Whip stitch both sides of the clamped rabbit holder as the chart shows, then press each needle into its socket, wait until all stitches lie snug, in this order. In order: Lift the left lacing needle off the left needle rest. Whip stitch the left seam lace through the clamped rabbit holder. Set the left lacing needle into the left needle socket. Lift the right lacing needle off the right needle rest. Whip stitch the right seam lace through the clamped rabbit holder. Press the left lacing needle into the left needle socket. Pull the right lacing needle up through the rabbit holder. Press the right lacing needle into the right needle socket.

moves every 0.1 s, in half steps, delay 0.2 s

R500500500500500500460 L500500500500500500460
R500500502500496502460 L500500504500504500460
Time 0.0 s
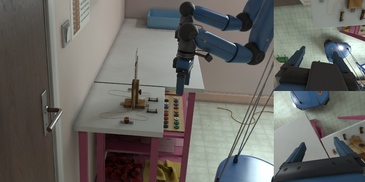C525 R563653691500600500466500406094e639611710 L552653590500600500533500594094e624620613

R500500504502490504460 L498498512500510500460
R502504512506480508500 L494498524500522502500
R502508518510468512500 L489498540502536504500
R502508526514456516460 L487496556502552504460
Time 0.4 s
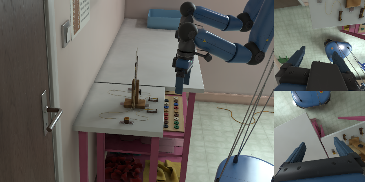C525 R563653692498600501472500404089e640611711 L551653592500600500539500592087e624620613

R504508532518444520460 L485496570502566504460
R506506536522436522471 L485496578502572504465
R506500536526434522500 L489496582502576506500
R507494538530434520500 L491494584504578506500
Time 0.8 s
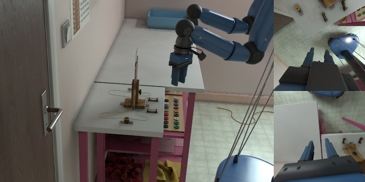C525 R564655698482598509508510401031e647615712 L548652605497600502574501567030e624620616

R509488538534434518500 L495496584504578506500
R511482538538436519500 L499496584502576506500
R514476536542438517500 L503496584502576508500
R516472536546440513500 L507494586504578508500
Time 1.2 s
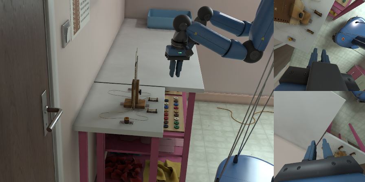C525 R566652708458589517555540427024e665621717 L546651626495600506600505507016e624620620

R518466534550442513500 L511494586502578508500
R520460532552444511500 L515494582502576508500
R522456532554446509500 L519494582504576508500
R524452532556450509500 L523494582504578508500
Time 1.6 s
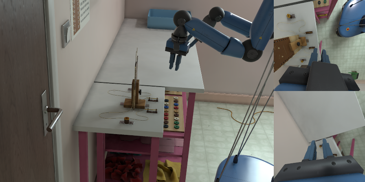C525 R569645715441576525573565477024e678623720 L548650645494599511586511450016e625620624

R526448530560452507500 L527496582504578510500
R526444526562454505500 L531496580504576510500
R528440524564458505500 L535494578504576510500
R532436524566460505500 L537494577504576510500
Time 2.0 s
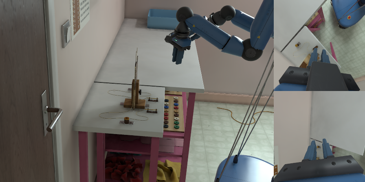C525 R574635721428562530569567527024e689623723 L553649661495599516548516414016e626620627

R532434522566464503500 L541494573504574512500
R532432520566468501500 L539494565504566510500
R534432516566470501500 L533496552504554508500
R532438514560474501500 L524496536504538506500
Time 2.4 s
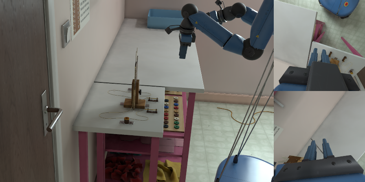C525 R581621726417544534552543574024e701621727 L561648678497598520492520402016e628620630

R524448510550480501500 L514498522502524502500
R516464506536486502500 L508500512502512500500
R510478504522492502500
R506488502512496500500 L500498500500500500500
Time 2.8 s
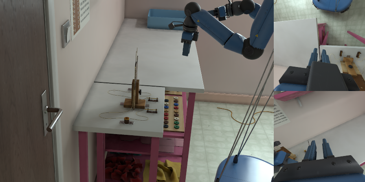C525 R588607729410528533536505593024e713617730 L566648685499597522466521408016e629620632

hold
hold
hold
B502503503
B508510510
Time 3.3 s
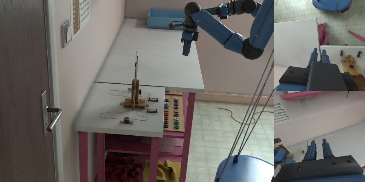C525 R588606730409526533534500594024e715617730 L566648685499597522466521408016e629620632

B516521518
L492504494 B523530526
B529538533
B532543539
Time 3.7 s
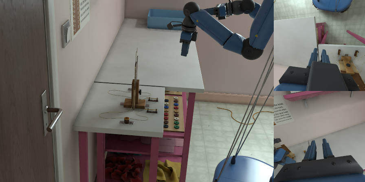C525 R583605725408526530531501595024e708617728 L562647680498598522468520407016e625620627

B533545540
B532544539
B530541537
B526535532
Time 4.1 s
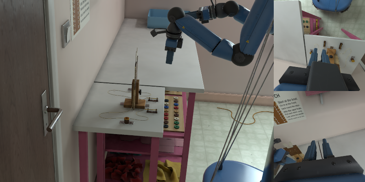C525 R556606699406526519520500598024e682617717 L540648651496597522479521404016e611620607

B521527525
B514518517
B506508508
hold
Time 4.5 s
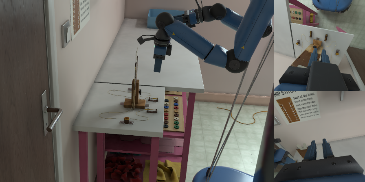C525 R537606674404526510511500599024e660617705 L526648626494597522489521403016e600620589

hold
hold
hold
hold
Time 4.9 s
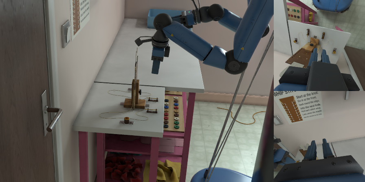C525 R536606672404526509509500600024e658617704 L525648623494597521490521403016e599620587

hold
R500506500 L500506500
R504516502e500516500 L502514502e500516500
R504528504e498534500 L504526502e498532500
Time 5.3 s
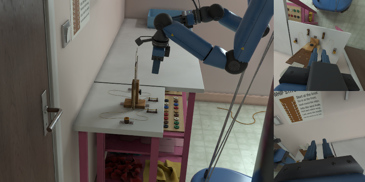C525 R535606671404526509509500600024e658617704 L525648623494597521490521403016e599620587

R502538502e500542500 L502538502e500542500
R498548498e502540502 L498550500e502542500
R498552498e502540502 L498552498e504542498
R498544498e502540500 L500544498e502542500
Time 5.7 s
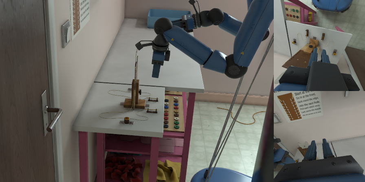C525 R536612672404526509509500600024e658622704 L526654623493597521490521403016e600626587

R500538500e500540500 L500540500e500540500
R502538500e500540500 L502538502e500540500
R502540502e500540500 L502538500e500540500
R500540500e500540500 L500540500e500540500
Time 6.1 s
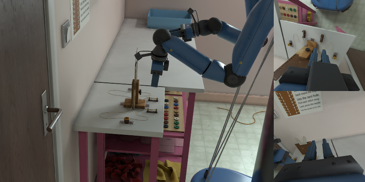C525 R535622671404526509509500600024e658631704 L525664623494597521490521403016e600635587

R500540500e500540500 L498540500e500540500
R500538500e500540500 L500538500e500540500
R500538500e500540500 L500538500e500540500
R500538500e498540500 L500538500e500540500
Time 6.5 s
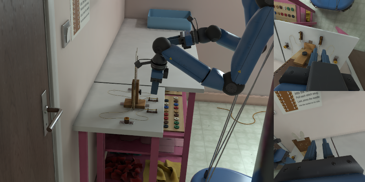C525 R536632672404526509509500600024e658640704 L525673623493597521490521403016e600644587

R500538500e498540500 L500538500e500540500
R500538500e498540500 L500536500e500540500
R500532500e498542498 L500532500e498540500
R500520500e496536498 L500520500e496534502
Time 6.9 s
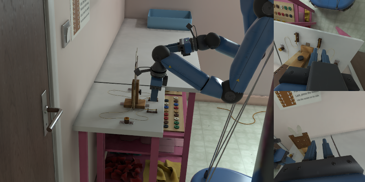C525 R536640672404526509509500600024e658649704 L525682623493597521490521403016e600653587

L500508500
hold
hold
hold
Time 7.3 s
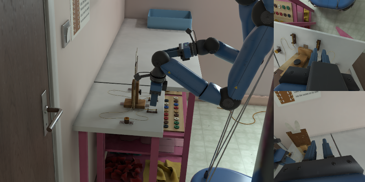C525 R536645672404526509509500600024e658656704 L525687623493597521490521403016e599660587

hold
L500508504500500496500
L500518508500498494500
L500528514498496490500
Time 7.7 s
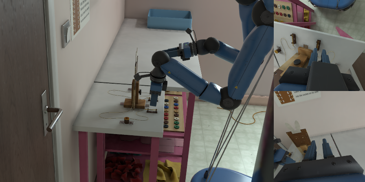C525 R536645672404526509509500600024e658656704 L525687623494598521490521403016e599659587

L500534516498496488500
L500534514500498492500
L500528510
L500522506
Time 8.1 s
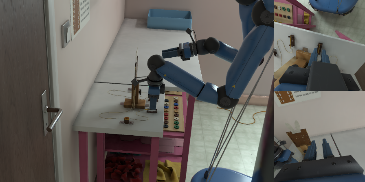C525 R536645672404526509509500600024e658656704 L525694626501598521494521402016e597659588

L500518504500500500500
L502510502
hold
hold
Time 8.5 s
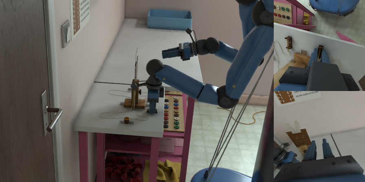C525 R536645672404526509509500600024e658656704 L525698627502598521494521402016e597659588

hold
L500500498500500500484
hold
L500500500
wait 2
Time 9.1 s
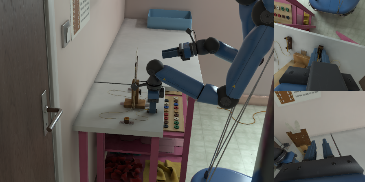C525 R536645672404526509509500600024e658656704 L525698627502598521494521402016e597659588

hold
hold
hold
L500488498
L500478494500498498500
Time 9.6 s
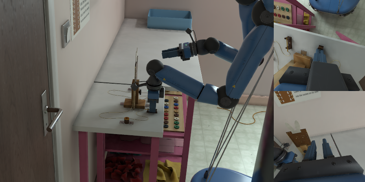C525 R536645672404526509509500600024e658656704 L525698627502598521494521402001e597659588

L500474492502492496500
L500474492506484492500
L500480492512474486500
L498488490516462480500
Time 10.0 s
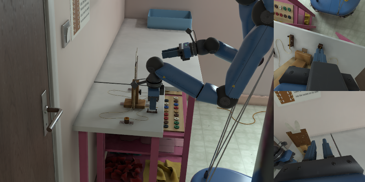C525 R536645672404526509509500600024e658656704 L525694626503597522499522402001e596659588

L500490486518452476500
L500488486522444472500
L498486486524442470500
L496484484524442468500
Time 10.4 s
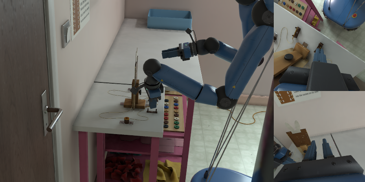C525 R536645672404526509509500600024e658656704 L525691623508593536533532411001e595658586

L496482484522442464500
L494478486523444462500
L492472488521446458500
L490466490521450454500
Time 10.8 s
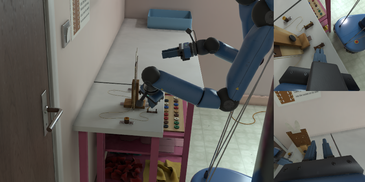C525 R536645672404526509509500600024e658656704 L524687620510582557575531442001e596659582

L488462492521454450500
L488458492521456448500
L486456492521458446500
L486456492521460446500
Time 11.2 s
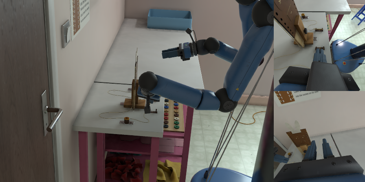C525 R536645672404526509509500600024e658656704 L522679618512567573598506479001e593658579

L486456494521462444500
L486456498521464442500
L486454502521468438500
R500500498 L488456504519474436500
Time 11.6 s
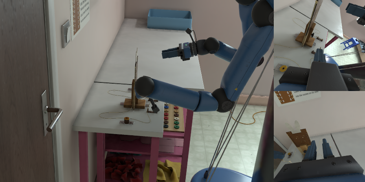C525 R536645672404526509509500600024e658656704 L518668616512546588591460509000e589657576

R498502490500500502500 L490458506519478434500
R494502480500500504500 L490456508519482434500
R491504462500500506500 L490456510521484434500
R485508442502500510500 L490458512521486434500
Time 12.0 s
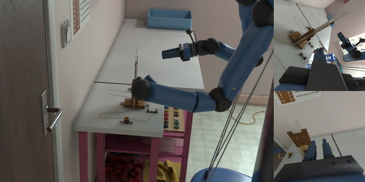C525 R535645670404525509509500600024e657656704 L516660617513529595563424514001e587656575

R479512420502500514500 L490462510519486438500
R475514406502498518500 L490468512517488446500
R473514398502498520500 L494478520513492460500
R473514400502498518500 L498490532508494472500
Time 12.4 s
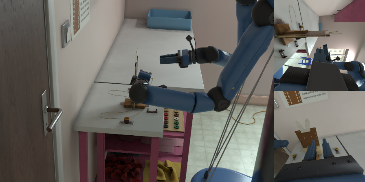C525 R532647656402516509509500600024e647659704 L514651620511508599519402506001e585655574

R479512414500498514500 L501502544506496482500
R485510434500500512500 L503508548
R489506456502500508500 L503510540500498498500
R492502474502498504500 L504508528
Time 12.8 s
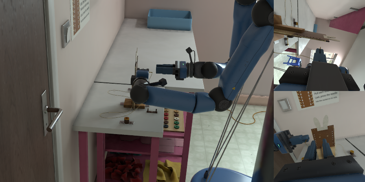C525 R526650635400503509509500600024e634662694 L513650628509500600500400500001e587656577

R496500488500498502500 L502504514
hold
R502500500 L500500500
hold
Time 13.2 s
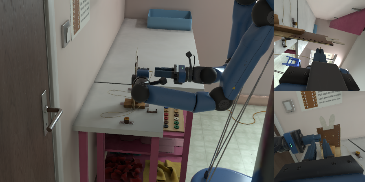C525 R525651630400500508508500600024e630662689 L514651633508500600500400500001e589657578

hold
hold
hold
R500500502
L502498502
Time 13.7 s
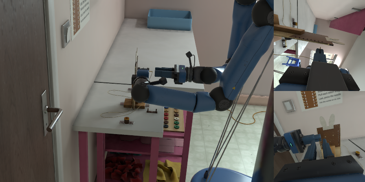C525 R525651630400500508508500600024e630662689 L514651633508500600500400500001e589657578

hold
L500500500
hold
hold
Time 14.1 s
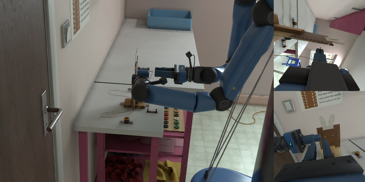C525 R525651630400500508508500600024e631662689 L514651633508500600500400500001e589657579

hold
R490498500 L498498498
R478498502 L496498498
R472498504 L496498498
R474498502
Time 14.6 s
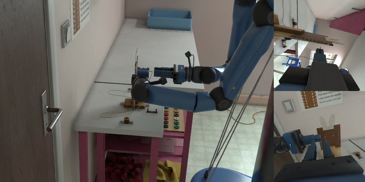C525 R524651630400500508508500600024e630662689 L513651633508500600500400500001e588657578

R484498500
R496498500
hold
hold
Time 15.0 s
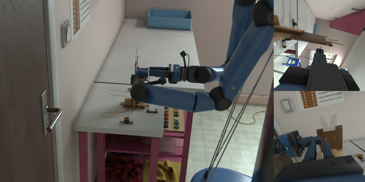C525 R519651631400500508508500600024e628662687 L513651632508500600500400500001e588656578

R502500500500500500476
hold
hold
hold
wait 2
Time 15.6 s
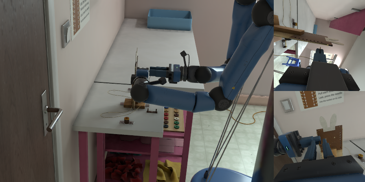C525 R519651631400500508508500600024e628662687 L513651632508500600500400500001e588656578

hold
hold
hold
hold
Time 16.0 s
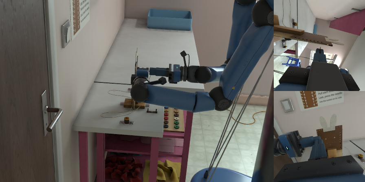C525 R519651631400500508508500600001e628662687 L513651633508500600500400500001e588656578

L500500500500502500516
hold
hold
hold
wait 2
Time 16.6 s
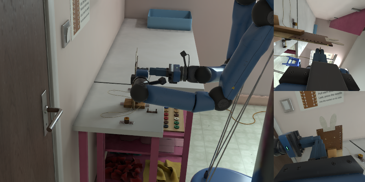C525 R519651631400500508508500600001e628662687 L513651633508500600500400500011e588656578

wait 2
L500500494
L500498484
L496494468
L489488450
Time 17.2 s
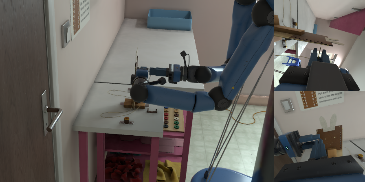C525 R519651631400500508508500600001e628662687 L513651632509500600500400500017e588656578

R496500500 L479484448
R488500500 L467482460
R478498502 L448486479
R474500504 L430492501
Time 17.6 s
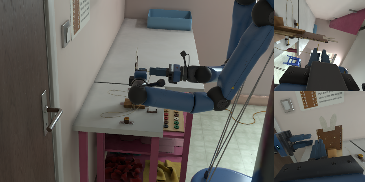C525 R519651631400500508508500600001e628662687 L510649623508500600500400500017e584655575

R472500504 L424500519
R472500504 L432504529
R472500504 L453508541
R474498502 L479516556
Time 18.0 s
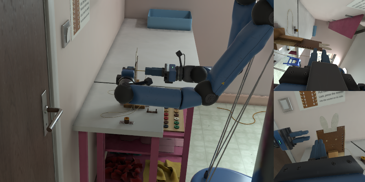C525 R513651631400500508508500600001e625662684 L495647622509500600500400500017e567645574

R476498502 L501518556
R478498502 L519512540
R486500502 L528506522
R496500500 L528502508
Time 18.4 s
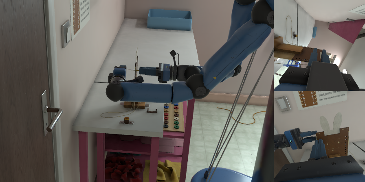C525 R507651632400500508508500600001e623662682 L490650632509500600500400500017e565644577

L520500502
hold
L502498500
hold
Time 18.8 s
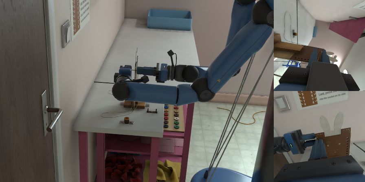C525 R506651632400500508508500600001e622662681 L496651635508500600500400500017e571648579

hold
hold
hold
hold
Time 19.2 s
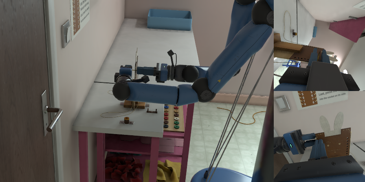C525 R505651632400500508508500600001e622662681 L496651635509500600500400500017e571648579

L500500500500500500483
hold
hold
hold
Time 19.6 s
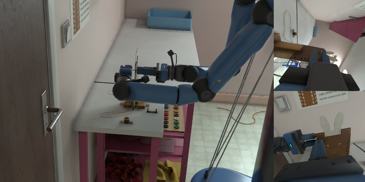C525 R506651632400500508508500600001e622662681 L496651635509500600500400500017e571648579

hold
hold
hold
hold
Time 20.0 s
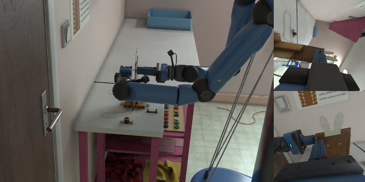C525 R506651632400500508508500600001e622662681 L496651635509500600500400500002e571648579

hold
R500500500500500500523
hold
hold
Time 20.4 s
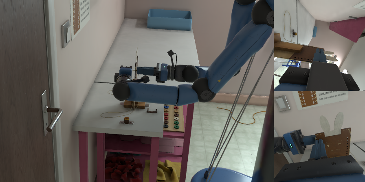C525 R505651632400500508508500600001e622662681 L496651635509500600500400500001e571648579

hold
hold
hold
hold
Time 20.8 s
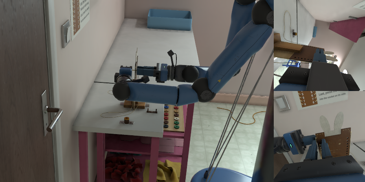C525 R505651632400500508508500600024e622662681 L496651635509500600500400500001e571648579

hold
L498500500
L488500502
R504500500 L474500502
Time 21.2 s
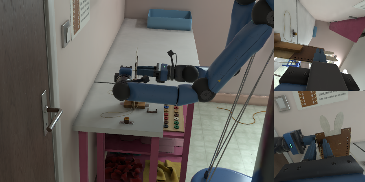C525 R505651632400500508508500600024e622662681 L496651635509500600500400500001e571648579

R514500500 L460498501500498500500
R526504498 L454498495500494500500
R544506497 L464500476500488502500
R560508495 L477500456500480502500
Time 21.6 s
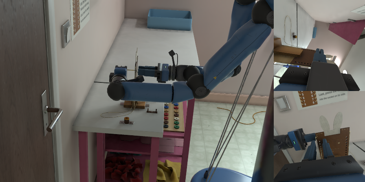C525 R508651632400500508508500600024e623662682 L489651635508500600500400500001e565644579

R566508493 L487498442500474500500
R560508495 L493498432498474500500
R544504497 L501498422496474502500
R526504498 L509498410496472504500
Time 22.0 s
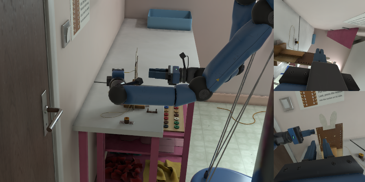C525 R520653631400500508508500600024e628662687 L484651625492500600500400500001e567645575

L517500394496470506500
R502500500 L524498382494470506500
L528496378492470506500
L528496376492468506500
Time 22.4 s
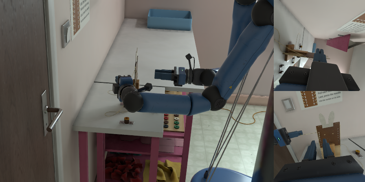C525 R525654630400500508508500600024e631662690 L487651603470503595503400504001e580652570

L526498374492468506500
L526498374492468506500
L526496374492468508500
L528496374494468508500
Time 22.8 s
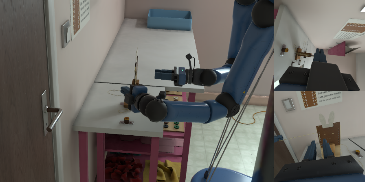C525 R525654630400500508508500600024e631662690 L493650575448508585505401512001e592656565

L528496374494468506500
L526496372492468506500
L526496370492468506500
L528496370492468506500
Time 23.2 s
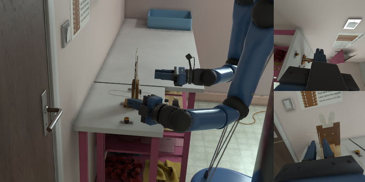C525 R525654630400500508508500600024e631662690 L500649544426509566507402520001e600658560

L528496370492468506500
L528496370492468506500
L528496368492468506500
L530496368492466506500
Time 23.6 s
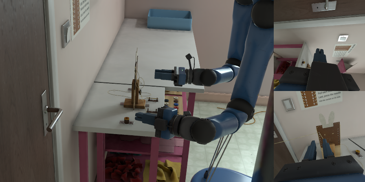C525 R525654630400500508508500600024e631662690 L506648519413509549505404526001e602657556

L530496368492466506500
L530494368490468506500
L530494370490468506500
L530496376492468506500
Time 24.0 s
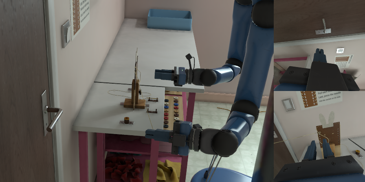C525 R525654630400500508508500600024e631662690 L513647490404506525502406533001e604655548

L525496392494472506500
L521494410494478504500
L515496430496482502500
L513498442496484502500
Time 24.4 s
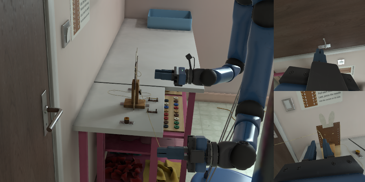C525 R525654630400500508508500600024e631662690 L520646465400503504499408539001e605651539

L513498446496486502500
L515496446498486502500
L513496446498488502500
L511498450498492502500
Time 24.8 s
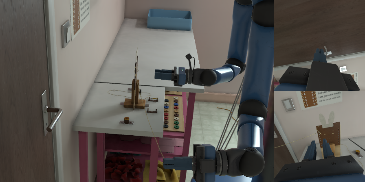C525 R525654630400500508508500600024e631662690 L524646450400501491496409541001e605647532

L507498460
L504500474500498500500
hold
L500500498
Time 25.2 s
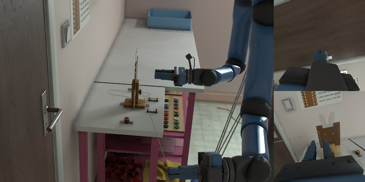C525 R525654630400500508508500600024e631662690 L525645442401500488495409542001e605643526

hold
hold
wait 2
R502500498
hold
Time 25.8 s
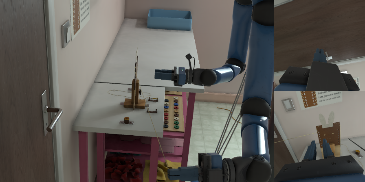C525 R525654630400500508508500600024e631662690 L525646441401500487495409542001e605642525

hold
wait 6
L500500510500502500500
L498500524500506498500
L493502550502514496500
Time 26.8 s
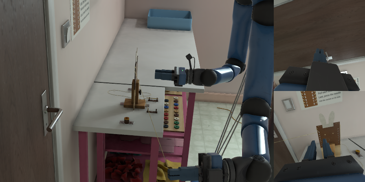C525 R525654630400500508508500600024e631662690 L525646441401500487495409542001e605642525

L489502574504520496500
L487502600506526496500
L486502618506532494500
L484504628506536494500
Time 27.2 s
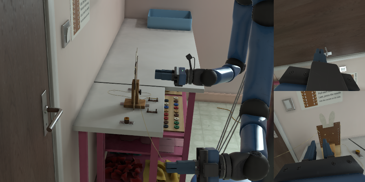C525 R525654630400500508508500600024e631662690 L524646451400502497497409541001e605646530

L484504634508538494500
L486504636508538492500
L488504634508538492500
L488504634508538494500
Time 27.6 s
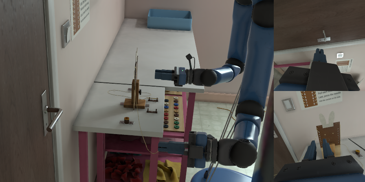C525 R525654630400500508508500600024e631662690 L520647483404507526502406535001e605653543

L488504634508538494500
L488502634508538494500
L488502632508538494500
L490502632508538492500
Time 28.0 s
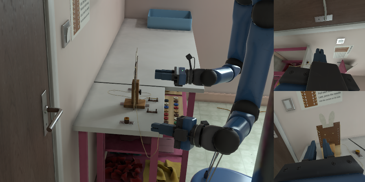C525 R525654630400500508508500600024e631662690 L517648508413510548505405529001e604656550

L490504632508538492500
L490502632508538494500
L490502632508538494500
L492502632508538494500
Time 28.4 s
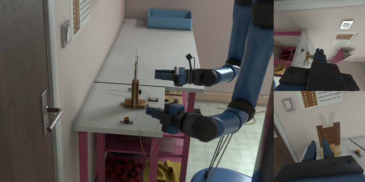C525 R525654630400500508508500600024e631662690 L514649541433511573507402521001e603658560

L492502630508538494500
L492500628508538492500
L492500628508538492500
L492502628508538494500
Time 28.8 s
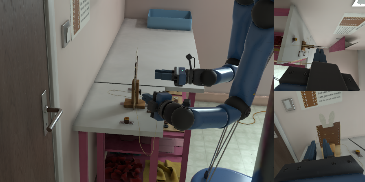C525 R525654630400500508508500600024e631662690 L513649566453509588507401514001e601659564

L492502626508536494500
L492500626508536492500
L492500622506536492500
L493502608506530494500
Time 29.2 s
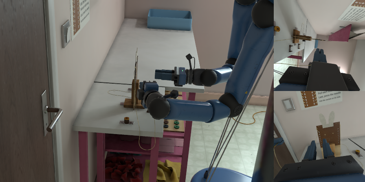C525 R525654630400500508508500600024e631662690 L511650594480505598505400506001e595658569

L495504592506522496500
L497506574504514498500
L499506558502508498500
L503510550500504498500
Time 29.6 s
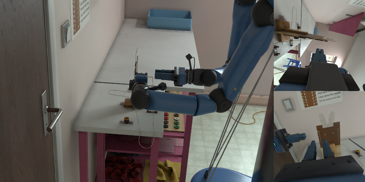C525 R525654630400500508508500600024e631662690 L509651620505500600501400500001e585655575

R498498500 L503512548500502500500
R488498500 L503510538
R478500502 L502508526
R474500502 L500504512
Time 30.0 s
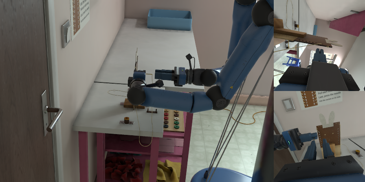C525 R525654630400500508508500600024e631662690 L510653630508500600500400500001e585655578

R476498502 L500502504
R486498502
hold
hold
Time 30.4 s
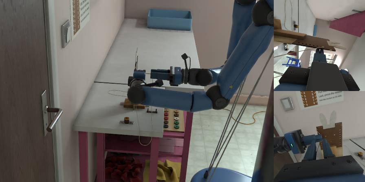C525 R520653630400500508508500600024e629662687 L510654634508500600500400500001e585655579

hold
hold
hold
hold
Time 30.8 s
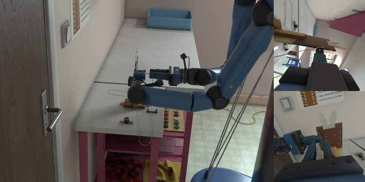C525 R520653631400500508508500600024e629662687 L510654634508500600500400500001e585655579

hold
hold
R500500500500500500476
hold
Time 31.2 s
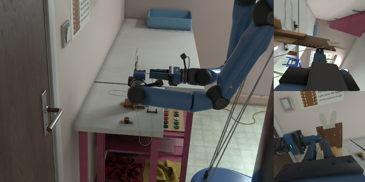C525 R520654631400500508508500600024e629662687 L510654634508500600500400500001e585655579

hold
hold
hold
hold
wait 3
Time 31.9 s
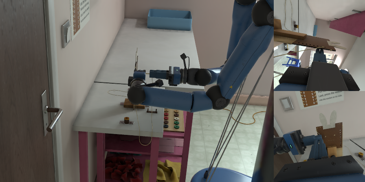C525 R519654631400500508508500600002e629662687 L510654634508500600500400500001e585655579

hold
hold
L500498500500500500516
hold
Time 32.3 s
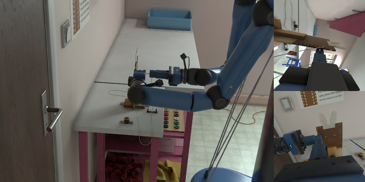C525 R519654631400500508508500600001e629662687 L510654634508500600500400500001e585655579

hold
hold
hold
hold
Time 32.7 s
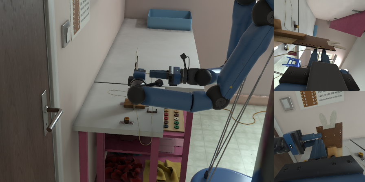C525 R519654631400500508508500600001e629662687 L510654634508500600500400500017e585655579

hold
L500500494
L500500484
L494494466
L487488450
R494498500 L477484448
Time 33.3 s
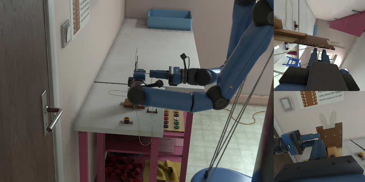C525 R519654631400500508508500600001e629662687 L510654631508500600500400500017e585655578

R486498500 L467482458
R478498502 L450486479
R474498504 L434492499
R472500504 L434500517
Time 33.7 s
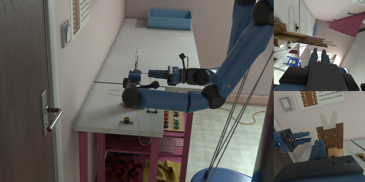C525 R517653631400500508508500600001e628662686 L502650621508500600500400500017e576651574

R470500504 L444506529
R470498504 L465512542
R472498502 L487516554
R476500502 L509516550
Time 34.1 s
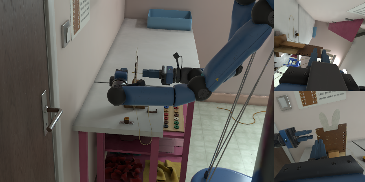C525 R510653631400500508508500600001e625662683 L490651627508499600500400499017e564643575

R480500502 L524510534
R488498502 L528504516
R496498500 L526500504
L518500500
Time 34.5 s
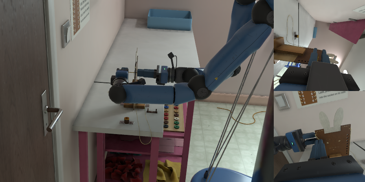C525 R506653632400500508508500600001e622662681 L493654635508500600500400500017e567645578

hold
hold
L500500500500500500483
hold
hold
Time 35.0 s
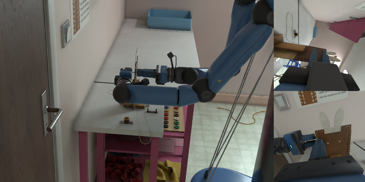C525 R505653632400500508508500600001e622662681 L496654635508500600500400500017e571648579

L500498500
hold
hold
hold
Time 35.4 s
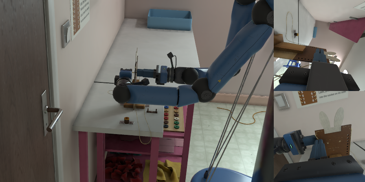C525 R505653632400500508508500600001e622662681 L496654635508500600500400500002e571648579

hold
R500500500500500500523
hold
hold
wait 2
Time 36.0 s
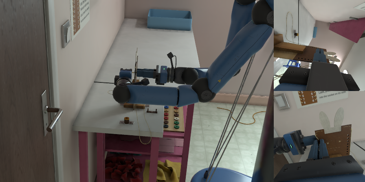C525 R505653632400500508508500600022e622662681 L496654635508500600500400500001e571648579

hold
hold
hold
L496500500
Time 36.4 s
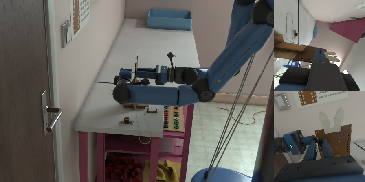C525 R505653632400500508508500600024e622662681 L496654635508500600500400500001e571648579

L486500502
R504500500 L474500502
R514502498 L460500499
R528504496 L454500491500496500500
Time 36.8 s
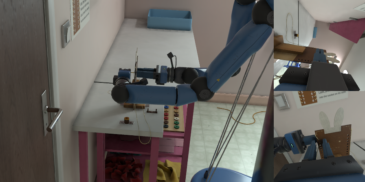C525 R506653632400500508508500600024e622662681 L493654635508500600500400500001e568646579

R546506495 L464498472500486500500
R558508495 L477498454500478500500
R564508495 L487498440498474502500
R560508495 L495498430498472502500
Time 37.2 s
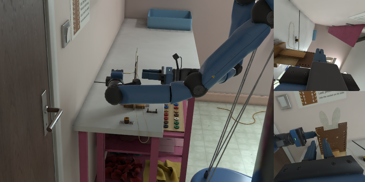C525 R515655631400500508508500600024e627662685 L485654630499500600500400500001e565643576

R544506497 L505500416498472502500
R526504498 L513500402496470504500
R512502500 L519498388492468506500
L526496378492466506500
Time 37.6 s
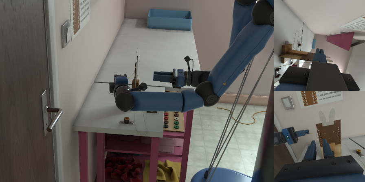C525 R525656630400500508508500600024e630662689 L485654614480501598502400502001e573649572

L528496374492466506500
L530496372492466508500
L528496372492466508500
L526498370492466506500
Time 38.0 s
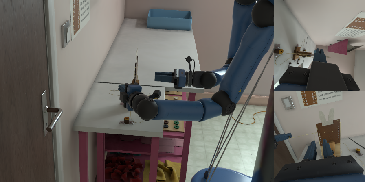C525 R525656630400500508508500600024e631662690 L492653583452507587505401510001e591656566

L528498370492466506500
L528496370492466508500
L528496370492466508500
L528496368492466506500
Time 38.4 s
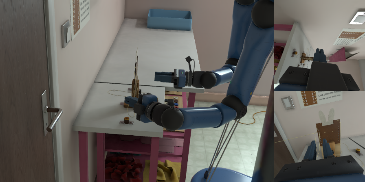C525 R525656630400500508508500600024e631662690 L498652554430509571507402518001e600658563

L528496368492466506500
L530496366492466508500
L530496366490466508500
L530496366490464506500
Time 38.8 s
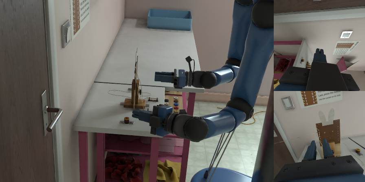C525 R525656630400500508508500600024e631662690 L505651525414508550506404526001e603658559

L530496366492464506500
L532494366492466508500
L532494366492466506500
L530496370492466506500
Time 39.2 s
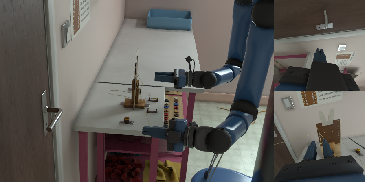C525 R525656630400500508508500600024e631662690 L511650500404507529503406533001e605657554

L526494384492470506500
L523496404494474504500
L519496424496480504500
L513496438496484504500
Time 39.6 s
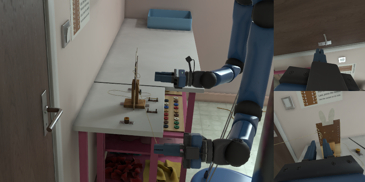C525 R525656630400500508508500600024e631662690 L518649473400503506499408539001e606654545

L513496444496484502500
L515498444496484502500
L513498446498488502500
L511498450498492502500
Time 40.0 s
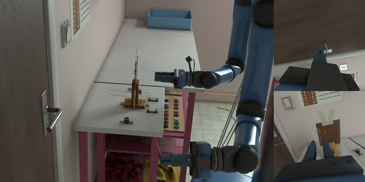C525 R525656630400500508508500600024e631662690 L522649459400501493496409541001e606651540

L509498460498494500500
L504498472
hold
L500500498
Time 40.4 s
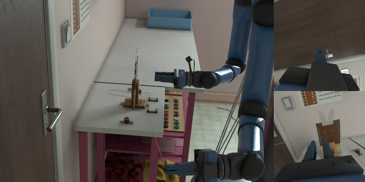C525 R525656630400500508508500600024e631662690 L524648449401500487495409542001e606648534

L500500500
hold
hold
hold
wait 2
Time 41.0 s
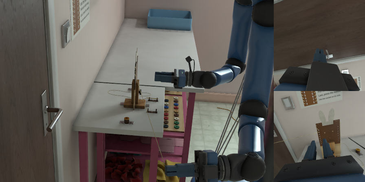C525 R525656630400500508508500600024e631662690 L524648448401500487495409542001e605647532

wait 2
L498500512500504500500
L496502528502508498500
L493502552504514498500
L491502578504522496500
L487502606506530494500
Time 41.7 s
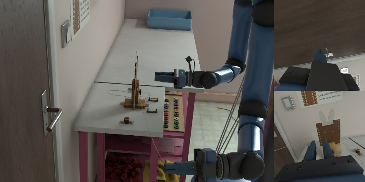C525 R525656630400500508508500600024e631662690 L523649453400501491495409541001e606648534

L484504624508536494500
L484504634508538494500
L486504638508540492500
L486504638508540492500
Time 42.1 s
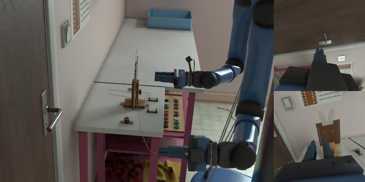C525 R525656630400500508508500600024e631662690 L520650477401505515501407537001e606652542

L486504638508540492500
L488502640508542492500
L490502638508542494500
L490504636508542494500
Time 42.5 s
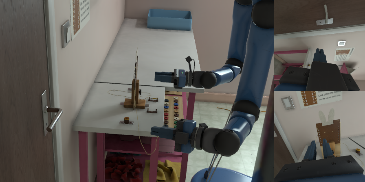C525 R525656630400500508508500600024e631662690 L517651507410509543505405530001e606656551

L490504636508540492500
L490502636508540492500
L490502636508542492500
L490500636508540494500
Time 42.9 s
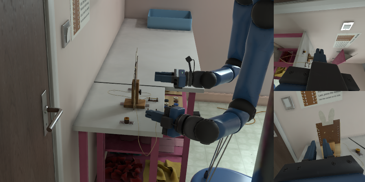C525 R525656630400500508508500600024e631662690 L515651537428511568507403523001e605658559

L492502634510540494500
L494502634510540492500
L492502632508540492500
L492500632508540492500
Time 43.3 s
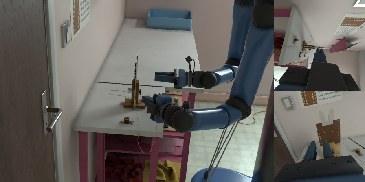C525 R525656630400500508508500600024e631662690 L512652567452509587508401514001e602659565

L492500630508540492500
L492502630508540492500
L492500628508538492500
L494500616508534494500
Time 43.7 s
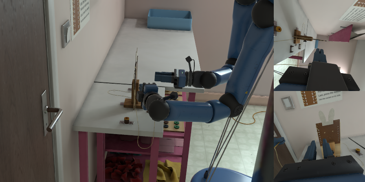C525 R525656630400500508508500600024e631662690 L511652596481505598504400506001e596658569

L495502598506528496500
L497506578504518496500
L499508562502510498500
L503510554
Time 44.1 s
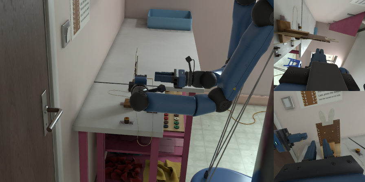C525 R525656630400500508508500600024e631662690 L509653620505500600501400500001e586655574

R498498500 L503510550
R490498500 L503510540500500500500
R480500502 L502508528
R474500502 L500506512
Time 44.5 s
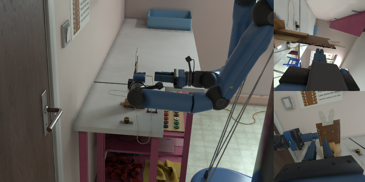C525 R525656630400500508508500600024e631662690 L510655631508500600500400500001e585655578

R476500502 L500502502
R486498502
hold
hold
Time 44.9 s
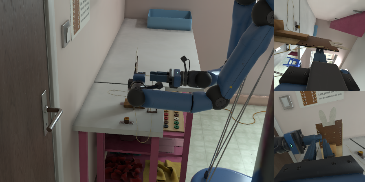C525 R520656631400500508508500600024e629662687 L510656634508500600500400500001e585655579

hold
R500500500500500500476
hold
hold
hold
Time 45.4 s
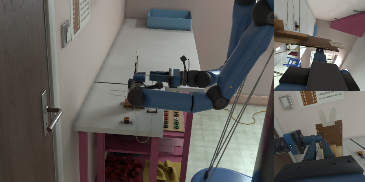C525 R520656631400500508508500600024e629662687 L510656634508500600500400500001e585655579

hold
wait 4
L500500502500500500516
hold
hold
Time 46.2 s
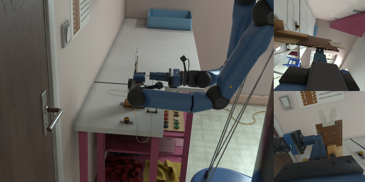C525 R520656631400500508508500600001e629662687 L510656634508500600500400500001e585655579

hold
hold
hold
L502498498
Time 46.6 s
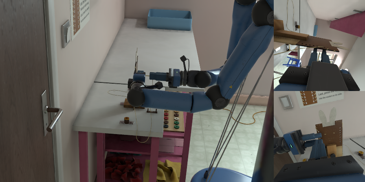C525 R520656631400500508508500600001e629662687 L510656634508500600500400500017e585655579

L500498490
L498498478
L493494460
L485488448
R492500500 L473482452
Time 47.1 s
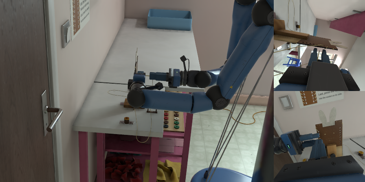C525 R520656631400500508508500600001e629662687 L510656631508500600500400500017e585655578

R482500502 L462480463
R476500504 L444488483
R472500504 L430496505
R470498502 L434502521
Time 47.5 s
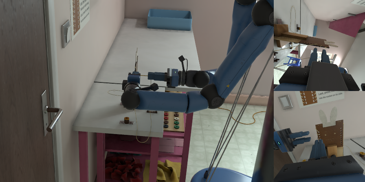C525 R517656631400500508508500600001e628662686 L503653621508500600500400500017e579652574

R470498504 L450508533
R472500504 L473514546
R474500504 L495516556
R478498502 L515514544
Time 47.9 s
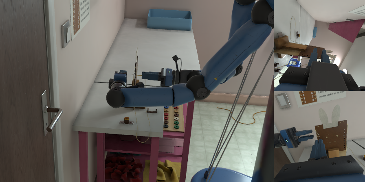C525 R509656632400500508508500600001e625662683 L490654628508499600500400499017e564643576

R480498502 L526510526
L526502512
R498500500 L524500504
L514500500
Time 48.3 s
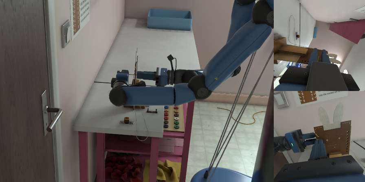C525 R505656632400500508508500600001e622662681 L493656635508500600500400500017e567645578

hold
hold
hold
hold
hold
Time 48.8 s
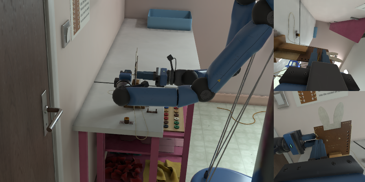C525 R505656632400500508508500600001e622662681 L495656635508500600500400500017e570647579

hold
L502498500500500500483
hold
L500500500
hold
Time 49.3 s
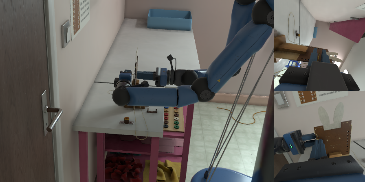C525 R505656632400500508508500600001e622662681 L496656635508500600500400500017e570647579

hold
hold
hold
R500498500500500500523
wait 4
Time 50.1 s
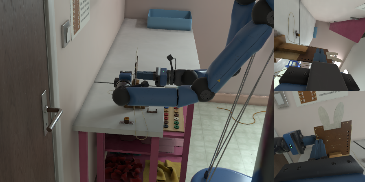C525 R505656632400500508508500600001e622662681 L495656635508500600500400500001e570647579

hold
hold
hold
hold
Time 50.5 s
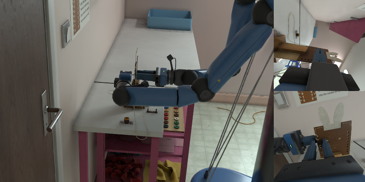C525 R505656632400500508508500600024e622662681 L495656635508500600500400500001e570647579

hold
L498500500
L488500502
R504500500 L474498502
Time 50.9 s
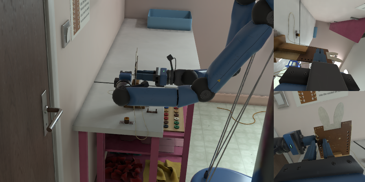C525 R505656632400500508508500600024e622662681 L496656635508500600500400500001e570647579

R514502498 L460498501
R528504496 L454500495500496500500
R546506495 L464500476500486500500
R560508495 L477500454498480500500
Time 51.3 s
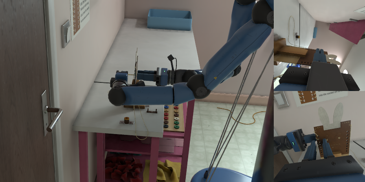C525 R507656632400500508508500600024e623662682 L490656635508499600500400499001e564643579

R566508493 L487498442498476500500
R560508493 L493498434498472502500
R542506497 L503500422498472502500
R526504498 L511500410496472504500
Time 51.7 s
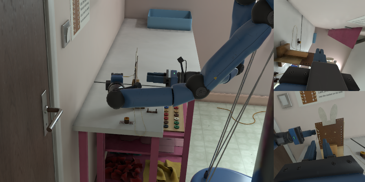C525 R519658631400500508508500600024e629662687 L484656627495500600500400500001e566644575

L517498396494470506500
R504500500 L526496382494466506500
L528496376492464506500
L528496376492466508500
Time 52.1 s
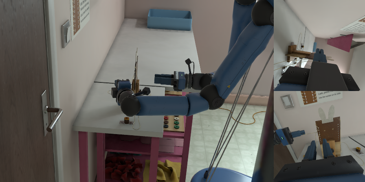C525 R525659630400500508508500600024e631662690 L486656607472503596503400504001e580652570

L528496376492466508500
L528498374492466506500
L528496374492466506500
L528496372492466508500
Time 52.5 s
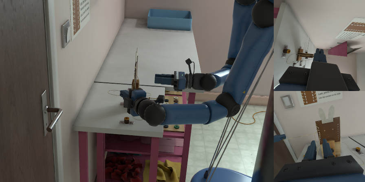C525 R526659630400500508508500600024e631662690 L493655579447507585506401512001e594657566

L528496372492464508500
L528496372492464508500
L530496370490466506500
L530496370490466506500
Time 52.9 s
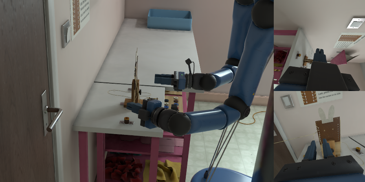C525 R525659630400500508508500600024e631662690 L500654547424509564507402521001e603659563

L530496370492464508500
L530496368492464508500
L530494368492464508500
L530494368492464506500
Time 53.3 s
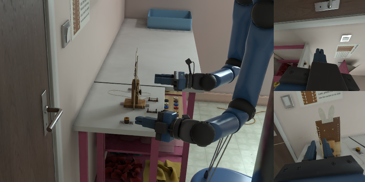C525 R525659630400500508508500600024e631662690 L506654522411508545505404528001e605659560

L532494370490464506500
L530494376490466506500
L527496392494470506500
L521496408494476504500
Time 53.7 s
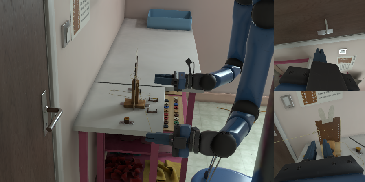C525 R525659630400500508508500600024e631662690 L514652493402505519502406535001e607657554

L517498428494480504500
L515496440496484504500
L515496446498484502500
L513496446496484502500
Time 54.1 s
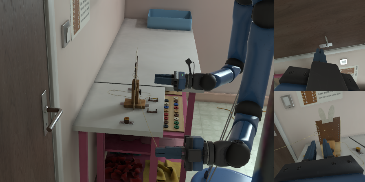C525 R525659630400500508508500600024e631662690 L520652471400502499498408540001e607655546

L513498446496488502500
L511498450498492502500
L509498462
L504500474500498500500
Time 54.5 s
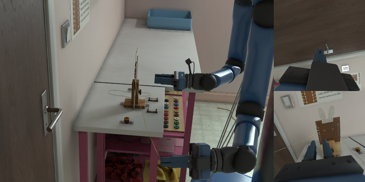C525 R525659630400500508508500600024e631662690 L523651459401500489495409542001e607652541

L502500488
hold
hold
hold
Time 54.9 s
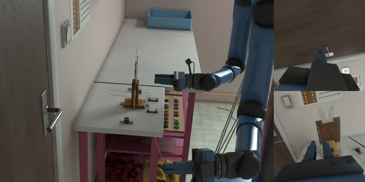C525 R525659630400500508508500600024e631662690 L523651455401499488495409542001e606651538

hold
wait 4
L500500500
L498500510500502500500
L496500526502506498500
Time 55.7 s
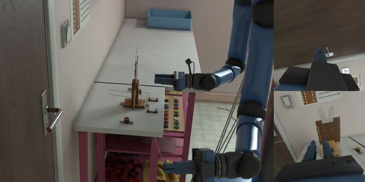C525 R525659630400500508508500600024e631662690 L524651455401500487495409542001e606651538

L493502550504514496500
L491502574504522496500
L489504600506530494500
L484504620506536494500
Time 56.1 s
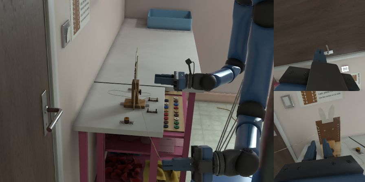C525 R525659630400500508508500600024e631662690 L523651461400501493496409541001e607652541

L484504630508540494500
L486504634508540492500
L486504636508540492500
L486502636508542492500
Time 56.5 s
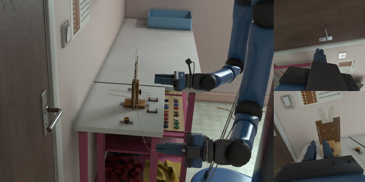C525 R525659630400500508508500600024e631662690 L519653489403506522502407536001e607656551

L488502636508542492500
L488504634508542492500
L488504634508542494500
L490502634508540494500
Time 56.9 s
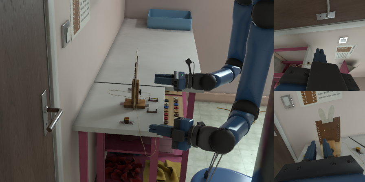C525 R525659630400500508508500600024e631662690 L516653515412510547505405530001e607658557

L492502632510540492500
L492502632510542492500
L492502632508542492500
L492502630508540492500
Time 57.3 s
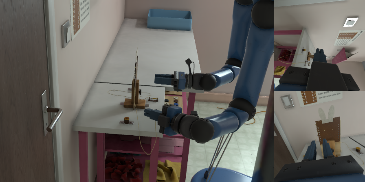C525 R525659630400500508508500600024e631662690 L514654544431510571508403521001e606659563

L492500630508540492500
L492500630508542492500
L492500628508540494500
L492502626510540492500
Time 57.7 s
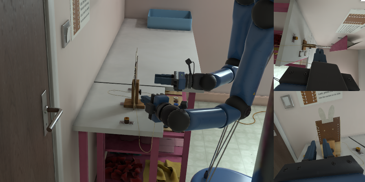C525 R525659630400500508508500600024e631662690 L512655577460509591506401512001e600659568

L492502626510540492500
L492500622508538492500
L495500610506532494500
L497502592504526496500
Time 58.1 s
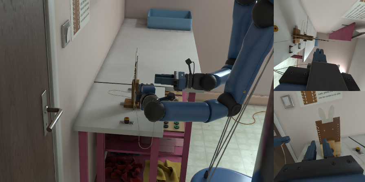C525 R525659630400500508508500600024e631662690 L510655601486504599504400505001e594658571

L499506572504518496500
L501508558502510498500
L503510552
R498500500 L503512548
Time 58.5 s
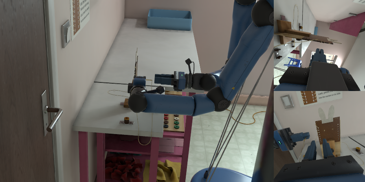C525 R525659630400500508508500600024e631662690 L509656622506500600500400500001e585655575

R490500502 L503510538500500500500
R480498502 L502506526
R474500504 L500504514
R476500502 L500502504
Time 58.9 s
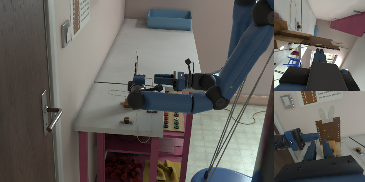C525 R524659630400500508508500600024e631662689 L510658632508500600500400500001e585655578

R486498502
hold
hold
R502500500
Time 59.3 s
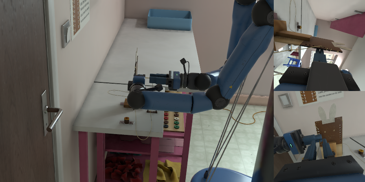C525 R520659631400500508508500600024e629662687 L510659634508500600500400500001e585655579

hold
hold
hold
hold
R500500500500500500476
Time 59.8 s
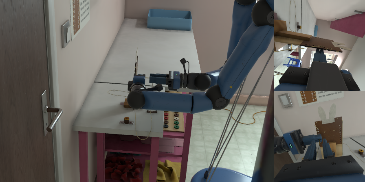C525 R520659631400500508508500600024e629662687 L510659634508500600500400500001e585655579

hold
hold
hold
hold
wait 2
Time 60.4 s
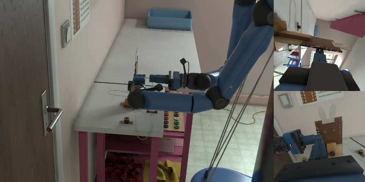C525 R520659631400500508508500600001e629662687 L510659634508500600500400500001e585655579

hold
hold
L502500500500500500516
hold
hold
R500498500
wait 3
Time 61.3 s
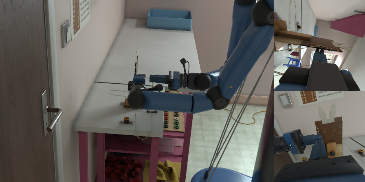C525 R520659631400500508508500600001e629662687 L510659634508500600500400500017e585655579

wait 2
L498498494
L498498484
L494494466
L487488450
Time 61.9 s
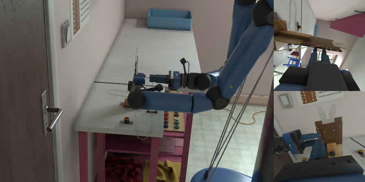C525 R520659631400500508508500600001e629662687 L510659633508500600500400500017e585655579

R494500500 L477484448
R486500502 L467482458
R478500502 L450486479
R472502504 L432494499
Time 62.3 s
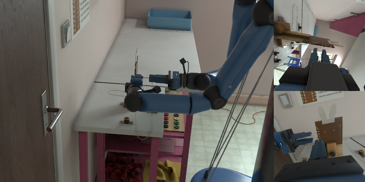C525 R519659631400500508508500600001e629662687 L506656623507500600500400500017e582654575

R470500504 L432502517
R470500504 L444506529500500500500
R472500502 L465512544
R472498502 L487516556
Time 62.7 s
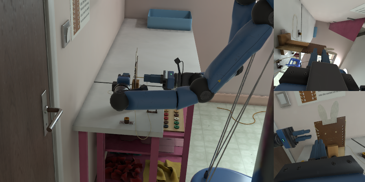C525 R513659631400500508508500600001e627662685 L493656623508500600500400500017e568646574

R474498504 L509514550
R478500504 L524510532
R486498500 L528506516
L526500504
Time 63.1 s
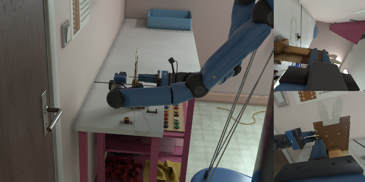C525 R506659632400500508508500600001e623662682 L491659634508500600500400500017e564643578

L518498500
hold
hold
hold
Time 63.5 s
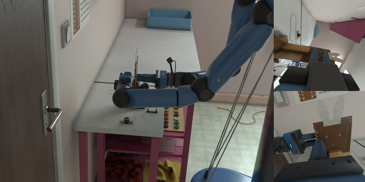C525 R505659632400500508508500600001e622662681 L496659635508500600500400500017e570647579

hold
hold
hold
L500500500500500500483
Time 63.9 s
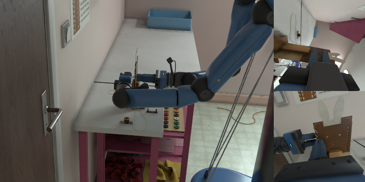C525 R505659632400500508508500600001e622662681 L495659635508500600500400500017e570647579

hold
hold
hold
hold
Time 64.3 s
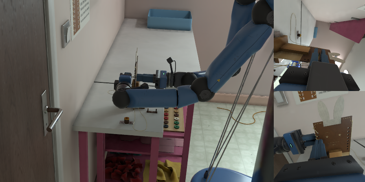C525 R505659632400500508508500600001e622662681 L495659635508500600500400500005e570647579

hold
hold
hold
R500500500500500500523
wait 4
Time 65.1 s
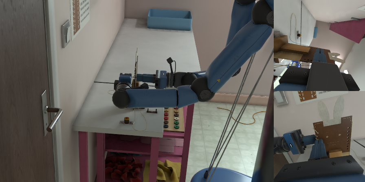C525 R505659632400500508508500600003e622662681 L495659635508500600500400500001e570647579

hold
hold
hold
L496498500
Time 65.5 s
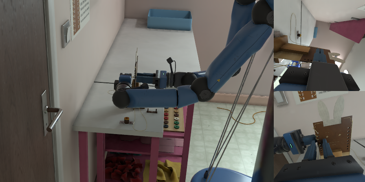C525 R505659632400500508508500600024e622662681 L495659635508500600500400500001e570647579

L484500502
R506500500 L470500502
R516502500 L456498501
R532504498 L454498489500494500500
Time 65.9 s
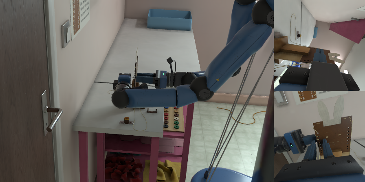C525 R505659632400500508508500600024e622662681 L494659635508500600500400500001e568646579

R548506495 L466500468500484500500
R560506493 L481500448498476500500
R566506493 L491498438498474500500
R558506495 L497498426498472502500
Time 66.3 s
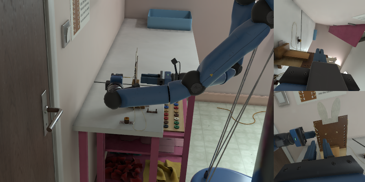C525 R514661631400500508508500600024e627662686 L484659631500500600500400500001e564643576

R540504497 L505500414496470504500
R522502498 L515500400494468506500
R510502498 L524498384494464506500
L528496374492462508500
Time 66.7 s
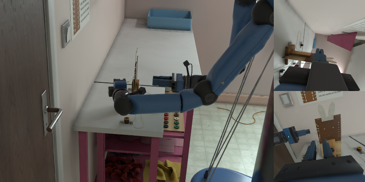C525 R524662630400500508508500600024e631662689 L484659616481502598501400502001e574649572

L530496372492464508500
R500498500 L530496372492464508500
L528496370492462508500
L528496370492462508500
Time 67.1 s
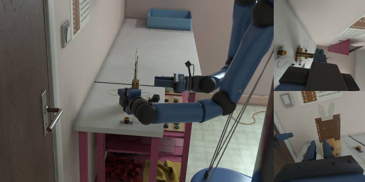C525 R525662630400500508508500600024e631662690 L490658589454506589505401509001e591656568

L530496368490464508500
L530496368490462508500
L530496368492462506500
L530496366492462506500
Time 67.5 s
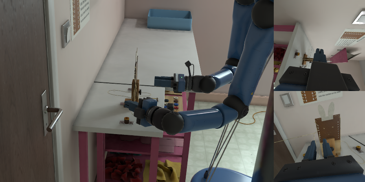C525 R525662630400500508508500600024e631662690 L497657560431508572507402518001e601659566

L530496364490462508500
L532496366490462508500
L532494364490462508500
L532494364490462508500
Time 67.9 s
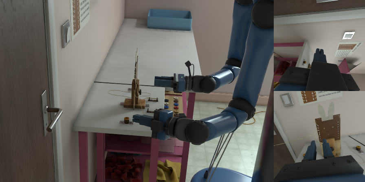C525 R525662630400500508508500600024e631662690 L505656527411508545505404528001e607659563

L532494364492462508500
L532494372492464506500
L528494386492468506500
L523496406492474506500
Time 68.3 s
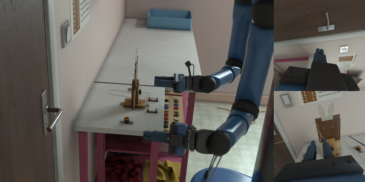C525 R525662630400500508508500600024e631662690 L512655501402505521502406535001e608659558

L519498426494480504500
L515498440496482502500
L515496442496482502500
L515496444496484502500
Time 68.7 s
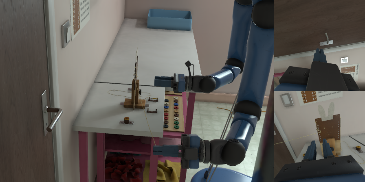C525 R525662630400500508508500600024e631662690 L518654480400502501499408540001e608657552

L513498446498488502500
L511498450498492502500
L507498460
L504500474500498500500
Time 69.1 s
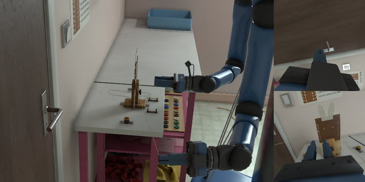C525 R525662630400500508508500600024e631662690 L521654467401500490495409542001e608655548

hold
L502498496500498500500
hold
hold
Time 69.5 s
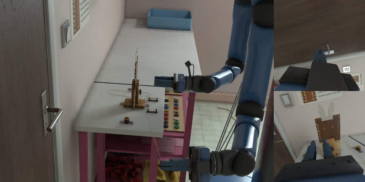C525 R525662630400500508508500600024e631662690 L522654462401500488495409542001e607654544

hold
hold
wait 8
L498500510500502500500
L496500526502508498500
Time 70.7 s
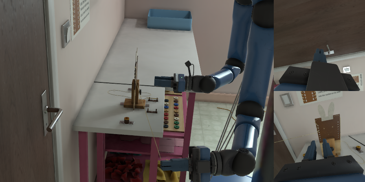C525 R525662630400500508508500600024e631662690 L522654462401500488495409542001e607654544

L493500552502516496500
L491502580504524496500
L487502608506532494500
R500500502 L484502628508538492500
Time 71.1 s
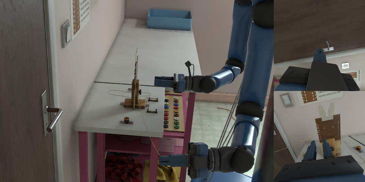C525 R525662630400500508508500600024e631662690 L521654472400502499498409540001e608655548

L484502638508542492500
L486502640508544492500
L488502642510546492500
L488502640510546492500
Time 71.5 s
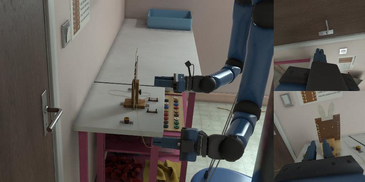C525 R525662630400500508508500600024e631662690 L518655498403507525502407535001e608658554

L488502640508544492500
L490502640508544492500
L490502640510544492500
L490500640510544492500
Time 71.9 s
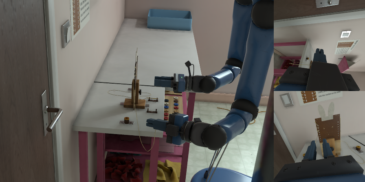C525 R525662630400500508508500600024e631662690 L515655528417510555507404527001e608659561

L492500638508546492500
L494500636508546490500
L494500636510544490500
L494500636510544492500
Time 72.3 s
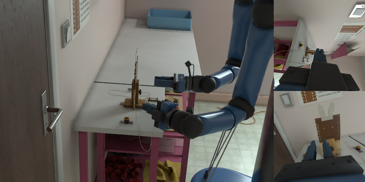C525 R525662630400500508508500600024e631662690 L512656562444510582508402517001e605660567

L492500634510544492500
L492498634508544492500
L494498632508544492500
L494498628508542492500
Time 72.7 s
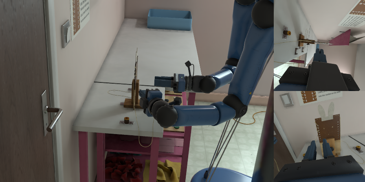C525 R525662630400500508508500600024e631662690 L511656588470507595506401509001e600659569

L494500616508536492500
L497502602506530494500
L501504582504520496500
L501506564502512498500
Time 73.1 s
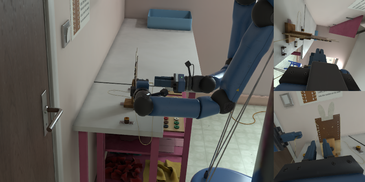C525 R525662630400500508508500600024e631662690 L510656615499502600502400502001e589656573

L503510554502506498500
R500498500 L503512550
R492494502 L503512540
R482488502 L502508528
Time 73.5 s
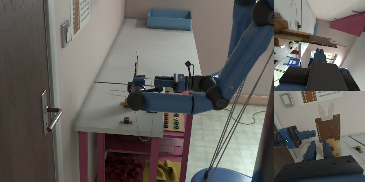C525 R525662630400500508508500600024e631662690 L510658630508499600500400499001e585655578

R478486502 L502504514
R480488502
R490492502
hold
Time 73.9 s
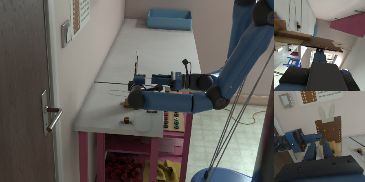C525 R521659630400500508508500600024e630662688 L510659634508500600500400500001e586655579

R500500500
R500500500
hold
hold
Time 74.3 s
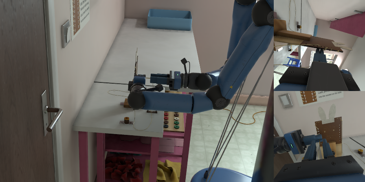C525 R521659631400500508508500600024e629662688 L510659634508500600500400500001e586655579

hold
hold
hold
R500500500500500500476
hold
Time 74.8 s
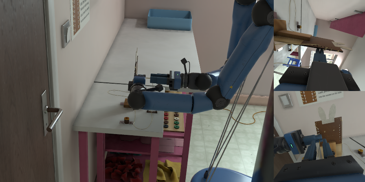C525 R521659631400500508508500600024e629662688 L510659634508500600500400500001e586655579

hold
hold
hold
hold
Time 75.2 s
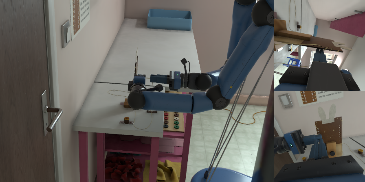C525 R521659631400500508508500600002e629662688 L510659634508500600500400500001e586655579

hold
hold
hold
L500500500500500500516
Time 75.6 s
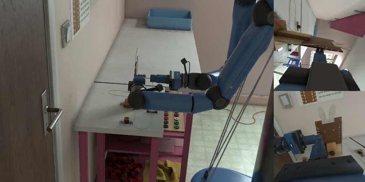C525 R521659631400500508508500600001e629662688 L510659634508500600500400500001e586655579

hold
hold
hold
hold
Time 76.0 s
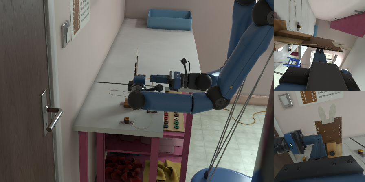C525 R521659631400500508508500600001e629662688 L510659634508499600500400499001e585655579

hold
hold
hold
hold
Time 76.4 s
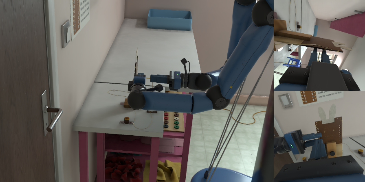C525 R521659631400500508508500600001e629662688 L510659634508500600500400500017e585655579

L500498494
L498498486
L496500472
L497500458
L497500450
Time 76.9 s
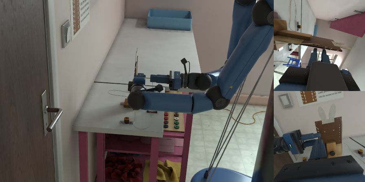C525 R521659631400500508508500600001e629662688 L510659633508500600500400500017e585655578

L497500450
L497498462
L496498478
L498500490
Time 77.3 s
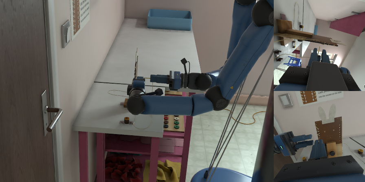C525 R521659631400500508508500600001e629662688 L509659621508499600500400499017e584654574

hold
hold
L502500500500500508500
L502500498502500518500
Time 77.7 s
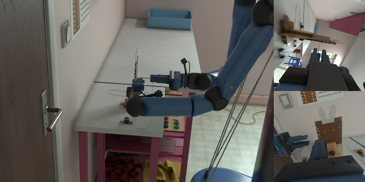C525 R521659631400500508508500600001e629662688 L509659619508499600500400499017e583654574

L502500496504500530500
L502502494503500544500
L504502492505500558500
L504502492505500566500
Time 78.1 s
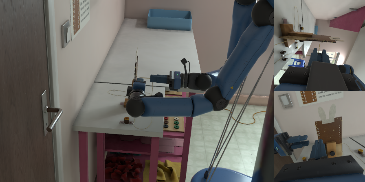C525 R521659631400500508508500600001e629662688 L509659619508499600513401498017e583654574

R500500498498500496500 L504502492505500570500
R498500494498500490500 L504504492507500572500
R496502488498500480500 L504504492507500570500
R494504482498500474500 L504502492505500570500
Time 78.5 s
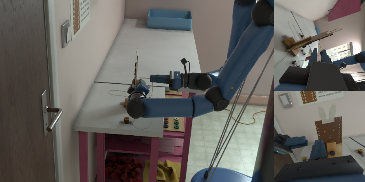C525 R520659630400502508508500600001e629662687 L510660617508500600564423494017e584654573

R492504480498500470500 L504502492505500572500
R494504480496500468500 L504504492507500570500
R494504480496500468500 L504504492507500570500
R496504480498500472500 L504502492505500570500
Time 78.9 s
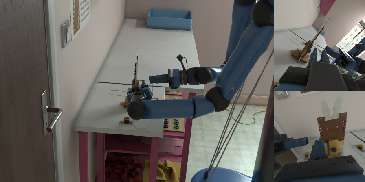C525 R519660627402519508508500600001e626662684 L511661615508500600592461492017e584654573

R498502484498500478500 L504502492505500570500
R498500490498500486500 L504502492507500572500
L504502492507500572500
R500500500500500498500 L504502492505500570500
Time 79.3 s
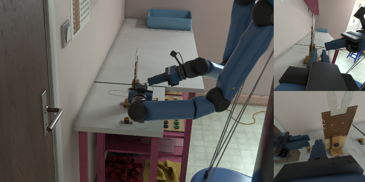C525 R518661623408540508508500600001e621661677 L512662614509500600599514491017e584655572

L506504492505500570500
L506502492507500570500
L504502492505500562500
L502502494505500552500
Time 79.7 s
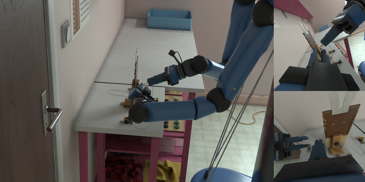C525 R518661622410542508508500600001e620661676 L513662612509500600576564493017e585655572

L502500496504500536500
L502500498502500520500
L502500500500500510500
hold
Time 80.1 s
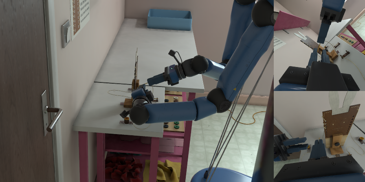C525 R518661622410542508508500600001e620661676 L513663610509500600544590496017e585655571

hold
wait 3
R500498502
hold
hold
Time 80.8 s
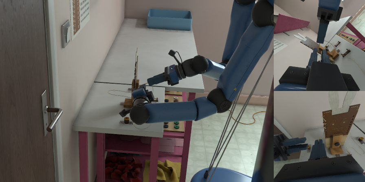C525 R518661623410542508508500600001e620661676 L514663610509501600542591496017e586655571

R500500500
hold
L500500502
L500500510
L502498520
L504498532
L505500542
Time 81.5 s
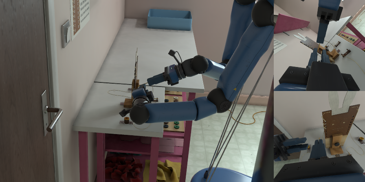C525 R518661623410542508508500600001e620661676 L513663611509501600542591496017e586655572

L505500544
L503498542
L504498534
L504500524
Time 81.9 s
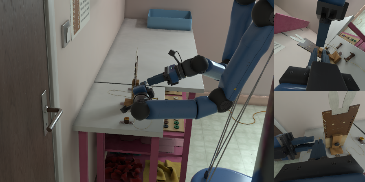C525 R518661623410542508508500600001e620661676 L514663620509501600542591496017e588656575

L502500514
hold
hold
hold
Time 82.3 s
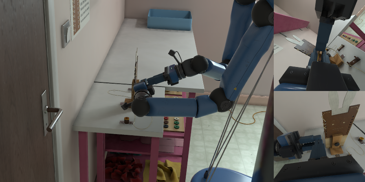C525 R518661623410542508508500600001e620661676 L515663625509501600542591496017e589657576

L500498500500500500483
hold
hold
hold
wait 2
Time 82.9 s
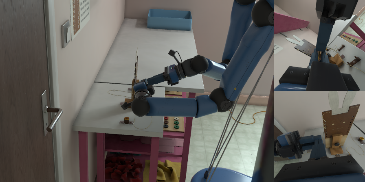C525 R518661623410542508508500600001e620661676 L515662625509501600542591496006e589657576

hold
hold
R500500500500500500523
hold
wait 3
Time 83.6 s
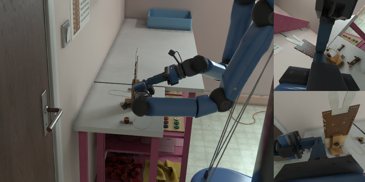C525 R518661623410542508508500600005e620661676 L515663625509501600542591496001e589657576

hold
hold
hold
R506498500
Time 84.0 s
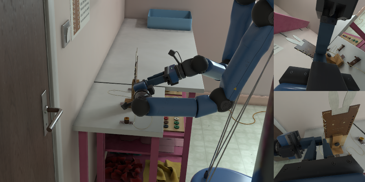C525 R518661623410542508508500600024e620661676 L515662625509501600542591496001e589657576

R514494500
R520492504
R522494512500500502500
R520502526500500506500
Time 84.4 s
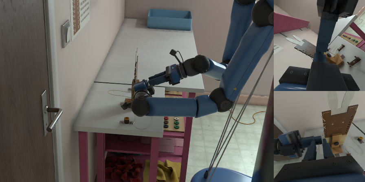C525 R520660623410542508508500600024e620661677 L515662625509501600542591496001e589657576

R515512542500500510500
R509516546502500514500 L500500494
R508512536502500518500 L498500484
R506502520502500522500 L496500468
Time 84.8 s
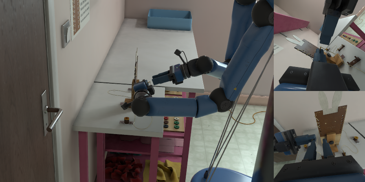C525 R524662631407536508508500600024e628662686 L515663625509501600542591496001e589657576

R504494502504500528500 L497500450
R502488490504502532500 L497500448
R502486486504500532500 L497498462
R502486486502500528500 L498498480
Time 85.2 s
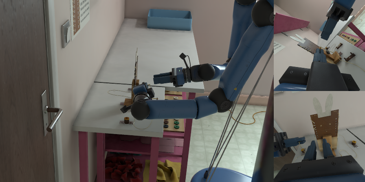C525 R525661633402516509509500600024e631662690 L514663616509500600542591496001e587656573

R502492492502500520500 L500500492
R502494496500500512500
R502498498500500504500
hold
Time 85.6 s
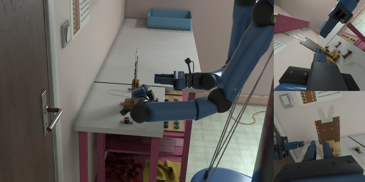C525 R525659630400501509509500600024e631662690 L514663613509501600542591496001e586655572

hold
hold
hold
hold
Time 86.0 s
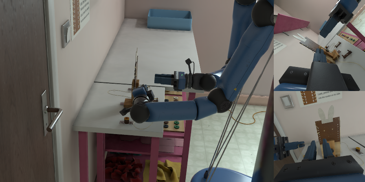C525 R525659630400500509509500600024e631662690 L514663613509501600542591496001e586655572

hold
hold
hold
L498498502500500494500
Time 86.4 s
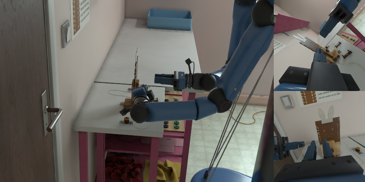C525 R525659630400500509509500600024e631662690 L514663613509501600542591496001e586655572

L494498502500500484500
L488498500498500470500
L484496500495500456500
L480494502493500444500
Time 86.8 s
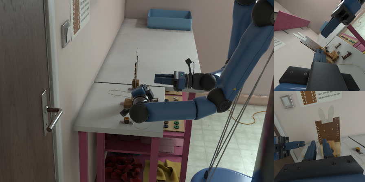C525 R525659630400500509509500600024e631662690 L513662613509500600550587496001e586655572

L478494502493500436500
L478494502493500432500
L478494502495500430500
L478494502495500430500
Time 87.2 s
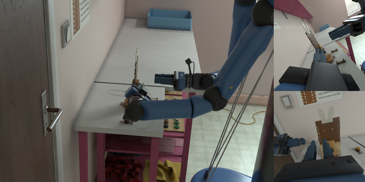C525 R525659630400500509509500600024e631662690 L508661613509501600582556492001e581653572

L478492502493500432500
L478492502493500432500
L478492504493498432500
L478492504493498430500
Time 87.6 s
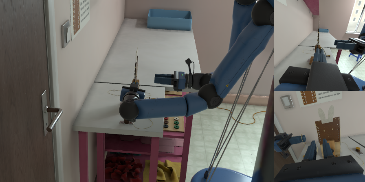C525 R525659630400500509509500600024e631662690 L503660614509500600600499491001e575650571

L478492502493500430500
L478492502495500430500
L478492504495500430500
L478492504493500432500
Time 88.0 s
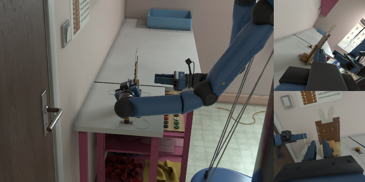C525 R525659630400500509509500600024e631662690 L498658614509500600588454492001e572648571

L478490504493500432500
L480490504493500430500
L480488504493500432500
L482490504495498438500
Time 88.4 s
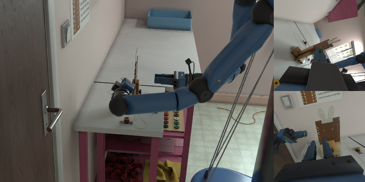C525 R525659630400500509509500600024e631662690 L493656615509500600546411496001e565643570

L486492506495498446500
L490498514497500458500
L494504524498500472500
L500510536498500486500
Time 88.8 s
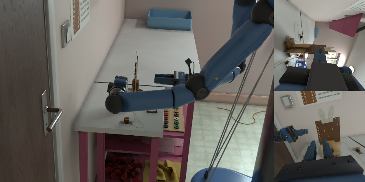C525 R525659630400500509509500600024e631662690 L489655617508500600507400499001e562641571

L503514546500500496500
L505514550
L507514548
L511510540
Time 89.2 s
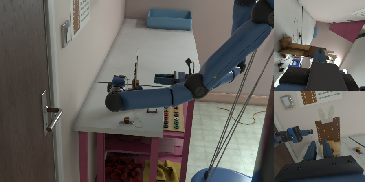C525 R525659630400500509509500600024e631662690 L490657625508500600500400500001e563642574

R500500500 L514506534
L512502526
L512498520
L508498510
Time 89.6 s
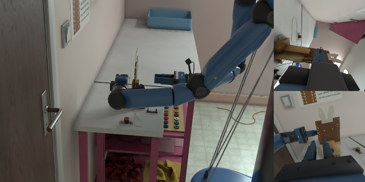C525 R525659630400500509509500600024e631662690 L492659633508500600500400500001e565644578

hold
L500500500
hold
R498500500
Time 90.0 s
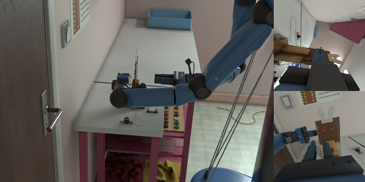C525 R525659630400500509509500600024e631662690 L493659635508500600501400500001e567645579

R492498502 L506498500
R484498502 L510498500
R472500504 L514498500
R460500503 L516498498
R456498503 L514500498
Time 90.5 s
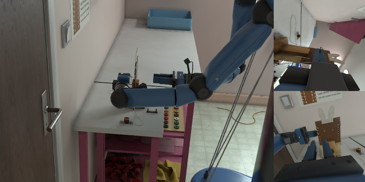C525 R523659630400500509509500600024e630662689 L494659635508500600500400500001e568646579

R460498503 L514500498
R470500504 L514498498
R480500504 L512500500
L508500500
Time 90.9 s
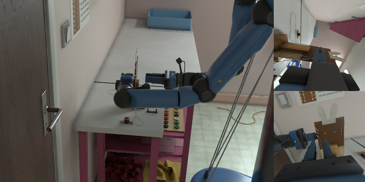C525 R514659631400500509509500600024e627662685 L497659635508500600500400500001e572648579

hold
hold
hold
hold
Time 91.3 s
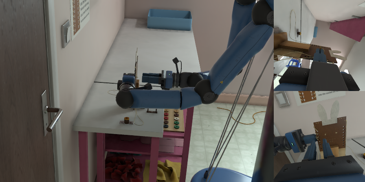C525 R512659632400500509509500600024e626662684 L499659635508500600500400500001e574650579

hold
R492498500
R484498500
R480500502
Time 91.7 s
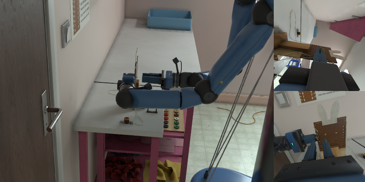C525 R512659632400500509509500600024e626662684 L499659635508500600500400500001e574649579

R480500502
R480500502
R484500502
R492500500
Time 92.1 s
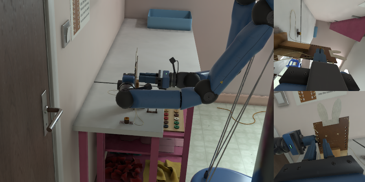C525 R507659632400500509509500600024e623662682 L499659635508500600500400500001e574649579

R498500500
hold
hold
R502498500500500500476
hold
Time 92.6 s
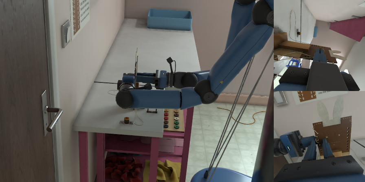C525 R505659632400500509509500600024e622662681 L499659635508500600500400500001e574649579

R500500500
hold
hold
hold
hold
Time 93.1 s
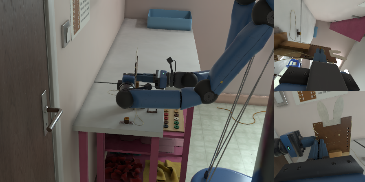C525 R505659632400500509509500600002e622662681 L499659635508500600500400500001e574649579

hold
hold
hold
L500500500500500500516
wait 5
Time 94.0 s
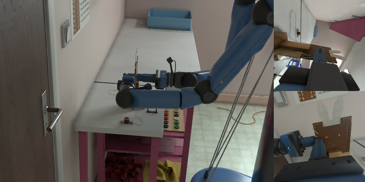C525 R505659632400500509509500600001e622662681 L499659635508500600500400500011e573649579

hold
hold
hold
hold
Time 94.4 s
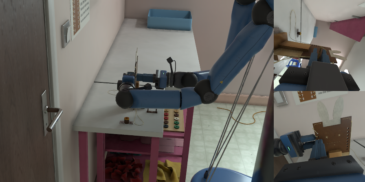C525 R505659632400500509509500600001e622662681 L499659635508500600500400500017e573649579

hold
hold
hold
hold
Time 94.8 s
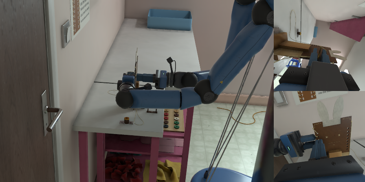C525 R505659632400500509509500600001e622662681 L499659635508500600500400500017e573649579

hold
hold
hold
hold
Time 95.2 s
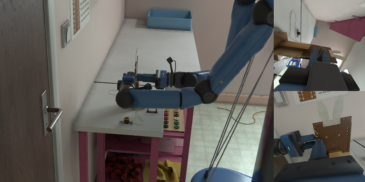C525 R505659632400500509509500600001e622662681 L499659635508500600500400500017e573649579

hold
hold
hold
hold
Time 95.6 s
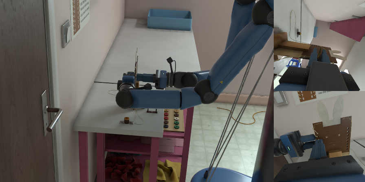C525 R505659632400500509509500600001e622662681 L499659635508500600500400500017e573649579

hold
hold
hold
hold
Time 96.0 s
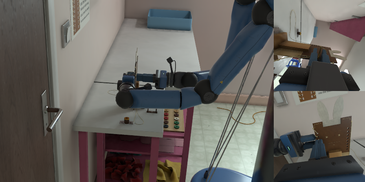C525 R505659632400500509509500600001e622662681 L499659635508500600500400500017e573649579

hold
hold
hold
hold
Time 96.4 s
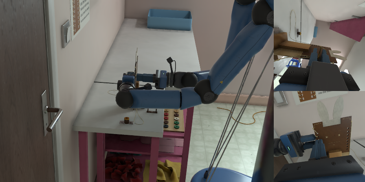C525 R505659632400500509509500600001e622662681 L499659635508500600500400500017e573649579

hold
hold
hold
hold
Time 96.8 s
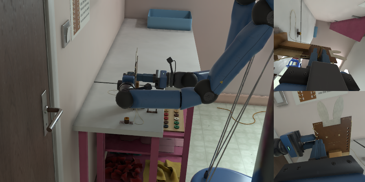C525 R505659632400500509509500600001e622662681 L499659635508500600500400500017e573649579

hold
hold
hold
hold
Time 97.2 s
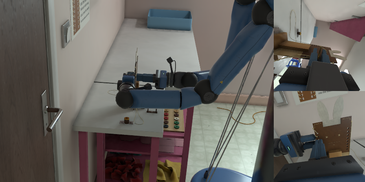C525 R505659632400500509509500600001e622662681 L499659635508500600500400500017e573649579

hold
hold
hold
hold
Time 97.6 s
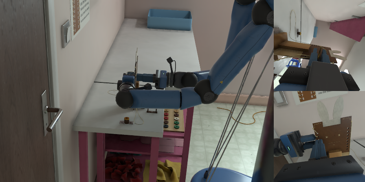C525 R505659632400500509509500600001e622662681 L499659635508500600500400500017e573649579

hold
hold
hold
hold
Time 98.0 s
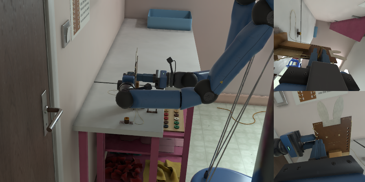C525 R505659632400500509509500600001e622662681 L499659635508500600500400500017e573649579

hold
hold
hold
hold
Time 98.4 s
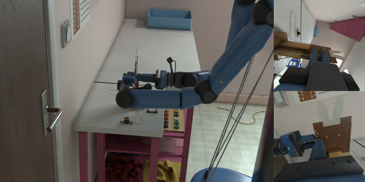C525 R505659632400500509509500600001e622662681 L499659635508500600500400500017e573649579

hold
hold
L500498496
L500498490
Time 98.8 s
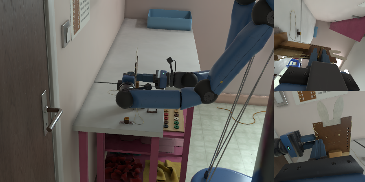C525 R505659632400500509509500600001e622662681 L499659635508500600500400500017e573649579

L498500476
L497500462
R506500500 L497500452
R516500498 L497500450
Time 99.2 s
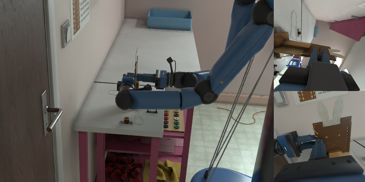C525 R505659632400500509509500600001e622662681 L499659631508500600500400500017e573649578

R528498496 L497498458
R536498496 L498498472
R540500499 L500500486
R542500497 L500500496
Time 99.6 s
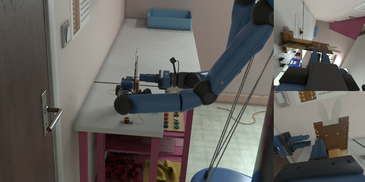C525 R510659632400500509509500600001e624662683 L498659621508499600500400499017e572648574

R538498497
R530498498
R520500498
hold
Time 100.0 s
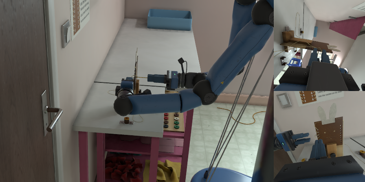C525 R518659631400500508508500600001e628662686 L498659620508500600500400499017e571648573

hold
hold
hold
L502500498500500506500
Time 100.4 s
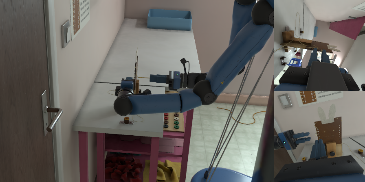C525 R520659631400500509509500600001e629662688 L498659620508500600500400500017e571648573

L504500498502500516500
L506500496504500530500
L508502494503500544500
L510502490505500558500
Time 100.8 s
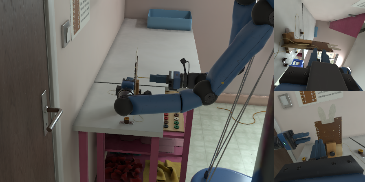C525 R520659631400500509509500600001e629662688 L498659620508499600509400499017e572648573

L514504490507500568500
R500500496500500496500 L514504490507500570500
R498500492498500490500 L514502490507500570500
R496502488498500480500 L514502490505500570500
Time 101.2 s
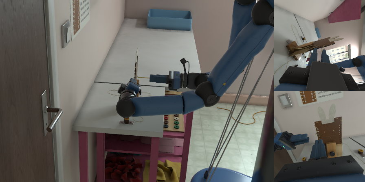C525 R520659631400501509509500600001e629662687 L501660618508499600558419494017e574650572

R496504484498500472500 L514504490505498570500
R494504480496500470500 L514504490507500570500
R494504480496500470500 L514504490507500570500
R496504480498500470500 L514502490505500572500
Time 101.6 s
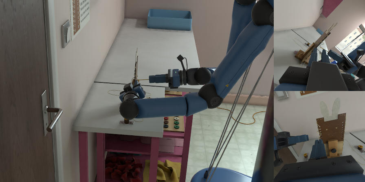C525 R519660627402520508509500600001e626662683 L504661615508499600592461492017e577651572

R498504482498500470500 L516502492505500572500
R498502486498500478500 L516504492507500570500
R498500490498500486500 L514502492507500570500
R500500496 L514502492505500570500
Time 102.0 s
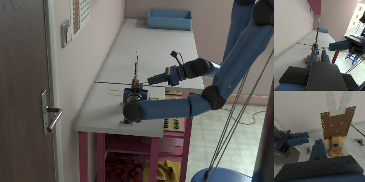C525 R518661624408538508509500600001e622661679 L507661614508500600599508492017e580652572

L516504492505500570500
L516502492507500570500
L514502492507500570500
L512502492505500562500
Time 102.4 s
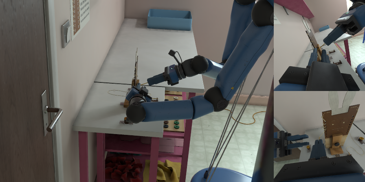C525 R518661623410542508509500600001e620661676 L510662612508500600581558493017e583654571

L512502494503500552500
L508502496504500536500
L504500498502500522500
hold
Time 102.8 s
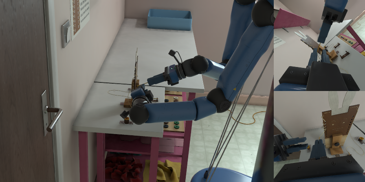C525 R518661623410542508509500600001e620661676 L513663610508500600548588496017e585655571

hold
hold
hold
L502498510
L504498522
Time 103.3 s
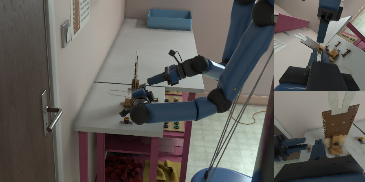C525 R518661623410542508509500600001e620661676 L513663610508500600542591496017e586655571

L506500534
L505500542
L503498544
R500500500500498498500 L503498542
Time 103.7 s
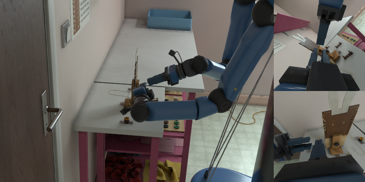C525 R518661623410542508509500600001e620661676 L514663617508501600542590496017e588656574

L504498534
R500500500500500500500 L504498526
L502500514
hold
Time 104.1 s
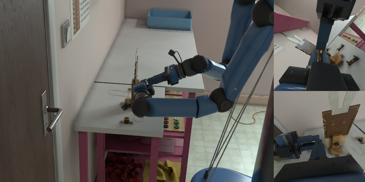C525 R518661623410543507508500600001e620661676 L515662624508501600542590496017e589657576

hold
L500498500
L500498500500500502483
hold
hold
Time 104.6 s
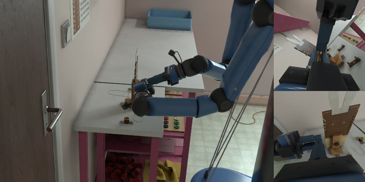C525 R518661623410542507508500600001e620661676 L515662625508500600542591496017e589657576

hold
hold
hold
hold
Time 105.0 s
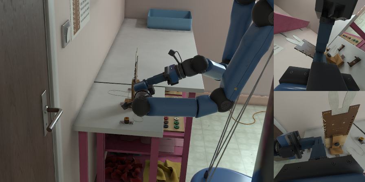C525 R518661623410542507508500600001e620661676 L515662625508501600542591496002e589657576

hold
R502500500500500500523
hold
hold
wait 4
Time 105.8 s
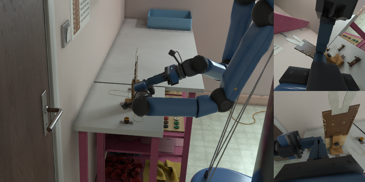C525 R518661623410542507508500600013e620661677 L515662625508501600542591496001e589657576

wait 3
R504496500
R512494500
R520494504
R522496512500500504500
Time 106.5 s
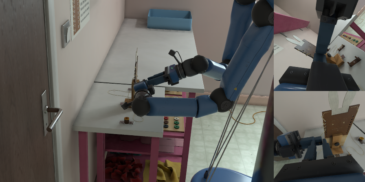C525 R519661623410542507508500600023e620661677 L515662625508501600542591496001e589657576

R520502526500500506500
R515512542502500508500
R509514546502500514500 L500500494
R507510538502500518500 L500500484
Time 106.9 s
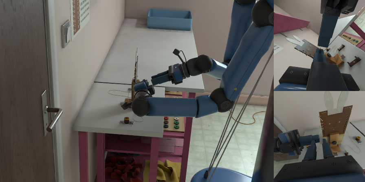C525 R523660625409540507508500600023e624662681 L515662625508501600542591496001e589657576

R506502520502502522500 L496500468
R504494500502502528500 L495500452
R502488488504500532500 L497500450
R502488486504500532500 L497498462
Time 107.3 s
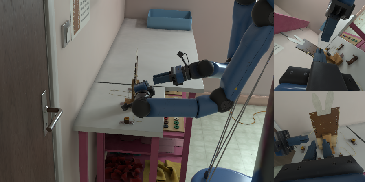C525 R525662634404528508509500600023e630662689 L515662622508501600542591496001e588656575

R502488488502500528500 L498498478
R502490492502500520500
R502494496502500510500 L500500500
R500498498500500504500
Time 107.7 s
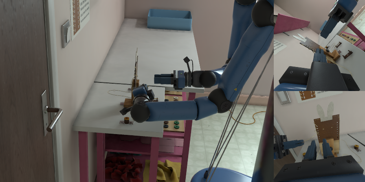C525 R525660631401505509509500600023e631662690 L514662613508500600542591496001e587656572

R500500500
hold
hold
L500500498500500492500
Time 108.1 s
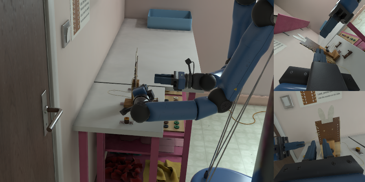C525 R525659630400500509509500600023e631662690 L514662613508501600542591496001e587655572

L498500498500498482500
L492500496498494468500
L490502492497490456500
L490502490499488444500
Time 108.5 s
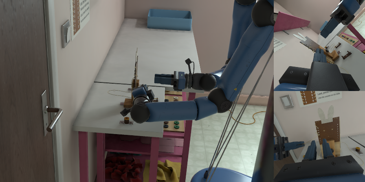C525 R525659630400500509509500600023e631662690 L514662613508500600548588496001e587655572

L488502490499488434500
L486504488501488430500
L484504486503486430500
L486504486505486430500
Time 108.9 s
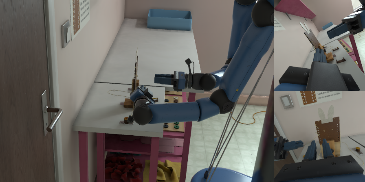C525 R525659630400500509509500600023e631662690 L511663611499500600579561501001e589656572

L488502486505486430500
L486502486507488430500
L486502486511488430500
L486504486513486430500
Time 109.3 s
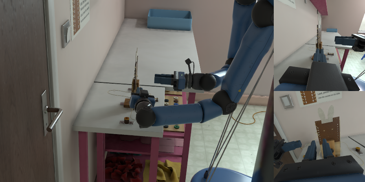C525 R525659630400500509509500600023e631662690 L508664608488500599599511511001e591657572

L488504484513486430500
L488502482515486432500
L488500482517486432500
L488502484519488432500
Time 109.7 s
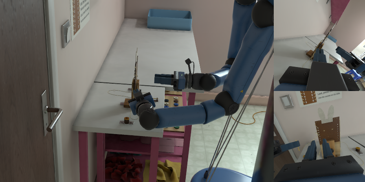C525 R525659630400500509509500600023e631662690 L505665604478499598588458519001e593658572

L488504484521488432500
L488502482523486432500
L488502480525486436500
L490502482523488442500
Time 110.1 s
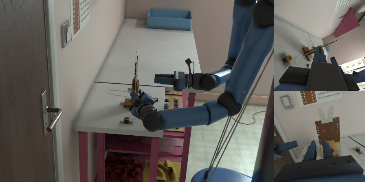C525 R525659630400500509509500600023e631662690 L502665600467499594547413516001e597659572

L492502482521488450500
L496498470514486466500
L503496454506484480500
L509492430498478494500
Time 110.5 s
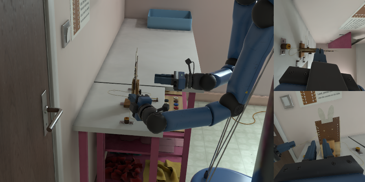C525 R525659630400500509509500600023e631662690 L500666596459499591511401504001e598659572

L513492410492472502500
L515490396490468506500
L517488390488466508500
L517486388488464508500
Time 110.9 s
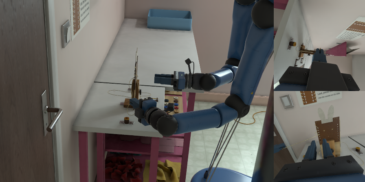C525 R525659630400500509509500600023e631662690 L502665581444503583502400505001e604660571

L516486386488464508500
L516486384488464508500
L518488384488464506500
L520488386488466506500
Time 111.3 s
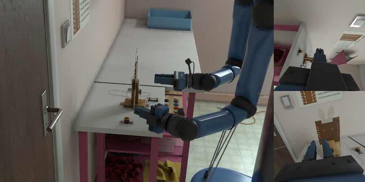C525 R525659630400500509509500600023e631662690 L506662556424506565505401515001e610661571

L520486384488464508500
L520486384488464508500
L520486382488464506500
L520484382488464506500
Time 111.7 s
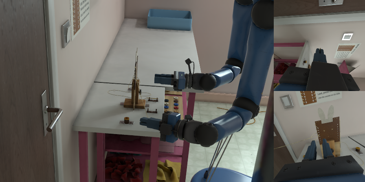C525 R525659630400500509509500600023e631662690 L510659531409506541504403525001e612661570

L520484382488464506500
L522486382488464508500
L522484384488464508500
L519486396488468506500
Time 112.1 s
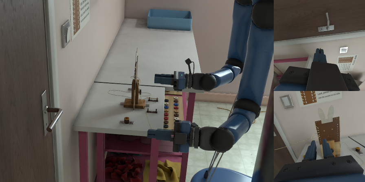C525 R525659630400500509509500600023e631662690 L516655502401504512500406535001e611660564

L515488412490474504500
L511494434494484502500
L507496452498490502500
L507498460
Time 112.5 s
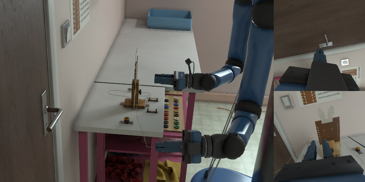C525 R525659630400500509509500600023e631662690 L520653482400500492496409541001e611659560

L504498464498498500500
L504498466
L504498464
L504500464
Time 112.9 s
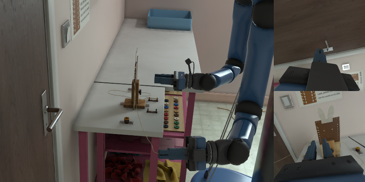C525 R525659630400500509509500600023e631662690 L521653472401499488495410542001e609657552

L504500466
L504500466
L504500466
L504498470
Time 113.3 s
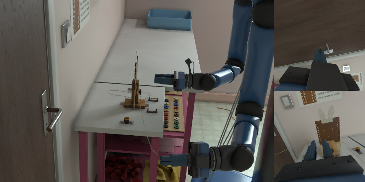C525 R525659630400500509509500600023e631662690 L522653465401499488495410542001e608655547

L502498476
L500500486
hold
hold
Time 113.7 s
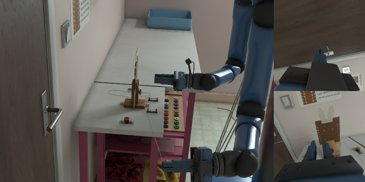C525 R525659630400500509509500600023e631662690 L523653458401499488495410542001e607652541

hold
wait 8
L502500502
L500500510502502498500
L498500524502506498500
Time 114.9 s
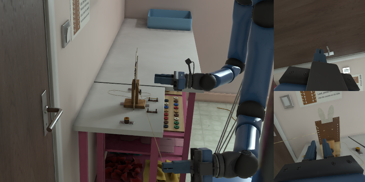C525 R525659630400500509509500600023e631662690 L523653458401499487495410542001e607652541

L493500548502514498500
L491502572504522496500
L489502598506530494500
L488502618506536494500
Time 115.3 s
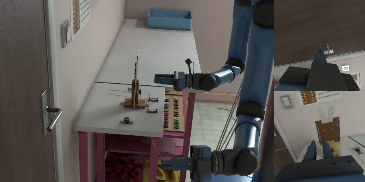C525 R525659630400500509509500600023e631662690 L522653463400501493496409541001e607653543

L488504628508538492500
L488504632508540492500
L490502634508542492500
L490502634508542492500
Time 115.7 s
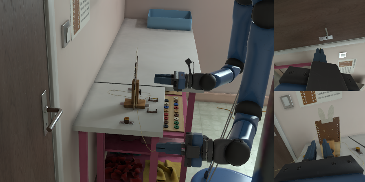C525 R525659630400500509509500600023e631662690 L520654488402506518501407537001e608656551

L490502634508542492500
L492502634510542494500
L492502632510542494500
L492502632508542492500
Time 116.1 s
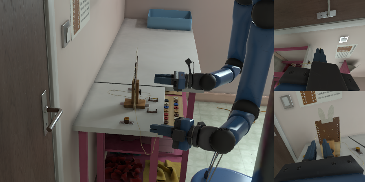C525 R525659630400500509509500600023e631662690 L517654521414510550506404529001e607659560

L492500630508540492500
L494502630508540492500
L496502630508542492500
L496500630508542492500
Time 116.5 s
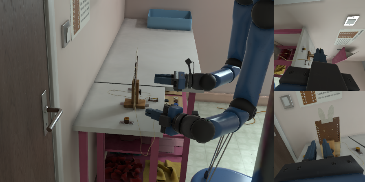C525 R525659630400500509509500600023e631662690 L515655549434510574508402520001e606660566

L494500628510540492500
L494500628510540492500
L496500626508540494500
L496498626508540494500
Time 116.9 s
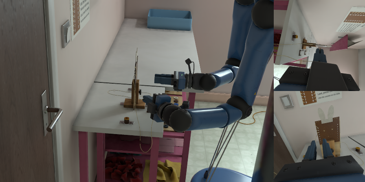C525 R525659630400500509509500600023e631662690 L514655574456508590507401513001e604660568

L496498624508540492500
L496500620508540492500
L497502606506532494500
L499502588506524494500
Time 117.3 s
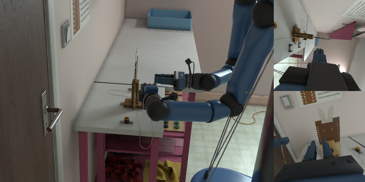C525 R525659630400500509509500600023e631662690 L513655605490504599503400504001e593658572

L501506570504516496500
L501508556502510498500
L501510550
L503510546
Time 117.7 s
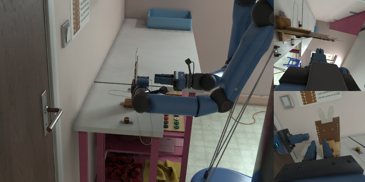C525 R525659630400500509509500600023e631662690 L513656622506500600500400500001e588656575

R494500500 L503510538
R488500502 L502508526
R480498504 L502504512
R474500504
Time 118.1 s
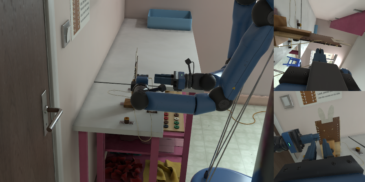C525 R524659630400500509509500600023e630662689 L513658633508500600500400500001e588657579

R478500502 L500500500
R486498502
R494498500
R498500500
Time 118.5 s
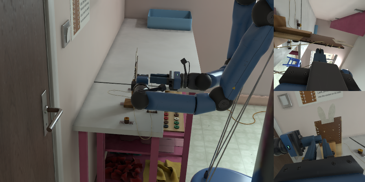C525 R520659631400500509509500600023e629662688 L513659634507500600500400500001e589657579

hold
L500498500500502500500
hold
L500500500
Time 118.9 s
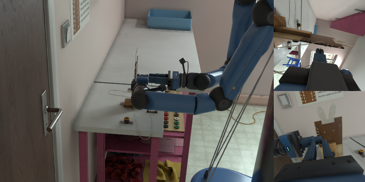C525 R519659631400500509509500600023e629662687 L513659634508500600500400500001e589657579

hold
hold
hold
hold
hold
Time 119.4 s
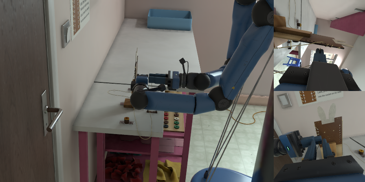C525 R519659631400500509509500600023e629662687 L513659634508500600500400500001e588656579

R500500500500500500476
hold
hold
hold
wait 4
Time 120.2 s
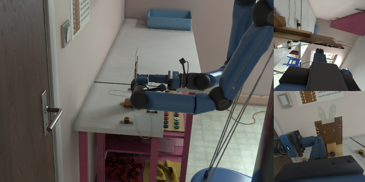C525 R519659631400500509509500600001e629662687 L513659634508500600500400500001e588656579

hold
L500500500500500500516
hold
hold
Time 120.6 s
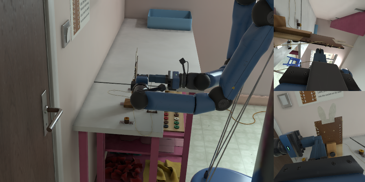C525 R519659631400500509509500600001e629662687 L513659634508500600500400500001e588656579

hold
hold
hold
hold
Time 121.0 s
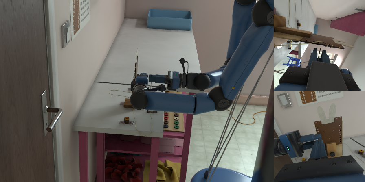C525 R519659631400500509509500600001e629662687 L513659634508500600500400500017e588656579

hold
L500498498
L500498490
L498498480
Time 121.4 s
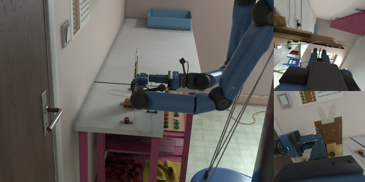C525 R519659631400500509509500600001e629662687 L513659634508500600500400500017e588656579

L493494462
L485486446
R494500500 L473482450
R484500502 L460482463
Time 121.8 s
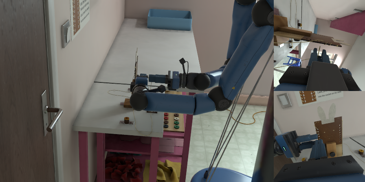C525 R519659631400500509509500600001e629662687 L512658627508500600500400500017e586655576

R476500502 L440488485
R474500502 L424496505
R472500504 L426502519
R472500504 L440508529
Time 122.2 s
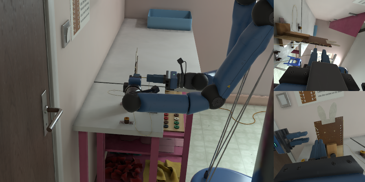C525 R516659631400500509509500600001e628662686 L503655621508499600500400499017e577651574

R472500502 L465512544
R474498504 L489516556
R478498502 L511516548
R482498502 L524510532
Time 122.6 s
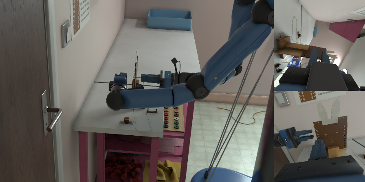C525 R509659632400500509509500600001e625662683 L490657627509499600500400499017e564643575

R488498500 L528504516
R496500500 L526500504
L516500500
hold
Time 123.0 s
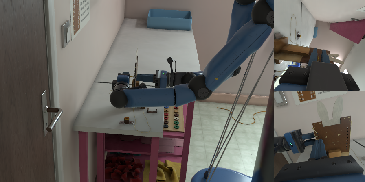C525 R505659632400500509509500600001e622662681 L494659635508500600500400500017e568646579

hold
hold
hold
hold
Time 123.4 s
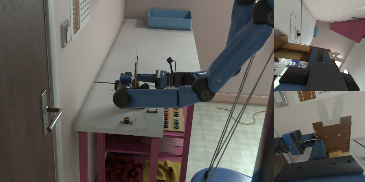C525 R505659632400500509509500600001e622662681 L496659635508500600500400500017e570647579

hold
L500498500500500500483
hold
L500500500
hold
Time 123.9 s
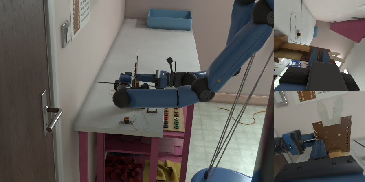C525 R505659632400500509509500600001e622662681 L496659635508500600500400500016e570647579

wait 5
R500498500500500500523
hold
hold
hold
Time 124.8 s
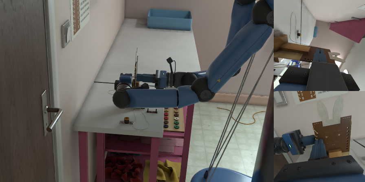C525 R505659632400500509509500600001e622662681 L496659635508500600500400500001e570647579

R502500500
hold
hold
R500500500
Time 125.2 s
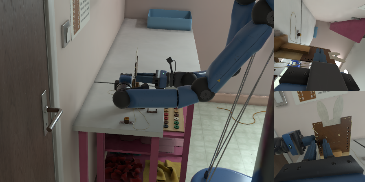C525 R505659632400500509509500600024e622662681 L496659635508500600500400500001e570647579

L496498500
L486498502
L472500502
L458500503
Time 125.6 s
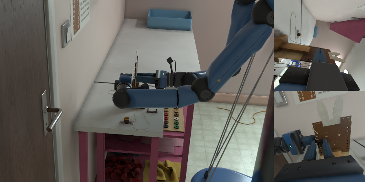C525 R505659632400500509509500600024e622662681 L496659635508500600500400500001e570647579

R500496500 L456500493500494502500
R504490500 L464500476500486502500
R510478498 L477500456498480500500
R514468492 L487498444498476500500
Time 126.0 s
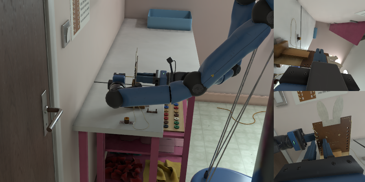C525 R505659632400500509509500600024e622662681 L488659635507499600500400499001e562641578

R510468484 L493498434500474500500
R502476472 L501498426498474502500
R492486466 L509500416496472504500
R484492468 L517500400494468506500
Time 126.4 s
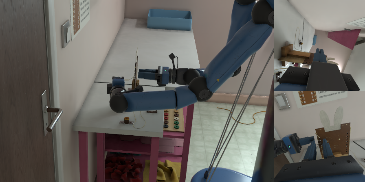C525 R507653630400500509509500600024e622661680 L484659621487500599501400501001e572648573

R478498476 L524498386492466506500
R476504490 L528496380492466508500
R480510500 L530496378492464508500
R488514502 L528496378492464508500
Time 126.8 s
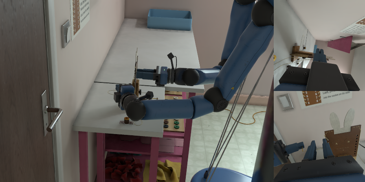C525 R504652624400500509509500600024e618661676 L487659601466504594503400506001e584654569

R496512502 L528496378492464508500
L528496376492464506500
R502500500 L528496376492466506500
L528496374492466508500
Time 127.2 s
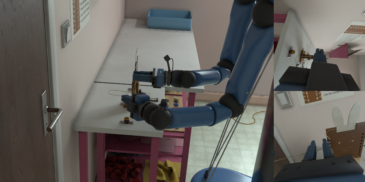C525 R501654624400500509509500600024e616660675 L494658574441508581507401514001e597658567

L528496374492464508500
L528496374490464508500
L530496374490464508500
L530496372492464506500
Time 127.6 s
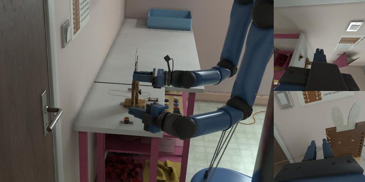C525 R501654624400500509509500600024e616660675 L501657546422508561507403522001e604659565

L530496372492464506500
L532494370490464508500
L532494372490464508500
L530494374492464506500
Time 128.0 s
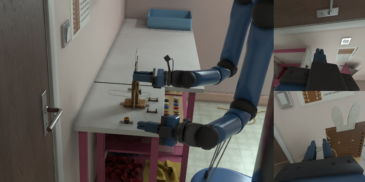C525 R501654624400500509509500600024e616660675 L508656518408508537504405530001e607659562

L528494384492466506500
L525496400494472506500
R500500500 L521498420496476504500
L515496434496480504500
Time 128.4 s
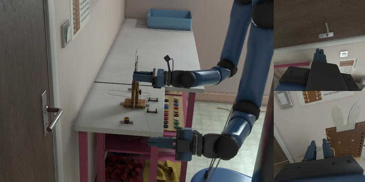C525 R501654624400500509509500600024e616660675 L515655491401504511500407538001e608658556

L513496444496484502500
L515498448496486502500
L515498446496486502500
L513498446496488502500
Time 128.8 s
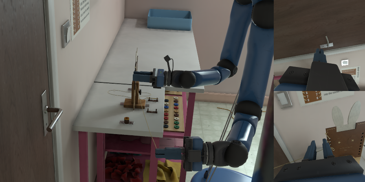C525 R501654624400500509509500600024e616660675 L520654474400501495497409541001e608656551

L509498454498492502500
L506498466
R504500500 L504498478500498500500
R512500500 L502498490
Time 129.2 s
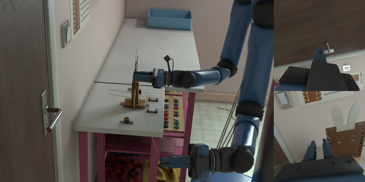C525 R501654624400500509509500600024e616660675 L522654464401500488495409542001e607654545

R526500500
R544502501
R556508505
R564518515
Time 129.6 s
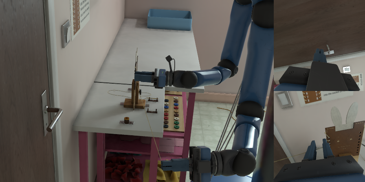C525 R504654624400500509509500600024e618661676 L523654462401500488495409542001e607654544

R564524523
R558526527
R546524523
R530516514
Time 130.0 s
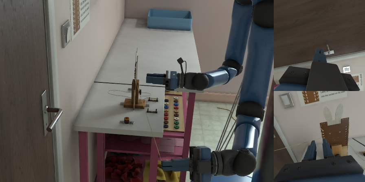C525 R518658627400500509509500600024e626662684 L523654462401500487495409542001e607654545

R516508506
R506502502
hold
hold
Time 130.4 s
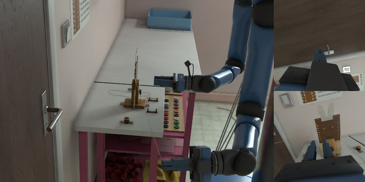C525 R525662630400500509509500600024e631662690 L523654462401500487495409542001e607654545

hold
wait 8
L498500512500502500500
L496502528502508498500
L493504554504516496500
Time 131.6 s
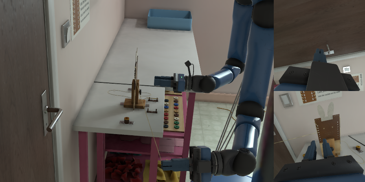C525 R525662630400500509509500600024e631662690 L523654462401500488495409542001e607654545

L491502578504524496500
L487502606506532494500
L484504626508540492500
L484506636508542492500
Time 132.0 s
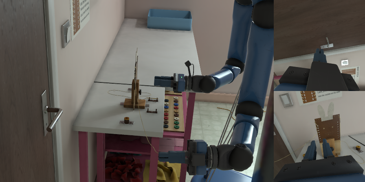C525 R525662630400500509509500600024e631662690 L521654476400503502498408540001e608656548

L486506638508544492500
L486504640510544492500
L488504640510544492500
L488504640508544492500
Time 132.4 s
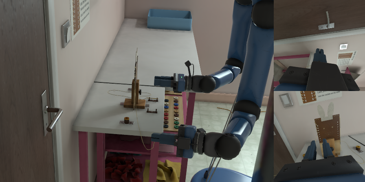C525 R525662630400500509509500600024e631662690 L517656506406508533504406534001e608658556

L488504638508546492500
L490502638510546492500
L492502638510544490500
L492502636508544492500
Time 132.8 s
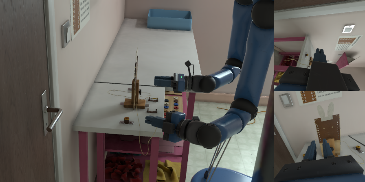C525 R525662630400500509509500600024e631662690 L514657540425510565508403524001e607660564

L492502636508544492500
L492504634510544492500
L492502634510544492500
L492500632508544492500
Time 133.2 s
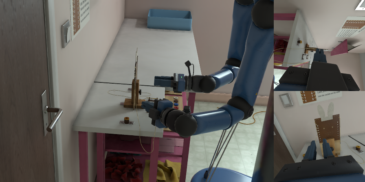C525 R525662630400500509509500600024e631662690 L512657566447510584508402516001e605660567

L492502632508544492500
L492502632510542490500
L494500628510542490500
L494500614508536492500
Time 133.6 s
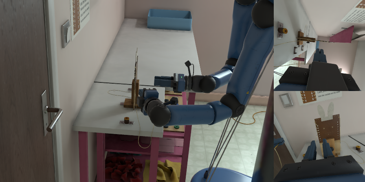C525 R525662630400500509509500600024e631662690 L511658595478506597505400507001e598659570

L497502600506530494500
L499506580504520496500
R502500500 L499508562502512498500
L501510554
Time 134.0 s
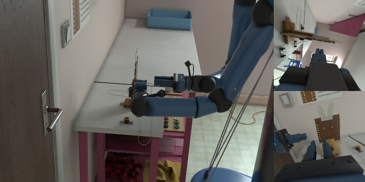C525 R525662630400500509509500600024e631662690 L510659620504500600501400500001e587656574

R498500500 L503512550500502500500
R488500502 L503510540
R478498504 L502508528
R474500504 L502504514
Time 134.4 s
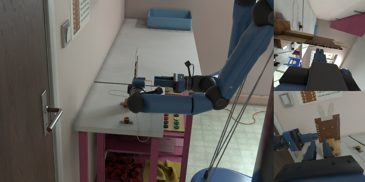C525 R525662630400500509509500600024e631662690 L510661631508500600500400500001e585655577

R476500502
R486498500
hold
L500500500
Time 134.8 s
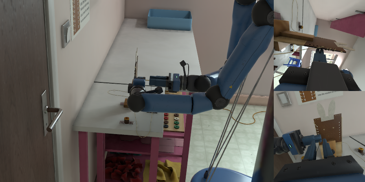C525 R519662631400500509509500600024e629662687 L510662634508500600500400500001e585655579

hold
hold
R500500500
hold
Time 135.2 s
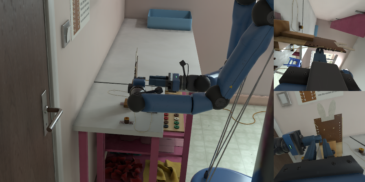C525 R519662631400500509509500600024e629662687 L510662634508500600500400500001e585655579

hold
hold
R500500500500500500476
hold
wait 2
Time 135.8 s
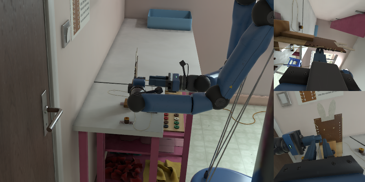C525 R519662631400500509509500600024e629662687 L510662634508500600500400500001e585655579

hold
hold
hold
hold
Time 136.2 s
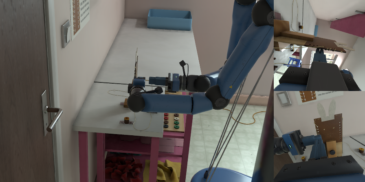C525 R519662631400500509509500600001e629662687 L510662634508500600500400500001e585655579

hold
L500500500500500500516
hold
hold
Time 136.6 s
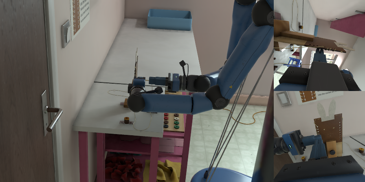C525 R519662631400500509509500600001e629662687 L510662634508500600500400500001e585655579

hold
hold
hold
L500498498
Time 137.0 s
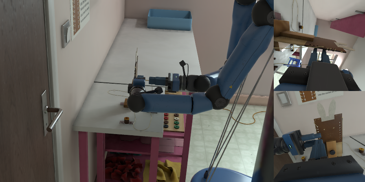C525 R519662631400500509509500600001e629662687 L510662634508500600500400500017e585655579

L500498490
L498498478
L493494462
L487488448
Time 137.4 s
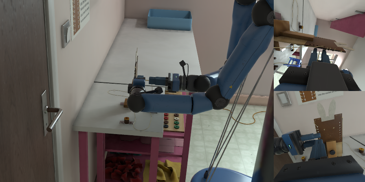C525 R519662631400500509509500600001e629662687 L510662633508500600500400500017e585655578

R492500502 L475482452
R484498502 L462482463
R476498502 L444488485
R472500504 L430496505
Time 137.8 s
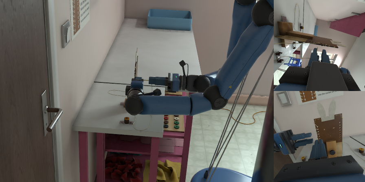C525 R518662631400500509509500600001e628662686 L506659622508500600500400500017e579652574

R470500504 L436502523
R472500504 L450508535
R474500502 L473514548
R474498502 L495516554
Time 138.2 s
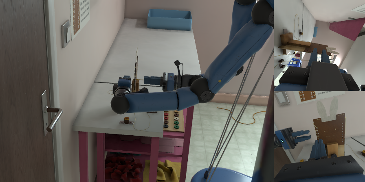C525 R513662632400500509509500600001e626662684 L493658623508499600500400499017e567645574

R476498502 L515514544
R480500504 L526508526
L528504512
R498498500 L524500504
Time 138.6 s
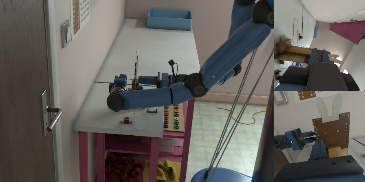C525 R507662632400500509509500600001e623662682 L491661633508500600500400500017e564643578

L514498500
R500500500
hold
hold
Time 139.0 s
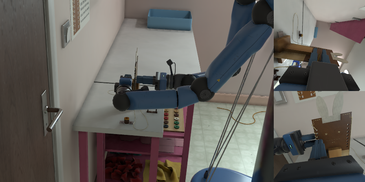C525 R505662632400500509509500600001e622662681 L496662635508500600500400500017e570647579

hold
L502500500500500500483
hold
hold
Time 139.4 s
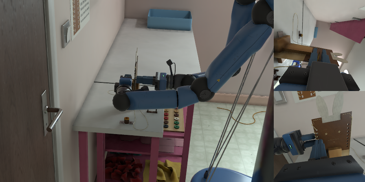C525 R505662632400500509509500600001e622662681 L496662635508500600500400500017e570647579

hold
hold
hold
hold
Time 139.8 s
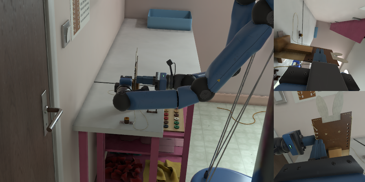C525 R505662632400500509509500600001e622662681 L496662635508500600500400500001e570647579

hold
R500498500500500500523
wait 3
R502500500
hold
hold
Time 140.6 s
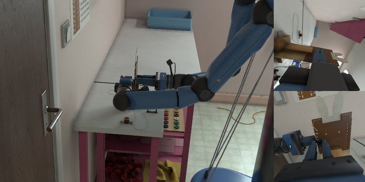C525 R505662632400500509509500600024e622662681 L496662635508500600500400500001e570647579

hold
L494498500
L482500502
R506500500 L468500502
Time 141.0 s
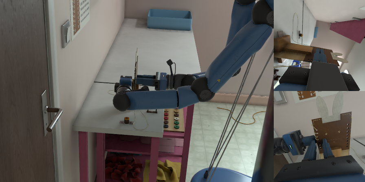C525 R505662632400500509509500600024e622662681 L496662635508500600500400500001e570647579

R516502498 L456500501
R532504496 L456498489500494500500
R550506495 L468498470500484500500
R562508495 L481500452498478502500
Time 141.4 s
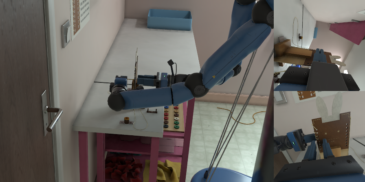C525 R507662632400500509509500600024e623662682 L490662635508499600500400499001e562641579

R566508495 L489498440498474502500
R556506495 L495498430498472502500
R538504497 L505500420498470502500
R520502498 L513500404496468504500
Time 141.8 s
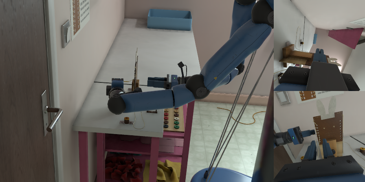C525 R520664631400500509509500600024e629662687 L484662626493500600501400500001e566644575

R508502500 L521498388492466506500
L528496380492464508500
L530496376492462508500
L530496374490462508500
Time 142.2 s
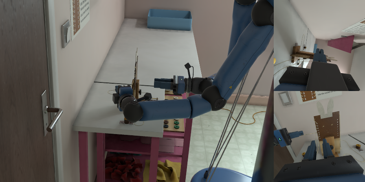C525 R525665630400500509509500600024e631662690 L487662605469504595503400505001e582653570

L530496374490462508500
L528496374492462508500
L528496372492462508500
L530496372490462508500
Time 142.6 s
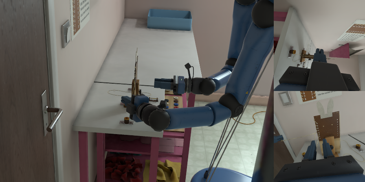C525 R525665630400500509509500600024e631662690 L495661573439508579506401515001e600659568

L530496372490462508500
L530496370492460508500
L530496368492460508500
L532496368490462508500
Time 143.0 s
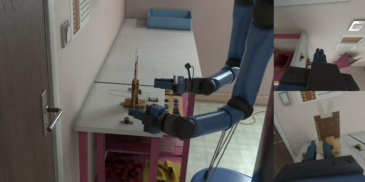C525 R525665630400500509509500600024e631662690 L502660545419509557506403524001e607660567

L532496368490462508500
L532494368490462508500
L534494368490462508500
L532494378492464506500
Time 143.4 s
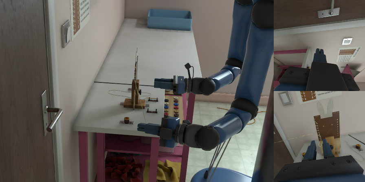C525 R525665630400500509509500600024e631662690 L508659519406507534504405531001e609660565

L527496396494468506500
L521496416494474504500
L517498432494480504500
L515498442496482504500
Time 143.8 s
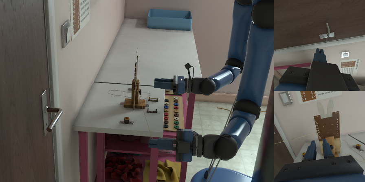C525 R525665630400500509509500600024e631662690 L516658491400503506499408538001e610659559

L515498446496482502500
L513496446496486502500
L513498446498488502500
L511498452498492502500
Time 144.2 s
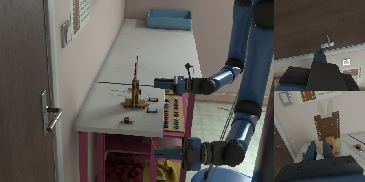C525 R525665630400500509509500600024e631662690 L519657480400501494496409541001e610658557

L506498464
L504500478500498500500
hold
hold
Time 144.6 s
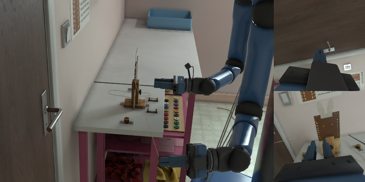C525 R525665630400500509509500600024e631662690 L522657469401499488495409542001e609656551

L500498500
hold
hold
hold
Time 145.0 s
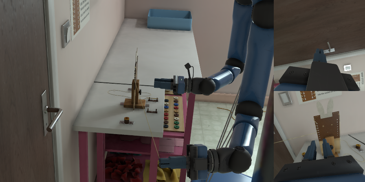C525 R525665630400500509509500600024e631662690 L522657468401500487495409542001e609656551

R500500498
hold
hold
hold
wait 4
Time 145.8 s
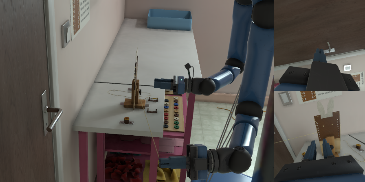C525 R525665630400500509509500600024e631662690 L522657468401500487495409542001e609656551

hold
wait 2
L498500510500504500500
L496502526502508498500
L493502550504514496500
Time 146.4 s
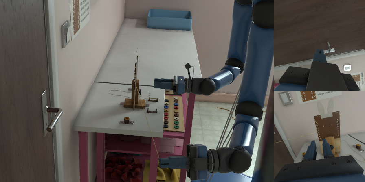C525 R525665630400500509509500600024e631662690 L522657469401500488495409542001e609656551

L491502574504524496500
L489502600506532494500
L486504620508538492500
L484504630508542492500
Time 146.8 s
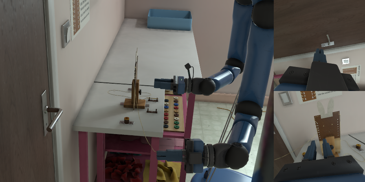C525 R525665630400500509509500600024e631662690 L520657482400503502498408540001e609658554

L486506634508544492500
L488506636508546492500
L488504636508546492500
L488504636510544492500
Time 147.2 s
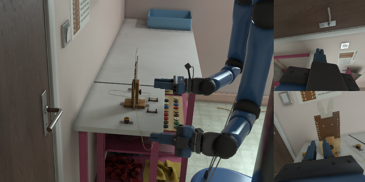C525 R525665630400500509509500600024e631662690 L517659510406508533504406533001e610659561

L490504634510544492500
L490502634508546490500
L492502634508546490500
L492502632510544492500
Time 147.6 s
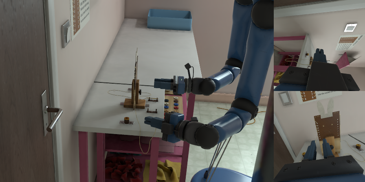C525 R525665630400500509509500600024e631662690 L514660540422510562507403525001e609660566

L492502632510544492500
L492502630510544492500
L494502630510544492500
L494502630508544492500
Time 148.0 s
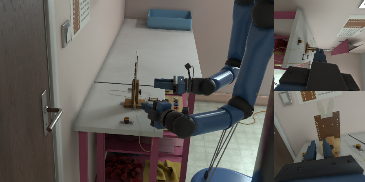C525 R525665630400500509509500600024e631662690 L512660573452509587508401514001e605660569

L492502628508544492500
L492502626510544490500
L494500622508542490500
L497500608506536494500
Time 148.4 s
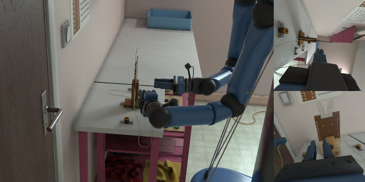C525 R525665630400500509509500600024e631662690 L510661598479505598505400506001e598659570

L497502592506528496500
R502498500 L499506574504518496500
L501508558502510498500
L503510550
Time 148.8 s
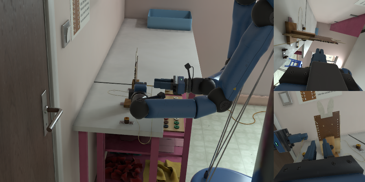C525 R525665630400500509509500600024e631662690 L510662620504501600501400501001e587656574

R498500500 L501510548500502500500
R488500500 L503510538
R478500502 L502508526
R476500504 L500504512
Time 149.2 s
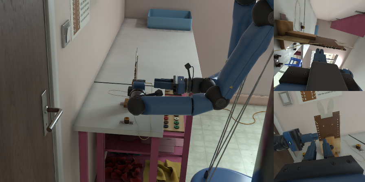C525 R524665630400500509509500600024e630662689 L510664632508500600501400500001e585655578

R478498502 L500502504
R486498502
hold
R500500500
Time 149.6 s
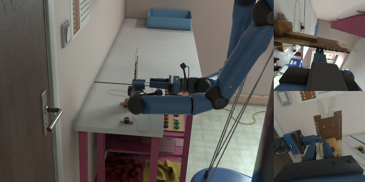C525 R520664631400500509509500600024e629662687 L510665634508500600500400500001e585655579

hold
L500498500
R500500500500500500476
hold
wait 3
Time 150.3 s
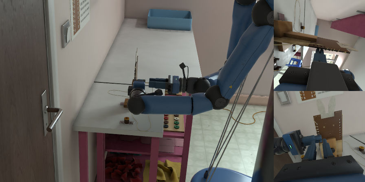C525 R519665631400500509509500600024e629662687 L510665634508500600500400500001e585655579

hold
hold
hold
hold
hold
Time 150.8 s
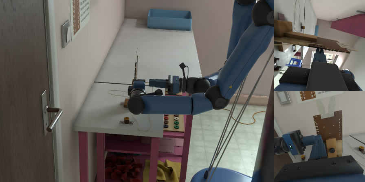C525 R519665631400500509509500600001e629662687 L510665634508500600500400500001e585655579

hold
L500500500500500500516
hold
hold
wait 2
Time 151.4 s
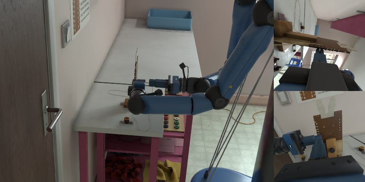C525 R519665631400500509509500600001e629662687 L510665634508500600500400500002e585655579

hold
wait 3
L500500492
L498498482
L494494464
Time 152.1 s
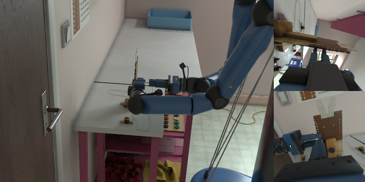C525 R519665631400500509509500600001e629662687 L510665634508500600500400500017e585655579

L489488448
R494498500 L477482450
R486498500 L465480462
R478498502 L448486481
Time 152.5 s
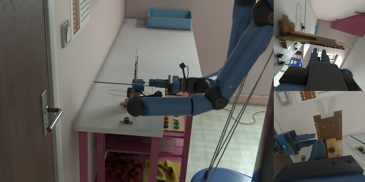C525 R520665631400500509509500600001e629662687 L509664626508500600500400500017e583654576

R472500504 L432496501
R470500502 L434502519
R470498504 L446506531
R472498504 L469512544
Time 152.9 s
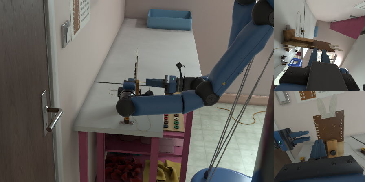C525 R515664631400500509509500600001e627662685 L498661621508500600500400500017e571648573

R474498502 L491516556
R476500502 L511516548
R480500502 L524508530
R488498502 L528504514
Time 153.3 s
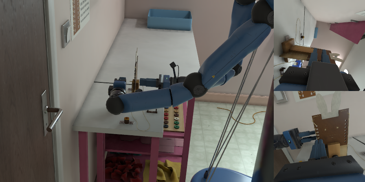C525 R508664631400500509509500600001e623662682 L490664632508500600500400500017e563642578

L526502504
R500500500 L516500500
hold
hold
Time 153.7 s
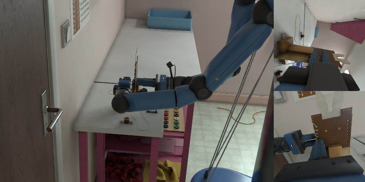C525 R505664632400500509509500600001e622662681 L495665635508500600500400500017e569646579

hold
hold
hold
L502498500500500500483
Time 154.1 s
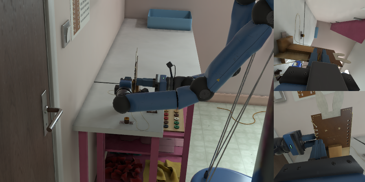C525 R505664632400500509509500600001e622662681 L496665635508500600500400500017e569647579

hold
L500500500
hold
hold
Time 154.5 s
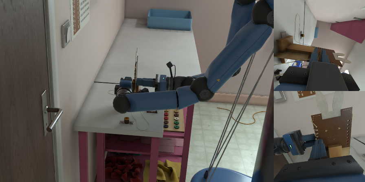C525 R505664632400500509509500600001e622662681 L496665635508500600500400500008e569647579

hold
hold
R502498500500500500523
hold
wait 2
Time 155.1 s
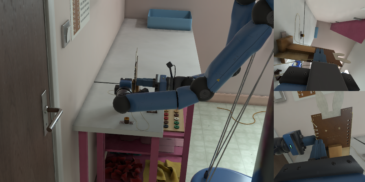C525 R505664632400500509509500600001e622662681 L496665635508500600500400500001e569647579

R500500500
hold
hold
hold
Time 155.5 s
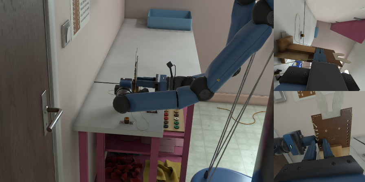C525 R505664632400500509509500600024e622662681 L496665635508500600500400500001e569647579

L496500500
L486500502
R504500500 L472500502
R514502498 L458500501
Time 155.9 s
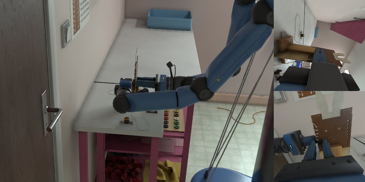C525 R505664632400500509509500600024e622662681 L495665635508500600500400500001e568646579

R528506496 L456500495500496500500
R546506495 L466500478500488500500
R560506495 L477500458500480500500
R566508495 L485500444500476500500
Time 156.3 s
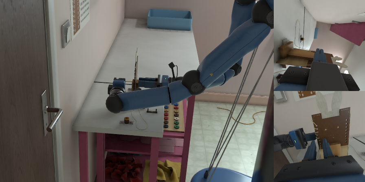C525 R509665631400500509509500600024e624662682 L488665635507500600500400500001e560639578

R560508495 L493498434498474502500
R542506497 L501498426496472504500
R524504498 L509500416496468504500
R510502500 L517498400494466506500
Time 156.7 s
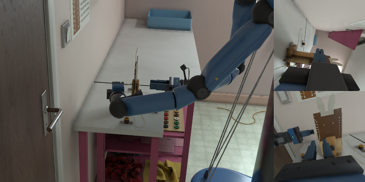C525 R522667630400500509509500600024e630662688 L484665623490501599501400501001e567645574

L526496386492464508500
L530496380492462508500
L530496378492460508500
L530496376492460508500
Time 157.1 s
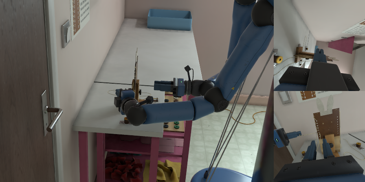C525 R525667630400500509509500600024e631662690 L488665598461505592505400508001e589656569

L528498376492462508500
L528496376490462508500
L530496376490460508500
L530496376492460508500
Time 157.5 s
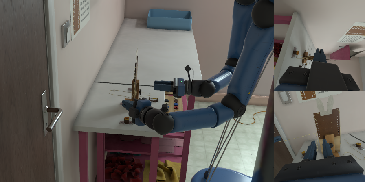C525 R525667630400500509509500600024e631662690 L495664570435508575507402516001e602660569

L530496374492462508500
L530496372490462508500
L530494372490460508500
L532494372490460508500
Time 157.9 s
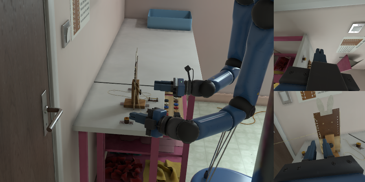C525 R525667630400500509509500600024e631662690 L502663546417508555506403524001e608661569

L532496372490460508500
L532496372490460508500
L532496382492464506500
L525496400494470506500
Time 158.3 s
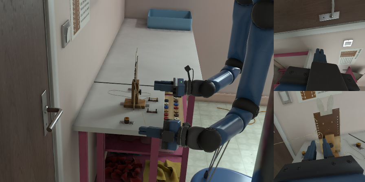C525 R525667630400500509509500600024e631662690 L510661515403506524503406534001e611661567

L519496418494474504500
L517496434494478504500
L515496444496482504500
L515498446496484502500
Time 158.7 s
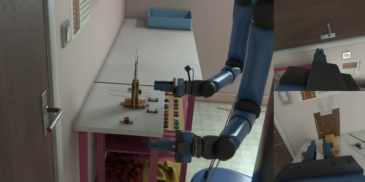C525 R525667630400500509509500600024e631662690 L516660494400503502498408539001e611660563

L515498446496484502500
L513498446496486502500
L511498452498492502500
L506498464500496502500
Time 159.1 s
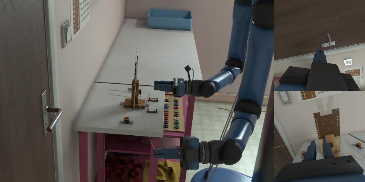C525 R525667630400500509509500600024e631662690 L519660483400501491496409542001e611660561

L504500476
hold
hold
hold
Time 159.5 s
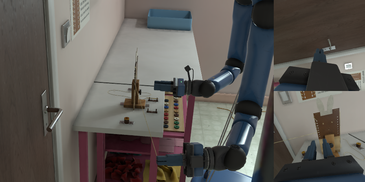C525 R525667630400500509509500600024e631662690 L521660475401499488495409542001e610658556

hold
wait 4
L500500512500504498500
L498500528502508498500
L491502554504518496500
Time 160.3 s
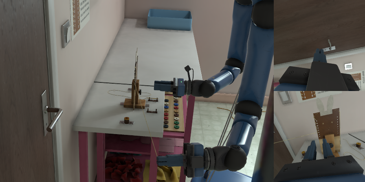C525 R525667630400500509509500600024e631662690 L521660475401500488495409542001e610658557

L489502580504526494500
L487502606506536494500
L486504628508542492500
L486506638510546492500
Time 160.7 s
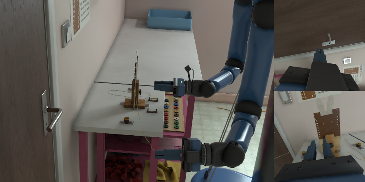C525 R525667630400500509509500600024e631662690 L519660486400503500497408540001e611659559

L486506642510548490500
L486504642510548490500
L488504640510548492500
L490504640510550492500
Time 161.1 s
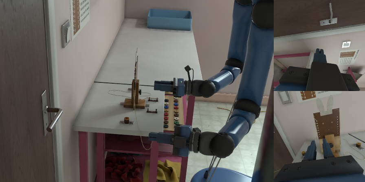C525 R525667630400500509509500600024e631662690 L516661516406508533504406533001e611660565

L492504640510550490500
L492502640510550490500
L492502638510548492500
L492502638510548492500
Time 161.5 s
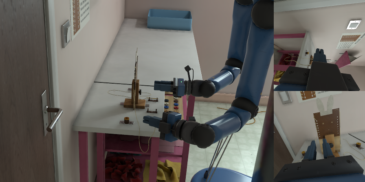C525 R525667630400500509509500600024e631662690 L513662547425510565507403524001e610661569

L494502636510548490500
L494502634510548490500
L494502634510548490500
L494500634510548490500
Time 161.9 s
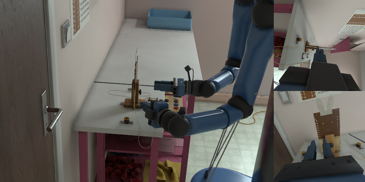C525 R525667630400500509509500600024e631662690 L511663577453509588507401514001e605660570

L494500630510546492500
L494502616508540492500
L497502600506534494500
L499504580504524496500
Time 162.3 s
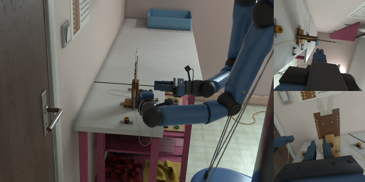C525 R525667630400500509509500600024e631662690 L510664609491503600503400503001e590657573

L501508564502514498500
L503510554502506498500
R498498500 L503512550
R490500502 L503510540
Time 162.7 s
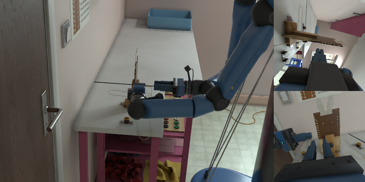C525 R525667630400500509509500600024e631662690 L510665625507500600500400500001e584655576

R480500502 L502508528
R474500502 L502504514
R476500502
R486498502 L500500500
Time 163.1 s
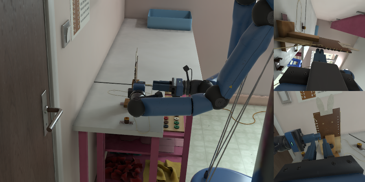C525 R523667630400500509509500600024e630662689 L510667634508500600500400500001e585655579

hold
hold
hold
hold
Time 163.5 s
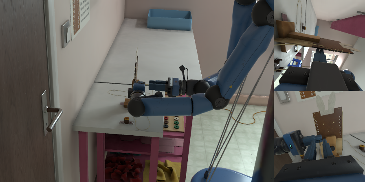C525 R520667631400500509509500600024e629662687 L510667634507500600500400500001e585655579

hold
R500500500
hold
R500500500500500500476
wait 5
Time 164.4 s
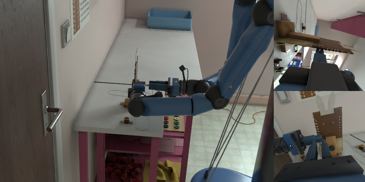C525 R520667631400500509509500600004e629662687 L510667634507500600500400500001e585655579

hold
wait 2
L500498500500502500516
hold
hold
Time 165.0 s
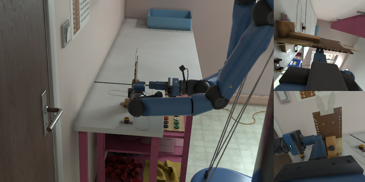C525 R520667631400500509509500600001e629662687 L510667634507500600500400500001e585655579

hold
hold
hold
hold
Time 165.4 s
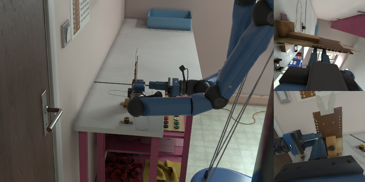C525 R520667631400500509509500600001e629662687 L510667634508500600500400500017e584655579

L500500500
L500500498
L500500490
L498498478
L493492460
R498500500 L485486448
R492498500 L473482452
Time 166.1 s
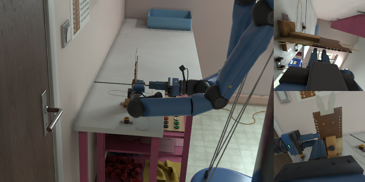C525 R520667631400500509509500600001e629662687 L510667632508500600500400500017e584655578

R482498500 L460484465
R476500502 L442488485
R472500504 L430496505
R470498504 L436504523
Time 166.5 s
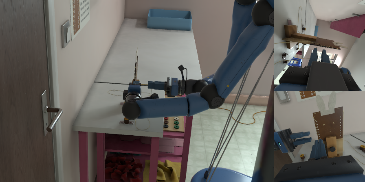C525 R518667631400500509509500600001e628662686 L504664622508499600500400499017e578651574

R470500504 L454510535
R472498502 L477514548
R474498502 L497516554
R478500502 L515512542
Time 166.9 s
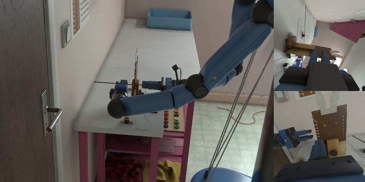C525 R511667631400500509509500600001e625662683 L491665626509499600500400499017e562641574

R482498502 L526508524
R490498502 L528504512
R498500500 L522500504
L512498500
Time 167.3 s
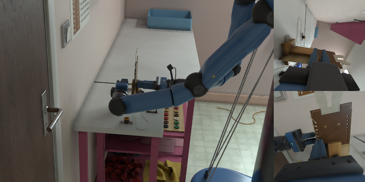C525 R505667632400500509509500600001e622662681 L494667635508500600500400500017e566645579

hold
hold
L500500500500500500483
hold
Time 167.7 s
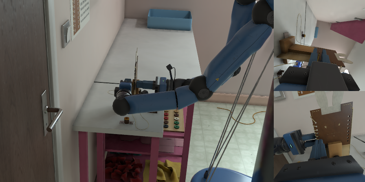C525 R505667632400500509509500600001e622662681 L496667635508500600500400500017e568646579

hold
hold
hold
hold
hold
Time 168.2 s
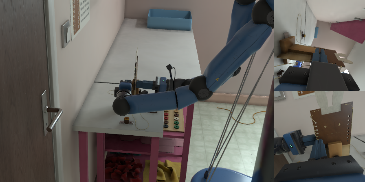C525 R505667632400500509509500600001e622662681 L496667635508500600500400500002e568646579

hold
R500500500500500500523
hold
hold
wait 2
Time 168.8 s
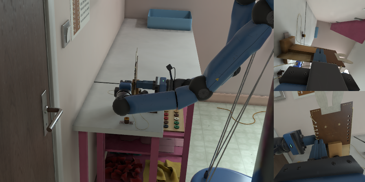C525 R505667632400500509509500600011e622662681 L496667635508500600500400500001e568646579

hold
hold
hold
L498500500
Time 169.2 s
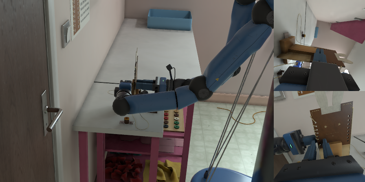C525 R505667632400500509509500600024e622662681 L496667635508500600500400500001e568646579

L488500500
R502498500 L476500502
R512500498 L460500501
R526504498 L452500497500496500500
R544508497 L460500477500488500500
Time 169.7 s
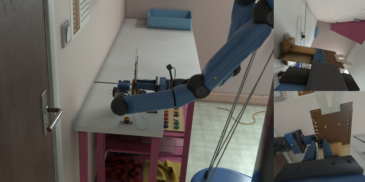C525 R506667632400500509509500600024e622662681 L493667635508499600500400499001e565643579

R558506495 L475500458498480500500
R566506493 L487500444498474502500
R562506493 L493498434498472502500
R546506497 L501498422498470502500
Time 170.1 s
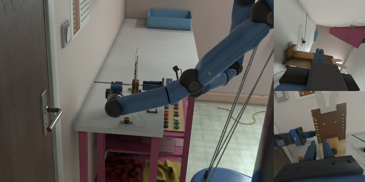C525 R514669631400501509509500600024e627662685 L485668631500500600500400500001e560639576

R526504498 L509500412496468504500
R512502498 L519500396492462506500
L528496382490458508500
L532494376490458510500
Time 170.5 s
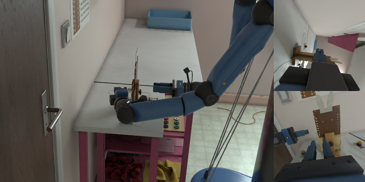C525 R525670630400500509509500600024e630662689 L485668614477502597502400503001e575650571

L532494374492458510500
L530496372492458508500
L530496372490458508500
L530496372490458510500
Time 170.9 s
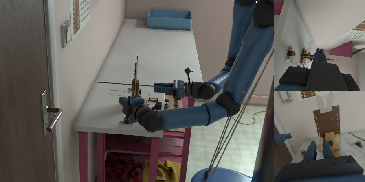C525 R526670630400500509509500600024e631662689 L492667586447507584506401512001e596658569

L530496372490458510500
L532494370490458508500
L532494368490458508500
L532494368490458508500
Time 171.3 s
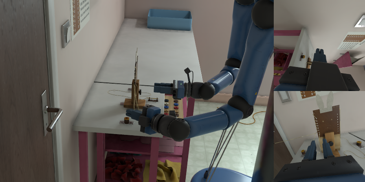C525 R525670630400500509509500600024e631662689 L499666558422509562507403522001e607661570

L534494368490458508500
L534496368488458510500
L534494372488458508500
L529494388492464506500
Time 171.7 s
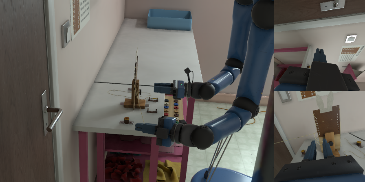C525 R525670630400500509509500600024e631662689 L507664529406507534504405531001e612661571

L525496406494470506500
L519498424494474506500
L515496438494480504500
L515496444496482504500
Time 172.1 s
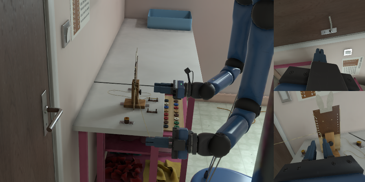C525 R525670630400500509509500600024e631662689 L514663504400504507499407538001e613661569

L517498444496482504500
L515498446496484502500
L513496450496488502500
L509498460
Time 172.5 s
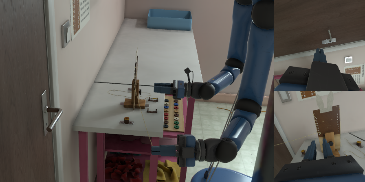C525 R525670630400500509509500600024e631662689 L518663490400500491496409541001e613661566

L504498472500498500500
L502500486
hold
hold
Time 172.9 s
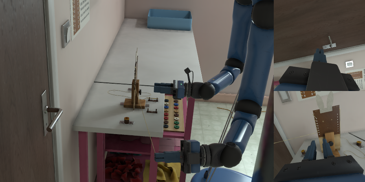C525 R525670630400500509509500600024e631662689 L520662482401499487495409542001e611660562

hold
R500500500
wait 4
L498500510500504500500
L496502526502510498500
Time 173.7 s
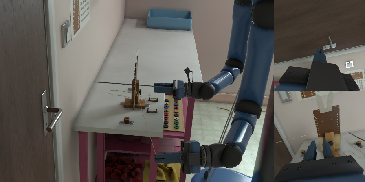C525 R525670630400500509509500600024e631662689 L520662482401500487495409542001e611660562

L493502550504518496500
L491502576506526494500
L489504602506534494500
L486506622508542492500
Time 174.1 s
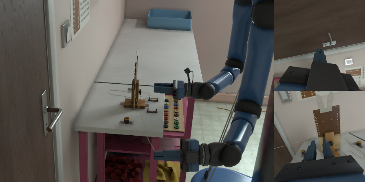C525 R525670630400500509509500600024e631662689 L518663490400502497497409540001e612660564

L486504632510546490500
L486504636510548490500
L488504638510550492500
L490504638510550492500
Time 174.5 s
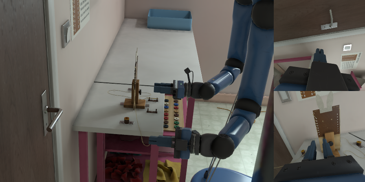C525 R525670630400500509509500600024e631662689 L516664513403507524502406535001e613661568

L490504636510550490500
L492504636510550490500
L492504636510550490500
L492504634510550490500
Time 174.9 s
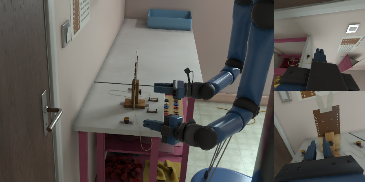C525 R525670630400500509509500600024e631662689 L513665543419510558507404526001e612661571

L494502632510548490500
L494500630510548492500
L494502630510550492500
L494502630510550490500
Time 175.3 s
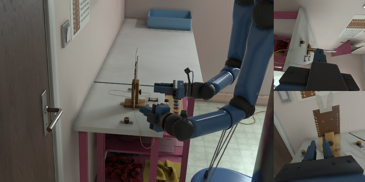C525 R525670630400500509509500600024e631662689 L511666573446509584507402516001e607661571

L496500628510548490500
L496500624508546490500
L497502610508540492500
L499502592506532494500
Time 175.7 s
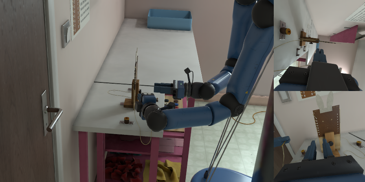C525 R525670630400500509509500600024e631662689 L510666601481505598505400506001e596659571

L501506574504520496500
L501508560502512498500
L503510552
R498498500 L503510546500502500500
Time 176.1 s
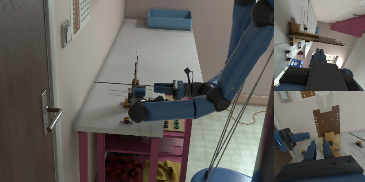C525 R525670630400500509509500600024e630662689 L509667622505500600501400500001e585655575

R490500502 L504510536
R480500502 L502508526
R474500502 L500504514
R476498502
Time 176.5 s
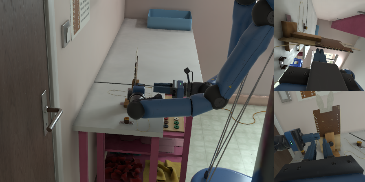C525 R524670630400500509509500600024e630662689 L510669633508500600500400500001e584655578

R486498502 L500500500
hold
hold
hold
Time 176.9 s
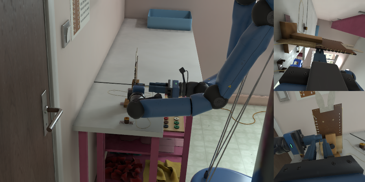C525 R520670631400500509509500600024e629662687 L510670634508500600500400500001e584655579

hold
hold
hold
R500500500500500500476
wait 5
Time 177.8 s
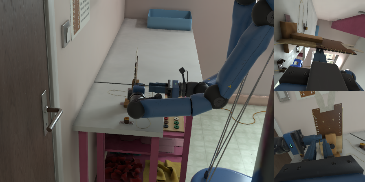C525 R520670631400500509509500600021e629662687 L510670634508500600500400500001e584655579

hold
hold
hold
L500498500500500500516
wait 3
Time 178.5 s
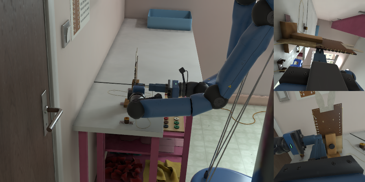C525 R520670631400500509509500600001e629662687 L510670634508500600500400500001e584655579

hold
hold
hold
L500500494
L498500484
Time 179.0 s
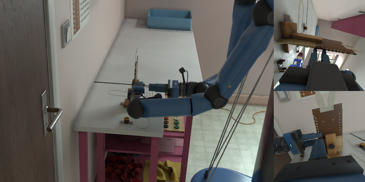C525 R520670631400500509509500600001e629662687 L510670634508500600500400500017e584655579

L494496466
L489488450
R494500500 L479484448
R486500500 L467482458
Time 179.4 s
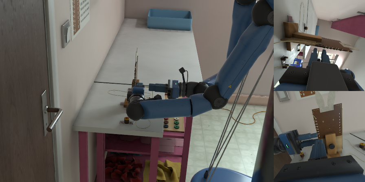C525 R520670631400500509509500600001e629662687 L509669627508500600500400500017e582654576

R478498502 L450486477
R472498504 L434494497
R470500502 L432502515
R472500504 L444506529
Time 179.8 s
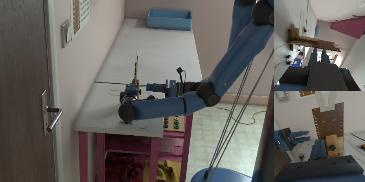C525 R516670631400500509509500600001e628662686 L500666621508500600500400500017e575650574

R472498504 L465512544
R472498502 L489516554
R476500502 L509514548
R480498502 L524510532
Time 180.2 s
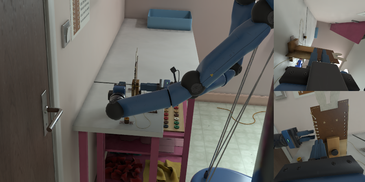C525 R509670631400500509509500600001e625662683 L490668629508500600500400499017e560639575

R486500502 L526506516
L524502506
L516500500
hold
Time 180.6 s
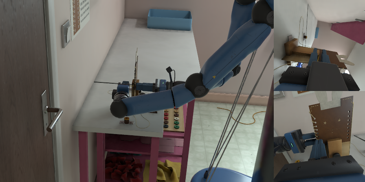C525 R505670632400500509509500600001e622662681 L495670635508500600500400500017e566644579

L502498500
hold
hold
hold
hold
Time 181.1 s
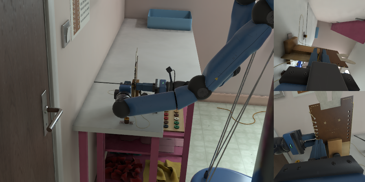C525 R505670632400500509509500600001e622662681 L496670635508500600500400500017e567645579

R500498500 L500500500500500500483
hold
hold
hold
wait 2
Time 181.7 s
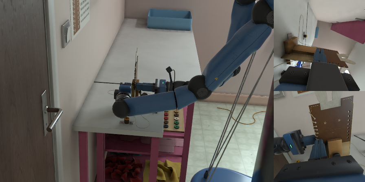C525 R505670632400500509509500600001e622662681 L496670635508500600500400500001e567645579

hold
hold
R500500500500500500523
hold
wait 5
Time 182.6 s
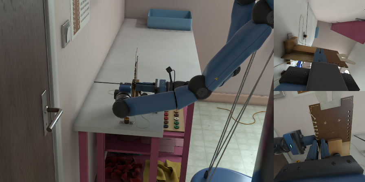C525 R505670632400500509509500600024e622662681 L496670635508500600500400500001e567645579

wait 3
L496498500
L486498500
R504498500 L474500502
R514500498 L460502501
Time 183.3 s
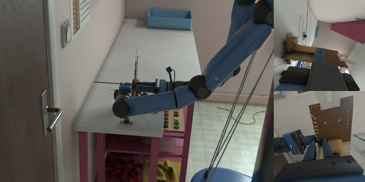C525 R505670632400500509509500600024e622662681 L495670635508500600500400500001e567645579

R530500496 L454500495500496500500
R548500497 L464498478500488500500
R560498495 L477500458498480500500
R566498493 L487500444498476500500
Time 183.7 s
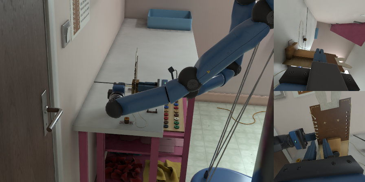C525 R510670631400501509509500600024e625662684 L486670634506499600500400499001e556636577

R560498495 L493500434498472502500
R542500497 L501500426498470504500
R524500498 L511500416496468504500
R510500500 L519498400492462506500
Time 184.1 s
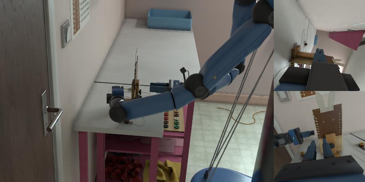C525 R523670630400501509509500600024e630662689 L484670621486501599501400501001e569646572

L528496386492458508500
L532494380492458510500
L530494378490458510500
L530494378490456510500
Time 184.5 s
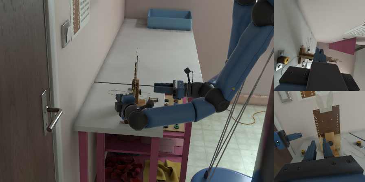C525 R525670630400500509509500600024e631662690 L488670601462505592504400507001e586655570

L530496378490456508500
L530496376490456508500
L532494374490456510500
L532494374490458510500
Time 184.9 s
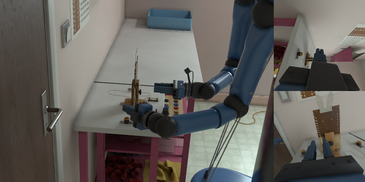C525 R525670630400500509509500600024e631662689 L496669571430509571506402518001e606661571

L532496374490458508500
L532496372488456508500
L534494372488456510500
L534494374490458510500
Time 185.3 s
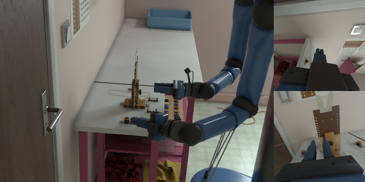C525 R525670630400500509509500600024e631662689 L503668546413508548505404527001e612661573

L532494382490460508500
L527494400492466506500
L521496418494472506500
L517496432494476504500
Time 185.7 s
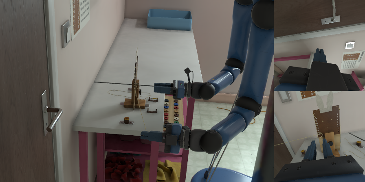C525 R525670630400500509509500600024e631662689 L511666519402505517501407536001e615662574

L515496442494480504500
L517496446494482504500
L515498448496482502500
L515498448498484502500
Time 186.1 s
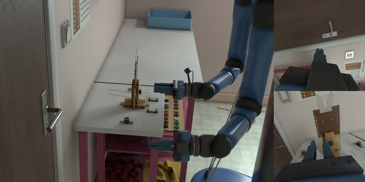C525 R525670630400500509509500600024e631662689 L515666504400502499498408540001e615662573

L511498452498490502500
L507498462
L504500476
L502500490500498500500
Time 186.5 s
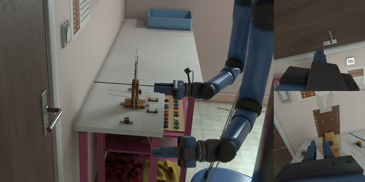C525 R525670630400500509509500600024e631662689 L518665492401500488495409542001e614661570

hold
hold
hold
L500500498
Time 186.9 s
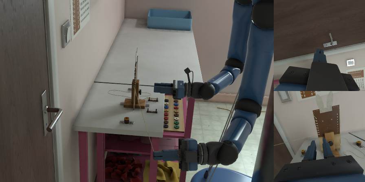C525 R525670630400500509509500600024e631662689 L519665489401500487495409542001e613661568

hold
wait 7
L500500512500504500500
L498502528502510498500
L493502554504520496500
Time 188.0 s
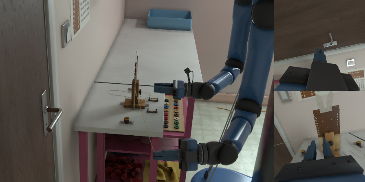C525 R525670630400500509509500600024e631662689 L519665490401500487495409542001e614661568

L489502582506530494500
L487502610508540492500
L486502630510548490500
L486502640510552490500
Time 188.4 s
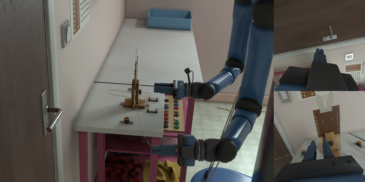C525 R525670630400500509509500600024e631662689 L517665501400503501498408540001e614661570

L486504642510554490500
L488502642510554490500
L490500642510554490500
L492502642512554490500
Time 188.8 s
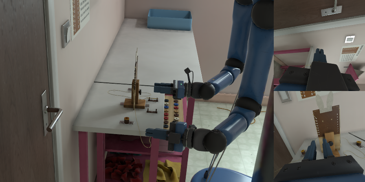C525 R525670630400500509509500600024e631662689 L514666530408508538505405532001e615662573

L492502642512554490500
L494500640510554488500
L494498638510554488500
L494500636512554490500
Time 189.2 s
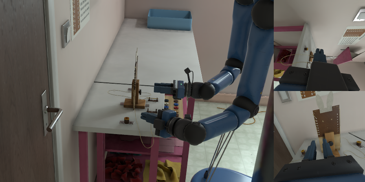C525 R525670630400500509509500600024e631662689 L512667562431510572508403521001e612661573

L496498634512554490500
L496498634510554490500
L496498632510552490500
L496500618510546490500
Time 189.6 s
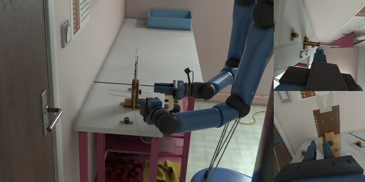C525 R525670630400500509509500600024e631662689 L510667592466507594506401510001e602660572

L499500602508538492500
L501502580506526496500
L501506564502514498500
L503510554500506498500
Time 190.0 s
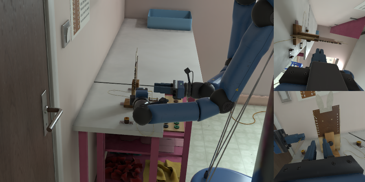C525 R525670630400500509509500600024e631662689 L510667618500501600501400501001e587656574

R500498500 L503512550500504500500
R490500500 L503512540
R480500502 L502508528
R474500504 L502504514
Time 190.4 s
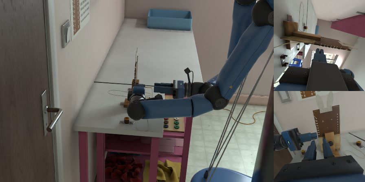C525 R525670630400500509509500600024e630662689 L510669632508500600500400500001e584655578

R476500504
R488498502
hold
R500500500
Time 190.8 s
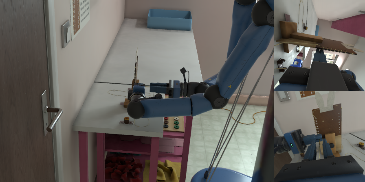C525 R520670631400500509509500600024e629662687 L510670634508500600500400500001e584655579

hold
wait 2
R500500500500500500476
hold
R502498500
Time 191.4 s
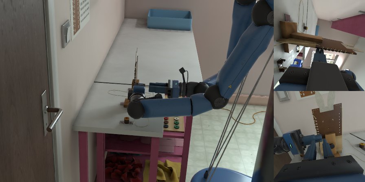C525 R520670631400500509509500600024e629662687 L510670634508500600500400500001e584655579

hold
hold
hold
hold
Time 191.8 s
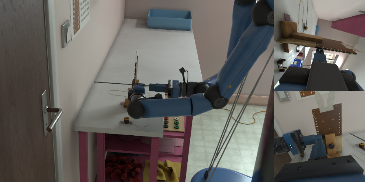C525 R520670631400500509509500600001e629662687 L510670634508500600500400500001e584655579

R500500500
hold
hold
L500500500500500500523
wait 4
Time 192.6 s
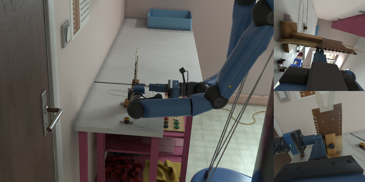C525 R520670631400500509509500600001e629662687 L510670634508500600500400500009e584655579

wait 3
L500498496
L498498486
L496498468500498500500
L495498448500496500500
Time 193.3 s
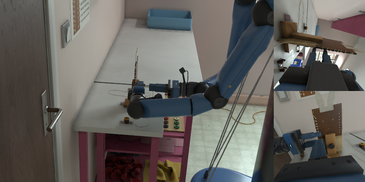C525 R520670631400500509509500600001e629662687 L510670633508500600500400500024e584655578

R500500498500500498500 L495492428500492500500
R498500492500500492500 L495482410500486500500
R498500486498500482500 L495474396500478500500
R496500478496500468500 L496470386500474500500
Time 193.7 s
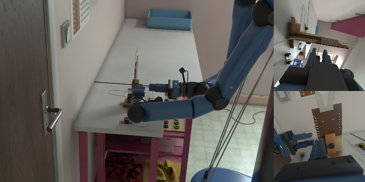C525 R520670631400501509509500600001e629662687 L509669623505500600500400500024e584655575

R494502470497500456500 L496470378502472500500
R495504462495500448500 L494470376502472500500
R495504458495500444500 L494468376500472500500
R495504458495500442500 L494468378500472500500
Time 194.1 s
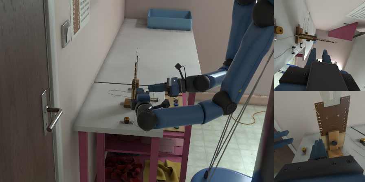C525 R519671626403524509509500600001e626662683 L508663598486500599500400500024e591657569

R491506458495500440500 L493472390500474500500
R483510460495498440500 L493476408500480500500
R473512462495498442500 L495482430502484500500
R463514461495500442500 L497488454502490500500
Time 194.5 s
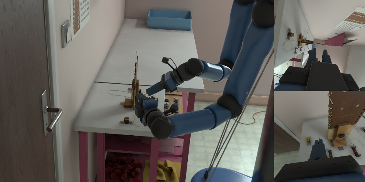C525 R517672616426567507509500600001e609657666 L507656569463500593500400500024e593656560

R454514463495500442500 L498494476500494500500
R450514467495500446500 L498496492
R450514471495500450500
R458512475495500458500
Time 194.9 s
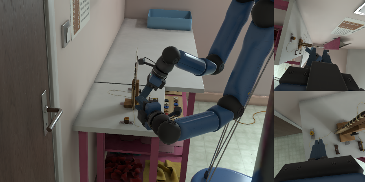C525 R509675608457590504508499600001e592648655 L507654560457500590500400500024e593655558

R464508478494500466500 L502500500
R470506482496500472500
R478504488498500480500
R488504492498500488500
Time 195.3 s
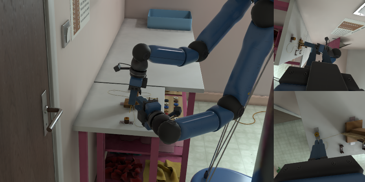C525 R500678602489599501508500600001e571629647 L507654560457500590500400500024e593655558

hold
hold
hold
hold
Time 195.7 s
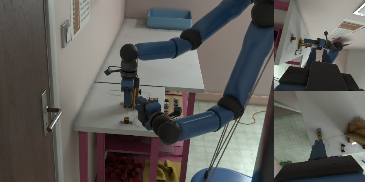C525 R497679600500600500508500600001e563617644 L507654560457500590500400500024e593655558

R500506500
R498512502
R498518502
R498520502
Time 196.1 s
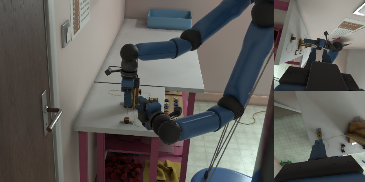C525 R497679600500600500508500600001e564617644 L507654560457500590500400500024e593655558

R500520502
R500518500
R500516500
R500512500
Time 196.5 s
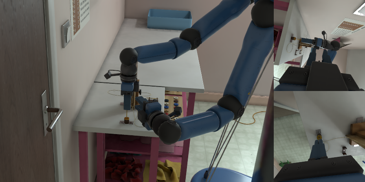C525 R496684601500600500508500600001e563616644 L507654560457500590500400500024e593655558

R500508500
hold
hold
R500498500500500500515
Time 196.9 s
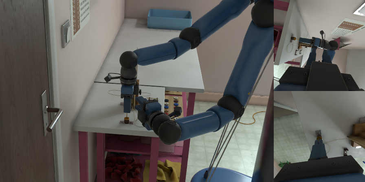C525 R496687601500600500508500600001e562615644 L507654560457500590500400500024e593655558

hold
hold
hold
R502500500
hold
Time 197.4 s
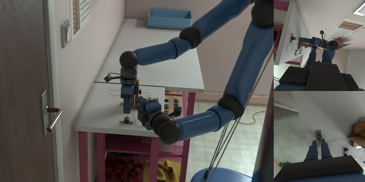C525 R496687601500600500508500600016e562615644 L507654560457500590500400500024e593655558

R500498500
R500488500
R500474500
R502458500
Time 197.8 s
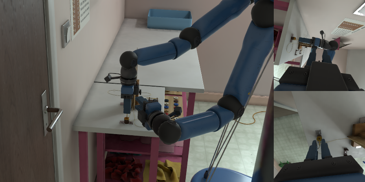C525 R496686601500600500508500600016e563615644 L507654560457500590500400500024e593655558

R504448502500500502500
R512456508502500510500
R522468516504500520500
R532476522504500528500
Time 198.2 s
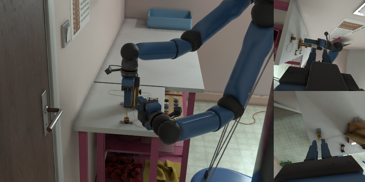C525 R497677601498600500508500600016e564618645 L507654560457500590500400500024e593655558

R540480527504500534500
R546480531503500538500
R551480543503500542500
R559480561505500544500
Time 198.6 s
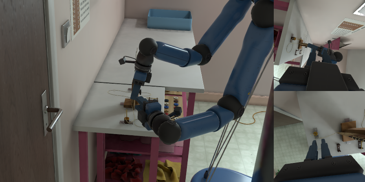C525 R504671606475597502508500600016e577636650 L507654560457500590500400500024e593655558

R561484581505500540500
R555494603504502524500
R544506619
R536514624
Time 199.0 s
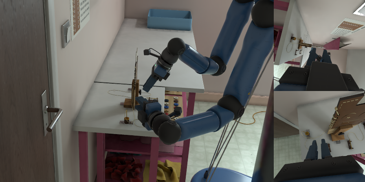C525 R517667621448585504508500600016e599653662 L507654560457500590500400500024e593655558

R532520622498500492500
R531526612496498484500
R525536592492496478500
R515550562484496468500
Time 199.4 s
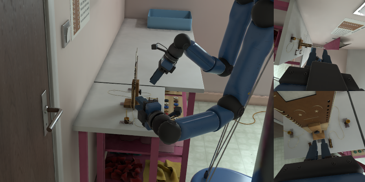C525 R525670648450586503508501600016e613660678 L507654560457500590500400500024e593655558

R509556538479496460500
R504552522479494460500 L498500500
R502544512480494464500
R502530506486496476500
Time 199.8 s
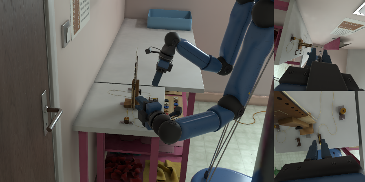C525 R528681660473596489506513599016e614661683 L507654560457500590500400500024e593655558

R502516504492498488500
hold
R502500500500500498500
hold
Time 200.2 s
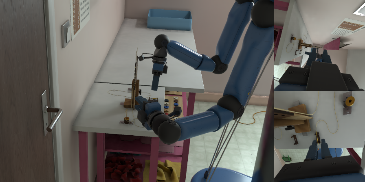C525 R528687661489597480506521598016e608659684 L507654560457500590500400500024e593655558

hold
hold
hold
hold
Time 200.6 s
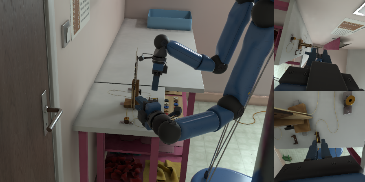C525 R528687661490597480506521598016e608659684 L507654560457500590500400500024e593655558

R498506496500502498500
R498516490500502494500
R496526486498502490500
R496534482498502488500
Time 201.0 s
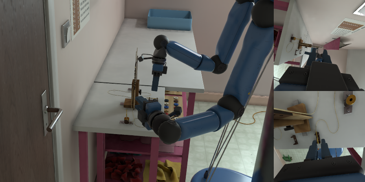C525 R528688661491598480507520598016e607659684 L507654560457500590500400500024e593655558

R498534486500502490500
R498528490
R500520494
R500516496
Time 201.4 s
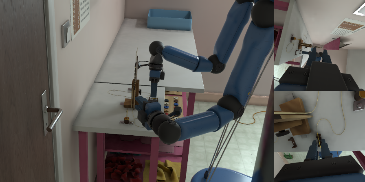C525 R527695657498598480510520597016e604659683 L507654560457500590500400500024e593655558

R500510498
hold
hold
hold
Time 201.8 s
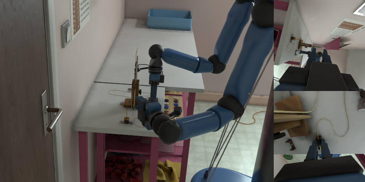C525 R527698657498598480510520597016e605659683 L507654560457500590500400500024e593655558

hold
hold
R500498502
hold
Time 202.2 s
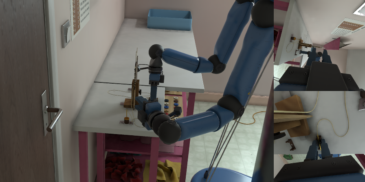C525 R527698657498598480510520597016e605659683 L507654560457500590500400500024e593655558

hold
hold
hold
hold
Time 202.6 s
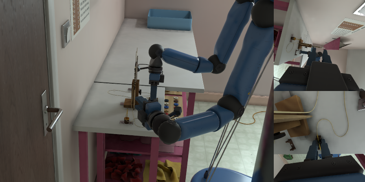C525 R527698657498598480510520597016e605659683 L507654560457500590500400500024e593655558

hold
R500500500498500500484
hold
hold
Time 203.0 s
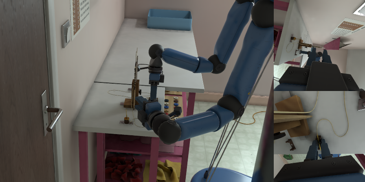C525 R527698657498598479510521597016e605659683 L507654560457500590500400500024e593655558

hold
hold
hold
hold
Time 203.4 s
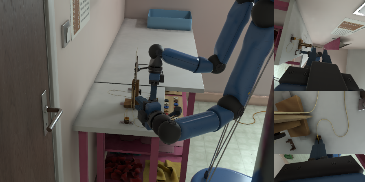C525 R527698657498598479510521597001e605659683 L507654560457500590500400500024e593655558

hold
hold
hold
hold
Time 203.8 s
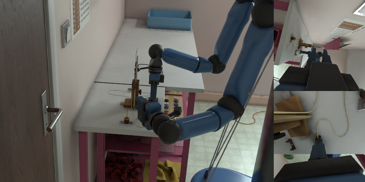C525 R527698657498598479510521597001e605659683 L507654560457500590500400500024e593655558

hold
hold
hold
R502488504 L500502510494500504500
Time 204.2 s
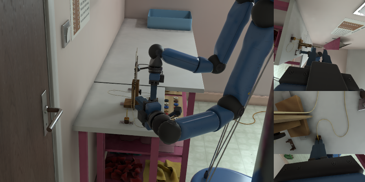C525 R527698657498598479510521597001e605659683 L507654560457500590500400500024e593655558

R502478506500502500500 L500506522488502506500
R500474508498508496500 L499512540476504510500
R502474508492516492500 L499518558464506516500
R504480510486526488500 L499524576452508523500
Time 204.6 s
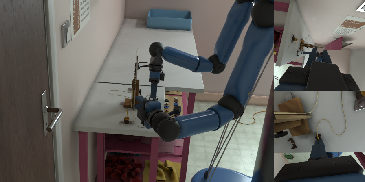C525 R527695658498598479511521597001e605659683 L506655563458505591503400507024e594656559

R504488510482536484500 L499528588444510527500
R504490512476548480500 L501524586440510531500
R504488514472556476500 L503518578440510533500
R502486516472560474500 L507512568442512535500
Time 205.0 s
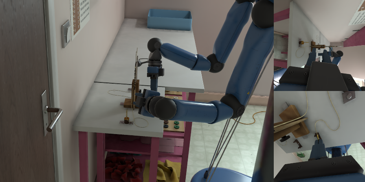C525 R528691660502595468536529589001e603658685 L506660580460532586522412543024e597658567

R502484514472560474500 L509506560441514537500
R500482514472558472500 L511502552441514539500
R498476514470556468500 L513496546443516539500
R496472514470554464500 L513490540445516539500
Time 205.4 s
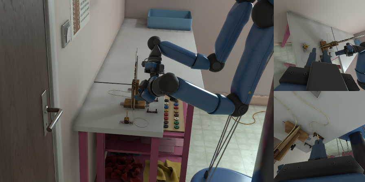C525 R528688663501585447576534555001e604659689 L507663595455557569548450572024e603660575

R492468512473550458500 L512486534445516539500
R490462510473546454500 L512482526443516539500
R490458510471544452500 L512480522443518537500
R488456510469542452500 L512480520444518535500
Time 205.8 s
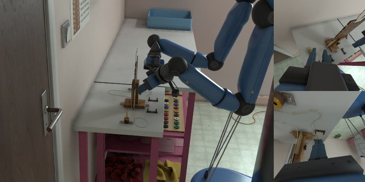C525 R527681666499571430598514514001e604658692 L510660604443567548565501576024e611662579

R486454510469540452500 L510478518442518535500
R488454508471538450500 L510478516440518535500
R488454506471536446500 L508482516440520531500
R488456502469532442500 L506484516440520529500
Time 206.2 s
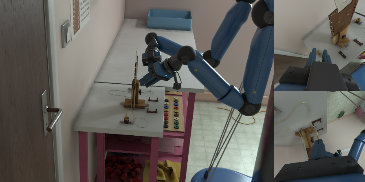C525 R524670668498551414594471480001e600657696 L513655608428566523567555550024e619662580

R488458498469526442500 L504486518440520527500
R488456494471522440500 L504490522438520525500
R490456494471518438500 L504492526438520523500
R490456492469516438500 L504492530438520523500
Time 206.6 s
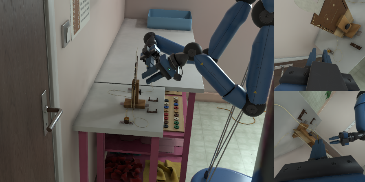C525 R521661668498532405565429475001e597655698 L514652613418556506557582506024e622662579

R488458492469516440500 L506494534436520523500
R488462492471514444500 L507496540436522521500
R490466490473512450500 L509498546438522521500
R492478480481510462500 L511500552438520521500
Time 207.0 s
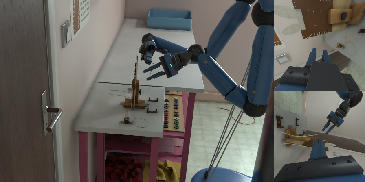C525 R519652666497513401528405487001e596655699 L515651619410544496542583463024e623662578

R492490468486506474500 L515500556436520521500
R493502458492504486500 L521498562436522523500
R495510452496502494500 L525500566438522523500
R497510460 L529500570440522523500
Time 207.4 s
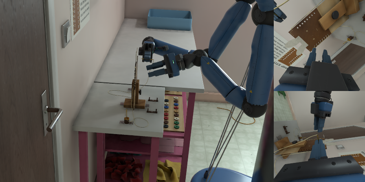C525 R517649661493501400502400499001e597656697 L518651631404526493521558422024e622662577

R498508472 L531500570442522523500
R500504486 L529500562452518521500
L523502552462514517500
L516502534474510512500
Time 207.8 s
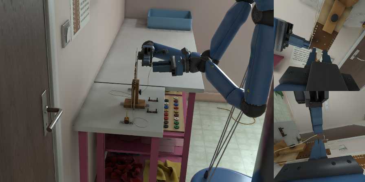C525 R516651653492500400500400500001e598656694 L524651647400507502500518402024e621662577

L510500520484508506500
L506500508492504502500
L502500502
hold
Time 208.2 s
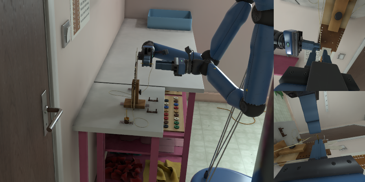C525 R516651653492500400500400500001e599657694 L527651654400501508492500400024e621662578

hold
hold
hold
hold
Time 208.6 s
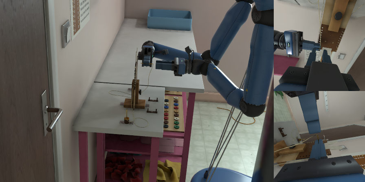C525 R516651653492500400500400500001e599657694 L527651654400501508492500400024e621662578

hold
hold
L494498500
L488498500
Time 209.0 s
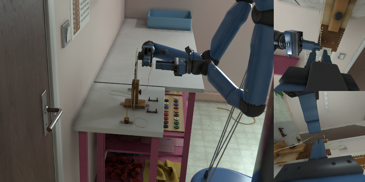C525 R516651653492500400500400500001e599657694 L527651654400501508492500400024e621662578

L480498502
L474498502
L478498502
L486498502
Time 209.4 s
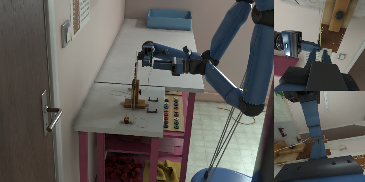C525 R516651653492500400500400500001e599657694 L523651654400501508492500400024e620662580

L494498500
hold
L500500500
hold
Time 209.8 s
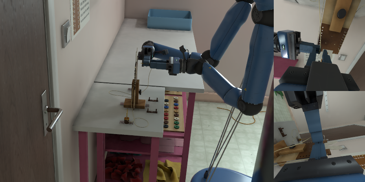C525 R516651653492500400500400500001e599657694 L521651654400501508492500400024e619662581

L500500500
hold
hold
hold
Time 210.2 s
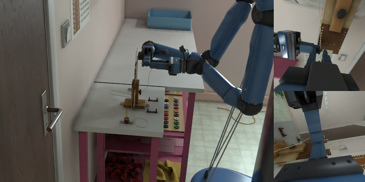C525 R516651653492500400500400500001e599657694 L521651654400501508492500400024e619662581

hold
hold
L500500500500500500476
hold
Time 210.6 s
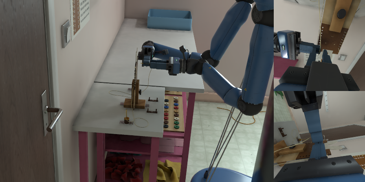C525 R516651653492500400500400500001e599657694 L521651654400501508492500400024e619662581

hold
hold
hold
hold
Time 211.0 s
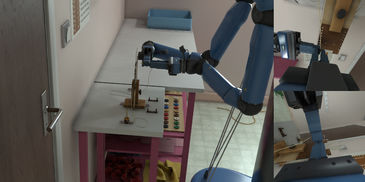C525 R516651653492500400500400500001e599657694 L521651654400501508492500400005e619662581

hold
hold
hold
R500500500500500500516
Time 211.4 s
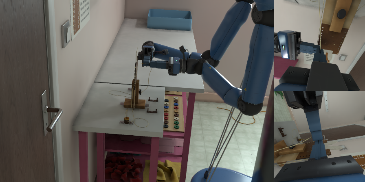C525 R516651653492500400500400500001e599657694 L521651654400501508492500400001e619662581

hold
hold
hold
hold
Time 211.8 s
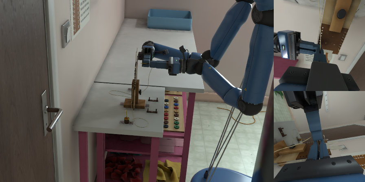C525 R516651653492500400500400500016e599657694 L521651654400501508492500400001e619662581

hold
R500498502
R502498510
R502498522
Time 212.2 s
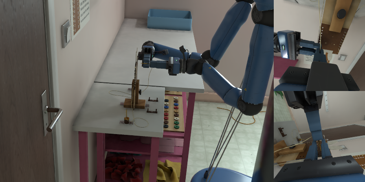C525 R516651653492500400500400500017e599657694 L521651654400501508492500400001e619662581

R499492542
R493486558
R481482554 L492500502
R463482540 L484502502
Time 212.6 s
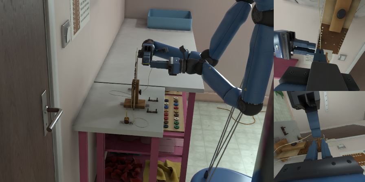C525 R516649662492500400500400500017e597656697 L521651654400501508492500400001e619662581

R440490519 L478502502
R422498503 L472500502
R422502489 L470498502
R434506477 L472500502
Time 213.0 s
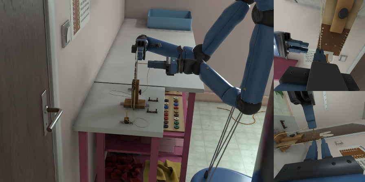C525 R506647667492500400500400500017e588651701 L517651655400501508492500400001e618662582

R457512459 L474500504
R481516446 L474498504
R505516450 L476498502
R518510464 L482500500
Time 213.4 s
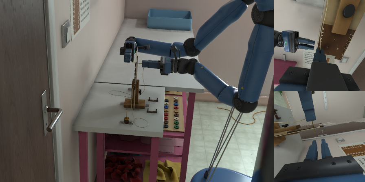C525 R493649661492500400500400500017e576644701 L511651655400501508492500400001e616662586

R524504480 L490498502
R524500492
R514500496
hold
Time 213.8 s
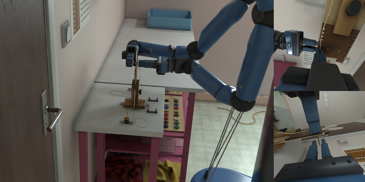C525 R497651654492500400500400500017e580647697 L507651655400501508492500400001e614662588

hold
hold
hold
hold
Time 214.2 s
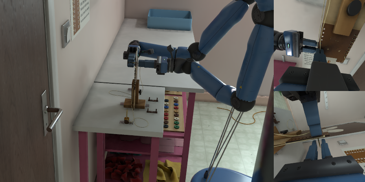C525 R498651653492500400500400500017e581648697 L507651655400501508492500400001e614662588

hold
hold
hold
R502500500500500500483
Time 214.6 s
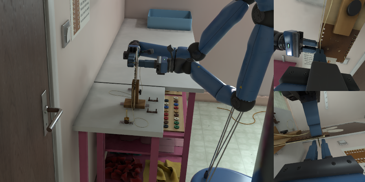C525 R498651653492500400500400500017e581648697 L507651655400501508492500400001e614662588

hold
hold
R500498500
hold
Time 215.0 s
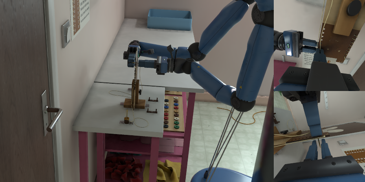C525 R498651653492500400500400500013e582648697 L507651655400501508492500400001e614662588

hold
hold
hold
hold
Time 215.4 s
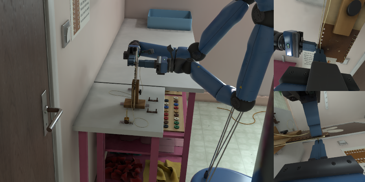C525 R498651653492500400501400500001e582648697 L507651655400501508492500400001e614662588

L502500500500500502523
hold
hold
hold
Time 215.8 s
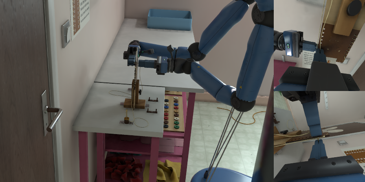C525 R498651653492500400501400500001e582648697 L507651655400500508492500400001e614662588

hold
hold
hold
hold
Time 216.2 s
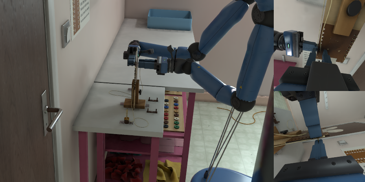C525 R498651653492500400500400500001e582648697 L507651655400500508492500400024e614662588

R498500500
R490500502
R480500502
R466500504 L510502498
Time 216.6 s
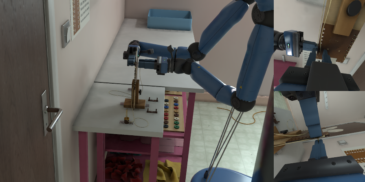C525 R498651654492500400500400500001e581648697 L507651655400500508492500400024e614662588

R454498507500502500500 L522504496
R462498523500510500500 L540504497
R479500542500518500500 L556506497
R493500556500524500500 L566508495
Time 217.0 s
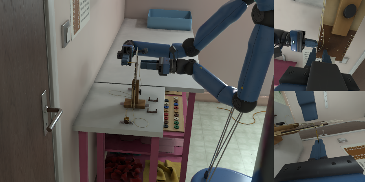C525 R490651655491500400500400500001e574643698 L511652655400500508492500400024e615662586

R501498564502526500500 L564506495
R511498574504526502500 L548506495
R521498582504528502500 L532504496
R533498596506530502500 L516502498
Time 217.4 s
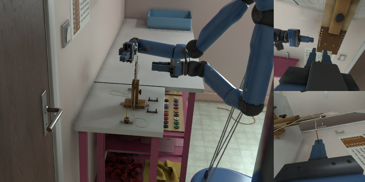C525 R488651668473501404501400499001e579646701 L524654654400500508492500400024e620662580

R543498609508530504500
R546498617508530506500
R548498619508532506500
R548496619508532506500
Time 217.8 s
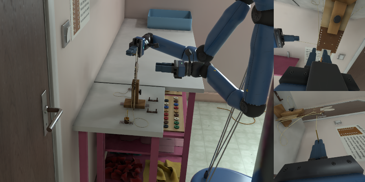C525 R497650694449505414503400492001e597654706 L527654653400500508492500400024e621662577

R548496619508532504500
R546496619508532504500
R548498619508532504500
R548496621510532506500
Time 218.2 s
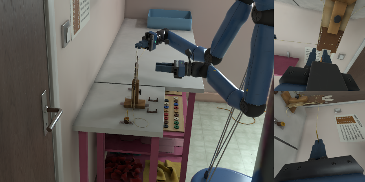C525 R507650717431508428503401486001e605657707 L527654654400500508492500400024e621662578

R548496623510532506500
R548496621508532504500
R548496623508532504500
R550496623510532504500
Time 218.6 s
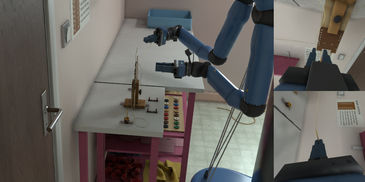C525 R518649744415509448503402479001e612658710 L527654654400500508492500400024e621662578

R550496623510532504500
R550496623510532506500
R550496625510534506500
R552496625508534504500
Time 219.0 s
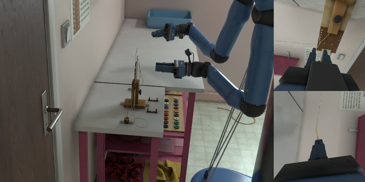C525 R529648771405508470500404471001e616657716 L527654654400500508492500400024e621662578

R552494625508532504500
R552494623510532504500
R550496621510532504500
R547496607508530504500
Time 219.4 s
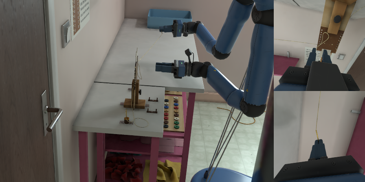C525 R541647798400506495496406466001e619654724 L527654654400500508492500400024e621662578

R539496589506524504500
R529496570506520502500
R525496558504516500500
R523496552504514502500
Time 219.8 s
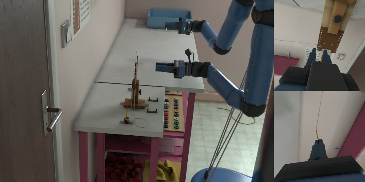C525 R551646822401502517491408461001e622649733 L527654654400500508492500400024e621662578

R521498550504514502500
R521498550502512502500
R521498548502510502500
R515498540502506500500
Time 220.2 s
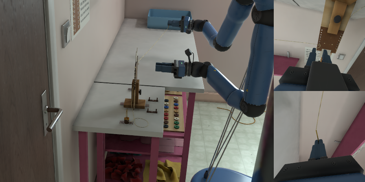C525 R556646833403500526489409460001e623646739 L527654654400500508492500400024e621662578

R510498528
R506498514
hold
R500500502
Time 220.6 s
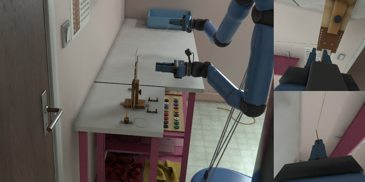C525 R558645840404500528488409459001e623642744 L527654654400500508492500400024e621662578

hold
hold
hold
hold
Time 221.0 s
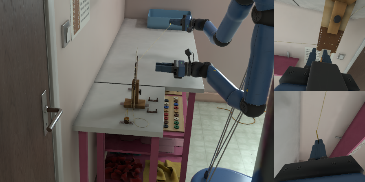C525 R558645840404500529488409459001e623642744 L527654653400500508492500400024e621662578

hold
hold
hold
hold
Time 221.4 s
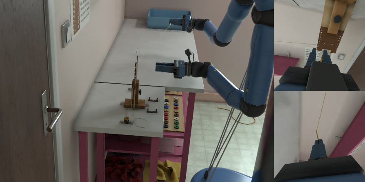C525 R558645840404500529488409459001e623642744 L527654653400500508492500400024e621662578

R498500490500498500500
R492500476498494498500
R485502452496486498500
R477502430496480498500
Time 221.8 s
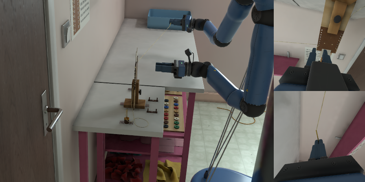C525 R558646838404501527488409460001e623643742 L527654654400500508492500400024e621662578

R469504404494474496500
R466504386492468494500
R464504376492464494500
R462502371492462496500
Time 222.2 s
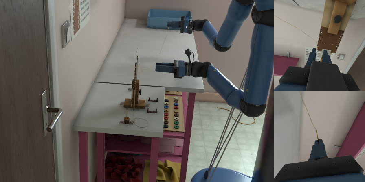C525 R551647818400505508493408462001e622649734 L527654654400500508492500400024e621662578

R462504369492462496500
R464504372492462494500
R464502372490462494500
R464502370490462496500
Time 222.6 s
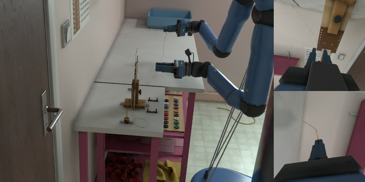C525 R544647793402508484498406466001e621653726 L527654654400500508492500400024e621662578

R466504370492462496500
R468502372492462496500
R468502372490460494500
R468502372490460494500
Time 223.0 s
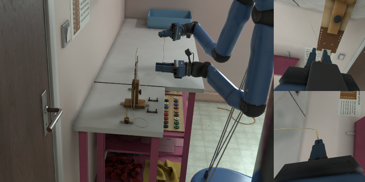C525 R537648764410510457502404472001e618656717 L527654654400500508492500400024e621662578

R468502372490462496500
R468502372492462496500
R470502374492462494500
R470502376490464494500
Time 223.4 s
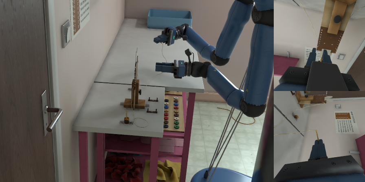C525 R530649736427510433505402480001e615658710 L527654654400500508492500400024e621662578

R470502376490464494500
R470500376490462496500
R470500376492462496500
R470500376492464494500
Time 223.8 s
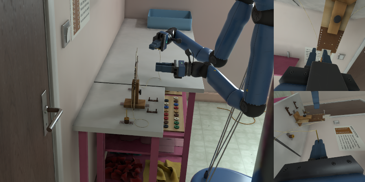C525 R522649705452507413505401489001e610658704 L527654654400500508492500400024e621662578

R470500378490464494500
R472500382490464494500
R475502396492470496500
R479504412494478498500
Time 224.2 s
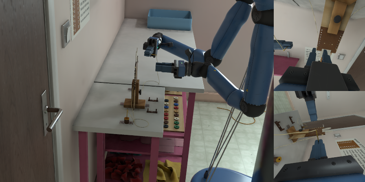C525 R516650678478503402502400497001e601657701 L527654654400500508492500400024e621662578

R485506428496486498500
R491508442498492498500
R493510450500496500500
R495510454500498500500
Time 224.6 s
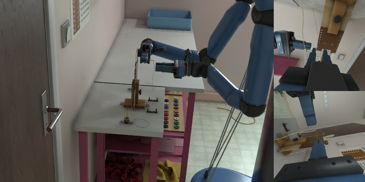C525 R513651662490500401500400500001e596655698 L527654654400500508492500400024e621662578

R497510462 L494500500
R496508472 L488500502
R498504486 L480498504
L474498502
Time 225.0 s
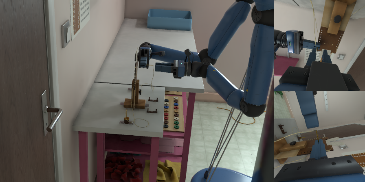C525 R512653652492500400500400500001e595655695 L526654654400500508492500400024e621662578

L478498502
L486498502
hold
hold
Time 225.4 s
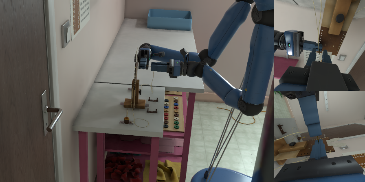C525 R512653652491500400500400500001e595655694 L522654654400500508492500400024e620662580

L500500500
hold
hold
hold
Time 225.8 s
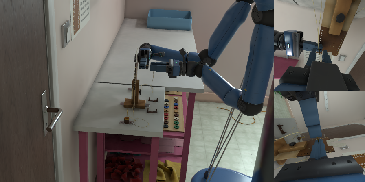C525 R512653652491500400500400500001e595655694 L521654654400500508492500400024e619662581

hold
hold
hold
L500500500500500500476
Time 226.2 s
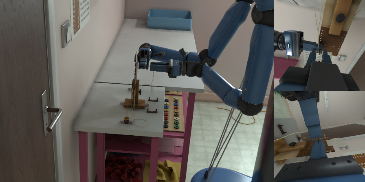C525 R512653652491500400500400500001e595655694 L521654654400500508492500400024e619662581

hold
hold
hold
hold
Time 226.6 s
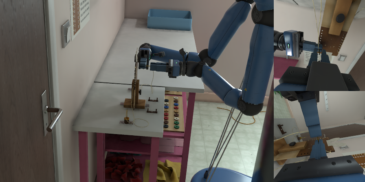C525 R512653652491500400500400500001e595655694 L521654654400500508492500400009e619662581

hold
hold
hold
hold
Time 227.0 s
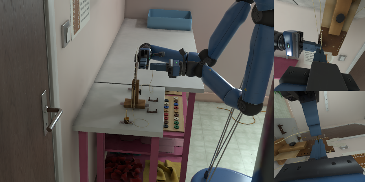C525 R512653652491500400500400500001e595655694 L521654654400500508492500400001e619662581

R500500500500500500516
hold
hold
hold
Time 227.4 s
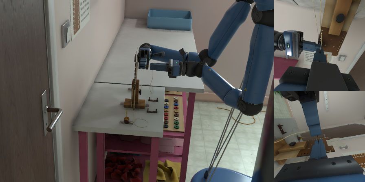C525 R512653652491500400500400500001e595655694 L521654654400500508492500400001e619662581

hold
hold
hold
hold
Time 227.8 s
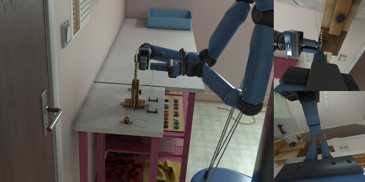C525 R512654652491500400500400500017e595655694 L521654654400500508492500400001e619662581

hold
R502498508
R502498522
R499492540
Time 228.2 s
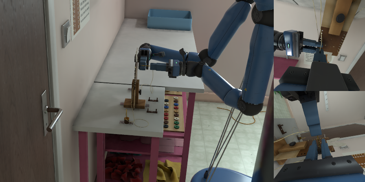C525 R512654652491500400500400500017e595655694 L521654654400500508492500400001e619662581

R495486554
R483482554 L492500500
R469482542 L484502502
R448488525 L478502502
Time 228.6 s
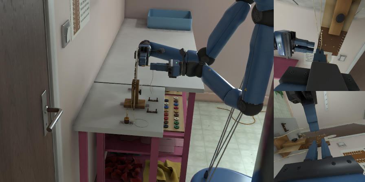C525 R511651662491500400500400500017e594654697 L521654654400500508492500400001e619662581

R432496509 L474500502
R432502491 L470498502
R444508477 L470500502
R467514458 L474500502
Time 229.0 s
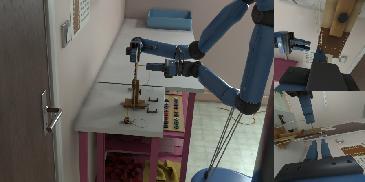C525 R499649666492499400500400501017e582648702 L516654655400500508492500400001e618662583

R487516446 L474498502
R507512454 L478498502
R520508468 L482500502
R524504482 L490498502
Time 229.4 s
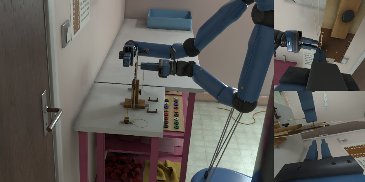C525 R493653657492500400500400500017e575643699 L509654655400500508492500400001e615662586

R522500492
R514500498
hold
hold
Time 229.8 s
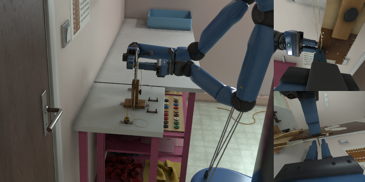C525 R498653654491500400500400500017e581647697 L507654655400500508492500400001e614662587

hold
L500500500
hold
hold
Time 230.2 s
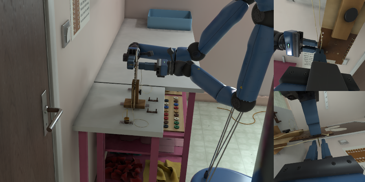C525 R498653654491500400500400500017e581648697 L507654655400500508492500400001e614662587

hold
R500498500500500500483
hold
hold
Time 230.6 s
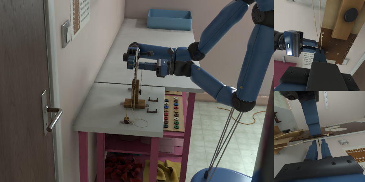C525 R498653654491500400500400500017e581648697 L507654655400500508492500400001e614662587

hold
hold
hold
hold
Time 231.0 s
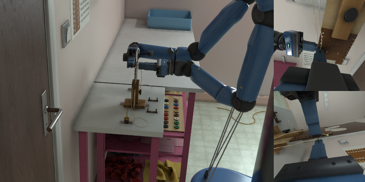C525 R498653654491500400500400500001e581648697 L507654655400500508492500400001e614662587

hold
L500500500500500500523
hold
hold
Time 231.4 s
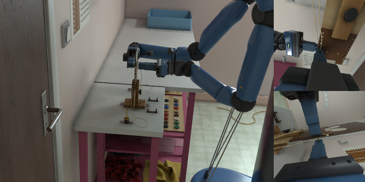C525 R498653654491500400500400500001e581648697 L507654655400500508492500400001e614662587

hold
hold
hold
hold
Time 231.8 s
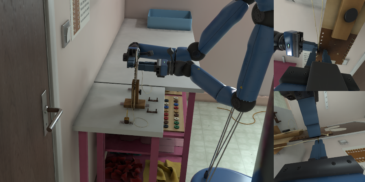C525 R498653654491500400500400500001e581648697 L507654655400500508492500400024e614662587

hold
R496500500
R486500500
R472500502 L506500500
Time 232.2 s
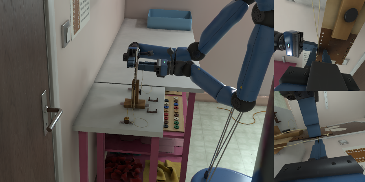C525 R497653654491500400500400500001e581648697 L507654655400500508492500400024e614662587

R458500505 L516502498
R458500513500504500500 L530504496
R470498530500512500500 L548504497
R485498546502520500500 L562506495
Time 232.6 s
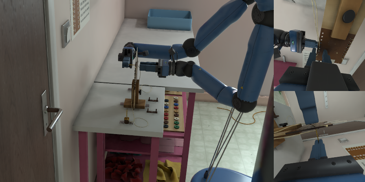C525 R491653655491499400500400501001e575643698 L510655655400500508492500400024e615662587

R497498558502524500500 L566506495
R505498566502526502500 L558506495
R511498574502526502500 L540504497
R523500582504526502500 L522504498
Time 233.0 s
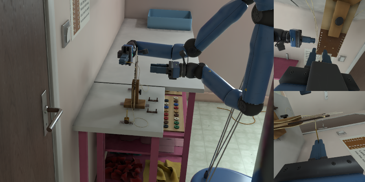C525 R488653665476500403500400500001e577644701 L523656654400500508492500400024e620662580

R535500596506530504500 L508502498
R545498609508532504500
R548496615508532506500
R548496615508532506500
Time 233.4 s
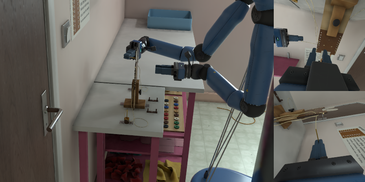C525 R493653685455503411502400495001e590652704 L527657653400500508492500400024e621662577

R546496615508532504500
R546496615510532504500
R546498617510532506500
R548498619508532506500
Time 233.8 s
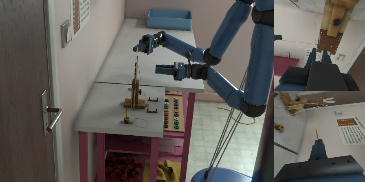C525 R504652711434507425504401488001e604656706 L527657654400500508492500400024e621662577

R548496619508532504500
R548494619510534504500
R548496619510534504500
R550496619510532506500
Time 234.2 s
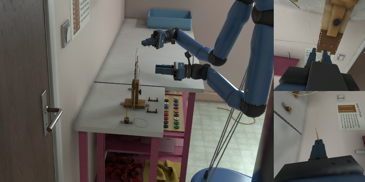C525 R516651741416509447503402479001e613658709 L527657654400500508492500400024e621662577

R550496619510532506500
R550496621508534504500
R550496623508534504500
R550496621510534504500
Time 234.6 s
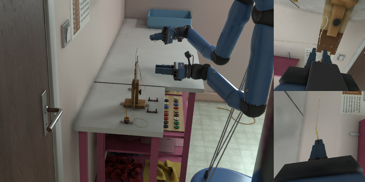C525 R528651767405508470500404472001e617658713 L527657654400500508492500400024e621662577

R552494621510534504500
R552494621510532506500
R552494619510532506500
R549494611508530504500
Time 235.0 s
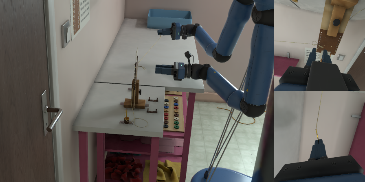C525 R538650790400506492497406466001e619656718 L527657654400500508492500400024e621662577

R541496593506526502500
R531496574506522502500
R525496560504518502500
R523498550504514502500
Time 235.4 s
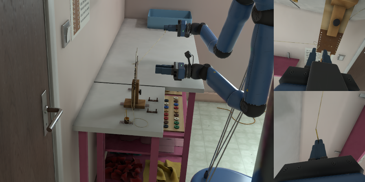C525 R548649813401503513492408462001e621653726 L527657654400500508492500400024e621662577

R523498550504514502500
R523498550504514502500
R521496548504512502500
R517498542502508500500
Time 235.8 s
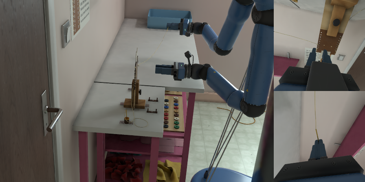C525 R554648826403500525489409460001e622650732 L527657654400500508492500400024e621662577

R512498534
R508500522
hold
hold
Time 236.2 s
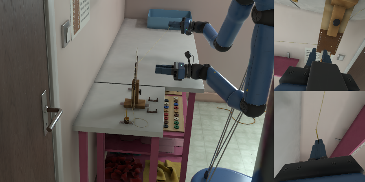C525 R557648833404500529488410459001e623648736 L527657654400500508492500400024e621662577

hold
hold
R496500490498498500500
R490502474498492500500
R483502448498484498500
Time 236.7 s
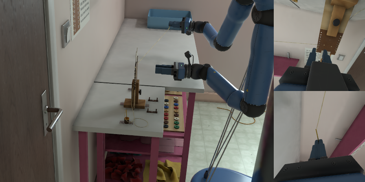C525 R557648833404500529488409459001e623647738 L527657653400500508492500400024e621662577

R477502424496478496500
R469502400492472496500
R464504380490464494500
R460504369492460494500
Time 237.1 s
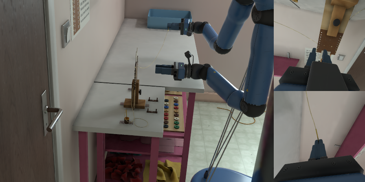C525 R553649820401503516491408461001e623650733 L527657654400500508492500400024e621662577

R460504367492460494500
R462504365490460494500
R462504365490460496500
R464504366490460496500
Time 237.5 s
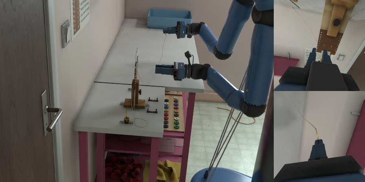C525 R543650788402508483498406467001e620655721 L527657654400500508492500400024e621662577

R464504366490458494500
R464504366490458494500
R466502368490460494500
R468502368490460494500
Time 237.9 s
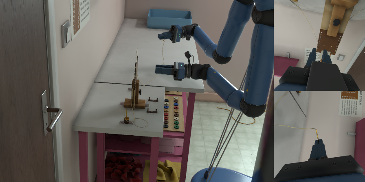C525 R536651762410510458502404473001e619657715 L527657654400500508492500400024e621662577

R468502368490458494500
R468502370490458496500
R468502370490460496500
R468502370490460494500
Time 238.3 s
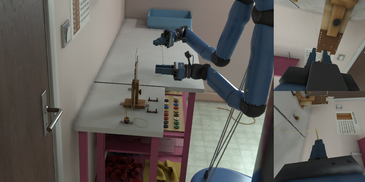C525 R529651733427510432504402481001e616659708 L527657654400500508492500400024e621662577

R468502372490460494500
R470502372490460494500
R470500372490460494500
R470500374492460494500
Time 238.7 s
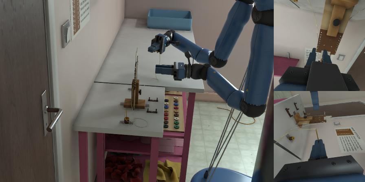C525 R522652704451507413504401489001e611659704 L527657654400500508492500400024e621662577

R470500376492462494500
R473502388492468496500
R477504404492474496500
R483506422494482496500
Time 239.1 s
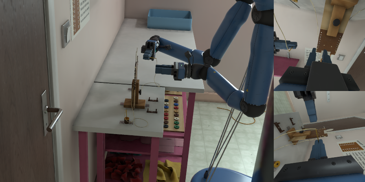C525 R516652677479503402502400497001e602657701 L527657654400500508492500400024e621662577

R489506438498490498500
R493510448500494500500
R495512452
R497510460 L490498502
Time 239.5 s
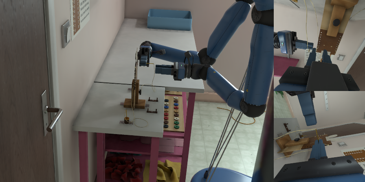C525 R512654659491500400500400500001e595655697 L527657654400500508492500400024e621662577

R496508472 L478498502
R498504486 L474498502
L476500502
L486500502
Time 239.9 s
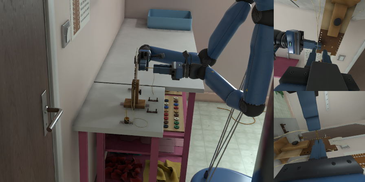C525 R512656652492500400500400500001e595655695 L524656654400500508492500400024e621662579

hold
L500498500
hold
hold
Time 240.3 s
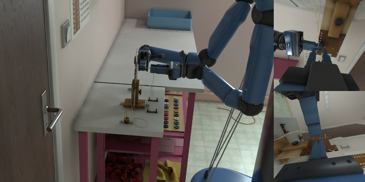C525 R512656652491500400500400500001e595655695 L521656654400500508492500400024e620662580

L500500500500500500476
hold
hold
hold
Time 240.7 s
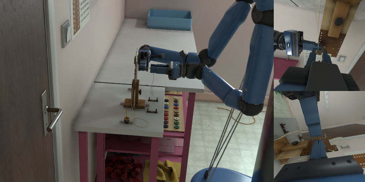C525 R512656652491500400500400500001e595655695 L521656654400500508492500400024e620662580

hold
hold
hold
hold
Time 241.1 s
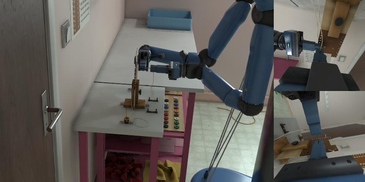C525 R512656652491500400500400500001e595655695 L521656654400500508492500400001e620662580

hold
R500500500500500500516
hold
hold
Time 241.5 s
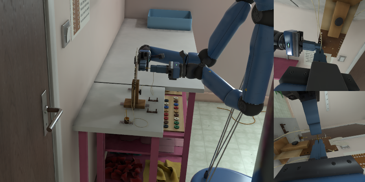C525 R512656652492500400500400500001e595655695 L521656654400500508492500400001e620662580

hold
hold
hold
hold
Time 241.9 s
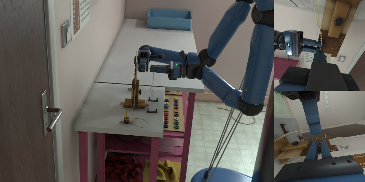C525 R512656652492500400500400500017e595655695 L521656654400500508492500400001e620662580

R502498506
R502498516
R500496532
R497490550
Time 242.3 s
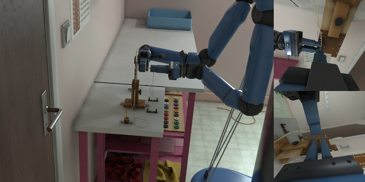C525 R512656653492500400500400500017e595655695 L521656654400500508492500400001e620662580

R489484554 L496500502
R477480548 L488500502
R458484531 L478500502
R438492515 L474502502
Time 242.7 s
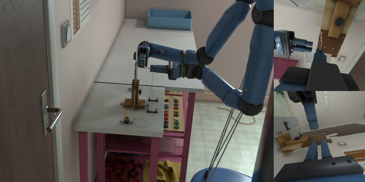C525 R509653665491500400500400500017e590653700 L520656654400500508492500400001e619662581

R430500497 L472502502
R438506481 L470500504
R458512465 L472498502
R479516448 L472498502
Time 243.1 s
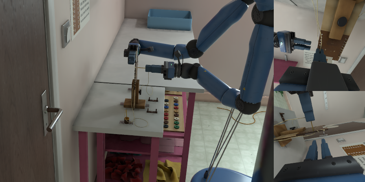C525 R495653665492500400500400500017e577644702 L514657655400500508492500400001e617662584

R499514450 L474498502
R517510462 L480500502
R524504478 L486500502
R524502490
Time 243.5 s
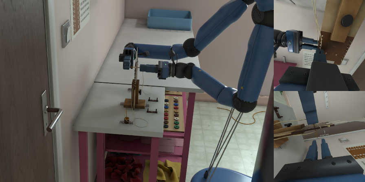C525 R493656656492500400500400500017e575643699 L508657655400500508492500400001e615662586

R518500496
hold
hold
hold
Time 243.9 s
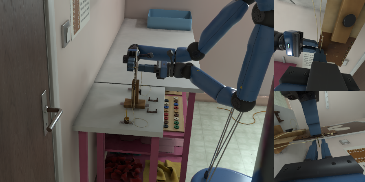C525 R498656654491500400500400500017e581648697 L507657655400500508492500400001e614662587

hold
R500498500500500500483
hold
hold
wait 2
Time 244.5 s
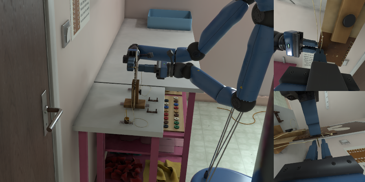C525 R498656654491500400500400500010e581648697 L507657655400500508492500400001e614662587

hold
hold
hold
L500500500500500500523
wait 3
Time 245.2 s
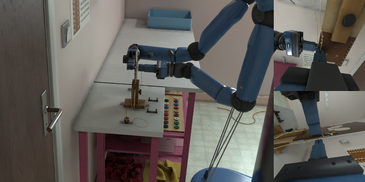C525 R498656654491500400500400500001e581648697 L507656655400500508492500400001e614662587

hold
hold
hold
hold
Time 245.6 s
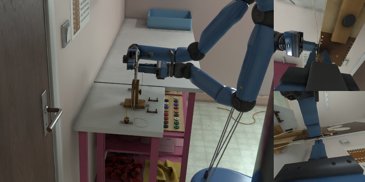C525 R498656654491500400500400500001e581648697 L507657655400500508492500400024e614662587

R498500500
R488500502
R476500502 L504500500
R462500503 L512502498
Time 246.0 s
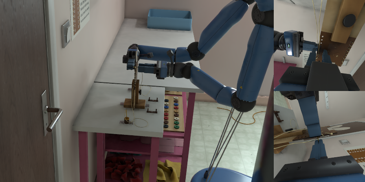C525 R497656654491500400500400500001e579647697 L507656655400500508492500400024e614662587

R456500511500504500500 L526504496
R466498528500512500500 L544506495
R481498546500518500500 L558506495
R495498558500524500500 L566506495
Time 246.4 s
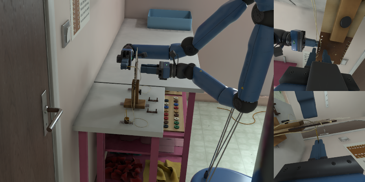C525 R489656656489500401500400500001e573642698 L511657655400500508492500400024e616662586

R503498566502528502500 L562506495
R515500576504528502500 L546506495
R525498586504528502500 L528504496
R535498598506532504500
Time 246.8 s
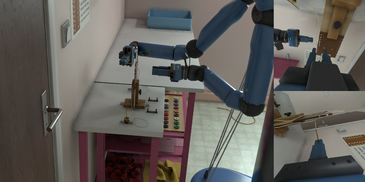C525 R488656669471501404501400499001e579646702 L525659654400500508492500400024e620662579

R545498611508534506500 L502500500
R548498617510534506500
R550496617510534504500
R550496617508534504500
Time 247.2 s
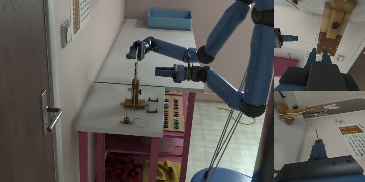C525 R496656692448505415503400493001e595654705 L527659653400500508492500400024e621662577

R548496619510534506500
R548496621510534506500
R548498621508534506500
R550496621510536506500
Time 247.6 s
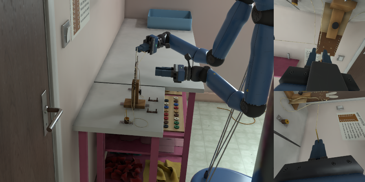C525 R508655719427508432504401484001e608658706 L527659653400500508492500400024e621662577

R550496621510536504500
R550496623510534504500
R550496623510534506500
R552496623510536506500
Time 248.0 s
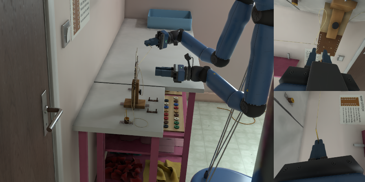C525 R519654746412509454502403477001e615659707 L527659653400500508492500400024e621662577

R552494625510536504500
R552494625510536504500
R554494625510536506500
R554496623510536506500
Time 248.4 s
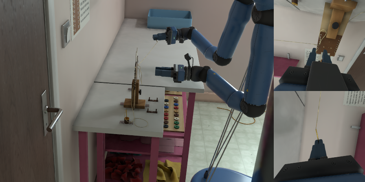C525 R531653773402508480499405469001e619658711 L527659653400500508492500400024e621662577

R552494619510534504500
R545496605508530504500
R537496588506526504500
R529496568506520502500
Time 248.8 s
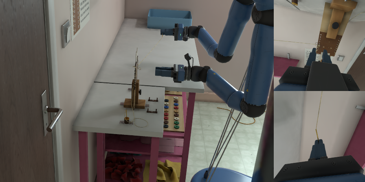C525 R544652802400504509493407463001e621656719 L527659654400500508492500400024e621662577

R525496556506516502500
R523498552504516502500
R523498550504516502500
R523498550502512502500
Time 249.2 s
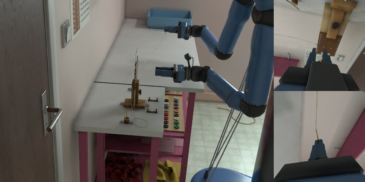C525 R549651814402501521491409460001e622654723 L527659653400500508492500400024e621662577

R521496548502508500500
R515498538502506500500
R508500526
R504500512
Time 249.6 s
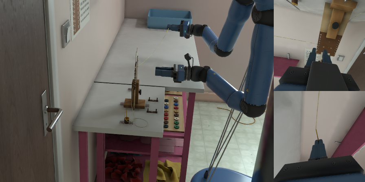C525 R554651826404500529488409459001e623651730 L527659654400500508492500400024e621662577

hold
hold
hold
hold
hold
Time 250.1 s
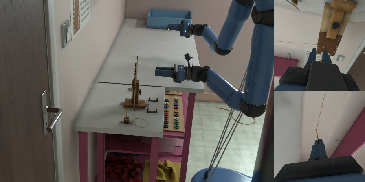C525 R554651827404500529488409459001e623651731 L527659653400500508492500400024e621662577

R496500490498498500500
R492500476498492498500
R485500452498484498500
R477502430496478498500
R469504404492472496500
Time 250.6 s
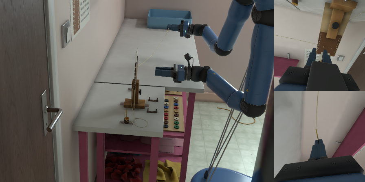C525 R553651822403501523490409460001e623652729 L527659654400500508492500400024e621662577

R466504384492464494500
R464504374492462494500
R462504371490460494500
R462504369490458494500
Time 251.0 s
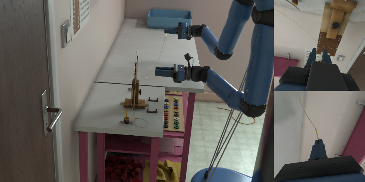C525 R547652801400505502494407463001e622655723 L527659654400500508492500400024e621662577

R464504370490458494500
R466506370490460494500
R466504370490460494500
R466502370490458494500
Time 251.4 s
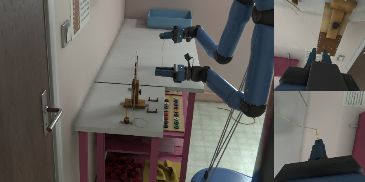C525 R538653769405510469500405470001e620658713 L527659654400500508492500400024e621662577

R466502372490458494500
R468502372490458496500
R470504372490460496500
R470504374490460494500
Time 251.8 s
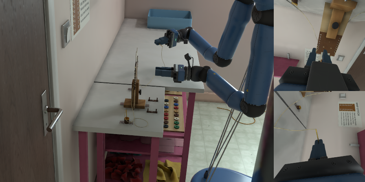C525 R531654744418511444503403477001e618659708 L527659653400500508492500400024e621662577

R470502374490458494500
R470500374490458494500
R470500374492460494500
R470502376492460494500
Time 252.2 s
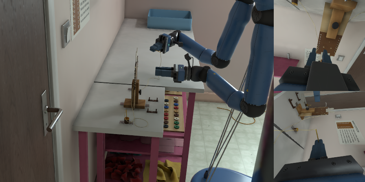C525 R524655712442508419505401486001e613659703 L527659653400500508492500400024e621662577

R470502376490460494500
R470500378490460494500
R472500382490462494500
R475502394492468496500
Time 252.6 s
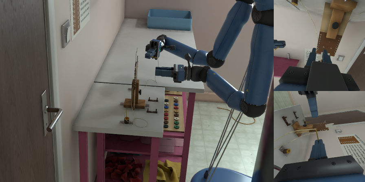C525 R518655688466505406503400493001e607658702 L527659654400500508492500400024e621662577

R481504410494474496500
R487506428496484498500
R491508442498492498500
R493510450498496500500
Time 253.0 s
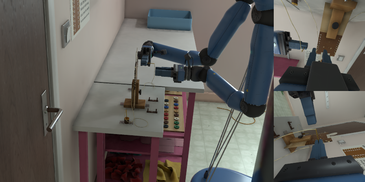C525 R513656666488501401500400499001e597655699 L527659653400500508492500400024e621662577

R495510454500498500500
R497510462 L490498502
R496508474500500500500 L478498504
R498504488 L472498504
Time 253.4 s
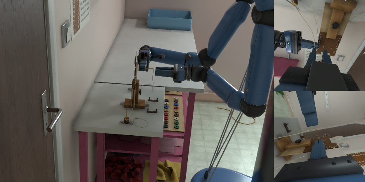C525 R512658655491500400500400500001e595655696 L527659654400500508492500400024e621662577

L476500502
R500500500 L486500500
L496498500
hold
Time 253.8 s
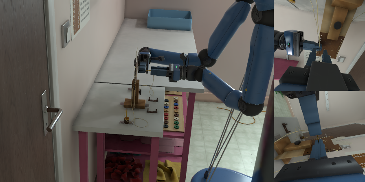C525 R512659653491500400500400500001e595655695 L522659654400500508492500400024e620662580

hold
hold
hold
hold
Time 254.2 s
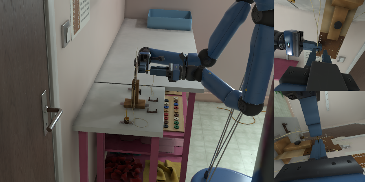C525 R512659652491500400500400500001e595655695 L521659654400500508492500400024e620662580

hold
hold
hold
L500500500500500500476
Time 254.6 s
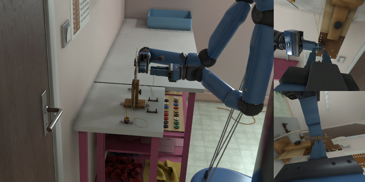C525 R512659652491500400500400500001e595655695 L521659654400500508492500400024e620662580

hold
hold
hold
hold
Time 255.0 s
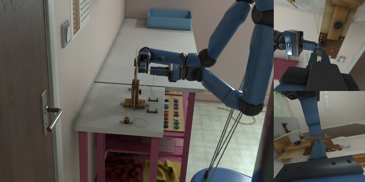C525 R512659653491500400500400500001e595655695 L521659654400500508492500400010e620662580

hold
hold
hold
hold
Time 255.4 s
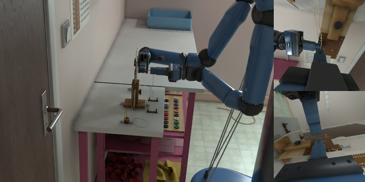C525 R512659652491500400500400500001e595655695 L521659654400500508492500400001e620662580

R500500500500500500516
hold
hold
hold
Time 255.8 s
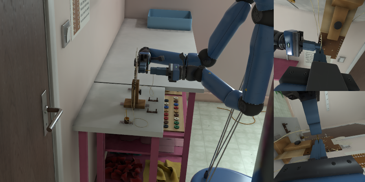C525 R512659652491500400500400500001e595655695 L521659654400500508492500400001e620662580

hold
hold
hold
hold
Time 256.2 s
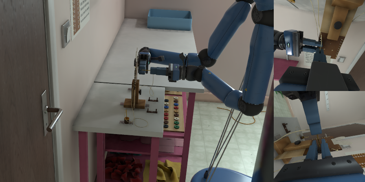C525 R512659653491500400500400500017e595655695 L521659654400500508492500400001e620662580

R502498500
R502498510
R502498522
R499494540
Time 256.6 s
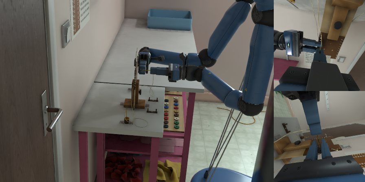C525 R512659653491500400500400500017e595655695 L521659654400500508492500400001e620662580

R495488552
R483482552 L492500502
R469482544 L484500502
R448488525 L476500502
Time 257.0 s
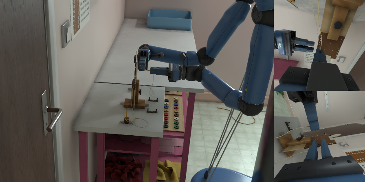C525 R511657662491500400500400500017e593654698 L521659654400500508492500400001e620662580

R432496507 L472500502
R432502489 L470500502
R444506477 L470500502
R467512460 L472500502
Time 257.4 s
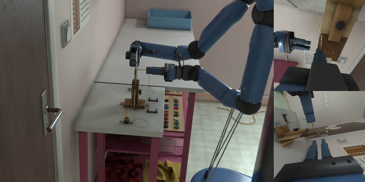C525 R499655666492500400500400500017e582647702 L516659655400500508492500400001e618662583

R487516446 L474498502
R507514452 L478498502
R520508468 L482500502
R524504484 L490498502
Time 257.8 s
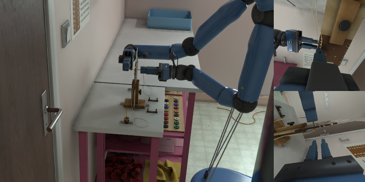C525 R493658656492500400500400500017e575643699 L509659655400500508492500400001e615662586

R522500492
R514498498 L500500500
hold
R500500500
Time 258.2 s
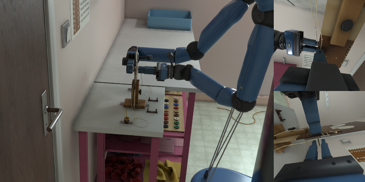C525 R497659654491500400500400500017e580647697 L507659655400500508492500400001e614662587

hold
hold
hold
hold
hold
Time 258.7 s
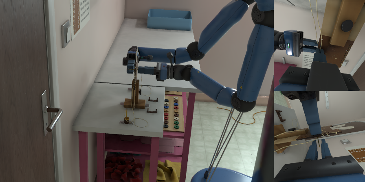C525 R497659654491500400500400500017e580647697 L507659655400500508492500400001e614662587

R500500500500500500483
hold
hold
hold
hold
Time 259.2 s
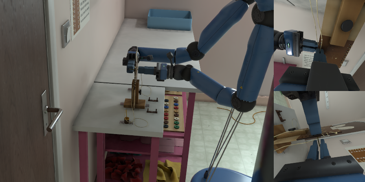C525 R497659654491500400500400500004e580647697 L507659655400500508492500400001e614662587

hold
L500500500500500500523
hold
hold
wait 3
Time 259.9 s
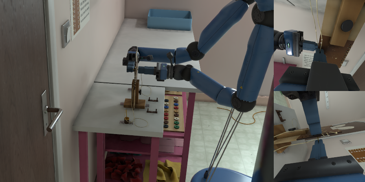C525 R497659654491500400500400500001e580647697 L507659655400500508492500400008e614662587

hold
hold
R496500500
R486498500
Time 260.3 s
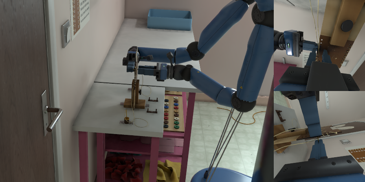C525 R497659654491500400500400500001e580647697 L507659655400500508492500400024e614662587

R470498504 L506500500
R456500505 L518502498
R458500515500506500500 L534504496
R474498532500514500500 L550506495
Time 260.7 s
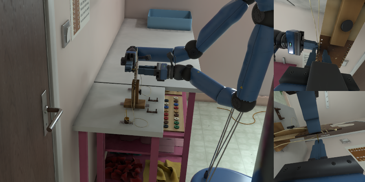C525 R493659654491500400500400500001e573642698 L508659655400500508492500400024e615662586

R487498548502520500500 L562508495
R497498560502524500500 L566508495
R507498568502528502500 L556508495
R515500574502528502500 L538506495
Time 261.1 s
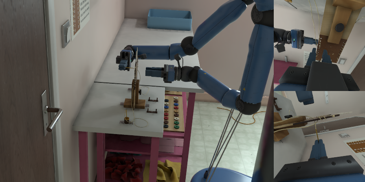C525 R487659661483500402500400500001e574642701 L518661654400501508492500400024e619662582

R525498584504528504500 L520502498
R537498598508532504500 L508500500
R547498609510534504500 L502500500
R551496613508534506500
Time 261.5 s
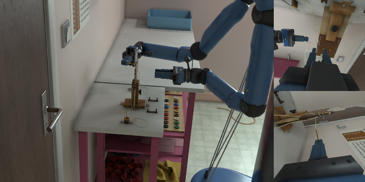C525 R491659680459503409502400496001e592652704 L527662654400500508492500400024e621662577

R548496615508536506500
R546496615510536506500
R548496617510536506500
R548496617510536506500
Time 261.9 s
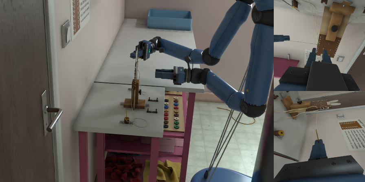C525 R501658703438506421503401489001e604657705 L527662654400500508492500400024e621662577

R548496617510534504500
R550496619510534504500
R550498621510536506500
R550496619510536506500
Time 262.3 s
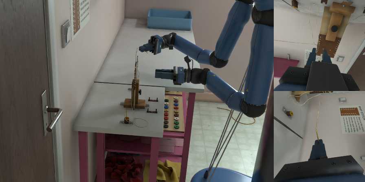C525 R513657732417509444503402480001e615659705 L527662654400500508492500400024e621662577

R550494619510536506500
R552496621510536506500
R552496623510536506500
R552494621510536504500
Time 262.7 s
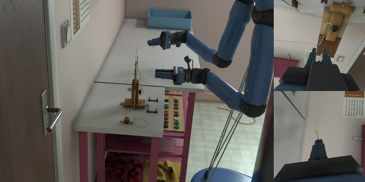C525 R523656755406509466501404473001e618660706 L527662654400500508492500400024e621662577

R552494621510536504500
R552496619510536506500
R549494607508532506500
R541496591506526504500
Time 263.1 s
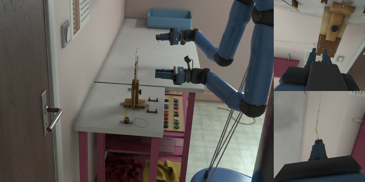C525 R537655785400506497496406465001e621658712 L527662654400500508492500400024e621662577

R533496574506522502500
R527496560506520502500
R523498550504516502500
R523496548504516502500
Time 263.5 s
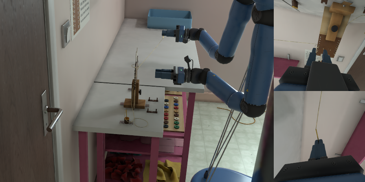C525 R545654802401503514492408462001e622657716 L527662654400500508492500400024e621662577

R521496548504514502500
R521498550504512500500
R517498544502508500500
R512500532
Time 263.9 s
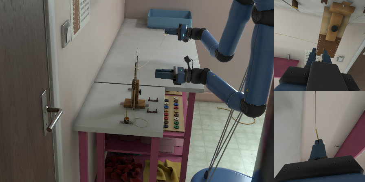C525 R550654813403500526489409460001e623656720 L527662654400500508492500400024e621662577

R508500520
hold
hold
hold
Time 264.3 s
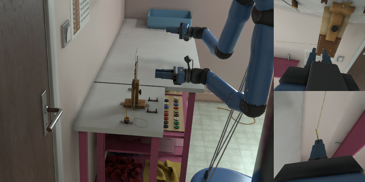C525 R552654820404500529488409460001e623654725 L527662654400500508492500400024e621662577

hold
R496500490500496500500
R490500474498492498500
R483502448496484498500
R477504424494476496500
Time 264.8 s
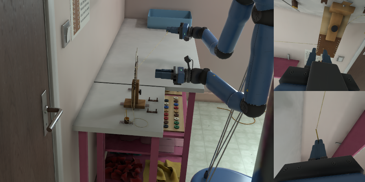C525 R552654819404500527489409460001e623654724 L527662654400500508492500400024e621662577

R469504398492468494500
R462504379492462494500
R460504369490458494500
R462504363490456494500
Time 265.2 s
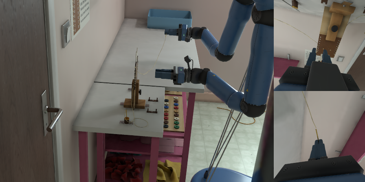C525 R546654800400505507493408462001e622657717 L527662654400500508492500400024e621662577

R462506363490456494500
R462506365490456494500
R464504366490456494500
R466504364488454494500
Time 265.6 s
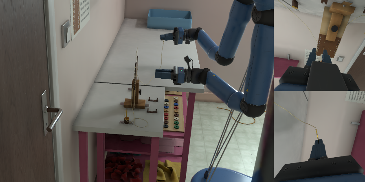C525 R538656771404509475499405468001e621659710 L527662654400500508492500400024e621662577

R466504364488454494500
R466502368490456494500
R468502368490456494500
R468502368490456494500
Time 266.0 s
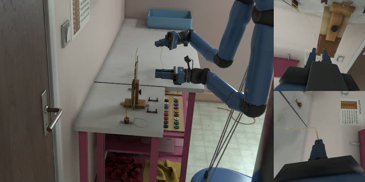C525 R531657745415510448503403476001e619660706 L527662654400500508492500400024e621662577

R468504368490456494500
R470502368488456492500
R470502370488456492500
R470502372490456494500
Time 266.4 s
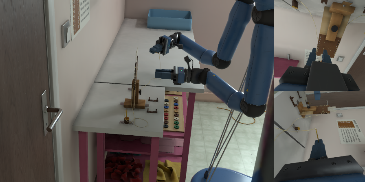C525 R524657716437509423505401484001e615660703 L527662654400500508492500400024e621662577

R470502372490456494500
R472500376490458494500
R475502388492464494500
R479504402492470496500
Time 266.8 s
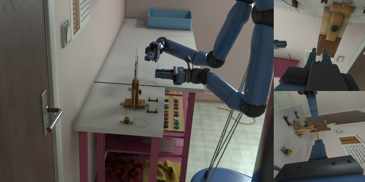C525 R518658687467505406503400494001e606658701 L527662654400500508492500400024e621662577

R483504422494480498500
R489506438498488498500
R493510446
R495512450500498500500 L498498500
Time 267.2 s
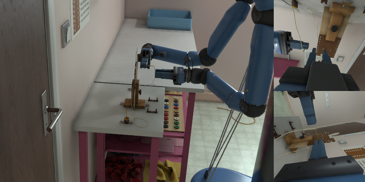C525 R513659665489500401500400500001e596655699 L527662654400500508492500400024e621662577

R497512460 L490498502
R496508472 L480498502
R498504486 L474498502
L476498502
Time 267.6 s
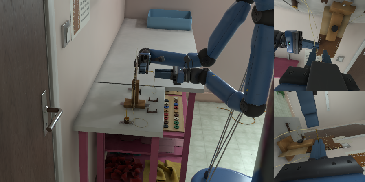C525 R512661654492500400500400500001e594655695 L526662654400500508492500400024e621662578

L486498502
hold
L500500500
hold
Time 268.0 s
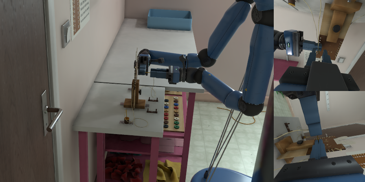C525 R512662653492500400500400500001e595655695 L521662654400500508492500400024e620662580

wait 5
L500500500500500500476
hold
hold
hold
L502498500
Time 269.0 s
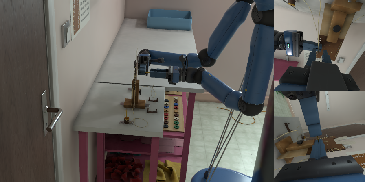C525 R512662653492500400500400500001e595655695 L521662654400500508492500400024e620662580

hold
hold
hold
hold
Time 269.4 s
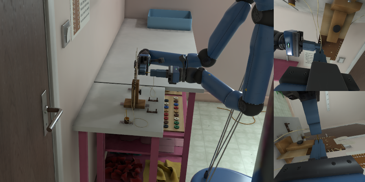C525 R512662653492500400500400500001e595655695 L522662654400500508492500400001e620662580

hold
hold
R500500500500500500516
hold
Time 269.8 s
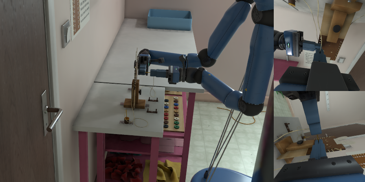C525 R512662653492500400500400500001e595655695 L521662654400500508492500400001e620662580

hold
hold
hold
hold
hold
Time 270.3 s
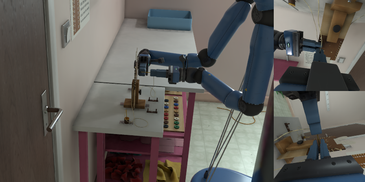C525 R512662653492500400500400500017e595655695 L522662654400500508492500400001e620662580

hold
R500498502
R502498510
R502498520
R499494538
R495488554 L498500500
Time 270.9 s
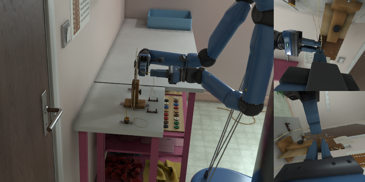C525 R512662654492500400500400500017e595655695 L522662654400500508492500400001e620662580

R483482554 L490500502
R469482542 L484500502
R450488525 L476500502
R432496509 L472500502
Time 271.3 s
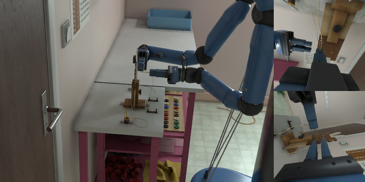C525 R509659665492500400500400500017e591653699 L520662654400500508492500400001e619662581

R432502491 L470500504
R446508475 L470500502
R467514458 L472500502
R485516446 L474498502
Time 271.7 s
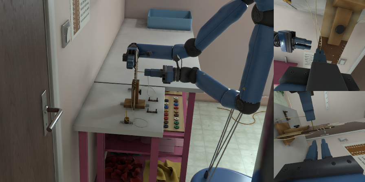C525 R496658665492500400500400500017e577644703 L514662655400500508492500400001e617662584

R507512454 L478498502
R520508468 L482500502
R524504482 L490500502
R522500492
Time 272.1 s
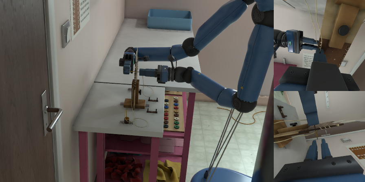C525 R494661655492500400500400500017e574643699 L508662655400500508492500400001e615662586

R514500498 L500500500
hold
hold
hold
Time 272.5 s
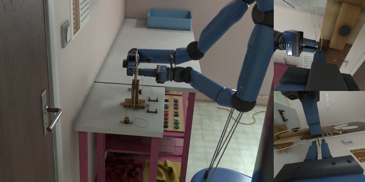C525 R498662654492500400500400500017e580647697 L507662656400500508492500400001e614662587

hold
hold
R500498500500500500483
hold
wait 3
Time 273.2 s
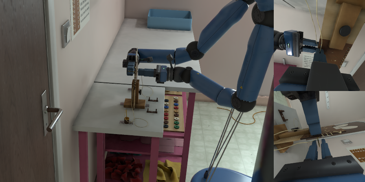C525 R498662654492500400500400500017e580647697 L507662655400500508492500400001e614662587

hold
hold
hold
L500500500500500500523
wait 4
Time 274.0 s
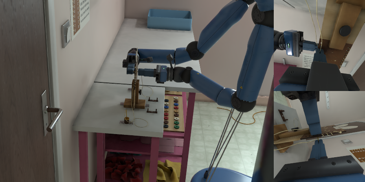C525 R498662654492500400500400500001e580647697 L507662655400500508492500400001e614662587

L500498500
hold
hold
hold
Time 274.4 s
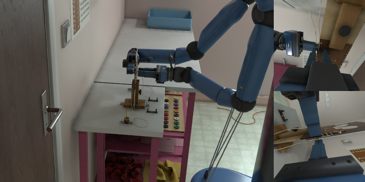C525 R498662654492500400500400500001e580647697 L507662655400500508492500400024e614662587

hold
R494500500
R484500502
R470500504
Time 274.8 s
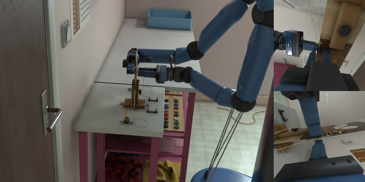C525 R498662654492500400500400500001e580647697 L507662655400500508492500400024e614662587

R456500505500502500500
R458500517500506500500 L502496500
R474500536500514500500 L504488498
R489498552500522500500 L510478500
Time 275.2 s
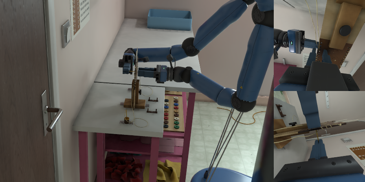C525 R490662655491500400500400500001e570639699 L507662655400500508492500400024e614662587

R499498562502526500500 L514468504
R507498570502528502500 L514468514
R517498578504530502500 L508476528
R531498590506532504500 L498486536
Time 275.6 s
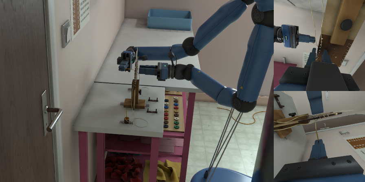C525 R488662667474501403500400499001e580646703 L509657656400500508492500400024e615662587

R543498605508534506500 L490492536
R549496613510538506500 L484498526
R550496617510538506500 L478506512
R550496617510538506500 L480512502
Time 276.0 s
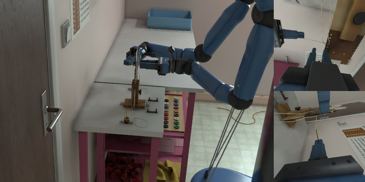C525 R495661689451504413503400493001e598655704 L508654663400500508492500400024e611661593

R550496617510538506500 L488514500
R550496619510538506500 L498510500
R552496621510538506500 L500504500
R552496623510538506500
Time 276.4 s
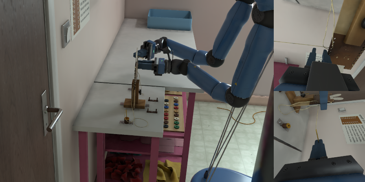C525 R506660715427508432504401484001e612659703 L505657664400500508492500400024e610660594

R552496623510538506500
R552496623510538506500
R552494623512538504500
R554494623512538504500
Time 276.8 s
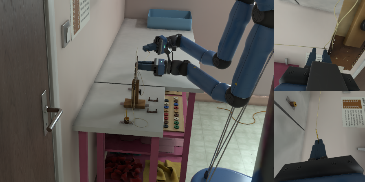C525 R517659739412509453503403477001e617660703 L505657664400500508492500400024e610660594

R554494625510540506500 L502500500
R554496625510540506500
R554494623512538506500
R552494615510536506500
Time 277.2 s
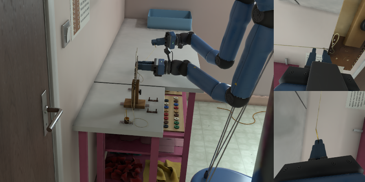C525 R530658769401507486498405468001e621660706 L505657664400500508492500400024e610660594

R545496599508532504500
R537496580508526502500
R529496564506520502500
R525498554504518502500
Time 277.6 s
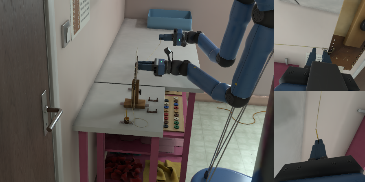C525 R540657790400504509493407463001e622659709 L505657664400500508492500400024e610660594

R523498552504516502500
R523496550504514502500
R523496550504512502500
R519498544502510502500
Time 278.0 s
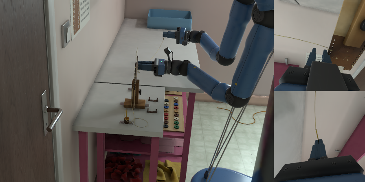C525 R547656805403501523489409460001e623658714 L505657664400500508492500400024e610660594

R512500534
R506500522 L504500500
L512500498
L528500494
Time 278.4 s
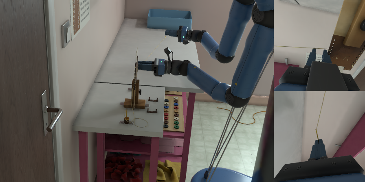C525 R550656813404500529488409460001e623657718 L505657664400500508492500400024e610660594

R502498500 L544502491
L554510483
L560522473
L558528467
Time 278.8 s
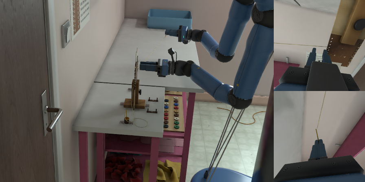C525 R550656814404500529488409460001e623656719 L511657663400500508492500400024e613661591

L552528465
L540524471
L526514482
L512508490
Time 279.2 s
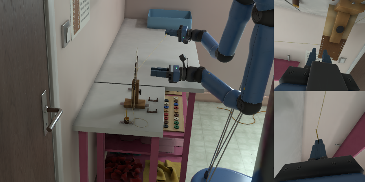C525 R551656814404500529488409460001e623656719 L524663656400501508492500400024e619662581

hold
hold
hold
R498500490500496500500
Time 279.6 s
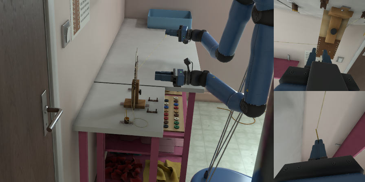C525 R551656814404500529488409460001e623656719 L527665654400500508492500400024e621662577

R492502476498492498500
R485502452496484496500
R477502428494476496500
R469504404494468496500
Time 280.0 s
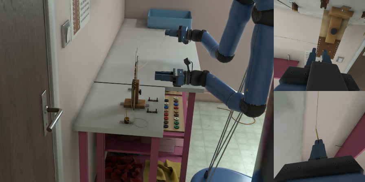C525 R549656808403502522489409460001e623657717 L527665654400500508492500400024e621662577

R464504384492462496500
R462504373490458494500
R462506369490456492500
R464506370490456494500
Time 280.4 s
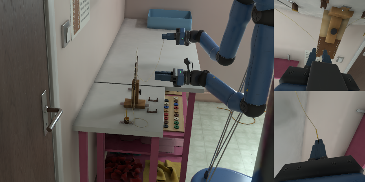C525 R543657788400505500495407464001e623658712 L527665654400500508492500400024e621662577

R466504368488456494500
R466504368490454494500
R466504370490454494500
R466502372490454494500
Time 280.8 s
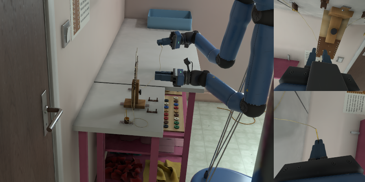C525 R534659755408510463502404471001e621660705 L527665654400500508492500400024e621662577

R468502372490456494500
R470502372490456492500
R470502372488456492500
R470502372488456494500
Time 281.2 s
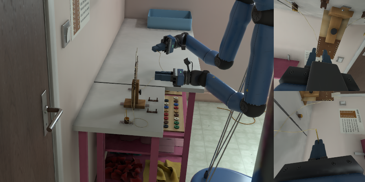C525 R527659727426511434504402480001e618660702 L527665654400500508492500400024e621662577

R470502372490456494500
R470502374490456494500
R472502376490454494500
R472502378490456494500
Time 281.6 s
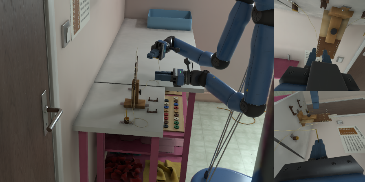C525 R520660698452507413504401489001e612659701 L527665654400500508492500400024e621662577

R474502380490458494500
R477502394490464494500
R481502410494472494500
R485504428496482496500
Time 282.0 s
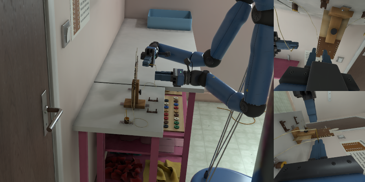C525 R515661675479503402502400497001e602657700 L527665654400500508492500400024e621662577

R491508444498490500500 L502498500
R493510450498496500500
R495510452500498500500 L500500500
R497510462 L490500502
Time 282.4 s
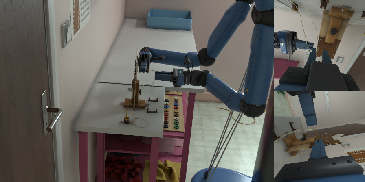C525 R512663659491500400500400500001e594655697 L527665654400500508492500400024e621662577

R496508474500500500500 L478498502
R498504488 L474498502
R500502496 L476498502
L486498502
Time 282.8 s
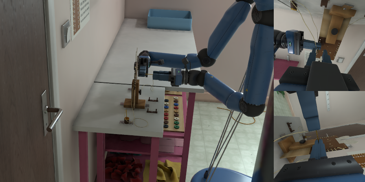C525 R512664653492500400500400500001e594655695 L523665654400500508492500400024e620662579

hold
hold
hold
hold
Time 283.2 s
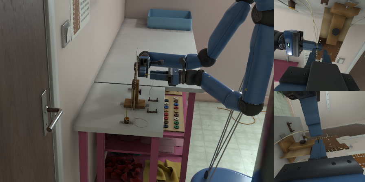C525 R512665653492500400500400500001e594655695 L521665654400500508492500400024e620662580

hold
hold
hold
hold
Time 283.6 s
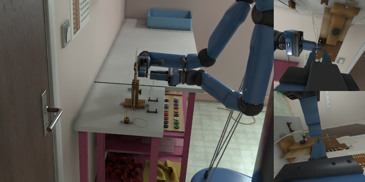C525 R512665653492500400500400500001e594655695 L522665654400500508492500400024e620662580

hold
L500500500500500500476
hold
hold
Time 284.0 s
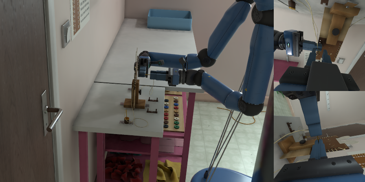C525 R512665653492500400500400500001e594655695 L522665654400500508492500400024e620662580

hold
hold
hold
hold
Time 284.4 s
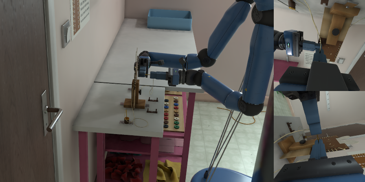C525 R512665653492500400500400500001e594655695 L522665654400500508492500400001e620662580

hold
hold
R500498500500500500516
hold
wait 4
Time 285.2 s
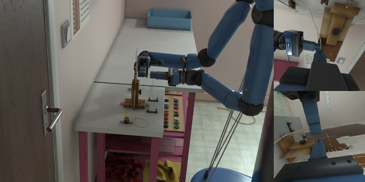C525 R512664653492500400500400500001e594655695 L522665654400500508492500400001e620662580

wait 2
R502500502
R502500510
R502498520
R499494538
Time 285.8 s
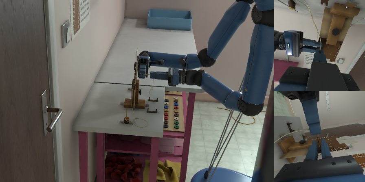C525 R512664653492500400500400500017e594655695 L522665654400500508492500400001e620662580

R495488554
R483482554 L492500500
R469482544 L482500502
R450488525 L476500502
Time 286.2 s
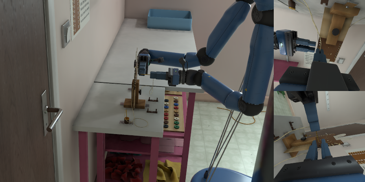C525 R512663661492500400500400500017e593654698 L522665654400500508492500400001e620662580

R432494507 L472500502
R432502489 L470498502
R444508475 L470498502
R467514458 L472500502
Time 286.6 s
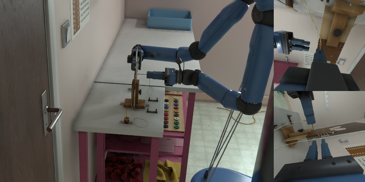C525 R501660667492500400500400500017e581647702 L517665655400500508492500400001e618662583

R487516448 L474498502
R507514454 L478498502
R520508468 L482500502
R524502482 L490500502
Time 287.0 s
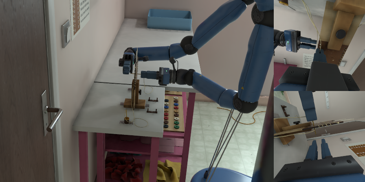C525 R493663659492500400500400500017e572641700 L510665655400500508492500400001e616662586

R522500492
R514500498 L500500500
hold
hold
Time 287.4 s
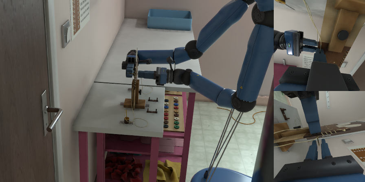C525 R497664654492500400500400500017e579646697 L507665655400500508492500400001e614662587

hold
hold
R500500500500500500483
hold
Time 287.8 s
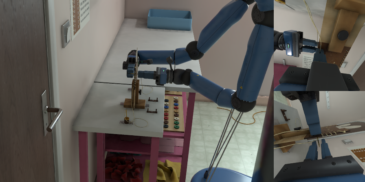C525 R498664654492500400500400500017e579646697 L507665655400500508492500400001e614662587

hold
hold
hold
hold
hold
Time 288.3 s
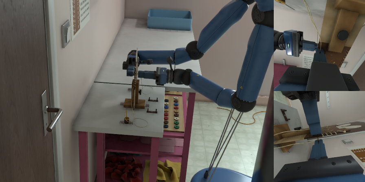C525 R498664654492500400500400500001e579646697 L507665655400500508492500400001e614662587

hold
L500500500500500500523
hold
hold
L500498500
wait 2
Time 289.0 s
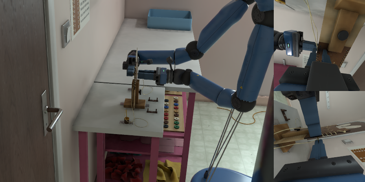C525 R498664654492500400500400500001e579646697 L507665655400500508492500400024e614662587

hold
hold
R494498500
R484498502
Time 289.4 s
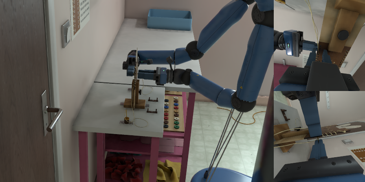C525 R498664654492500400500400500001e579646697 L507665655400500508492500400024e614662587

R472500504
R458500505
R458500515500506500500 L502496500
R472498532500514500500 L504488500
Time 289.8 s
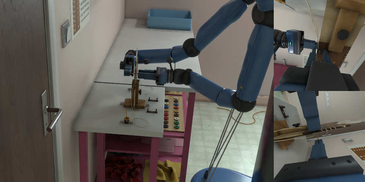C525 R493664654492500400500400500001e575643698 L507665655400500508492500400024e614662587

R487500548500520500500 L510478500
R497498560502524500500 L514468504
R505498566502528502500 L512468516
R515498572502528502500 L506476530
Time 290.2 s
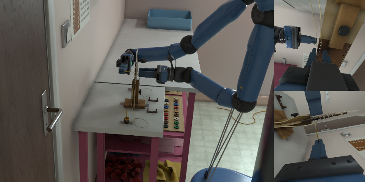C525 R487664664478500402500400500001e575643702 L509660656400500508492500400024e615662587

R527498582506530502500 L498486536
R537498598508534504500 L492494534
R547498609510538506500 L484498524
R551496613510538506500 L478504512
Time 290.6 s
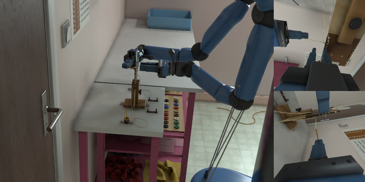C525 R492664680459503409501400496001e587650704 L509657662400500508492500400024e613661590

R551494613510538506500 L480510504
R549496613510540506500 L490514500
R550496615510540506500 L498512500
R550496617510538508500 L500506500
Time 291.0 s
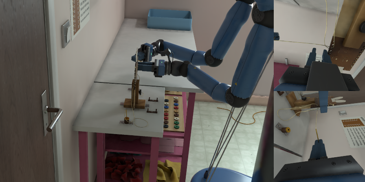C525 R503663706434508426503401487001e605657703 L505658664400500508492500400024e610660594

R550496619512538506500
R552496619512540506500 L500500500
R552496619510540506500
R552496619510540506500
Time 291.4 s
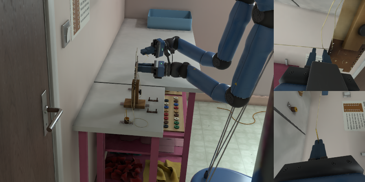C525 R516662735412509453502403477001e618660701 L505660664400500508492500400024e610660594

R552494621512540506500
R554494621512540506500
R554494621510538506500
R554496619510538506500
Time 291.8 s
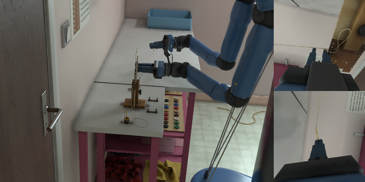C525 R526661758403508479499405469001e621661701 L505660664400500508492500400024e610660594

R551496607510536504500
R543496591508530504500
R533496574508524504500
R527496560506520502500
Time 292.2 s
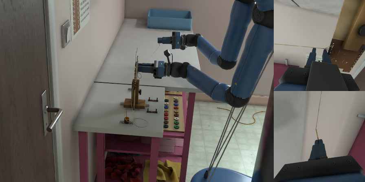C525 R538660782400505506494407464001e623660703 L505660664400500508492500400024e610660594

R525496552504518502500
R525496550504518502500
R523498548504516502500
R521498548504512502500
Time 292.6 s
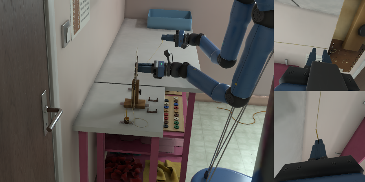C525 R545659797403501522490409461001e624660707 L505660664400500508492500400024e610660594

R517498544502508502500
R512498534
R508500520500502500500 L506500498
L514500498
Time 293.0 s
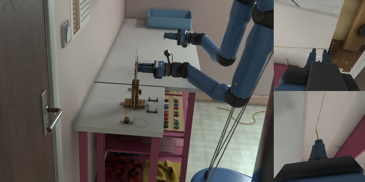C525 R548659806404500528488409460001e623659712 L505660664400500508492500400024e610660594

L528500496
L542502493
L554510483
L560520471
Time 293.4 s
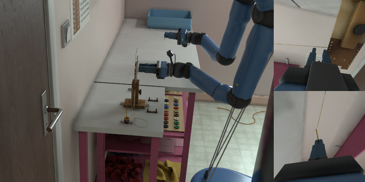C525 R549659807404500529488409460001e623658713 L509660664400500508492500400024e611661593

L558528465
L552528465
L540524471
L526514482
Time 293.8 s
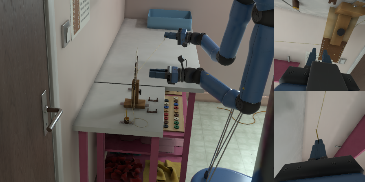C525 R549659807404500529488409460001e623658713 L522665657400500508492500400024e618662584

L512508490
L504504496
hold
hold
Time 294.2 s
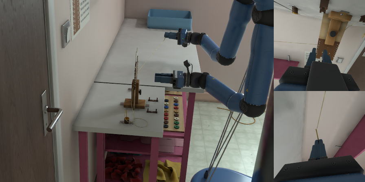C525 R549659807404500529488409460001e623658713 L527668654400500508492500400024e621662577

R496500490500496498500
R492500474498492498500
R485502448496482498500
R475504424494474496500
R467504398492464494500
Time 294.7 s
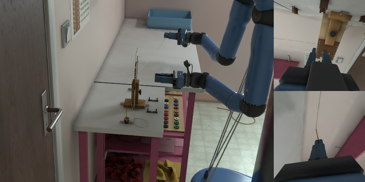C525 R548659805403501526489409460001e623659712 L527668654400500508492500400024e621662577

R462504375490456494500
R462504367490454494500
R462506365488452492500
R462506365488452492500
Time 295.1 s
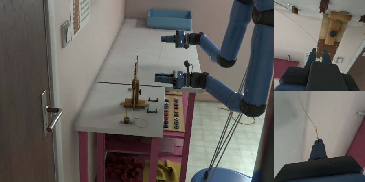C525 R541660783400506500495407463001e623660707 L527668654400500508492500400024e621662577

R464506364488452494500
R466504364488452494500
R466504366490450492500
R466504366490450492500
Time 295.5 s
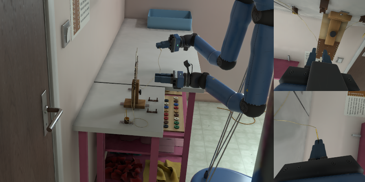C525 R533661753407510465501404471001e622661702 L527668654400500508492500400024e621662577

R468504366488452494500
R468502368488452494500
R470500370488452492500
R470502370488452492500
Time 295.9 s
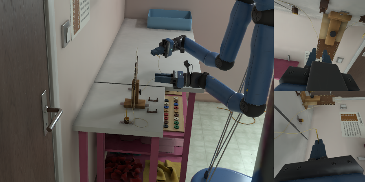C525 R525663720429510430505402481001e618660700 L527668654400500508492500400024e621662577

R470502370488452494500
R470502372488452494500
R472502376490454492500
R476502386490458494500
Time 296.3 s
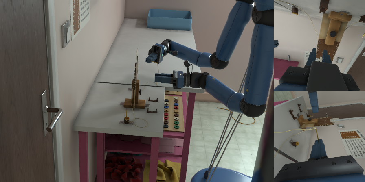C525 R519663691459506409504400492001e608658701 L527668654400500508492500400024e621662577

R479502402492466494500
R483504422496478496500
R489506438498488498500
R493510446498494500500
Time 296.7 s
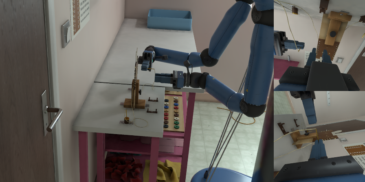C525 R514664669485501401501400499001e597656699 L527668654400500508492500400024e621662577

R495512450 L500498500
R497510460 L490498500
R498508472500500500500 L478498502
R498504486 L474500502
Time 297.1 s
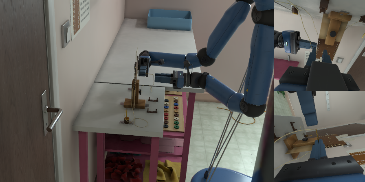C525 R512666657491500400500400500001e594655696 L527668654400500508492500400024e621662577

L476500502
L486498502
hold
hold
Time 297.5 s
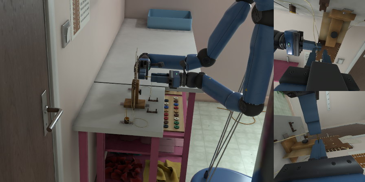C525 R512667653491500400500400500001e594655695 L522668654400500508492500400024e620662580

hold
hold
hold
hold
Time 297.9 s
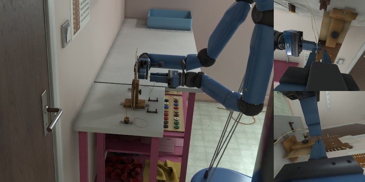C525 R512667653491500400500400500001e594655695 L522667654400500508492500400024e620662580

hold
hold
hold
L500500500500500500476
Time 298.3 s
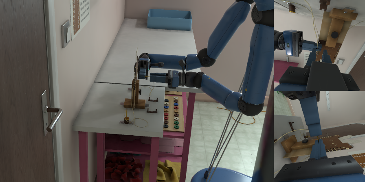C525 R512667653491500400500400500001e594655695 L522667654400500508492500400024e620662580

hold
hold
hold
hold
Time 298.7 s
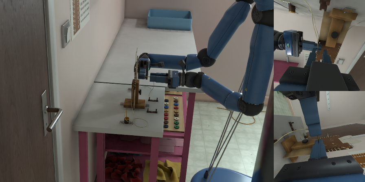C525 R512667653491500400500400500001e594655695 L521667654400500508492500400016e620662580

hold
hold
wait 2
R500500500500500500516
hold
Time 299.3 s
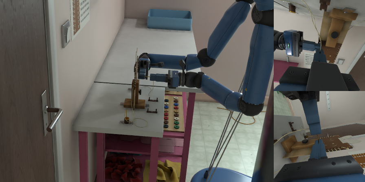C525 R512667653492500400500400500001e594655695 L522667654400500508492500400001e620662580

hold
hold
L500498500
hold
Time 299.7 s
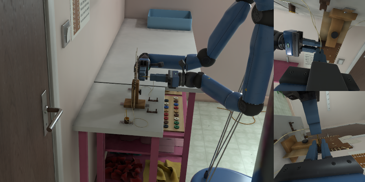C525 R512667653492500400500400500017e594655695 L521667654400500508492500400001e620662580

R500500502
R502500510
R502498524
R499492542
R495486554 L498500500
R483482550 L492500502
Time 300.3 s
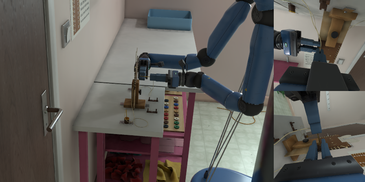C525 R512667657491500400500400500017e593654697 L521667654400500508492500400001e620662580

R467482540 L484500502
R446488523 L476500502
R432496505 L470500502
R434504487 L470500502
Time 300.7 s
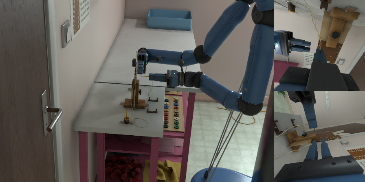C525 R507663667491500400500400500017e584649702 L519667654400500508492500400001e619662582

R446510475 L472500502
R467514458 L472500504
R487516446 L472498502
R509512454 L478498502
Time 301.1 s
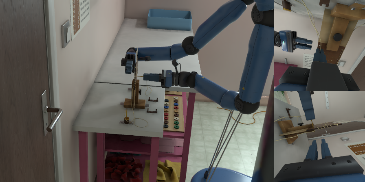C525 R494664664492499400500400501017e573641703 L513668655400500508492500400001e617662584

R522506470 L482498500
R524504484 L490500502
R522500492
hold
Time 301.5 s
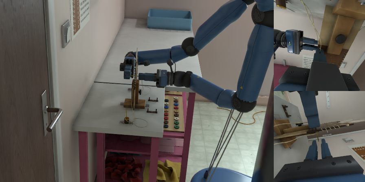C525 R495667655492500400500400500017e575643698 L508667655400500508492500400001e614662587

R504500500
hold
hold
hold
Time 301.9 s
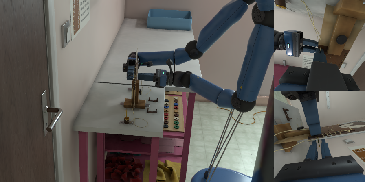C525 R498667654491500400500400500017e578646697 L507668655400500508492500400001e614662587

R500498500500500500483
hold
hold
hold
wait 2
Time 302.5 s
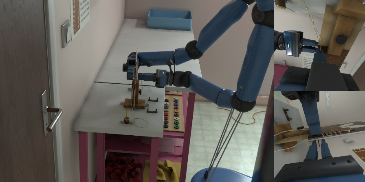C525 R498667654491500400500400500017e578646697 L507668655400500508492500400001e614662587

hold
hold
L500498500500500500523
hold
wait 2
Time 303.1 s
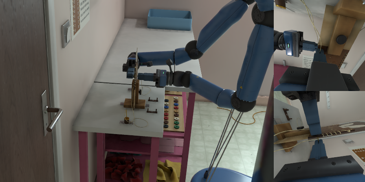C525 R498667654491500400500400500001e578646697 L507667655400501508492500400001e614662587

hold
hold
hold
hold
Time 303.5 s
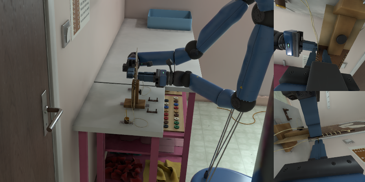C525 R498667654491500400500400500001e578646697 L507667655400501508492500400024e614662587

R496500500
R484500502
R470500504 L506502498
R456500505 L516502498
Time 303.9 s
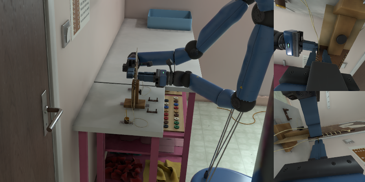C525 R497667654491500400500400500001e578646698 L507667655400501508492500400024e614662587

R458500515500506500500 L530504496
R474498534502514500500 L548506497
R489498552502522500500 L562508495
R499496562500526500500 L566508495
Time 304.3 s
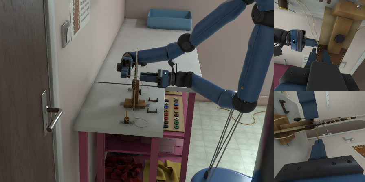C525 R489667656490499401500400501001e568637700 L511668655400501508492500400024e616662585

R507498570502528502500 L558506495
R517498578504530502500 L540506495
R529498588506534504500 L522504496
R541498603508538506500
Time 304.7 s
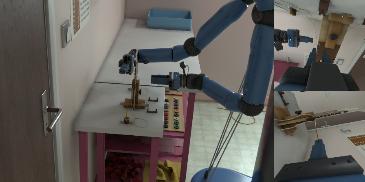C525 R488667669472501404501400499001e578645703 L524670654400501508492500400024e620662579

R551496613510542506500
R552494617512542506500
R552496617512542506500
R552496619510542506500
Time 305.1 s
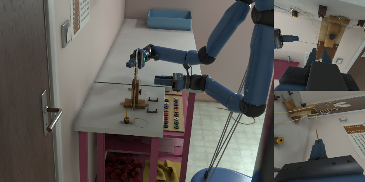C525 R497667691445505416503400492001e599655703 L527671653400501508492500400024e621662578

R550496619510542508500 L500500500
R552496621512542508500
R554496623512542506500
R554494623512542506500
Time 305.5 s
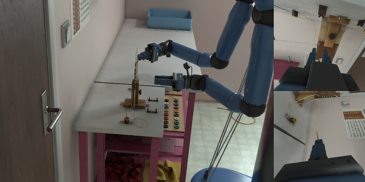C525 R510665721419508442504402481001e617660700 L527670653400500508492500400024e621662578

R554494623512542506500
R556496623512544506500
R556494623512544506500
R556494623512542506500
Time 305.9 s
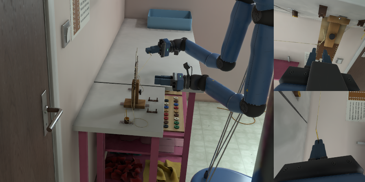C525 R521664745406509468501404472001e622661698 L527670654400500508492500400024e621662578

R552494615512540506500
R547496601510534506500
R539496583508528504500
R531498566506524502500
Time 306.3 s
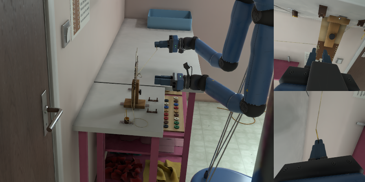C525 R534663774400505503494407464001e624661699 L527670654400500508492500400024e621662578

R525498554504520502500
R523496550506518502500
R525496552506516502500
R523498552504514502500
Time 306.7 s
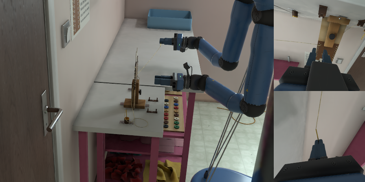C525 R541662787402503518491408461001e625661701 L527670654400500508492500400024e621662578

R519498546502510502500
R514498534
R508500522500502500500
hold
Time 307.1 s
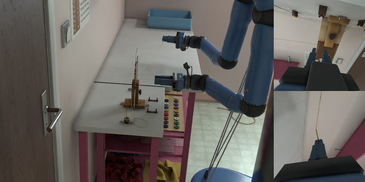C525 R546662798404500528488409459001e624660705 L527670654400500508492500400024e621662578

hold
hold
R498500490500498500500
R492500476498492498500
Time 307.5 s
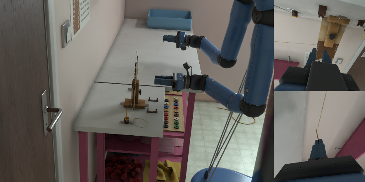C525 R546662801404500529488409460001e624660707 L527670653400501508492500400024e621662578

R485502452496482498500
R477504428494474496500
R469504402492464494500
R464506382490458494500
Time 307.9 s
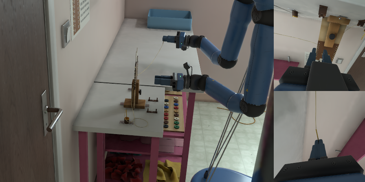C525 R545662795402501522490409460001e624660705 L527670654400500508492500400024e621662578

R464506374488454494500
R464506370488452492500
R464506368488450492500
R464504368488450492500
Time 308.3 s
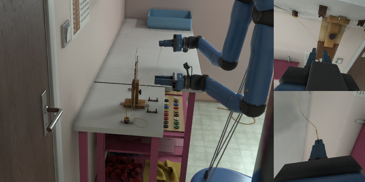C525 R537663767401507488497406466001e624661700 L527670653400500508492500400024e621662578

R466504368488450492500
R468504368490450494500
R468504370488450494500
R470504370488450492500
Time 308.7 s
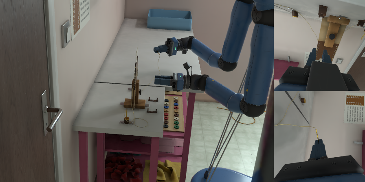C525 R530664742411510456502404473001e623661698 L527670654400500508492500400024e621662578

R470502370488450492500
R472502372488452492500
R472502374488452494500
R472502374488452494500
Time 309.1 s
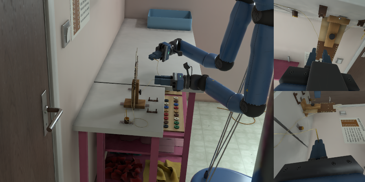C525 R523665713433510426505402483001e618661699 L527670654400500508492500400024e621662578

R472502376490452492500
R474502380490452492500
R477502394490460494500
R481504410492470496500
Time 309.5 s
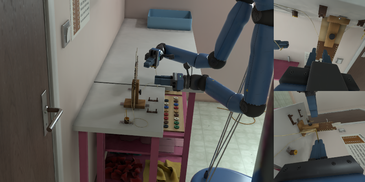C525 R516666682469505405503400494001e603657700 L527670654400501508492500400024e621662578

R487506428496480496500
R491506442498488498500
R495510448498494500500
R495512452
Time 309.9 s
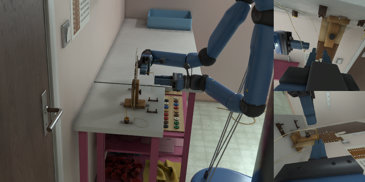C525 R513667665488501401500400499001e595655699 L527671653400501508492500400024e621662578

R497510462 L490498502
R498508474 L478498502
R500504488 L474498502
L476498502
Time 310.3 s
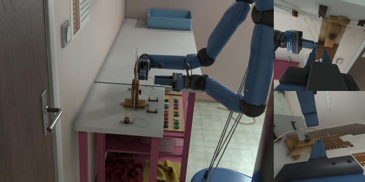C525 R512669654491500400500400500001e594654695 L526670654400500508492500400024e621662578

R500500500 L486498502
hold
L500500500
hold
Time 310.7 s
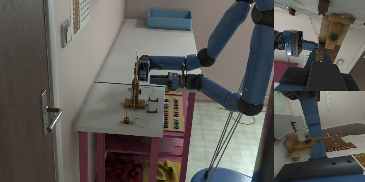C525 R512670653491500400500400500001e594655695 L521670654400500508492500400024e620662580

hold
L500498500500500500476
hold
hold
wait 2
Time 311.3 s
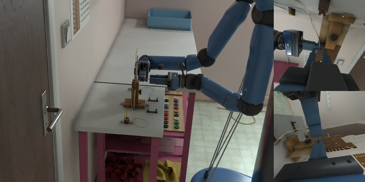C525 R512670653491500400500400500001e594655695 L521670654400501508492500400022e620662580

hold
hold
hold
hold
R500500500500500500516
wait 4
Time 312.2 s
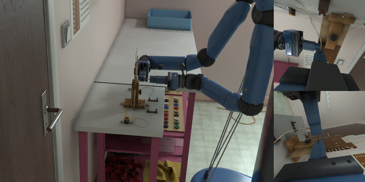C525 R512670653491500400500400500001e594655695 L521670654400501508492500400001e620662580

hold
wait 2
R500498502
R502498510
R502498522
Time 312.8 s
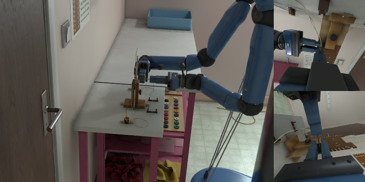C525 R512670653491500400500400500017e594655695 L521670654400501508492500400001e620662580

R499494538
R495488552 L500500500
R483482552 L492500502
R469480544 L484498502
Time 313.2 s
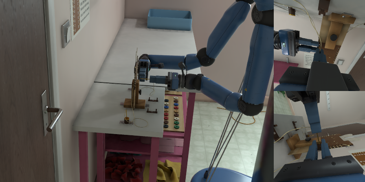C525 R512669658491500400500400500017e593654697 L521670654400501508492500400001e620662580

R450488525 L476498502
R432496507 L472500502
R432502489 L472498502
R444508475 L472500502
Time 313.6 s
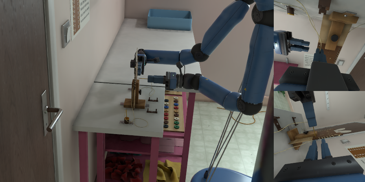C525 R503666667491499400500400501017e580646703 L517670655400500508492500400001e618662583

R467514458502500500500 L472500504
R487516448 L472498502
R507514454 L476498502
R520508468 L482498502
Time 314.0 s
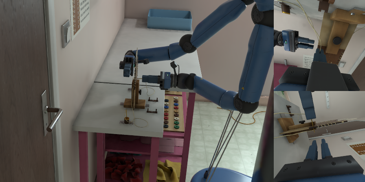C525 R493668661492500400500400500017e570639702 L511670655400500508492500400001e616662585

R524504482 L490498502
R522500492
hold
R504500500
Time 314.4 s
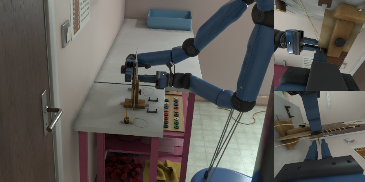C525 R496670654492500400500400500017e575644698 L507670655400500508492500400001e614662587

hold
hold
hold
R500498500500500500483
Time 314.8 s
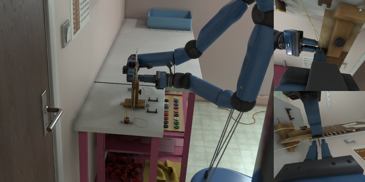C525 R498670654491500400500400500017e577645698 L507670655400501508492500400001e614662587

hold
hold
hold
hold
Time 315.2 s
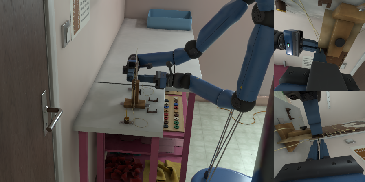C525 R498670654491500400500400500003e577645698 L507670655400501508492500400001e614662587

hold
hold
hold
L500500500500500500523
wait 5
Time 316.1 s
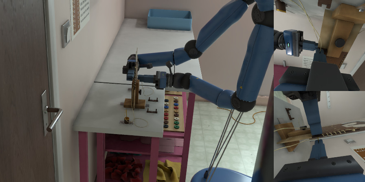C525 R498670654491500400500400500001e577645698 L507670655400501508492500400008e614662587

hold
hold
hold
hold
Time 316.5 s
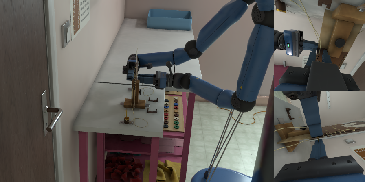C525 R498670654491500400500400500001e577645698 L507670655400501508492500400024e614662587

R496500500
R484500502
R470500504
R456500505
R458498515500504500500 L502494500
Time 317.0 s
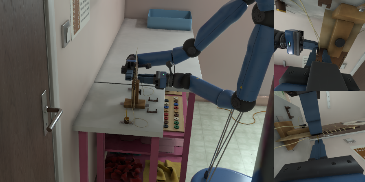C525 R495670654491500400500400500001e575644698 L507670655400501508492500400024e614662587

R472498532500512500500 L506484500
R487500548502520500500 L512474504
R497498558502526500500 L516466516
R505498566502528502500 L512468528
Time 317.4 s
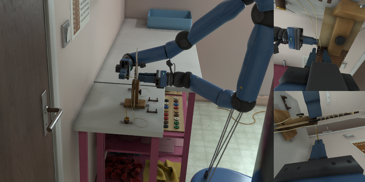C525 R487670659485500401500400500001e566635701 L508668655400501508492500400024e614662587

R515498572502530502500 L501480540
R525498582506534504500 L487494538
R539498597508538506500 L474502524
R549496607510540506500 L474508510
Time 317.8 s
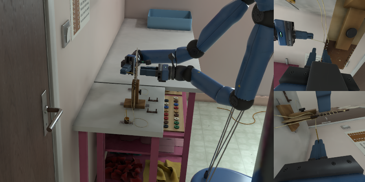C525 R490670674464502407501400498001e581647703 L509662662400501508492500400024e613661590

R553494611512542506500 L486514502
R552494615512544506500 L496514500
R552496615510544508500
R552496617512544508500
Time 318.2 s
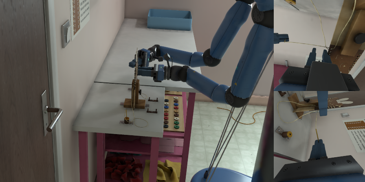C525 R500669699437507423503401488001e603657703 L505665664400500508492500400024e610660594

R552496619512544506500
R552494619512544506500
R554494619512544508500
R554494619512544508500
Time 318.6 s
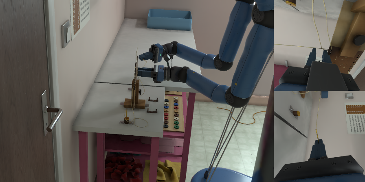C525 R512668725414509449502402478001e617661699 L505665664400501508492500400024e610660594

R554496619512544506500
R556494621512544506500
R556494619512544506500
R553494609512540506500
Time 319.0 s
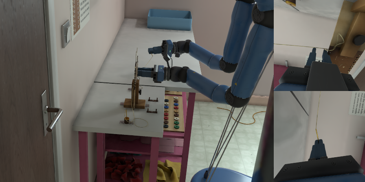C525 R524666751402508481499405469001e624662695 L505665664400501508492500400024e610660594

R545496591510532504500
R535498572508526504500
R527496560506522504500
R525496552504520502500
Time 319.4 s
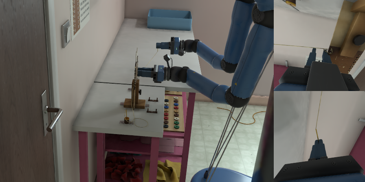C525 R535665773400504508493408463001e626662695 L505665664400501508492500400024e610660594

R525496550506520502500
R525498550506518502500
R523498550504514502500
R517498542502510502500
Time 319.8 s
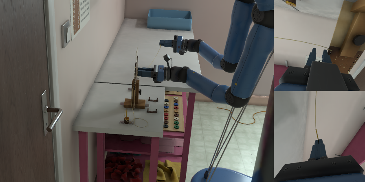C525 R542664786403501525489409460001e626662696 L505665664400501508492500400024e610660594

R512498532
R508500520 L504500500
L514500498
L528500496
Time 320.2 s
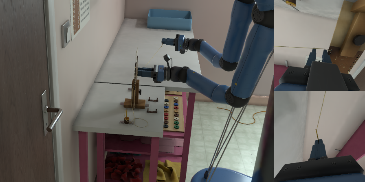C525 R544664793404500529488409459001e625661700 L505665664400501508492500400024e610660594

L542500493
L552506483
L560512473
L560516465
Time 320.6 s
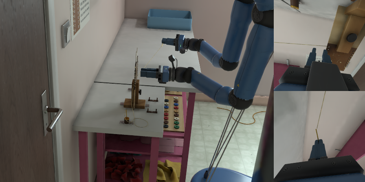C525 R544664793404500529488409459001e625661700 L512666663400501508492500400024e612661591

L553518463
L540516471
L526510480
R500500502 L512504490
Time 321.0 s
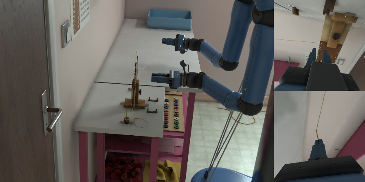C525 R545664793404500529488409459001e625661700 L526670655400501508492500400024e620662579

L504502496
hold
hold
hold
L500498490500500496476
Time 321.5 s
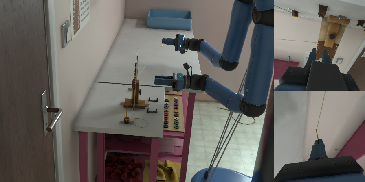C525 R544664793404500529488409459001e625661700 L527670653400501508492500400024e621662577

L498496476498500490500
L495494454498500478500
L491494432496500466500
L485494416497498456500
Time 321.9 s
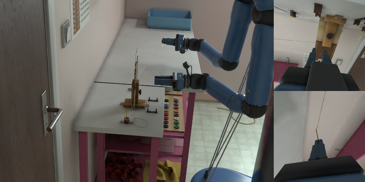C525 R544664794404500529488409460001e625661700 L527670650401507508492500400024e622662575

L481496410495498448500
L475498414495498442500
L471504420495498438500
L463510423499494434500
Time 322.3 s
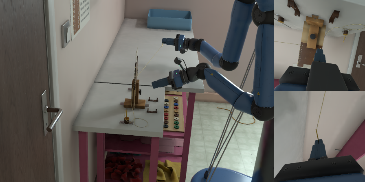C525 R545664793404500529488409459001e625661700 L523669631409541506493500400000e629661569

L451516423505488434500
L441522427511478436500
L433528435515466442500
L435526445515464450500
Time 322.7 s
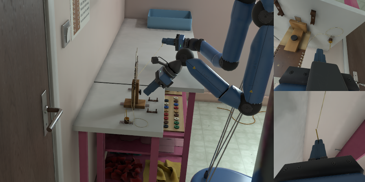C525 R545664794404500529488409460001e625661700 L514672613439579503500504400000e618662581

L445522455513468460500
L460514469508476472500
L476508482504484482500
L488504490502490492500
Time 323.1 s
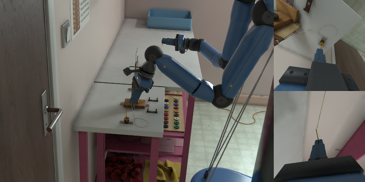C525 R544664793404500529488409459001e625661700 L500678602471596502529511405000e588656586

hold
L498500500500500500500
hold
hold
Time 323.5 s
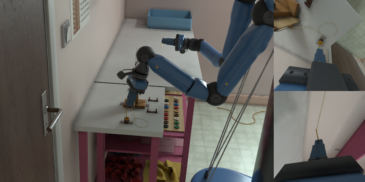C525 R544664793404500529488409459001e625661700 L498678600475597502533511406000e585655586

L500502502500500496500
L498504502498500492500
L496506502498500490500
L494510502498500488500
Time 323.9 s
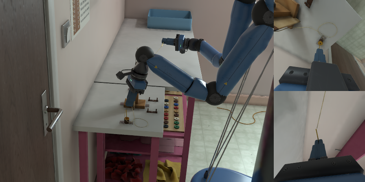C525 R544664793404500529488409459001e625661700 L498679600477597502533510406000e584654586

L494510500498500486500
L496510500500500486500
L496516500500500490500
L498524500
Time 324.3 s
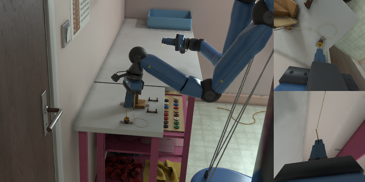C525 R544664793404500529488409459001e625661700 L497681601486599501534505406000e579652587

L500524500
L502520500500500500500
L500520500
L498518500
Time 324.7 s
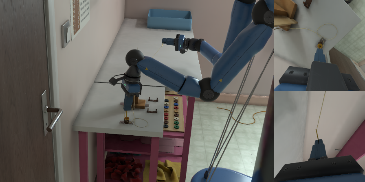C525 R545664794404500529488409459001e625661700 L496684601489599501534505406000e577651587

L498508498
L500496498
L500484500500500502500
L502474500500500508500
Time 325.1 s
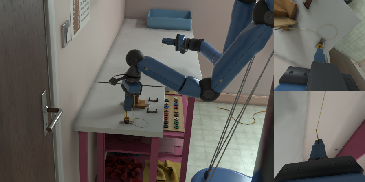C525 R544664793404500529488409460001e625661700 L496684601490599501534504406000e577651587

L508474500502500514500
L510480500502500520500
L508486498502500518500
L506492498502500510500
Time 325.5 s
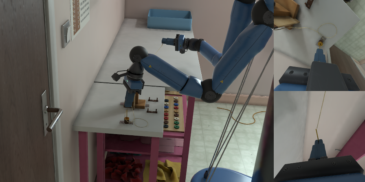C525 R544664794404500529488409459001e625661700 L497679601482598502534508406000e579652587

L502496500500500504500
hold
hold
hold
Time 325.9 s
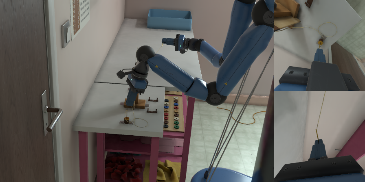C525 R544664793404500529488409459001e625661700 L498678600475597502533510406000e584655586

hold
R496500488498496500500 L500500500500500500524
R492502472498490498500
R485502448496480496500
R475502424492470496500
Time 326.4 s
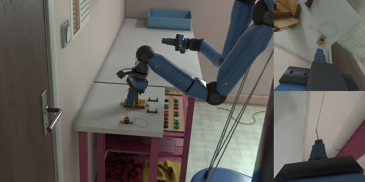C525 R544664792404500528488409460001e625661700 L498678600475597502533510406000e584655587

R467502396490460494500
R464502376490452492500
R462504365488448492500
R462504363486446492500
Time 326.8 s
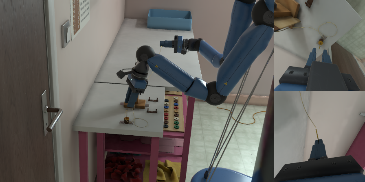C525 R539665776400505507493408463001e626661697 L498678601475597502533510406024e584655587

R464502364486446492500
R466502364488446492500
R466502364488446492500
R468500364488446492500 L502498500500500502500
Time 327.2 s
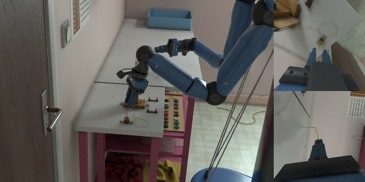C525 R531666746406510468500404470001e625662696 L498678600475597502533510406024e584655587

R468500364488446492500 L506496504500504504500
R470500366486446492500 L514494510498508510500
R472500368486446492500 L528488520494516518500
R472500370486446492500 L542484531490524528500
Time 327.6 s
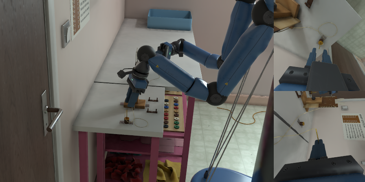C525 R524666716427511432504402480001e620661697 L499678601474596502532511406024e585655587

R472498372488446492500 L555478543485532538500
R474498374488448492500 L565474553483534546500
R476498386488454494500 L565476563487530556500
R479500402492464494500 L559480571491524562500
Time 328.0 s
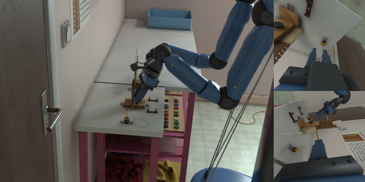C525 R517666687461506408504400492001e609659700 L507674608455589501513508401024e601660586

R485504422496476496500 L549484577495514564500
R491506440496486498500 L539490581501506566500
R493508452 L531496584503504564500
R493512456500498500500 L527500588505504560500
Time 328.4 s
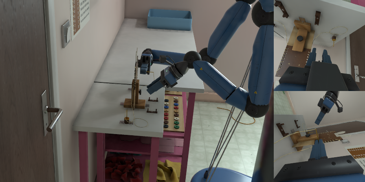C525 R513667665488501401500400499001e595655699 L520669623421561504494500400024e626662575

R497512462500498500500 L521504588505502554500
R496508470 L515508586505502546500
R498506480 L503506574504502534500
L487504554504502522500
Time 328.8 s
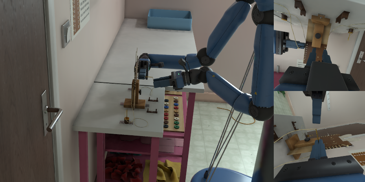C525 R512669655491500400500400500001e594654696 L526669641402520506493499400024e626661570

L478500530502502512500
L476498512
L482500502500500502500
hold
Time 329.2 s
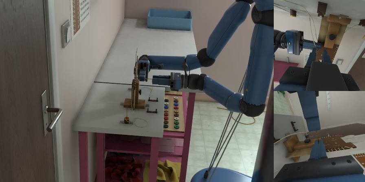C525 R512670653491500400500400500001e594655695 L524670654400501508492500400024e620662579

hold
hold
hold
hold
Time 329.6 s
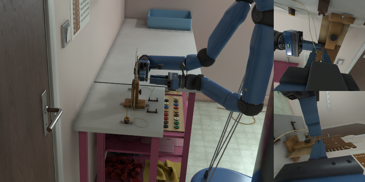C525 R512670653491500400500400500001e594655695 L522670654400500508492500400024e620662580

hold
hold
hold
L500498500500500500476
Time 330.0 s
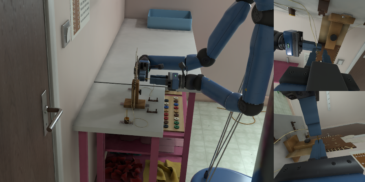C525 R512670653491500400500400500001e594655695 L522670654400500508492500400024e620662580

hold
hold
L500500500
hold
hold
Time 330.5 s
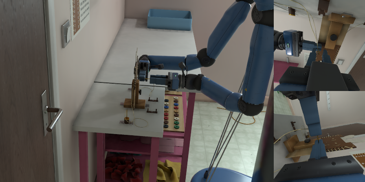C525 R512670653491500400500400500001e594655695 L522670654400500508492500400024e620662580

R500500500
hold
hold
hold
hold
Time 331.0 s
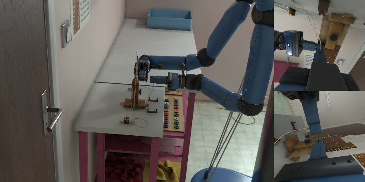C525 R512670653491500400500400500001e594654695 L522670654400500508492500400001e620662580

R500500500500500500523
hold
hold
hold
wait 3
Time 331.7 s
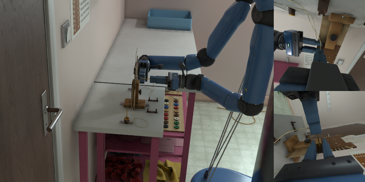C525 R512670653492500400500400500024e593654695 L521670654400500508492500400001e620662580

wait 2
R502498510
R502498522
R503498540500502500500
R507496558500504500500
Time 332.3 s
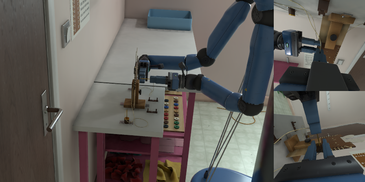C525 R512670655491500400500400500024e593654696 L522670654400500508492500400001e620662580

R509488578500510500500 L500500504500500494500
R513478594500518500500 L500500508498500488500
R515472608500524500500 L502500518498500476500
R516468618500526500500 L502502526496500464500
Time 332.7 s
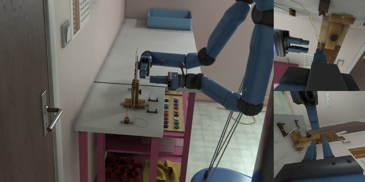C525 R513668669485500401500400500024e595655699 L521670654400503508492500400001e620662580

R516466622500528500500 L502504534497500452500
R514466622500530500500 L501506538495500444500
R514468620498528500500 L501506542495500442500
R514468618498526500500 L501506544495500442500
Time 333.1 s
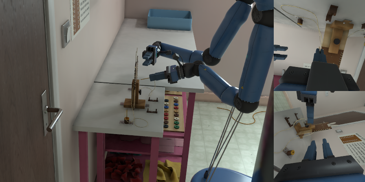C525 R517660698462501407500400499024e604657706 L522671662408538507492500400001e615662589

R513472604500524500500 L495508544495500442500
R511476586500520502500 L487510542495500440500
R507482560500514502500 L475512544495500440500
R504490536500508500500 L465514546495500442500
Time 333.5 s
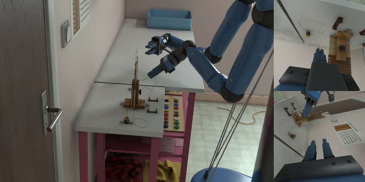C525 R520655719448500415500400500024e606656711 L521673670429570505492499400001e606658602

R500496516500504500500 L459516541495500444500
R500498506 L455516539497500446500
L458512535497500454500
L466508530499500462500
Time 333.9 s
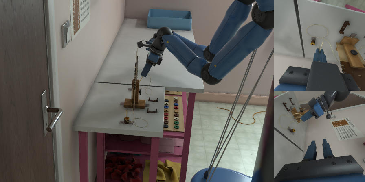C525 R521653727443500418500400500024e606655714 L513676680466594502492499400001e586646619

L472508526498500468500
L478506522498500476500
L484504514500500482500
L492502506500500490500
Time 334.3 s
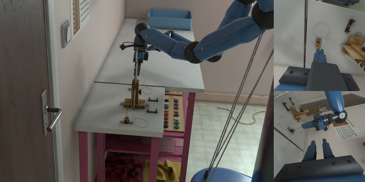C525 R521653727443500418500400500024e606655714 L505679686494600500491499400001e568627630

hold
hold
hold
hold
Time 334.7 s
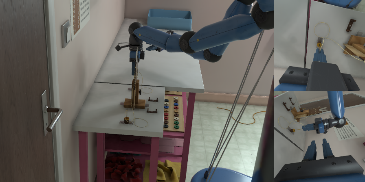C525 R521653727443500418500400500024e606655714 L504679688500600500491500400001e562617634

L500510500
L500520500
L500524500
L502526500
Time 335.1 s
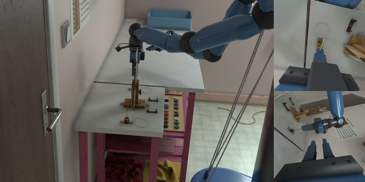C525 R521653727443500418500400500024e606655714 L504681688500600499491499400001e562617634

L502526500
L500526500
L500524500
L500520500
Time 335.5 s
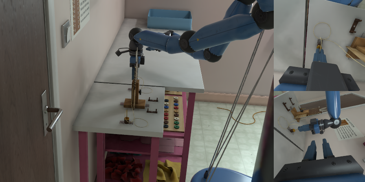C525 R521653727443500418500400500024e606655714 L504686688500600500491500400001e562616634

L502522498
hold
hold
hold
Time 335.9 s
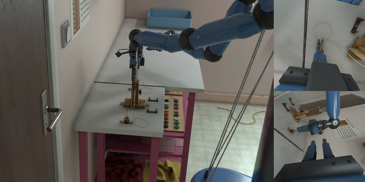C525 R521653726443500418500400500024e606655714 L504688688499600500491500400002e561614635

L498502502500500500500
hold
R498500500
hold
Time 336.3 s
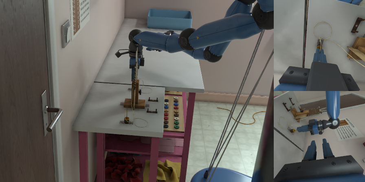C525 R521653726443500418500400500024e606655714 L503688688500600499492499400001e561614635

L500500500500500500500
hold
hold
hold
hold
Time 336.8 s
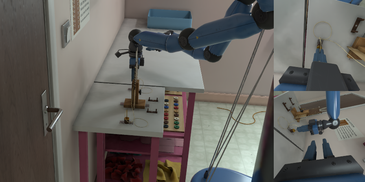C525 R521653726443500418500400500024e606655714 L503688688500600499492499400001e561614635

hold
hold
hold
hold
L500500500500500500539
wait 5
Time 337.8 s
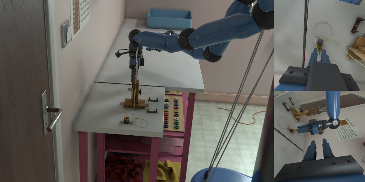C525 R521653727443500418500400500024e606655714 L503688688500600499491499400024e561614635

hold
hold
hold
hold
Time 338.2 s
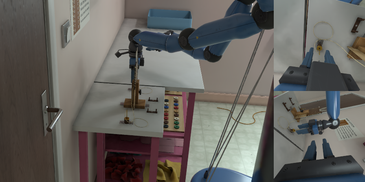C525 R521653726443500418500400500024e606655714 L503688688500600499491499400040e561614635

L502498500
L504496498
L504486498502500498500
L502464500
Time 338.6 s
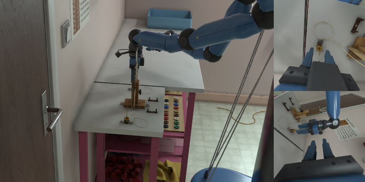C525 R521653727443500418500400500024e606655714 L504688688500600499492499400040e561614635

L502446500500500502500
L506446494500500506500
L512456486502500512500
L522470478502500522500
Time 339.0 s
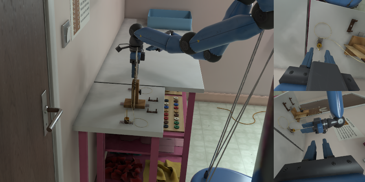C525 R520653727443500418500400500024e606655714 L504678687498600500492500400040e564620633

L528482472502500528500
L534484466502500536500
L539480459503500542500
L545478453503500546500
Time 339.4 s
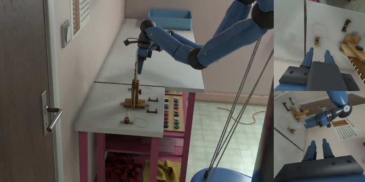C525 R521653727443500418500400500024e606655714 L509673683481598502492500400040e572633628

L549476437503500552500
L553472419503500558500
L551472407505498558500
L547476403505498556500
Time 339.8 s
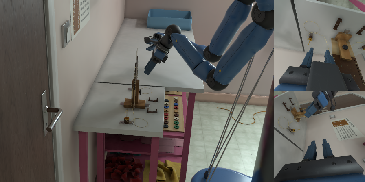C525 R521653727443500418500400500024e606655714 L521666668442581505491500400040e598655608

L537482412503500546500
L529486430502500536500
L519490452500500524500
L510494472500500516500
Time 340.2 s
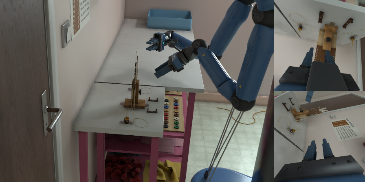C525 R521653726443500418500400500024e606655714 L530662649418556507492500400040e617662584

L504498486
L502500496
hold
hold
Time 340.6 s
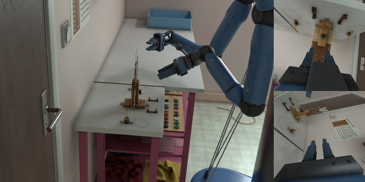C525 R521653727443500418500400500024e606655714 L531661645414550507492500400040e621662578

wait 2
L500500498
L500502498
hold
L500500500
hold
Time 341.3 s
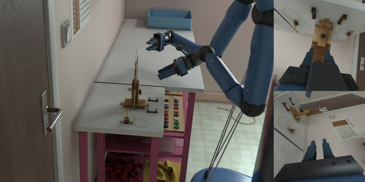C525 R521653726443500418500400500024e606655714 L531661645414550507492500400040e621662578

hold
hold
hold
hold
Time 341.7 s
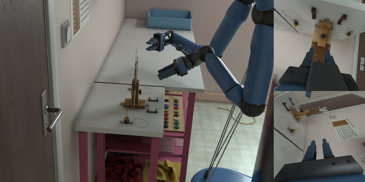C525 R521653726443500418500400500024e606655714 L531661645414550507492500400040e621662578

hold
hold
hold
hold
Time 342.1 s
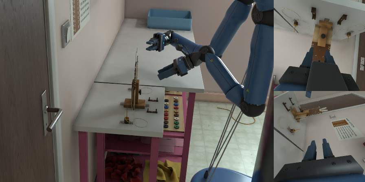C525 R521653726443500418500400500024e606655714 L531661645414550507492500400040e621662578

hold
hold
hold
hold
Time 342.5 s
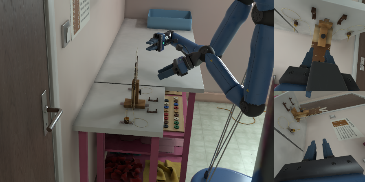C525 R521653726443500418500400500024e606655714 L531661645414550507492500400040e621662578

hold
hold
hold
hold
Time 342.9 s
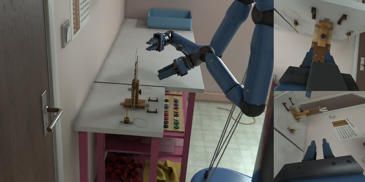C525 R521653726443500418500400500024e606655714 L531661645414550507492500400040e621662578

hold
hold
hold
hold
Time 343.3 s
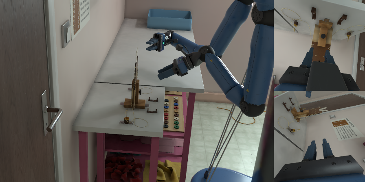C525 R521653726443500418500400500024e606655714 L531661645414550507492500400040e621662578

hold
hold
hold
hold
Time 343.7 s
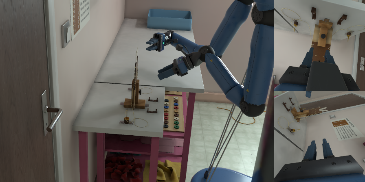C525 R521653726443500418500400500024e606655714 L531661645414550507492500400040e621662578

hold
hold
hold
hold
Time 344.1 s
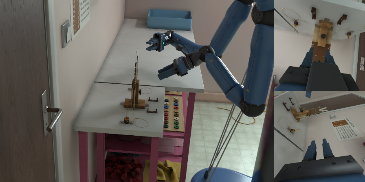C525 R521653726443500418500400500024e606655714 L531661645414550507492500400040e621662578

done
